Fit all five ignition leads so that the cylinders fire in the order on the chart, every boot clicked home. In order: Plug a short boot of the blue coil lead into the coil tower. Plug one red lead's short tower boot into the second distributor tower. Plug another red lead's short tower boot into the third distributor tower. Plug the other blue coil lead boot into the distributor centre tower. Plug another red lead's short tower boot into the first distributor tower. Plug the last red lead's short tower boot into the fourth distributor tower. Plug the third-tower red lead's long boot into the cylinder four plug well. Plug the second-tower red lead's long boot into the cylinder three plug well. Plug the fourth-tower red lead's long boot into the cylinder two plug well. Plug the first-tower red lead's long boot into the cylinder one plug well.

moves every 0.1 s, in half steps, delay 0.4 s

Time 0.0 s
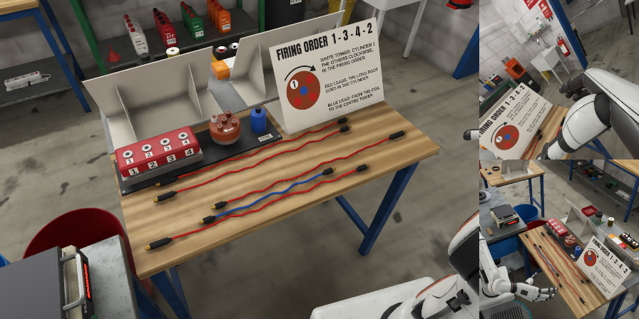C548 R631621381440542568576505564136t521485675i530648677m506649678r482650673l460647646e557559276

hold
Ri499500500m500497500
Ri497500500m500473498r500485502l500497502
Ri494500500m501438479r501441491l502469509
Ri493500499m502424446r502416458l508424494
Rm503445439r503430425l510414454
Rm502477457r502469436l507446436
Rm501495484r501495466l501486450
Rm500499491r501500491l500502478
Ri500501500m500500494r501500496l501502492
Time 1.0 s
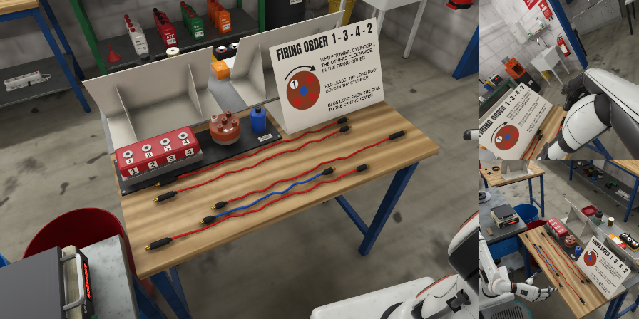C548 R631621381440542568576505564103t521484675i523646677m507573639r484572646l466587650e557559276

R493506511498496504500t500506501i500496500
R478514527496488509500t500511501i500490500
R470522536492486518500t500513501i500488500
R468528533486486527500t500513500i500489499
R468526528481488532500t499512500i499488500
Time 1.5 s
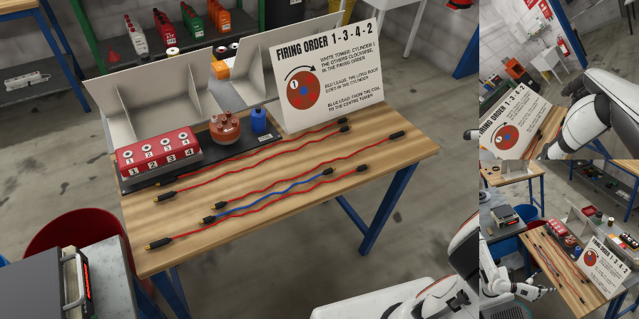C548 R631621381440542568576504564097t521484675i522643678m509562607r486557595l469555586e557559276

R467526526478488534500t499512500i499488500
R469524525477490532500t500513500i500487499
R469526525474492531500t500512500i500488494
R469524523473492530500t501510499i501488485
R469522523472492528500t501509494i502488480
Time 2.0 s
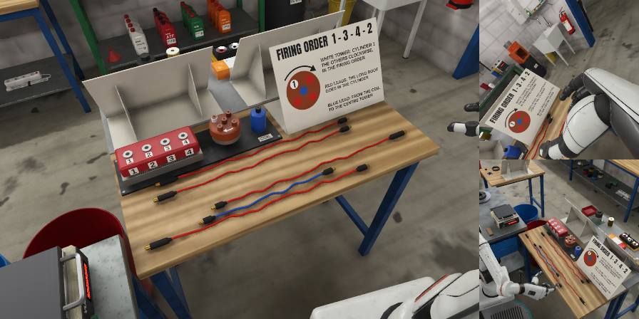C548 R623626388425535556565526571069t521503677i522626678m509562606r486557594l470556585e569556278

R469522523469494525500t501510486i502490485
R470522520467496524500t501509484i502490494
R469522518466496522500t499503491i501491499
R470522515465496520500t501506491i501495500
R470520515465498516500t501510494i500497500
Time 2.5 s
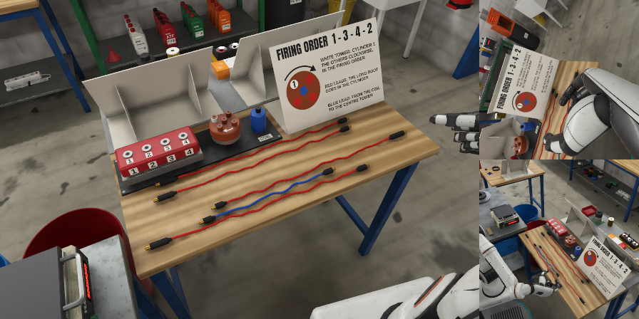C548 R613632394412522542546560565040t522521675i523603663m509562606r486557594l470556585e582554285

R470520515464500514500t502511495
R469520514462500511500t501508498
R469522514461500509500t500499499i500496499m500500499l500500499
R469520514462502506500t500502498i501491497m500500496r500501497l500500496
R469518511463504503500t500501500i500499500m500501500r499500500l500499500
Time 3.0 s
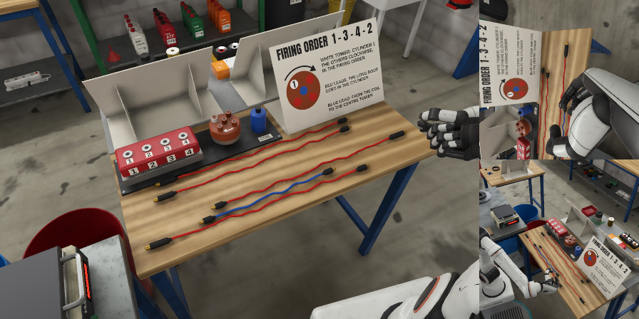C548 R604638399407515534530586542022t523534656i525593656m509562606r486557594l470556585e590554292

R469518511461504500500t500504499i500498499m500501500r499500500l501500500
R468520512460504498500t500501501i499504501m500500503r500500502l500500502
R467518510462506494500
R468518509463508492500l500500501
R468518509462508487500
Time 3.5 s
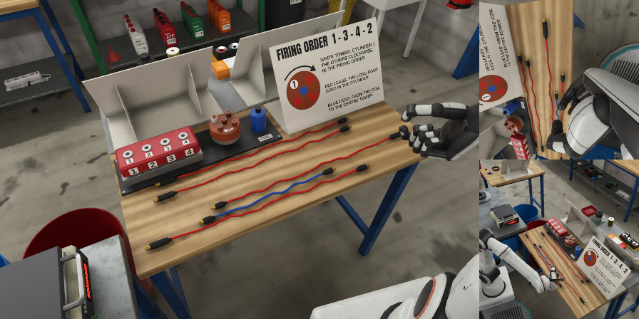C548 R595645402407521529523597504012t524541654i525588656m509562604r486557592l470555583e594555301

R467520510464508486500
R467518508468510484500
R467518508468510481500
R467518508471510478500
R467518508471512475500
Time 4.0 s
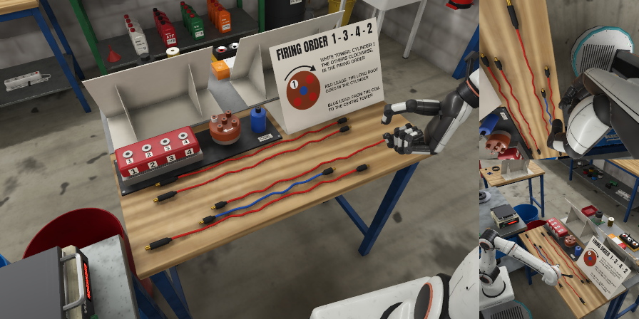C548 R587651405411536526528591469012t524542654i525591656m509561606r486557594l470555585e594556307

R466520506473512474500
R466520506477512472500
R465522504480514470500
R467522503482514469500
R465522504484514468500
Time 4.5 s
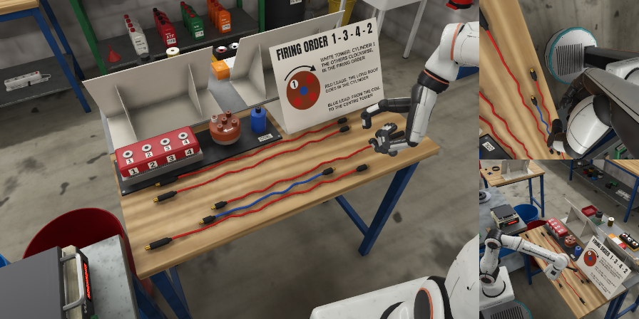C548 R579657407423560521539571441013t524542654i525591656m509561606r486557594l470555585e591558314

R466524506485514467500
R465524504489514465500
R466526501490514464500
R466528501493512465500
R466532501497512463500
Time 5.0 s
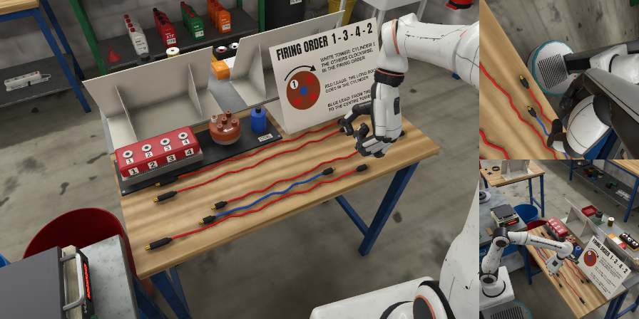C548 R571665408447583515547544424013t524542654i525591656m509561606r486557594l470555585e586561323

R466532501499512463500
R465534500501512462500
R467536499504512463500
R468540498506512462500
R469544499507510461500
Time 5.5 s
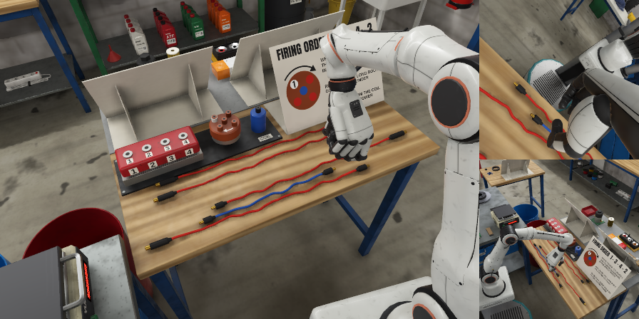C548 R564673409481597512548520415013t524542654i525591656m509561606r486557594l470555585e576566332

R469546499508508463500
R476552498510508466500
R484558500510506469500
R491544501506504478500
R497518499
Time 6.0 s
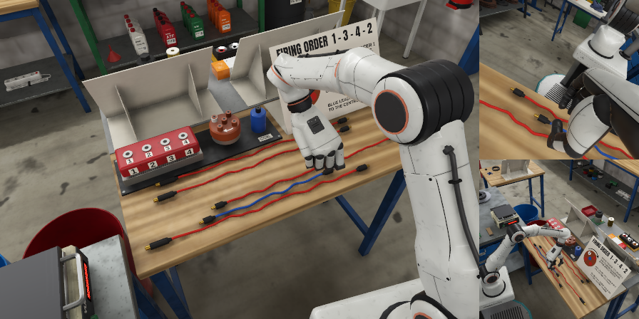C548 R557684410520597516543506410013t524542654i525591656m509561606r486557594l470555585e562576342

R503500498503500501500
hold
R502498499
R514498501
R534500503500498500500
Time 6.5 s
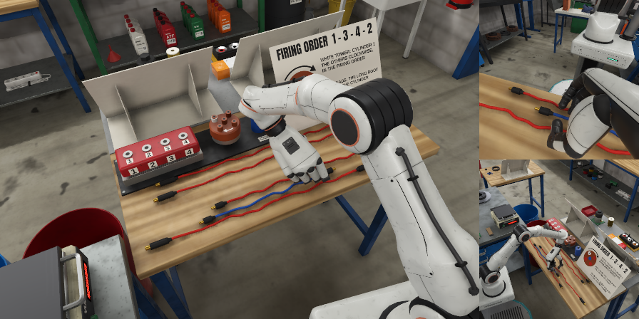C548 R553695410543588520539501408013t524542654i525591656m509561606r486557594l470555585e552587349

R542504505
R535510505498496501500
R524514502
R516518500
R511518498
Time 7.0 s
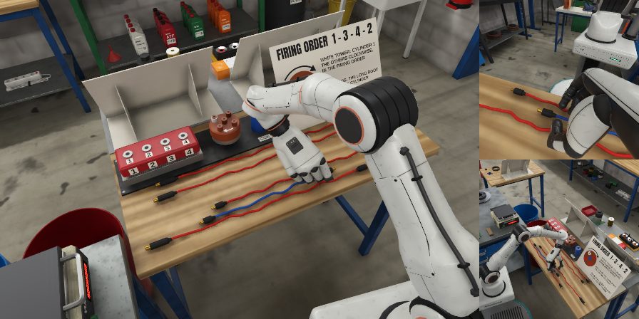C548 R557695411543588521540502408013t524542654i525591656m509561606r486557594l470555585e554586349

R506518499
R502514503502496499500
R498506508500492500500
R497504506
R500510500501500502500
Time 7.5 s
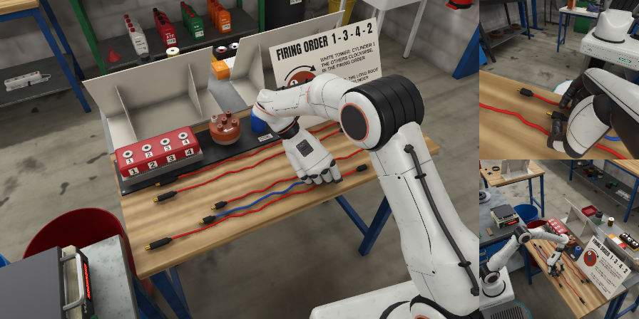C548 R563700412542588520542501409013t524542654i525591656m509561606r486557594l470555585e556587350

R502510496
R502508496
R502508496500502500500t500500501i500500501
hold
hold
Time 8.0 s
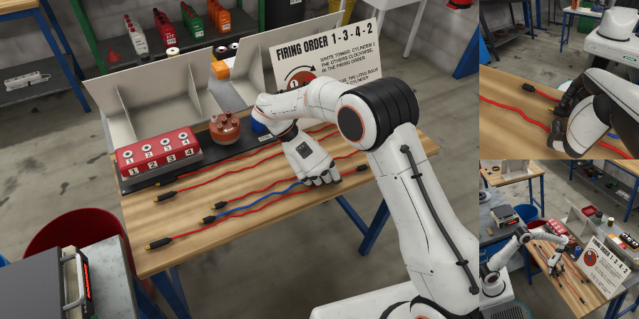C548 R563702413541588522544501410013t524542654i525592656m509561606r486557594l470555585e555588351

Rt500501501i499499501
Rt500505500i500495500
hold
Rt500501500i500499500
Rt500505498i501494498m500500498r500500498l501500498
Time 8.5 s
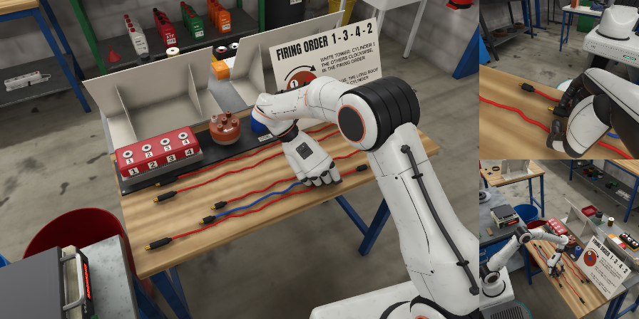C548 R563702413541588522544502410013t525542654i525591656m509561606r486557594l470555585e555588351

Rt501512495i502488494m500499495r500500496l501501496
Rt501518492i503482491r500500496
Rt501516493i502485493m500500495r500500496l501501496
Rt501514495m500500495r500500496l501501496
Ri502487495r500500496
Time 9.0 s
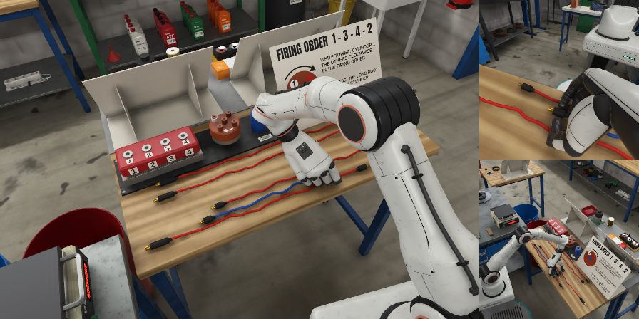C548 R563703413541588522544502410005t526547653i526586655m509561603r486557592l470556583e555588351

Rt501515494i503486494m500500496r500501496l500501497
Ri503485494m500500496r499501496l500501497
Rt501516493i503484493m500500496r499501496l500501497
Ri502484493m500501496r499501496l500501497
hold
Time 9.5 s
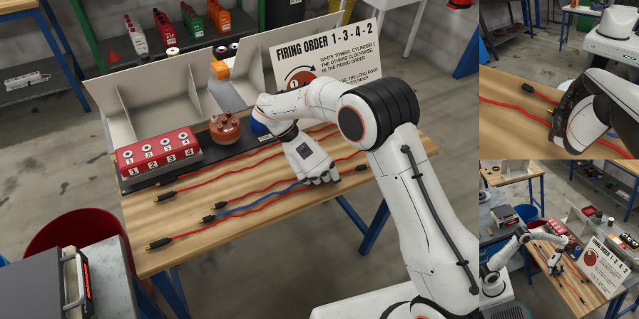C548 R563703413541588522544502410000t526551653i526583654m509561597r486557586l470557578e555588351

hold
R503502498t501517492i502484492m500502498r500502499l500501499
R503496498
R502486496
R502476496
R502468499
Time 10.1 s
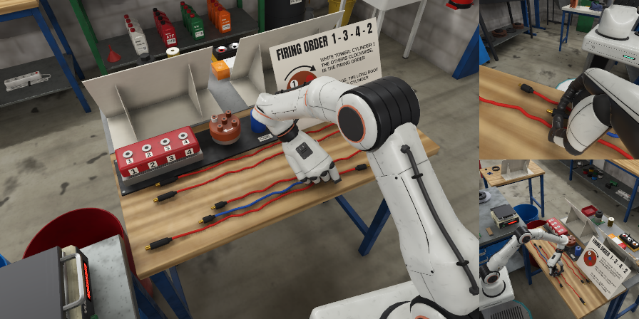C548 R563702413541588522543502410000t526551653i526583655m509562591r486559581l469559573e555588351

R502466499
R502476499
hold
hold
hold
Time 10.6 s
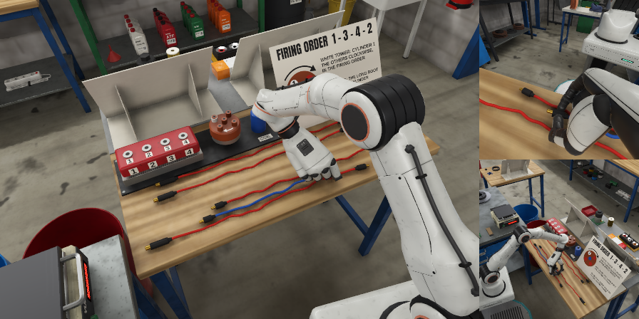C548 R563697413541588522544502410001t525551654i526582655m509564589r486560580l469560572e556585348

hold
hold
R502498496
hold
R503496498
hold
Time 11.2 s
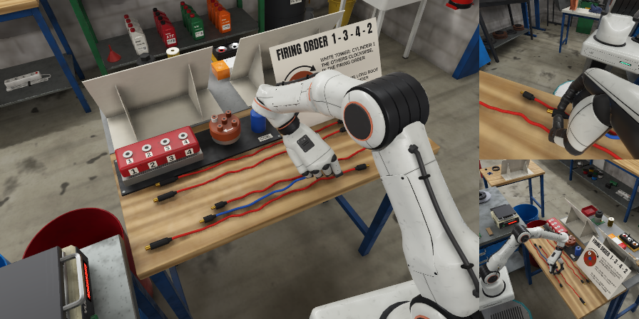C548 R563695413542588522544502410001t525551654i526582655m509564589r486560580l469560572e556584348

hold
hold
R495484503498484501500
R489468509498468504500
R485464514498462504500
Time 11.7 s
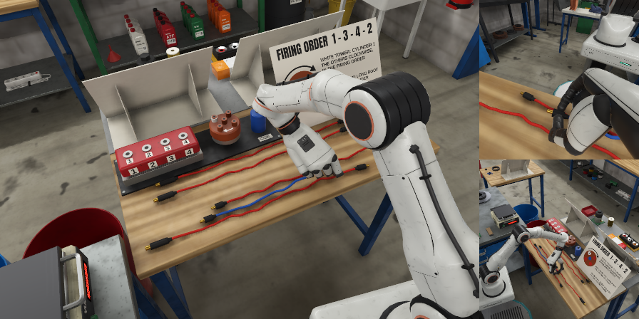C548 R563695412542588522544502410001t525551654i526582655m509564589r486560580l469560572e556584348

R484470516497462502500
R483476519494460501500
R482478520493458500500
R482482517492460498500
R482482517494460497500
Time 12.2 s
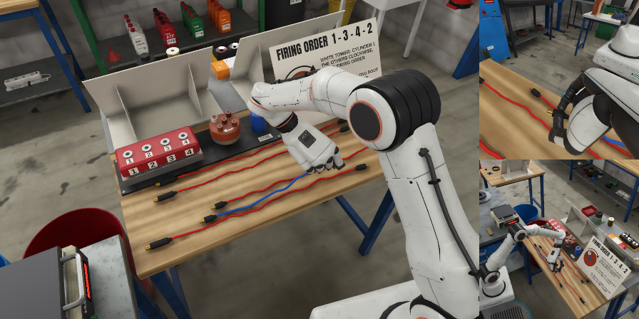C548 R560689415534590529563501422001t525551654i526582655m509564589r486560580l469560572e556580343

R485482518494460497500
R484484516491462496500
R484484516490462494500
R484486516491462493500
R484486516490462492500
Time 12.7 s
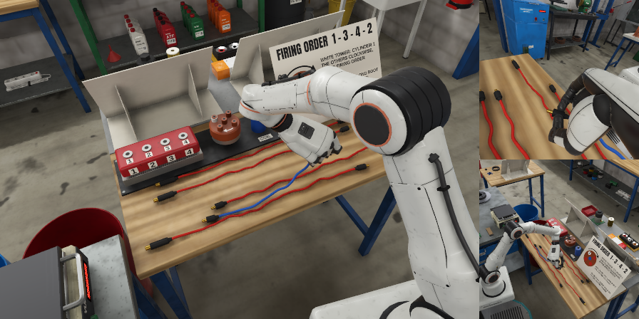C548 R554684421522592533588496452001t525551654i526582655m509564589r486560580l469560572e555575337

R485486518490460492500
R485486518490462492500
R484486516489462490500
R484486516488462488500
R484488516490462487500
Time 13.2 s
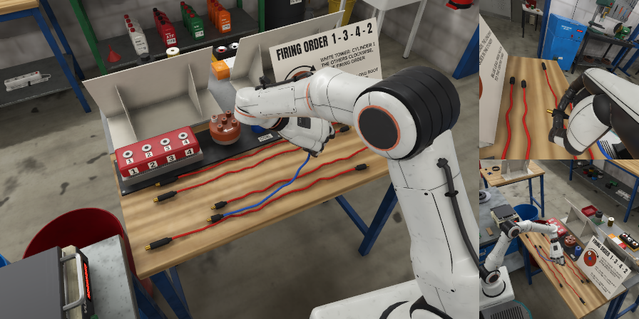C548 R549681426516594530598487488001t525551654i526582655m509564589r486560580l469560572e555572333

R484488516490464487500
R483488515489464485500
R482486517489464485500
R484488516491464484500
R484488516491464484500
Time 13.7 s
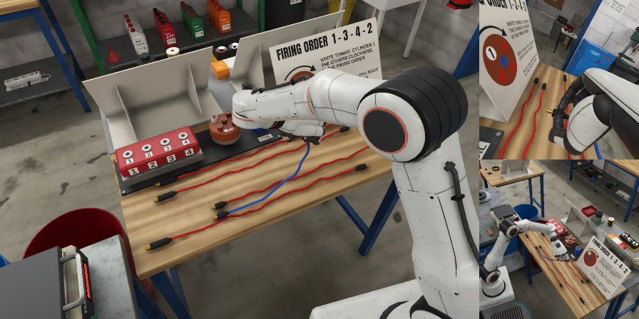C548 R544678431517595525594477526001t525551654i526582655m509564589r486560580l469560572e555571330

R481488516490464483500
R483488515490466483500
R483490515492464482500i503483492r500501499
R483490515492466482500
R482490513491468480500
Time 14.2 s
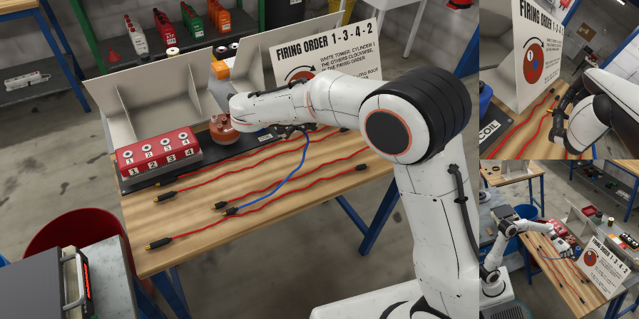C548 R538675436525595521572468561000t525551653i526582655m509564589r486560580l469560572e555569328

R481490516491466480500
R481490516492466479500
R483490515492466479500
R482490513491468477500
R481490516493468476500
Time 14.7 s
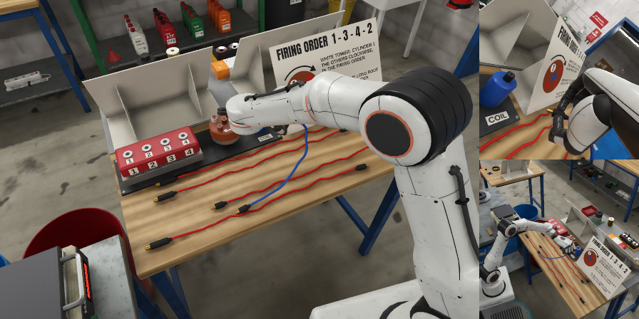C548 R533672441536591521542464583001t525551654i526582656m509564589r486561579l469560572e555569328

R481490516493468476500
R481492516493468476500
R480492514496470477500
R480492514495470475500
R481490516494468474500
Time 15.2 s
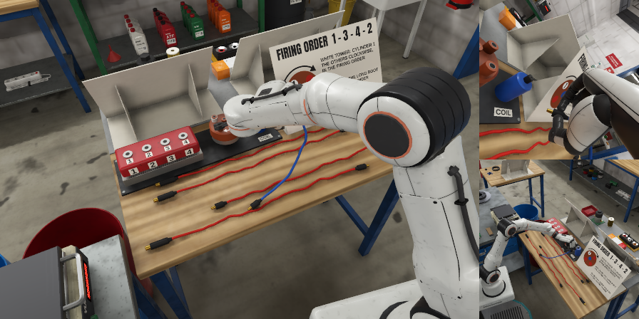C548 R529670445548584526509466593001t525551654i526582656m509564589r486561579l469560572e554569327

R481490518496470473500
R481490518497470474500
R478492518497470474500
R479490519497470474500
R478492522497470471500
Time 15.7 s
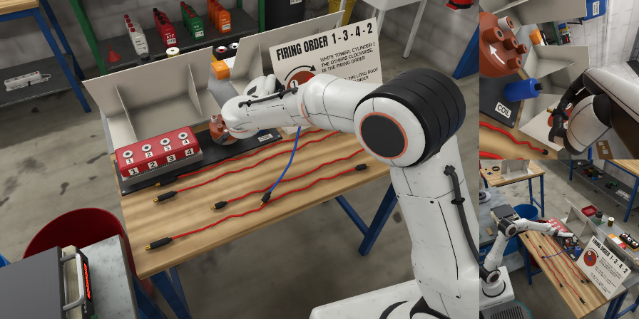C548 R524668451559572537474474593001t525551654i526582656m509564589r486561579l469560572e554570328

R477490525499472470500
R475492529500472472500
R475494533499476475500
R483502535500484484500
R493508532501492495500
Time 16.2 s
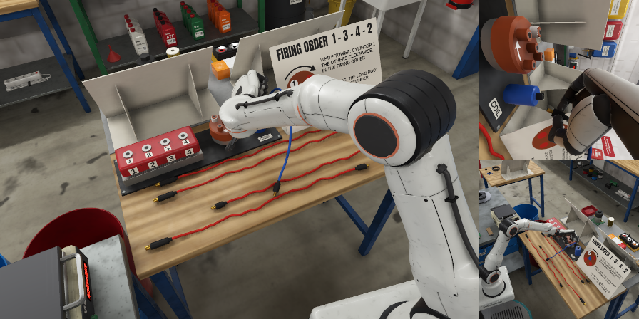C548 R516665458565555553441491580001t525551654i526582656m509564589r486561579l469560572e552572330

R501506518
hold
R502496499t501516492i503485491
Rt501517492i503484491
R503498498500500500500t501518491i503483490
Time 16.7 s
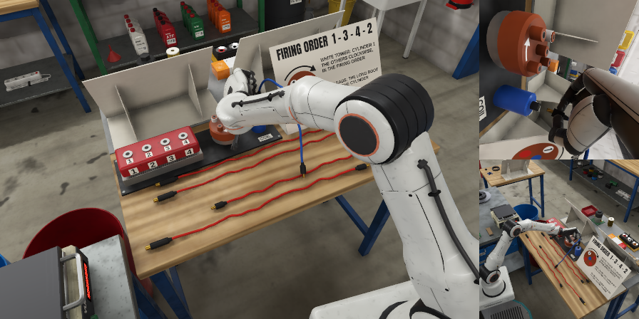C548 R512666467564546561431500573001t525551654i526582656m509564589r486561579l469560572e549576335

Rt501515493i503486492
Rt501513494i503487493
R502498499t501514493
Rt501512495i502488494
Rt500510496i501490495
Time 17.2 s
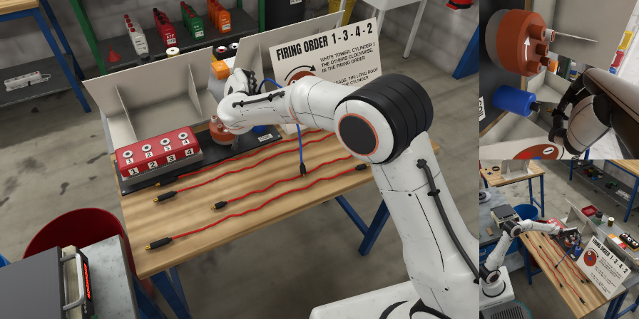C548 R512665467564546561431499573001t525551654i526582656m509564589r486561579l469560572e549576335

Rt500509496i501491495m500501499r499501499l500500499
Rt500510495i502490495
Rt501512494i503488493l501500500
Rt501514493i503486492m500500501
Rt501516492i503485491
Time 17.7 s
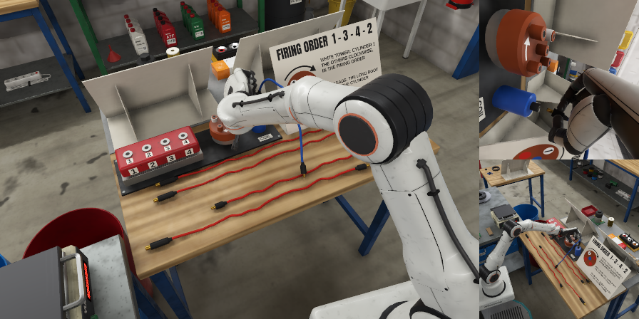C548 R512665467564546561431499573001t525551654i526582656m509564589r486561579l469560572e549576335

Rt501517492i502484491
Rt502518491i503483490
hold
hold
Rt501514493i501486492m500500499
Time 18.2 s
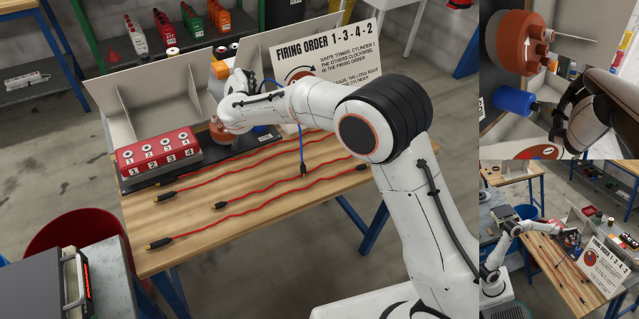C548 R512665467564546561431499573001t525551654i526582656m509565589r485562579l469560572e549576335

Rt501510495i500490494
Rt501512494i501488493
Rt501514493i502486492
Rt501511495i502489494
Rt501513494i502487493
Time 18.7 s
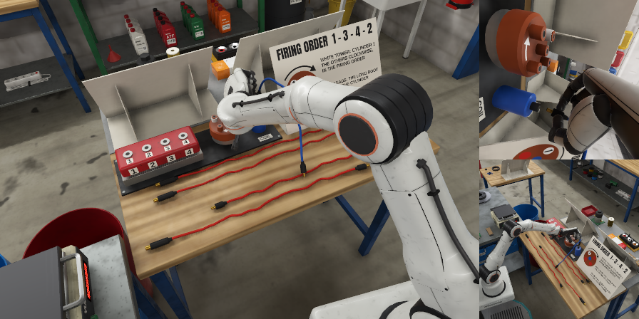C548 R512665467564546561431499573001t525551654i526582656m509565588r485562579l469560572e549576335

Rt502515493i503486492m500500501
Rt502517492i503484491
Rt502518491i504483490
hold
Ri503483490
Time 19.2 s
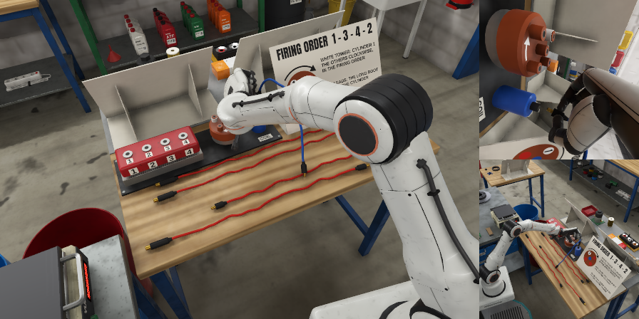C548 R512665467564546561431499573001t525551654i526582656m509565588r485562579l469560572e549576335

Rt501514493i499486492m500500499
Rt501510495i499490494
Rt501512494i501488493
Rt502514493i502486492
Ri502487493
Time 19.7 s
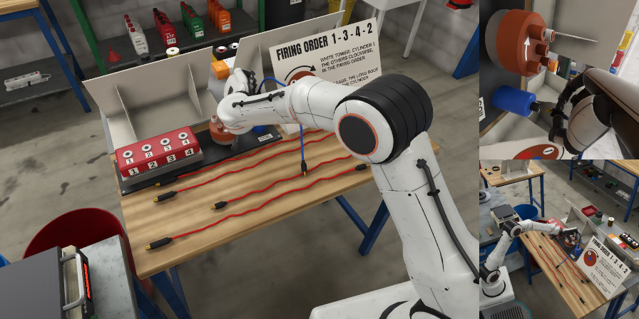C548 R512665467564546561431499573001t525551654i528582656m509565589r485562579l469560572e549576335

hold
hold
Rt501509496i501491496
Rt501507496i501493496
Rt501510495i502491495
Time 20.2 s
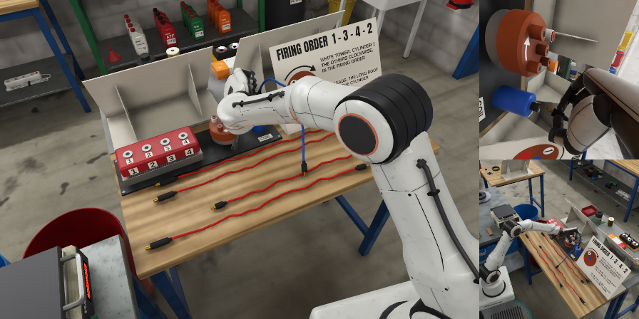C548 R512665467564546561431499573001t525551654i526582656m509565588r485562579l469560572e549576335

Rt501511495i502490495
Rt500508497i501493497
hold
Rt501510495i502491495m500500501
Rt501509496i502492496
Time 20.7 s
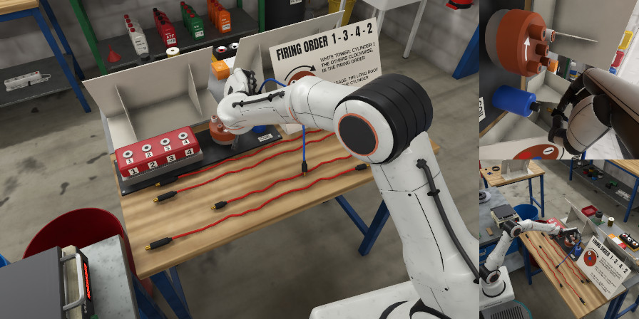C548 R512665467564546561431499573001t526550654i526582656m509565588r485562579l469560572e549576335

Rt501511495i502490495
R502500496502500496500t501514493i502487493
R501508495506500487500t500511495i501490495m500500499
R499514494508500479500t500509496i501492496
R497518495510500473500t501511495i502490495
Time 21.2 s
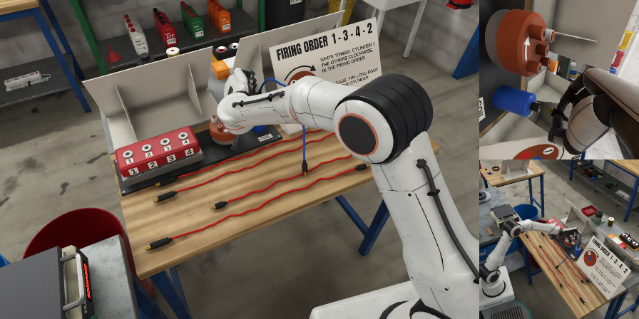C548 R512665467564546561431499573002t526550655i526582656m509565589r485562579l469560572e549576335

R499514494508500479500t501513494i502488494
R500506496506500490500t501515493i503487493m500500501
R503498498502500496500t501516492i503485492
Rt501518491i503483490
R502498499t502517491i503484490
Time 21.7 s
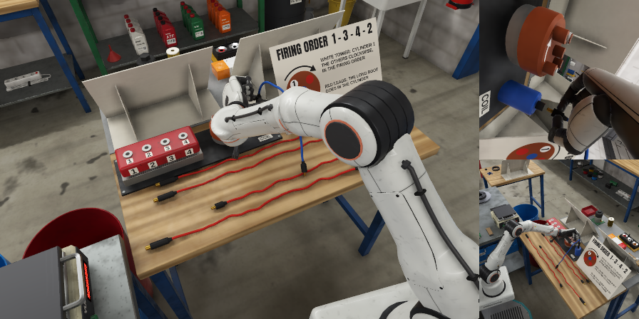C548 R512668466570532564431505572001t526551655i526582656m509565588r485562579l469560572e545580337

Rt501513493i503487493m500500499
Rt501511494i502489494
Rt500507496i501493496
Rt500508496i501492496
Rt501511495i502490495
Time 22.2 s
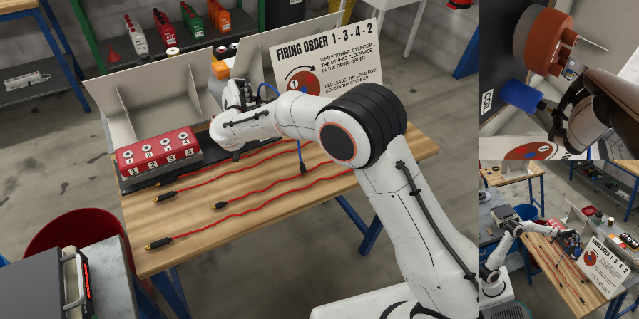C548 R512668466571528565432506573001t525551655i526582656m509565589r485562579l469560572e544582338

Rt501513494i502488494m500500501
Rt500509496i501491496
Rt500508496i501493496
hold
hold
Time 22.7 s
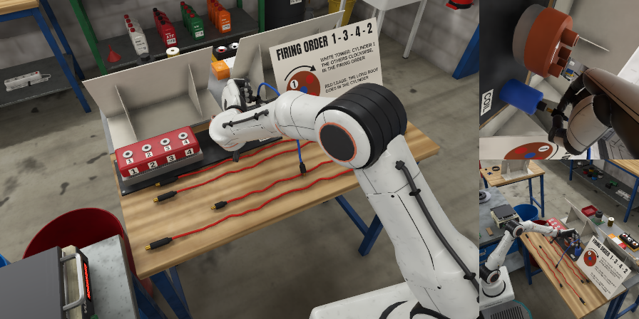C548 R511668466571528564432506573001t525550654i526582656m509565588r485562579l469560572e544582338

Rt501509496i502492496
Rt500508496i501493496
hold
hold
R503500498t501509496i502492496
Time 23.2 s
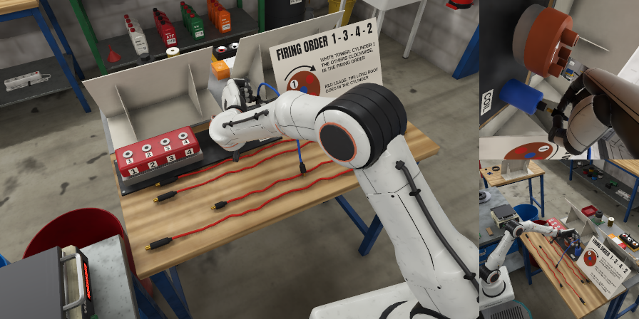C548 R511668466571528564432506573001t525550654i526582656m509565589r485562579l469560572e544582338

R503502498t500508497
R502504499
R502504499t500509496
R501506497t501508497
R502506496t501509496i501491496
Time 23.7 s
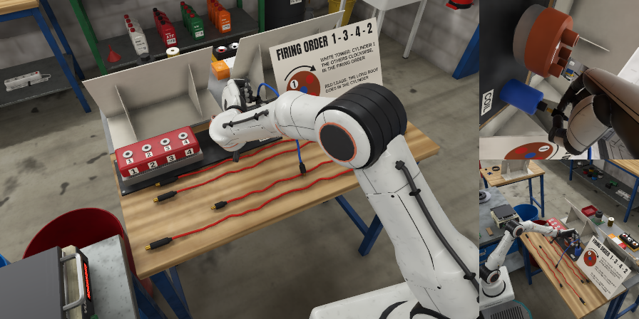C548 R512669466571528564432506573001t525551654i526582656m509565589r485562579l469560572e544582338

R503504498t501511494i502489494
Rt501513493i502487493
Rt502515492i503485492
Rt502517492i503484491
Rt502518491i503483490
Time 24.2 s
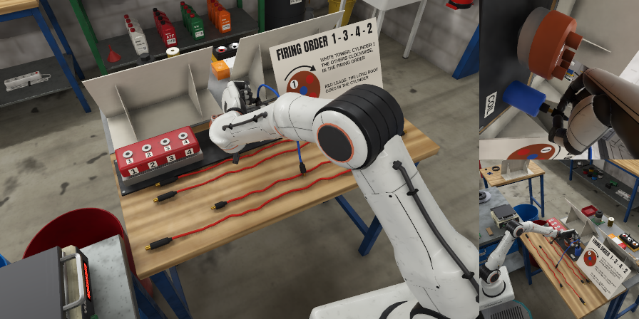C548 R511670466571528565432506573001t525551654i526582656m509565589r485562579l469560572e543583338

hold
hold
hold
hold
hold
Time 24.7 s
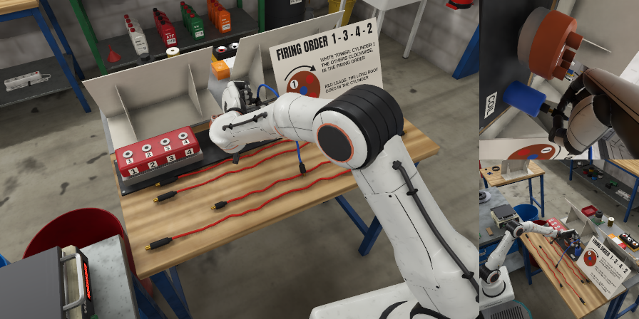C548 R511671466571528564432506573001t525551654i526582656m509565589r485562579l469560572e543583338

R502502499
R503504501
R503508498
R503510498
R505510497
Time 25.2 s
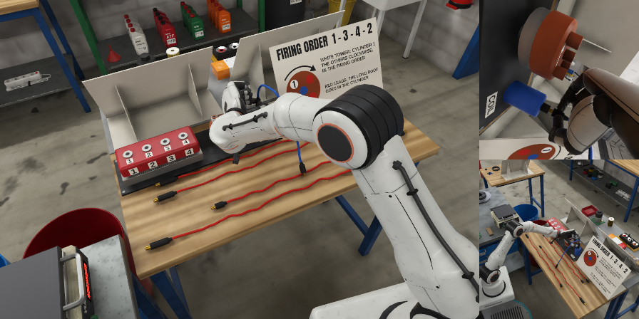C548 R511671466571528564432506573001t525551654i526582656m509565589r485562579l469560572e543583338

R505514497
R505518497
R505520497
hold
hold
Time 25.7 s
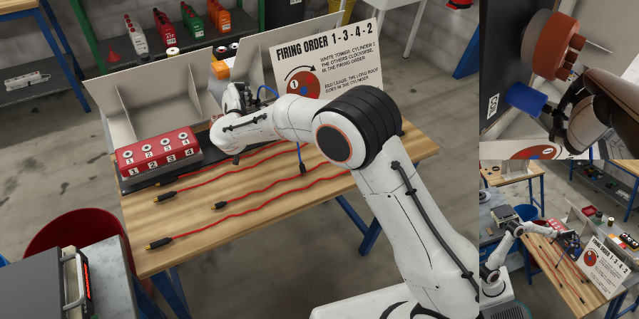C548 R511672466571528565431506573001t524551654i526583656m509565589r485562579l469560572e543583339

R505512497
R505510497
R503504498
R502498499
R502496499
R502494499
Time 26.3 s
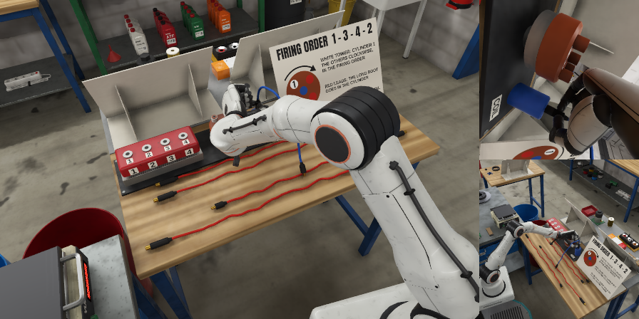C548 R511673466571528565431505573001t524551654i526583656m509565589r485562579l469560572e543584339

Rt503517491i503483491
Ri503484491
Rt503518491i503483491
R502494499
hold
Rt502510495i502490495
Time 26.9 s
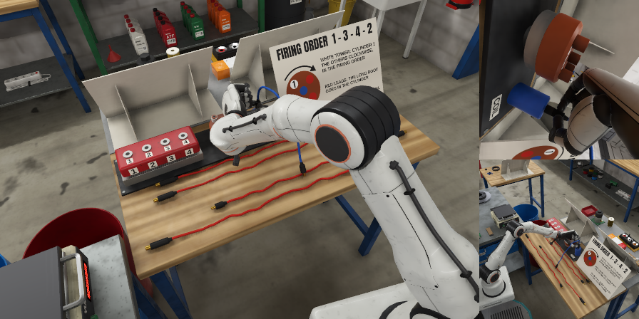C548 R511673466571528564432506573001t525551654i526582656m509565589r485562579l469560572e543584339

R502496499t500501499i500499499l500500501
R502498499t500499500i500501500l500500501
Rt500498500i500502500l501500500
R501498497t500498500i500503500l501500500
Rt499498500i499503500
Rt499493500i499507500m500498505r500499502l500499502
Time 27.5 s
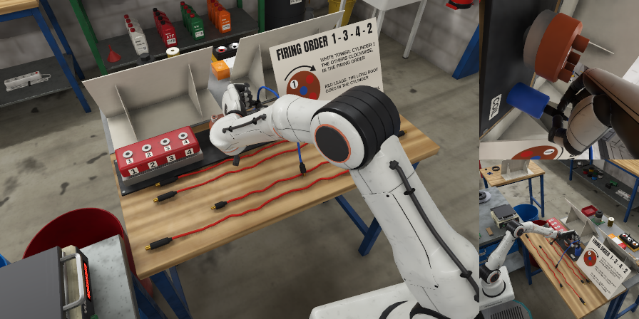C548 R511673466571528565431506573002t525550655i526582656m509565589r485562579l468560572e543584339

R503500498t499494500m500499508r500497509l501497506
Rm500499508r500498506l502495506
Rm500500509r500498509l501499505
Rm500499507r500498507l500500504
R497496495m500498505l500500504
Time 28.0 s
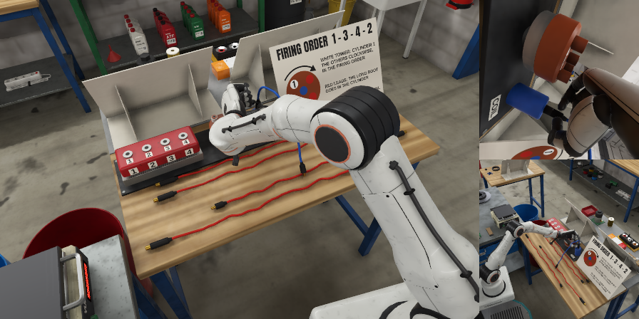C548 R511673466571528565432506573010t525545655i525589656m509563592r485561580l468559573e543584339

R491492489m500500503r500500503l501500502
R479480475501498502500m500500502l501500502
R469466463501496506500r500500501l501500502
R457442451506500518500
R454426446511506531500l501499502
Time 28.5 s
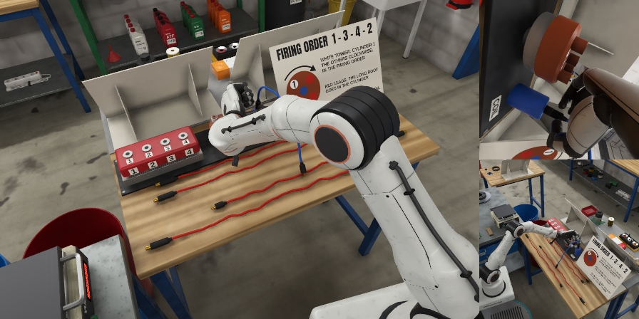C548 R510673465571528564432506573013t524542655i525591656m509561603r486557592l469556582e542584339

R462414451512512537500
R473412458512516540500
R485414467513518541500
R496416473513518541500
R503422477512520540500
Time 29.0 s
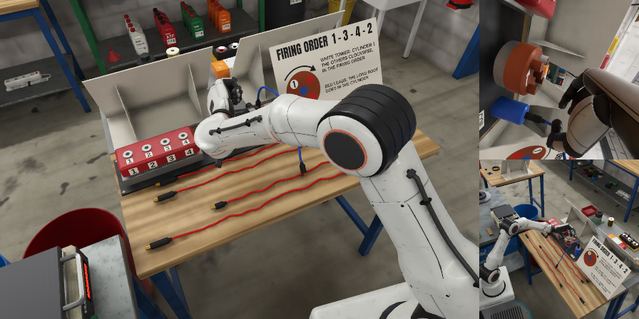C548 R499660454566536566432491573013t524542655i525591656m509562605r486557594l470555584e543577330

R510424482512520540500
R514428485512520540500
R520430486510522541500
R526434489509524539500
R532438491511524538500
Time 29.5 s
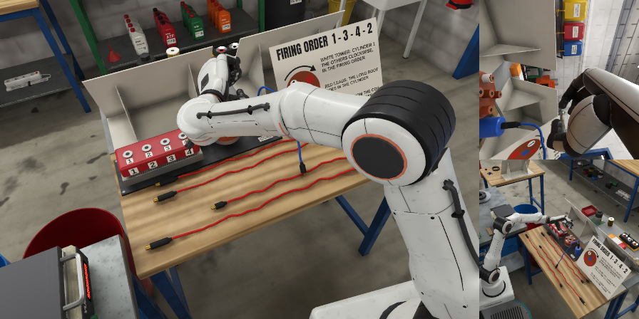C548 R496638446559553561455459579013t524542655i525591656m509562605r486557594l470555585e548569321

R539442491511524538500
R543448494510524536500
R549452497510526536500
R553462499509528534500
R558470501509530534500
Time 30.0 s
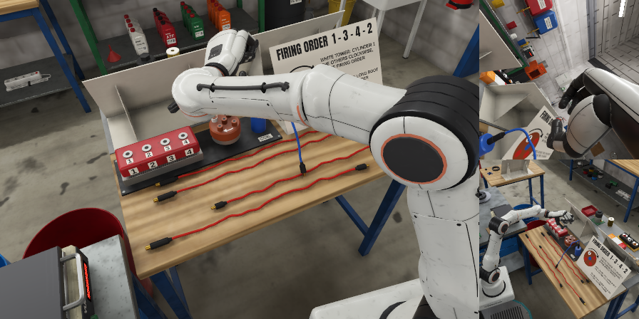C548 R502622443547568556491441580013t524542655i525591656m509562605r486557594l470555585e554564315

R560478500509530532500
R564484502509532532500
R565494504507534531500
R566506506507534528500
R565516504507536528500
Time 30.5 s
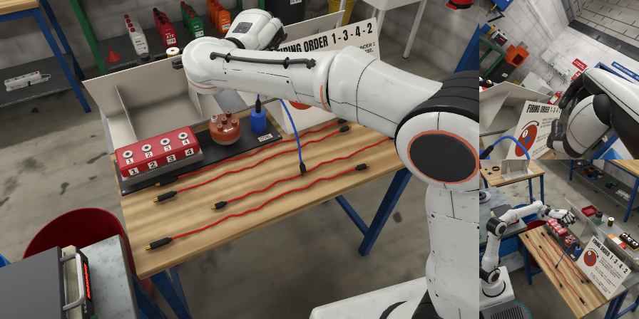C548 R514612442535578552532438572013t524542655i525591656m509562605r486557594l470555585e559561313

R563522505506538526500
R559528505505536525500
R557536506507538524500
R557538506507540524500
R552544506506540522500
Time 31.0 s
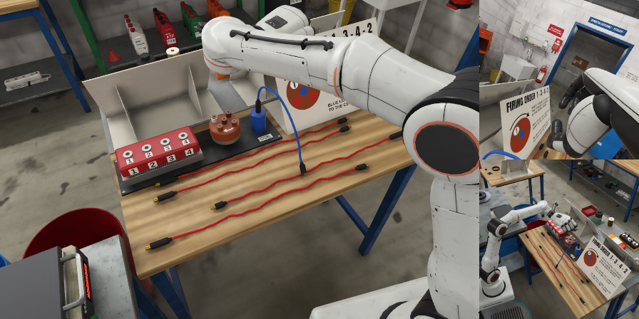C548 R531613443527584548570449550013t524542655i525591656m509562605r486557594l470555585e562561314

R550546506508540521500
R547550505507540519500
R545552506506540518500
R543558507506542518500
R541558506507542517500
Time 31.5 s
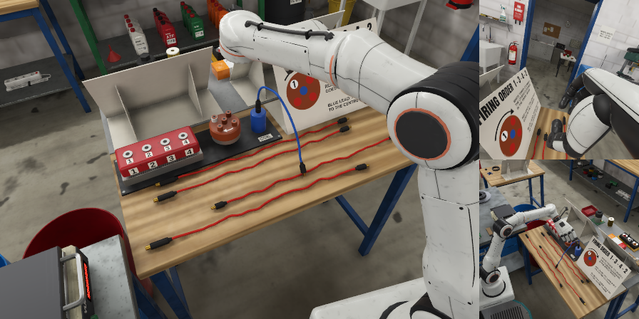C548 R547626445524586545594468513013t524542655i525591656m509562605r486557594l470555585e560565324

R538560506506542515500
R538564506506542515500
R536568507507542512500
R536572507507542512500
R536576509506542510500
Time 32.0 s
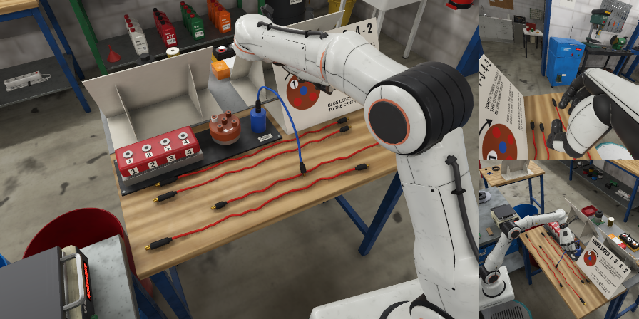C548 R557640447526587541596483477013t524542655i525591656m509562605r486557594l470555585e559571334

R534578510508544509500
R534584510507544508500
R535590512507540508500
R537598516504536507500
R541602518503532505500
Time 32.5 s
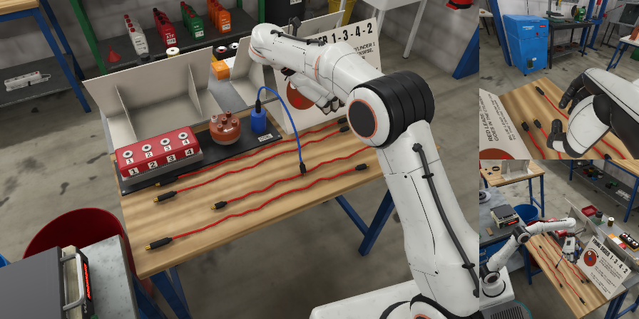C548 R567660449532588535579495439013t524542655i525591656m509562605r486557594l470555585e558584349

R542596520502522503500
R540582521501512502500
R524544514500502500500
R510512506
hold
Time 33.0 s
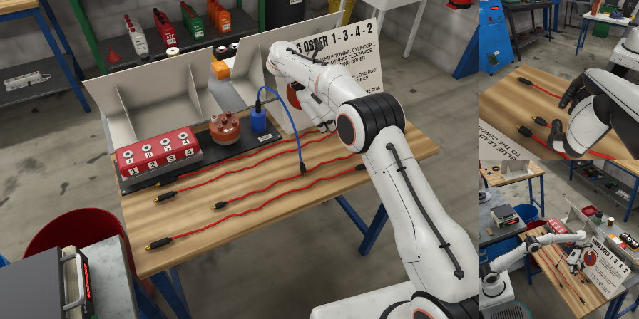C548 R577687453539588526552502415013t524542655i525591656m509562605r486557594l470555585e560606365

hold
hold
hold
hold
R499498498
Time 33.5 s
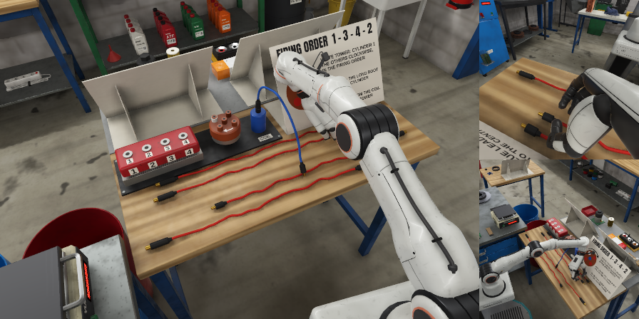C548 R581696455540588524549501413013t524542655i525591656m509562605r486557594l470555585e563617370

hold
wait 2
R490482492
R479468484
R473462481
R476466482
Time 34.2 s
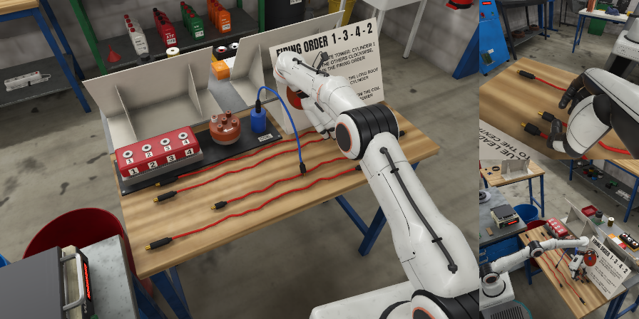C548 R581696456540588525550502413013t524542655i525591656m509562605r486557594l470555585e562616370

R476466482
R478468483
R486480487
hold
hold
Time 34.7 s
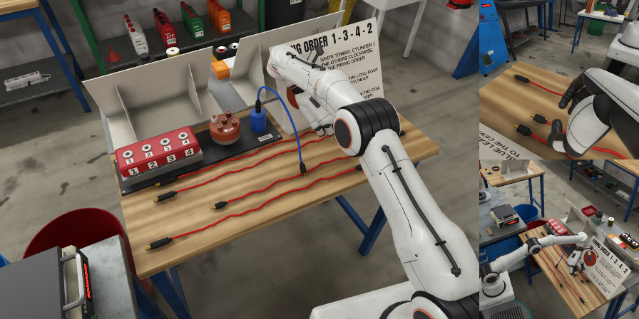C548 R575687452540588525550502413013t524542655i525591656m509562605r486557594l470555585e560611367

hold
hold
hold
R503498498
hold
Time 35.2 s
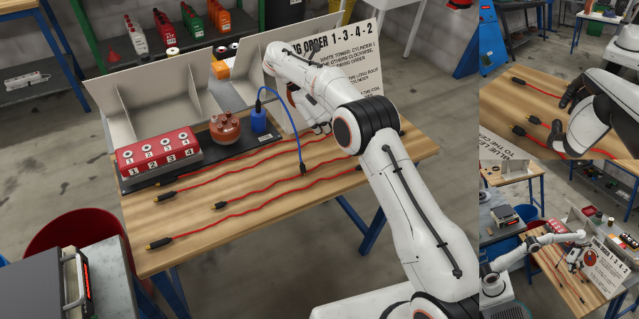C548 R572684450540588525550501413013t524542655i525591656m509562605r486557594l470555585e559608365

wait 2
R517520506
R533542518500498500500
R539554523
R535548521501498502500
R522528510
R508506502
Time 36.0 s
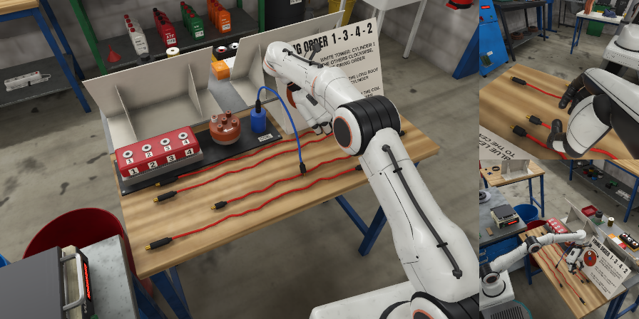C548 R573686451540588525550502413013t524542655i525591656m509562605r486557594l470555585e560609366

hold
hold
R515502505
R526506513500498500500
R526512513
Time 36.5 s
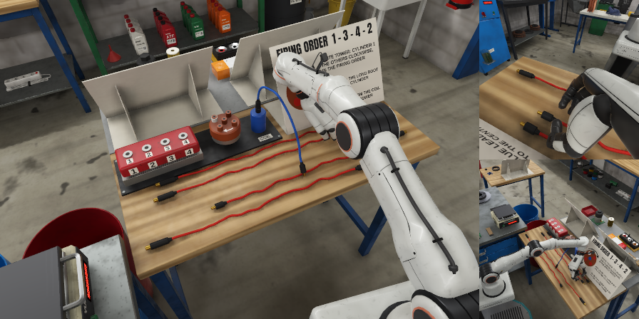C548 R580696455540588525551502414013t524542655i525591656m509562605r486557594l470555585e562615369

R517514509
R512518505
R508520502
R505520501
R504518500
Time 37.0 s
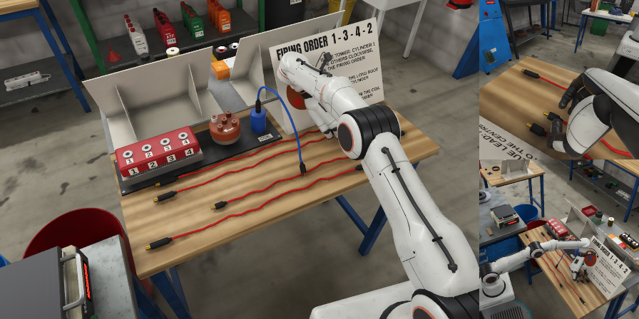C548 R584697458539588525551502414013t524542655i525591656m509562605r486557594l470555585e564618370

R503512498
hold
hold
Rt500504501i501496501
hold
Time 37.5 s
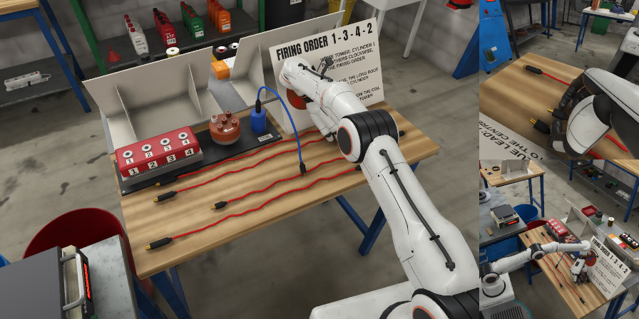C548 R586702459539588526551502414013t525542654i525591656m509562605r486557594l470555585e564621372

Ri500495500
Rt500503501i500494500
Rt499497500
Rt500498500i500499499
Rt500505498i501495497m500500499r500500498l500501499
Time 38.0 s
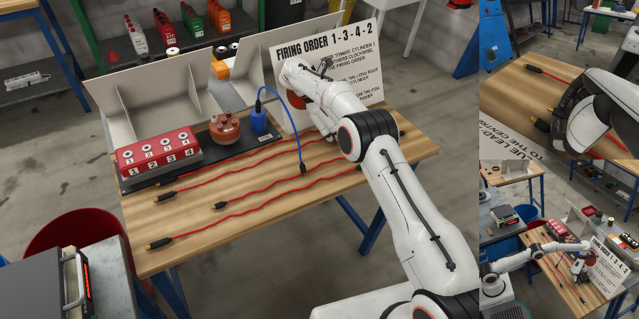C548 R585703459539588527552503415008t525545654i526588657m509562605r486557594l470555585e564621371

Rt501513496i502489494m500500496r500500496l501501497
Rt502519493i503483492m500500495r500500496l501501496
Rt502518493i503484492m500500495r500500496l501501496
Rt502518493m500500495r500500496l501501496
Ri503484492m500500496r500501496
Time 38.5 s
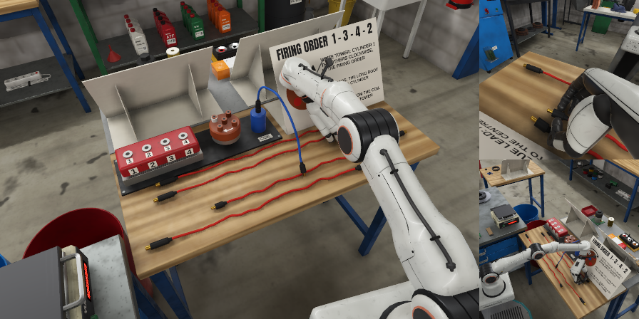C548 R586703459539588526552503415004t525546653i526582655m509562604r486557593l470556584e565621371

Rt502519492m500500496r500501496l500501497
Ri503483491m500500496r500501496l500501497
hold
Rm500501496r500501496l500501497
hold
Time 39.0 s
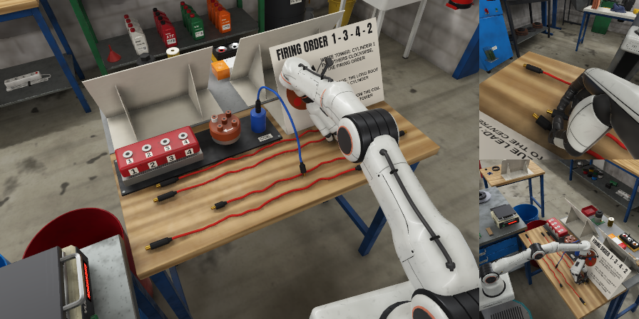C548 R586703459539588526552503414001t525549653i526580655m509562597r486557587l470557578e565621372

R502502496
R502496496m500501498r499502498l500501498
R504488495
R504480495
R503472498t502518493i503484492r500502499
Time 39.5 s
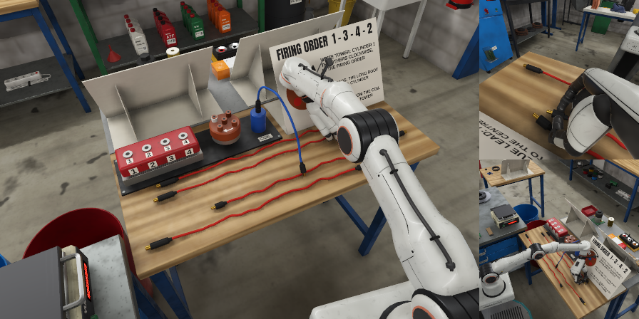C548 R586703459539588526552503414001t524549653i526580656m509563591r486558581l469559574e565621372

R502464499t502513495i502488494m500501499
R501468497t502509497i502492496r500502498l500500499
R501484497r500501499
Rl501500500
Rr500500501
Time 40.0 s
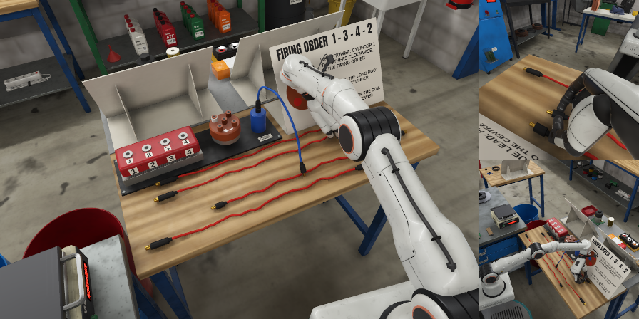C548 R586698459539588526552502414001t524549654i526580657m509564589r486561579l469560572e565618371

hold
R501498497
hold
R501490497500498500500
R501468497498492501500
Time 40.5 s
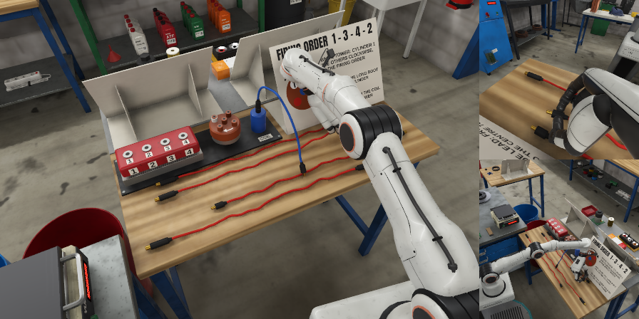C548 R586695459539588525551502414002t524549654i527581657m509565588r486562579l469560571e565618371

R498442497496486500500
R493420495496478500500t501511496i501490495m500500501
R488410495493472500500t502513494i502488493
R481404495490466499500t502515493i502486492
R476414495490464499500t503517492i503484491
R472416496491462496500t503518491i503483490
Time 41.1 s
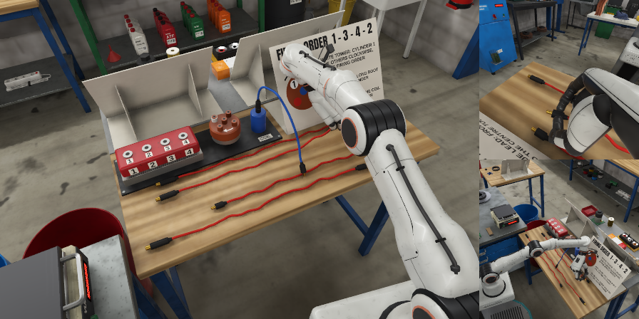C548 R586688459538589526557500418002t524549654i527581657m509565588r486562579l469560572e565612369

R472424496490464494500t503519491i504482490
R467430496490464494500
R464434498490462494500
R461440497489464493500
R459442496488462491500
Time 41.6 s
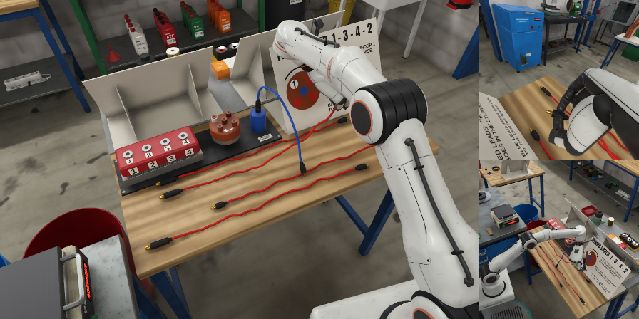C548 R578663458528591530582493443002t524550654i526580656m509565589r486562579l469560572e563590356

R459446496488462491500
R458450495488464491500
R456458496489464490500
R452458498488464488500
R451462496488466488500
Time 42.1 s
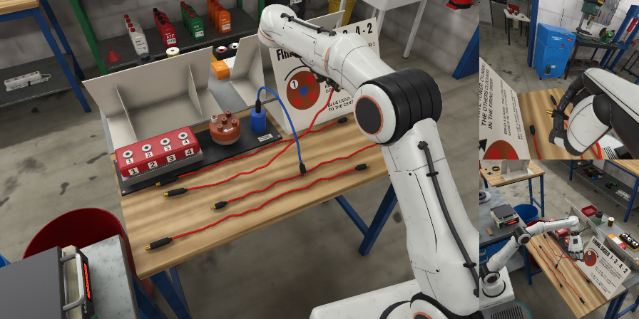C548 R569648458524593529595484474002t524550654i526580656m509565589r486562579l469560572e560583348

R448464498488464488500
R450468497489464485500
R450470497488464484500
R447476496488466484500
R447480496488468484500
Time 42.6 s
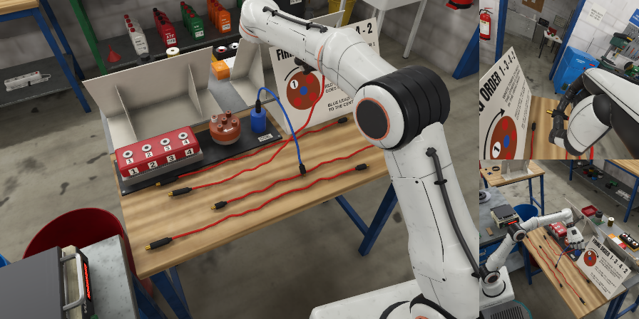C548 R556636458524594526596473509002t524550654i526580656m509565589r486562579l469560572e558577341

R444482496488466484500t503518491i503483490
R442482497487466482500t502514494i502487493m500500499
R442486497489468481500t502516493i503485492
R442492497488468479500t502515494i503487493
R442496497488468479500t502516493i503485492
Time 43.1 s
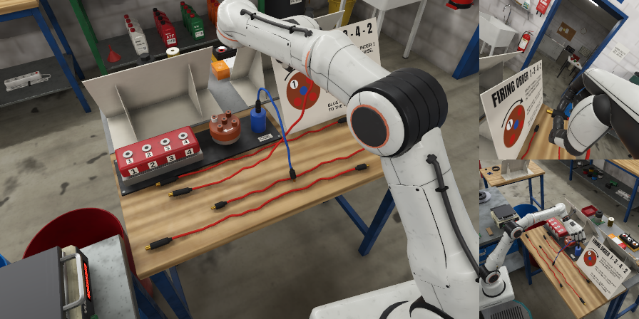C548 R541629457531592523582462543002t524550654i526580656m509565589r486562579l469560572e554575337

R442498497490468478500t503518491i503483490m500500501
R441502495489468477500t503519491i503482490
R441504495489470477500
R442508497489472477500
R444514496489472477500
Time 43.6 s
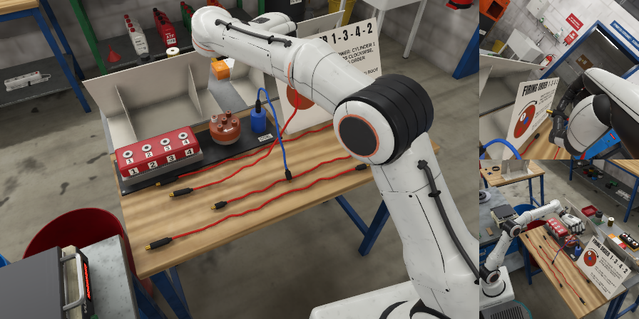C548 R525626456541588523556456570001t524550654i526580657m509565588r486562579l469560572e549576334

R444518496490472476500
R444520496489472474500
R441526495488474472500
R444528496490474471500
R447534496491474473500
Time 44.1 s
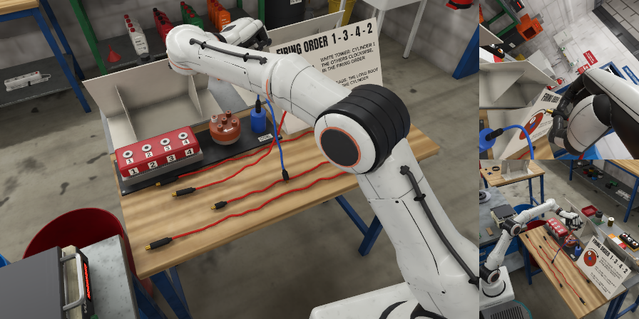C548 R507629456556578527520456587001t524550654i526580657m509565589r486562579l469560572e541580333

R450540497490474471500
R450546497490476471500
R452554498490476471500
R456558500490478471500
R463566501489480469500
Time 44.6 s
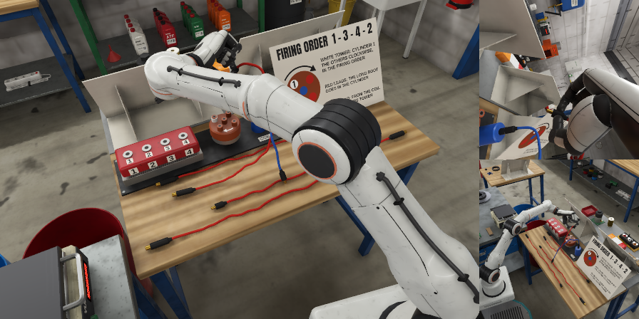C548 R493635455567566534489463592001t524550654i526580657m509565589r486562579l469560572e535586334

R471574503488480468500
R488574507489482469500
R515562517491488473500
R536546523492494479500
R541526522494500490500
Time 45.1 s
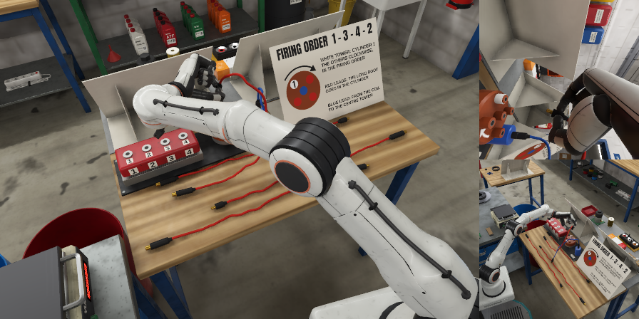C548 R481650456576548543462481590001t525550654i526581657m509565589r486562579l469560572e526596336

R532510516496502498500
R517500506500502500500
Rt501517491
R502498499500500500500t501513493i503486492m500500499
hold
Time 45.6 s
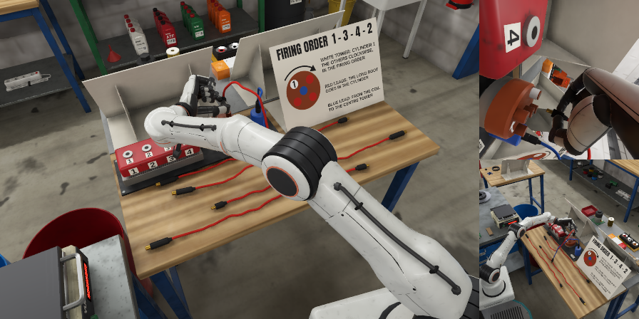C548 R485665461582534546452499588001t525550654i526581657m509565589r486562579l469560572e525604340

Rt500509496i501490495r499500499
R503496498t500508496i501491495
hold
Rt501509496i502490495
Rt500508496i501491495m500500501
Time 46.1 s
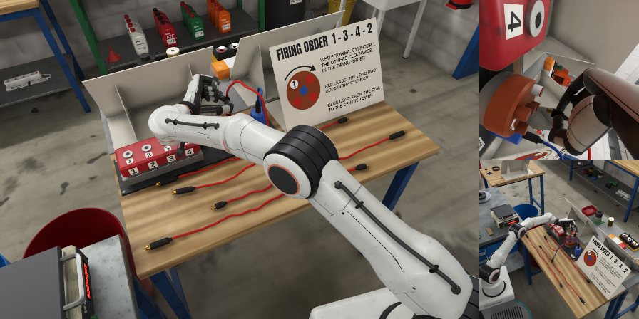C548 R486665462583533545452499588001t525550654i527581657m509565588r486562579l469560572e525604341

hold
Rt500510496i502490495
Rt501509497i502491496
hold
Rt500509496
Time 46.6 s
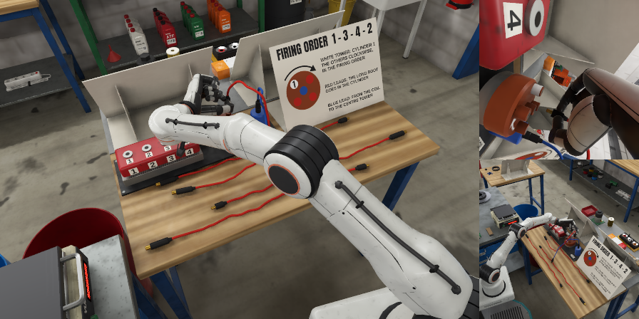C548 R486665462583533545452499588002t524549654i526581657m509565588r485562579l469560572e525604341

hold
Rr500500501
Ri501491495
Rt500510495
hold
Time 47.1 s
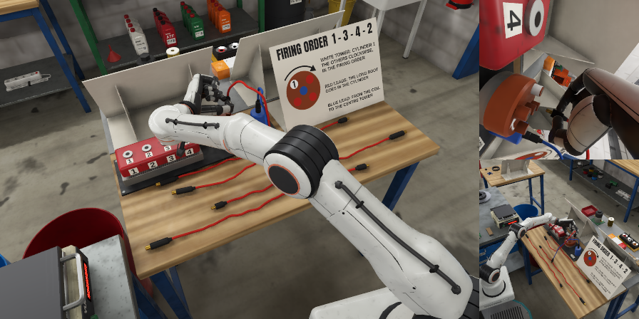C548 R486665462583533545452499588002t524549655i526581657m509565589r485562579l469560572e525604341

Rr500500499
Rt501509496
hold
Rt500509496
hold
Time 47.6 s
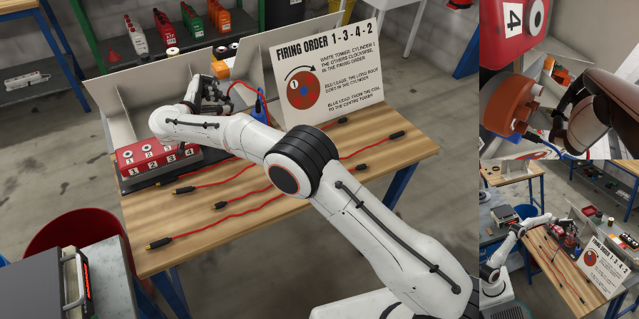C548 R486665462583533545452499588002t524549655i526581657m509565589r486561580l469560572e525604341

hold
hold
hold
hold
hold
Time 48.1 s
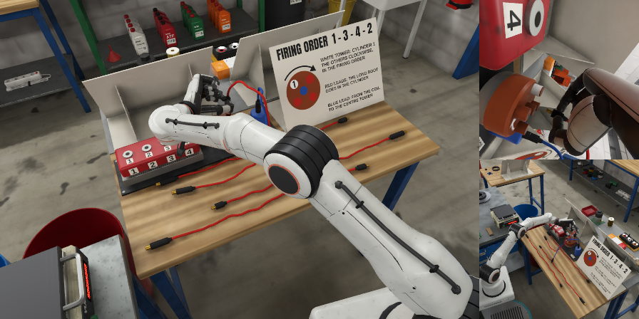C548 R486665462583533545452499588002t524549655i526581657m509565589r486561579l469560572e525604341

hold
hold
hold
R502498499
R501506497500500496500
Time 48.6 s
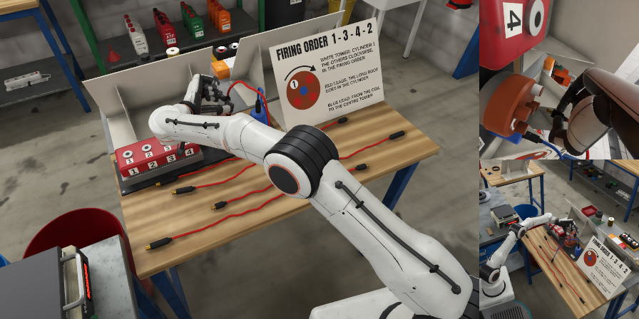C548 R486665462583533545452499588002t524549655i526581657m509565589r486561579l469560572e525604341

R501514497498500492500
R501518497498500492500
R501514497499500491500
R501506497
hold
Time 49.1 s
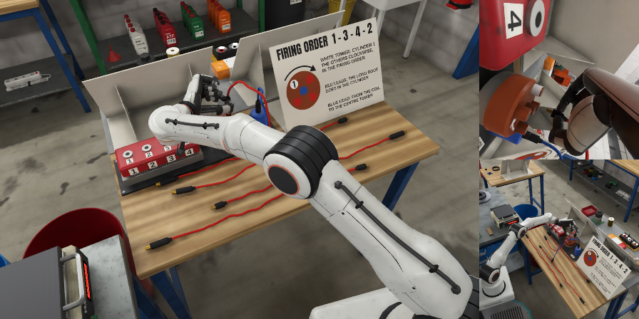C548 R486665462583533545452500588002t524549655i526581657m509565589r486561579l469560572e525604341

Rt500510495i502490494
Rt500509496i502491495
hold
hold
Rt500511495i502489494
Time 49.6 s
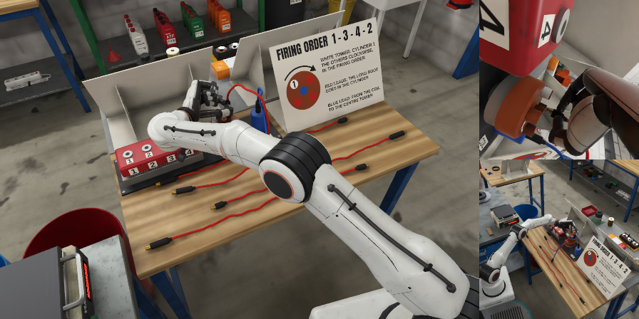C548 R486669462585528545452503588002t524549655i526581657m509565589r486561579l469560572e523608341

Rt500509496i502491495
hold
hold
Ri501491495
hold
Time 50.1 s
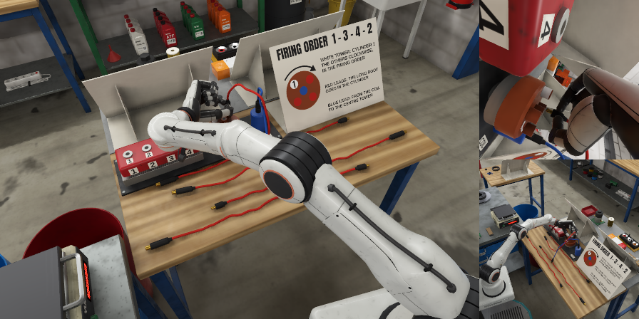C548 R486669462585528545452503588002t524549655i526581657m509565589r486561579l469560572e523608341

hold
hold
hold
hold
hold
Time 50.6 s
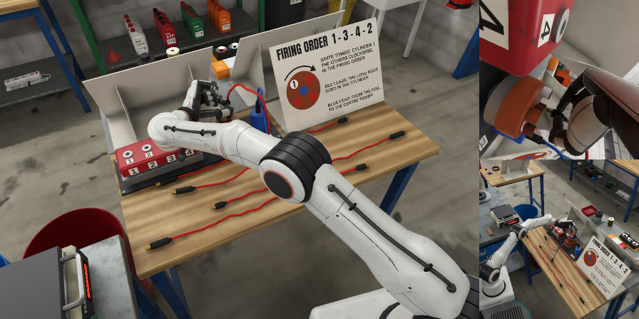C548 R486669462585528545452503588002t524549655i526581657m509565589r486561579l469560572e523608341

hold
hold
hold
hold
hold
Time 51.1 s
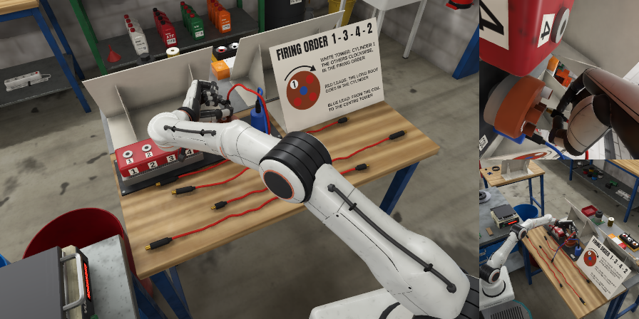C548 R486669462585528545452503588002t524549655i526581657m509565589r486561579l469560572e523608341

hold
R503500498
hold
R503502498
R502504499i502490494
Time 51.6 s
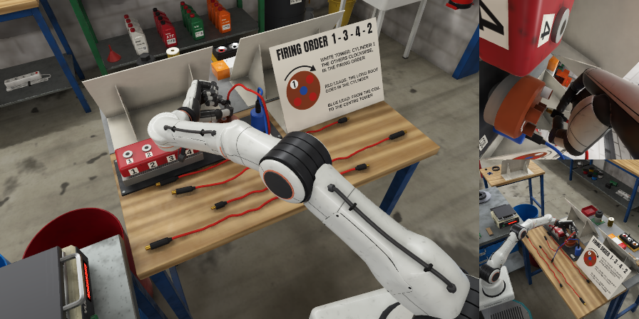C548 R486669462585528545452503588002t524549655i526581657m509565589r486561579l469560572e523608341

R502506499i502491495
R503504498
R503502498
Ri502490495
Rt500512495i502488493
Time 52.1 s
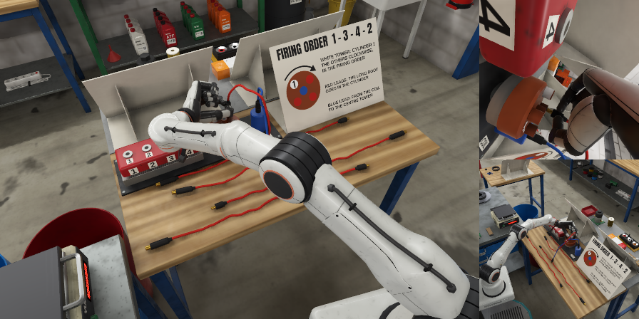C548 R486670462585528545452503588002t524549655i526581657m509565589r486561579l469560572e523609342

Rt500514494i502486492
R503502498t501516492i503484490
R502504496t502518491i504482489
R501506495t502519490i503481488
R503510494t501517491
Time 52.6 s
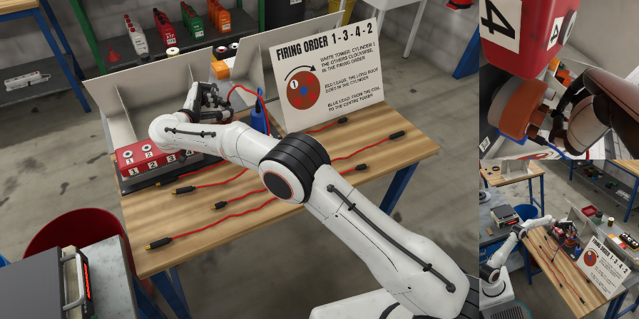C548 R486670462585528545452503588002t524549655i526581657m509565589r486561579l469560572e523609342

R504516491
R507518491
R507522491
R507524491t505516492i497480487
R507526491
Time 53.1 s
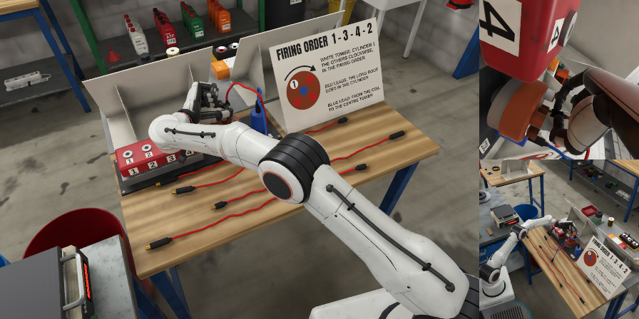C548 R486671462585528545452502588001t523551654i533582658m509565589r486561579l469560572e523609342

hold
R507514496
hold
hold
Rt507518491
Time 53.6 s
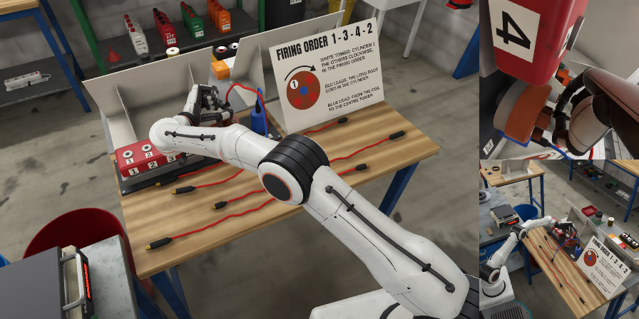C548 R486673461584528545452502588001t519551654i527582658m509565589r486561579l469560572e522610342

R507512496
R507514496
hold
R507512496
hold
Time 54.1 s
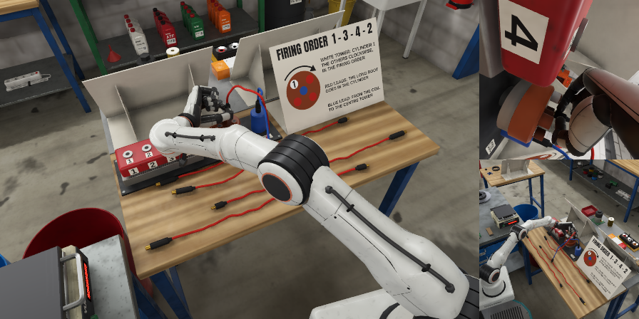C548 R486673461584528545452502588002t519550654i526582658m509565589r486561579l469560572e523610342

hold
hold
hold
R505502497
R503498498t506518491
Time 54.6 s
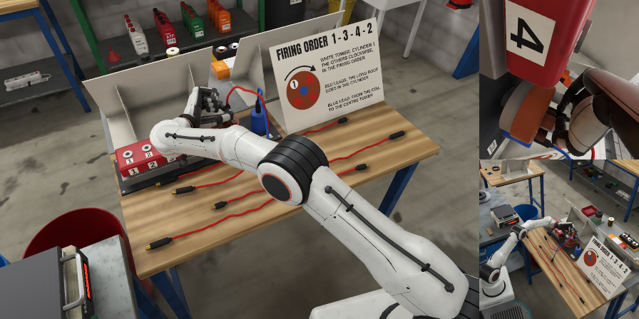C548 R486674461584528545452502588002t519550654i526582658m509565589r486561579l469560572e522610342

R502496499
R503494498
hold
hold
Rt504518491
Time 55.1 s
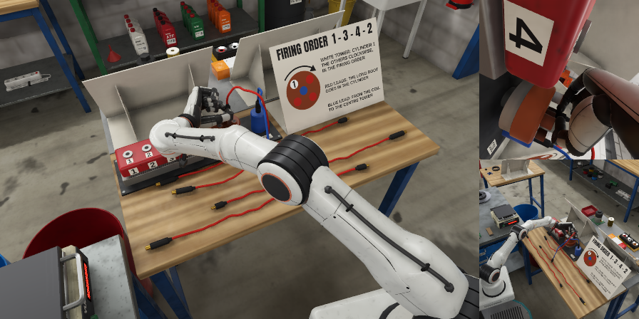C548 R486674461585528545452503588001t520550654i526582658m509565589r486561579l469560572e522610342

hold
Rt502511495i502487493
R503496498t500502499i500498499
R501498497t500499500i500501500l500500501
Rt500498500i500502500l500500501
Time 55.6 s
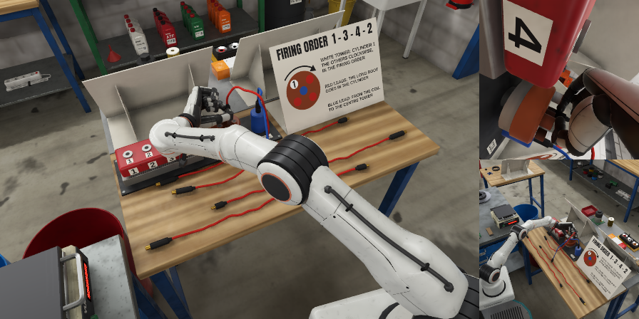C548 R486674461585528545452503588002t520550654i526582658m509565589r486561579l469560572e522610342

R500496496t500498500i500502500l501500500
R494492494t500497500i500503500l501500500
R487486489t501493500i499508499m500499505r500498503l501498503
R478478485t503494500m500498510r500498505
R473464481502502503500t504496500m500497511r500497510l501497508
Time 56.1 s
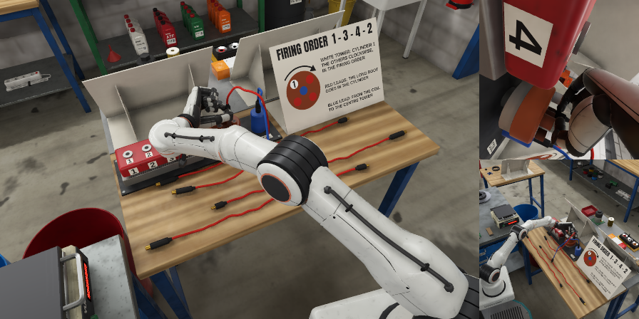C548 R486674461585528545452503588004t520549654i526583658m509565589r486561579l468560572e522611342

R476442479502506508500m499499509l501499504
R486422480504512511500m499500506r500500505l502497505
R504406484507516517500m500500504r500500503l501498504
R523406489508516521500i500499500r500500503
R542408492509518523500t501500500r500500503l500500502
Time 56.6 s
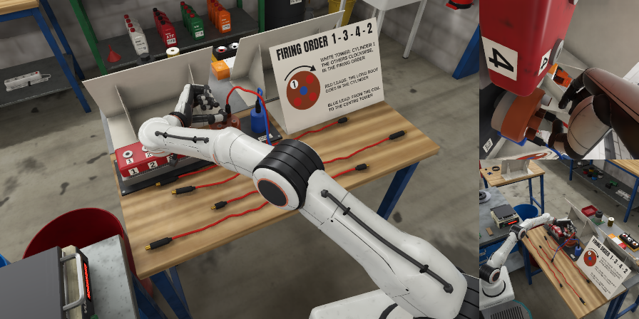C548 R479666457585530544454501589013t523542654i525592657m509561601r486558588l469557579e520611339

R555416495509520523500r500499502l500501502
R563430500508522521500r500499502
R570438501509522523500
R576448504510522524500
R578458503510522524500
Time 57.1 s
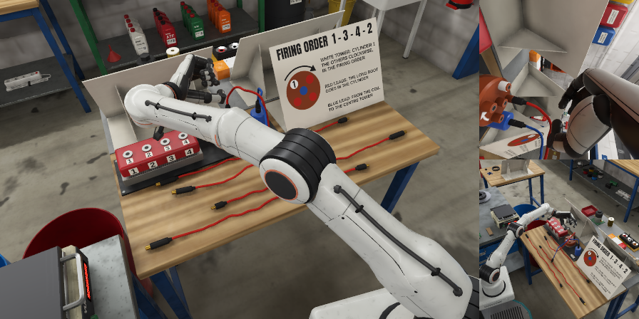C548 R484645454584542534468488594013t524542654i525591657m509561605r486558592l470555583e523602337

R581468504509522523500
R581476504509522523500
R583482507510524524500
R582488505510522524500
R582496505510522524500
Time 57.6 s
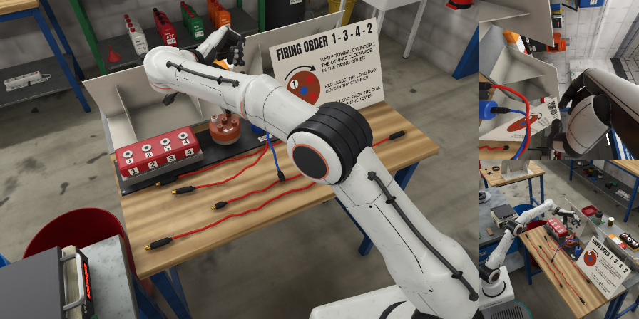C548 R503631454578559522491475596013t524542654i525591657m509561605r486557594l470555584e534589336

R582502505510522524500
R580508506510522524500
R579512505510522524500
R576518504510522524500
R576524504510522524500
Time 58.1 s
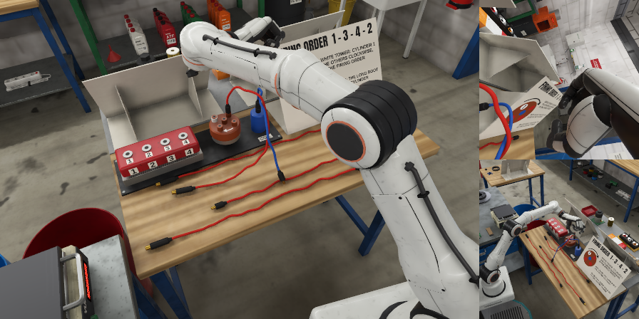C548 R524630456566574514518467593013t524542654i525591657m509561605r486557594l470555584e545579335

R572530504510522524500
R570532505510522524500
R570538505510522524500
R569544504511522523500
R565548504511520523500
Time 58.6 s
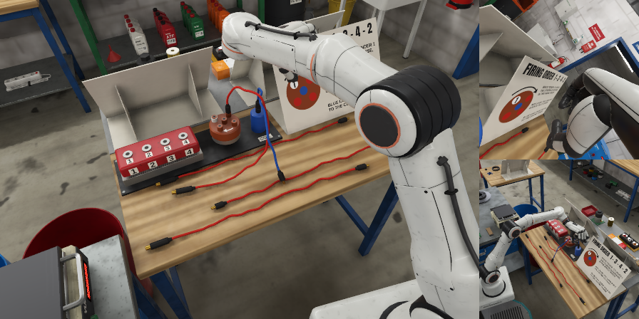C548 R546637458546588509547467582013t524542654i525591657m509561605r486557594l470555584e558572334

R563554505510520524500
R559556505510520524500
R558564503510520524500
R553568504510520522500
R549572504510520522500
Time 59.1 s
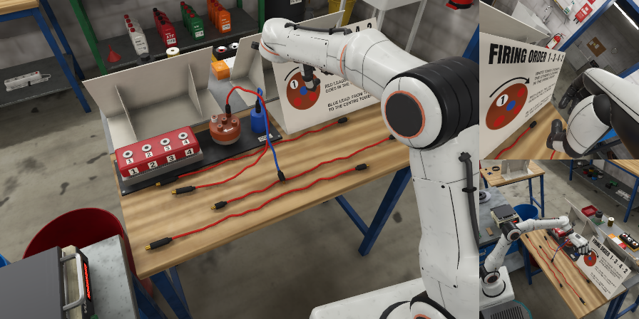C548 R561649459529595510567473568013t524542654i525591657m509561605r486557594l470555584e564570334

R544580504509520523500
R541586504508518521500
R535590505508516518500
R525582506509514516500
R513572506507510512500
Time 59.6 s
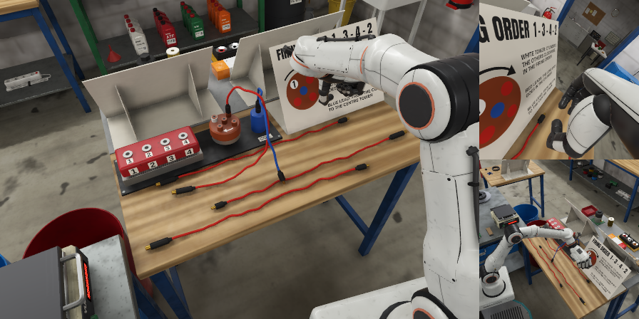C548 R574668461509598515584484552013t524542654i525591657m509561605r486557594l470555584e570571338

R504552507504506507500
R502524503
R500504500
hold
hold
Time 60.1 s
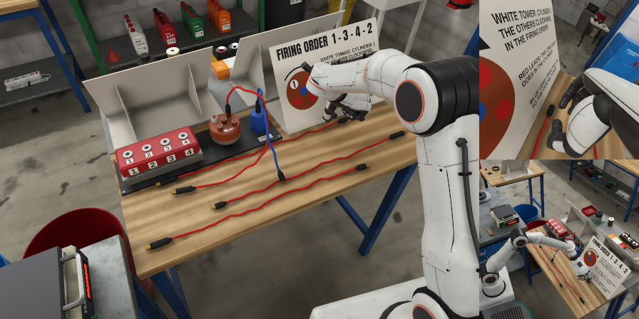C548 R580691464496598520592495540013t524542654i525591657m509561605r486557594l470555584e573576345

hold
R493502516
R488508530
R488518528
R492522518
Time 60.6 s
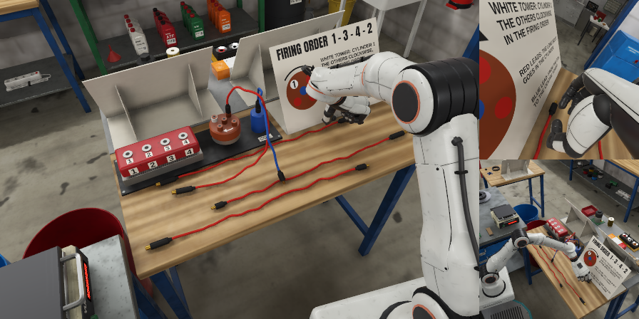C548 R580693464496598521592495539013t524542654i525591657m509561605r486557594l470555584e573577347

R494528510
R498530504
R500526500
R501516497
R503508494
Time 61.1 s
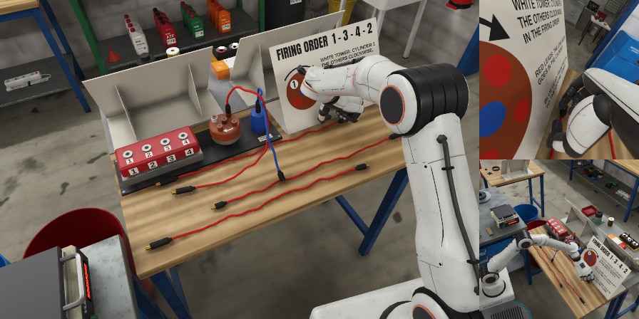C548 R577698470496598520592495539013t524542654i525591657m509561605r486557594l470555584e571584353

R506502487
R513502474
R516504463
R518504459
R517498462
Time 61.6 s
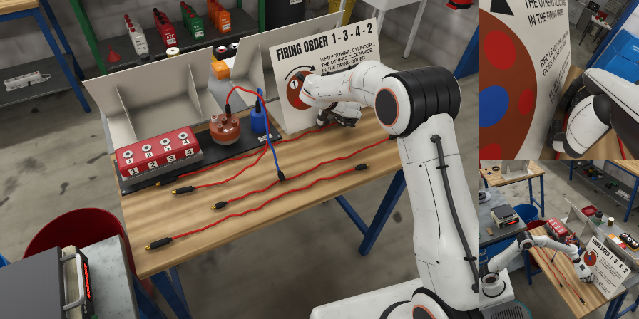C548 R577702470496598521592495539013t524542654i525591657m509561605r486557594l470555584e571586354

R515500466t499501501
R511500475
R506500487t499501501
Rt498500500
Rt498500500
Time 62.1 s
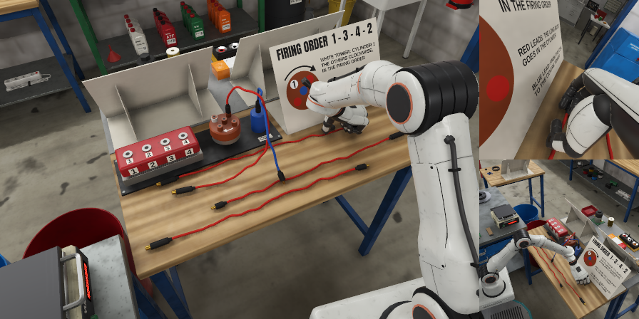C548 R582703461496598521592495539013t525542654i525591657m509561605r486557594l470555584e573579349

hold
hold
Ri500500499
hold
R501500497
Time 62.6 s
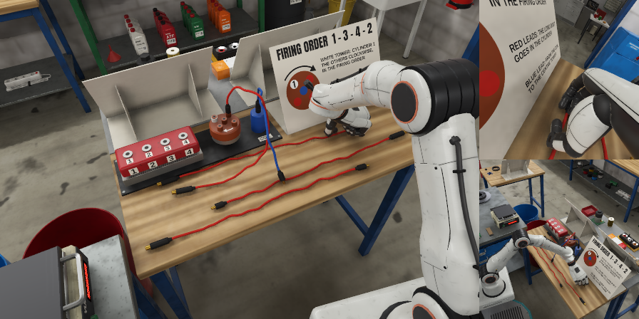C548 R582703459496598521592496539013t525542655i525591657m509561605r486557594l470555584e573578348

R501496497
R499480498503500501500
R497462499505498501500
R499450482
R503454466503500501500t501500500
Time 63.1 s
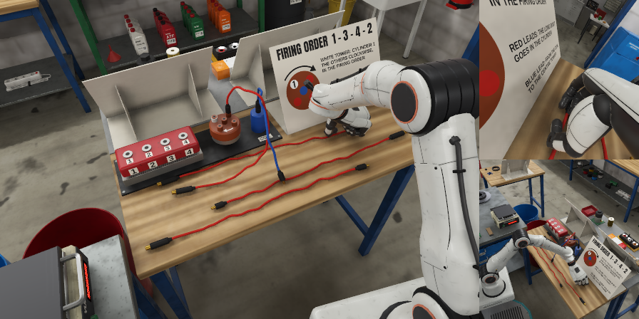C548 R582703459496598521592496539012t524542655i525591656m509561605r486557594l470555584e573578348

R513482474501508497500
R519510493498516497500
R514518504498524497500
R505506501501530495500
R498500497504534495500m500500501
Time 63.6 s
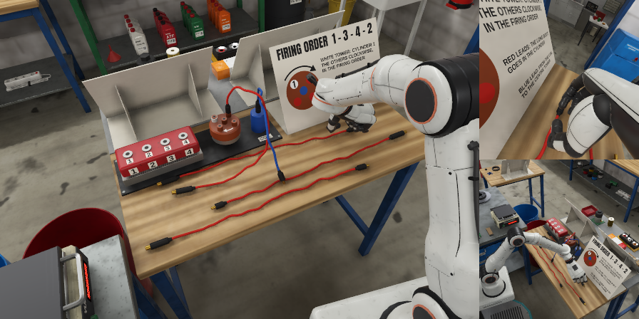C548 R583693455495597524592495538012t524542655i525591656m509561605r486557594l470555584e574572341

R498500497508534498500
R496500498509536499500
R499500498506536499500
R499500498506534499500
R497500499507534500500
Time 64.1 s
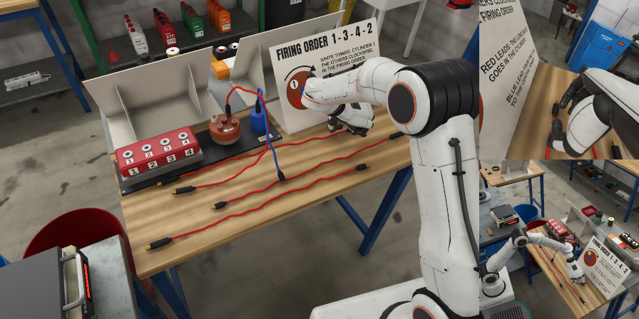C548 R585696455505597525599491513012t524542655i525591656m509561605r486557594l470555584e571577347

R497500499507534500500
R499500498508534498500
R499500498508534498500
R500500500507534500500
R500500500507534500500
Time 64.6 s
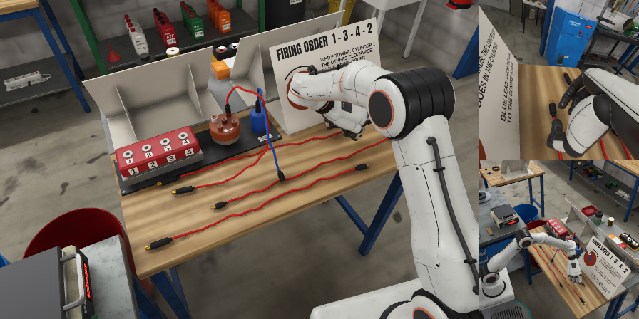C548 R585696455515595529597491480013t524542655i525591656m509561606r486557594l470555584e567584353

R500500500507534500500
R500500500509534499500
R500500500509534499500
R500500500506534499500
R500500500506534499500
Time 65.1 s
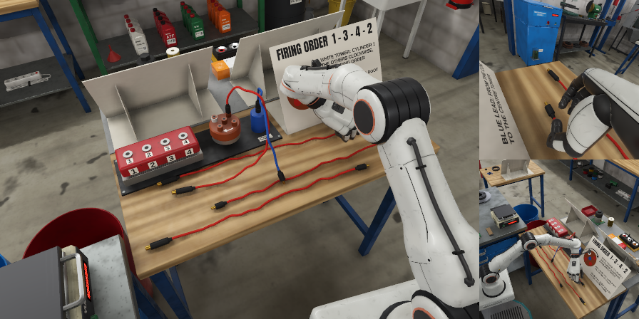C548 R585696455526592529583493445013t524542655i525591656m509561606r486557594l470555584e564596361

R500502500507534500500
R500500500509534499500
R500500500509532499500
R500500500507530500500
R502500499504518500500
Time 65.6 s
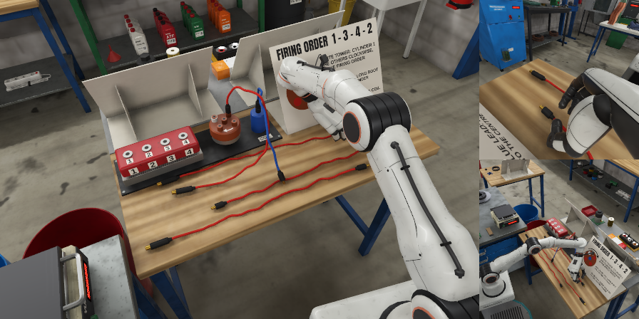C548 R585696455536590525563497423013t524542655i525591656m509561606r486557594l470555584e564607366

hold
hold
R502498499500500500500
hold
hold
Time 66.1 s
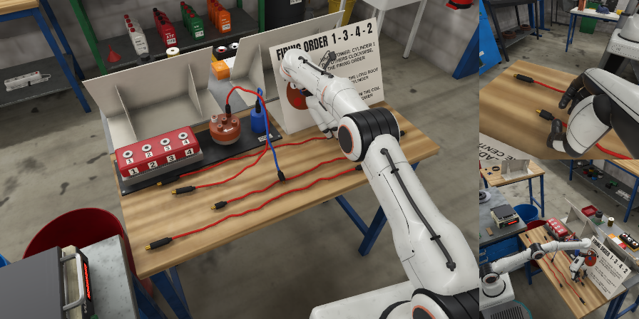C548 R585696455542588521542501409013t524542655i525591656m509561606r486557594l470555584e565620371

R516502504500496500500
R531506510500492500500
R533512509501490502500
R522514506501490502500
R514516504
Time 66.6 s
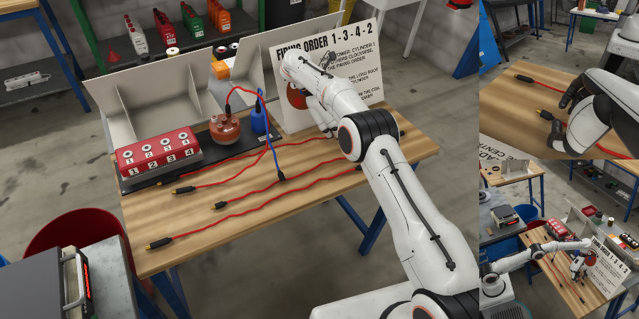C548 R585696455542588521543501410013t524542655i525591656m509561606r486557594l470555584e565621372

R508518502500496500500
R506520499
R503516498
R502510499
Ri500500501
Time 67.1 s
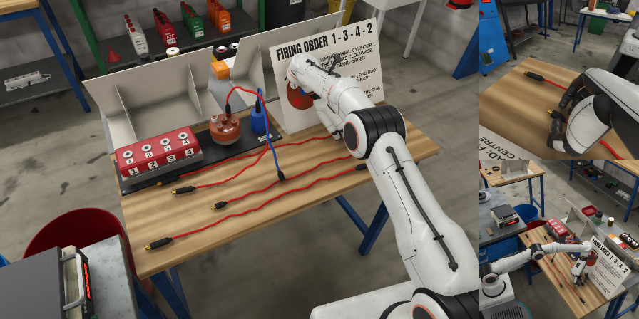C548 R591700458540588524549502413013t524542655i525591656m509561606r486557594l470555584e567619371

Rt500499500
Rt500502500i500499501
Rt500504500i500496501
hold
Rt499503500i500496501
Rt499502500i500496501
Ri500496501
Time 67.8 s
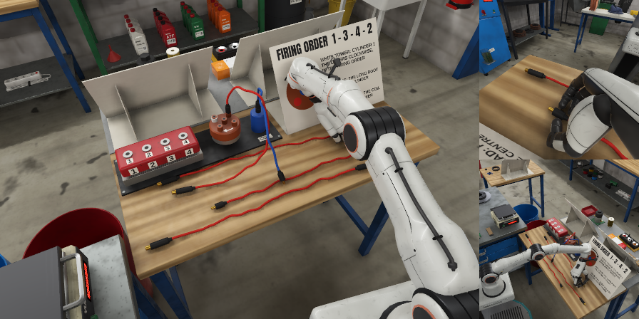C548 R592703458540588524550501413012t525543654i525591656m509561606r486557594l470555584e567620372

R501504497t500503500i500496500
Rt500501499i500498499m500500499r500500499
Rt501509496i502491496m500500496r500501496l501501497
Rt502515493i503485492m500499495r500500496l501501496
R501496497t502517492i503484492m500500495r500500496
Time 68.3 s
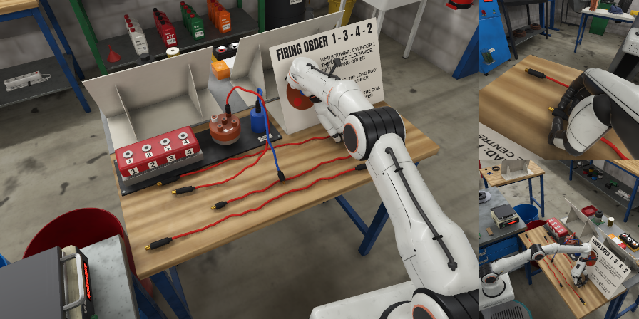C548 R592703458540588524550501413005t524547654i525585656m509561606r486557594l470555584e567620372

R501490497t502517493i503484492m500500495r500500496l501501496
R501480497t502515494i502485493m500500495r500500496
R501472497t502511496i501489495m500500496r500501496l501501497
R502466499t502506498i501493497m500500496r500501496l500501497
R502466499m500500496r499501496l500501497
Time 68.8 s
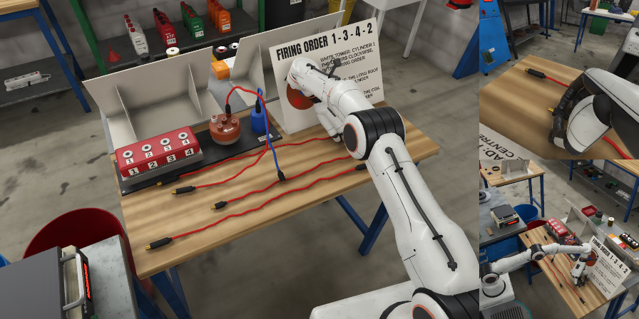C548 R592703458540588524550501413001t524550653i526582655m509561601r486557590l470556581e567620372

R502476499m500500496r499501496l500501497
Rm500501497r499501496l500501497
hold
Rm500502498r500502498l500501499
R501498497
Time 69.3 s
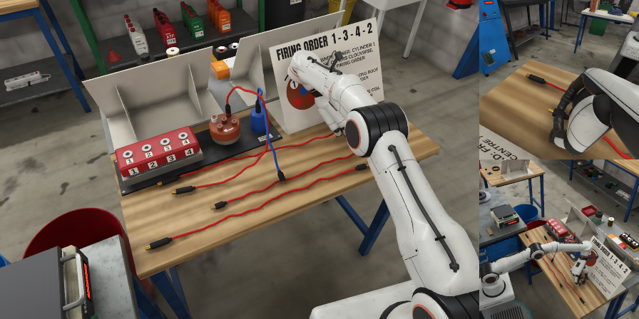C548 R592696458540588524550502413001t524549654i526583656m509561593r486558584l470558575e568616371

R499490498502498499500
R493468504502492499500
R485444511500482500500
R478424518500474500500t502509497i501492496r500501500
R468416521499468498500t502511496i501490495
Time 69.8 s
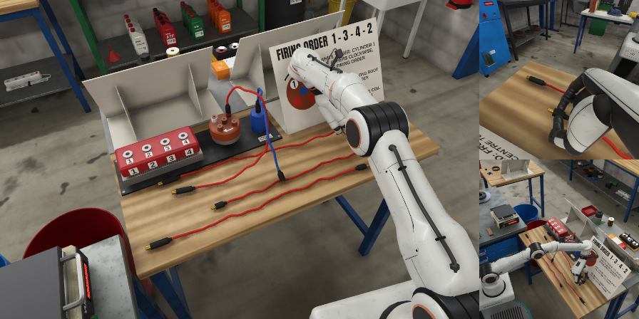C548 R592695458540588524550501413002t524549654i526583656m509563589r486560580l469560572e568616371

R459416522497462495500t502512495i502488494
R458418523496460493500t503514494i503486493
R457424521496460493500t503516493i503485492
R456430519495460491500t503517492i503484491
R452434517494460490500
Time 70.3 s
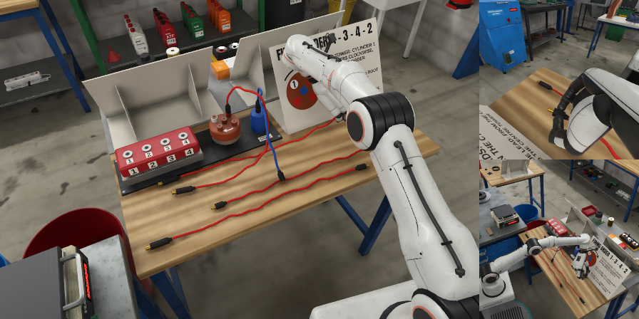C548 R587680463535588532565501424002t524550654i526583656m509563589r486561580l469560572e565606366

R453438514493460488500t503518492i503482491
R452442512492460486500m500501500
R452446512492462486500
R449450511491462484500
R447450508493462483500
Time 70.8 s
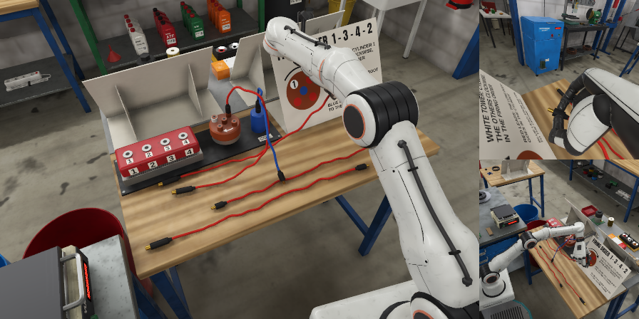C548 R574660469528588539589492455001t524550653i526582656m509563589r486561580l469560572e560595359

R447454505493462483500
R447456505490462483500
R445460505489464481500
R444464503491464480500
R443468501491464477500
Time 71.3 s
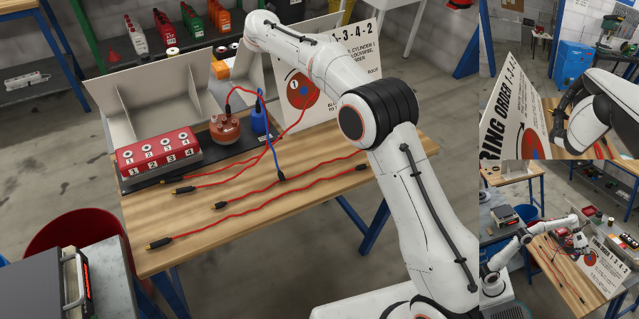C548 R559646473525588540597476491002t524550654i526582656m509564589r486561580l469560572e555589352

R443470498490466478500
R442472497490466478500
R441476495490466476500
R439478494490466476500
R439482491490468476500
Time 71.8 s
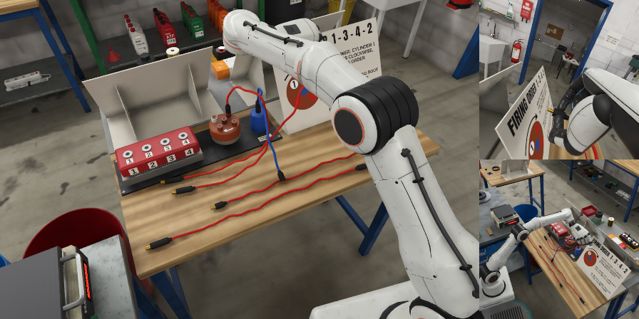C548 R544635474528587540587459527002t524550654i526582656m509564589r486561580l469560572e551584346

R443486489489468474500
R442492488489470474500
R443496485489470474500
R442500483491470473500
R445500481491472473500
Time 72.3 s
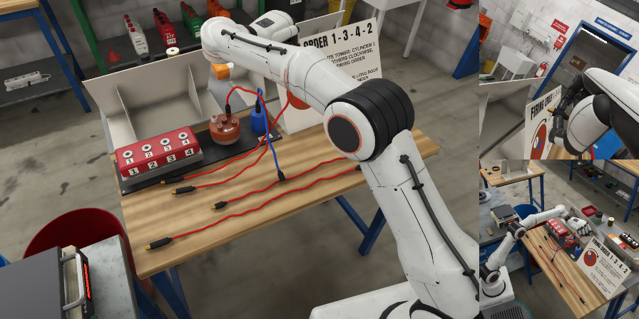C548 R525629473537583541559445559002t524550654i526582656m509564589r486561580l469560572e547582340

R443506478490472471500
R445510477490472471500t503517493i504483490r499501499
R447516473489472469500t503513495i503487492m500500499l500500499
R449518472489472469500t502514494i503485491
R452522470489474469500t502516493i501483490
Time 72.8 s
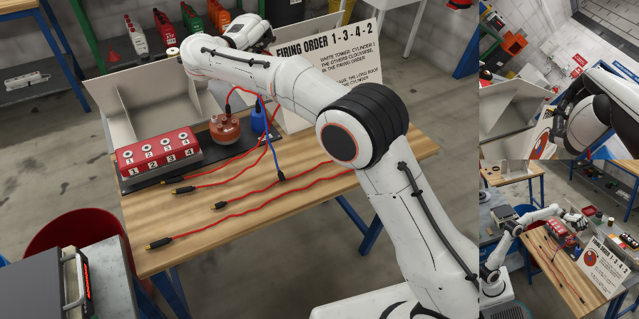C548 R509629469548576544524440577002t525550654i526582656m509564589r486561580l469560572e543581335

R456528468489474469500t502518492i502482490
R457534467489474469500t502517492i504483490
R461538465488476468500t502516493i503484491
R464540463488476468500t502515494i503485492
R472544463488476468500t502516493i503483491
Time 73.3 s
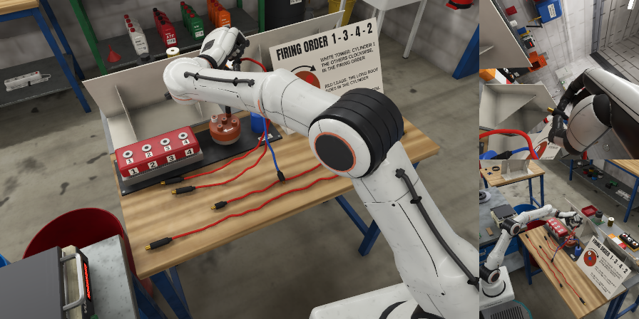C548 R496633463557566550489446584002t525550654i526582656m509564588r485561579l468560572e540580332

R476548463488476468500t502518492i504482490
R480552461488478468500m500500501
R486556460488480468500
R496560461488480468500i498483489
R510562473488482468500
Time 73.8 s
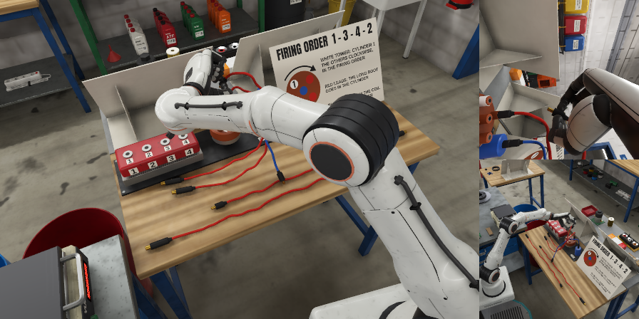C548 R485643454563552558455465582002t526550654i527582656m509564588r485561579l468560572e538579328

R531554501490488471500
R545538525491496477500t505517491i501484490
R547524533495502487500t505516493i501485492
R535510528t504515493i500486492
R518502515500502500500t503516493i500485492
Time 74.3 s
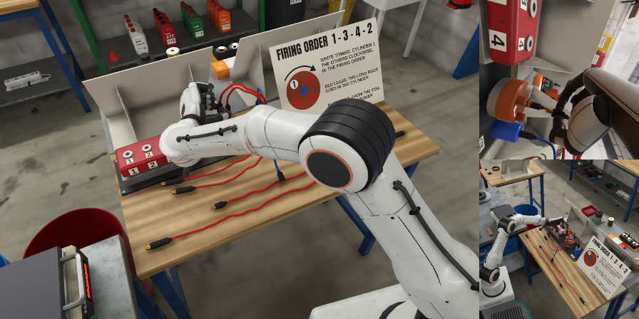C548 R482659444566537566432492573001t524550654i529581656m509564589r485561579l468560572e536579326

Rt503514493i502487493m500500499
Rt502512494i502489494
Rt501508497i501493497
Ri501492496
Ri501493496
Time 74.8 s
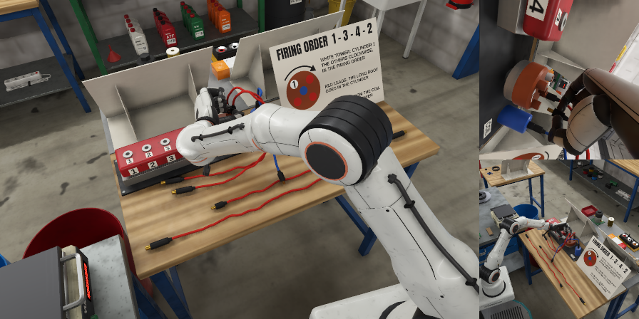C548 R492665451569532565431503572002t526550655i526581656m509564589r485561579l468560572e537581330

hold
hold
Rm500500501
hold
hold
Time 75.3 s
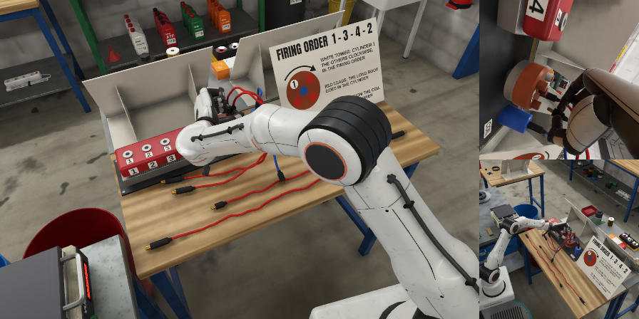C548 R491665451569532565431503572002t526550655i526582656m509564588r485561579l468560572e537581330

hold
hold
hold
hold
Rt500508496
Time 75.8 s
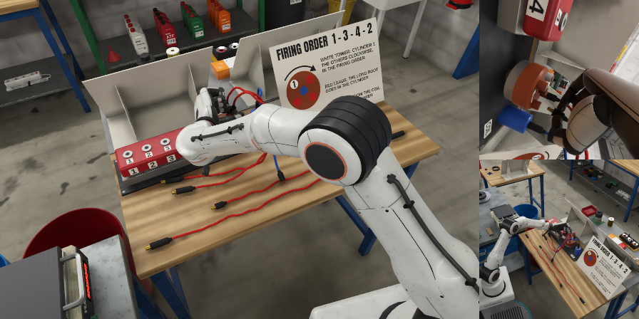C548 R491665451569532565431503572002t526550655i526582656m509564589r485561579l468560572e537581330

hold
hold
hold
hold
hold
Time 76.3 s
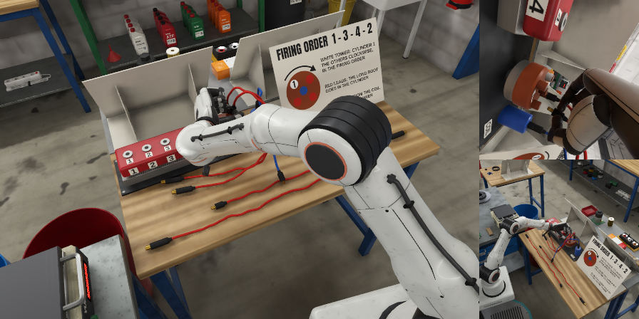C548 R491665451569532565431503572002t526550655i526582656m509564589r485561579l468560572e537581330

hold
hold
hold
hold
hold
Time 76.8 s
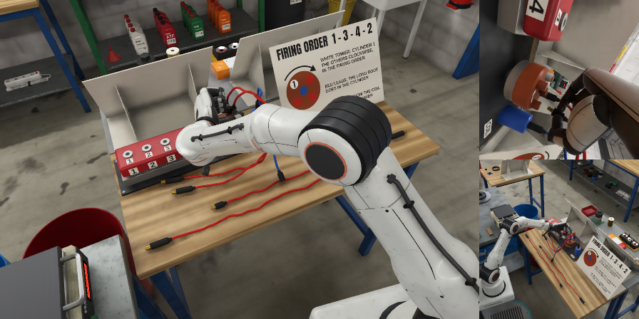C548 R491665451569532565431503573002t526550654i526582656m509564589r485561579l468560572e537581330

hold
hold
hold
hold
hold
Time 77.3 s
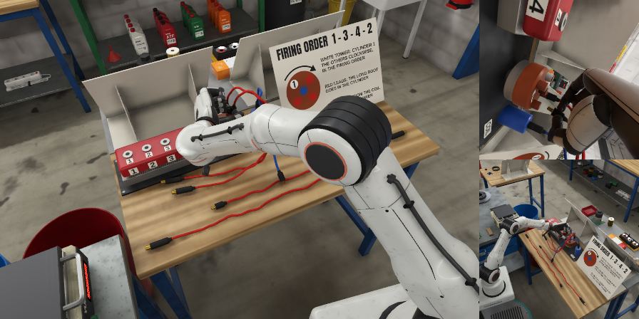C548 R491665451569532565431503573002t526550654i526582656m509564589r485561579l468560572e537581330

hold
R505504497500500496500
R505510497498500489500
R503514498497498488500
R501514497497498488500
hold
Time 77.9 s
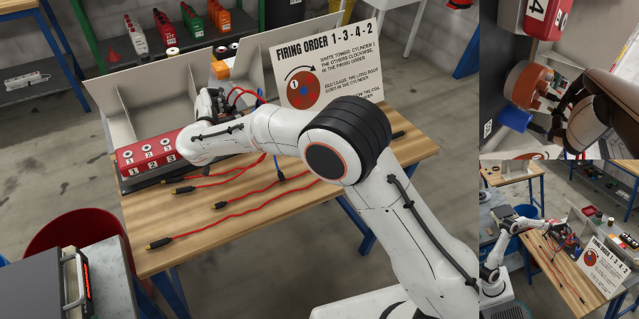C548 R492665451569531565431503573002t526550655i526582656m509564589r485561579l468560572e537582330

hold
Rt499509496i501492496l501499501
Rt499508497i501493497
hold
Rt500508496i502492496
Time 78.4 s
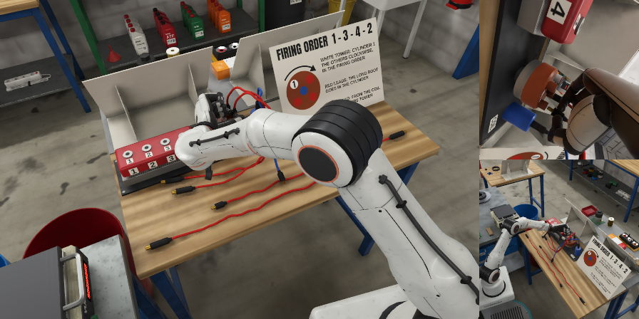C548 R492669451572526565431510572002t526550655i526582656m509564589r485561579l468560572e535584331

hold
hold
hold
hold
hold
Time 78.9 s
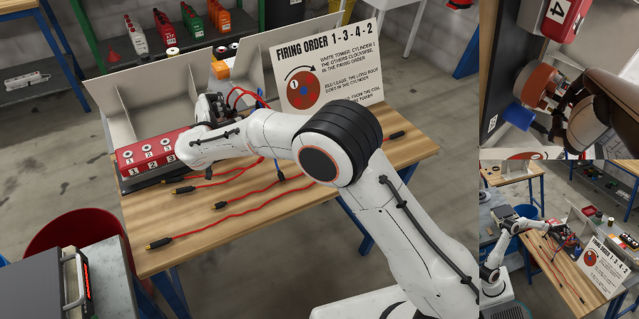C548 R492668451571526565431510572002t526550655i526582656m509564589r485562579l469559572e535584331

Rt500509496
Rt500508496
hold
hold
Ri501493497
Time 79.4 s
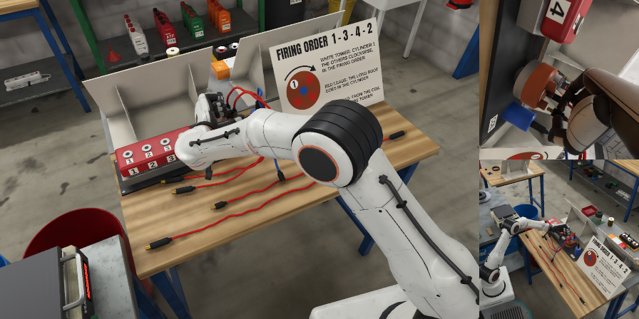C548 R492668451571526565431510572001t526550654i526582656m509564589r485562579l469559572e535584331

hold
hold
hold
R502498499
R501500502
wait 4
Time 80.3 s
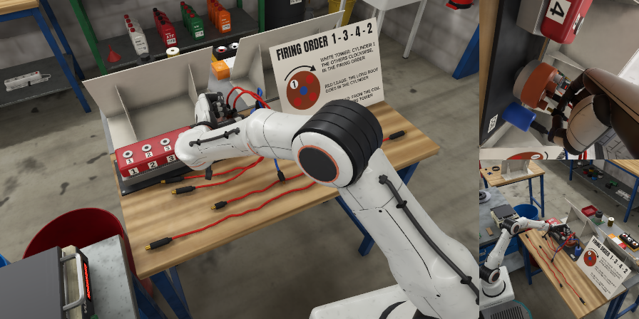C548 R492669451571526565431510572001t526550654i526582656m509564589r485562579l469559572e535584331

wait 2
R501498497
R501502497
R502504496
R503504498
R502504499t500510495i501491495
R502504499t500511494i501489494
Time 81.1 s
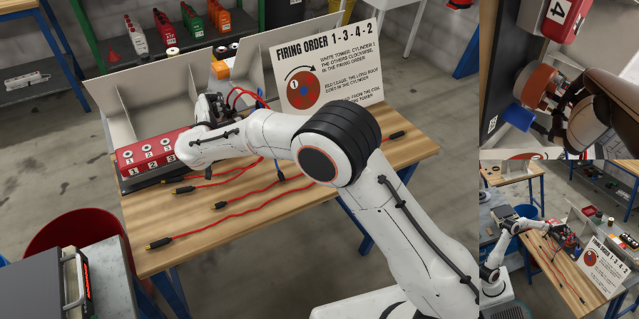C548 R491669451571526565431510572001t526550654i526582656m509564589r485562579l469559572e535584332

Rt500511495i501490495
Ri502489495
Rt501514493i502487493
Rt502516492i503485492
R502502496t502518491i504483491
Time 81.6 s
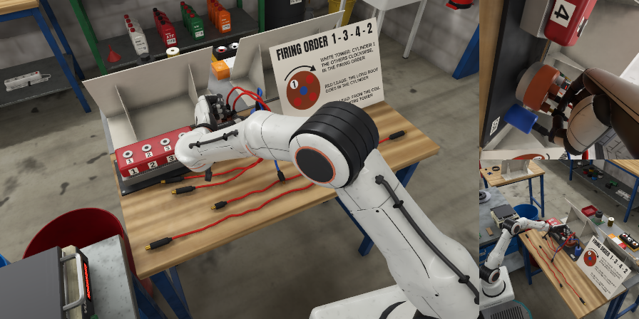C548 R491670451571526565431510572002t525550654i526582656m509564589r485562579l469559572e534585332

R501504495
R503510494t502519491i503482490
R507514491i500480489
R509518492
R509522492
R509524492
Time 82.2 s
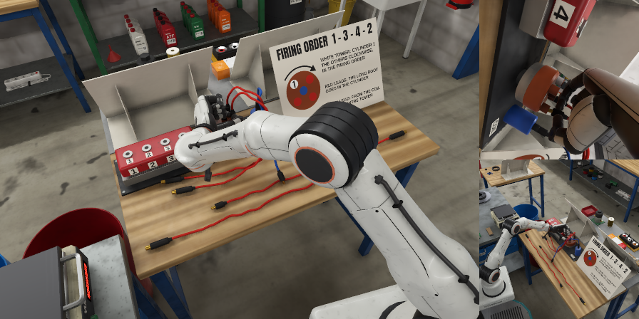C548 R491670451571526565431509572000t525552654i530583657m509564589r485562579l469559572e534585332

R509526492
hold
hold
hold
R510518494
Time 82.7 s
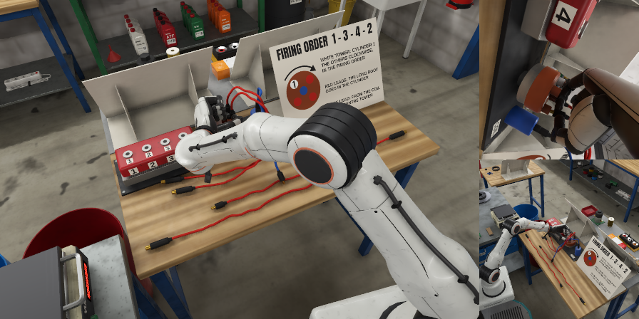C548 R491671451571526565431508572000t522553654i531583658m509564589r485562579l469559572e533586332

R509510495
R509504495
R508498493
R506492494
R507486496498500497500
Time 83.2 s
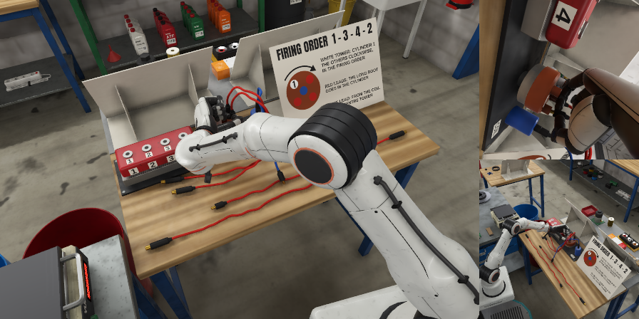C548 R491672451571527565431508572000t521553654i531583658m509564589r485562579l469559572e533586332

R505480497
R505480497
R503488498t503515491i497482489
R502496499t503511494i496487492m500500499r500500499l500501499
Rt503507496i497491495m500500498
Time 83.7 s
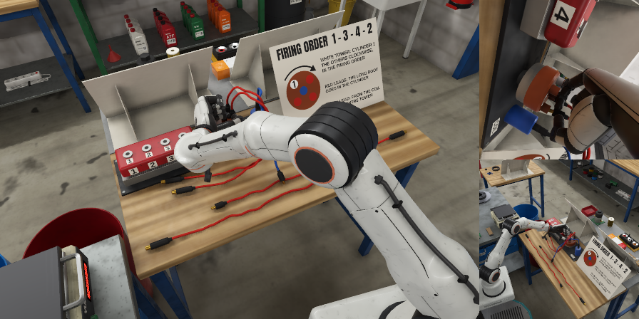C548 R491670450571526565431510572000t523553654i532583658m509564589r485562579l469559572e534585332

Rt504510495i501489494m500500499
Rt503509495i501491494
Ri501491495
Rm500500501
Rl501499501
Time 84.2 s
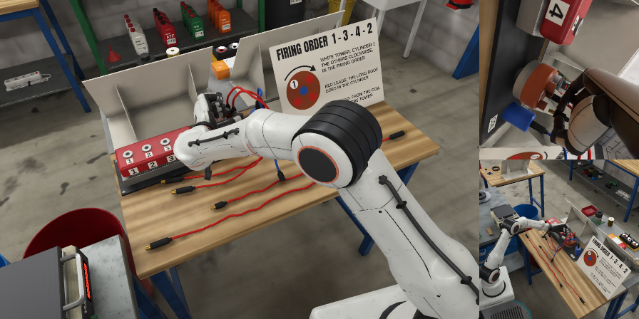C548 R491668450572526565431510572001t522550655i526582657m509564588r485561579l468560571e535584331

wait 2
R502502499t502509496
R499504498
R499506498
Rt501509496
R503500498
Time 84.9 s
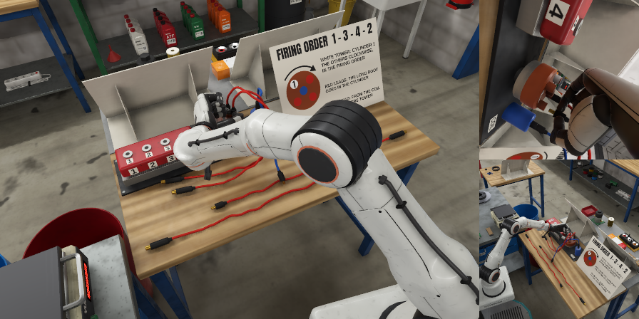C548 R491668450572526565431511572002t522550654i526582657m509564589r486561579l468559572e535584331

Rt501510495i502490495
Rt500509496i502491496
hold
R502498499
R502500499
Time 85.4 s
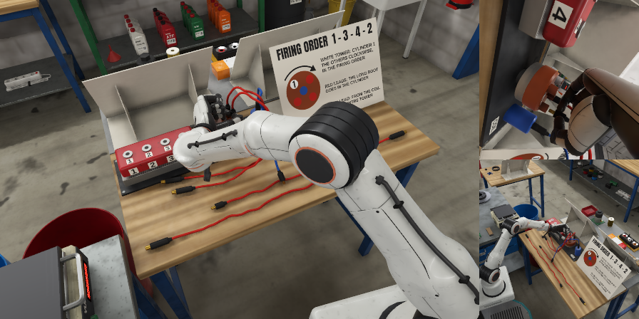C548 R491670450572526565431511572002t521550654i526582657m509564589r486561579l468559572e534585332

R502502499
R502504499
R503506498
R503506498
R503506498t501510496i501490495
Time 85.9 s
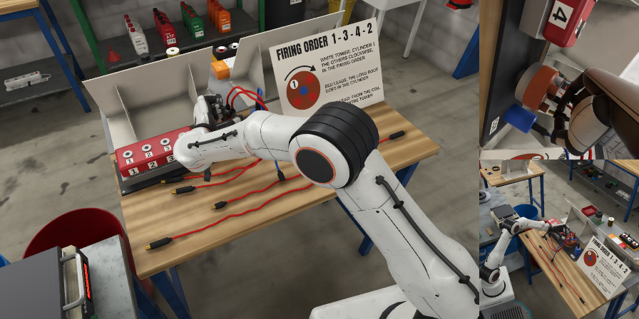C548 R491670450572526565431511572001t521550654i526582657m509564589r486561579l468559572e534585332

R503508498t502512495i502489494
Rt502514493i502486492
Rt502516492i503485491
Rt503517491i504483490
Rt503519491i504481489
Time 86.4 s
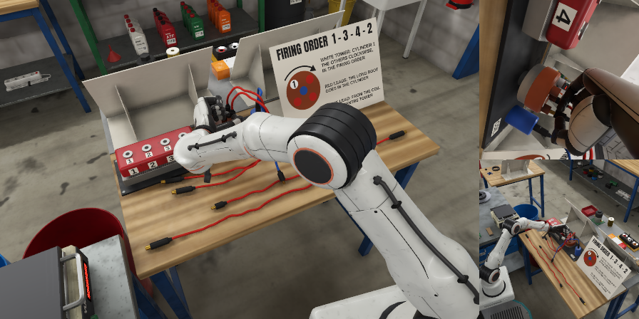C548 R491672450572526565431510572002t520550654i525582657m509564589r486561579l468559572e533586332

hold
R505504497i500482489
Rt502517491
hold
Ri504480488
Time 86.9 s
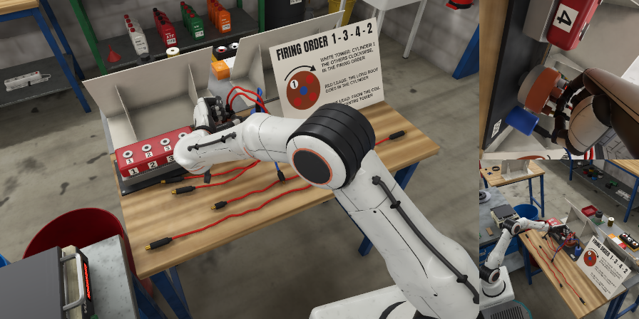C548 R490672450571526565431510572000t520552654i529582657m509564589r486561579l468559572e533586332

hold
hold
R508506493i498483490
R510510489
R510510489
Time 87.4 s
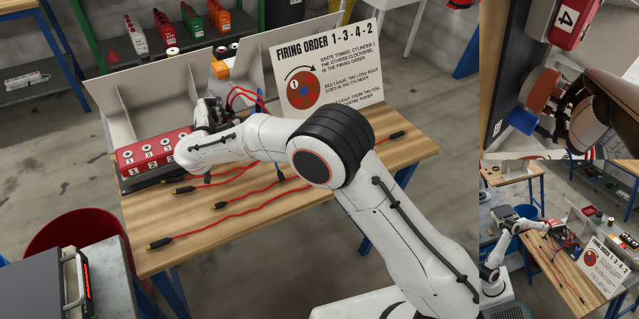C548 R490672450571526565431510572000t518552654i526582657m509564589r486561579l468559572e533586332

hold
hold
hold
R509504495t502512493i497484491
R507500496t502510494i497486492
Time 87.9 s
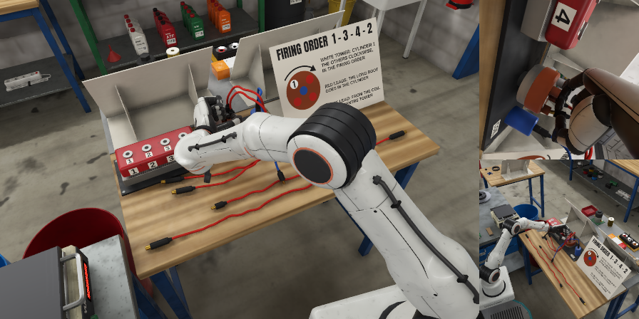C548 R491671450571526565431509572000t520553654i531583658m509564589r486561579l468559572e533586332

Rt502509495i498487493
Rt503509496
hold
Rt502509496i502488494
Rt502509496
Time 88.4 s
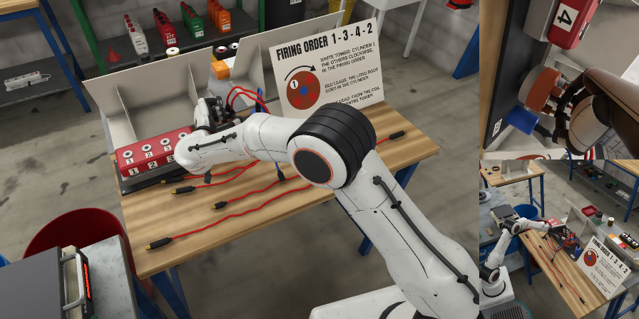C548 R491672450571526565431510572001t519552654i526583657m509564589r486561579l468559572e533586332

Ri502489495
Rt502508496i502490495
R505496497
hold
R505500497t502509496
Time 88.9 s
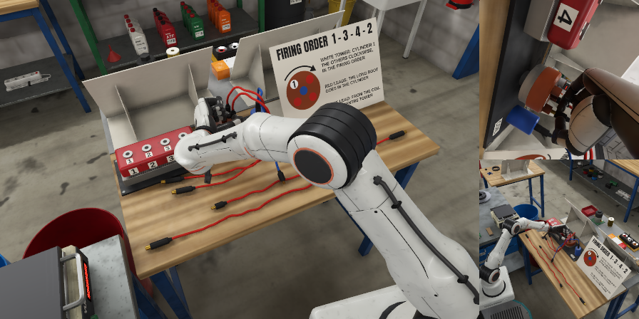C548 R491672450572526565431510572001t519551654i525582657m509564589r486561579l468559572e533585332

R505502497
R505504497
hold
hold
hold
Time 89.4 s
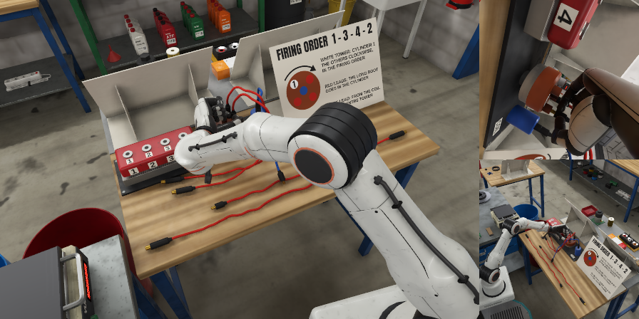C548 R491672450571526565431510572001t520551654i526582657m509564589r486561579l468559572e534585332

Rt502513494i503486493m500499501r500500501
Rt502516492i503483491
R505504497
R505506497
R507508496m500501499r500500499
hold
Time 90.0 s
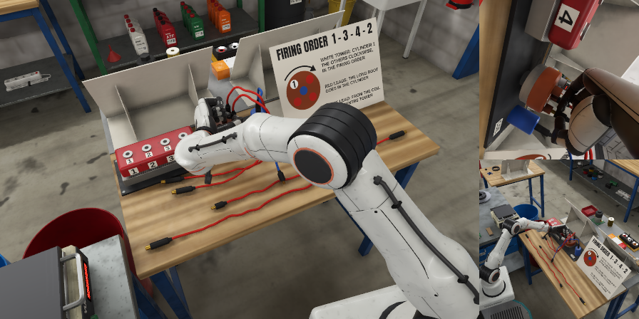C548 R491672450571526565431510572001t520551654i526583657m509564589r486561580l468559572e533585332

R507504496
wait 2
R507506496
R507508496
R507508496
R507508496
hold
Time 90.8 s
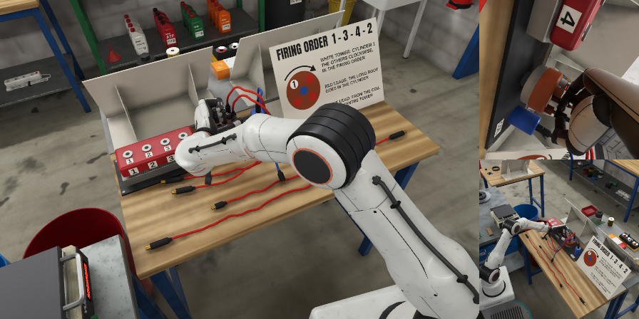C548 R491673450571526565431510572001t519551654i525583657m509564589r486561579l468559572e533586332

Rt502515492i504482490
hold
hold
R505504497
R503500498
R503498498t500514493i501483491
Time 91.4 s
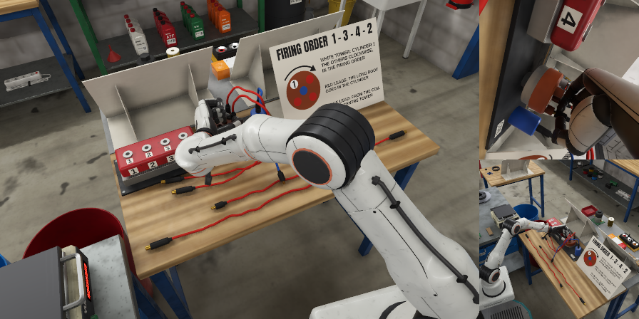C548 R491673450571526565431510572001t519551654i526583658m509564589r486561579l468559572e533586332

hold
hold
Ri504482490
Rt501511495i503486493
Rt500504498i501495498
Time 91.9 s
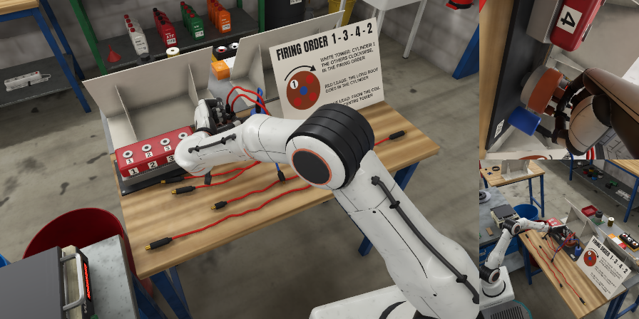C548 R491673450572526565431510572001t519551654i526583657m509564589r486561579l468559572e533586332

Rt499499500i499501500
Rt499498500
Rt499498500i499502500
Rt500498500i499503500
Rt501494500i499506499m500499503r500499502l500499502
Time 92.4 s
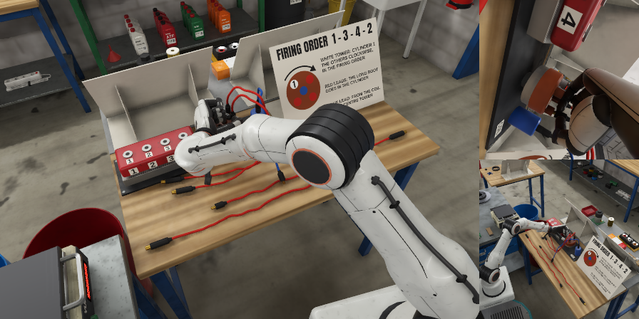C548 R491673450572526565431510572001t519551654i526583658m509564589r486561579l468559572e533586332

Rt504491500i499507499m500499508
Rt504494500m500499508r500497509l501497507
Rt504498501i500502500m499500509r500498506l501499504
Rm499499508l502498508
Ri500499500m500499507r500500503
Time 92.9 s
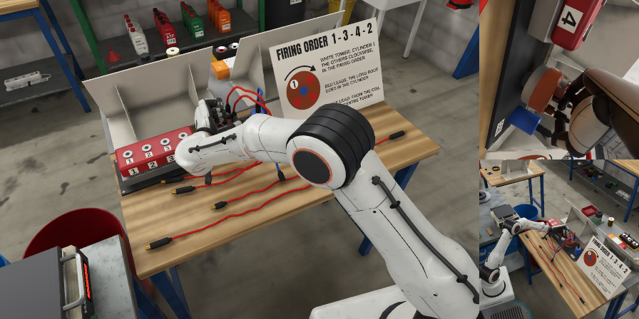C548 R491673450572526565431511572009t519546654i525588657m509564590r486560580l468558573e533586332

Rt501500500l501499505
Rm500500502r500500503
R503498498501500502500r500500503l500500502
R504494500501500506500r500500503
R506490503503500512500m500500501
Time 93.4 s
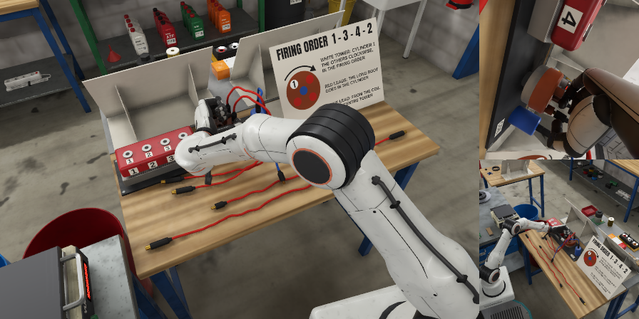C548 R491673450572526565431511572014t524542655i524592657m509562604r486558589l470555582e533586332

R507488505505502516500r500499502
R507490505504502514500
R505494501502500508500
hold
hold
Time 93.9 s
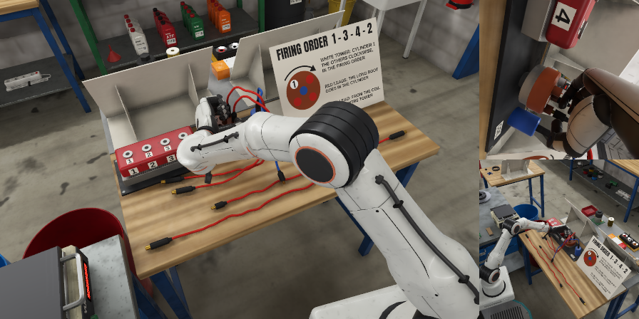C548 R492672450570530565431505572013t524542655i524591657m509562605r486558593l470555585e534585332

hold
Rt500505500i501495500
hold
Ri501495500
Rt500502500i500495500
Rt500502500i500495500
Rt500497500i500494500
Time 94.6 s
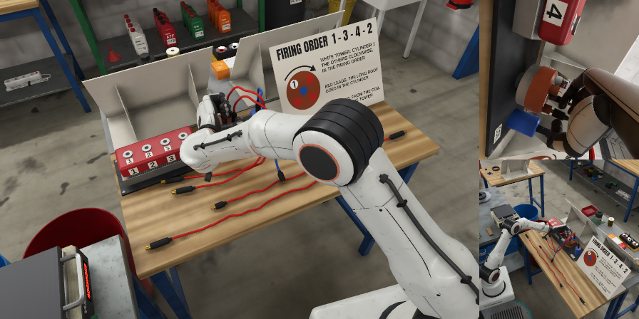C548 R492672451569532565431501572012t524543655i525591657m509562605r486557594l470555585e535584332

Ri500498499
Rt501507497i502493496m500500498r500501498l501500498
Rt502515494i503487493m500499495r500500496l501500496
Rt502520491i503483490r500500496
Rm500500495r500500496l501501496
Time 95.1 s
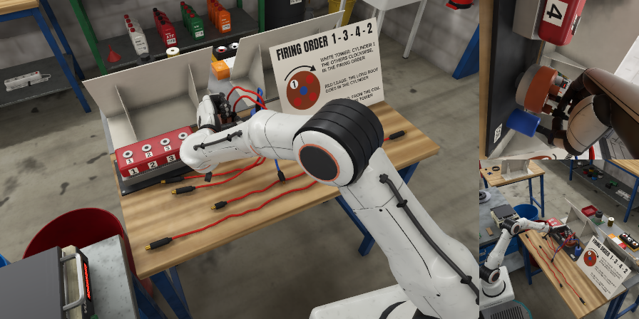C548 R492672451569532565431501572005t524545655i525583658m509562605r486557594l470555585e535584332

Rt502519492i504482491m500500495r500500496l501501496
Rt502518492r500500496
Ri501482490m500500496r500501496l500501497
R505508493497500499500m500500496r500501496l500501497
hold
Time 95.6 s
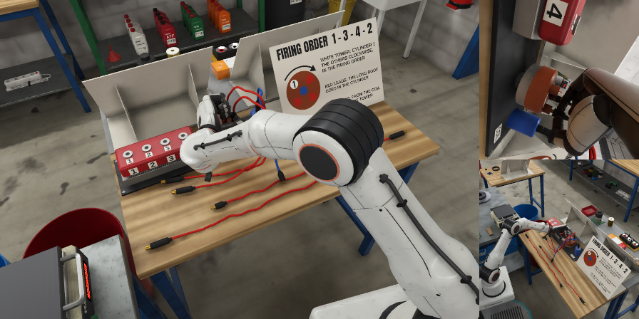C548 R492672451569532565431501572001t525549654i526581656m509561600r486557589l470556581e535584332

Rt504517491m500501496r499501496l500501497
hold
hold
Rm500502498r500502499l500501499
hold
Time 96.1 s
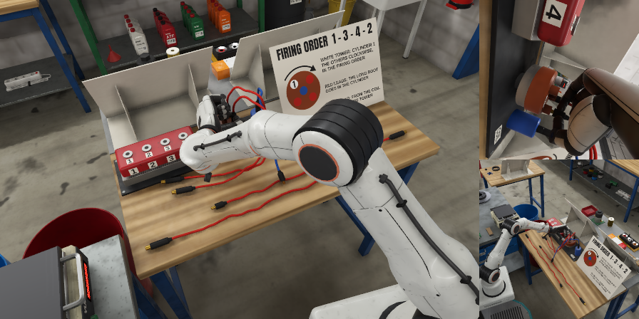C548 R492672451569532565431500572001t523549654i526581656m509561593r487558583l470557575e535584332

R504496500
R505496501r499502499
hold
hold
hold
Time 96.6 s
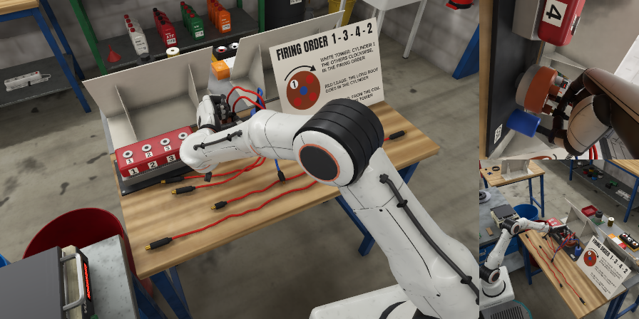C548 R492672451569533565431501572002t524549654i526581656m509564589r486560580l469559573e535584332

hold
R503496501
R501498502
R503502501
R504506500
R506510499
R506514499
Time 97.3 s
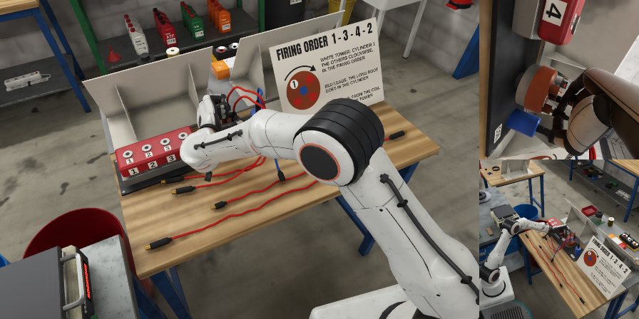C548 R492672451569533565431501572002t524549654i526581656m509564589r485561580l469559573e535584332

R506518499
R508520498
hold
hold
R504504500
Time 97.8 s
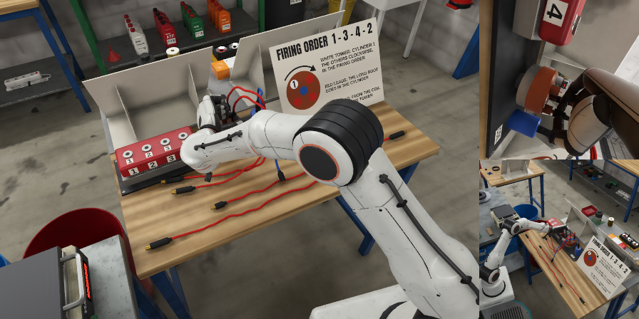C548 R492672451568533565431500572002t523549653i526581656m509564589r485561580l469559573e535584332

R504498500
R504496500
R504494500
hold
R504494500
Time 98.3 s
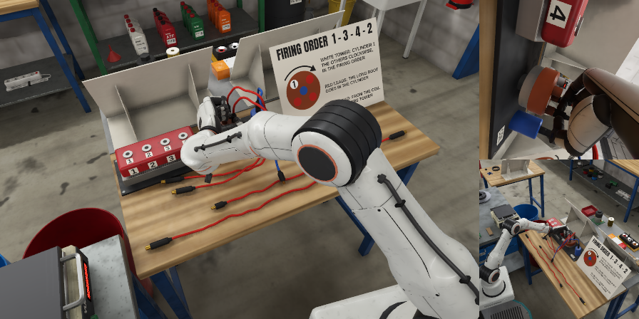C548 R492674451568533565431500572002t523549653i526581656m509564589r485561580l469559573e535585332

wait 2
R504496500t502509497i502491496
R504498500t499500500i500499500
Rt500499500i500501500
R502498499t500499500i499501500
R499494494t501498499i500502499
R493490488t500498500
R482486478501496502500t500494500i499508499m500498506r500497504l501498503
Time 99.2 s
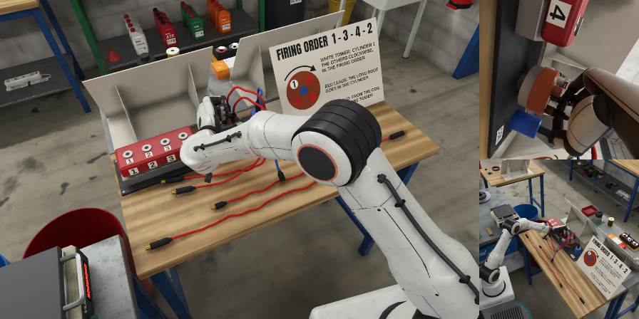C548 R492673451569532565431501572004t524548654i526582657m509564589r485561580l469559573e535584332

R473482470501494502500t500496501i499508500m500499508r501496505l501497505
R463474457501492502500t500498501i499506501m500499508r500498509l501497508
R457468446500488500500i499501501m500500509r500499506l501499506
R454466437497480499500m500499508l501499505
R458466432494476497500r500500503
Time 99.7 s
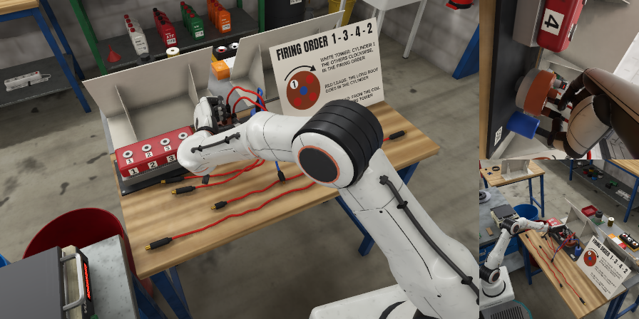C548 R489671448567533566430500571011t524543654i525588656m509563592r486559582l469558574e535583331

R466468434491472496500m500500503r500500503l500500503
R472472436488470495500r500500503
R481476439485470495500r500500503
R486478441485468495500
R497480439485468495500
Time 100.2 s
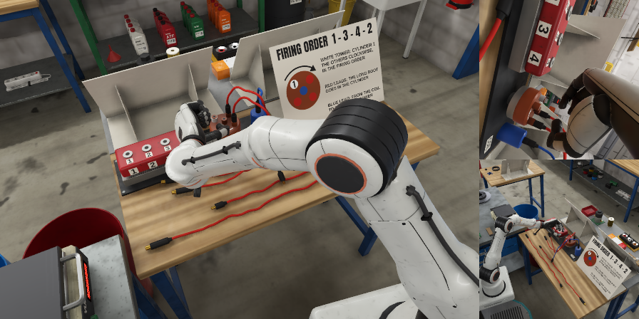C548 R476663433555533576418503558013t524542655i524591657m509561604r486557590l470555583e537575321

R507484440485470495500
R518486441484470496500
R529488443484470496500
R541490448483472494500
R553496455483474494500
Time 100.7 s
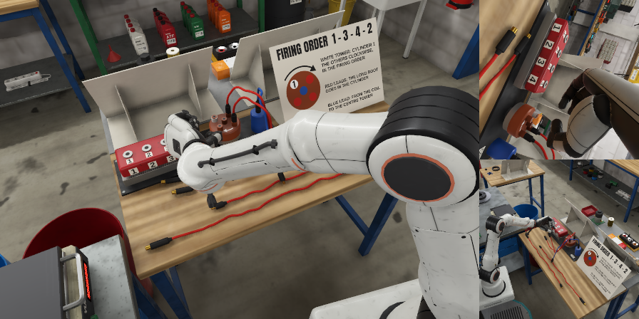C548 R470658416533540586405513530013t524542655i524591657m509562605r486557594l469556584e551564310

R564500463483476494500
R566502471483478494500
R551504484486486496500
R534506494490492499500
R524510498493496500500
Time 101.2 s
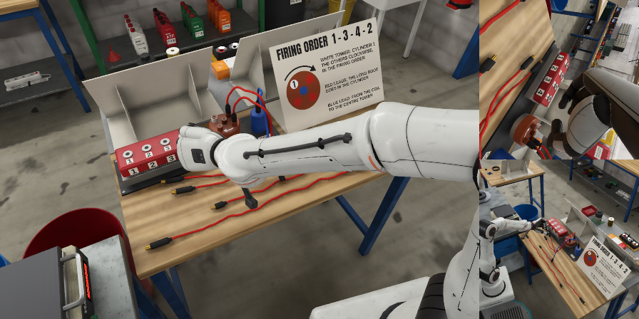C548 R479656402511551585402520501013t524542655i524591657m509562605r486557594l469556584e570556299

R522506499496496500500
R526508497495496499500
R527508496494496497500
R530506496494494497500
R548508495488490495500
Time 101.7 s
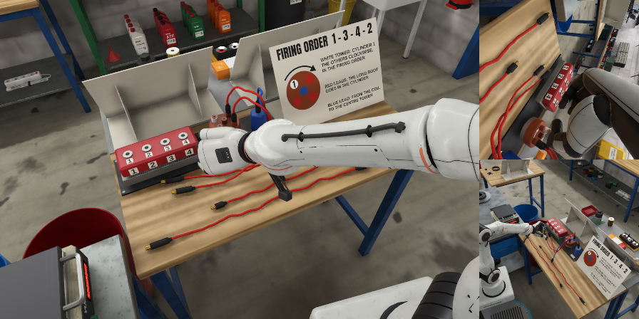C548 R488657398502558581403522487013t524542655i524591657m509562605r486557594l469556584e581554292

R569514495484488496500
R580518497482486497500
R580524502481488495500
R580532511478490494500
R576540516476490495500
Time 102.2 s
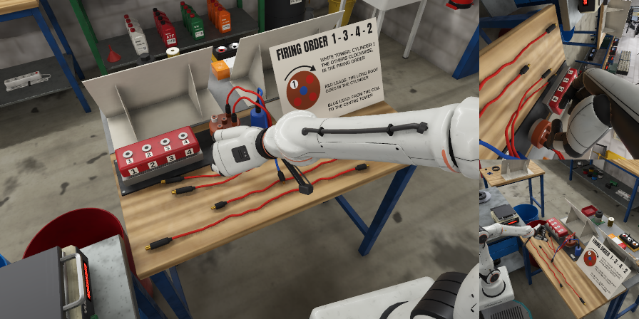C548 R497659396498564577405523478013t524542655i524591657m509562605r486557594l469556584e584554289

R569550522474492495500
R559560526474494495500
R540562525476494495500
R521552520482496497500
R509530511490498499500
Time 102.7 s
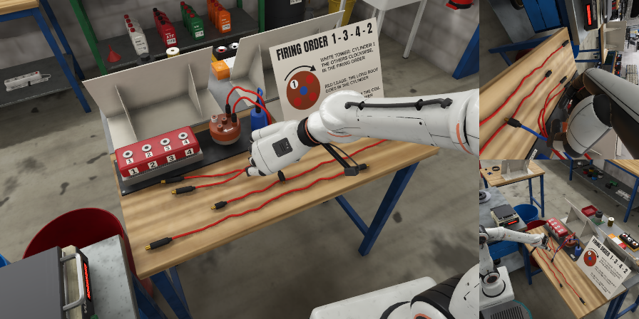C548 R517668397490578562409519462013t524542655i524591657m509562605r486557594l469556584e584554290

hold
R502498499
hold
hold
hold
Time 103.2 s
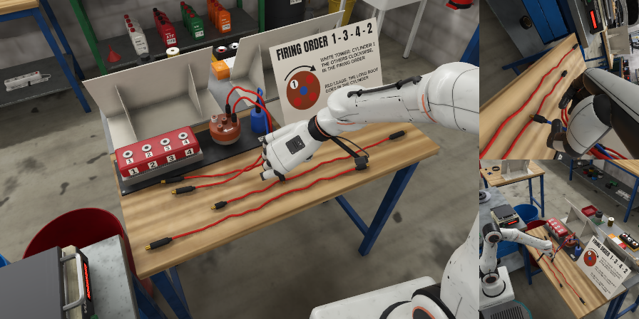C548 R525680401489587548412514455013t524542655i524591657m509562605r486557594l469556584e580556309

hold
R499500498
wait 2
R503500501
R503512505
R501528509500498500500
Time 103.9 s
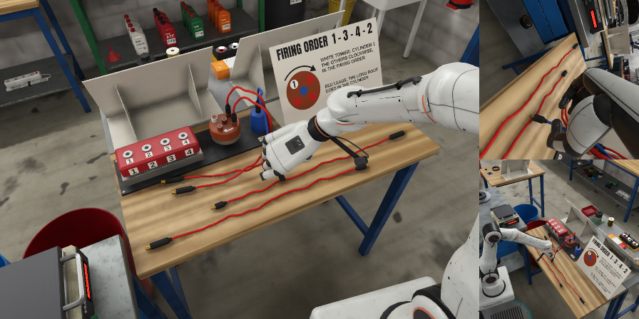C548 R524681401489587548412514455013t524542655i524591657m509562605r486557594l469556584e580556308

R500536512
R502532511
R503518505
hold
hold
hold
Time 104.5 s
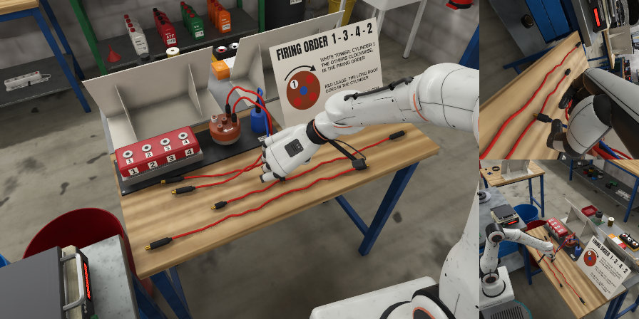C548 R524687404489587548412514455013t524542655i524591657m509562605r486557594l469556584e578558315

hold
R506512494
R509526492503500501500
R509530495
R504522502
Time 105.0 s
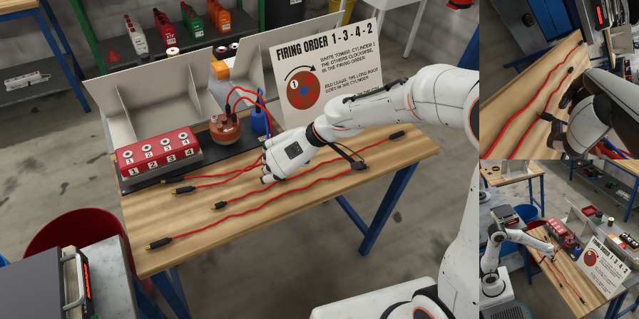C548 R524688404489587548412514455013t524542655i524591657m509562605r486557594l469556584e578558316

R501520509
R498518513501500502500
R495514512
R495508512
R497504506
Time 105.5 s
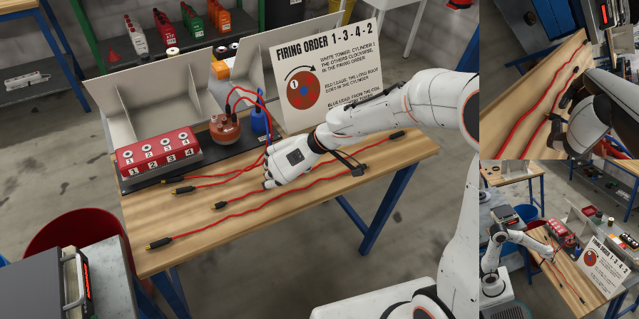C548 R526694404489586549412514455013t524542655i524591657m509562605r486557594l469556584e578560319

hold
hold
Rt500503500i500497500
Rt500505500i501495500
Ri501494500
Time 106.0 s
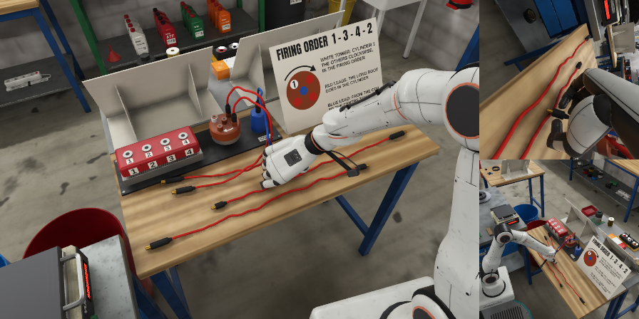C548 R524698407488586549412514455013t524542655i524591657m509562605r486557594l469556584e577562324

Rt500503500i501494500
Rt500502500i500494500
Rt500502500i500494500
Rt500501499i500496498
Rt501508495i502491494m500500496r500500497l501500497
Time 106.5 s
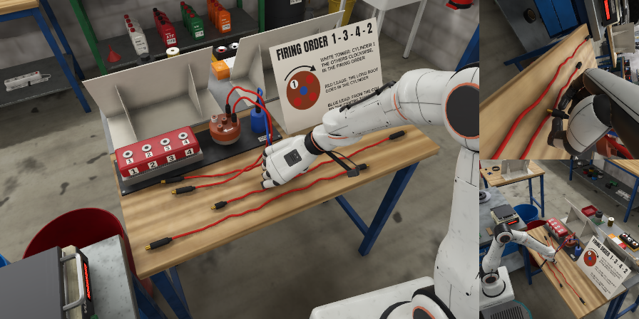C548 R524698407488586550412514455007t524546655i525587657m509562605r486557594l469556584e577562323

Rt502516492i503485490m500499495r500500496l501501496
Rt502517492i503484491r500500496
Rt502518492i503483491m500500495r500500496l501501496
Rm500500495r500500496
Rr500501496l501501497
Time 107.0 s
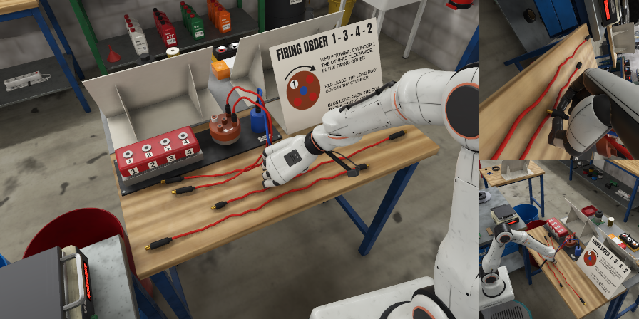C548 R524698407488586550412514455003t524547654i526582656m509562604r486557593l470556584e577562323

Rm500500496r500501496l500501497
Rm500500496r500501496l500501497
hold
Rm500501497r499501497l500501497
hold
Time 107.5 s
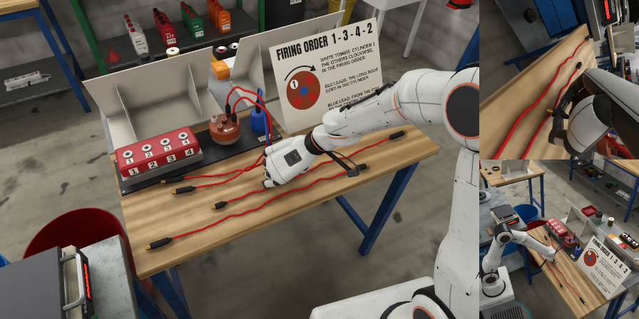C548 R524698407488586550412514455001t524549653i526581656m509561596r486557586l470557578e577562323

R502492499m500502498r499502498
R502486499
R502478499
R502474499m500501499r500502498l500500499
R502468499
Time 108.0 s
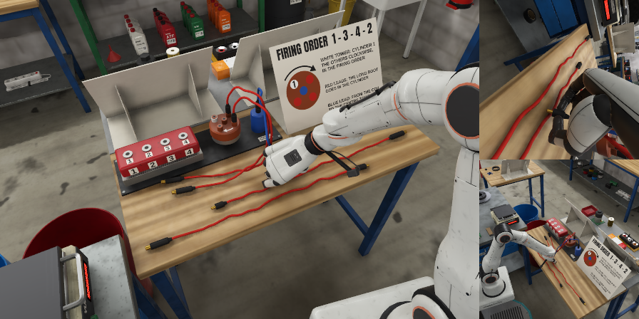C548 R524698407488586550412514455001t524549653i526581656m509562591r486559581l469559573e577562323

R502466499
R500476500
hold
hold
R502498499
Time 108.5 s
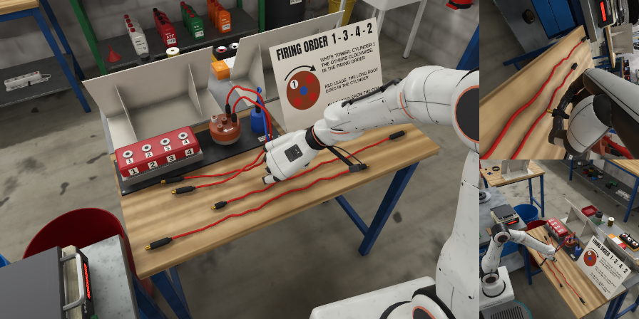C548 R524692407488586550412514455002t524549653i526581656m509564589r486561579l469559572e578560320

hold
R501492497502502499500
R500476496509506499500
R496456493513510499500
R492442491520514498500
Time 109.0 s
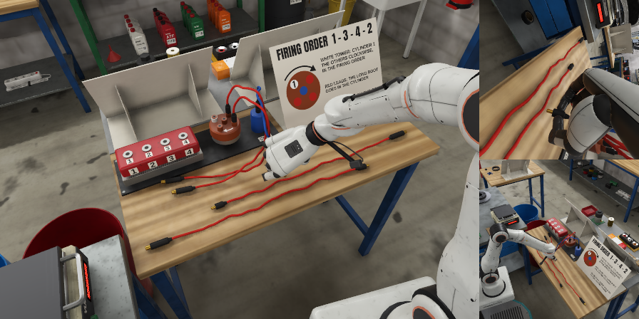C548 R524689407488586550412514455002t524549653i526581656m509564589r486561579l469559572e578559318

R484438493524518498500
R474440495527518498500
R461448500525518499500
R454460508522518499500
R449468516521518497500
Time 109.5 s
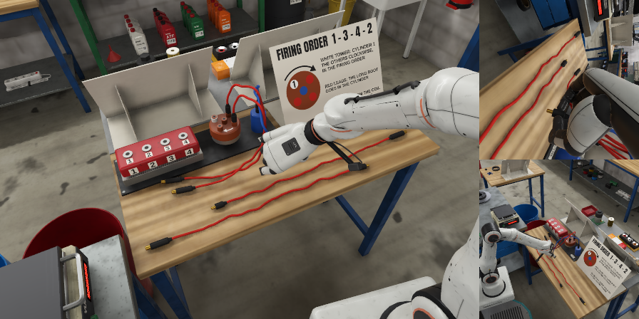C548 R523679407494580560409520465002t524549653i526581656m509564589r486561579l469559572e580556307

R449476520520518498500
R451482524517518497500
R459486522513514499500
R470486515509510499500
R478490510506510499500
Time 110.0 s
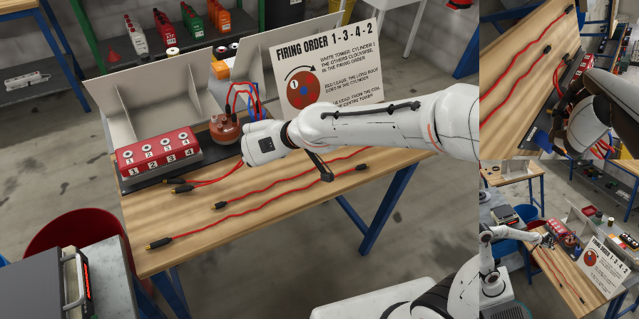C548 R512667410509565576405528487002t524549653i526581656m509564589r486561579l469559572e581554296

R479490512505510497500
R472490519510514497500
R462492527512520497500
R455492533514524496500
R454494536515526498500
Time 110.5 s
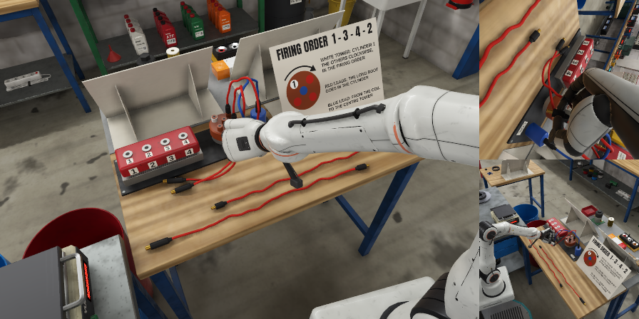C548 R503665415522556580405531504002t524549653i526581656m509564589r486561579l469559572e574555301

R456496535515528498500
R458494536516528500500
R459496538517528502500
R460496539517530502500
R463496540516530504500
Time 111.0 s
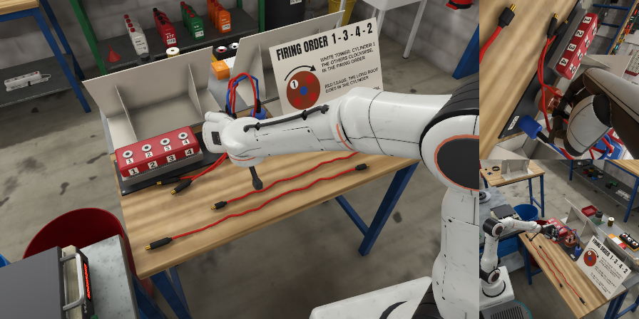C548 R494664423540548578409532527002t524549653i526581656m509564589r486561579l469559572e563559308

R465496539516530507500
R469496542514530508500
R469496542515530510500
R473498541515528510500
R477496544514528513500
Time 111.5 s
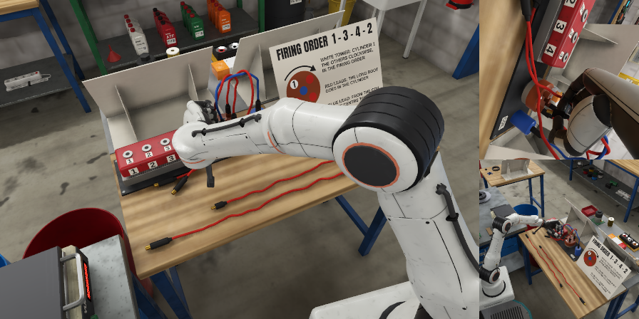C548 R484663434563539567423524559002t524549653i526581656m509564589r486561579l469559572e541573321

R482498545514526515500
R491498544514526515500
R505502541511526515500
R525506534509526511500
R537506527506522506500t502518492i503482491
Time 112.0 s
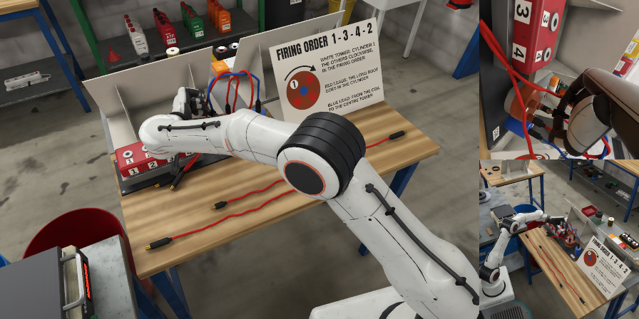C548 R477663444575539553439510579002t524549653i526581656m509564589r486561579l469559572e529587329

R537506520503512501500
R528504512
R514502504
hold
hold
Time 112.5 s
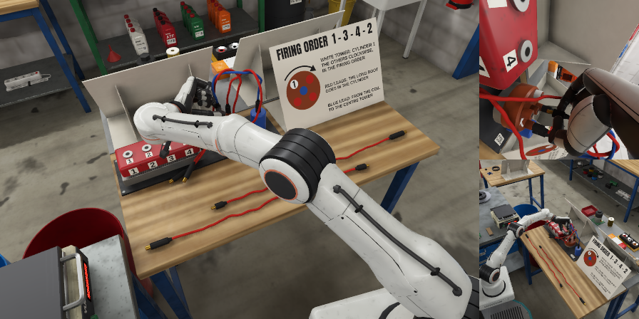C548 R482665453582544537459499591002t524549654i526581656m509564589r486561579l469559572e523602337

hold
hold
hold
hold
hold
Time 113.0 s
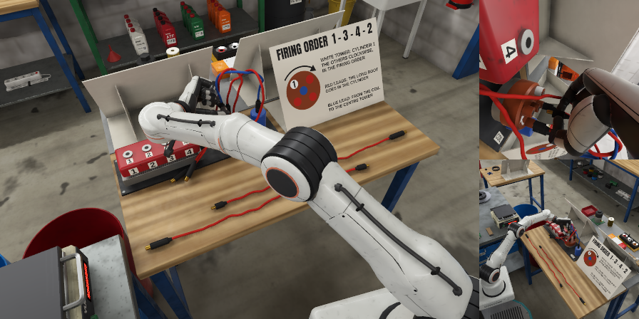C548 R484665454582544537459499591002t524549654i526581656m509564589r486561579l469559572e524602338

hold
hold
hold
hold
hold
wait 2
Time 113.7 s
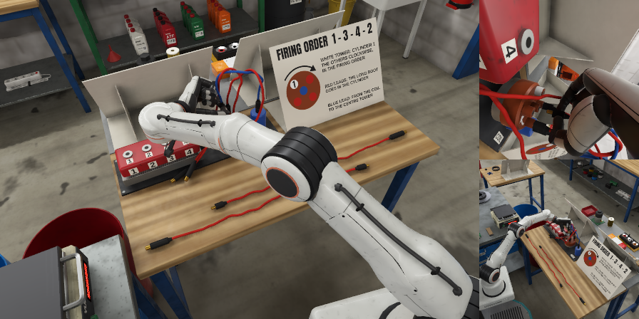C548 R484665454582543537459499591002t524549654i526581656m509564589r486561579l469559572e524602338

hold
hold
hold
hold
hold
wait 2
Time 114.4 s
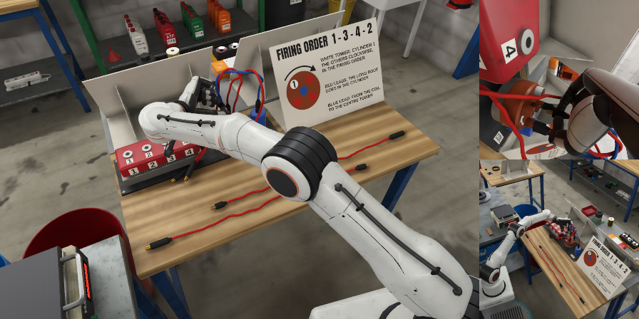C548 R484665454582544537459499591002t524549654i526581656m509564589r486561579l469559572e524602338

hold
hold
hold
hold
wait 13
R503504498502502503500
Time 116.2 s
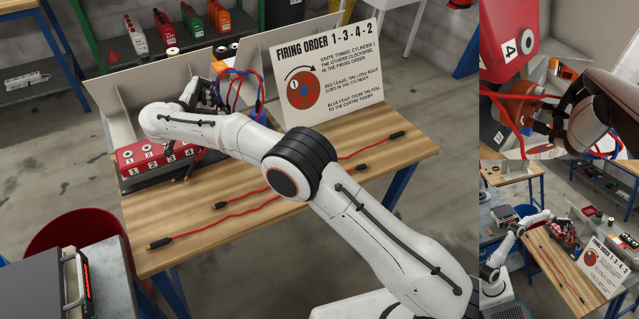C548 R484665454582544537459499591002t524549654i526581656m509564589r486561579l469559572e524602338

R503512498503502505500
R503516498506500506500
R505516497
R504510495502500503500
hold
hold
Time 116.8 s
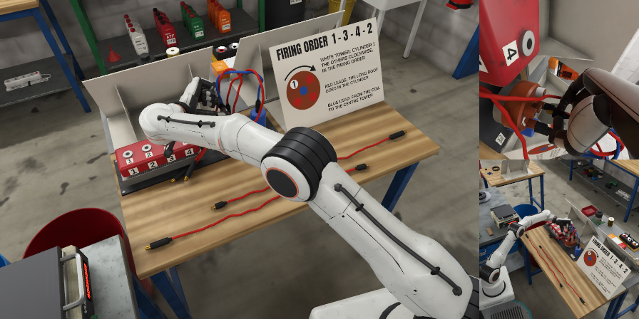C548 R484667454582545537460497592002t524549654i526581656m509564589r486561579l469559572e524603338

hold
hold
R503500501
R503502501
R503504498503500501500
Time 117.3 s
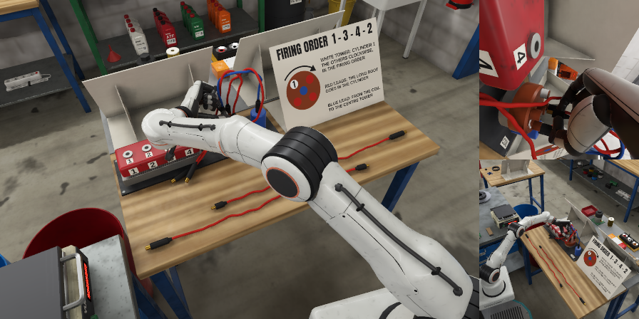C548 R484669454581546538460494592002t524549654i526581656m509564589r486561579l469559572e524602338

R503504498
R503506498
R503506498
hold
Rt503517493i503483491
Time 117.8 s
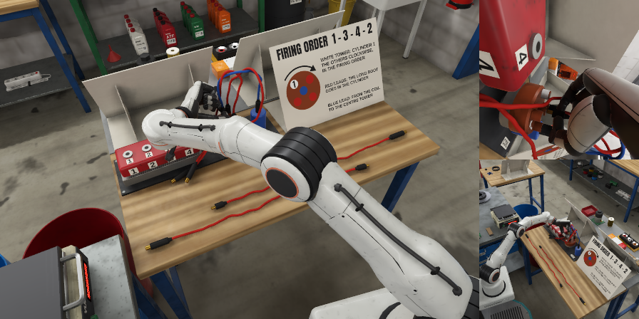C548 R484670454581545538460494592002t524549654i526581656m509564589r486561579l469559572e524603338

hold
hold
hold
hold
R504504500
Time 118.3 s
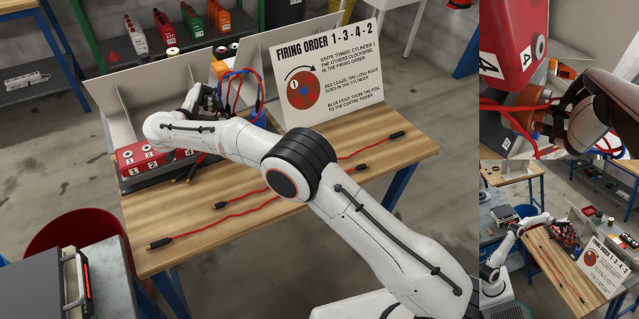C548 R484671454580545538460493591002t523549654i526581656m509564589r486561579l469559572e524603338

R506508499
R507510496
R507512496
R507514496
R507518496
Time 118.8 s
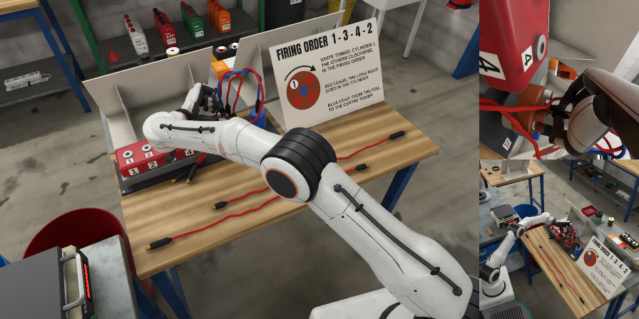C548 R484671454580546538460493591002t523549654i526581656m509564589r486561579l469559572e524603338

R507520496
R510522497
hold
hold
hold
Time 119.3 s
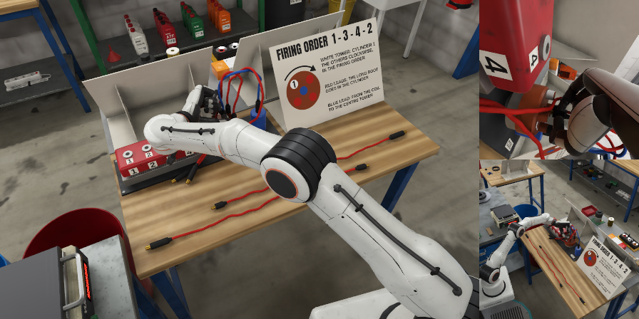C548 R484673453580546539460492591002t523549654i526581656m509564589r486561579l469559572e524603338

hold
hold
hold
hold
hold
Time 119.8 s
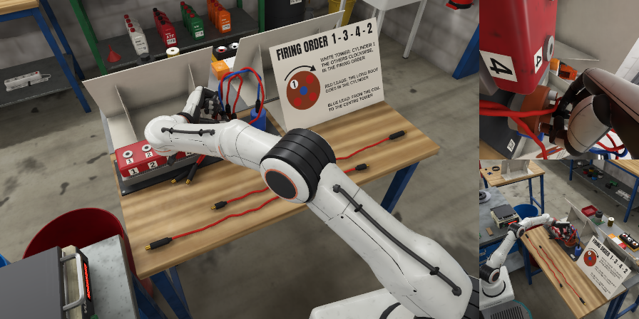C548 R484674454580546539460492591002t523549653i526581656m509564589r486561579l469559572e524604339

hold
hold
hold
hold
hold
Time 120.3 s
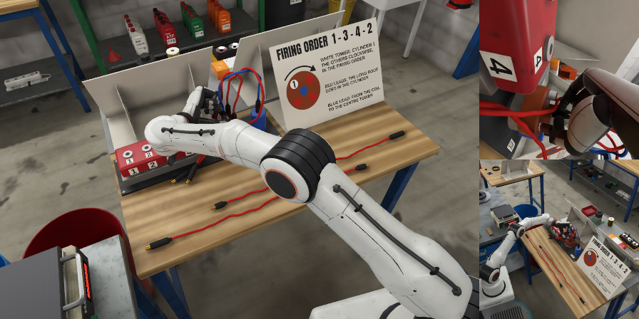C548 R484674454580546539460492591002t523549653i526581656m509564589r486561579l469559572e524604339

hold
hold
R506506499
R504500500
R504496500
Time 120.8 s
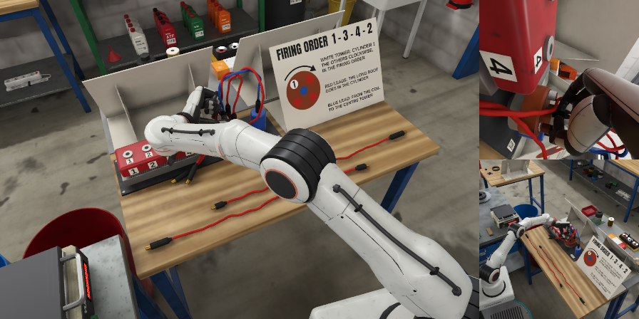C548 R484674454580546539460492591002t523549653i526581656m509564589r486561579l469559572e524604339

R504494500
hold
hold
R504498500t502515494i503486492m500499501r500500501l500500501
Rt501506497i501495496m500498507r500500504l501500504
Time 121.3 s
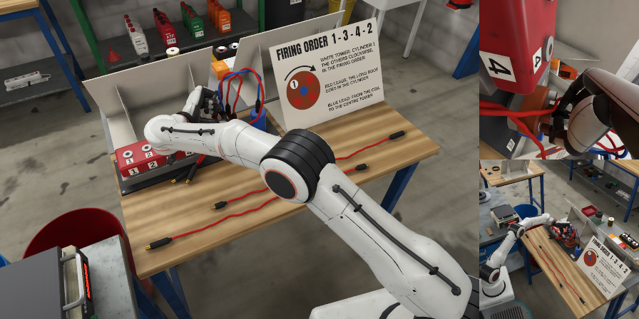C548 R484674454580546538460493592002t524549654i526581657m509564589r486561579l469559572e523604339

Rt501497500i499506499m500499508r500497511l502497510
R502498499498500501500t501493501i499510500m499498512r500496512l501498506
R495494496t501493502i499510501m499500504l500499504
R489492493t500495501i499509501m500500503r500499504l500499504
R478488485501498502500t500499500m500500503r500500502l500500503
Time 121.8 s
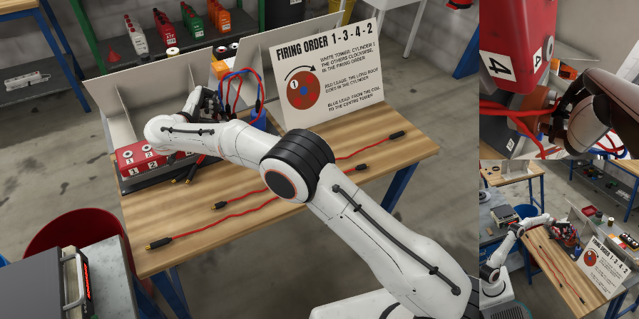C548 R484674454580545538460493591002t524549654i526582656m509562593r486561582l469559574e523604339

R468484477501494502500m500500503l500500503
R460480463497486506500m500500504l501500502
R457480454494480513500l501499501
R459482445491478517500i500498500l501499501
R466488441489478520500i500497500
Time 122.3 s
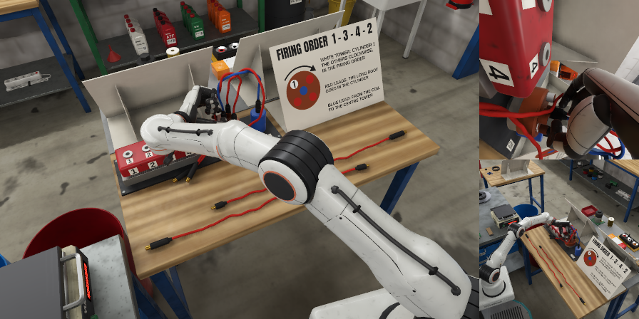C548 R481673452580546539460493591015t524541655i524593656m509562601r486557593l469556583e523604338

R475494441486478524500i500497500
R479496440483480526500
R486498444481484527500
R492500447482486529500
R498504450480488530500
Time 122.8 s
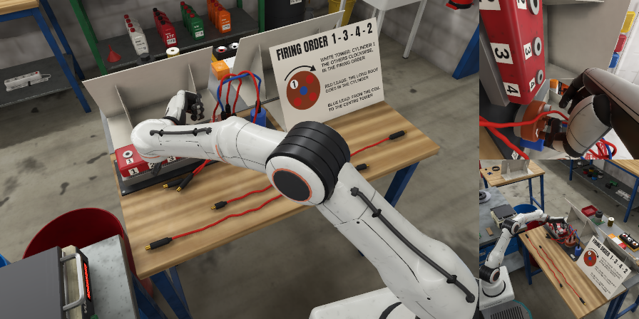C548 R469669440566557549445493583014t525542655i524593656m509562605r486557594l470555585e526590329

R501506451480490530500
R505506453480492530500
R508508454479494531500
R511510456477496532500
R514510457476498530500
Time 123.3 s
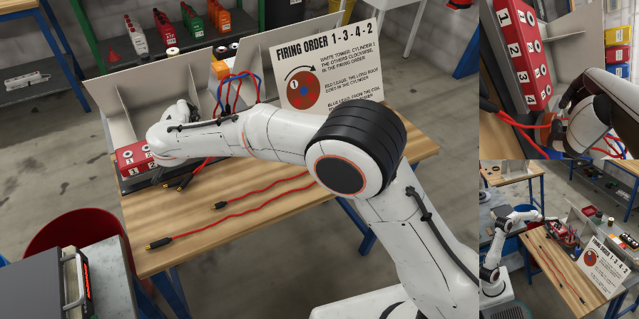C548 R463671425542577548434489575013t525542655i524592656m509562605r486557594l470555585e538574320

R518512459477500528500
R521514460477502528500
R524516463477504528500
R527516463475504529500
R531518466477506528500
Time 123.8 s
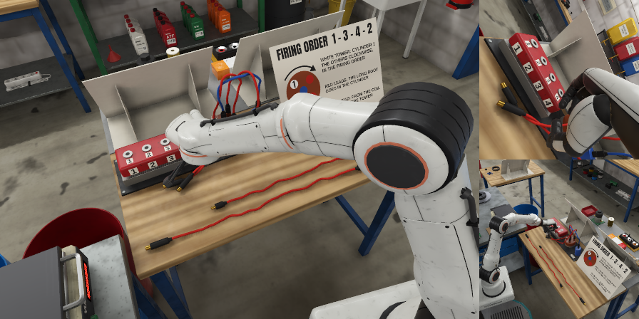C548 R463674412516593534434485573013t525542655i524592656m509562605r486557594l470555585e550565315

R534522466477508528500
R536524467476508526500
R540526470475510524500
R545530469475512524500
R545534469474512522500
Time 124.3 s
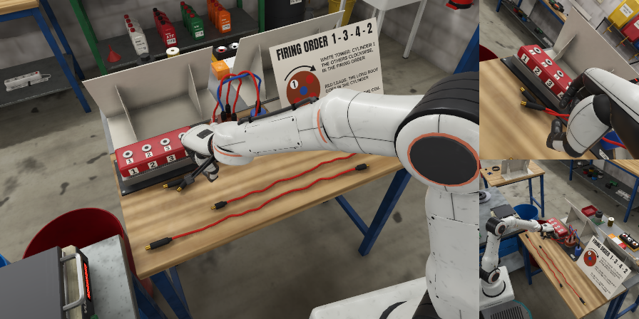C548 R468679401491599514440484579013t525542655i524592656m509562605r486557594l470555585e560561312

R548536472475514521500
R547538473476514519500
R536546474476512514500
R521546481480508509500
R508528490489504504500
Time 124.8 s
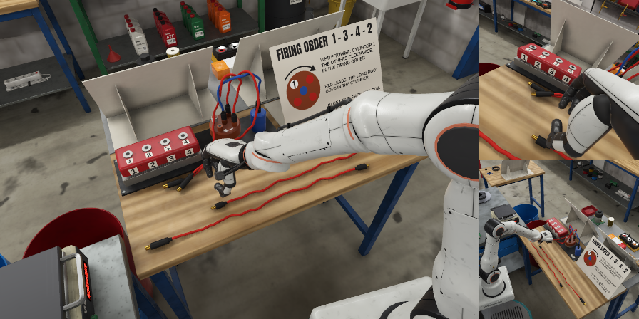C548 R477686391469595493451491587013t525542655i524592656m509562605r486557594l470555585e566559311

hold
hold
hold
R489502493502498499500
R479506487
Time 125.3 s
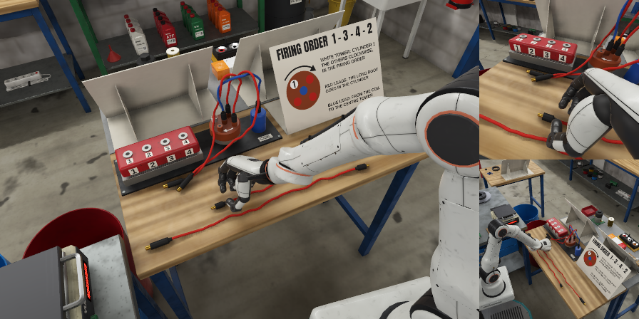C548 R483696385457588480461502592013t525542655i524592656m509562605r486557594l470555585e566561316

R480512489500498500500
R486514492500498500500
R491518493500498500500
R495518496
R499520498
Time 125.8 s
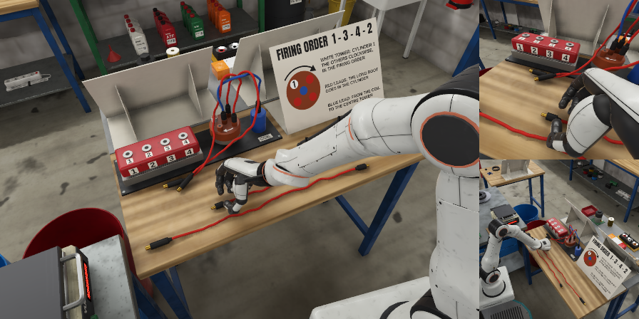C548 R481697384458588480460502592013t525542655i524592656m509562605r486557594l470555585e564561316

R500516500
R502510499
hold
Rt500504500i501496501
hold
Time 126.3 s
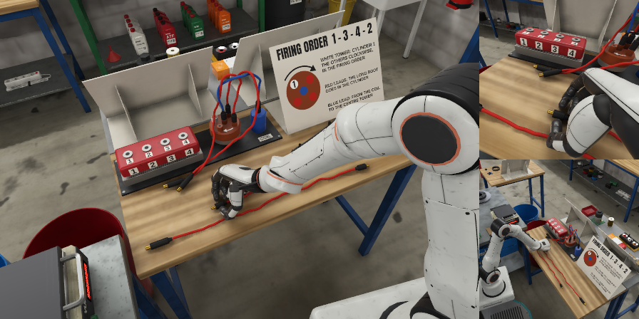C548 R478702383458588479459502591013t525542655i524592656m509562605r486557594l470555585e561563320

Ri500496501
Rt499499500i500495500
Ri500495500
Ri500495500
Ri500496500
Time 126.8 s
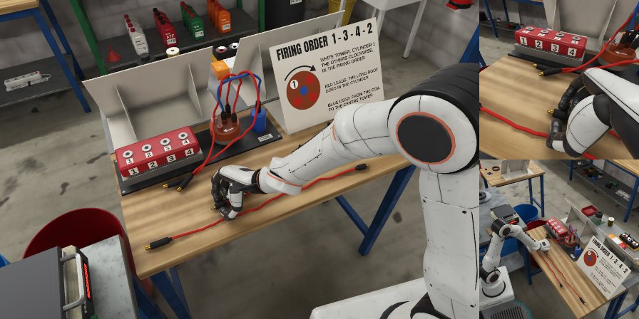C548 R478703383458588479459502591011t525543655i526588656m509562605r486557594l470555585e560564320

Rt500502500i500500501
Rt500509498i501494497m500500498r500500498l500500498
Rt501517495i502488494m500499495r500500496l501500496
Rt501521492i503483491r500500496
Rm500500495r500500496l501501496
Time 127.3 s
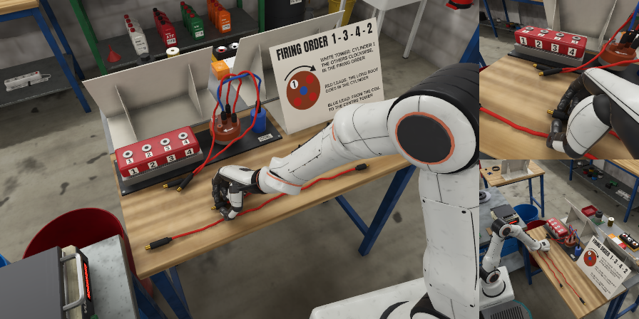C548 R478703383458588479459502591009t525542654i526582656m509562605r486557594l470555585e560564320

Rt501519492i503485492m500500495r500500496l501501496
Rr500500496
R501498502501498502500t501520492i503484492m500500496r500501496l500501497
R501492502m500500496r500501496l500501497
R501486502
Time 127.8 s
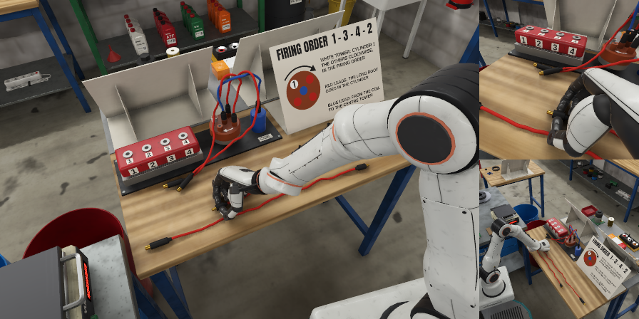C548 R478703382458588479459502591002t525546654i526578655m509561600r486557589l470556580e560564320

R502478499t502520491i504482490m500501496r499501496l500501497
R503468498t502515494i503486493l500501497
R502462499t502511496i502490496m500501497r499501497l500501497
R503470501t502510496m500502498r500502498l500501498
R502486499500500500500t502512495i502488494l500501499
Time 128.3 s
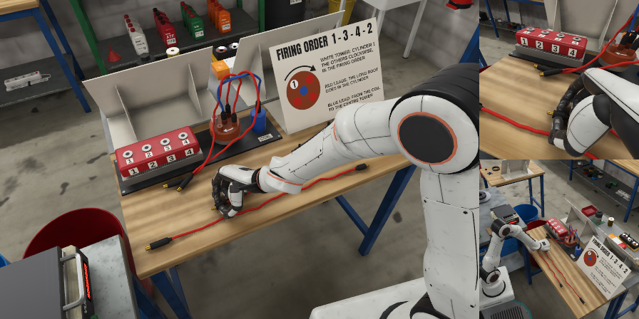C548 R478702383458588479458502591001t524548654i526579656m509561593r486557583l470558575e561563320

Rt502511495i502489494r500502499
Rt501510496i501491495r499502499
Rr499502500
hold
hold
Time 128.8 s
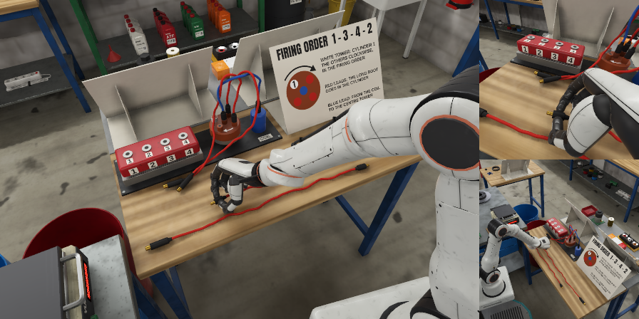C548 R478695382458588479458502591003t524547655i527579657m509564589r486560579l469560571e564561315

R501476502508496498500
R496456505515494494500
R492442514522492490500t502511496i502490495l501500501
R488446523526490485500
R481450532527488482500t502513495i502488494
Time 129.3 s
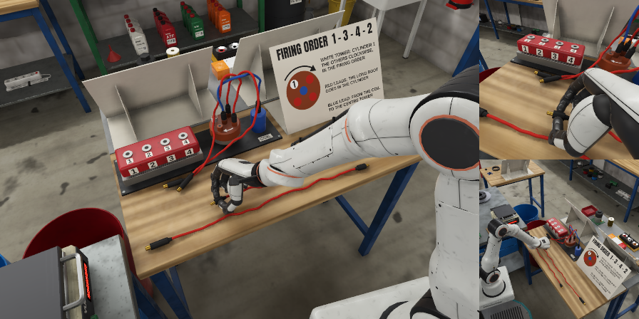C548 R478695382458588479458502591003t524547655i526579657m509564589r485561579l469560571e564561315

R480456537527488479500t502515494i503487493
R479464540526490478500t502511495i502490495r500500499
R479466540525492476500t502512495
R479472540524492474500t502513494i502487493
R479472540524492474500t502515493i503486492
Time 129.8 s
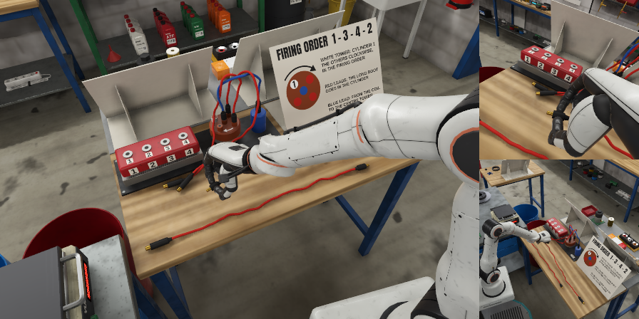C548 R475682389469595494450489586003t524547655i526579657m509564589r485562579l469560572e567558308

R480474542524492474500t502517492i503484491
R480476542524494474500t502519491i502482490
R479480540523496472500t503520491i501482489
R478482541523496472500
R479486540523496472500
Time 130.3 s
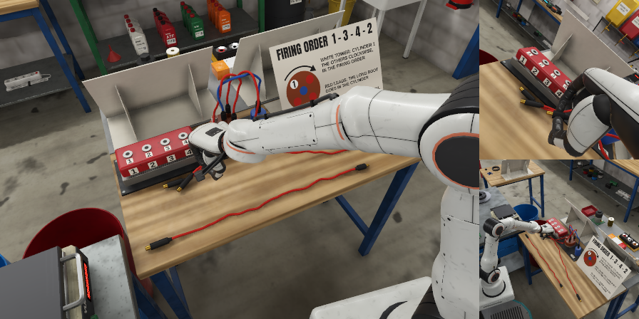C548 R471675401492598515439483578003t524547655i528579657m509564589r485561579l469560572e563559309

R482488541522498471500
R480488542522500471500
R479488543524500470500
R480490544522500471500
R481490546522502471500
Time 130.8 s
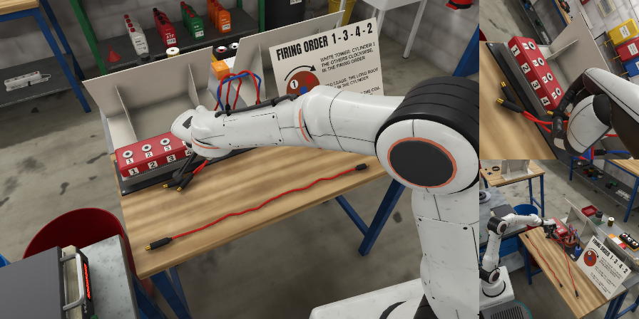C548 R466670413516592535431485571002t524548655i526579656m509564589r485561579l469560572e553564314

R482490548522506471500
R481492551523508472500
R482492557523510475500
R487490561523512475500
R496490560522516478500
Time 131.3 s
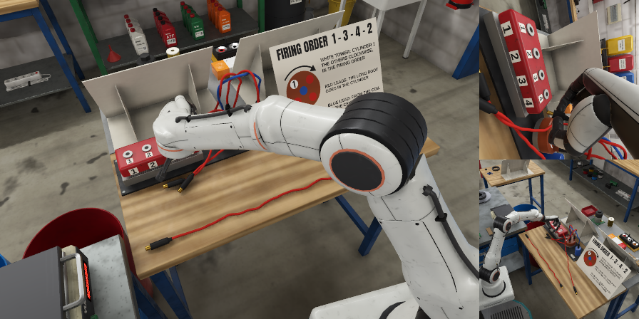C548 R461667427540576551428491569002t524548655i526579656m509564589r485561579l469560572e540573320

R508494560520518479500
R532502555516520479500
R552512546513520479500
R558516540511520480500
R551518532507516484500
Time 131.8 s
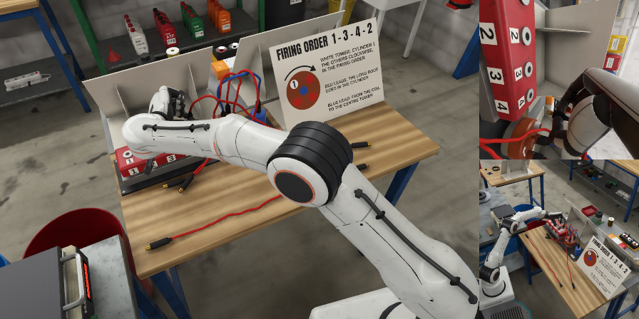C548 R458663443562554557435494576002t524548655i526579656m509564589r485561579l469560572e524592329

R546514527504512491500
R539508519501508495500
R521502508
hold
hold
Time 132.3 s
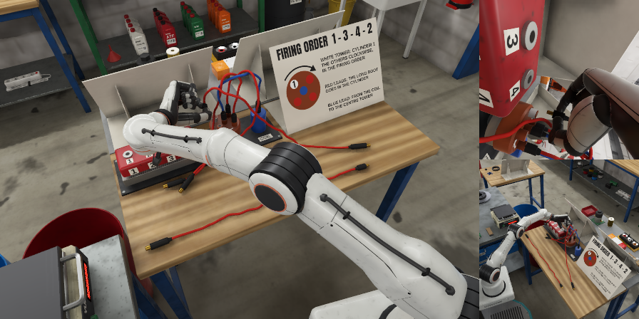C548 R470665455580536548449497586002t524548655i526579656m509564589r485561579l469560572e519610337

hold
hold
hold
R505498497
hold
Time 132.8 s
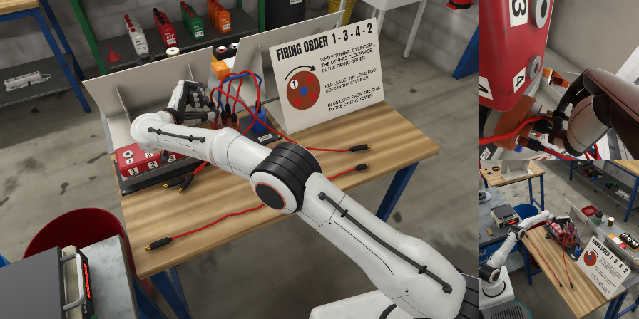C548 R475667457582534546452497588002t524548655i526579656m509564589r485561579l469560572e519612339

hold
Rt502517492i503484491
Rt501513494i502488493m500501499l500500499
Rt501509497i502492496r500501498
Rr500500499
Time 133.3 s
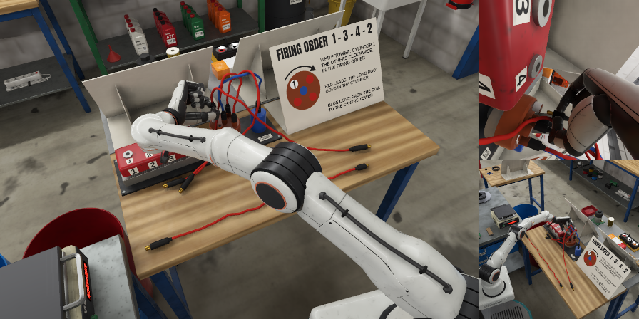C548 R475667457582534546452497588002t524548655i526579656m509564589r485561579l469560572e519612339

Rt501509496m500499500l501500500
Rt501510496i501490496m500499501l501500501
hold
hold
hold
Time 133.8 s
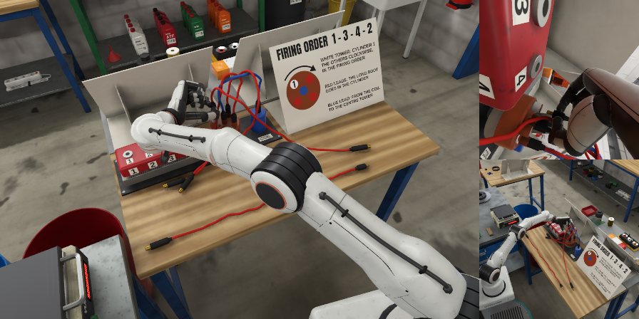C548 R475667457582534546452497588003t524548655i526579657m509565588r486562578l468560571e519612339

R501502497499500503500
R498506497498500504500
R498508497496500505500
R501508497
R503506498499500503500
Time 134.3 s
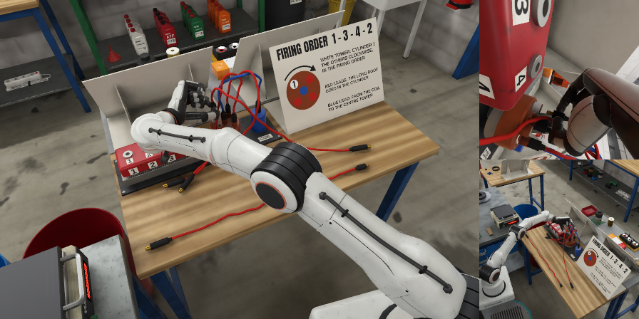C548 R475667457582534546452497588003t525548655i526579657m509564589r486561579l468560572e519612339

hold
Rt501512495i502489494
Rt501511496
Ri502490495
hold
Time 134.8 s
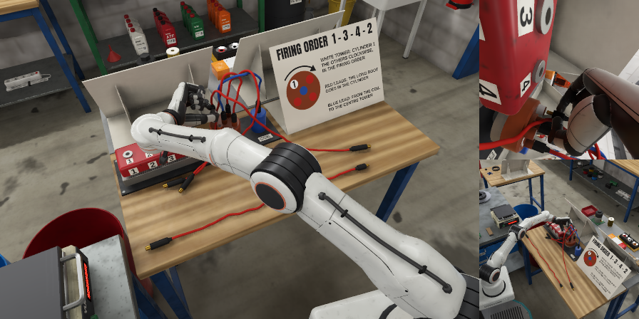C548 R474669457581537545452498588003t525548655i526579657m509564589r486561579l468560572e519612339

hold
hold
hold
R502498499
R502502499
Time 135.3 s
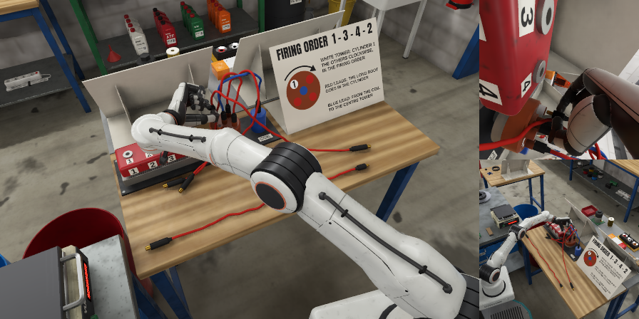C548 R474669457581538545452497588002t525548655i526579657m509564589r486561579l468560572e519612339

R503504498
R503506498
R503504498
R503504498t501510496
hold
Rt501511495i502489494r500500501
Rt501513494i502487493
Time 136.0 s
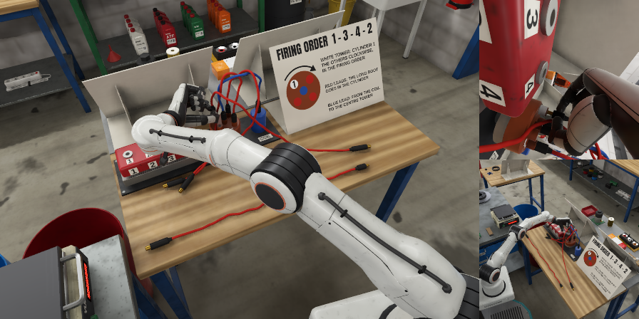C548 R474671457581538545452497588002t524548655i526579657m509564589r486561579l468560572e519613339

Rt502516493i503485492
R503502498t502517492i503483491
R506504499t503519491i504482489
R508508498
R507512496i504482490
R507514496
R507516496
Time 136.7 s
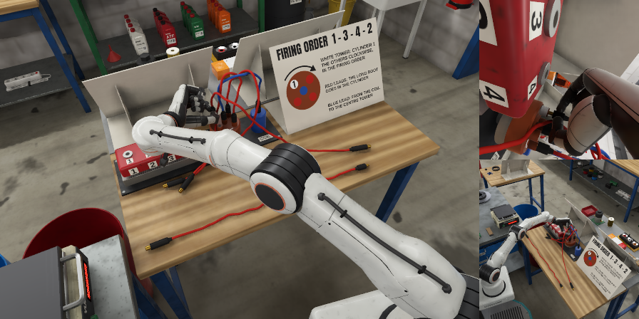C548 R474671457581538545452497588002t524548655i526579657m509564589r486561580l469560572e519613339

R508518498
R510520497
hold
hold
hold
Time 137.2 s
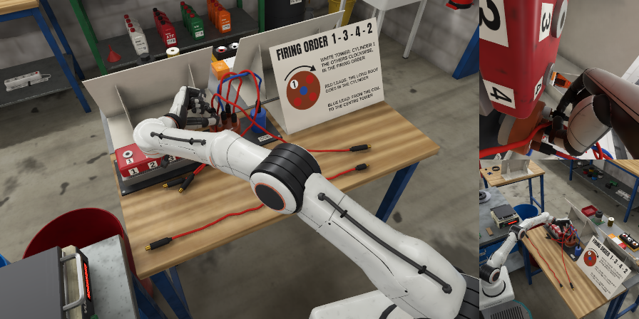C548 R474673457581538545452497588002t524549655i526579657m509564589r486561580l469560572e519613339

R505504497
R502498499
R502496499
R503494498
R503492498
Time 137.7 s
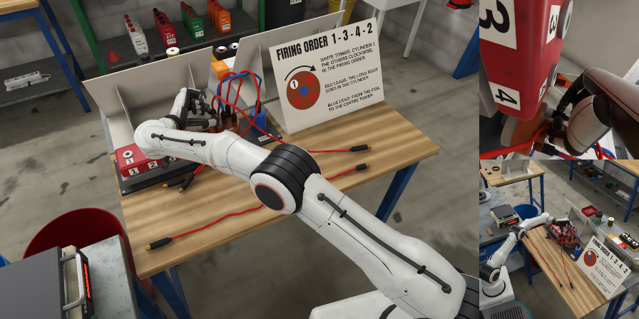C548 R475674457581538545452497588001t524549655i526579657m509564589r486561580l469560572e519613339

Rt501515494i503486493r500500499
Rt501515493i503485492
Rt501517492i503484491
Ri503483490
R503496498t501512494i502489493m500499504r500499502l501499502
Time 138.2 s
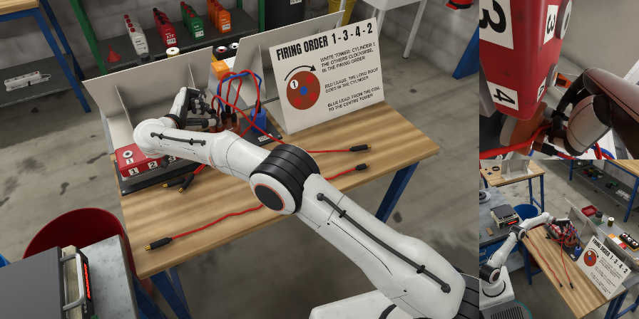C548 R474673457581538545452498588002t525548655i526579657m509564589r486561580l469560572e519614339

R503498498t500501498i500502497m500497510r500499506l501497507
Rt499494501i497510499m499500511r500495510l502495509
R501498497t499493501i498512500m499501510r500497511l501497509
Rt499493501i497510501m500500508
R502500499t499497499i498504500m500499505r500500503
Ri499500500r500500502l500500502
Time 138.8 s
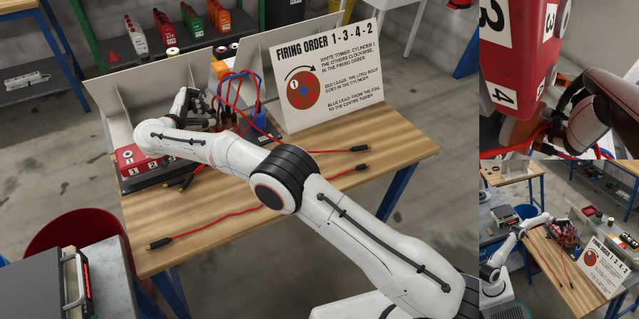C548 R475673457581537545453497588002t525548655i527580657m509562593r486560582l469558574e519614339

Rt500501500i500499500
hold
R501496497
R494494494
R486488487501498502500
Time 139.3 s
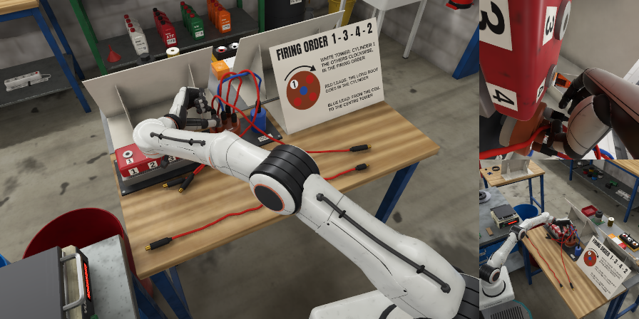C548 R474673457581538545453498588014t524541654i524592657m509562605r486557593l470555584e519614339

R471478478501496506500
R457464467503496512500
R448448451507500524500
R453438439507506535500
R469426430505510541500
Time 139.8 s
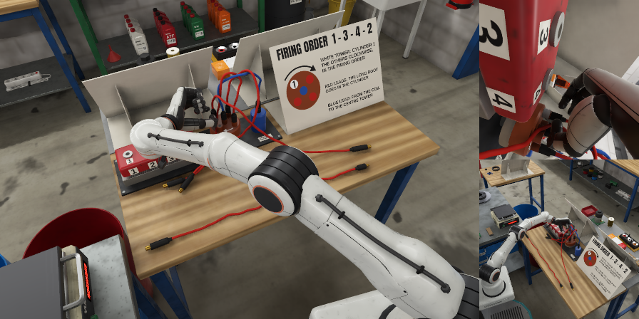C548 R472672455580538546452497588013t524542655i524592657m509562605r486557594l469555585e518614339

R495424431504512542500
R523430433501516541500
R546438436499522538500
R560450444498526536500
R568460453498530536500
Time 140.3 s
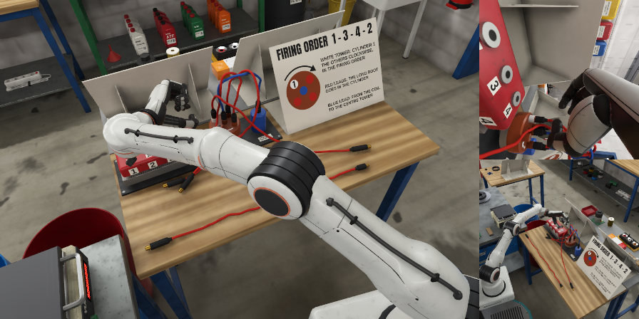C548 R459658440568557546458479588013t524542655i524592657m509562605r486557594l469555585e518602330

R576468460500532535500
R578474466500532532500
R575482470499534531500
R574486473502536531500
R575490474503536529500
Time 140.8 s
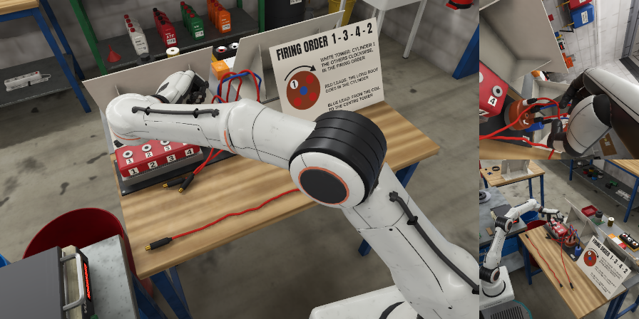C548 R472645425551579534488467594013t524542655i524592657m509562605r486557594l469555585e532579320

R575492474503536529500
R571496479503536529500
R574498480503538526500
R571500482504538523500
R571502482505540525500
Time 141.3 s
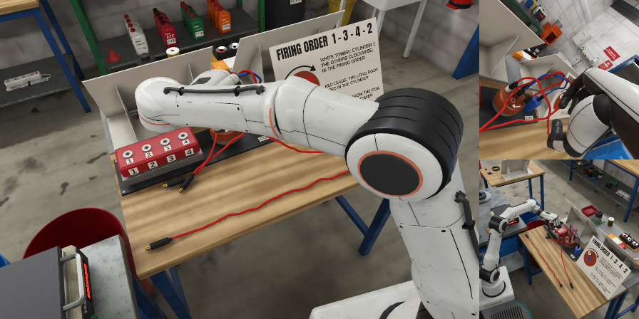C548 R490641416534591524527466590013t524542655i524592657m509562605r486557594l469555585e547567314

R572506484506540522500
R568508486505540520500
R568510486507542519500
R568512486507542519500
R566514487507540517500
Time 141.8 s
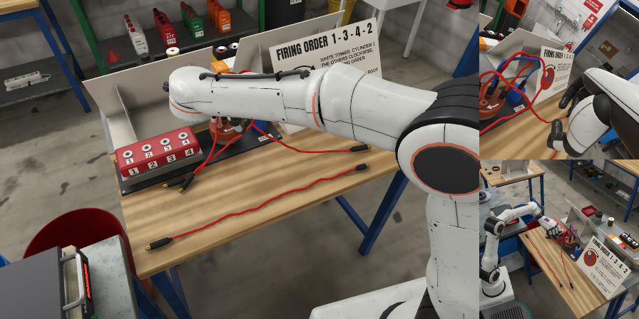C548 R507642411516597520564474573013t524542655i524592657m509562605r486557594l469555585e558561309

R565516488506542515500
R563518489506544515500
R564520490508544514500
R562522491509544511500
R559524491508544509500
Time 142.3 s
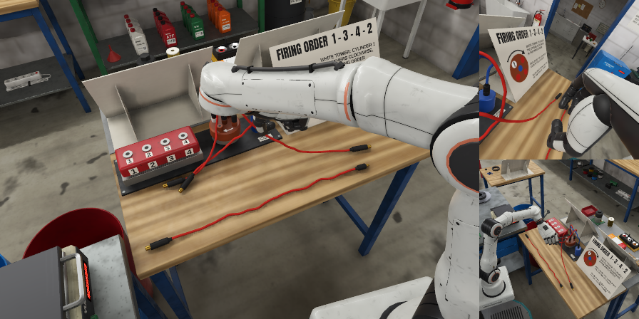C548 R524645407506597524590485541013t524542655i524592657m509562605r486557594l469555585e565558307

R556526493507542508500
R557528494507544508500
R558532496506546506500
R555534498505544504500
R553536499506544503500
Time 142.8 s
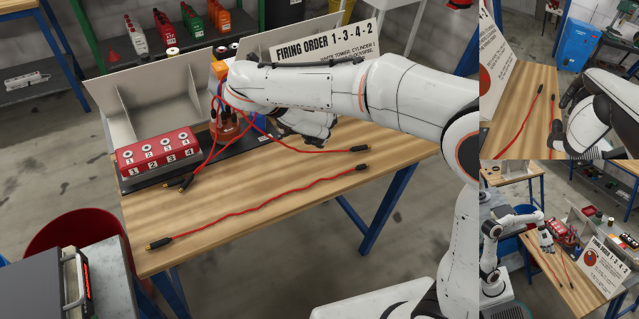C548 R540652405504595530600495501013t524542655i524592657m509562605r486557594l469555585e568558307

R553538499507546500500
R552542502504546500500
R550546506504544500500
R546550508505544497500
R546552508504544495500
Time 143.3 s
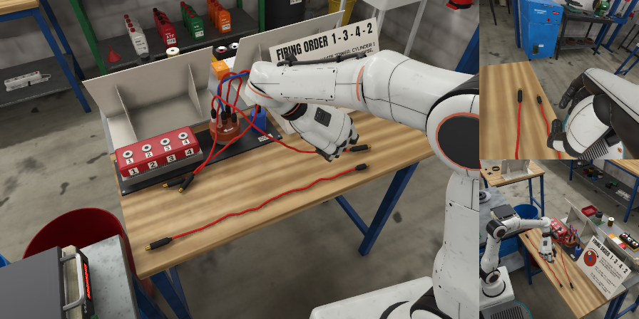C548 R555661405513594533591502459013t524542655i524592657m509562605r486557594l469555585e568559314

R547558512504546495500
R547564517504544495500
R545568518504542495500
R546570519504540495500
R544568520504536495500
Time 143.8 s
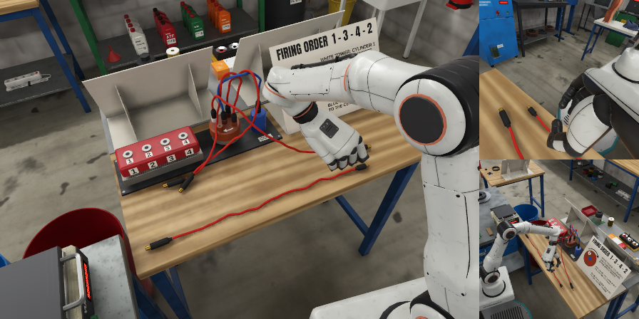C548 R569675407529591528565503424013t524542655i524592657m509562605r486557594l469555585e565566328

R538558517502528496500
R521530508502514499500
R507506500
hold
hold
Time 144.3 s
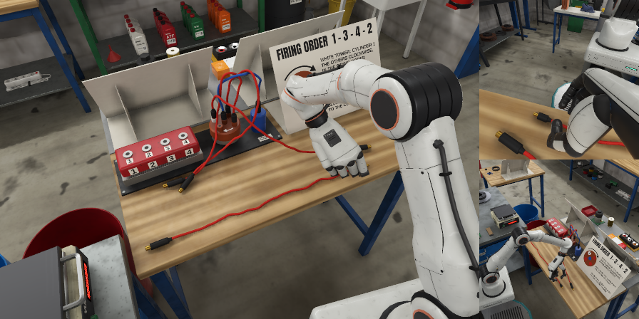C548 R582694412544588516532502405013t524542655i524592657m509562605r486557594l469555585e566580348

hold
hold
R500498500
hold
R499498498
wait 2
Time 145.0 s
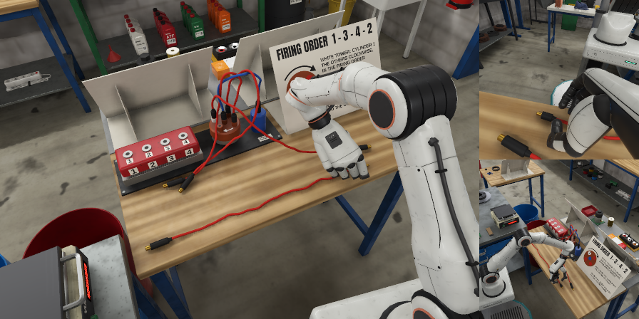C548 R583696413544588515528503404013t524542655i524592657m509562605r486557594l469555585e566583351

R515500503500498500500
R528504509
R530510508499496498500
R521516504
R513520502500498500500
R510520501500498500500
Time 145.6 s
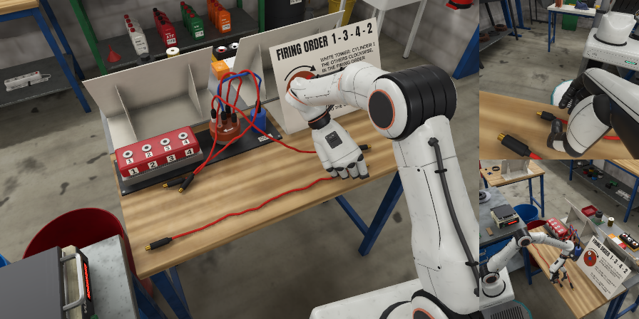C548 R584696413544588516529503404013t524542655i524592657m509562605r486557594l469555585e567583351

R505518501
R502516499
R502510499
hold
hold
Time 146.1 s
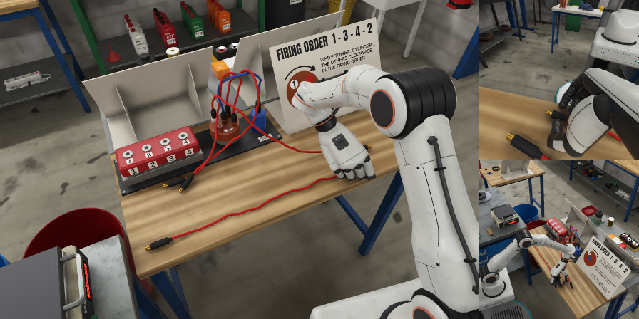C548 R589701415544588516531502405013t524542655i524592657m509562605r486557594l469555585e568585353

Rt500502500i500498501
Rt500504500i500496501
hold
Rt500503500i500495501
Rt500502500i501495500
Rt500502500
Rt499503500i500495500
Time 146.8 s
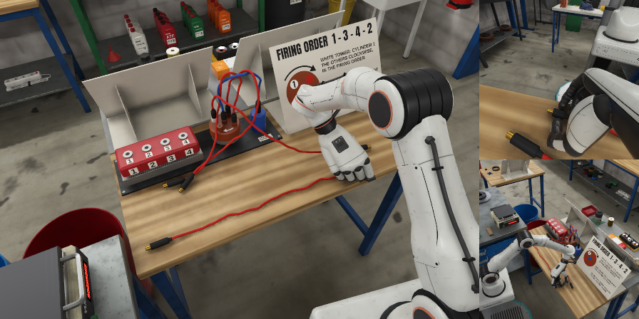C548 R590703415544588516531502405010t524544655i525590656m509562605r486557594l469555585e568586354

Ri499501500
Rt500505498i500495498m500500499r500500498l501501498
R501502497t501511494i502488494m500500495r500500496l501501496
R501496497t502517492i503482491r500500496
R501488497m500500495r500500496l501501496
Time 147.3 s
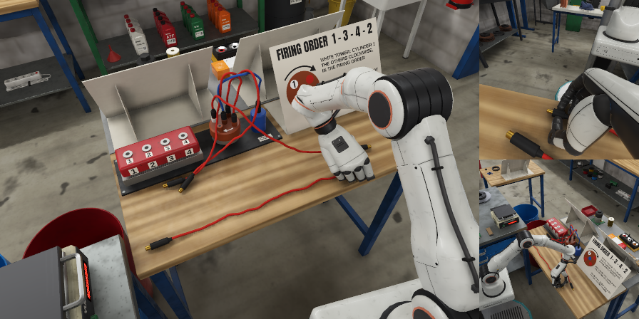C548 R590703415544588516531502405004t525548655i526584656m509562605r486557594l469555585e568586354

R501480497t502513495i503487494m500500496r500500496l501501496
R501474497t501509497i502491496m500500496r500500496
R502468499t500506498i501493497m500500496r500501496l500501497
R502466499t501507497m500500496r500501496l500501497
R502478499m500500496r500501496l500501497
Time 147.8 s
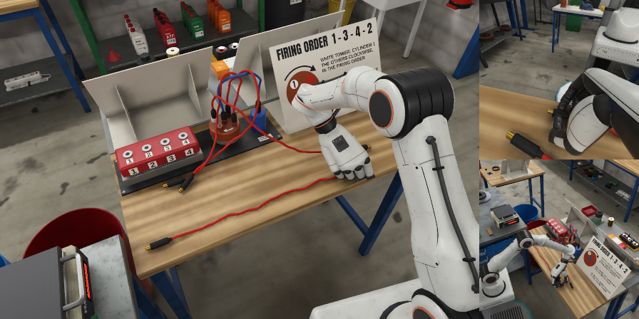C548 R590701415544588516532502405001t525550653i526582656m509562599r486557588l470557579e568585353

Rm500500496r499501496l500501497
R502498499m500501496
Rr499502498l500501498
R500494500m500502498l500501499
R495468503505498501500r500502499
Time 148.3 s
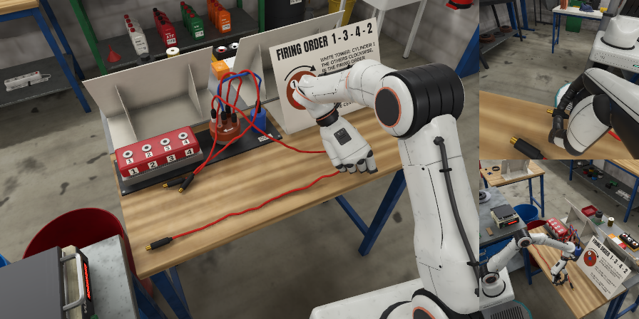C548 R590695415544588516531502405001t525549654i526582656m509562592r486558582l470558574e569582351

R487436510512496505500
R477408516516486507500t501508497i502491496r500502499
R466394522516474504500
R461394525514462504500t501507497i502492496
R459402524510456501500t501509496i501490495
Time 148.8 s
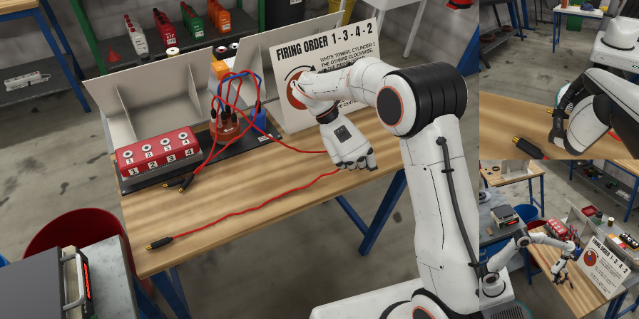C548 R589690416544588519532505406003t525549654i526582656m509564589r486560580l469560572e569581350

R459408524508452498500t502511495i502489494
R455414522507452496500t501513494i502487493
R455422522505452493500t502515494i503485492
R452426521504452491500t502516493i503484491
R451432519503452489500t502517492i503483490
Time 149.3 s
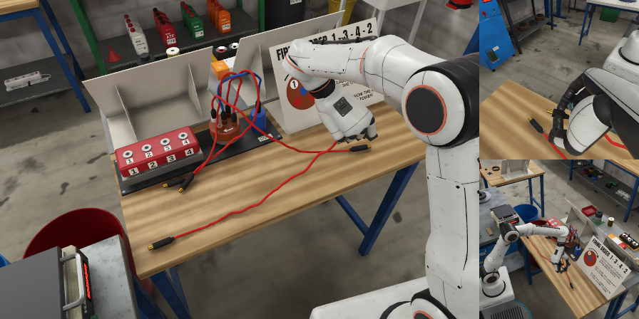C548 R578663424529586542560518422002t525549654i526582656m509564589r486561579l469560572e569567332

R451434519502452487500
R448436519501452486500
R448440519500454484500
R447446517501454481500
R445448516501454481500
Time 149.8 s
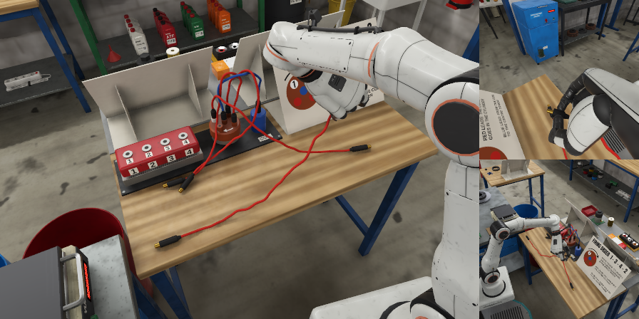C548 R562641431512583555592512462002t524550653i526582656m509564589r486561579l469560572e570560317

R442450515500456479500
R440452516500456477500
R441458514499458475500
R437462511499458475500
R436464510498458473500
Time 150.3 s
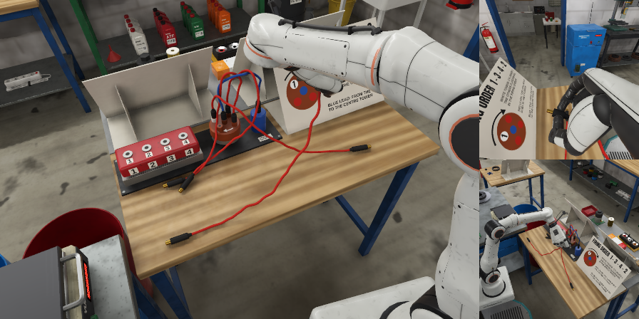C548 R547627436503583556600496501002t524550653i526582656m509564589r486561579l469560572e570558311

R434466511499460470500
R433472509499462470500
R431478508501462469500
R431480505501462469500
R429484502499462466500
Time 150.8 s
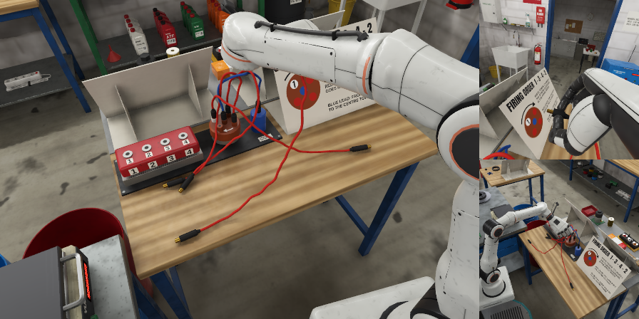C548 R530616440502584554587472540002t524550653i526582656m509564589r486561579l469560572e568558309

R428492500500466465500
R427498499500466465500
R428504496499466463500
R430508495499468463500
R429516493499468463500
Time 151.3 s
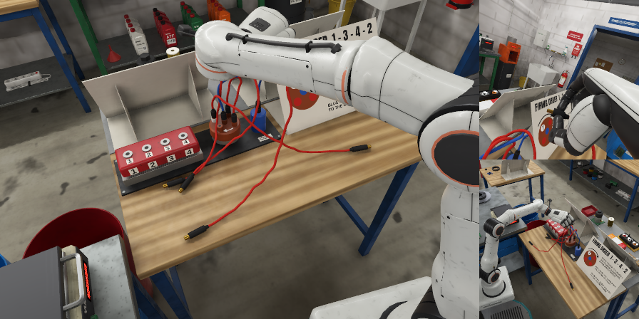C548 R510611442510583555555450567002t524550653i526582656m509564589r486561579l469560572e564559310

R435524492499470463500
R437530488500470461500
R441536486500470461500
R447542485500472461500
R450548483499474459500
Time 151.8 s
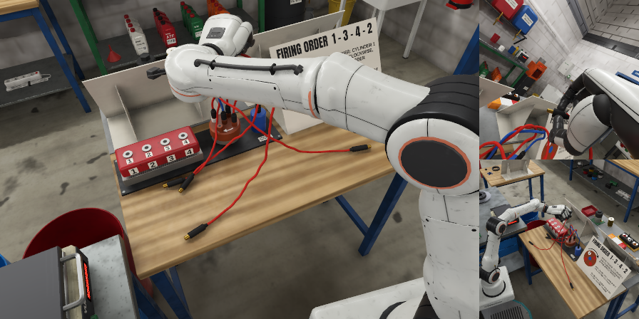C548 R488615441524577559508438578002t524550653i526582656m509564589r486561579l469560572e555563312

R454556481497474460500
R459560482497474460500
R468564481498474457500
R476568482498476457500
R483578482496478458500
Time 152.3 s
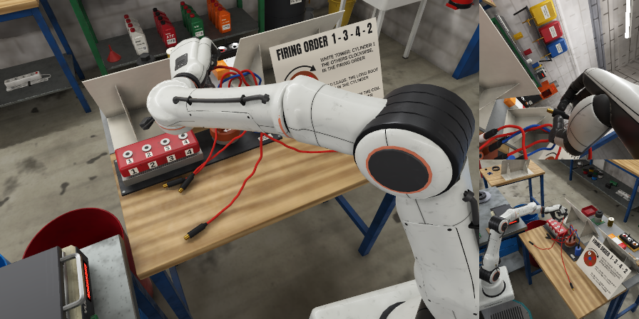C548 R475625437536567565467444576001t524550653i526582656m509564589r486561579l469560572e549566314

R489582485496478458500t502515494i503484492
R505588493495480456500i503484491
R519588505495482456500t503516493i504483491
R538574533497488460500
R553556555499494466500i503483490
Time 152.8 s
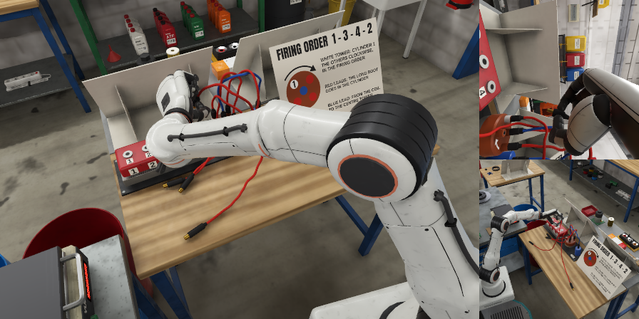C548 R467644433546551573432467566001t524550653i526582656m509564589r486561579l469560572e542570316

R550532559500500479500
R539516547499502491500
R521504525499502498500
R509498507
hold
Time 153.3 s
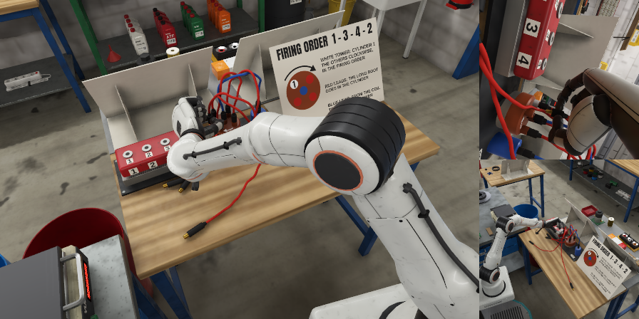C548 R476664441554534577418498558001t525550654i529581656m509564589r486561579l469560572e537576323

Rt502513494i501487493
Rt502509497i500491496m500501499r499501498l500500499
Rt502507498i500493497m500500499r499501499
R503496498t501507497
Rt501509496i501493496m500499501
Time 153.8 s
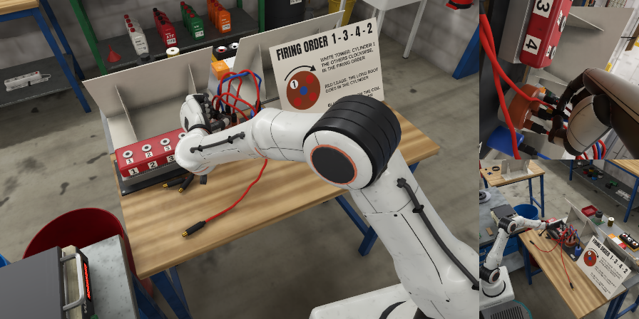C548 R479665446555533576419500559001t525550654i528581656m509564589r486561579l469560572e538578326

Rt500508496m500500501l501500501
R503498498t500509496r500500501
Rt500508497i501494497
Rt500509496i501493496
Rt500508497i501494497
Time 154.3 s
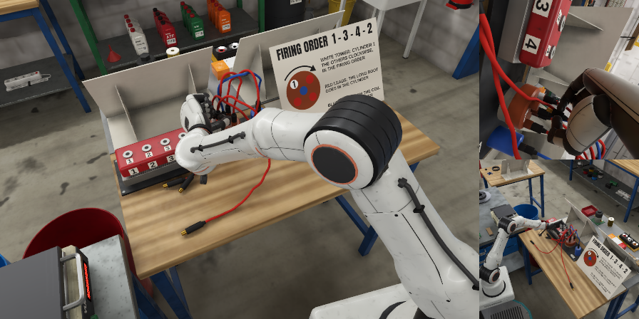C548 R479665446555533576419499559002t526549655i526581656m509564588r485562578l468560571e538578326

hold
hold
Ri501493497
hold
hold
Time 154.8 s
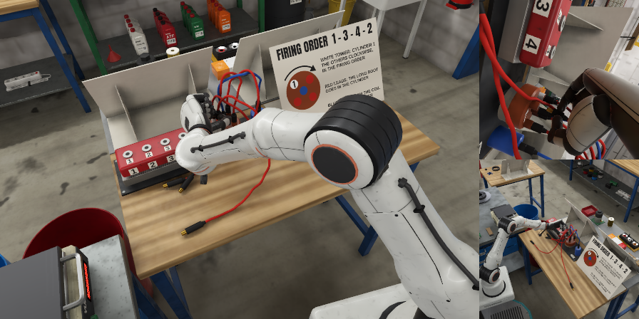C548 R479665446555533576419499559002t526549655i526581656m509564589r485562580l468560572e538578326

hold
hold
Rt500508496i502491496
Rt500509496i502490496
Ri502491496
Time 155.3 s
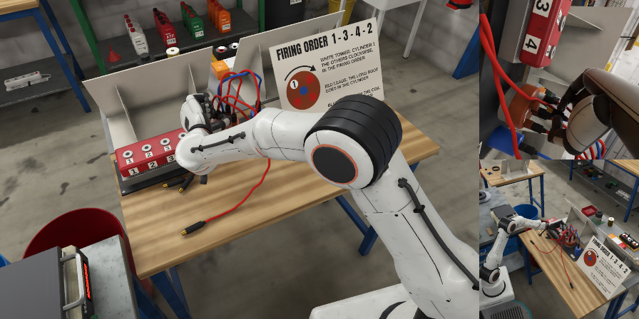C548 R479665446555533576419499559002t526550655i526582656m509564589r485562580l468560572e538578326

hold
hold
Rt500510496i501490495
Rt500508497i501492496
hold
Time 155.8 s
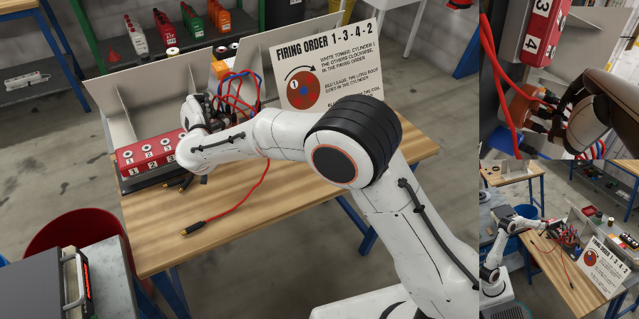C548 R479665446555533576419499559002t526550655i526581656m509564589r485562580l468560572e538578326

hold
hold
hold
hold
hold
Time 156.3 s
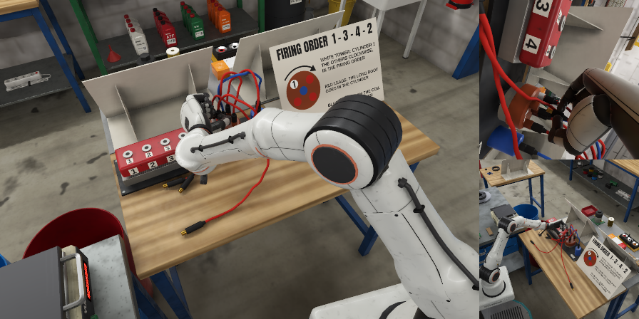C548 R479665446555533576419499559002t525550655i526581656m509564589r485562580l468560572e538578326

hold
hold
hold
hold
hold
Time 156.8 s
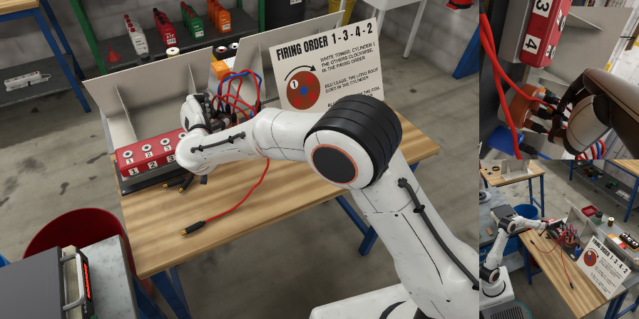C548 R479665446555533576419499559001t525550655i526581656m509564589r485562580l468560572e538578326

hold
hold
hold
hold
hold
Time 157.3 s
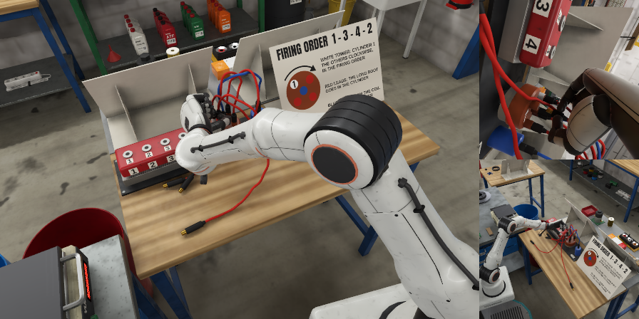C548 R479665446555533576419499559001t525550655i526581657m509564589r485562580l468560572e538578326

hold
hold
hold
hold
hold
hold
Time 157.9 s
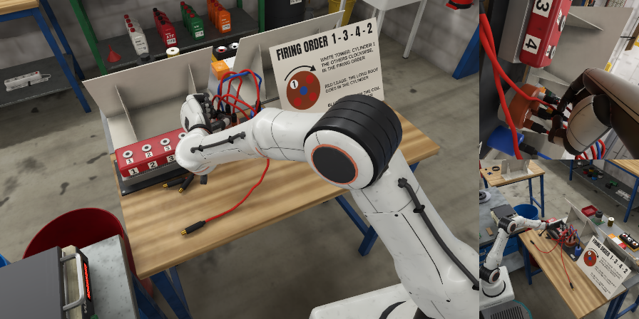C548 R479665446555533576419499559001t525550655i526581657m509564589r485562580l468560572e538578326

hold
hold
hold
hold
hold
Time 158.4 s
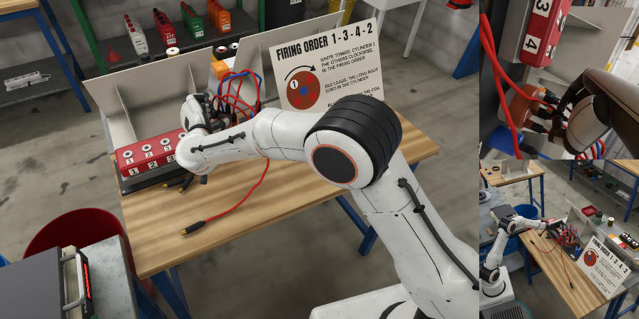C548 R479665446555533576419499559001t525550655i526581657m509564589r485562580l468560572e538578326

hold
hold
hold
hold
hold
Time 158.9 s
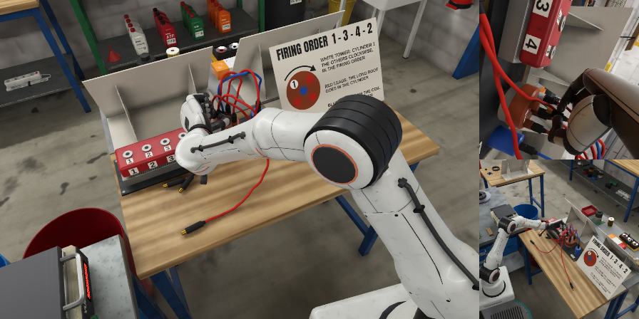C548 R479665446555533576419499559001t525550655i526581657m509564589r485562580l468560572e538578326

hold
hold
hold
Rt500508497i502491495
hold
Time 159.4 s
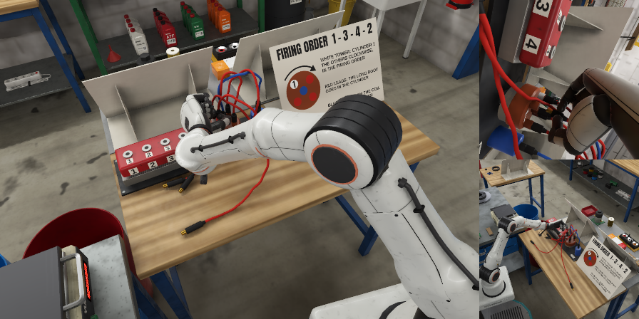C548 R479665446555533576419499559002t525550655i526581657m509564589r485562580l468560572e538578326

hold
hold
hold
hold
hold
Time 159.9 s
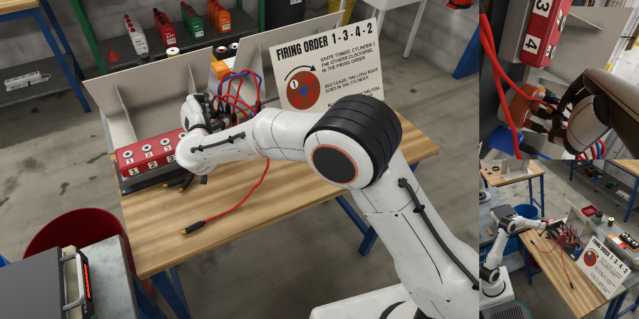C548 R479665446555533576419499559002t525550655i526581657m509564589r485562580l468560572e538578326

hold
hold
hold
hold
hold
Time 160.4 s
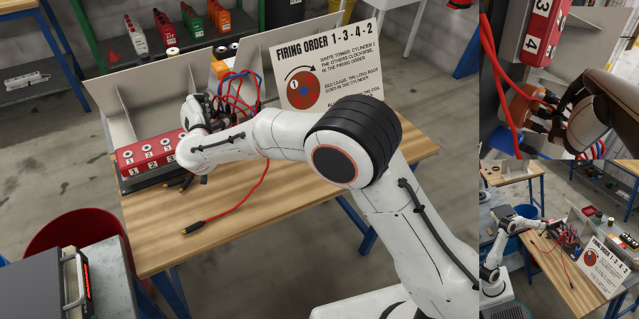C548 R479665446555533576419499559002t525549655i526581657m509564589r485562580l468560572e538578326

hold
hold
R501504495499500498500
R499512491496500498500
R499516494495500496500
R500512496495500496500
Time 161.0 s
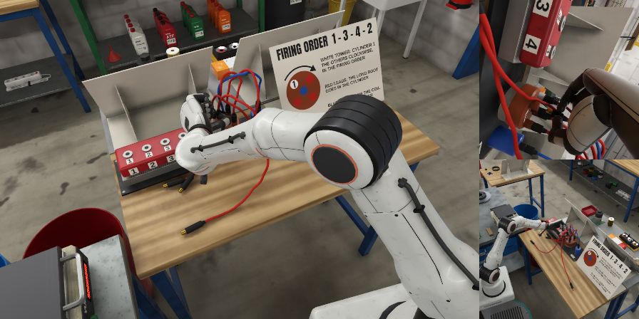C548 R479665446555533576419499559002t525549655i526581657m509564589r485562580l468560572e538578326

R501506497
hold
hold
hold
hold
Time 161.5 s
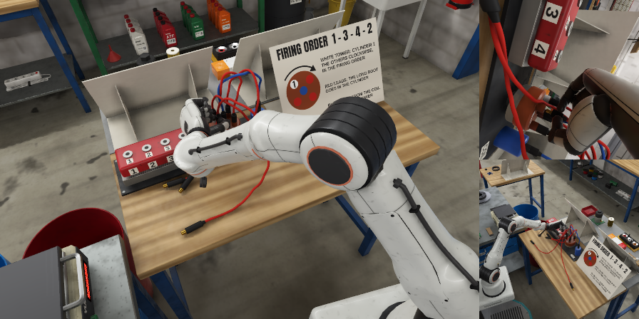C548 R479668445556534575419504559002t525549655i526581657m509564589r485562580l468560572e537579327

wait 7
Rt499509495
hold
hold
hold
hold
Rt500509496
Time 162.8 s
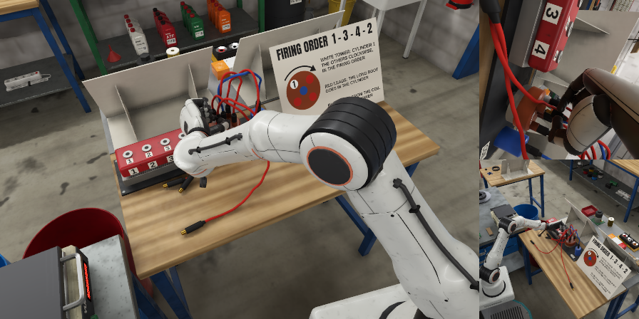C548 R479669445556534575419504559002t525549655i526581657m509564589r485562580l468560572e537579327

hold
hold
hold
hold
hold
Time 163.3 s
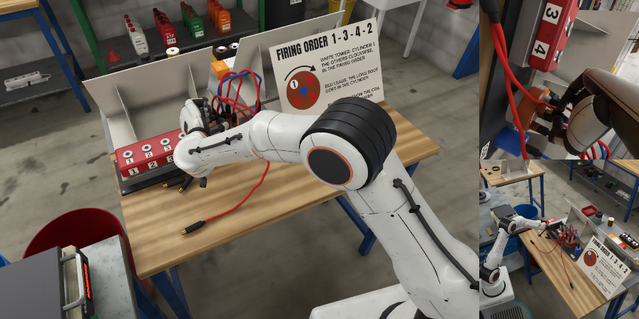C548 R479669445556534575419504559002t525550655i526581657m509564589r485562580l468560572e537579327

hold
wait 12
R502500499
R504502500i501492496
R504504500t500508496
R503504498
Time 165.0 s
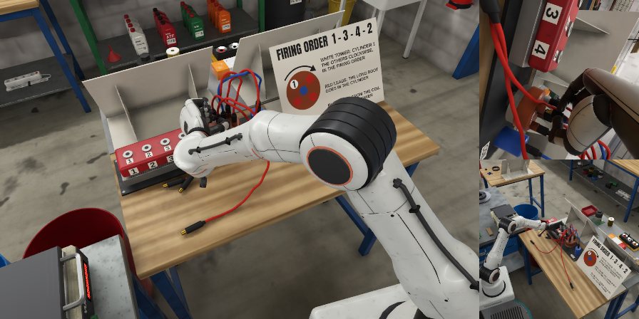C548 R479669445556534575419504559002t525550655i526581657m509564589r485562580l468560572e537579327

R501506497
R502506499
Rt501508496
R503500498t501509496
Rt501511495i502490495
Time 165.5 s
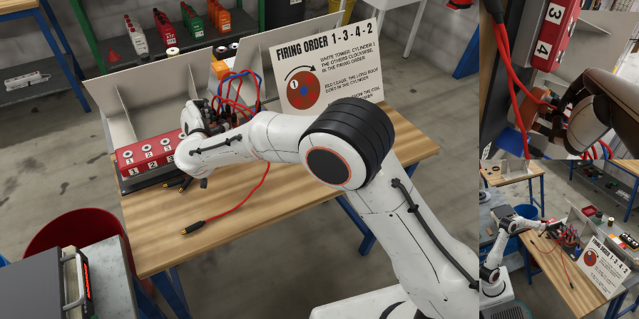C548 R479670445556534575419504559002t525549655i526581657m509564589r485562580l468560572e536580327

Rt501512494i502488494
Rt502515493i503486492
R503502498t502517492i503485491
R503506498i503484491
R505510497
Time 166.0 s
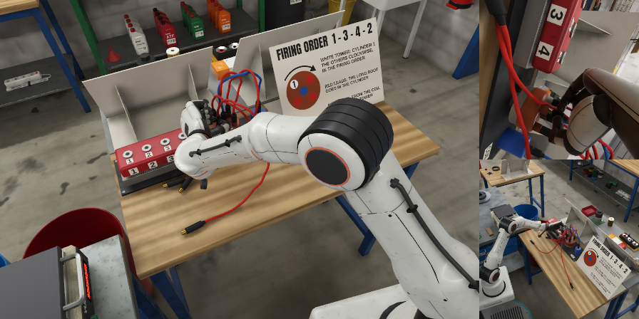C548 R479670445556534575419504559002t524549655i526581657m509564589r485562580l468560572e536580327

R505512497
R505512497
R507516496
R507518496
R507520496
hold
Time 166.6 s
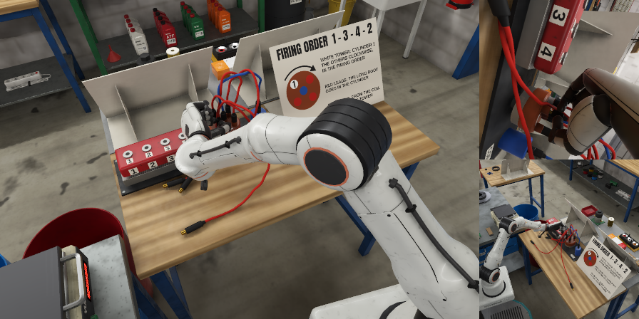C548 R479672445556534575419503559002t524550655i526581657m509564589r485562580l468560572e536580328

R507512496
hold
hold
R505504497
R504498500
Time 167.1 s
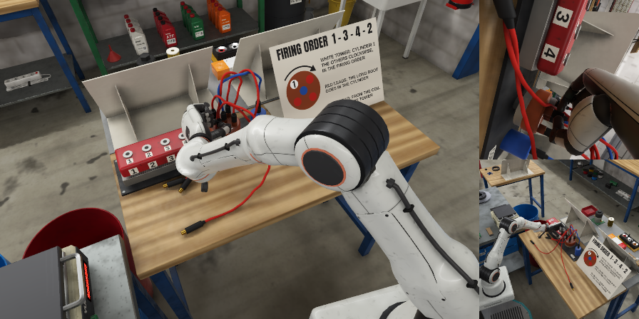C548 R479673445556534576419503559002t523550655i526582657m509564589r485562580l468560572e535581328

R503496501500500500500
R504492500
hold
Rt503515492i503485491
Rt503517491i503484490
hold
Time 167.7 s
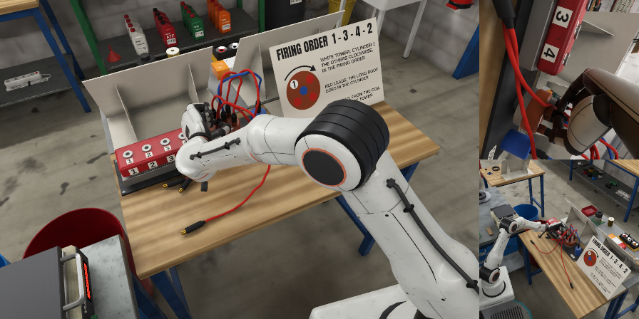C548 R479673445556534575419503559002t524550655i526581657m509564589r485562580l468560572e535581328

R502494499t502513494i503487493
R502496499t500504498i501496498
R502498499t500499500i500501500
Rt499498500i499502500
R502498496t499498500i499503500
R499496491t500497500i500503500
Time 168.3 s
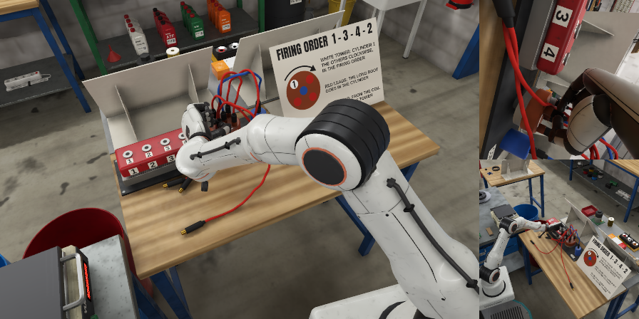C548 R479673445556534575419503559002t525550655i526581657m509564589r485562580l468560572e535581328

R494492485t500495500i499506500m500499503r500499502l500499502
R486486476t500494500i499507500m500499508r500501505l500500504
R478482466499502503500t500496500m500499508r500498506l501498505
R472480461493506511500m500500509r500496509l502497508
R471480459486510520500m500499508
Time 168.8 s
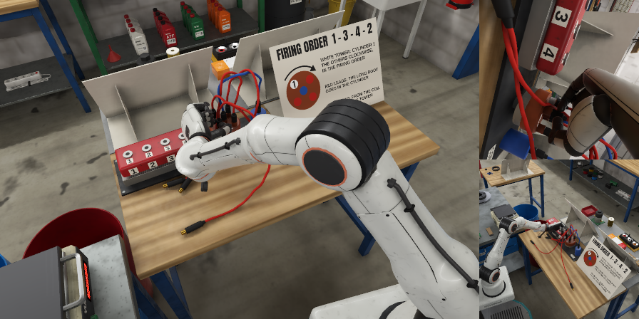C548 R479672444556534575419503559006t524547655i525584657m509564589r485562580l468560572e535581327

R474482460483512526500m500500503r500498505l500500502
R478486462482512529500m500500503r500500503l500500503
R480492465480514530500m500500503r500500503
R480494470480514530500m500500503l501500502
R483498471482512529500m500500502l501499501
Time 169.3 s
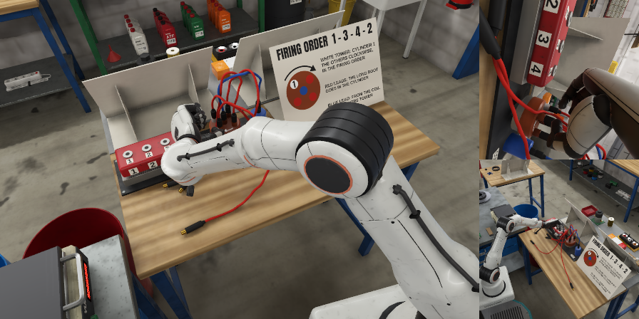C548 R472669435556542571421500562014t524542655i524591657m509563601r486558590l470556581e535578323

R487500473482512529500
R488502475482512529500
R489504477481514527500
R491508477481512527500
R492508479482512529500
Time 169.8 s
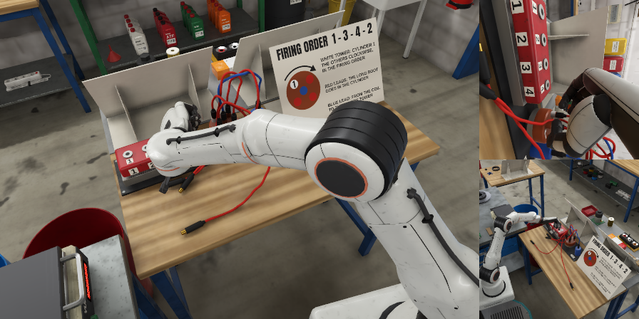C548 R466669426549567556431491572014t524542655i524592657m509562605r486557594l470556584e537575319

R492508479480512530500
R492510479480512530500
R493514481482514529500
R493514481482514529500
R493516481482512529500
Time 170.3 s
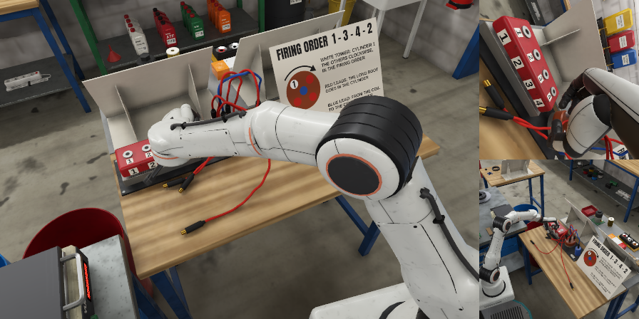C548 R461672418534586537443487581014t524542655i524592657m509562605r486557594l470555584e540572318

R493518481482512529500
R493520481482512529500
R493520481482512529500
R492522482482512529500
R490526483481512527500
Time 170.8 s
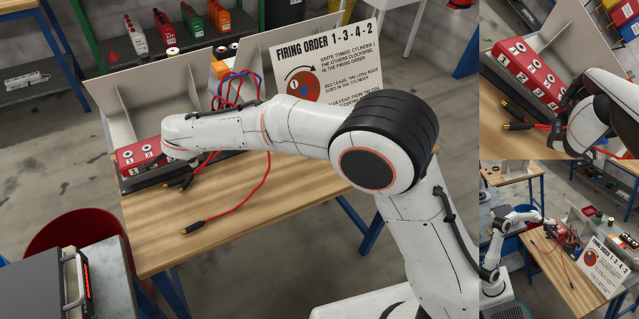C548 R457677412512598519457488590014t524542655i524592657m509562605r486557594l470555584e544570318

R485534483480512530500
R485538486482512529500
R480540493485512525500
R478538501488508519500
R488524503493504511500
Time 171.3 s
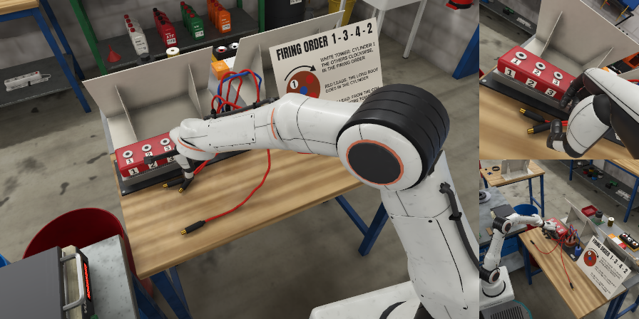C548 R452685406484599500472495596014t524542655i524592657m509562605r486557594l470555584e546570320

hold
hold
R499516498i499504500
R496518498i499505500
R486524496
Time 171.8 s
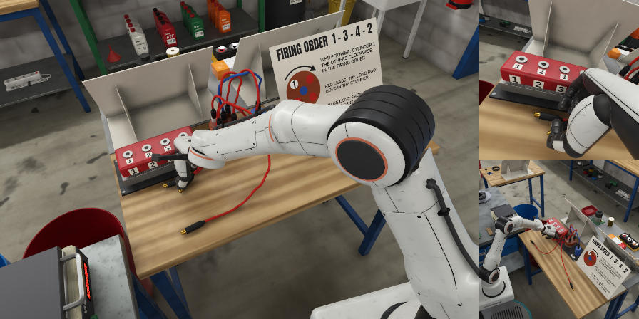C548 R447691404466594494481500598012t524542655i525588656m509562605r486557594l470555585e544572323

R475532496495500499500i499506501
R474542499494502497500
R479552503i499506501
R483560507i499506501
R490550515495500499500
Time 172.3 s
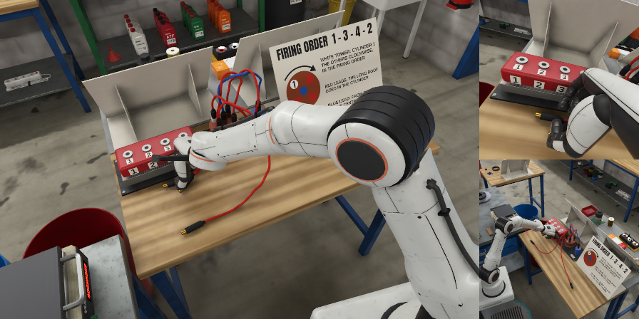C548 R446692404465594494481499598012t524542655i525589656m509562605r486557594l470555585e543573323

R497530518i499509501
R498534517
Ri498513504
Rt500504500i499505504
R503530517t500506500i499501504
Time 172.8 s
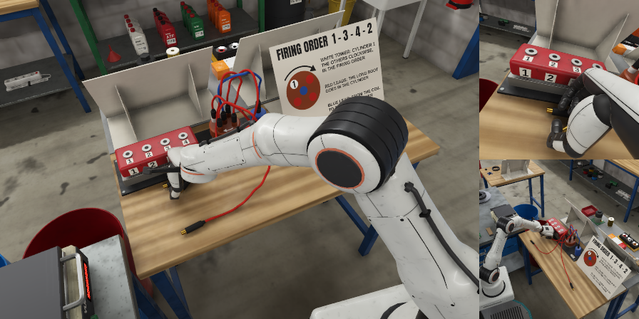C548 R441699401466594494483500599011t524542655i525587655m509562605r486557594l470555585e538577324

Rt500506500i500500504
Rt500505500i499500504
Rt500504500i499501505
Rt500504500i499501505
Rt500505499i499502505
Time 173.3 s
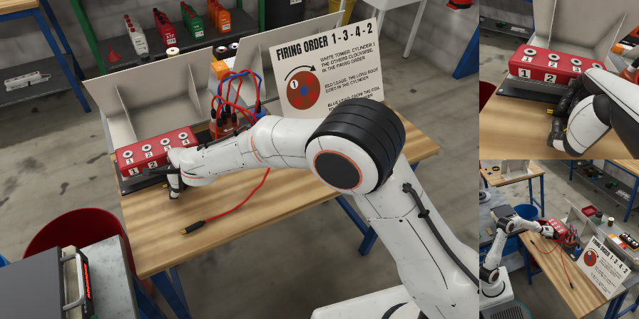C548 R440700402465594496484499599005t524545655i526581653m509562605r486557594l470555585e537578325

Rt500501499i498506505
Rt501509496i500501502m500500498r500500498l500500498
Rt502516492i501495498m500499495r500500496l501500496
Rt503521489i502491496r500500496l501501496
Ri501492497m500500495r500500496l501501496
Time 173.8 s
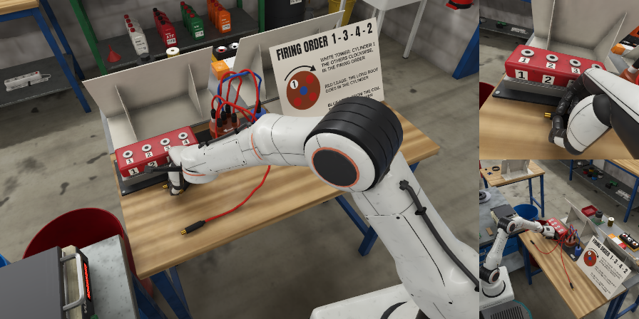C548 R440700404464593495484499599000t524549656i528571652m509562605r486557594l470555585e537578326

Rt503521490i501492498m500500495r500500496l501501496
Rr500501496
Rm500500496r500501496l500501497
Rt502520490m500500496r500501496l500501497
Rm500500496r500501496l500501497
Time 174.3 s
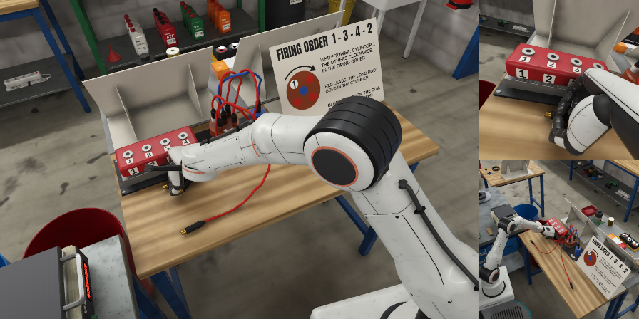C548 R440701404465593493483501598000t524550655i528568649m509562599r486557589l470556579e537578326

R499520498m500501496r500501496l500501497
R499516498m500501497r500501497l500501498
R499510498m500502498r499502498l500501498
R499500494t503521490m500501498l500501499
R497488490i499492498m500501499r499502499
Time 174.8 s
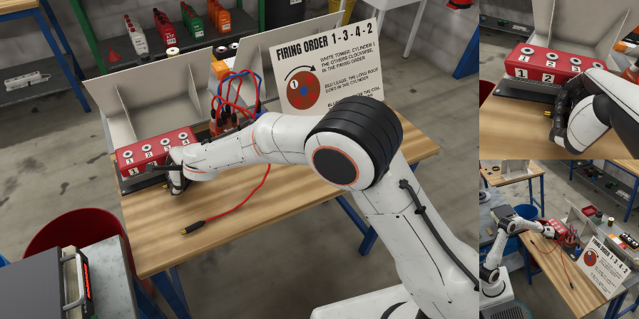C548 R441701404465593493483501599000t524552654i530567649m509562593r486558583l470558575e537578326

R497476483t503520490i499491496
R502466476i500488494
R510462469t504520490i502486493
R515468466t505520489
R509482476t505521489i503486492
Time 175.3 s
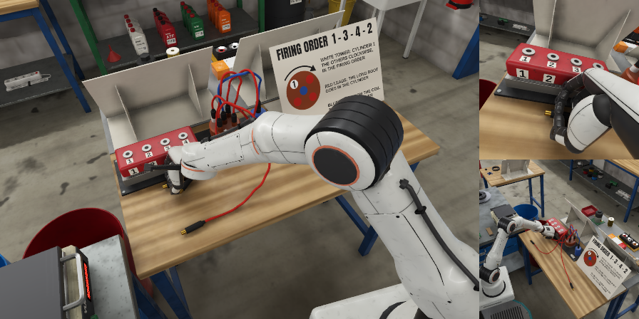C548 R440700403466594492483502599000t524555654i530569652m509564589r486560580l469559572e538578325

R504494491t503514493i501493496m500500501r500500501l501499501
Rm500499503r500500502l501499502
Rm500499504r500499503l501499503
Rt504518490i502488493m500500502r500500501l501500502
Rt505519490i503487493l501500500
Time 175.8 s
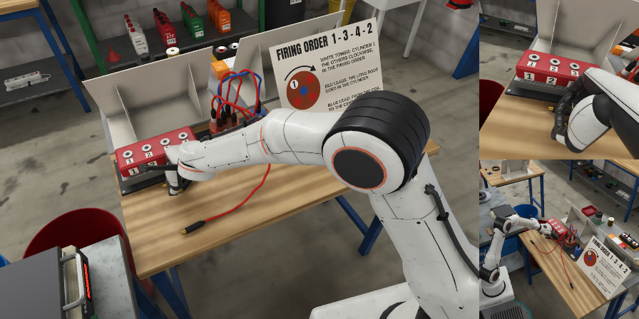C548 R442692396466594493483501598000t523556655i527570654m509564589r485561579l469559572e542572320

Rm500501499r500501498
R503498498t504517491i502489494l500500499
Rt504514492i502491495r500500499
Rm500499501r500500501l500500501
Rt504515492l501500501
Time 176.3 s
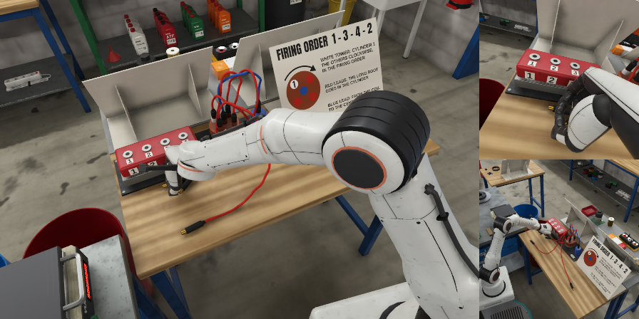C548 R442692396466594492482502598000t523557655i528571654m510563592r486560582l469559575e542572320

Rt504516491i501489494r500500501
hold
hold
Ri501490495
Rt503515492
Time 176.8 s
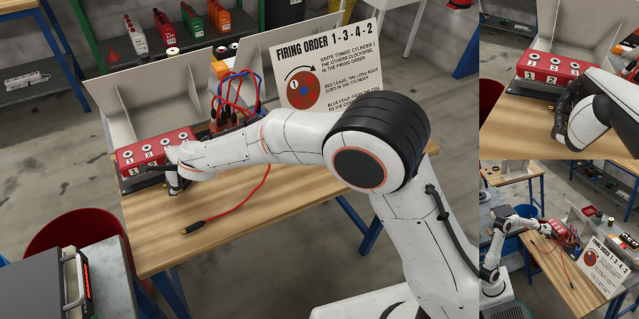C548 R442692396466594492482502598000t523557655i529571654m510563592r486560582l469559574e542572320

hold
Rt504514492i502491495
Rt504513493
Rt503514493i500491496m499500501l500499501
Rt503514492i497492496
Rt503513493i498493497
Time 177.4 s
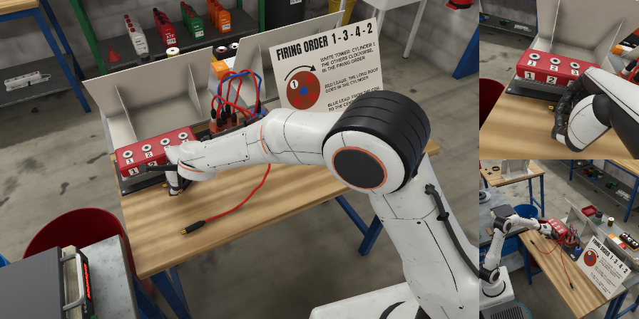C548 R442692396466594492482502598000t522557656i528571655m510563592r486560582l469559574e542572320

Rt503510494i500494497m500500501r500499501l501500501
hold
Rt503511494i500493497m500500501r500499501l501500501
Rt504514492i501491495
Rt504513493
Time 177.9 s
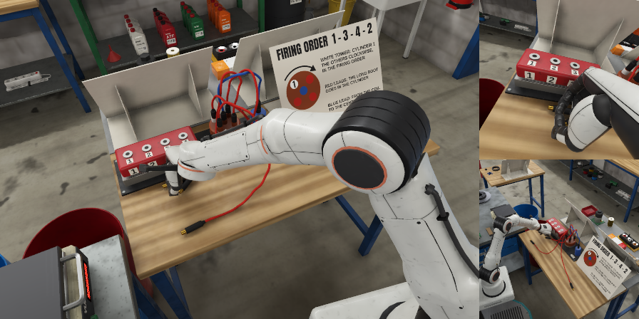C548 R442692396466594492482502598000t522557656i528571655m509563593r486560582l469558575e542572320

hold
Rt504514493
Rr500501499
R501498502502500496500t504511493i502494496r499500500
R498498508508500490500t503501496i500504499m500500503r500499503l500499502
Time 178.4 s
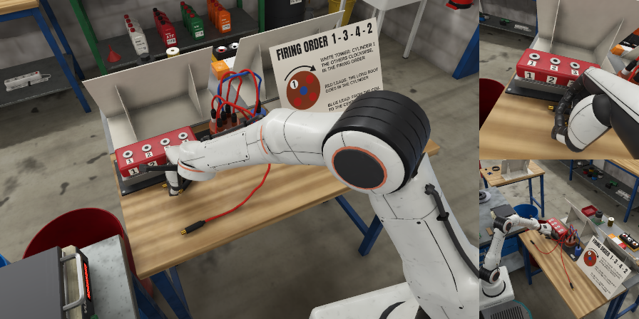C548 R442692396466594492482502598000t522557656i527571655m509563594r486559584l470558576e542572320

R495498512512500488500t502490500i498515501m500501506r500497506l501498506
R495500512513502486500t502485500i498518502m500500509r500496506l500499504
R495500512513502486500i497514502m500500504r500498505
R495500512513500486500m500500503r500500503l500500503
R495500512513500486500i499502500m500500502r500501502
R494500513513502486500r500501502
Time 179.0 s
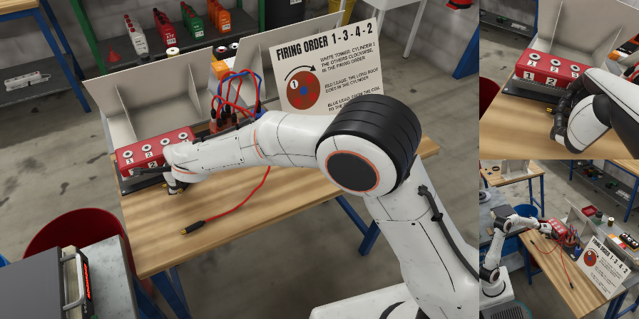C548 R441693399475597499483497598004t524549655i526585656m509563600r486556589l470556581e539574320

R496500509510502489500m500499502r500501502l501500502
Rt500501500m500499502l501500501
hold
Ri500502501
hold
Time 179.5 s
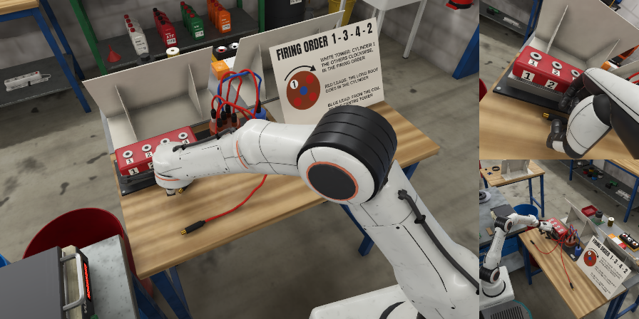C548 R440693402486599509483489598013t525541655i525590656m509562604r486556593l469556584e535577320

R499506503i500503501
R497520506
R496534509
R496546509i499504501
R498552508i499505501
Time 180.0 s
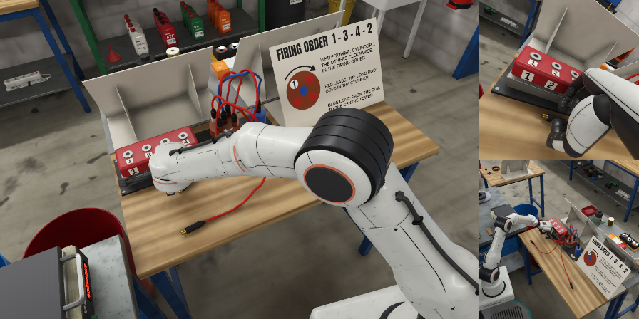C548 R440693403487599511483487598012t525542655i525589656m509561605r486557594l470556585e533578320

R502552511
R502536515485498495500i499506501
R504514511481496495500i499507501
R505510509478494494500i499508501
R505508509479494496500
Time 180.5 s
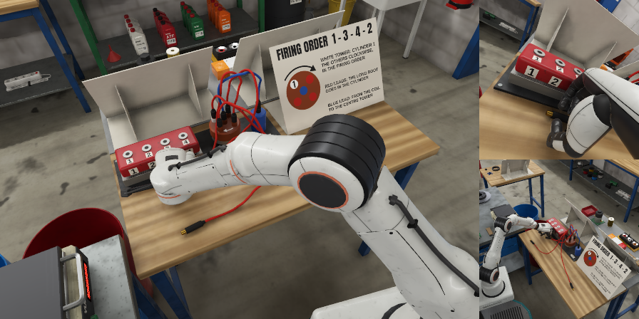C548 R439700402486598515483482597011t525542655i525588656m509561606r486557594l470556585e531580320

R504510507479494496500
R505508504476494495500i499507500
R505508504479496496500
hold
Ri499506501
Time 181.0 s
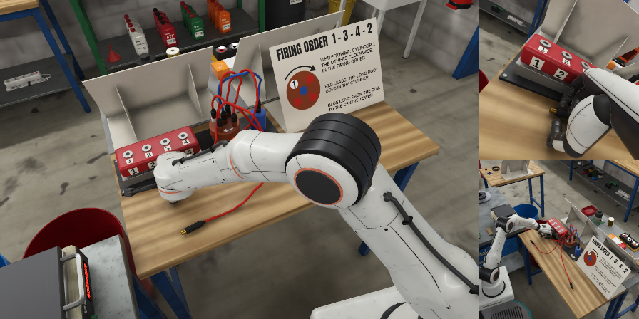C548 R440702401488599508478490597012t525542655i525590656m509562606r486557594l470556585e531581322

hold
hold
Rt500505500i500503501
Ri500501501
hold
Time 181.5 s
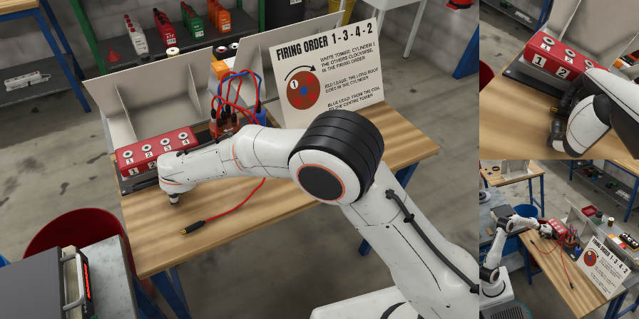C548 R440703400489599502475495597013t525542655i524591656m509562606r486557594l470556585e532581323

Rt500502500
hold
R504506507t500502500
Rt500502500
Rt500503500
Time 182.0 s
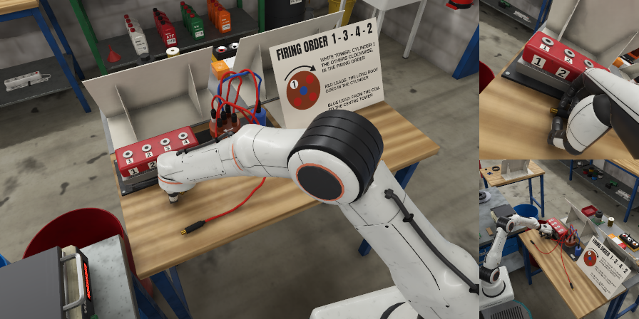C548 R440703400488599501476496597007t525547655i525589656m509561606r486557594l470556585e532581323

Rt500503500
hold
Rt499503500
Rt499499499
Rt500504497i501495498m500500498r500500498l500500499
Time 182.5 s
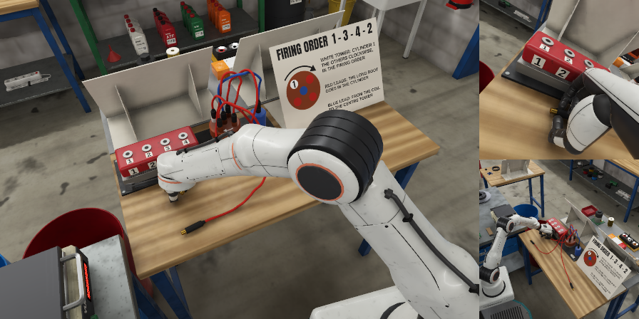C548 R440703400488599501476496597004t525550655i525589656m509561606r486557594l470556585e532581323

Rt501510494i502489495m500499495r500500496l500500496
Rt502515493i503485493r500500496l501500496
Rt502515493m500500495r500500496l501501496
Rt502516493i502487494m500500495r500500496l501501496
Rr500500496
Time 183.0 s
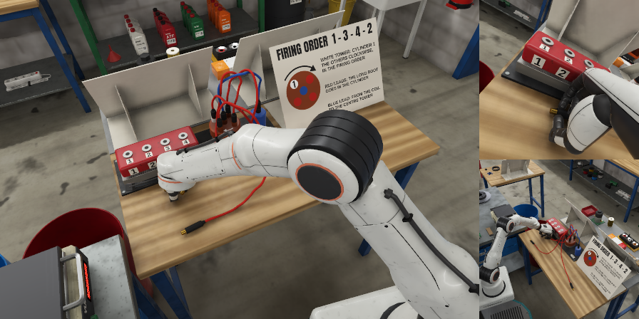C548 R440703400489599501476496597001t524552654i525587656m509561604r486557593l470556584e532581323

Rm500500496r500501496l500501497
Rm500500496r500501496l500501497
hold
Rm500501496r499501496l500501497
R504502502
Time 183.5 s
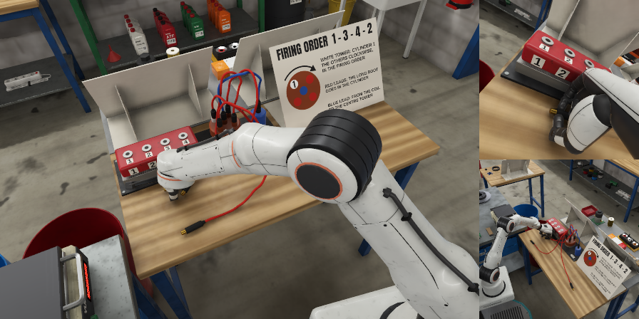C548 R440703401489599500476497597000t525552654i525585656m509561596r486557586l470557577e532581323

R505496501
R503488498m500502498r500502499l500501499
R501478495
R501466486
R503462477r499502499
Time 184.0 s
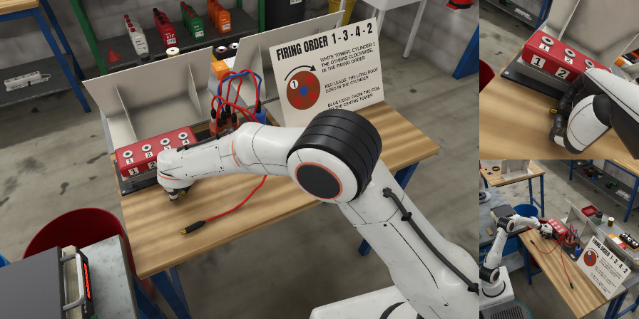C548 R440703401489599499476498597000t525552654i525585656m509562591r486558581l469559573e532581323

R511462471t501510495i502491495m500501499r499502498l500500499
R518466467t500507497i501495497
R517474474t500506497
Rt501508496i501492496
Rt501509496
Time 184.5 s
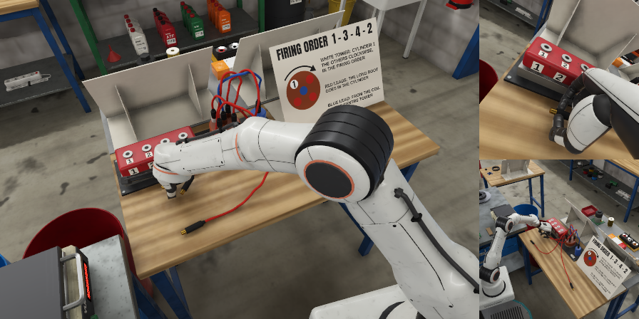C548 R440696397490599498476500597000t525553654i525585656m509564589r486561580l469560573e534578321

Rt501506497i501494497
hold
Rm500499501
hold
hold
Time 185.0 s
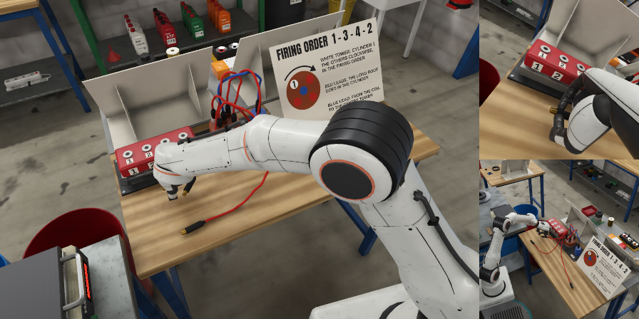C548 R443692393490599497476500597001t524553654i525586656m509565588r485561579l468560572e538574318

hold
hold
hold
R521500492
R537506488
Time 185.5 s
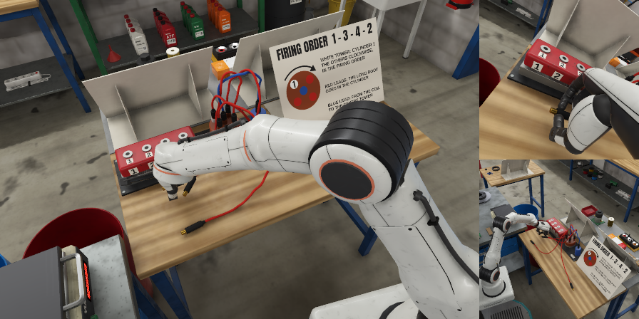C548 R443692393490599497476500597001t524553654i525586656m509564589r485561579l468560572e538574318

R540512488t501507497i501492496r500500501
R532522491t502509497i502490496
R524530493t502510496i502489495
R516532495t502512495i502487494
R510530497t502514493i503486492
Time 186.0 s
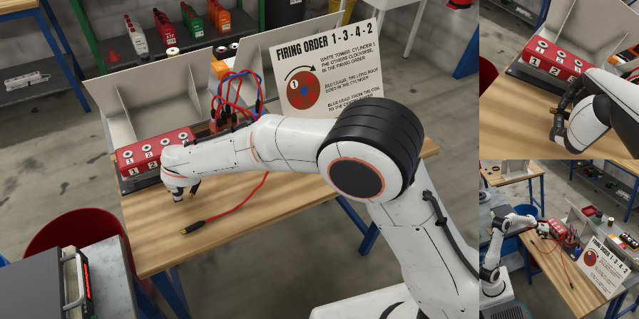C548 R447693392490599497475500597001t524553653i525586656m509564589r485561579l468560572e540572317

R505524497i503485492
R502514496t502515493i503484492
hold
hold
hold
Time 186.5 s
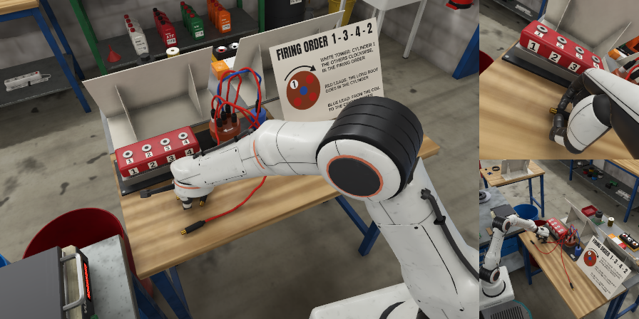C548 R452702391490599497475500597000t525553654i525586656m509564589r486561580l468560572e540572318

hold
hold
hold
hold
hold
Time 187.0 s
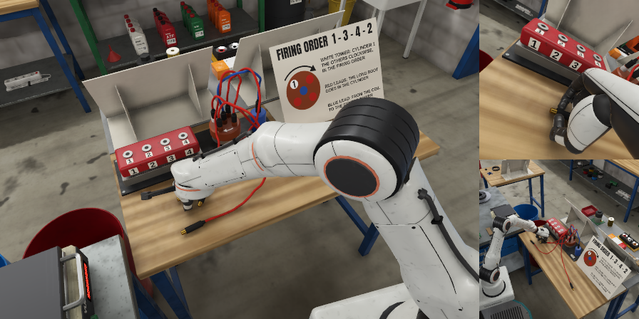C548 R452702391490599497476500597000t524554653i525585655m509564589r486561580l468560572e539573318

hold
hold
hold
hold
hold
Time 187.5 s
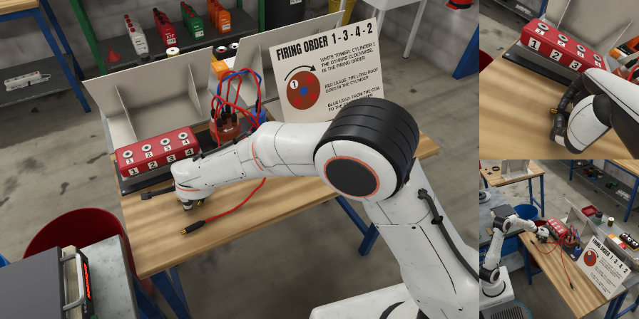C548 R452702391490599497476500597000t524554654i525585655m509564589r486561580l468560572e539573318

R503502498
hold
hold
hold
hold
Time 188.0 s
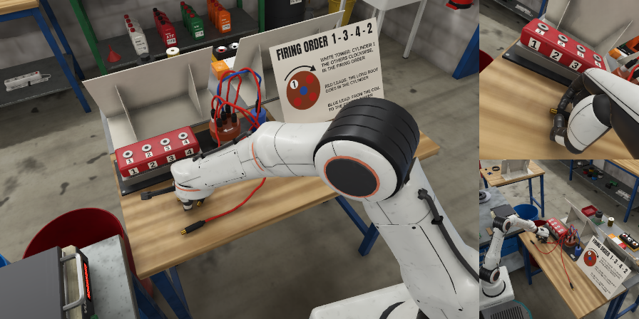C548 R452702391490599497476500597000t524554654i525585655m509564589r486561580l468560572e539573318

hold
hold
hold
hold
hold
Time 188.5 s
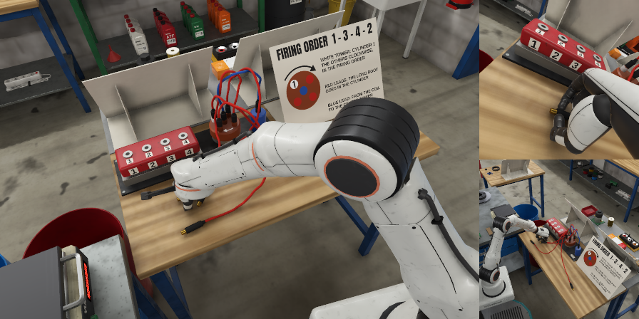C548 R452702391490599497475500597000t524554654i525585655m509564589r486561580l468560572e539573318

hold
hold
hold
hold
hold
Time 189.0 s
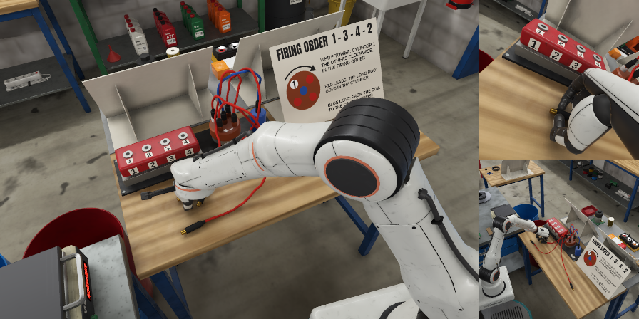C548 R452702391490599497475500597000t524554654i525585655m509564589r486561580l468560572e539573318

Rt504515493i502486494
hold
hold
hold
hold
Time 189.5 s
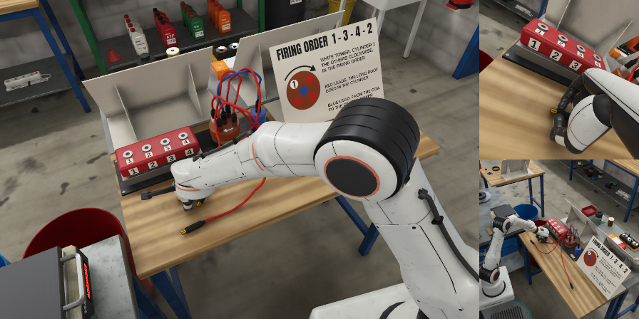C548 R452702391490599497476500597000t524554654i525585655m509564589r486561580l468560572e539573318

hold
R512498493500506500500
R521496488500510500500
R525498483500512500500
R521502485500510500500t502511495i502489495
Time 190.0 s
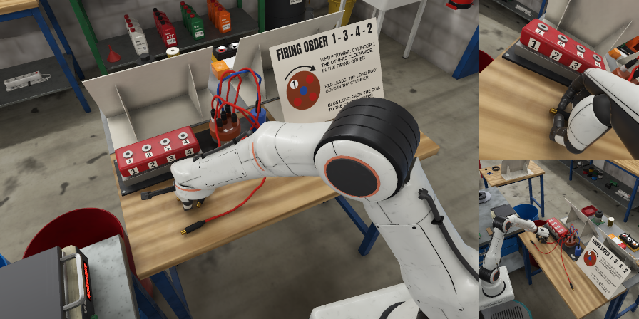C548 R452702391490599497475500597000t524554654i525585656m509564589r486561580l468560572e539573318

R513504490500506500500t501504498i501496498
Rt500499500i500501500
hold
R505502497t500498500i499501500
Rt500497500i499502500
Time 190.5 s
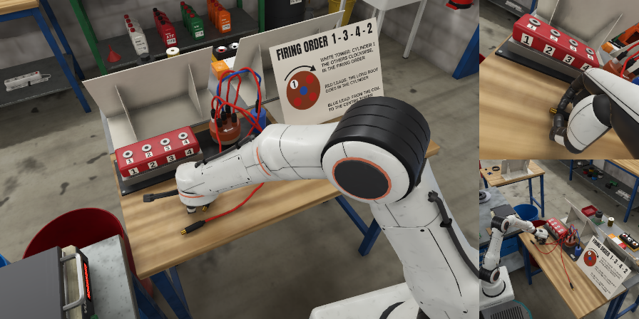C548 R456702388489599498483500599000t525554654i525585656m509564589r486561580l468560572e541571316

Rt500492500i499506500m500499503r500499502l500499502
Rt501490501i499507501m500499508r500500505l502496504
Ri499506501m500498510r500499506l501498506
Rt500497500i500500501m500499510r501495506l502497505
Ri501497500m500500508r500496506l501499507
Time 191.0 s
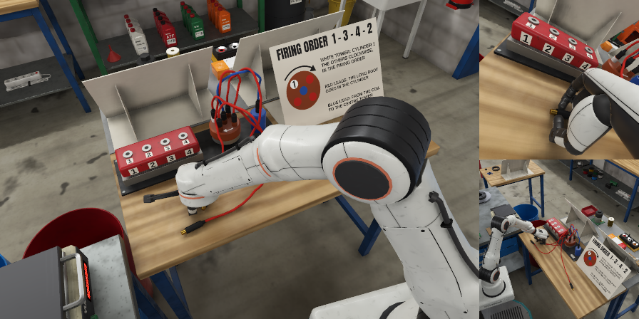C548 R457703388489599498484500599006t524549654i525589656m509563590r486561580l468559572e541571316

R502496499r500499506
R502494499m500500503r500501505l500501504
R502484499r500500503l500500502
R502474499i499500500r500500502l500500502
R505462497501500502500
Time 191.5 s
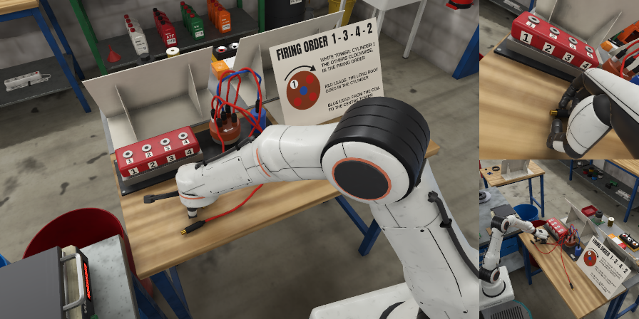C548 R457703388489599498484500599014t524542654i525592657m509562603r486556589l470555581e541571316

R511458496502498503500
R513464495505486504500
R513474495506474506500
R516482495506468506500
R518486494506466506500
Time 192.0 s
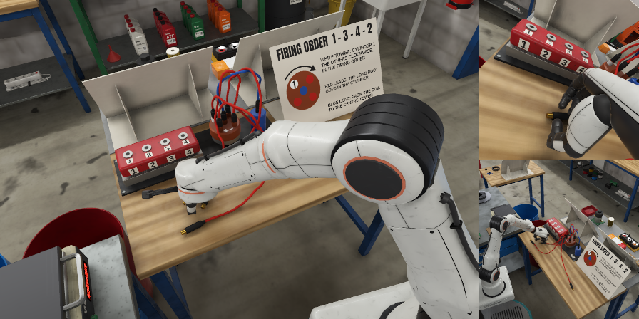C548 R457696387488599499484499599013t524542654i524591657m509561605r486557594l469556585e543569314

R515488494503466505500
R515490494502466503500
R516492495502466503500
R514492496500466504500
R514492496499466503500
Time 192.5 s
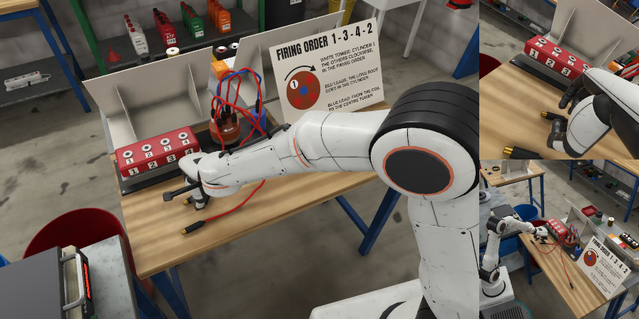C548 R460691386484599500459493591013t524542654i524591657m509561605r486557594l469556585e552564312

R514494496498466501500
R516494495496466500500
R516496495496466500500
R514498496497468499500
R514502496496468498500
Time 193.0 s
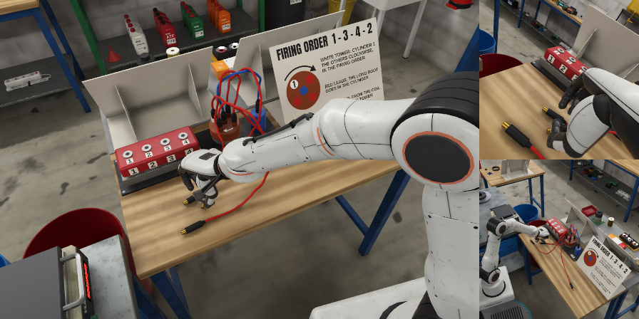C548 R463689385482598496432490572013t524542654i524591657m509561605r486557594l469556585e558562313

R512506497495466496500
R511512498496466493500
R506518499495470491500
R504522500496476493500
R503514501496486498500
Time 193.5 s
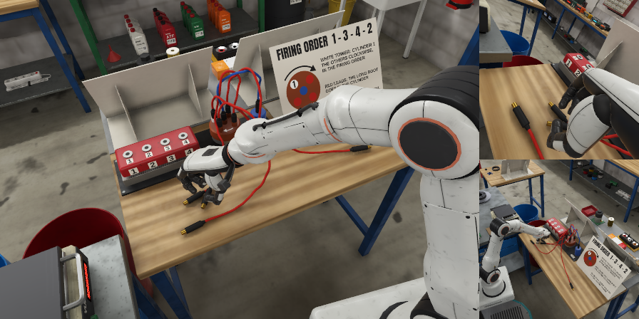C548 R467689383487598488412494547013t524542654i524591657m509561605r486557594l469556585e560563318

hold
R502496499500500500500
hold
hold
R495514499499504498500
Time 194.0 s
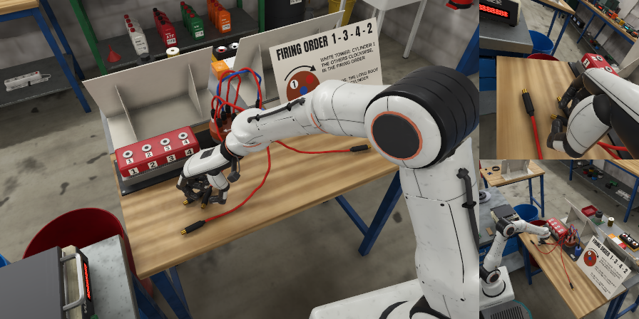C548 R468693383495598483404500527013t524542654i524591657m509561605r486557594l469556585e556568326

R490528499499506498500
R492532498499504498500
R499526498
R502520499
R503516501
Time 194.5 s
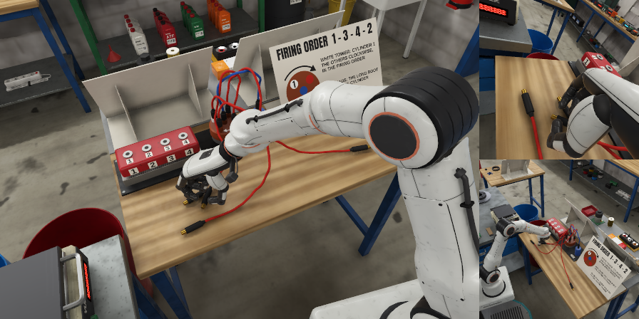C548 R467696383496598482404501528013t524542654i524591657m509561605r486557594l469556585e555568326

R506516506
R510516513
R512518516
R515518517
R514518513
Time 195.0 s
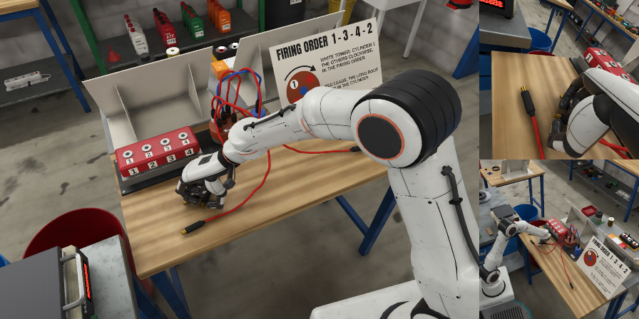C548 R466700383495598483404500529012t524542654i525591656m509561605r486557594l469556585e552571328

Ri499499502
hold
hold
hold
Ri498502503
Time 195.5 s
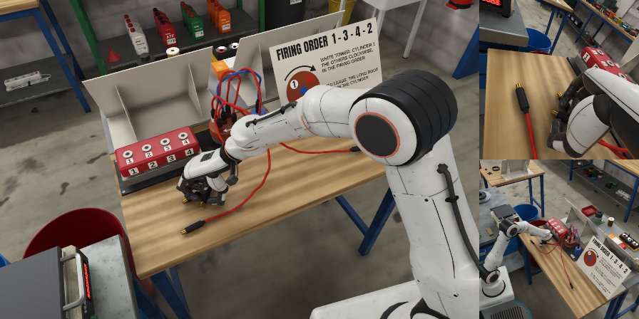C548 R467700387494598484404499528012t524542654i525591655m509561605r486557594l469556585e553572330

hold
hold
R506512499i498503503
R503504498
R508504498i498503502
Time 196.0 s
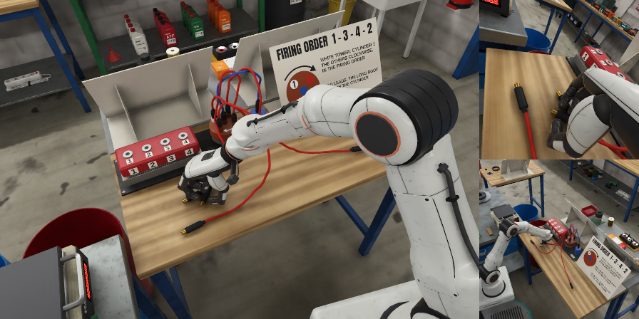C548 R467700387494598484404499529012t524542654i525589656m509561605r486557594l469556585e553572331

R516508495
R520510495
R519514496
R515516498i499499499
R512518497
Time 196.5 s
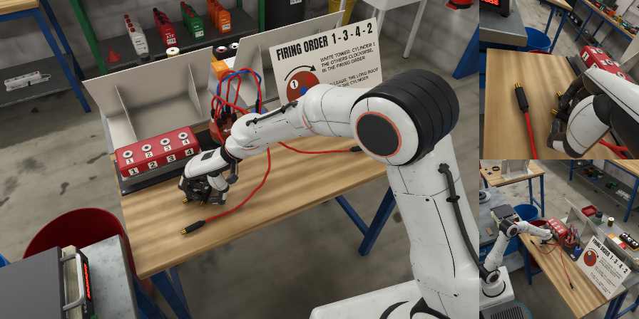C548 R468700387495598483404500529013t524542654i524591658m509561605r486557594l469556585e553571330

Ri499496499
Ri500495499
hold
Ri500494499
Ri500494499
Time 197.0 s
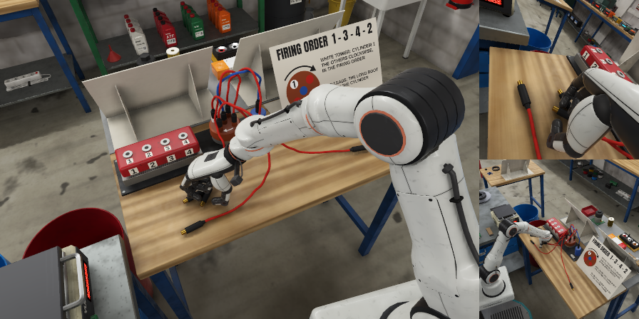C548 R469700386494598484404499529015t524542654i524595658m509561605r486557594l469556585e554571330

Ri500493499
Ri500494499
hold
R511516498
R509514499
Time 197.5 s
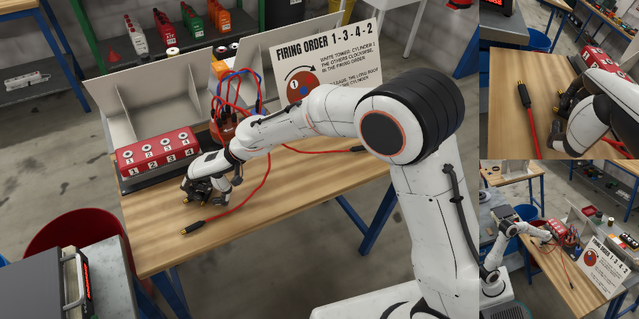C548 R469700386494598484404499529013t524542654i524591656m509561605r486557594l469556585e554571330

R503504498
R499494498
R499484498
R502476499499498498500i499501500
R500478500502488503500i499503500
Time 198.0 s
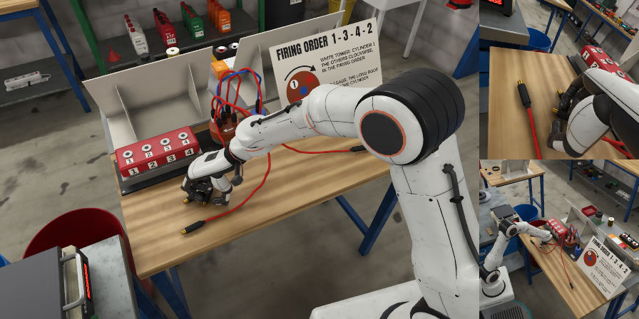C548 R469700386495598484404499529012t524542654i525589656m509561605r486557594l469556585e554571330

R498484501503476510500
R498490501503472512500i500502500
R499494503503472512500
R499496503503472512500
R499498503503472512500
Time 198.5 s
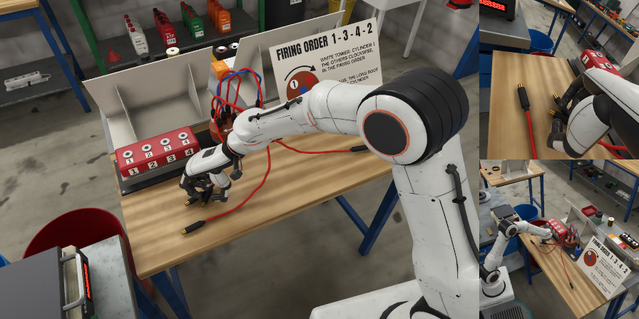C548 R469696386495598484403499523012t524542654i525590656m509561605r486557594l469556585e555570329

R499498503502472511500
R499496503502476511500
R500496500500486507500
hold
hold
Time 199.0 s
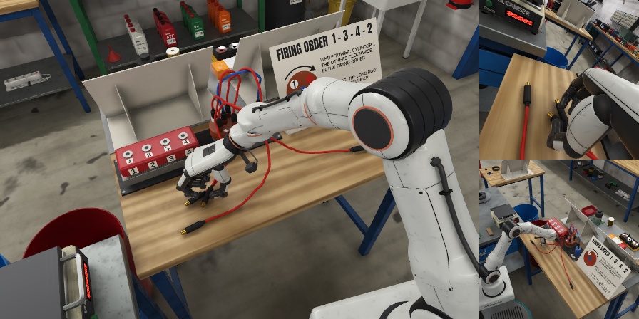C548 R467695387488598485401488496013t524542654i525591656m509561605r486557594l469556585e554574335

hold
R505498504499514498500
R506498510499528498500
R509496511499534498500
R510496513498534497500
R510498513498532497500
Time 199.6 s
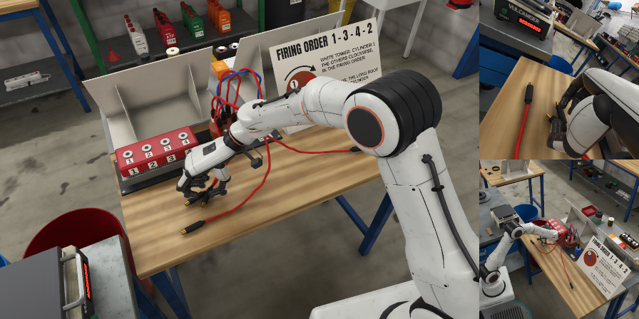C548 R467695387486598484402484487013t524542654i525591656m509561605r486557594l469556585e553576338

R507498512499532498500
R508496509499534498500
R508494509501532497500
R509496511500532496500
R507498512499530498500
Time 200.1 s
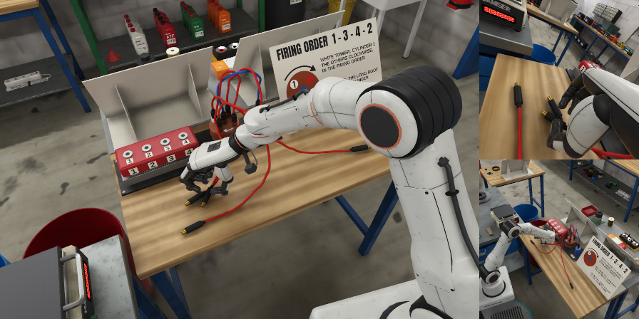C548 R469695392484598485403487519013t524542654i525591656m509561605r486557594l469556585e556571332

R506498506499518498500
R503496501502506499500
hold
hold
hold
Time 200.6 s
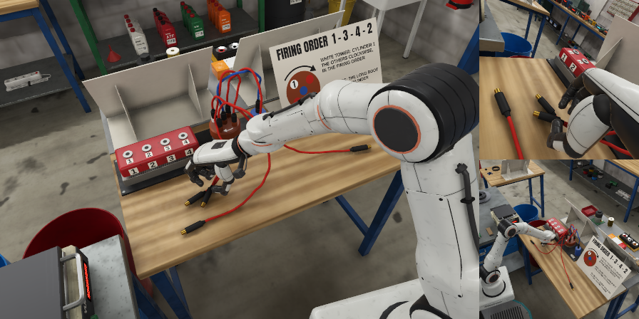C548 R470695395482598488411489545013t524542654i525591656m509561605r486557594l469556585e558568328

hold
R503510498500502500500
R502520499500504500500
R502522499
R502516499
R503512498
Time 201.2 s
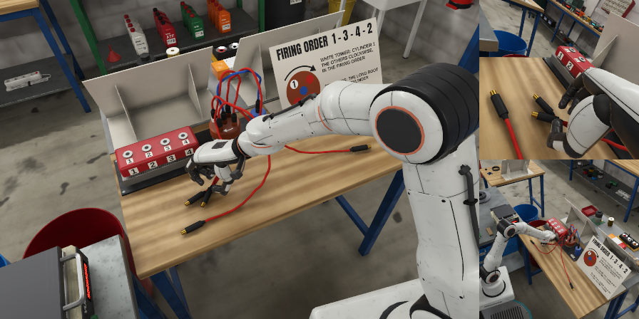C548 R470695395482598490413489548013t524542654i525591656m509561605r486557594l469556585e558568327

R502506499
hold
hold
R503498498
hold
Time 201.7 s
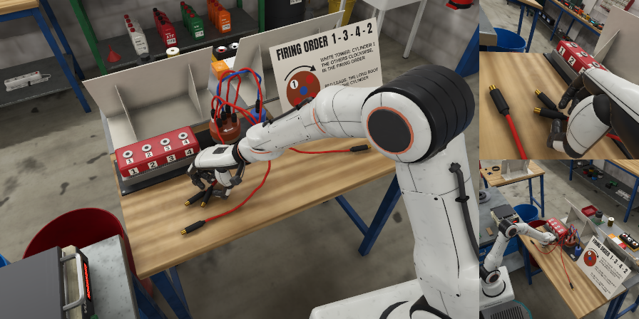C548 R470700395482598490413490549013t524542654i525591656m509561605r486557594l469556585e556570329

hold
Rt500503500i500497500
R502496499t500505500i500495500
hold
Ri501495500
Rt500499500i500498499
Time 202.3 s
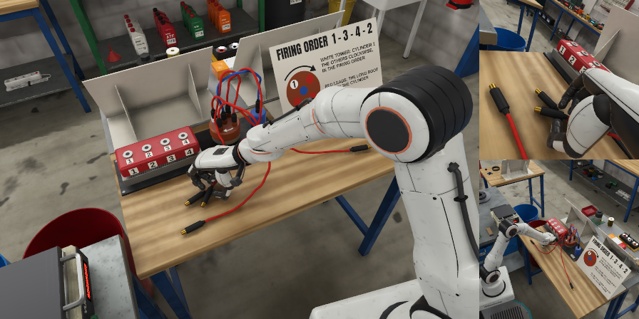C548 R470701395482598490413490549013t524542654i525591656m509561605r486557594l469556585e556570330

Rt500501499i500497498m500500498r500500498l501500498
Rt500503499i500497499m500500497r500500497l501500497
Ri500497499m500500496r500500496l501501497
Rr500501497l500501498
Ri500497499
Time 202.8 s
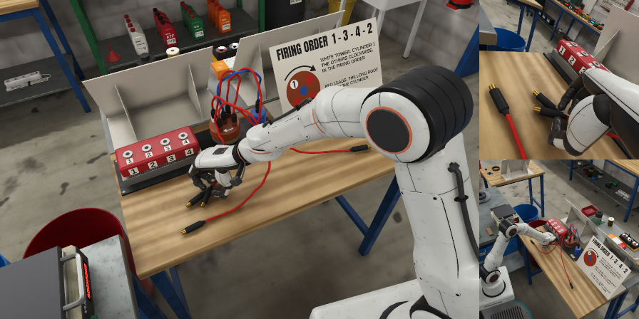C548 R470700395482598490413489549006t524546654i525586657m509561605r486557594l469556585e556570329

Rt500502500l500500499
Rm500500499
Rt500503499i500497500
Rt500504499r500500499
Rm500501499l500500499
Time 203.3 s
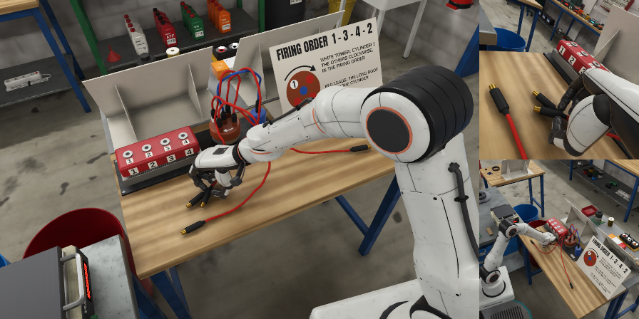C548 R470700395482598490413489549003t524548654i526583655m509561601r486558589l470557581e556570329

Rt501505498i501496499
Rt501506498m500500499r499500499
Rm500500499l501500499
Rt500507497i500495498r500501499
Ri500494498m500500498r500501498l501500499
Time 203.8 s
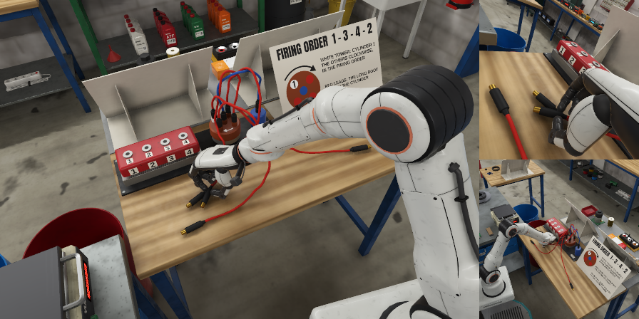C548 R470700395482598490413489549002t524549654i526582656m509562600r486558589l470557580e556570329

hold
Rt501508496i501493497l500501499
hold
R502494499t501510496i502492496m499500498r500501498l500500498
R502486499
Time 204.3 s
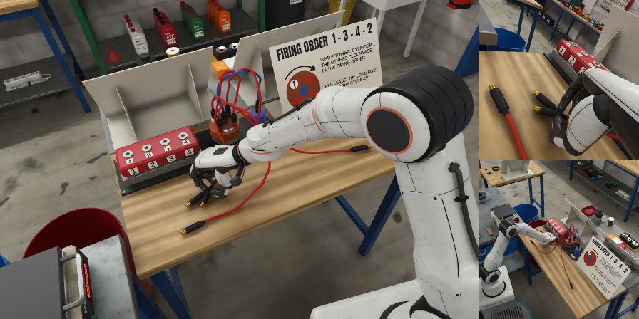C548 R470700395482598490413489549001t525549654i526582656m510562598r486558587l470557579e556570329

R502476499t501511496i502491496m500501498l501500498
R502470499i501490495r500500499
R500470500t500511495i501489495m500501499r500500499
R498472501t501512495i502488495m500500499r500501498l500501499
R500482500
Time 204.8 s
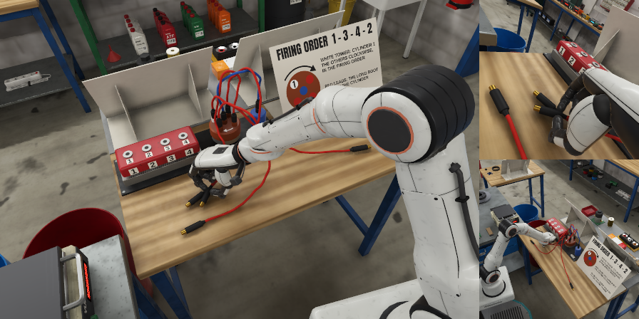C548 R470699395482598490414489549001t525550654i526582656m509562595r486559585l469557577e557569328

Rt501513494i503487494m500500498l500501499
hold
Rt501514493i502486493r499500499l500500499
hold
Rt501516492i502485492m500501498r500501498
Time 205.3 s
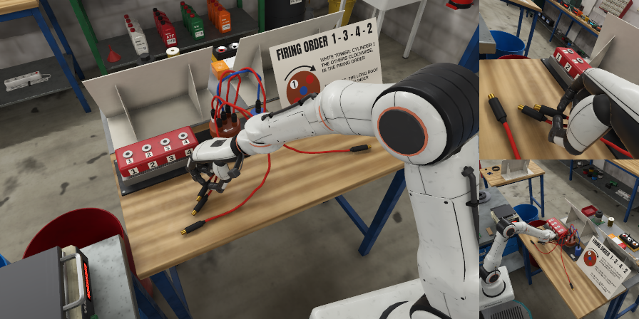C548 R469693395482598490413489549001t525550655i526581656m509563594r486560583l469558575e558567326

hold
Rt501517491i503484491r500501498l501501499
hold
hold
hold
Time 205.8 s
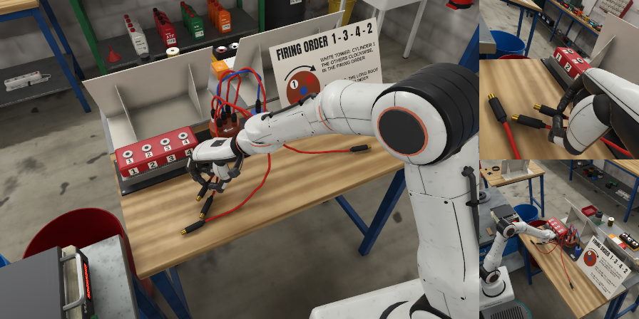C548 R469693395482598490413490549001t526550655i526581656m509563592r486560582l469558574e558567326

hold
hold
hold
hold
hold
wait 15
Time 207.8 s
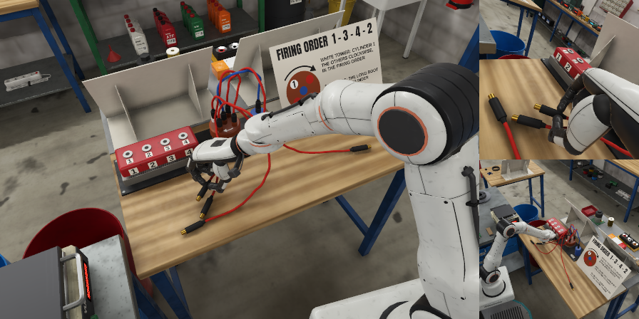C548 R469693395482598490413490549001t526550655i526581656m509564590r486561580l469559573e558567326

hold
R484498505498510501500t500517492m500500499l500500499
R466498513495522503500
R458502515492528502500
R460506514492530502500
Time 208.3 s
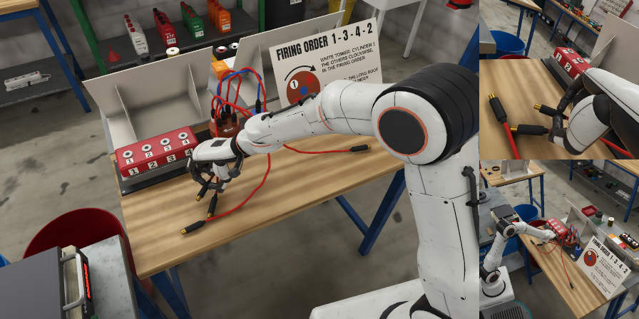C548 R469693395482598490413490549001t526550655i526581656m509564590r486561580l469559573e558567326

R468512512495528503500
R474516511495526503500
R483518507497518502500
R489520504498510501500
R495518503
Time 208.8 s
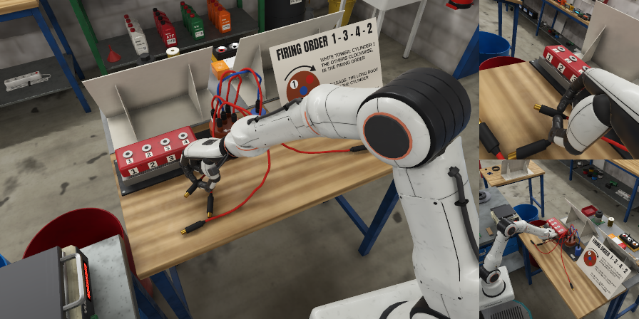C548 R460695399478597488426492567001t525550655i526581656m509564589r486561580l469559572e552570327

R500514500
R502506499
hold
hold
hold
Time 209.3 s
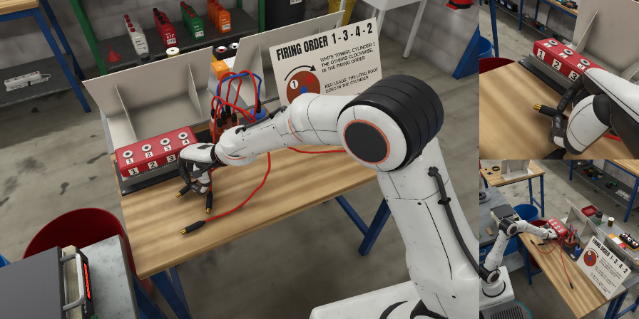C548 R456700400476596487435494576001t525550655i526581656m509564589r486561580l469559572e549573329

Rt500508496i502491496
Rt500501500i500499500
Rt500499500i500501500
Rt500498500i500502500
Rt500498499i500502499
Rt500498499i499503499
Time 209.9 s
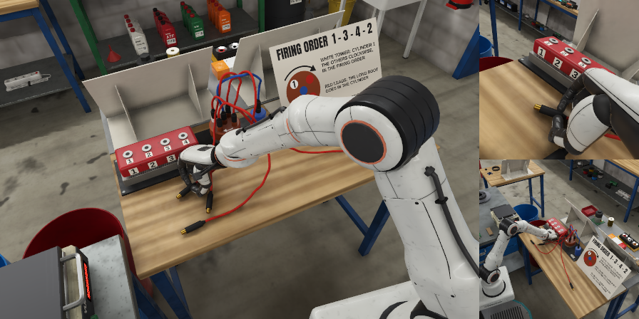C548 R456701401476596488435494576001t525550655i526581657m509564589r486561580l469559572e548573330

Rt500492501i499508500m500499506r500499502l501498504
Rt499492501m500499508r500497509
Rt499495500m500500508r500499507l501497508
Rt500500499m500500508r500499504l500499505
Rt500502499m500499507r500500503l500500504
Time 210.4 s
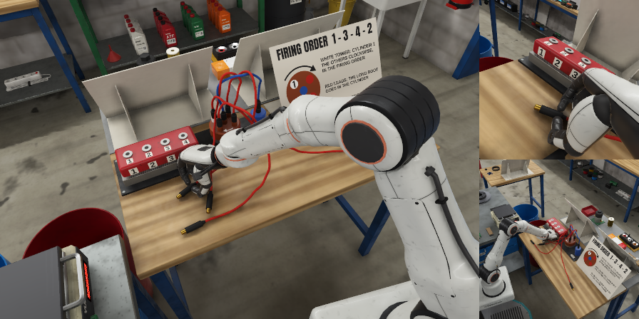C548 R456701401476596488435494576006t525547655i525584656m509564589r486561580l469559572e548573330

Rm500499506l501500502
R502496499r500500503l501500502
R502494499r500500503l501500502
R502486499r500500503l500500502
R503476498r500499502l500500502
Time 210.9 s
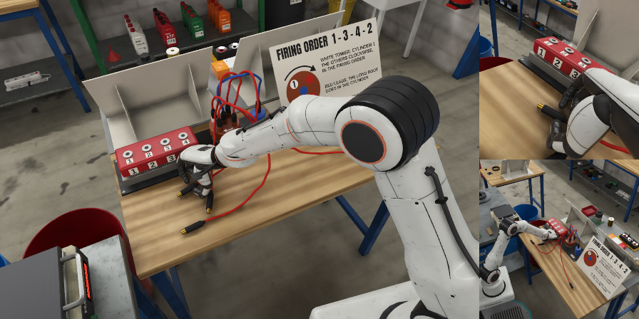C548 R456701401476596488435494576015t525541655i525592657m509562602r486558588l469556580e548573330

R503470498500494500500r500499502l501499502
R506472499497484502500
R512478497494476501500
R520482495494474501500
R526486494493474500500
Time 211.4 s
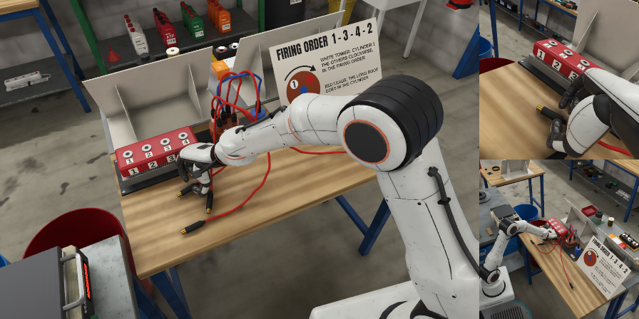C548 R456699401476596488435493576014t525542654i525592657m509562605r486558592l469556584e549572329

R530490492491474501500
R530496492492474502500
R525500492492474502500
R524500493491474501500
R528502493493474500500
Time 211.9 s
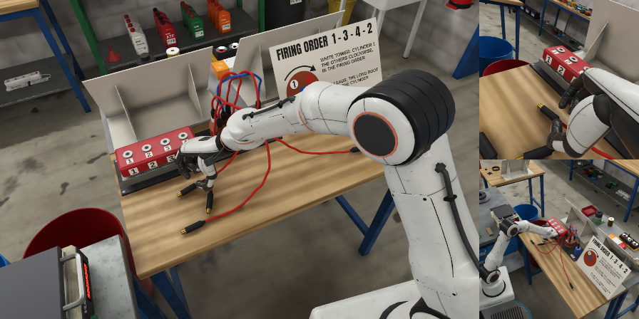C548 R459693399479596479421496561014t525542654i525592657m509562605r486557594l470555585e553572331

R530504492494474501500
R525504492492474502500
R519506493491474501500
R511506496491474501500
R508504498494480501500
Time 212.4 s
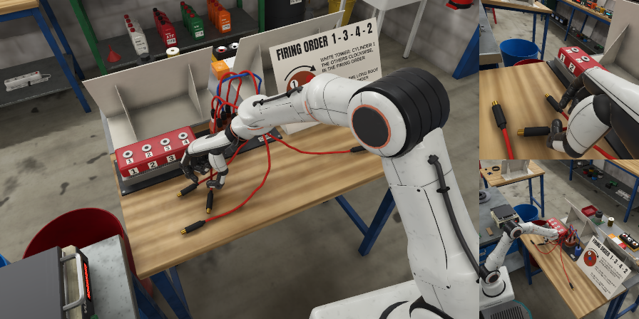C548 R467693397485594468408499540014t525542654i525592657m509562605r486557594l470555585e554575337

hold
R502498499498498501500
hold
R502498499
hold
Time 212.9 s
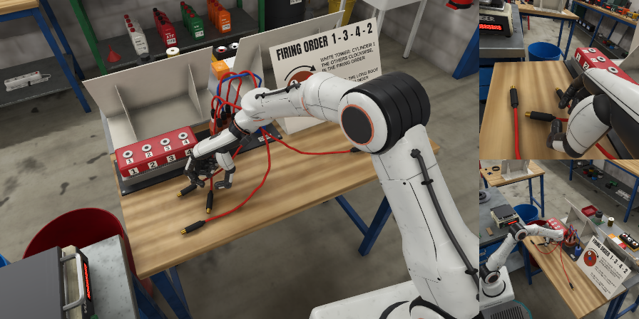C548 R471695395493591460402500518014t525542654i525592657m509562605r486557594l470555585e553582344

R502498496
R501500486502498499500
R498504473
R497508471501496497500
R500514477501496497500
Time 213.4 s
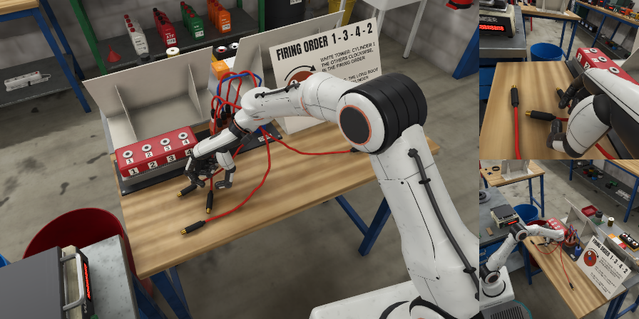C548 R471695395493591459401500517014t525542654i525592657m509562605r486557594l470555585e553582345

R502518487502498499500
R501520490502498499500
R500518493
R501516495
R503510498
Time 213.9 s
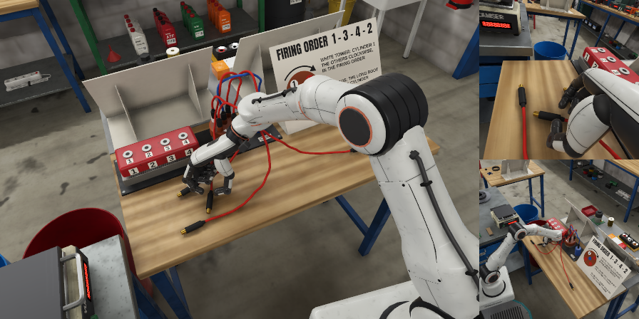C548 R471697390495592460401501515014t525542654i525592657m509562605r486557594l470555585e552581343

hold
R502498499
hold
hold
hold
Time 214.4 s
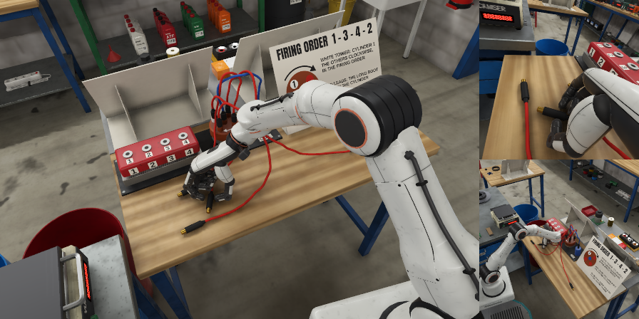C548 R471702389496592461401502514014t525542654i525592657m509562605r486557594l470555585e551582344

hold
Rt500504500i501495500
hold
Rt500504500i500495500
Rt500503500i500495500
Ri500495500
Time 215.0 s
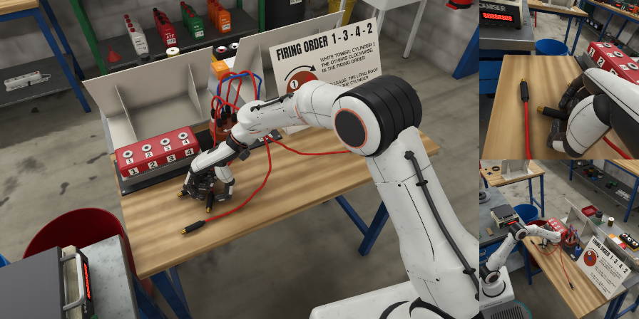C548 R471702389496592461401502514014t525542654i525592657m509562605r486557594l470555585e551582344

Rt500502500i501495500
Rt500498500i501494500
Rt500506497i501493496m500500499r500500498l500500498
Rt501515494i502486492m500500495r500500496l500500496
Rt502522491i503482489r500500496l501500496
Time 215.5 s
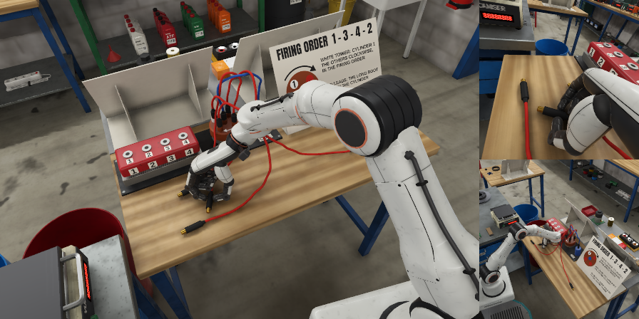C548 R471702389496592461401502514005t525547655i525584657m509562605r486557594l470555585e551582344

Rm500500495r500500496l501501496
Rm500500496r500500496l501501496
Rt503520490i494484491m500500496r500500496
Rt504521490i493486493m500500496r500501496l501501497
Rm500500496r500501496l500501497
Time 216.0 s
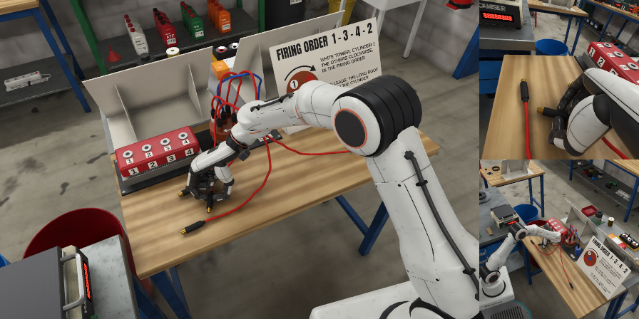C548 R471702389496592461401502514001t524548654i528580656m509562601r486557590l470555582e551582344

Rm500500496r499501496l500501497
Rt505522489i500482489m500500496r499501496l500501497
hold
R502496499i503481489m500501497r500502498l500501498
R502490499
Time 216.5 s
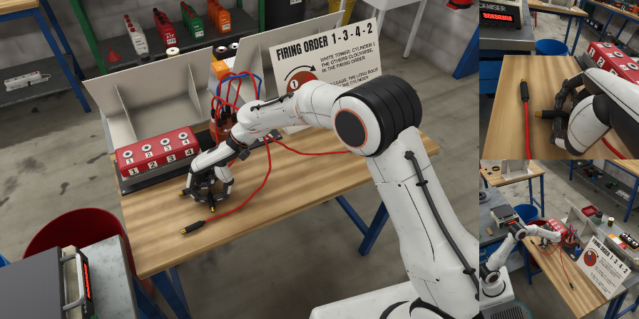C548 R471702389496592461401502514001t522548655i530579656m509562594r486558584l470557576e551582344

R502482499
R502474499m500501500r499502499l500501499
R502468499
R502462499
R502470499
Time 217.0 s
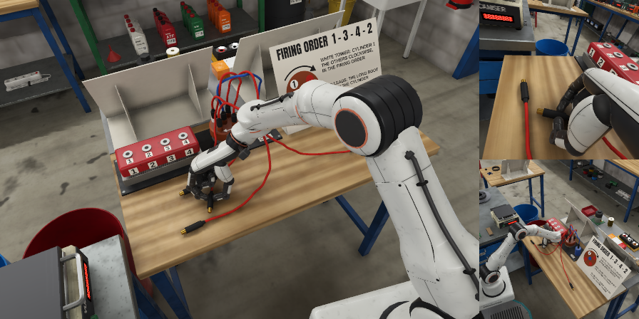C548 R471702389496592461401502514001t522548655i526579657m509563589r486560580l469559573e551582343

hold
hold
hold
hold
R504476495508502502500
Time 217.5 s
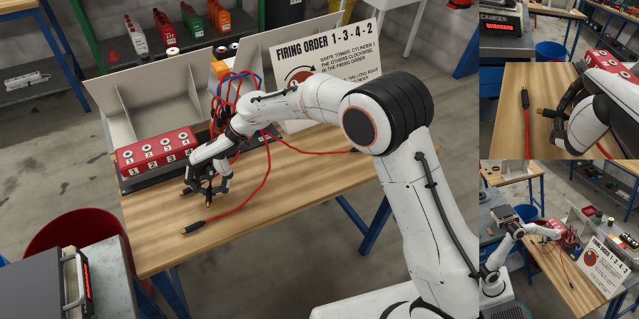C548 R471694389496592461401502514002t522548655i526579657m509564589r485561579l468560572e553579341

R507456491516502504500
R504440486525502504500
R499440487530504503500
R492438491534504503500
R487446498534502503500
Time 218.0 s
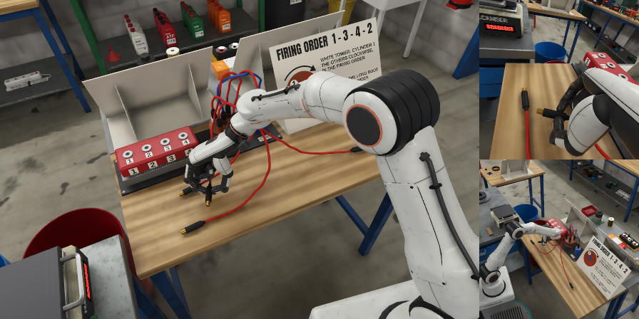C548 R471691388495593464401500515002t522548655i526579657m509564589r485561579l468560572e554577339

R481452504537500504500
R479460508536500502500
R477466511535500500500
R474468515535500500500
R475472517535502500500
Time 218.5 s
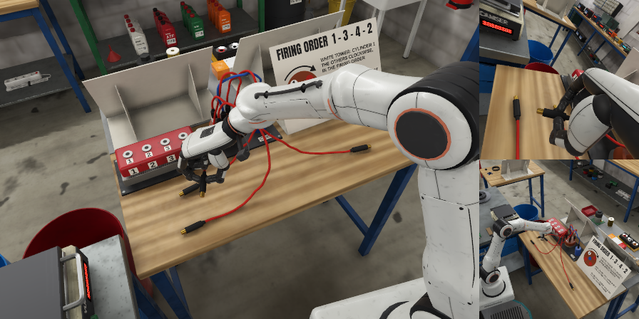C548 R468676388491599494402492516002t522548655i526579657m509564589r485561579l468560572e561564322

R474474520537502499500
R475476521536502498500
R474480522536502498500
R473482525535502496500
R474484527534504494500
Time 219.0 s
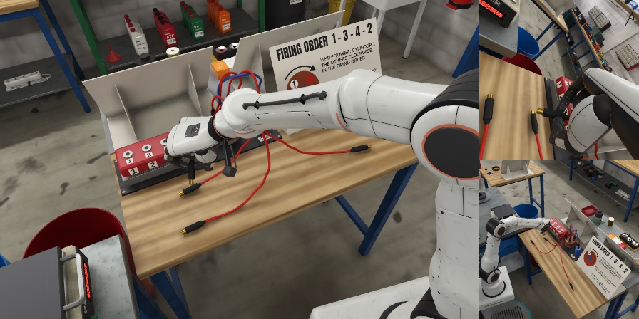C548 R461668395491596527402487513002t522548655i526579657m509564589r485561579l468560572e563560312

R473484530536506495500
R473486530535506493500
R472486531534506491500
R474488534532508491500
R475490540533510490500
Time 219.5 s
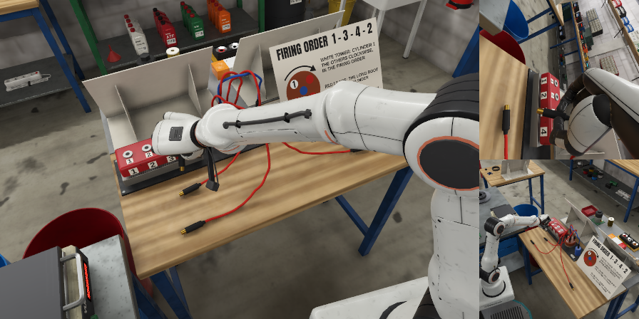C548 R453663405496581559402487512002t522548655i526579657m509564589r485561579l468560572e559561310

R479494543533512490500
R482500545532512491500
R485502550532514491500
R491506556531516489500
R499510558528518488500
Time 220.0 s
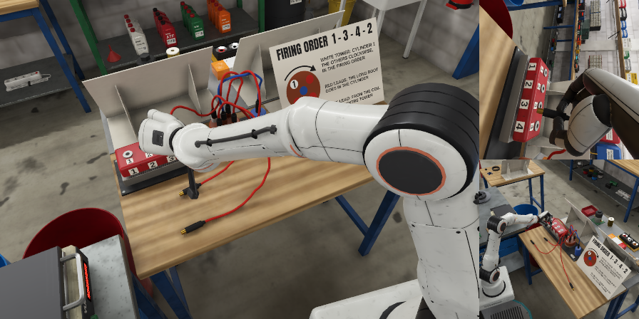C548 R447660415508562578402492516002t522548655i526579657m509564589r485561579l468560572e551564312

R508514558524518490500
R515516554519516493500
R517512545512510497500
R515508533506506499500
R508504518
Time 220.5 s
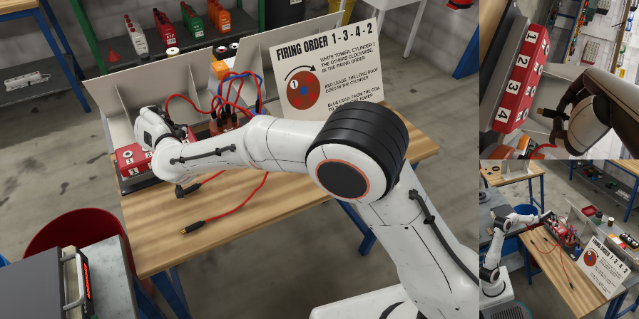C548 R446661432528537589405496531002t522548655i526579657m509564589r485561579l468560572e535577320

hold
R503498501
hold
hold
hold
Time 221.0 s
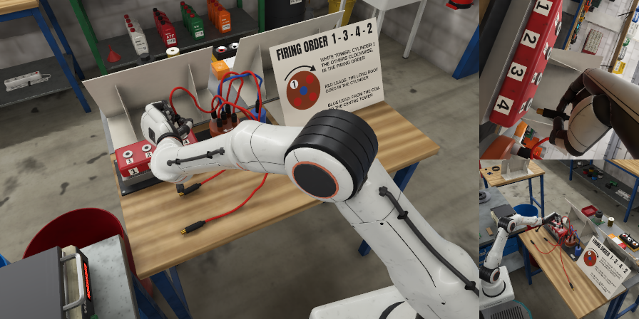C548 R448663440534531589407497536002t522548655i526579657m509564589r485561579l468560572e531582324

R502504496497500506500
R501512495494500513500
R502514496492500514500
R504514500491500512500
R504508500
hold
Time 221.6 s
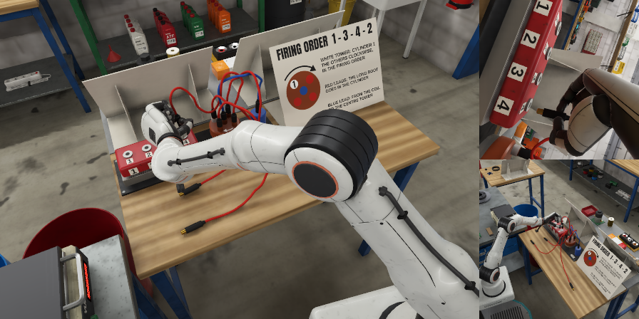C548 R448664440532534588407494536002t522548655i526579657m509564589r485561579l468560572e532582324

hold
hold
hold
hold
R503498498501500502500
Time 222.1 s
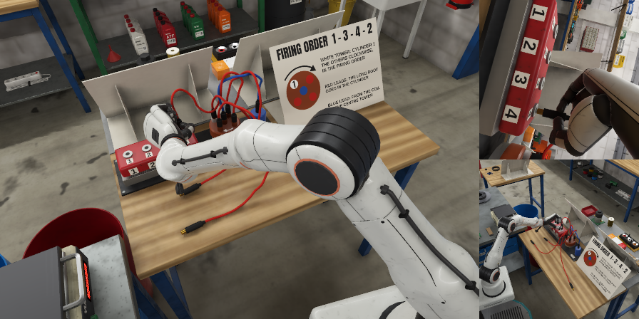C548 R448667439530540587408490537002t522548655i526579657m509564589r485561579l468560572e532582325

R503500498
R504502500500500504500t504521490i504482490
R504504500
R504506500502500503500
R503506498
Rt505520491i504483490
hold
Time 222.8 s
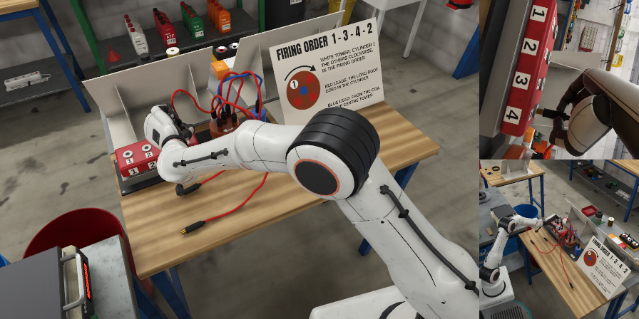C548 R448668439529540587408488537002t522548655i526579657m509564589r485561579l468560572e532582325

hold
R503502501
R503506501
R504510500
R506512499
R506512499
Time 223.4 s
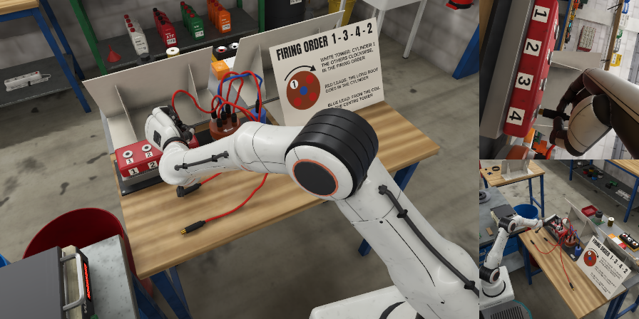C548 R448669439529540587408486536002t522548655i526579657m509564589r485561579l468560572e532582325

R506516499
R506518499
R506520499
R507520500
R507514500
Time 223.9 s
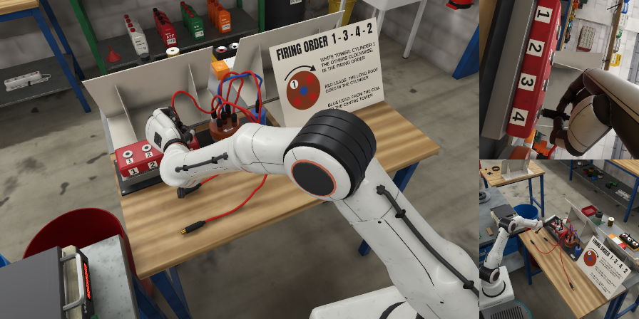C548 R448671439529540587408486536002t522549655i526579657m509564589r485561579l468560572e531583326

hold
hold
R504504500
R503498498
R503494498
R503494498
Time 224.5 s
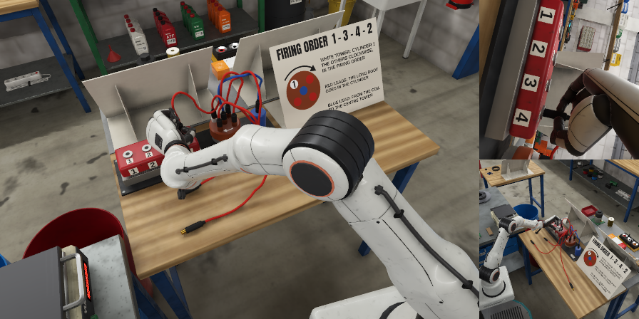C548 R449672439528540587408486536001t521549655i526580657m509564589r485561579l468560572e531584326

R503494498
hold
hold
R502496499t502510496i502491496
R502498499t499500500i500499500
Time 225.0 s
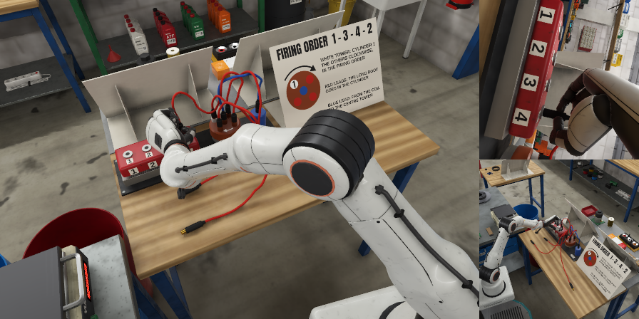C548 R449672439529540587408487537002t522549655i526579657m509564589r485561579l468560572e531583326

Rt500499500i500501500
R502498496t500499500i499502500
R501494490t501499499i500502499
R497490483t501498499i500502499
R496486473499498498500t501493499i499510499m500499506r500497504l501498504
R497484460497496499500t501495500i499509500m500499508r501496505l500499505
R505480446490496506500t501498500i499506500m500499508r500497510l501498505
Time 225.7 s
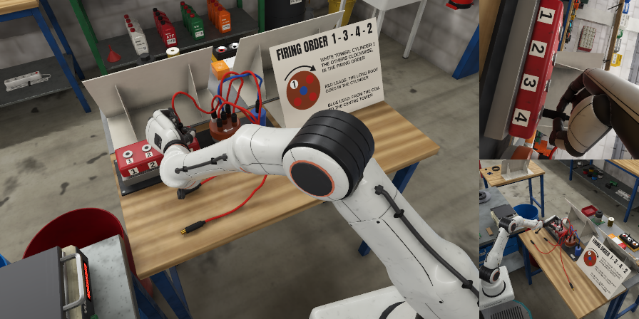C548 R448672439529540587408486537005t522547656i526582658m509564589r485561579l468560572e531583325

R514480436481496511500m499500508r500499507l502497505
R524482437475498517500m499499508r500499505l501497505
R530488441472500519500m500499506r500500503l500500504
R531492447469502518500m500500503r500500503l500500504
R531496454469504518500r500500503
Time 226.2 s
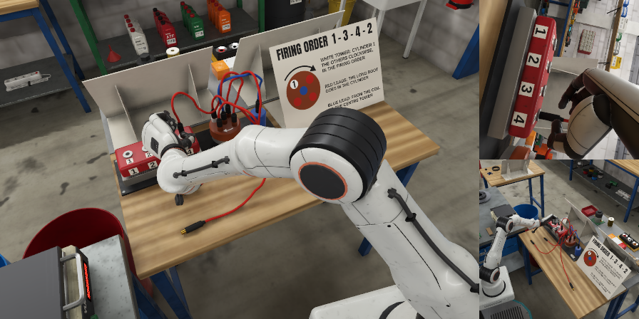C548 R448669430526543587407487534014t524541655i525591657m509563597r486557585l469558577e534578321

R532498460470506520500m500500501r500500502
R533498462470506520500l501500501
R535500465470506520500
R535502468470508520500
R534504471470510520500
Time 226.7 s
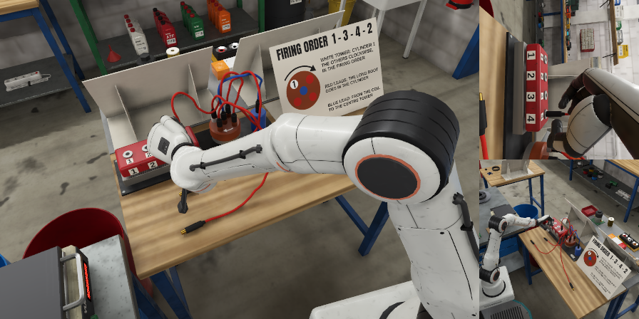C548 R455667413515569571410479539013t524542655i525591657m509562605r486557593l469556584e549565311

R532506472470510520500
R535508473469510518500
R534510475471512517500
R534512478472512519500
R535516480473512518500
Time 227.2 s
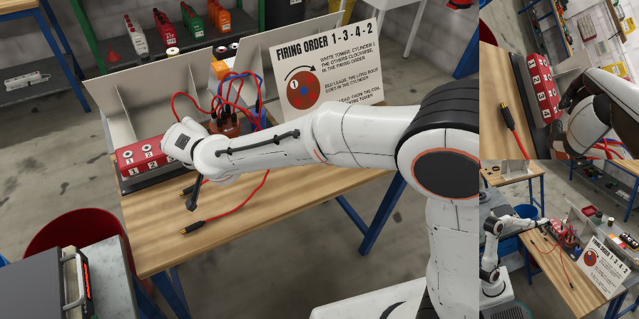C548 R462669403505585552417475550013t524542655i525591657m509561605r486557594l470556584e558560308

R534520483472512516500
R532524484471514514500
R530530492471514514500
R525536499471514514500
R515540510471516514500
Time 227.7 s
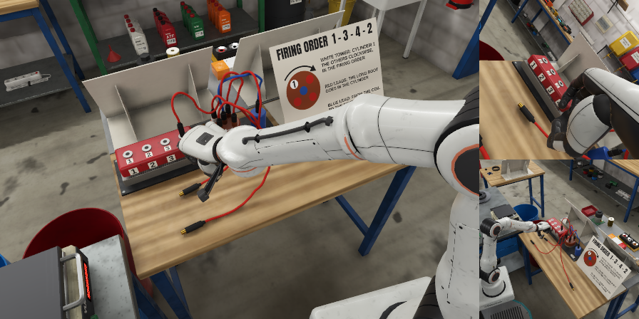C548 R469672395493596527427476565013t524542655i525591657m509561605r486557594l470556584e566558305

R502540520474516515500
R494538529475516517500
R485534534475516517500
R477532536474514520500
R470534536477512520500
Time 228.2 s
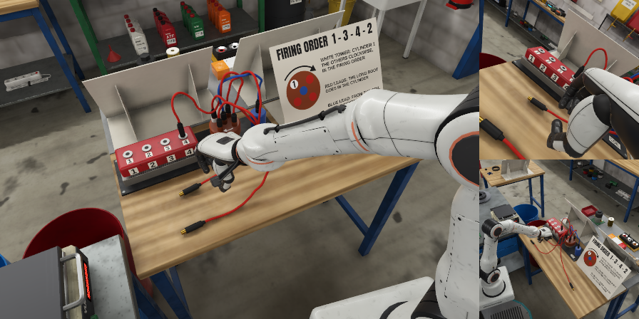C548 R475681393481598503440486579013t524542655i525591657m509561605r486557594l470556584e566558309

R466534529482510517500
R466530517486506513500
R477516509492504507500
hold
hold
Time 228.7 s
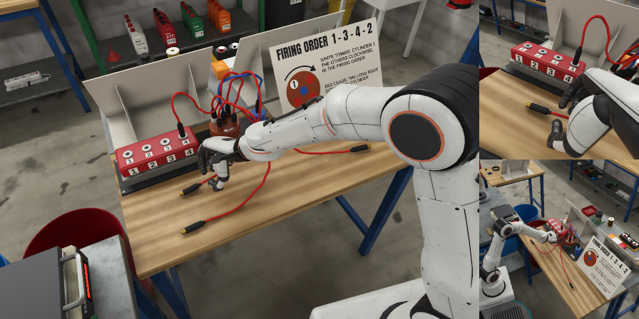C548 R467693401462591481454499589013t524542655i525591657m509561605r486557594l470556584e557568326

hold
hold
hold
R489500490500498500500
R479504484500496500500
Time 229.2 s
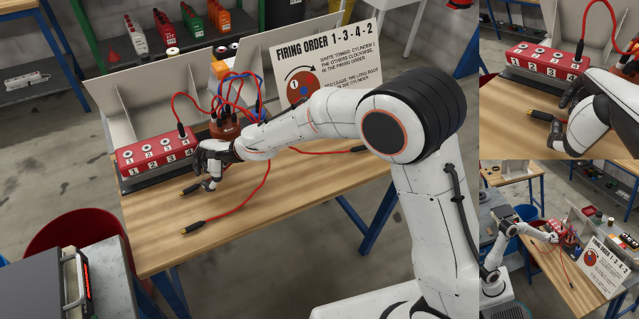C548 R463696403458588477456502590013t524542655i525591657m509561605r486557594l470556584e555570329

R479508484502494499500
R486512487502494499500
R492516491
R496520493
R498518497
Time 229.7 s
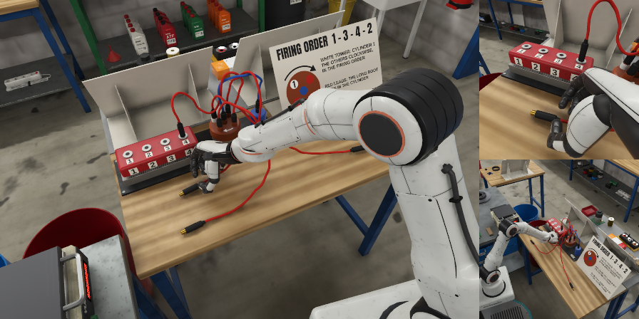C548 R461697401459588477454502589013t524542655i525591657m509561605r486557594l470556584e553571329

R501516497
R502508499
hold
hold
Rt500502500i500498500
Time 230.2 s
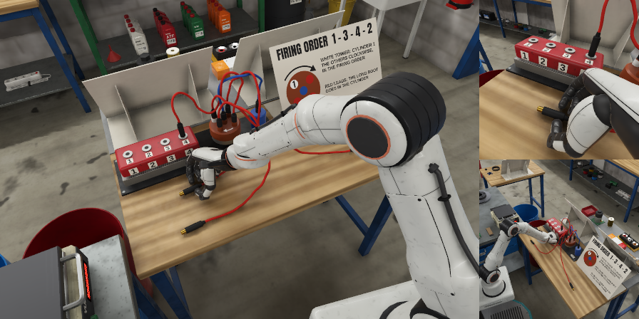C548 R458702399460589476452502588013t524542655i525591657m509561605r486557594l470556584e550573331

Rt500504500i500495500
hold
Rt500503500i500496500
Rt499503500i500496500
Rt499497500i500496501
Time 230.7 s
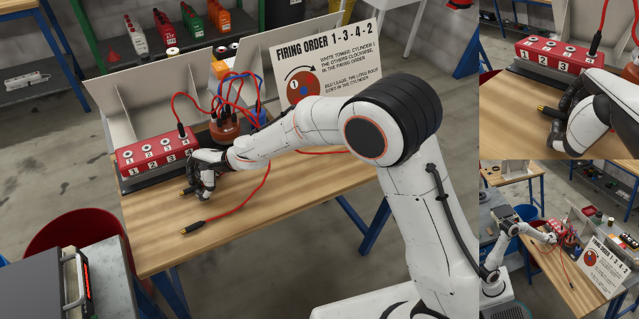C548 R458703399460588476452502588012t525543655i525590656m509561605r486557594l470556584e550574332

Ri500496500
R503502498500498500500i501496500
Ri501495500
hold
Rt500506499i500497498m500500499r500500499
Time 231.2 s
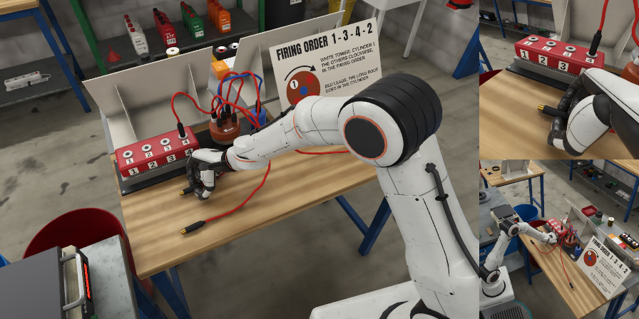C548 R458703399460588476452502588006t525545654i525584656m509561605r486557594l470556584e550574332

R503500498t501515496i501491495m500500496r500500496l500500497
R503494498t502521493i503485491m500500495l501500496
R502486499t502520492i503483491m500500495r500500496
R502478499t502517493i503485492m500500495r500500496l501501496
R502472499t502513495i502488494m500500496r500500496
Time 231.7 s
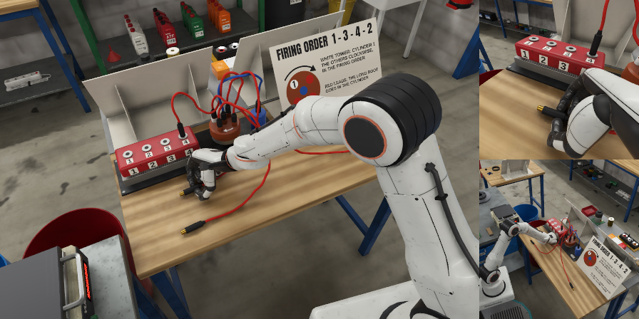C548 R458703399460589476451502587005t525545654i526580656m509561605r486557593l470556584e550574332

R503466498t502509497i502491496m500500496r500501496l501501497
R503464498i501492496m500500496r500501496l500501497
R502476499m500500496r500501496l500501497
Rm500500496r500501496l500501497
Rt502511496i502489495m500501497l500501497
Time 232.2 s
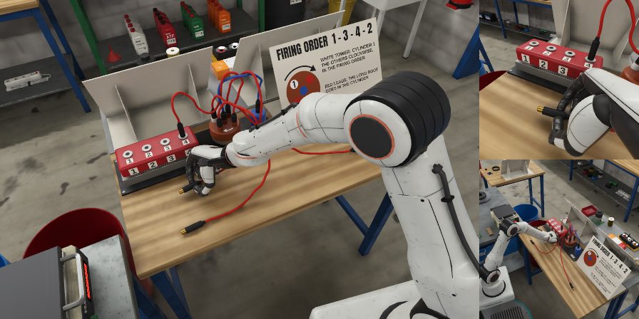C548 R458698399460589476451502587002t524548654i526580656m509562597r486557587l470557578e551572330

Rt502509497i502491496m500501497r499502498
R504492495m500502498r499502498l500501498
R507478489506496499500t501509496l500501499
R513462479514492496500r500502499
R519452466520488491500
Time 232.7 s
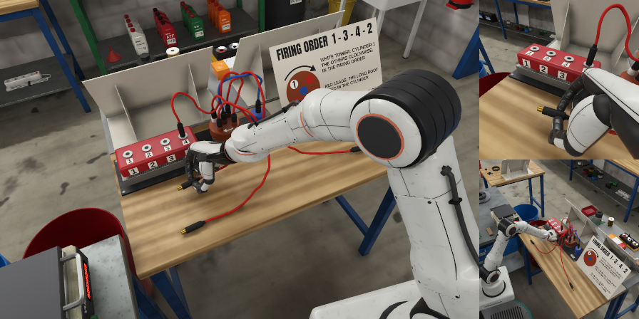C548 R458695399460589476451502587003t524548655i526581657m509563590r486558581l469559573e553570328

R525450455523486489500
R522454450525484488500t502511495i502489494
R517456453526482485500t502513494i502487493
R508456458528480484500t502515494i502486492
R501458467527480487500t503516493i503484491
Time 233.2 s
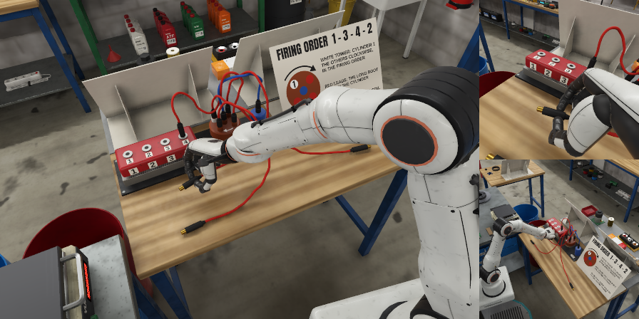C548 R461686394466593484445494584003t524548654i526581657m509564589r486561580l469560572e557565321

R490460478528480488500t503518492i503483490
R478460490530480487500t503519491i503482489
R470466501530482487500t503517493i502484491
R467472510528484488500t502512495i502488494m500501499r499501498l500500499
R464474518529484486500t502508497i502492496
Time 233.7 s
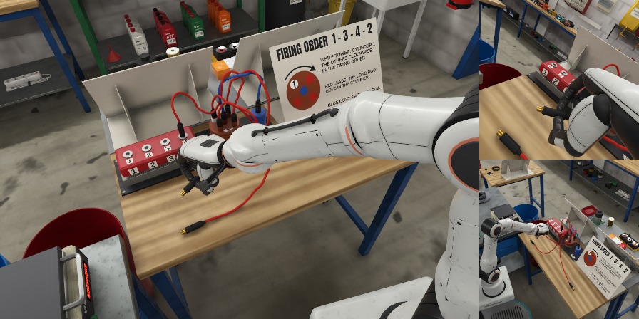C548 R464674385478598505431481570003t524548654i528580657m509564589r486561580l469560572e566558307

R462474522530486485500t502511496i502490495r499501499
R463476524529488483500t502513495i502488494l501500501
R462480527529488483500t502515493i502486492m500499501r500500501
R463480531529488483500t502514494i502487493m500499500
R463486531529490483500t502511496i502490495
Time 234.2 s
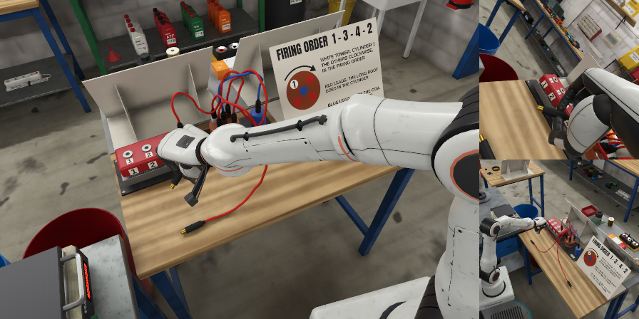C548 R455666389488595530418474551004t524548654i526581657m509565588r485561578l468560571e564558304

R465486535531490482500t502513495i502488494
R464488537531492482500t502515494i503486493
R464490542531494482500t502517492i503485491m500500501
R463492545530494480500t502519491i503483490
R465494551530494480500i503482490
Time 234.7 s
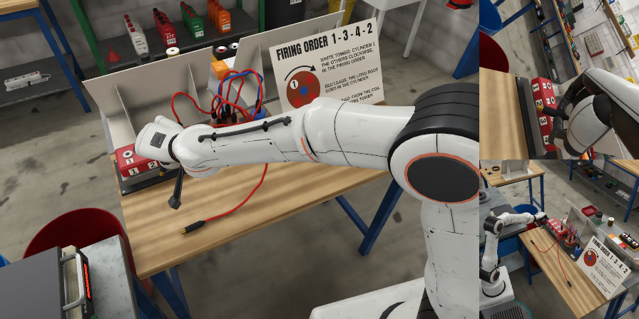C548 R445662398500585553409478535003t524548655i526580657m509564588r486561579l469560572e555561308

R471498557530498480500
R477504567529500478500
R484508572527502479500
R498510568523504484500t505519491
R508512558518504487500
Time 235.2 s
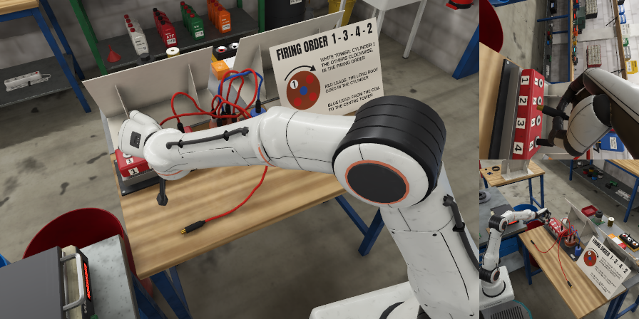C548 R435660414513564576404490525002t523548654i533579656m509564589r486561579l469560572e540571314

R513510546510502494500
R511506535504502500500t507519491i494484490
R507500517t507517492i493486491
R505498504t508519491i497483489
Ri504483491
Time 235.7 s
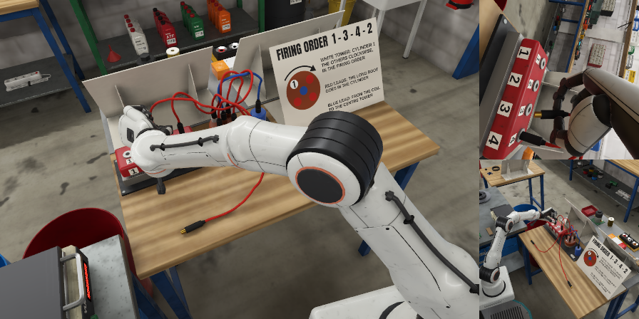C548 R434662431524548585404500527000t522549654i536578656m509564589r486561579l469560572e532580321

Rt503519491
Rt501515493i502487493m500501499r500500499l500500499
Rt501510496i498490494m500501498r500501498
Rm500500499r500501499
Rt501511495l501500500
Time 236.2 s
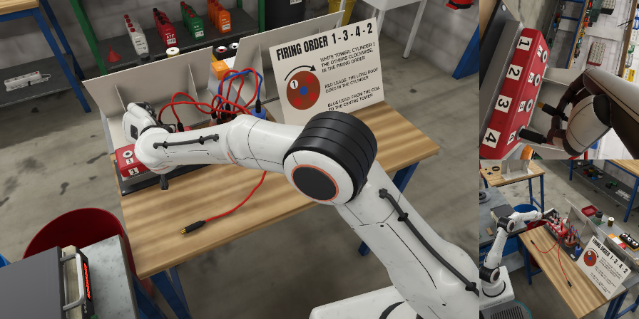C548 R435663434524547585404499528002t527548654i528580657m509564589r486561579l469560572e531582323

Rt501513495i502489494l501500501
Rt500509497i500492496
Rt500509496
Rt500510496i501490495m500500501r500499500
Rt500512495
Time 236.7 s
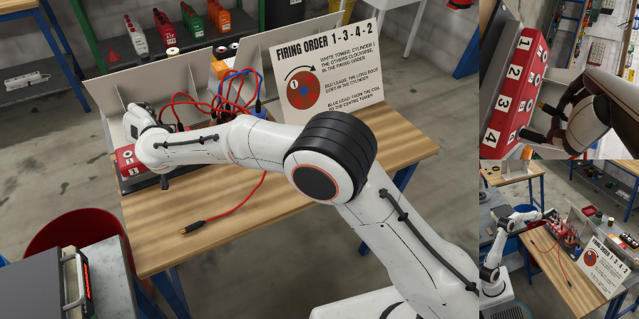C548 R435663434524547585404499528003t527548655i527581657m509564588r486562578l468560571e531582323

Rt500510496i502491495
hold
hold
Rt500512495i502489494
Rt500510496i502491495
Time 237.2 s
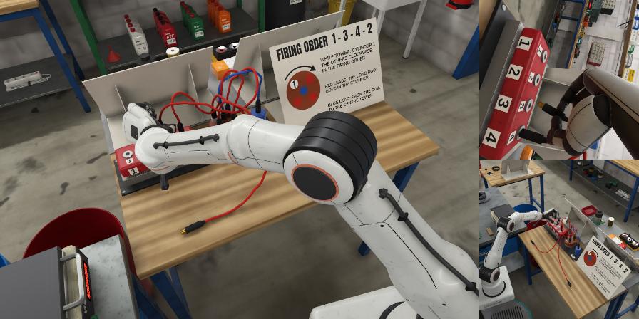C548 R435663434524547585404499528003t527548655i526581657m509564589r486561579l468560572e531582323

hold
hold
Ri501490495
Rt499512495i501489494
Rt500514494i502487493
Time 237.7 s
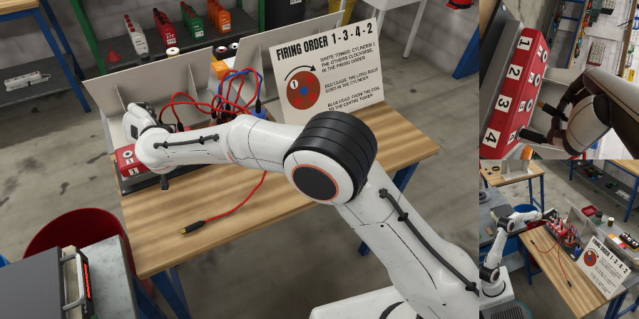C548 R435663434524547585404499528003t527548655i526581657m509564589r486561579l468560572e531582323

Rt500516493i503485492
Rt501517492i503484491
Rt501519491i504482490
hold
hold
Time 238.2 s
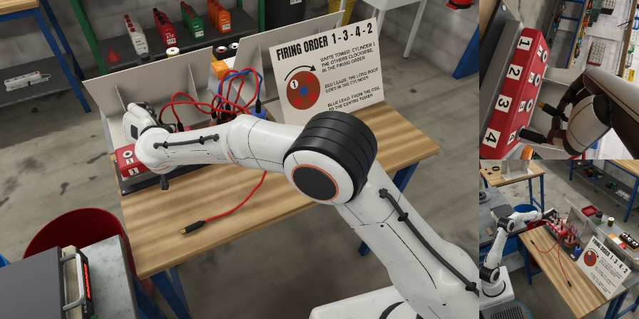C548 R435663434524547585404499528003t526548655i526580657m509564589r486561579l468560572e531582323

hold
hold
hold
hold
hold
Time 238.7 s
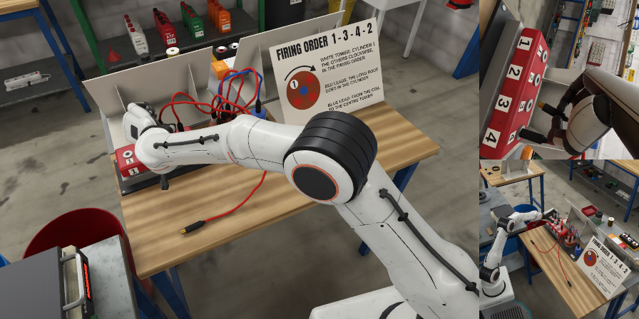C548 R435663434524547585404499528002t526548654i526580657m509564589r486561579l468560572e531582323

hold
hold
hold
hold
hold
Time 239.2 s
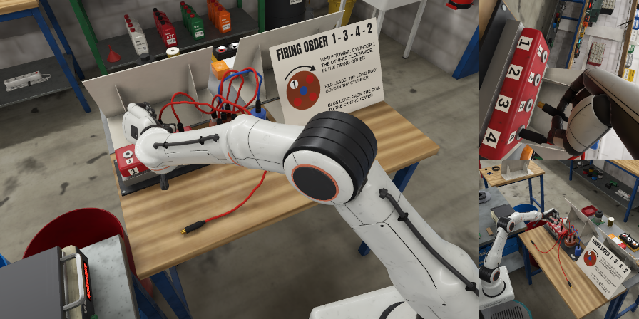C548 R435663434524547585404499528002t526548654i526580657m509564589r486561579l468560572e531582323

hold
R504504500509502492500
R505512501516502484500t500518491i504482489
R501518497519500482500t499516492i503484490
R500514496518500483500t500518491i504482489
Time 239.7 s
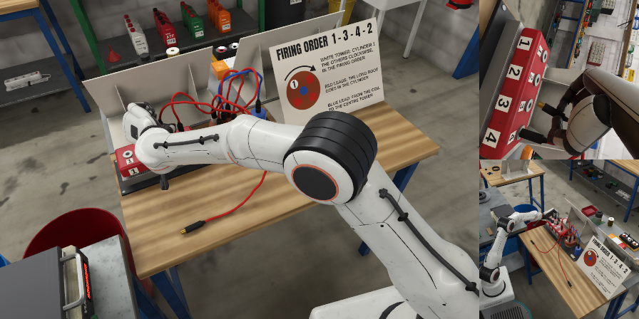C548 R435663434524547585404499528002t526549654i526580657m509564589r486561579l468560572e531582323

R499508494512500488500
hold
hold
hold
hold
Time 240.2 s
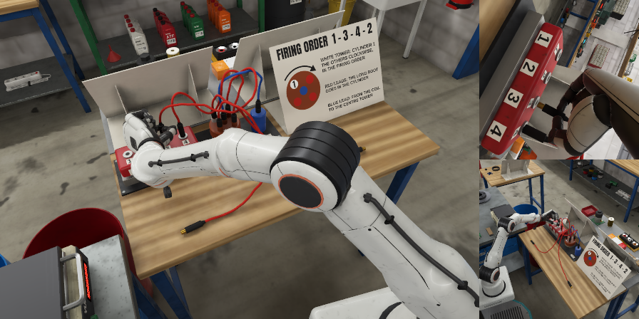C548 R435667434530531590405508529002t525549654i526580656m509564589r486561579l468560572e526587323

hold
hold
hold
hold
hold
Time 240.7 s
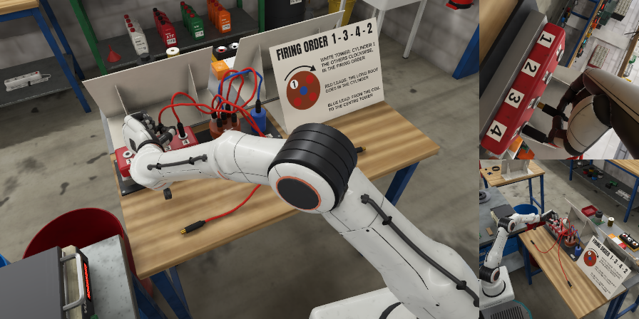C548 R435666434530530590405508529002t525549654i526580656m509564589r486561579l468560572e526587323

hold
hold
hold
hold
hold
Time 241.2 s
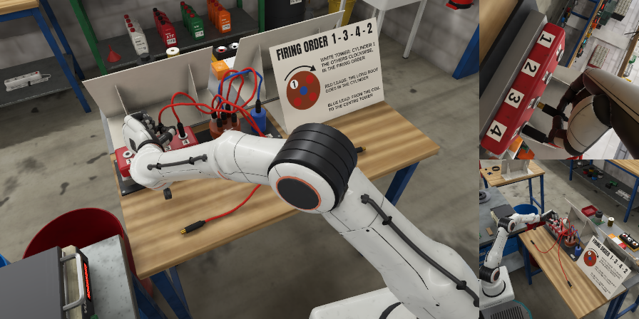C548 R435666434530530590405508529002t525549654i526580656m509564589r486561579l468560572e526587323

hold
hold
hold
hold
hold
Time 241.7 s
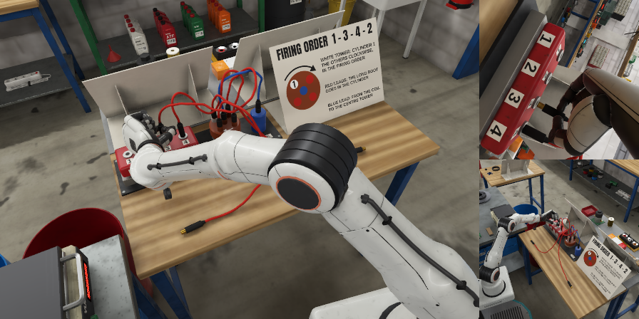C548 R435666434530530590405508529001t525549654i526580656m509564589r486561579l468560572e526587323

R503498501
R501498502
R501498502
hold
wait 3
R502500499501500502500t500517492
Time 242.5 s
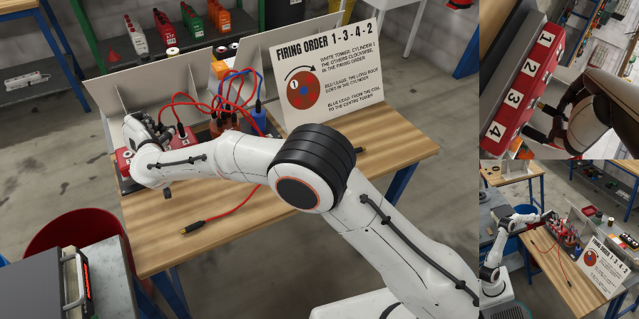C548 R435667435530530590405508529001t525549654i526580656m509564589r486561579l468560572e525587323

R502502499502500503500
R503504498501500506500
R505504497501498506500t501516493i504483490
R506504499
R508508498501500502500
R510512497t499515493i493484489
hold
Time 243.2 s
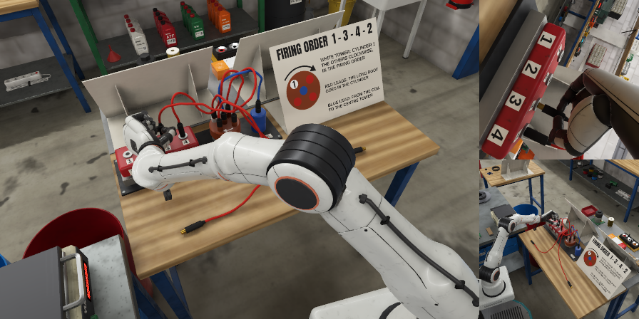C548 R435668435529531591404505529001t524549654i526580656m509564589r486561579l468560572e525588324

Rt503514494i495483489
hold
hold
Rt506512495i503486492
Rt505507497i502490495m500500499r499501499
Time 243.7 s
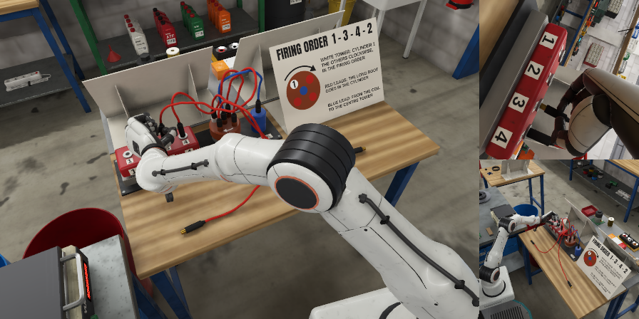C548 R435669435528530591404503529001t520550654i526581656m509564589r486561579l468560572e525588324

Rt505506498i502492496
R502494499
R502490499t504509497i501491495m500500501
R502488499
R502486499t502508497i501493496
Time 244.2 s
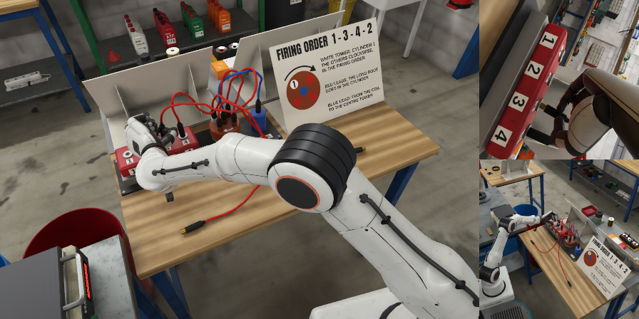C548 R435669435528530591404503528002t522548654i526580656m509564588r485562579l468560572e526588324

R503488498
hold
hold
Rt502509496i501492496r500499500
Rt502508497i501493497
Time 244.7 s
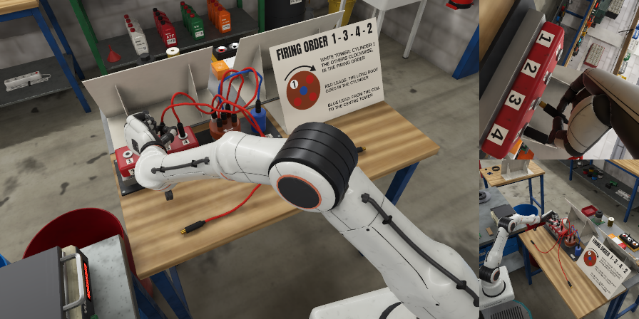C548 R435666435528530591404503528003t524548655i526580656m509564589r485562579l468560572e526587323

R501498497501500497500
R501500497501500490500
R498502497504500486500
R498502497504498486500
R500500496501498490500
hold
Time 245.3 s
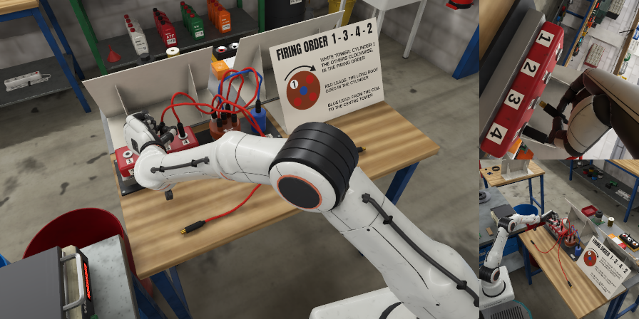C548 R435667435529530591404505528003t524547655i526580656m509564589r485561579l468560572e526587323

hold
Rt501509496
Rt502511495i502491495
Rt502512495i502490494
Rt502513494i503488493
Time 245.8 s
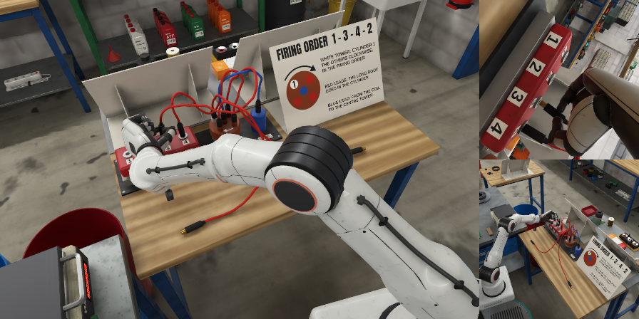C548 R435667434530526592405513528003t524547655i526580657m509564589r485561579l468560572e525588323

Rt502515493i503487493
Rt502516493i502486493
Rt502517492i501485492
Ri502485492
Rt503516493i503487493
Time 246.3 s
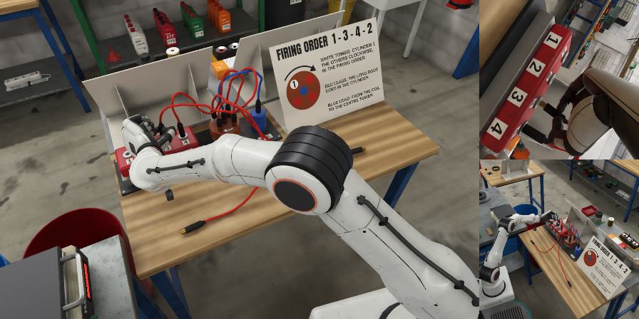C548 R435667434530526592405513528003t524548655i527580656m509564589r485561579l468560572e525588323

Ri503486492
Rt503517492i503485492
R503496501
R504496502
hold
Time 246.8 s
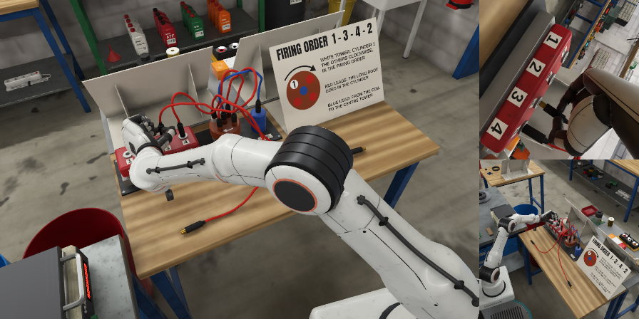C548 R435667434530526592405513528002t524548655i527580656m509564589r485561579l468560572e525588323

R503498498t503515493i502487493
Rt503516492i502486492
Rt503517492i502485492
hold
R503496501
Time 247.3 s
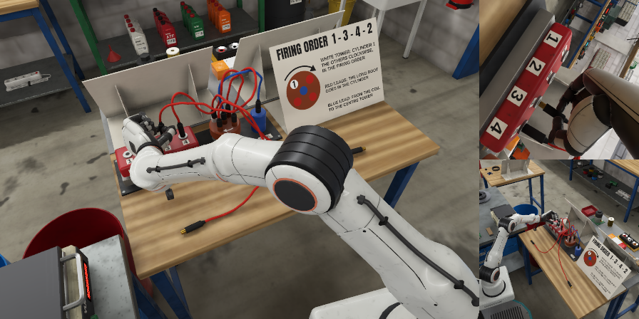C548 R435667435530526592405513528002t524548655i527580656m509564589r485561579l468560572e525588323

R501496502
hold
Rt502513494i502489494m500500499r500501499
Rt502508496i501493497l500500499
Rt502510495i502492496l501500500
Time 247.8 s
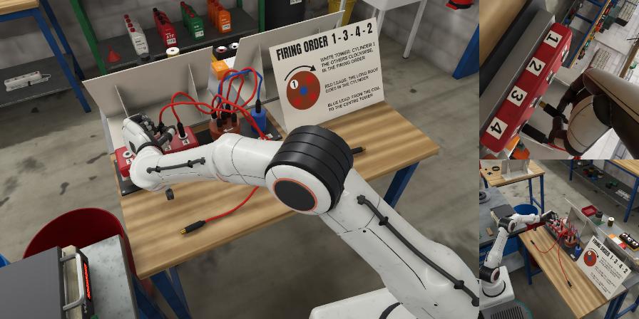C548 R435667435530526592405513528002t524548655i526580656m509564589r485561579l468560572e525588323

R503498498t502512494i502490494
Rt502514493i502488493m500500501
R504500495t502516493i502487493
R504504495t503518492i503485492
R503506498
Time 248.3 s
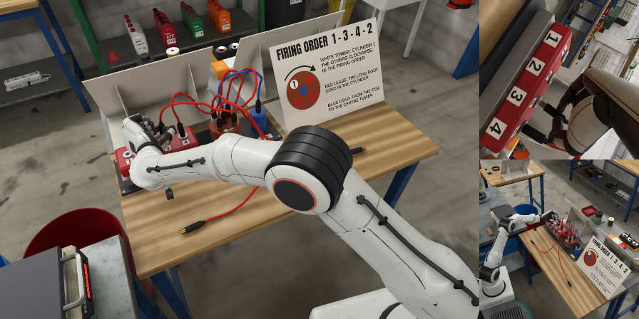C548 R435667435530526592405513528003t524548655i526580656m509564588r486562579l468560571e525588324

R502506499
R503504498t503517491
R503502498
hold
hold
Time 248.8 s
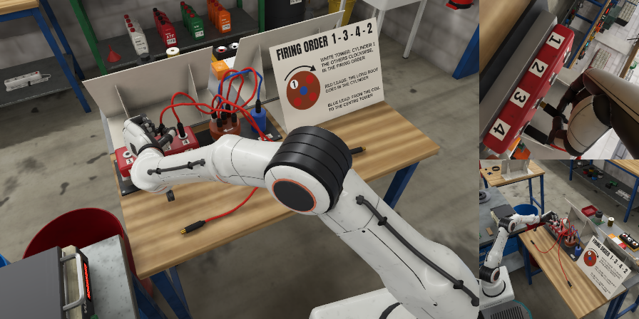C548 R435668435530526592405513528002t524548655i526580656m509564589r486562579l469560572e524589324

hold
R502504492
R500506488
R502510487
R504512491
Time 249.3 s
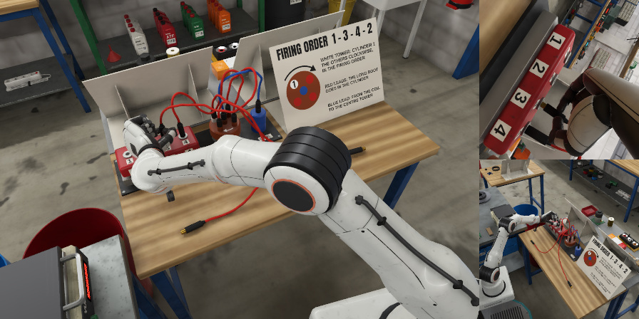C548 R435669435530526592405512528002t524548655i526580656m509564589r486562579l469560572e524589324

R506512494
R504516495
R504518495
R506520494
R507518496
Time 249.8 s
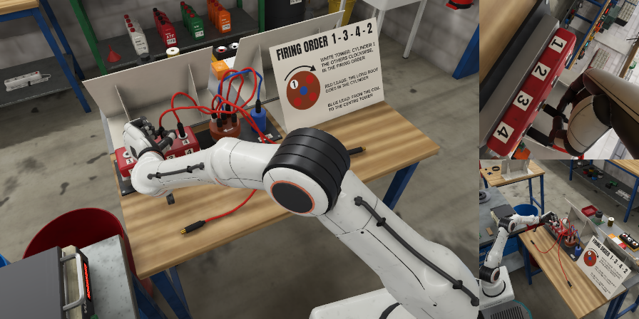C548 R435670433530525592405512528002t524549654i526580657m509564589r486562579l469560572e524589323

hold
hold
R505506497
R503498498
R503494498
R503492498
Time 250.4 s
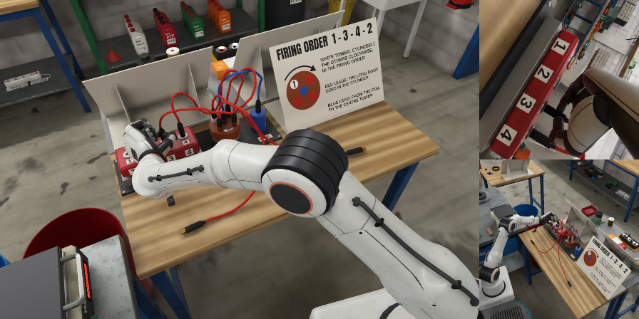C548 R435671433530525592405512528002t523549654i526580657m509564589r486562579l469560572e523590324

hold
hold
R502494496t501509497i501492496
R502496496t499500500i500499500l500500501
Rt500499500i500501500l500500501
R502496496t500498500i500502500l501500500
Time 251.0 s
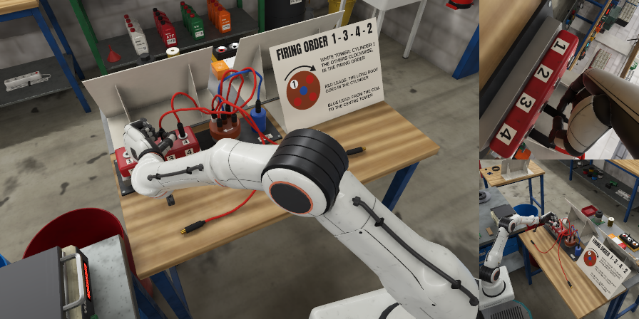C548 R435671433530526592405513528002t524549654i526580657m509564589r486562579l469560572e523590323

R501494490t500498499i500502499l501500500
R499490482t500497499i500502499
R496490470500498500500t500493500i499509500m500498506r500498505l501498504
R496492458497496499500t501496500i499508500m500497510l500499505
R496496446489496504500m500497511r500497509l501497508
R498496437479496512500m500500509r500499504l501499504
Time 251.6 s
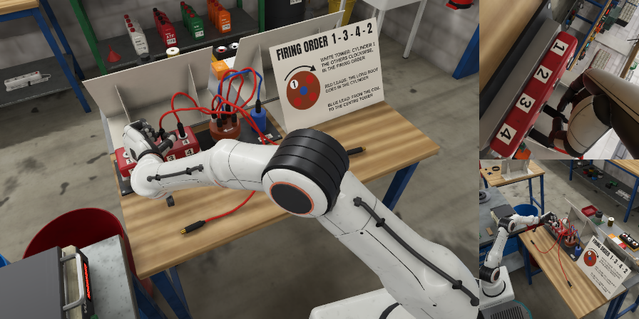C548 R435671432530526592405513528006t524546654i526583657m509564589r486562579l468560572e523589323

R502498436472498516500m500501506r500500503
R506500443471502517500r500500503l501500502
R507502449469504518500l500500502
R508502451469504518500m500500501r500500503l500500502
R511502456470506520500r500500503l500500502
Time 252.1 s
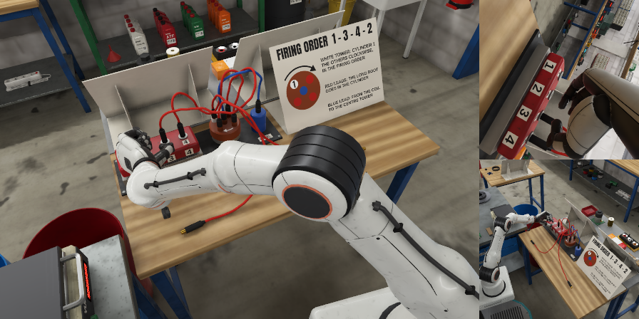C548 R433670418525537590403510523013t525541654i525591657m509561602r486559587l469557579e526583317

R513502460470506520500
R517504465470506520500r500499502l501500502
R517504465470508520500l501499501
R518506467470510520500r500499501l501499501
R520506470470510520500r500499501
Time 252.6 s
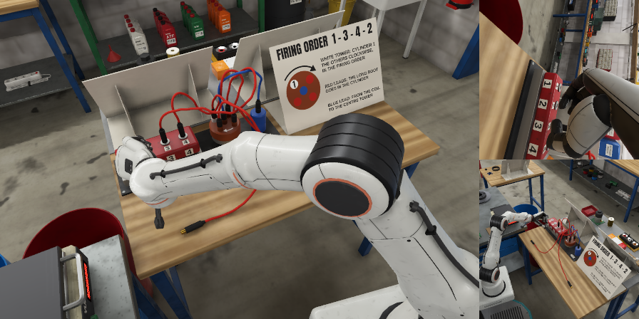C548 R435673403518565574403498525014t525542654i525591657m509562605r486559592l469557583e536573312

R522506473472510519500l500500501
R522506473472510519500
R522506473472512519500
R524510474471512517500
R527510475471512517500
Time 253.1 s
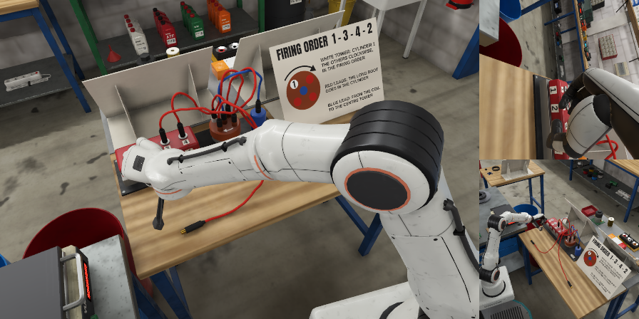C548 R438676394510583554406489534014t525542654i525591657m509562605r486557594l470556584e542569311

R528510477472514519500
R528512477473514518500
R528514477473514518500
R532514479473516518500
R534514478473516518500
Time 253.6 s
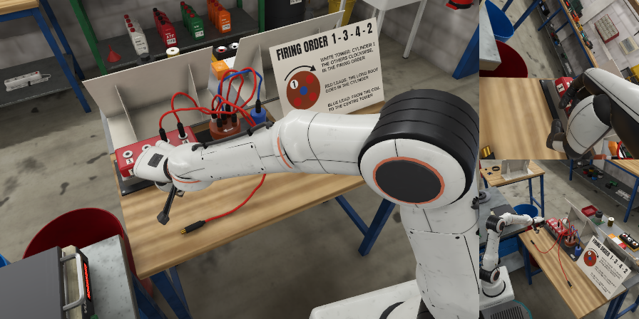C548 R443679386499595530413484547014t525542654i525591657m509562605r486557594l469556585e549565310

R536516479475518517500
R536518479476518514500
R537520481476518514500
R540520481475518517500
R543522482475520517500
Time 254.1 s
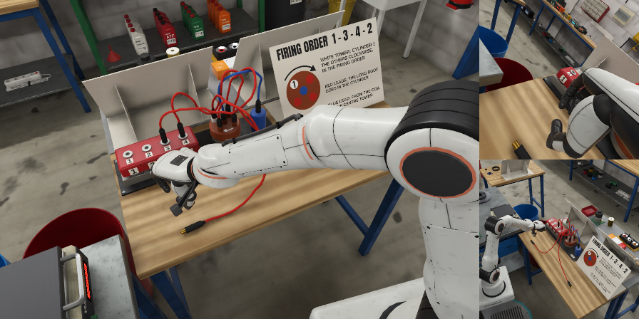C548 R450682379484599507425484564014t525542654i525591657m509562605r486557594l469556585e555562309

R545522483476522514500
R548526483477522511500
R549528485477522511500
R543534486480518509500
R530536487484514505500
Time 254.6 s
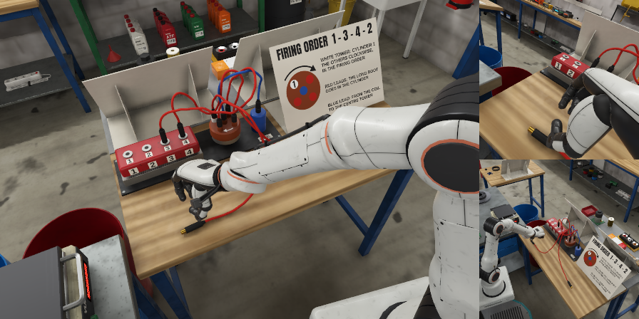C548 R460687373469594489440490579014t525542654i525591657m509562605r486557594l469556585e560560309

R516524491489508502500
R505506497
R503500498
hold
hold
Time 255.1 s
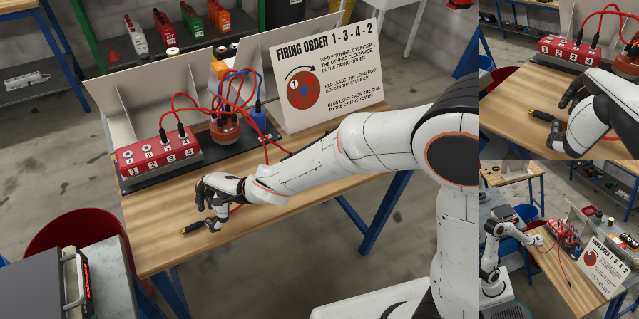C548 R469695369458588478455501589014t525542654i525591657m509562605r486557594l469556585e562560310

R490502494500498500500
R477506488
R477510488500498500500
R484512493500496500500
R490518494
R494520497
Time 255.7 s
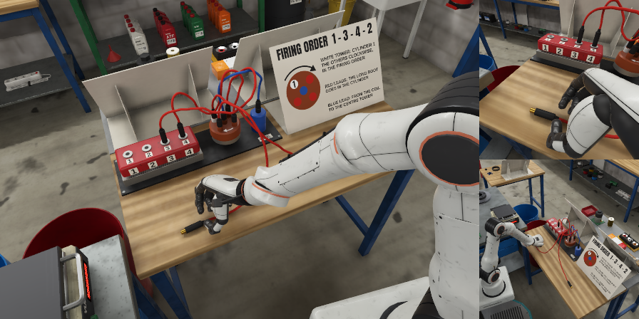C548 R468696368459588477455502589014t525542654i525591657m509562605r486557594l469556585e561560311

R499520498
R500516500
R502508499
hold
R503502498
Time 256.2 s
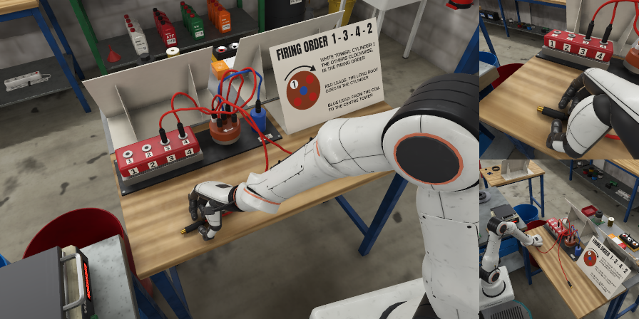C548 R464701366460588476453502588014t525542654i525591657m509562605r486557594l469556585e556563314

hold
hold
Rt500503500i500499501
Rt500505501i500496501
hold
Rt499503500i500496500
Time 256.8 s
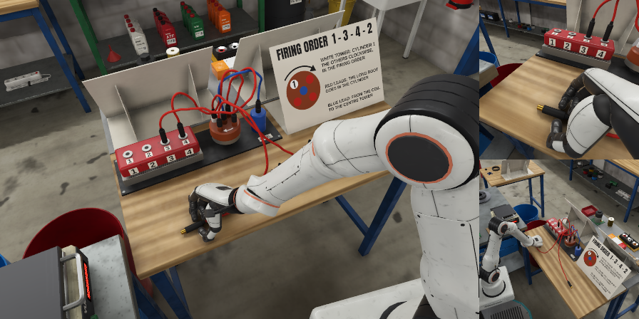C548 R463703367459588476453502588013t525542654i525590656m509562605r486557594l469556585e555564315

Rt499502500i500496501
Rt499502500i500496501
Rt500503500i501496500
Rt500499500i500499500
Rt500506497i501494497m500500498r500500498l501500498
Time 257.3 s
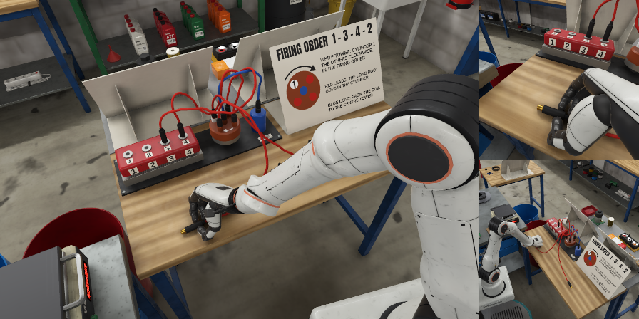C548 R463703367459588476453502588006t525547655i525586656m509562605r486557594l469556585e555564315

Rt501512494i502487493m500500495r500500496l501500496
R503500498t502518492i503483491r500500496
R503494498m500500495r500500496l501501496
R502488499t502516493i503486493m500500496r500500496l501501496
R502478499t501511496i502490496m500500496r500501496
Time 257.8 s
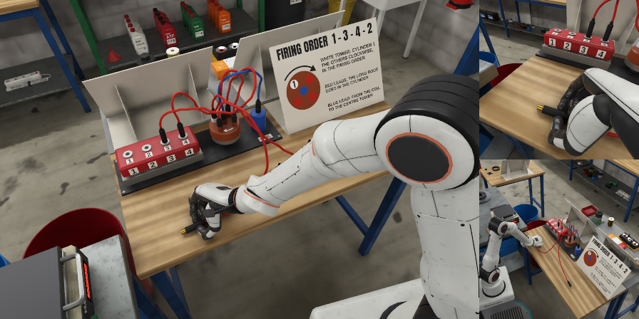C548 R463703367459588476453502588002t525548654i526583656m509562604r486557593l470556584e555564315

R502472499t501507498i501493498m500500496r500501496l500501497
R502466499i501493497m500500496r500501496l500501497
R503466501t501508497i501491496m500500496r500501496l500501497
R502478499m500500496r500501496l500501497
R502492499t502511495i502490494m500501497r499501497
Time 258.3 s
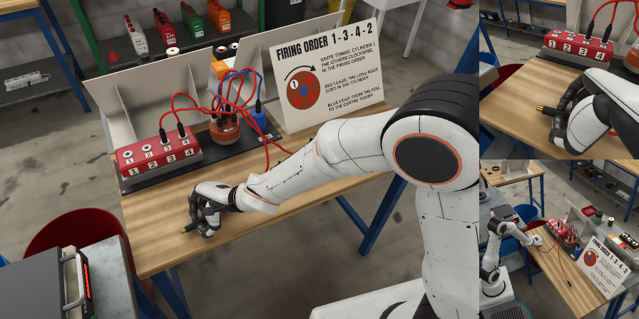C548 R463700366459588476453502588001t524549654i526582656m509562596r486557586l470557578e556563314

Rt502509496i502491496m500501497r499502498l500501498
Rt501508497i501493497m500502498
Rr500502499
Ri501492496r500502499
hold
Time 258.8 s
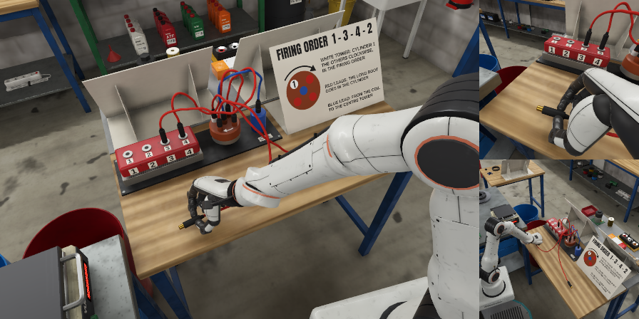C548 R463695366459588476453502588002t525549654i526582656m510562590r486558581l469559573e560561311

R502496499502500499500
R498482501506496499500
R491464505511492498500
R481454511519486496500
R470450515524482493500
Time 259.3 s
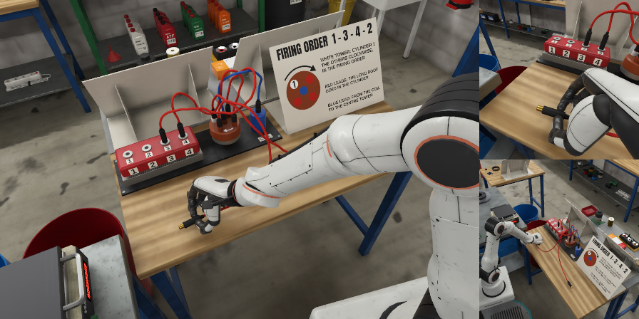C548 R463695366459588476453502588003t524549654i526582656m510564588r486561579l469559572e560561311

R461452520524482490500
R460458523525482488500
R460462523527480487500
R462464522527482487500t502510496i502491496
R464464521527484487500t502512495i502489494
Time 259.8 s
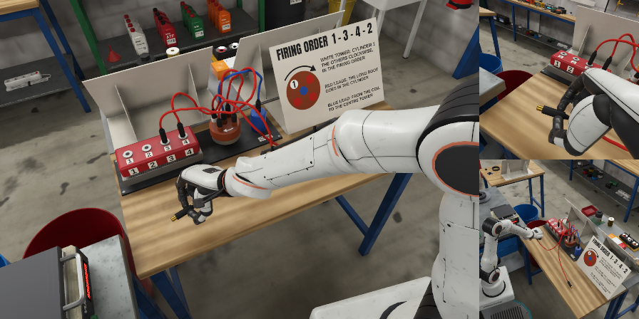C548 R458685370465593486443491582003t524549654i526582656m510564588r486561579l469559572e562559307

R464466521527482487500t502510495i502491495
R464468521529482486500t501511495i502489494
R462470522528484484500t501513494i502487493
R464472521528486484500t502515493i503486492
R464472521529486486500t502517492i503484491
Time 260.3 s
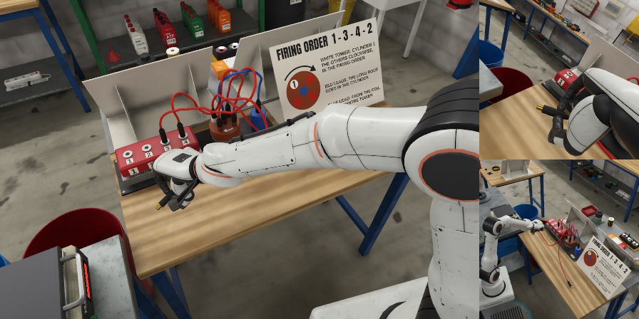C548 R448677377479598505428481567002t525549654i526582656m510564588r486561579l469559572e558560307

R466472522530486485500t502518492i503483491
R466474522530488485500
R466476522530490485500
R466478522530488485500
R467480524530490485500
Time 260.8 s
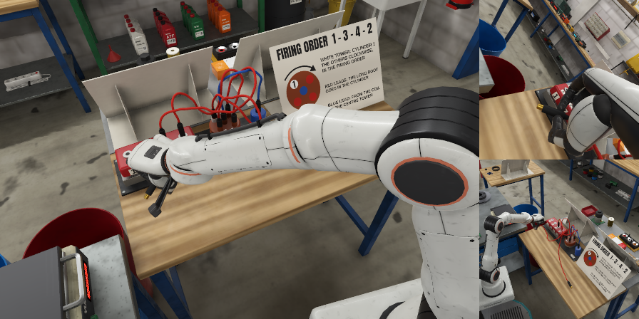C548 R438670384492596529416478550002t525550654i526582656m510564588r486561579l469559572e552563308

R469480525530490485500
R470482527530492485500
R469482530532494484500
R469486534532494484500
R472488539532496484500
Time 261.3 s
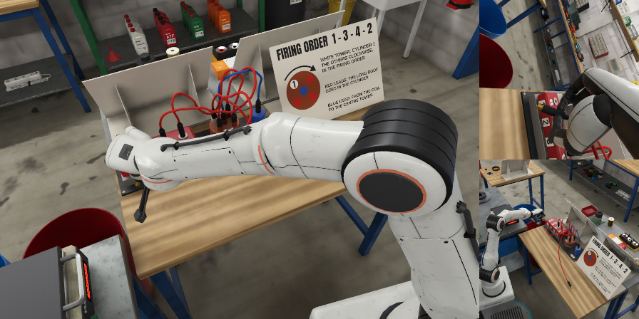C548 R429664392503584554408481535002t525550654i526582656m510564588r486561579l469559572e544567309

R476490546532498484500
R479494552532498484500
R489502560532500484500
R499508566530502485500
R507512563526504485500
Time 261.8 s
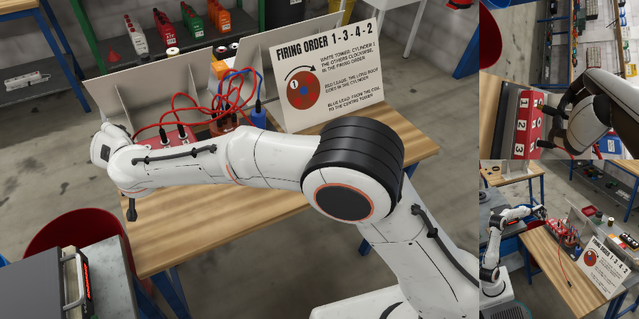C548 R421660403512564575404488525002t525550654i526582656m510564588r486561579l469559572e534574311

R514514559521504488500
R515514549514504492500
R514508536506504499500
R509504520
Rt501516492i503484491
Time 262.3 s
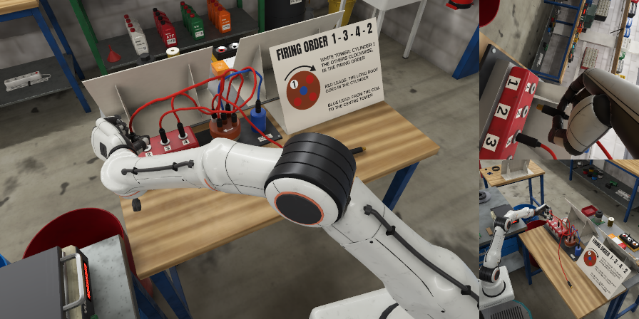C548 R419660421522540589403497526002t525550654i526582656m510564588r486561579l469559572e524585317

Rt501512494i502488494r499501499
Rt500507496i501492496m500501499r499501498l500501499
Rt500507497i501493497m500500499r500501499
hold
Rm500500501l501499501
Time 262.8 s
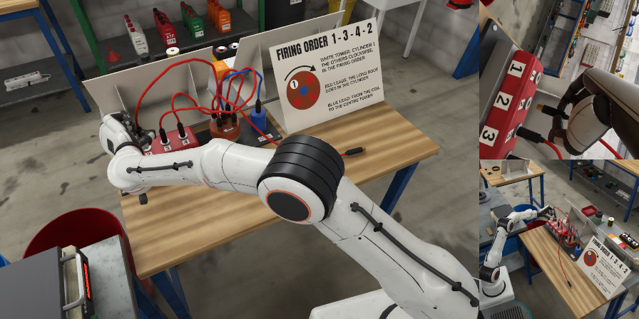C548 R421662428525536590404498528002t525550654i526582656m510564588r486561579l469559572e522590321

hold
hold
hold
hold
hold
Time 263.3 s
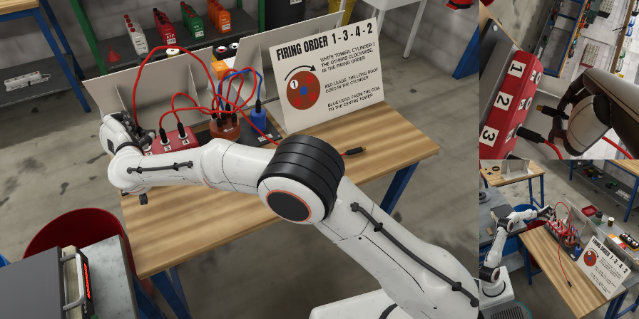C548 R421662428525536590404498528003t525549654i526582656m510564588r486562578l469560572e522590321

hold
hold
hold
hold
hold
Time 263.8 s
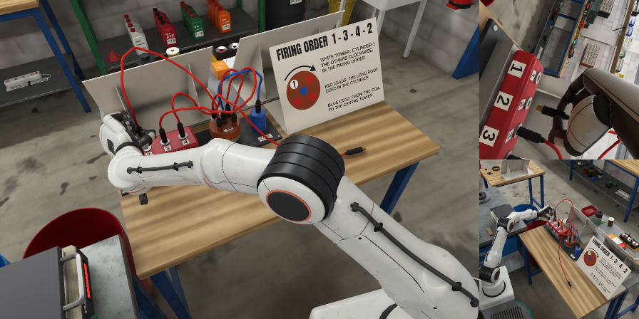C548 R421662428525536590404498528003t524549654i526582657m509565589r486562579l469560572e522590321

hold
R502506499499500503500
R501514497499500505500
R503516498496500505500
R503514498496500505500
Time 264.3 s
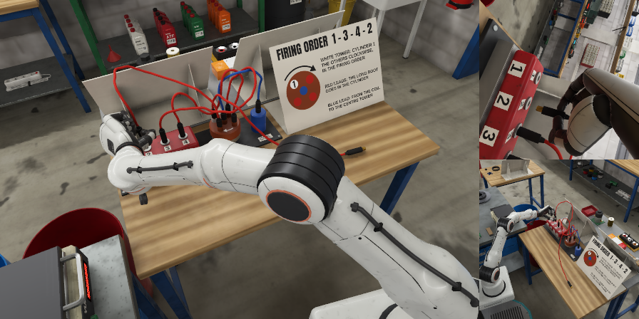C548 R421662428525536590404498528003t524549654i526582657m509565589r486562579l469560572e522590321

R503508498
hold
hold
hold
hold
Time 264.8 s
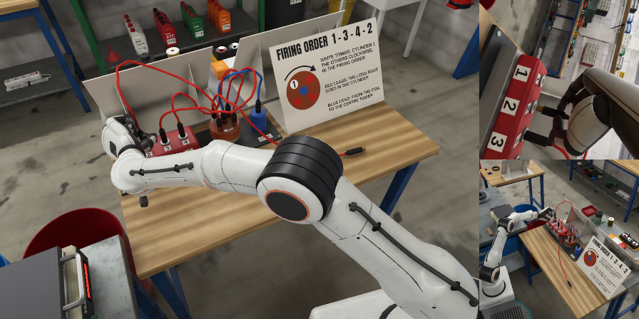C548 R421667428524540589404495528003t524549654i526582657m509565589r486562579l469560572e521591321

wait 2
R503500498499500503500t502507498r499500500
R503502498
R504504500501500502500
R503506498
R503506498501500502500
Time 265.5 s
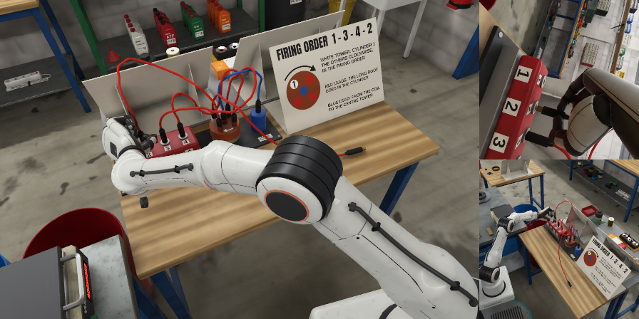C548 R421667428524540589404495528003t524549654i526582657m509565589r486562579l469560572e521591321

hold
Rt502508496i502492495m500499500
Rt502510496i502490495
Rt502512495i502488493
Rt502513495i502487493
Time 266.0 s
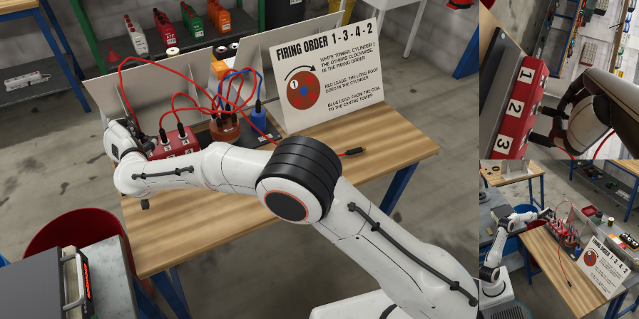C548 R422668427523540589404493528003t524549654i526582657m509565589r485562579l469560572e521591321

Rt503515494i503486492
R502500499i503485492
R503502501
R503506501
R503510501
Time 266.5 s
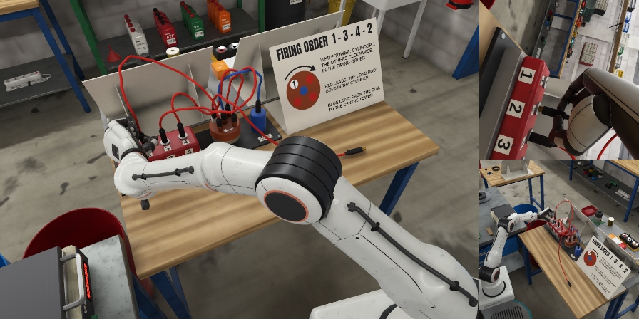C548 R422669427523540589404493528002t524550654i526582656m509564589r485562579l469560572e521591321

R504512500
R506512499
R506516499
R504518500
R504520500
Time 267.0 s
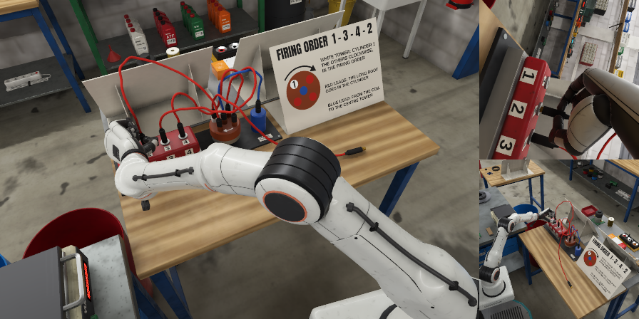C548 R421670428523540589404493528001t524550654i526582656m509564589r485562579l469560572e521592322

hold
hold
hold
hold
hold
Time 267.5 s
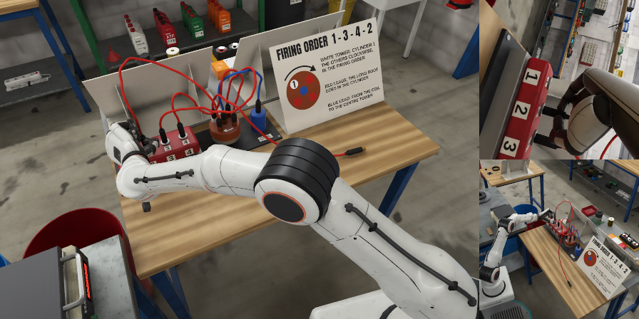C548 R422671428523540589404492528001t524550654i526582656m509564589r485562579l469560572e520592322

hold
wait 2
R504504500
R502498499
R502494499
R503492498
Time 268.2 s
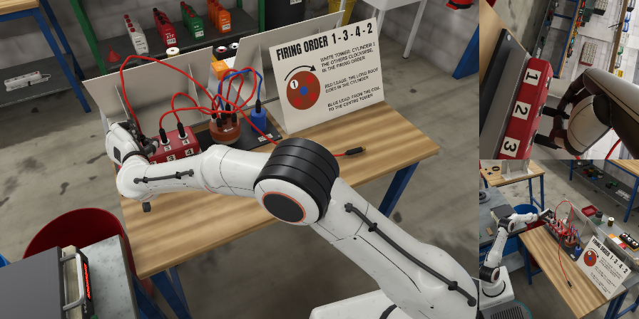C548 R422671428523540589404492528001t524550654i526582656m509564589r485562579l469560572e520592322

Rt504513495i503487493
Rt503508497i502491495m500501499
Rt502509497i501490495
Rt502507497i501492495
Rt502509496i502490494m500500501
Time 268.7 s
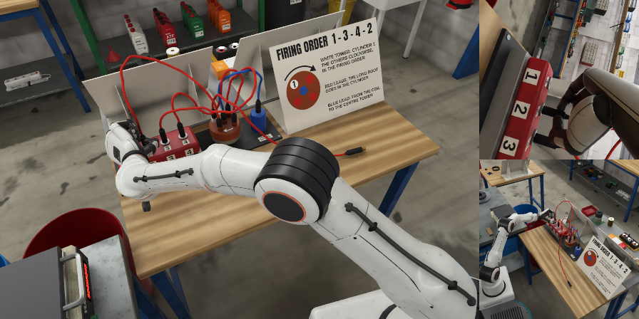C548 R422671428523540589404493528001t525550654i526582656m509564589r485562579l469560572e521592322

Rt502511496i502489494
Rt502512495i502488493
Rt502514494i502486492
Ri503486492
Rt502515493i503485491
hold
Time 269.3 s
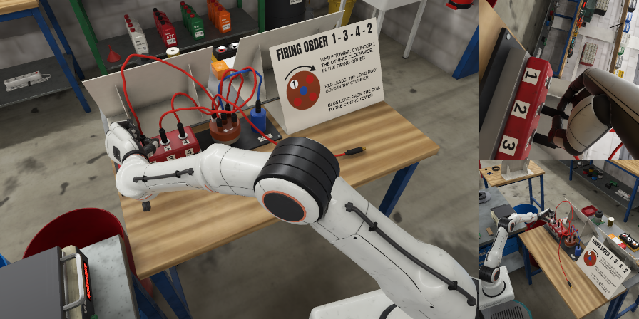C548 R422671428523540589404493528002t526549654i526582656m509565589r485562579l469560572e521592322

Ri503485492
R502496499t502509496i502491495
R502498499t500502499i500498499l500500501
R501500497t500499500i500501500l500500501
Rt500499500i500501500l501500500
Rt500498500i500502500l501500500
Rt500498500i499502500
R503498498t500494500i499508500m500499505r500498503l501498503
Rt500494500i499507500m500497510r500498504l501498504
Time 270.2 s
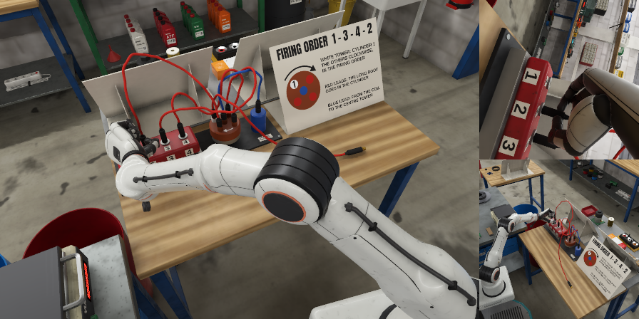C548 R422671428523540589404493528004t525548654i526582656m509565589r485562579l468560572e520592322

Rt499497500m500497511r500497509l501497508
Rm499499510r500499506l501499505
R501496495
R500494488r500500503l501500502
R499482470m500500502l500500502
R502468448498498504500r500500503l500500502
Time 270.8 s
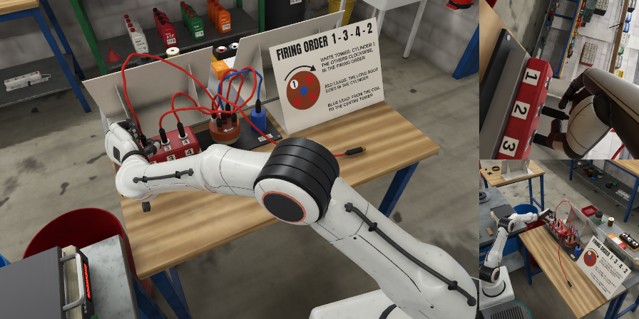C548 R422671427523540589404493528013t525541654i525591656m509561600r485559586l469556579e520592322

R519450429493502511500r500500503l501500502
R546436415489512520500l501500502
R571430419485520530500r500499502
R589436430482526533500l501499501
R597448448481532534500r500499501
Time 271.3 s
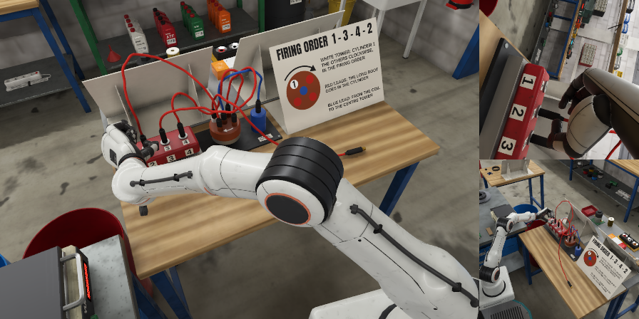C548 R421668421522541589404492527013t524542654i524592656m509561604r485558590l469556582e522588319

R598456461481536534500
R597462471482538533500
R595468477484538532500
R594474482487538533500
R589480490487540533500
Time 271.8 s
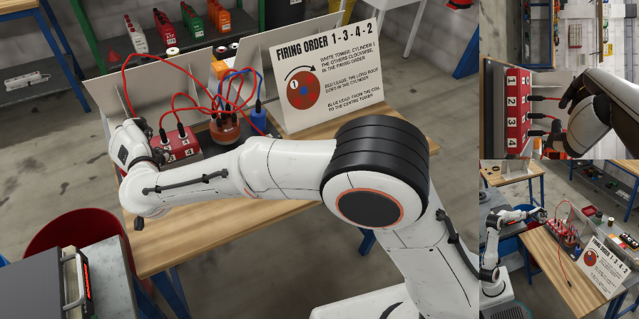C548 R439652401522558579415471545013t524542654i524592656m509561605r486558593l470555584e540568306

R588484492489540532500
R588486495490540531500
R586488496490542531500
R585490499491544533500
R582494501494542529500
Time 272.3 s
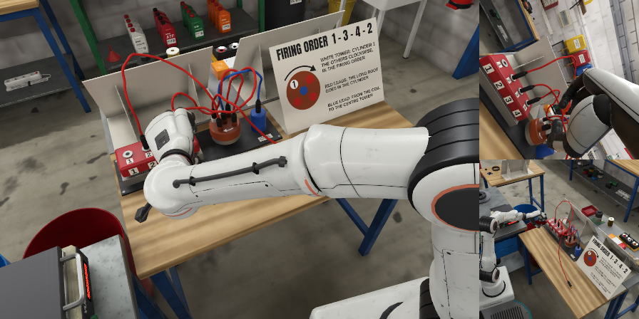C548 R464645395522575562448455573013t524542654i524592656m509561605r486557594l470555584e557559299

R580496502496542528500
R579498505497546530500
R577500506496546528500
R576504507496544525500
R574504508498546524500
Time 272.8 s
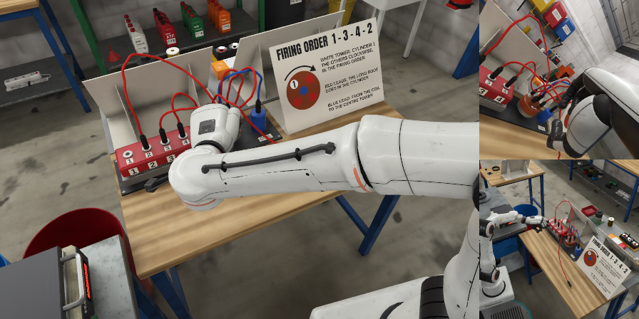C548 R486643393516586549493452587013t524542654i524592656m509561605r486557594l470555584e568556296

R572506509500546523500
R573508510501548522500
R572510511501548522500
R570512512503550521500
R565514513503548517500
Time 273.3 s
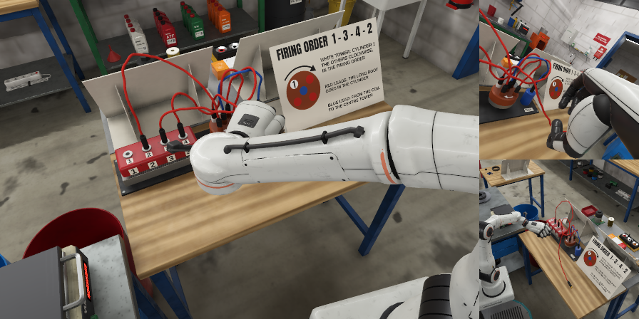C548 R506644394510591541541459582013t524542654i524592656m509561605r486557594l470555584e573555294

R566516514503550517500
R565518515505552516500
R565520515504552514500
R561522517505552513500
R560522520506550510500
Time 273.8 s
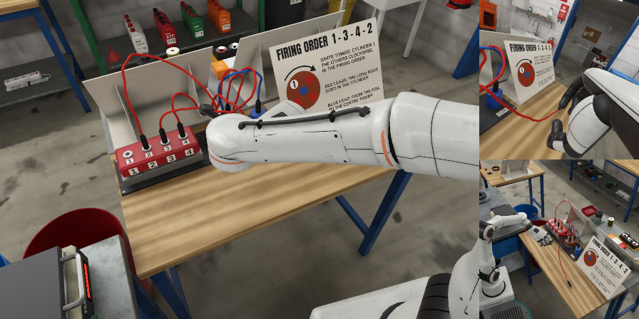C548 R526648397508592539582472550013t524542654i524592656m509561605r486557594l470555584e572555297

R559524521505550509500
R556526521505550509500
R555528523507552508500
R554530524506550506500
R553534527506550506500
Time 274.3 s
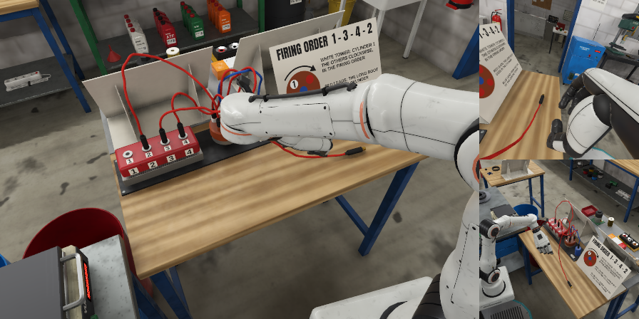C548 R541653402513591539598482509013t524542654i524592656m509561605r486557594l470555584e568557304

R552536530507550505500
R550540531507550505500
R549544532506548503500
R547550537506550503500
R545554541508550502500
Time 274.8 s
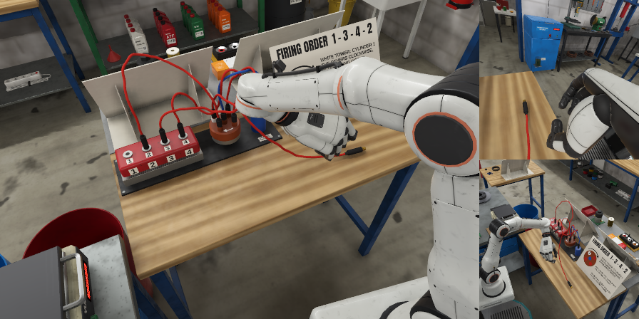C548 R556661408524591535591491461013t524542654i524592656m509561605r486557594l470555584e563562319

R545564545508548502500
R542572547508548502500
R538576549508544502500
R534578547508538502500
R526560533507524500500
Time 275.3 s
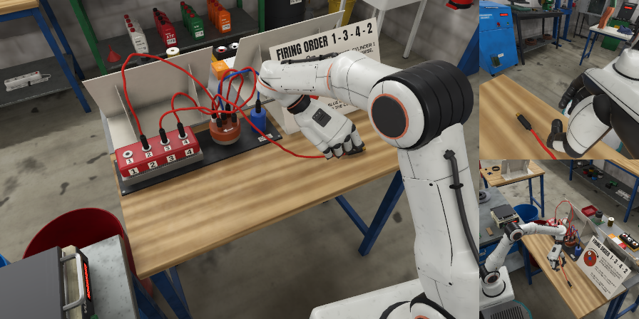C548 R570674418537589526562497422013t524542654i524592656m509561605r486557594l470555584e561575340

R513526514505508501500
hold
R499494498
hold
hold
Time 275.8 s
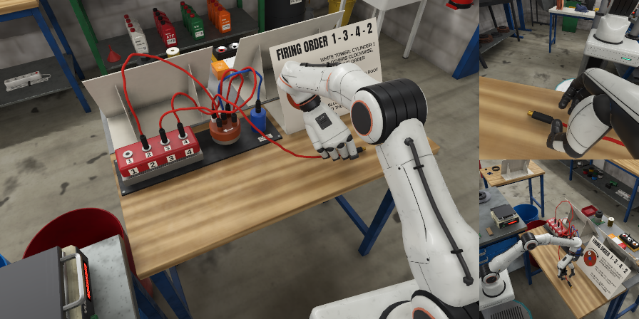C548 R580694429545588514527501404013t524542654i525592656m509561605r486557594l470555584e564596361

hold
R499498498
hold
R500500500
hold
hold
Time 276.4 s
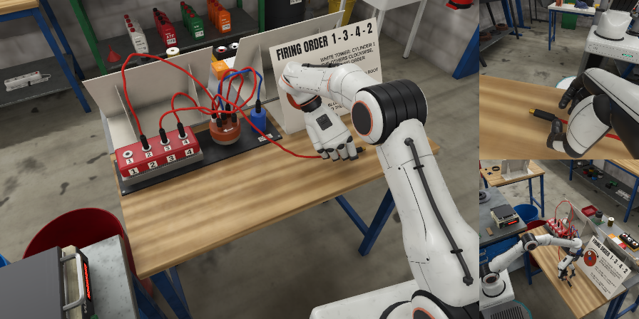C548 R580695430544588516528503404013t524542654i524592656m509561605r486557594l470555584e564596360

R514500501
R525506504497498499500
R525512504
R519518501500496500500
R512520500
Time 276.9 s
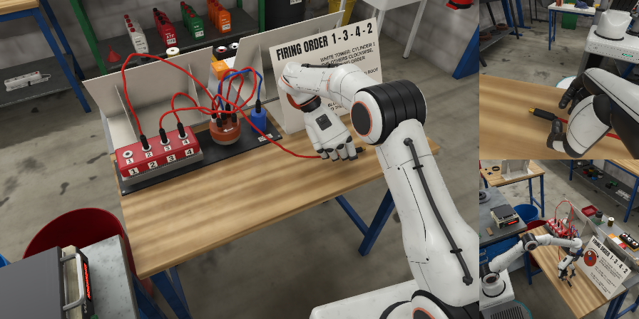C548 R579695430544588516528503404013t524542654i524592656m509561605r486557594l470555584e564596361

R509522499500498500500
R504524500
R503520498
R502510499
R502504499500500500500
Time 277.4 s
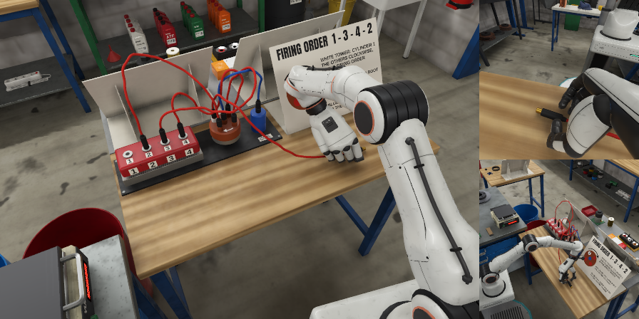C548 R585699431544588516530502405013t524542654i524592656m509561605r486557594l470555584e566597362

hold
Rt500504500i500496501
hold
hold
Rt500503501i500496501
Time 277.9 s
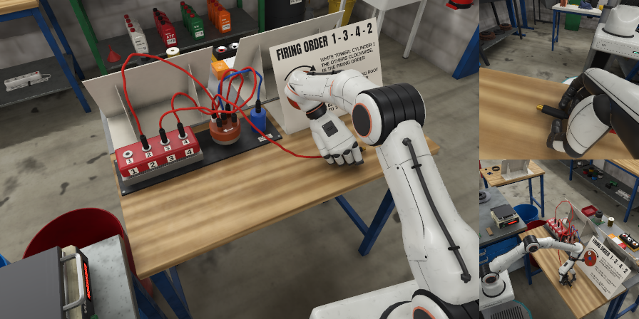C548 R585703431544588515530502405013t524542654i525591656m509561605r486557594l470555584e566600363

hold
Ri500496501
Rt499503500i500496501
Ri500495500
Rt500501499i501498499
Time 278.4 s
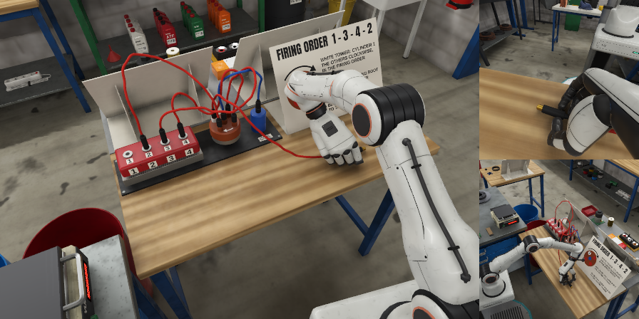C548 R585703431544588515530501405007t525546654i525587656m509561605r486557594l470555584e566600363

R502502499t501508496i502492496m500500497r500500497l500501497
R502496499t502515492i503485492m500500495r500500496l501500496
R501486497t502517492i503484491r500500496l501501496
R501476497t501514494i502486493m500500495r500500496l501501496
R501468497t501509497i501491496m500500496r500500496
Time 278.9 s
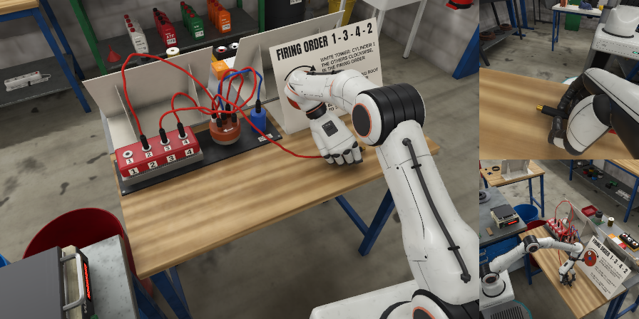C548 R585703431544588515530502405003t525548655i525584657m509561605r486557594l470555584e566600363

R502464499t500507498i500493497m500500496r500501496l500501497
R502470499m500500496r500501496l500501497
R502484499m500500496r500501496l500501497
Rm500500496r500501496l500501497
Rm500501496r500501496l500501497
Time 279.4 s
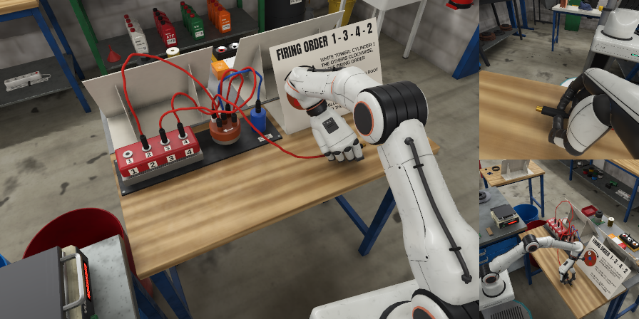C548 R585698431544588516530502405001t525550654i526582656m509561597r486557587l470557578e566596361

Rr500501497
R501498497m500502498r499502498l500501499
R501494497
R501478497503500501500
R500456496505500501500
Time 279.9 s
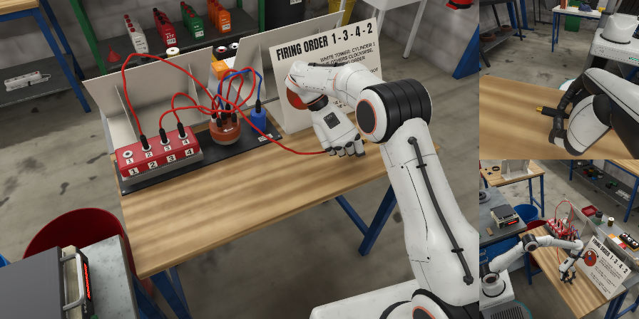C548 R585695431544588515530502405001t524549654i526583656m509562591r486559581l469559574e567596361

R499432491508496502500t502509497i502491496r500501499
R496418489508492502500
R490412483506482503500
R482414478504474502500t502510495i502489494
R475418473500468500500t502512494i502487493
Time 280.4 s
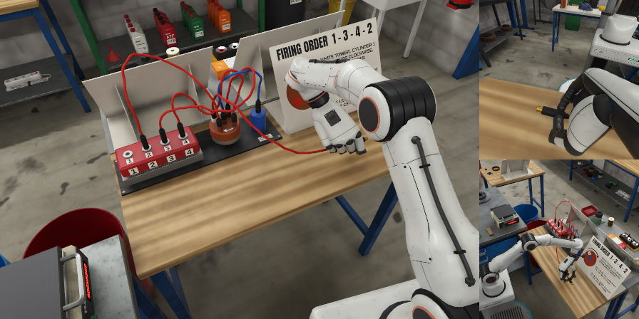C548 R585690431544588517530504405002t524549654i526583656m509564589r485560580l469560572e567592359

R469428474499466498500t502514493i502486492
R464438475499464498500t502516493i503484492
R462448474497466499500t502517492i503483490
R460456475496466498500
R458460476496464498500
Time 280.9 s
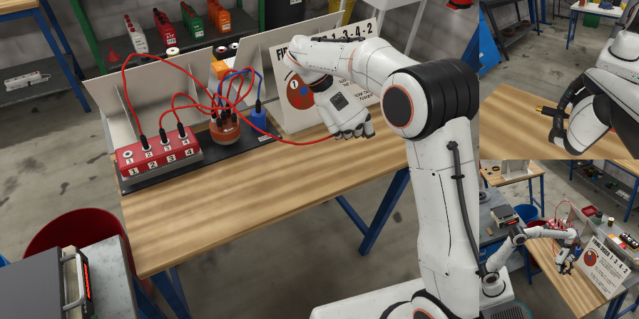C548 R581668427536588530548510413002t525550654i526582656m509564589r486561579l469560572e568574342

R459466478497464495500
R457470479497466495500
R455472478495466496500
R457474479495464496500
R457478481495464496500
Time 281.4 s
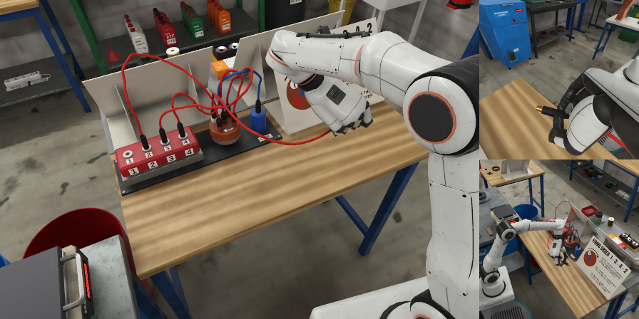C548 R569654421525588539576508435001t524550653i526582656m509564589r486561579l469560572e568564325

R457480481495464496500
R458482483497464495500
R457482481496464493500
R455484482496466493500
R454484485496464493500
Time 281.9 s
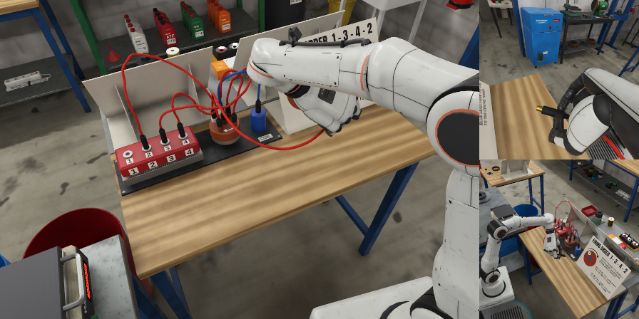C548 R555646416514589543594501467001t524550653i526582656m509564589r486561579l469560572e569559312

R457488486495464491500
R456486484495464491500t502515493i503485492
R456488484497464490500t502517492i503483491
R455490487497466490500
R453490488497466490500t502515493i503485492
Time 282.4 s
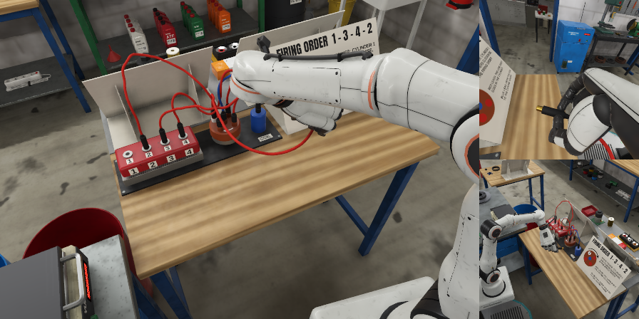C548 R542642411506590542600493501001t524550653i526582656m509564589r486561579l469560572e570557304

R455492487497466490500t502517492i503483490
R455492487497464488500t502513494i503486493m500501499r500501499l500500499
R453492488497466488500t501511496i502489495
R452492486497466488500t501509497i502491496
R453492488497466488500t500507497i501492496
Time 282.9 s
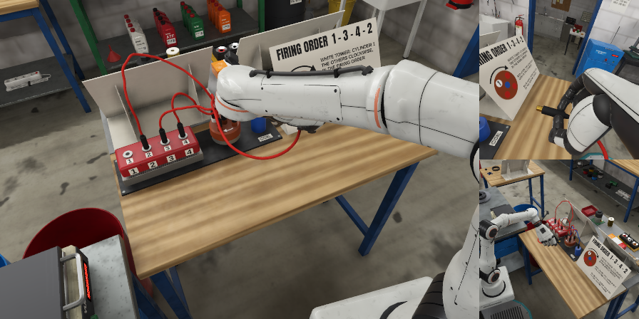C548 R530640408502592540594485531001t525550654i526582656m509564589r486561579l469560572e571556301

R453494488497466488500t501509496i502490495
R452494489498466485500t501511495i502488494l501500501
R452494489498466485500t501510495i502489494l501500500
R454496490499468487500t501508496i502491495
R473498493499482491500t501509496
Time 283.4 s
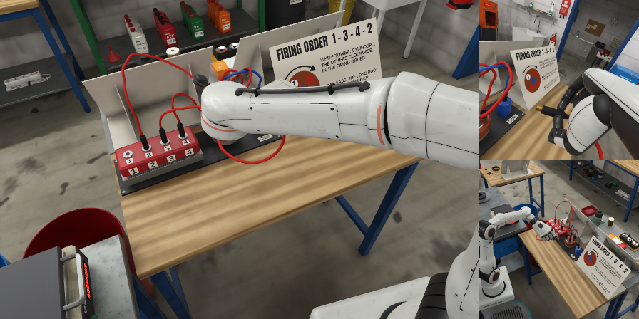C548 R516638405501593538576475560002t525550654i526582657m509565588r486561579l468560571e572555298

R494500497501494497500t501511495i502489494
Rt501511496i502490495
R504498500t500509497i501491496
Rt500507497i501492496
R502498499
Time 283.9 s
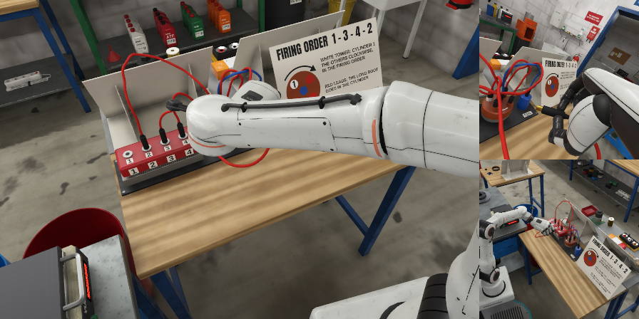C548 R504638402504593537553467578003t525549654i526582656m509565588r486562579l469560571e571555297

R502498499498498501500
R488498495500488496500m500499501
R467498491499476487500l501500501
R452498489501470481500
R447498489501470481500
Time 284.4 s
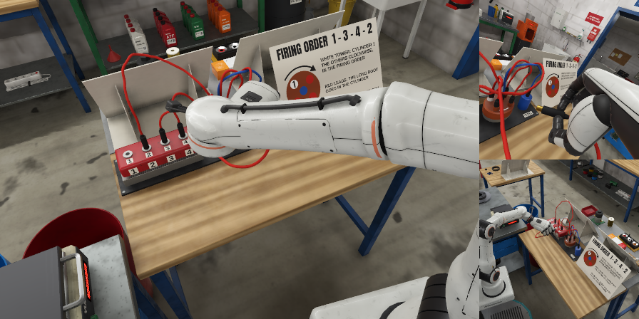C548 R504638402504593537553467578003t524549654i526582656m509565588r486562579l469560571e571555297

R449498488502470483500t501509496i502491495
R450498490502468483500t501511495i502489494
R450498490503468482500t501513494i502488493
R447500489503468482500t502515493i503486492
R446502487502470480500t502517492i503484491
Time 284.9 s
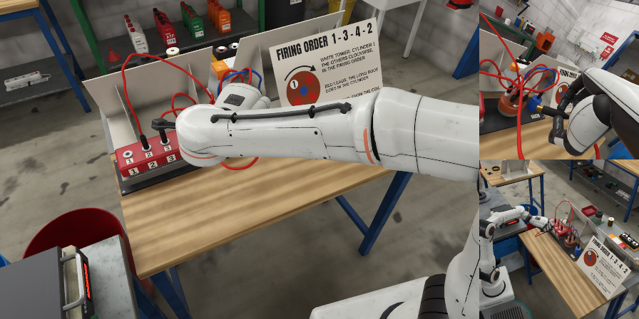C548 R495638400508592538531462587002t524549654i526582656m509564589r486562579l469560572e569556297

R447502489502470480500t502518492i503483491
R446502490505468481500
R447502492505470481500
R446506490505472481500
R443504489507470480500
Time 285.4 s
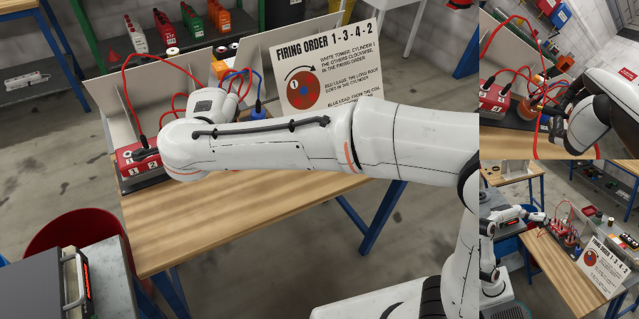C548 R480638397514589543497457590002t524550654i526582656m509564589r486562579l469560572e564557298

R444506491507470480500
R444506491507472480500
R440508493508472479500
R440508493509472481500
R439510494509470481500
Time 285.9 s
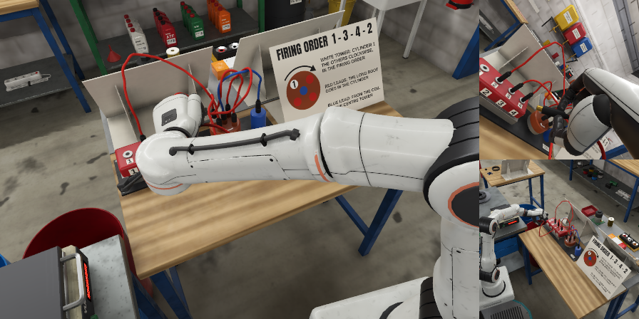C548 R464639395519584552463457583001t524550654i526582656m509564589r486562579l469560572e558559299

R439512494509472481500
R437514495511472480500
R434514499511472480500
R434516502511474480500
R432520503512474481500
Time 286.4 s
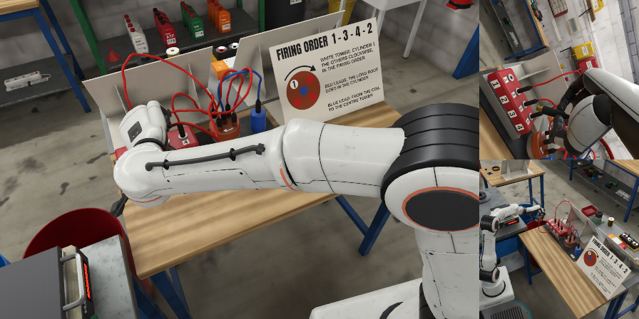C548 R445642394521574564432464564001t524550654i526582656m509564589r486562579l469560572e547564302

R427524506514474480500
R425526511514474480500
R427532522515476482500
R430538534517476481500
R441544550515480482500
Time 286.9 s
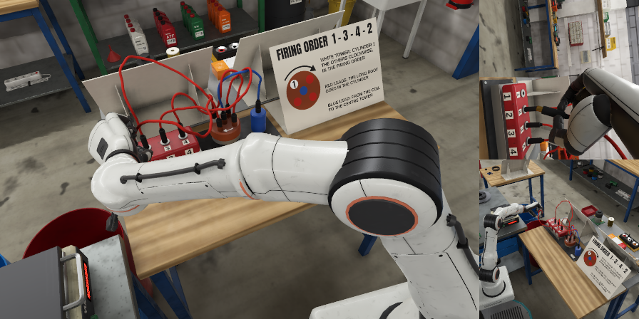C548 R428646394519563575414474544001t524550654i526582656m509564589r486562579l469560572e538569304

R459546568514484485500
R482536573514490487500
R499526570511494491500
R508514558507498496500
R512508544504500500500
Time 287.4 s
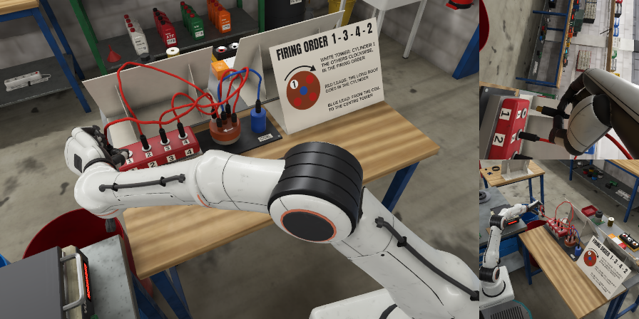C548 R408656403515549586403489523001t524550654i526582656m509564589r486562579l469560572e523584310

R509502527
R506498510i503484491
Rt502515493i503485492
Rt502511495i502489495m500501499l500500499
Rt501507497i501493497
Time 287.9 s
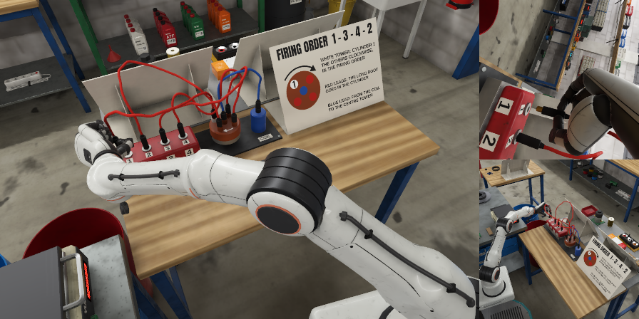C548 R406663419515540590402496518001t524550654i526582656m509564589r486562579l469560572e518594319

hold
Rl501500500
R506496499l501500501
hold
hold
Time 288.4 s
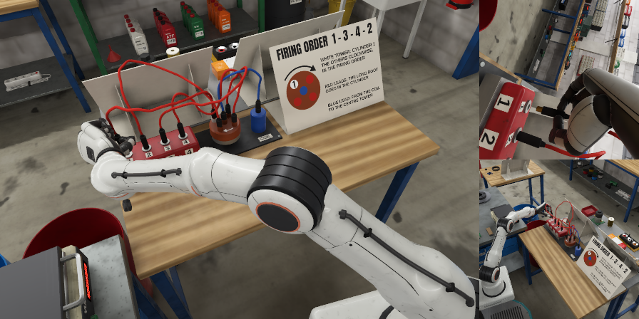C548 R407663421515540590402495518002t524550654i526582656m509565588r486562579l468560571e518594319

hold
hold
hold
hold
R503504498497500502500
R503512498492500502500
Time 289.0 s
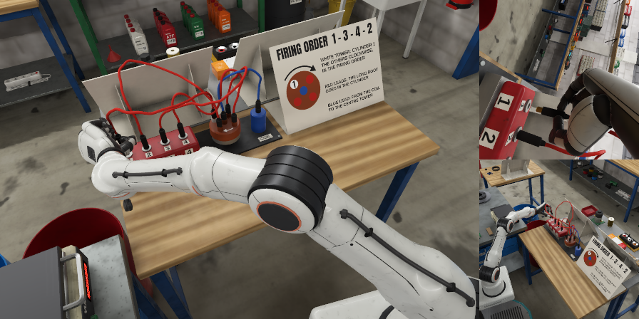C548 R407663421515540590402495518003t524549654i526582656m509565588r486562579l469560572e518593319

R504514500490500503500
R505512501491500505500
R504506500
hold
hold
hold
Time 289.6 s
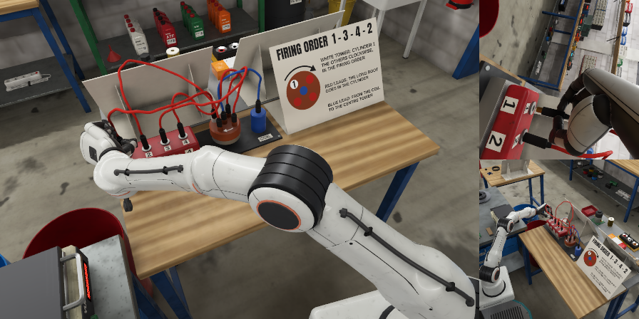C548 R407666421514545588402494518003t524549654i526582656m509565588r486562579l469560572e518594320

hold
hold
hold
hold
hold
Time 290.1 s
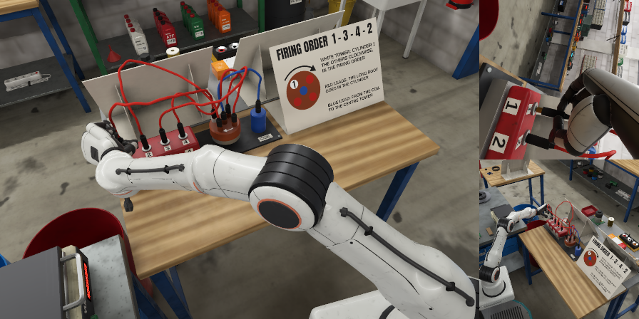C548 R407667421514546588402494518002t524550654i526582656m509565588r486562579l469560572e519594320

hold
hold
hold
hold
hold
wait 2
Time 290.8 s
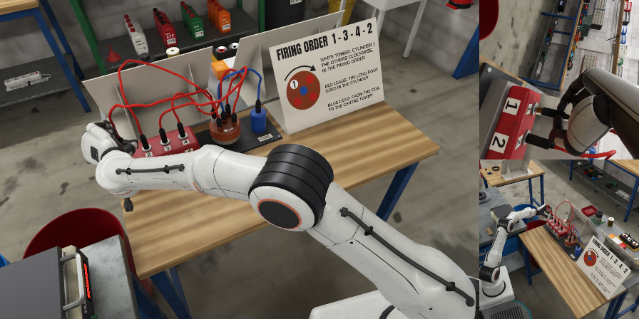C548 R407667421514546588402494518002t524550654i526582656m509565588r486562579l469560572e519593320

hold
hold
hold
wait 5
Rt502509497i502492496m500499501
hold
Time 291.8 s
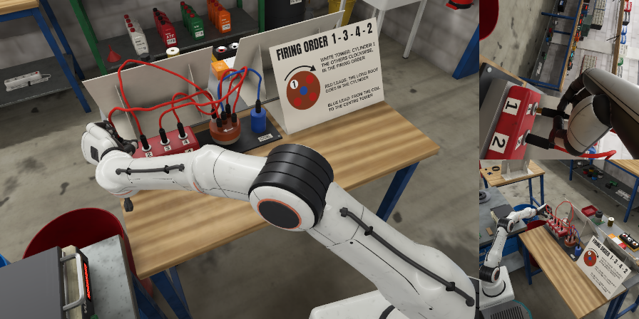C548 R407667421514546588402494518002t524550654i526582656m509565588r486562579l469560572e519593320

hold
R503498498
R502498496
hold
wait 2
R503498498
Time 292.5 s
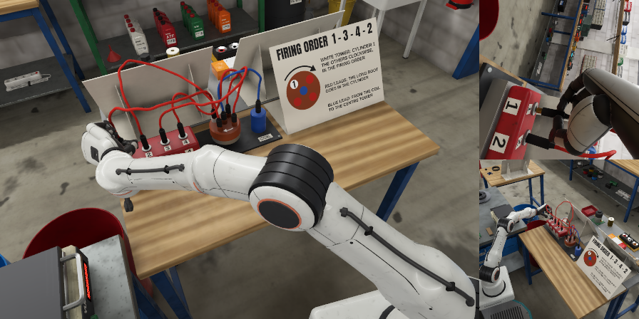C548 R407667421514546588402494518001t524550654i526582656m509564589r486562579l469560572e519593320

R502500496
R504502495499500503500
R505504497500500504500
R504504500
R503504498
R503502498t501507497i501492497
Rt501508496i501491496
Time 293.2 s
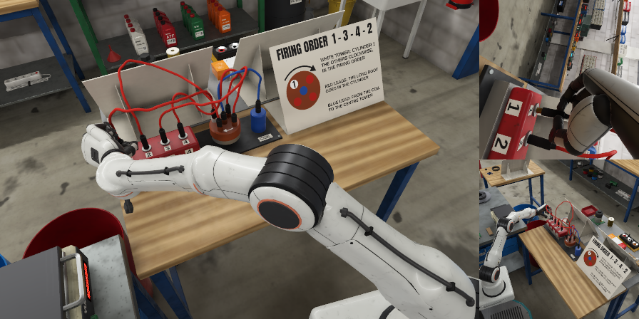C548 R407668420513547587402493518001t524550654i526582656m509564589r486562579l469560572e519593320

Rt501510495i501490495
Rt502512495i502488494
Rt503514494i503486493
R504502502t503516493i503484492
R504506507t503517492
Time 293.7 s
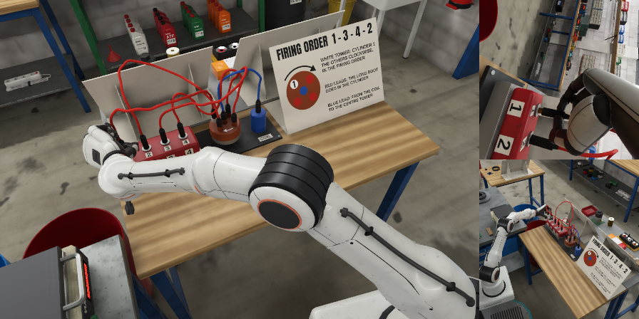C548 R407669420513547588402492518001t524550654i526582656m509564589r486562579l469560572e519593320

R505510504
R505510501
R506512499
R506516499
R504518500
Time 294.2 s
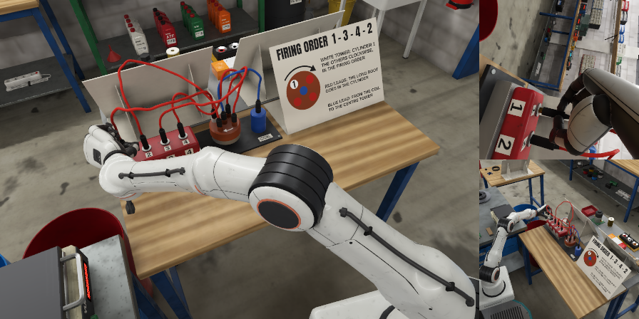C548 R408669421513547587402492519001t524550654i526582656m509564589r486562579l469560572e518594320

R504520500500502500500
R507520500
hold
hold
R504514500
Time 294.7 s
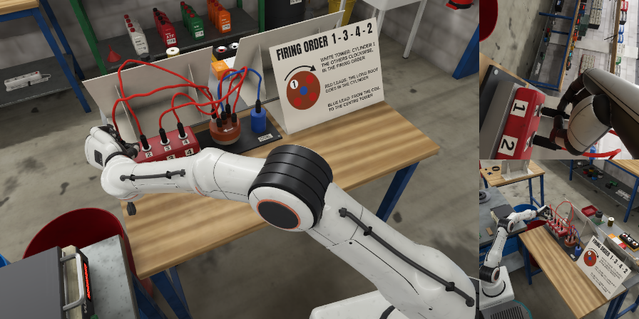C548 R408670421512547588402491519001t523551654i526582656m509564589r486562579l469560572e518594321

hold
hold
hold
hold
hold
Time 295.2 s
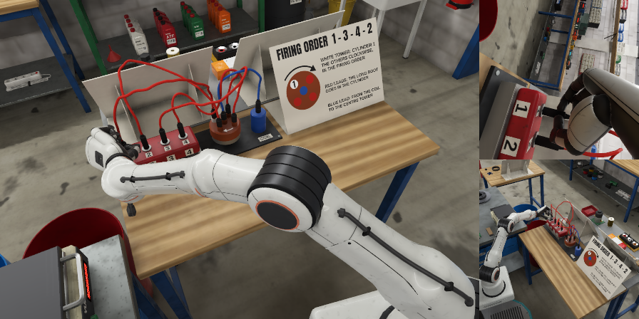C548 R408671421513547587402491519001t523551654i526582656m509564589r486562579l469560572e518595321

hold
hold
hold
R504504500
R503498498
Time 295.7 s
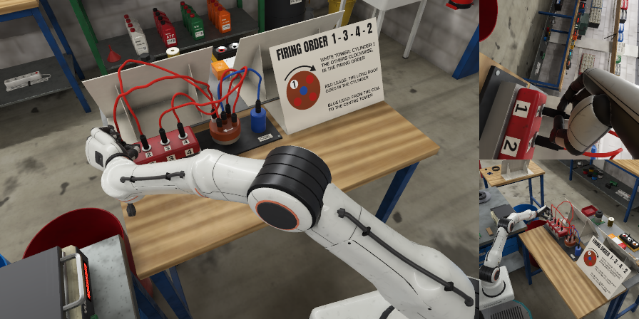C548 R408671421513547587402491519001t523551654i526582656m509564589r486562579l469560572e518595321

R503494498
R503492498
hold
hold
R503496498t501508496i501491496
Rt499500500i500499500
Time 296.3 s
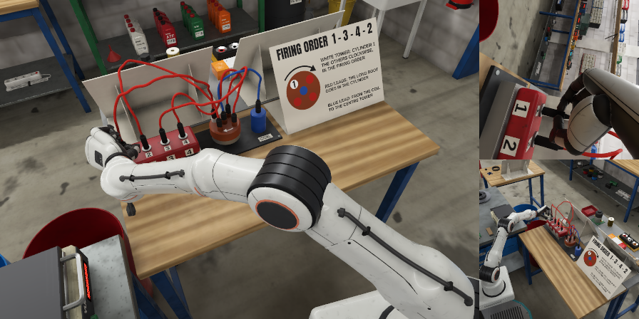C548 R408671421513547587402491519001t524551654i526582656m509564589r486562579l469560572e518595321

Rt500499500i500501500
R502496496t500499500i500502500
R501494490t500498499i500502499
R499490482t500497499i500502499
R498486473t500493500i499507500m500499506r500498505l501498505
R500482465t501495500m500499508l500498504
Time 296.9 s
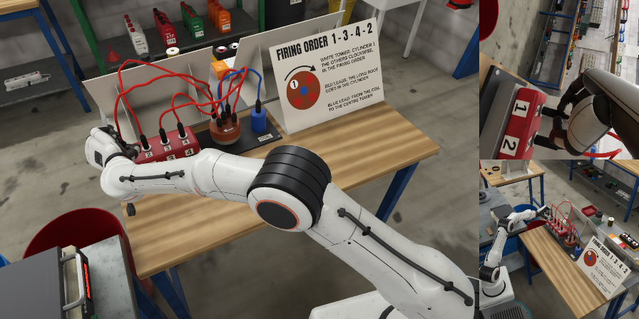C548 R408671421513547587402491519003t524549655i525583657m509564589r486562579l469560572e518594320

R504474451m500500508r500497510l501497508
R509464439i500501500m500500508r500499506l500499505
R520454431t499494501i499505500m500499508r500500505l500500504
R530448425t500498501i500501500m500500503r500500503l501500502
R542442425t499494501i499506500m500500503r500500503l501500502
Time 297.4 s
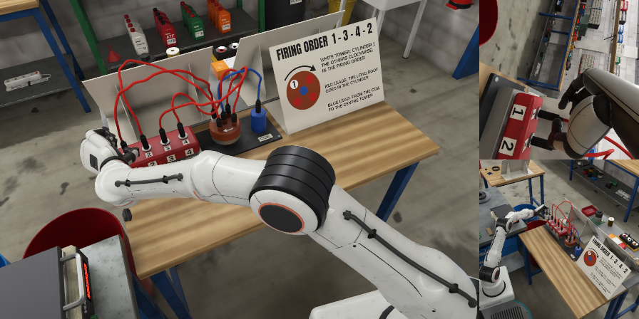C548 R407668414513547588402491519012t524543654i525591657m509563596r486560584l469558576e519592318

R550442427t500499500i500501500m500500502l501500502
R550446436499502498500t499493500i499506499r500499502l500500502
R548452447t497490508i498510509
R535466465t496488516i498515519l501499501
R523480480t499486519i499512518r500499501l501499501
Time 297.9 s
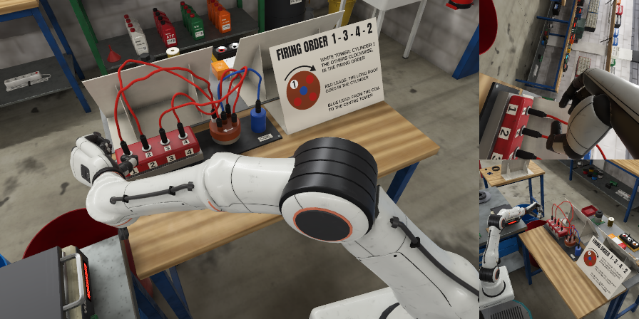C548 R414655395512546588402490518020t524538655i524596657m509562604r486559591l469556582e527578308

R513492490t501487512i500508509
Ri500508503
hold
hold
Rt500497501i500501501
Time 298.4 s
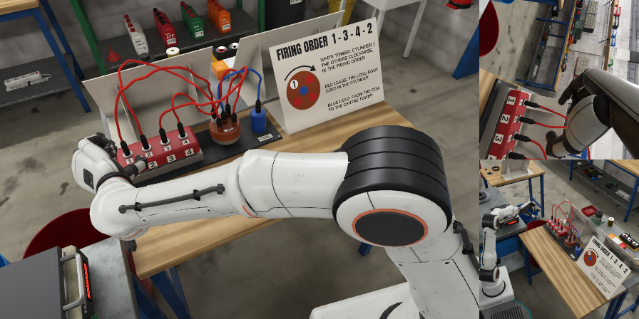C548 R423645384512546588402491518048t521518675i522614676m509562605r486557594l470555584e539568300

Rt499498501
hold
hold
hold
hold
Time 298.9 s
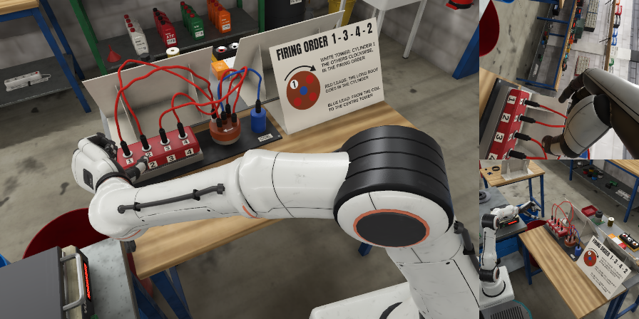C548 R424645384513546588402491519057t522513677i521620678m509562605r486557594l470555584e539568300

hold
hold
hold
hold
hold
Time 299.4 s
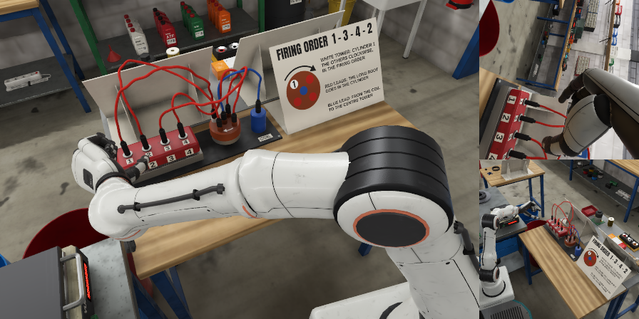C548 R424645384513546588402492519057t521513677i521620678m509562605r486557594l470555584e539568300

hold
hold
hold
hold
hold
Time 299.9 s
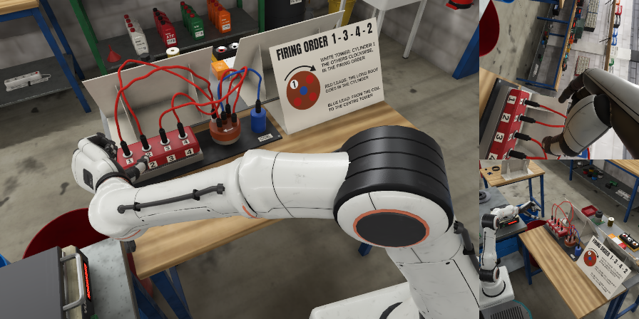C548 R424645384513546588402491519057t521513677i521620678m509562605r486557594l470555584e539568300

done
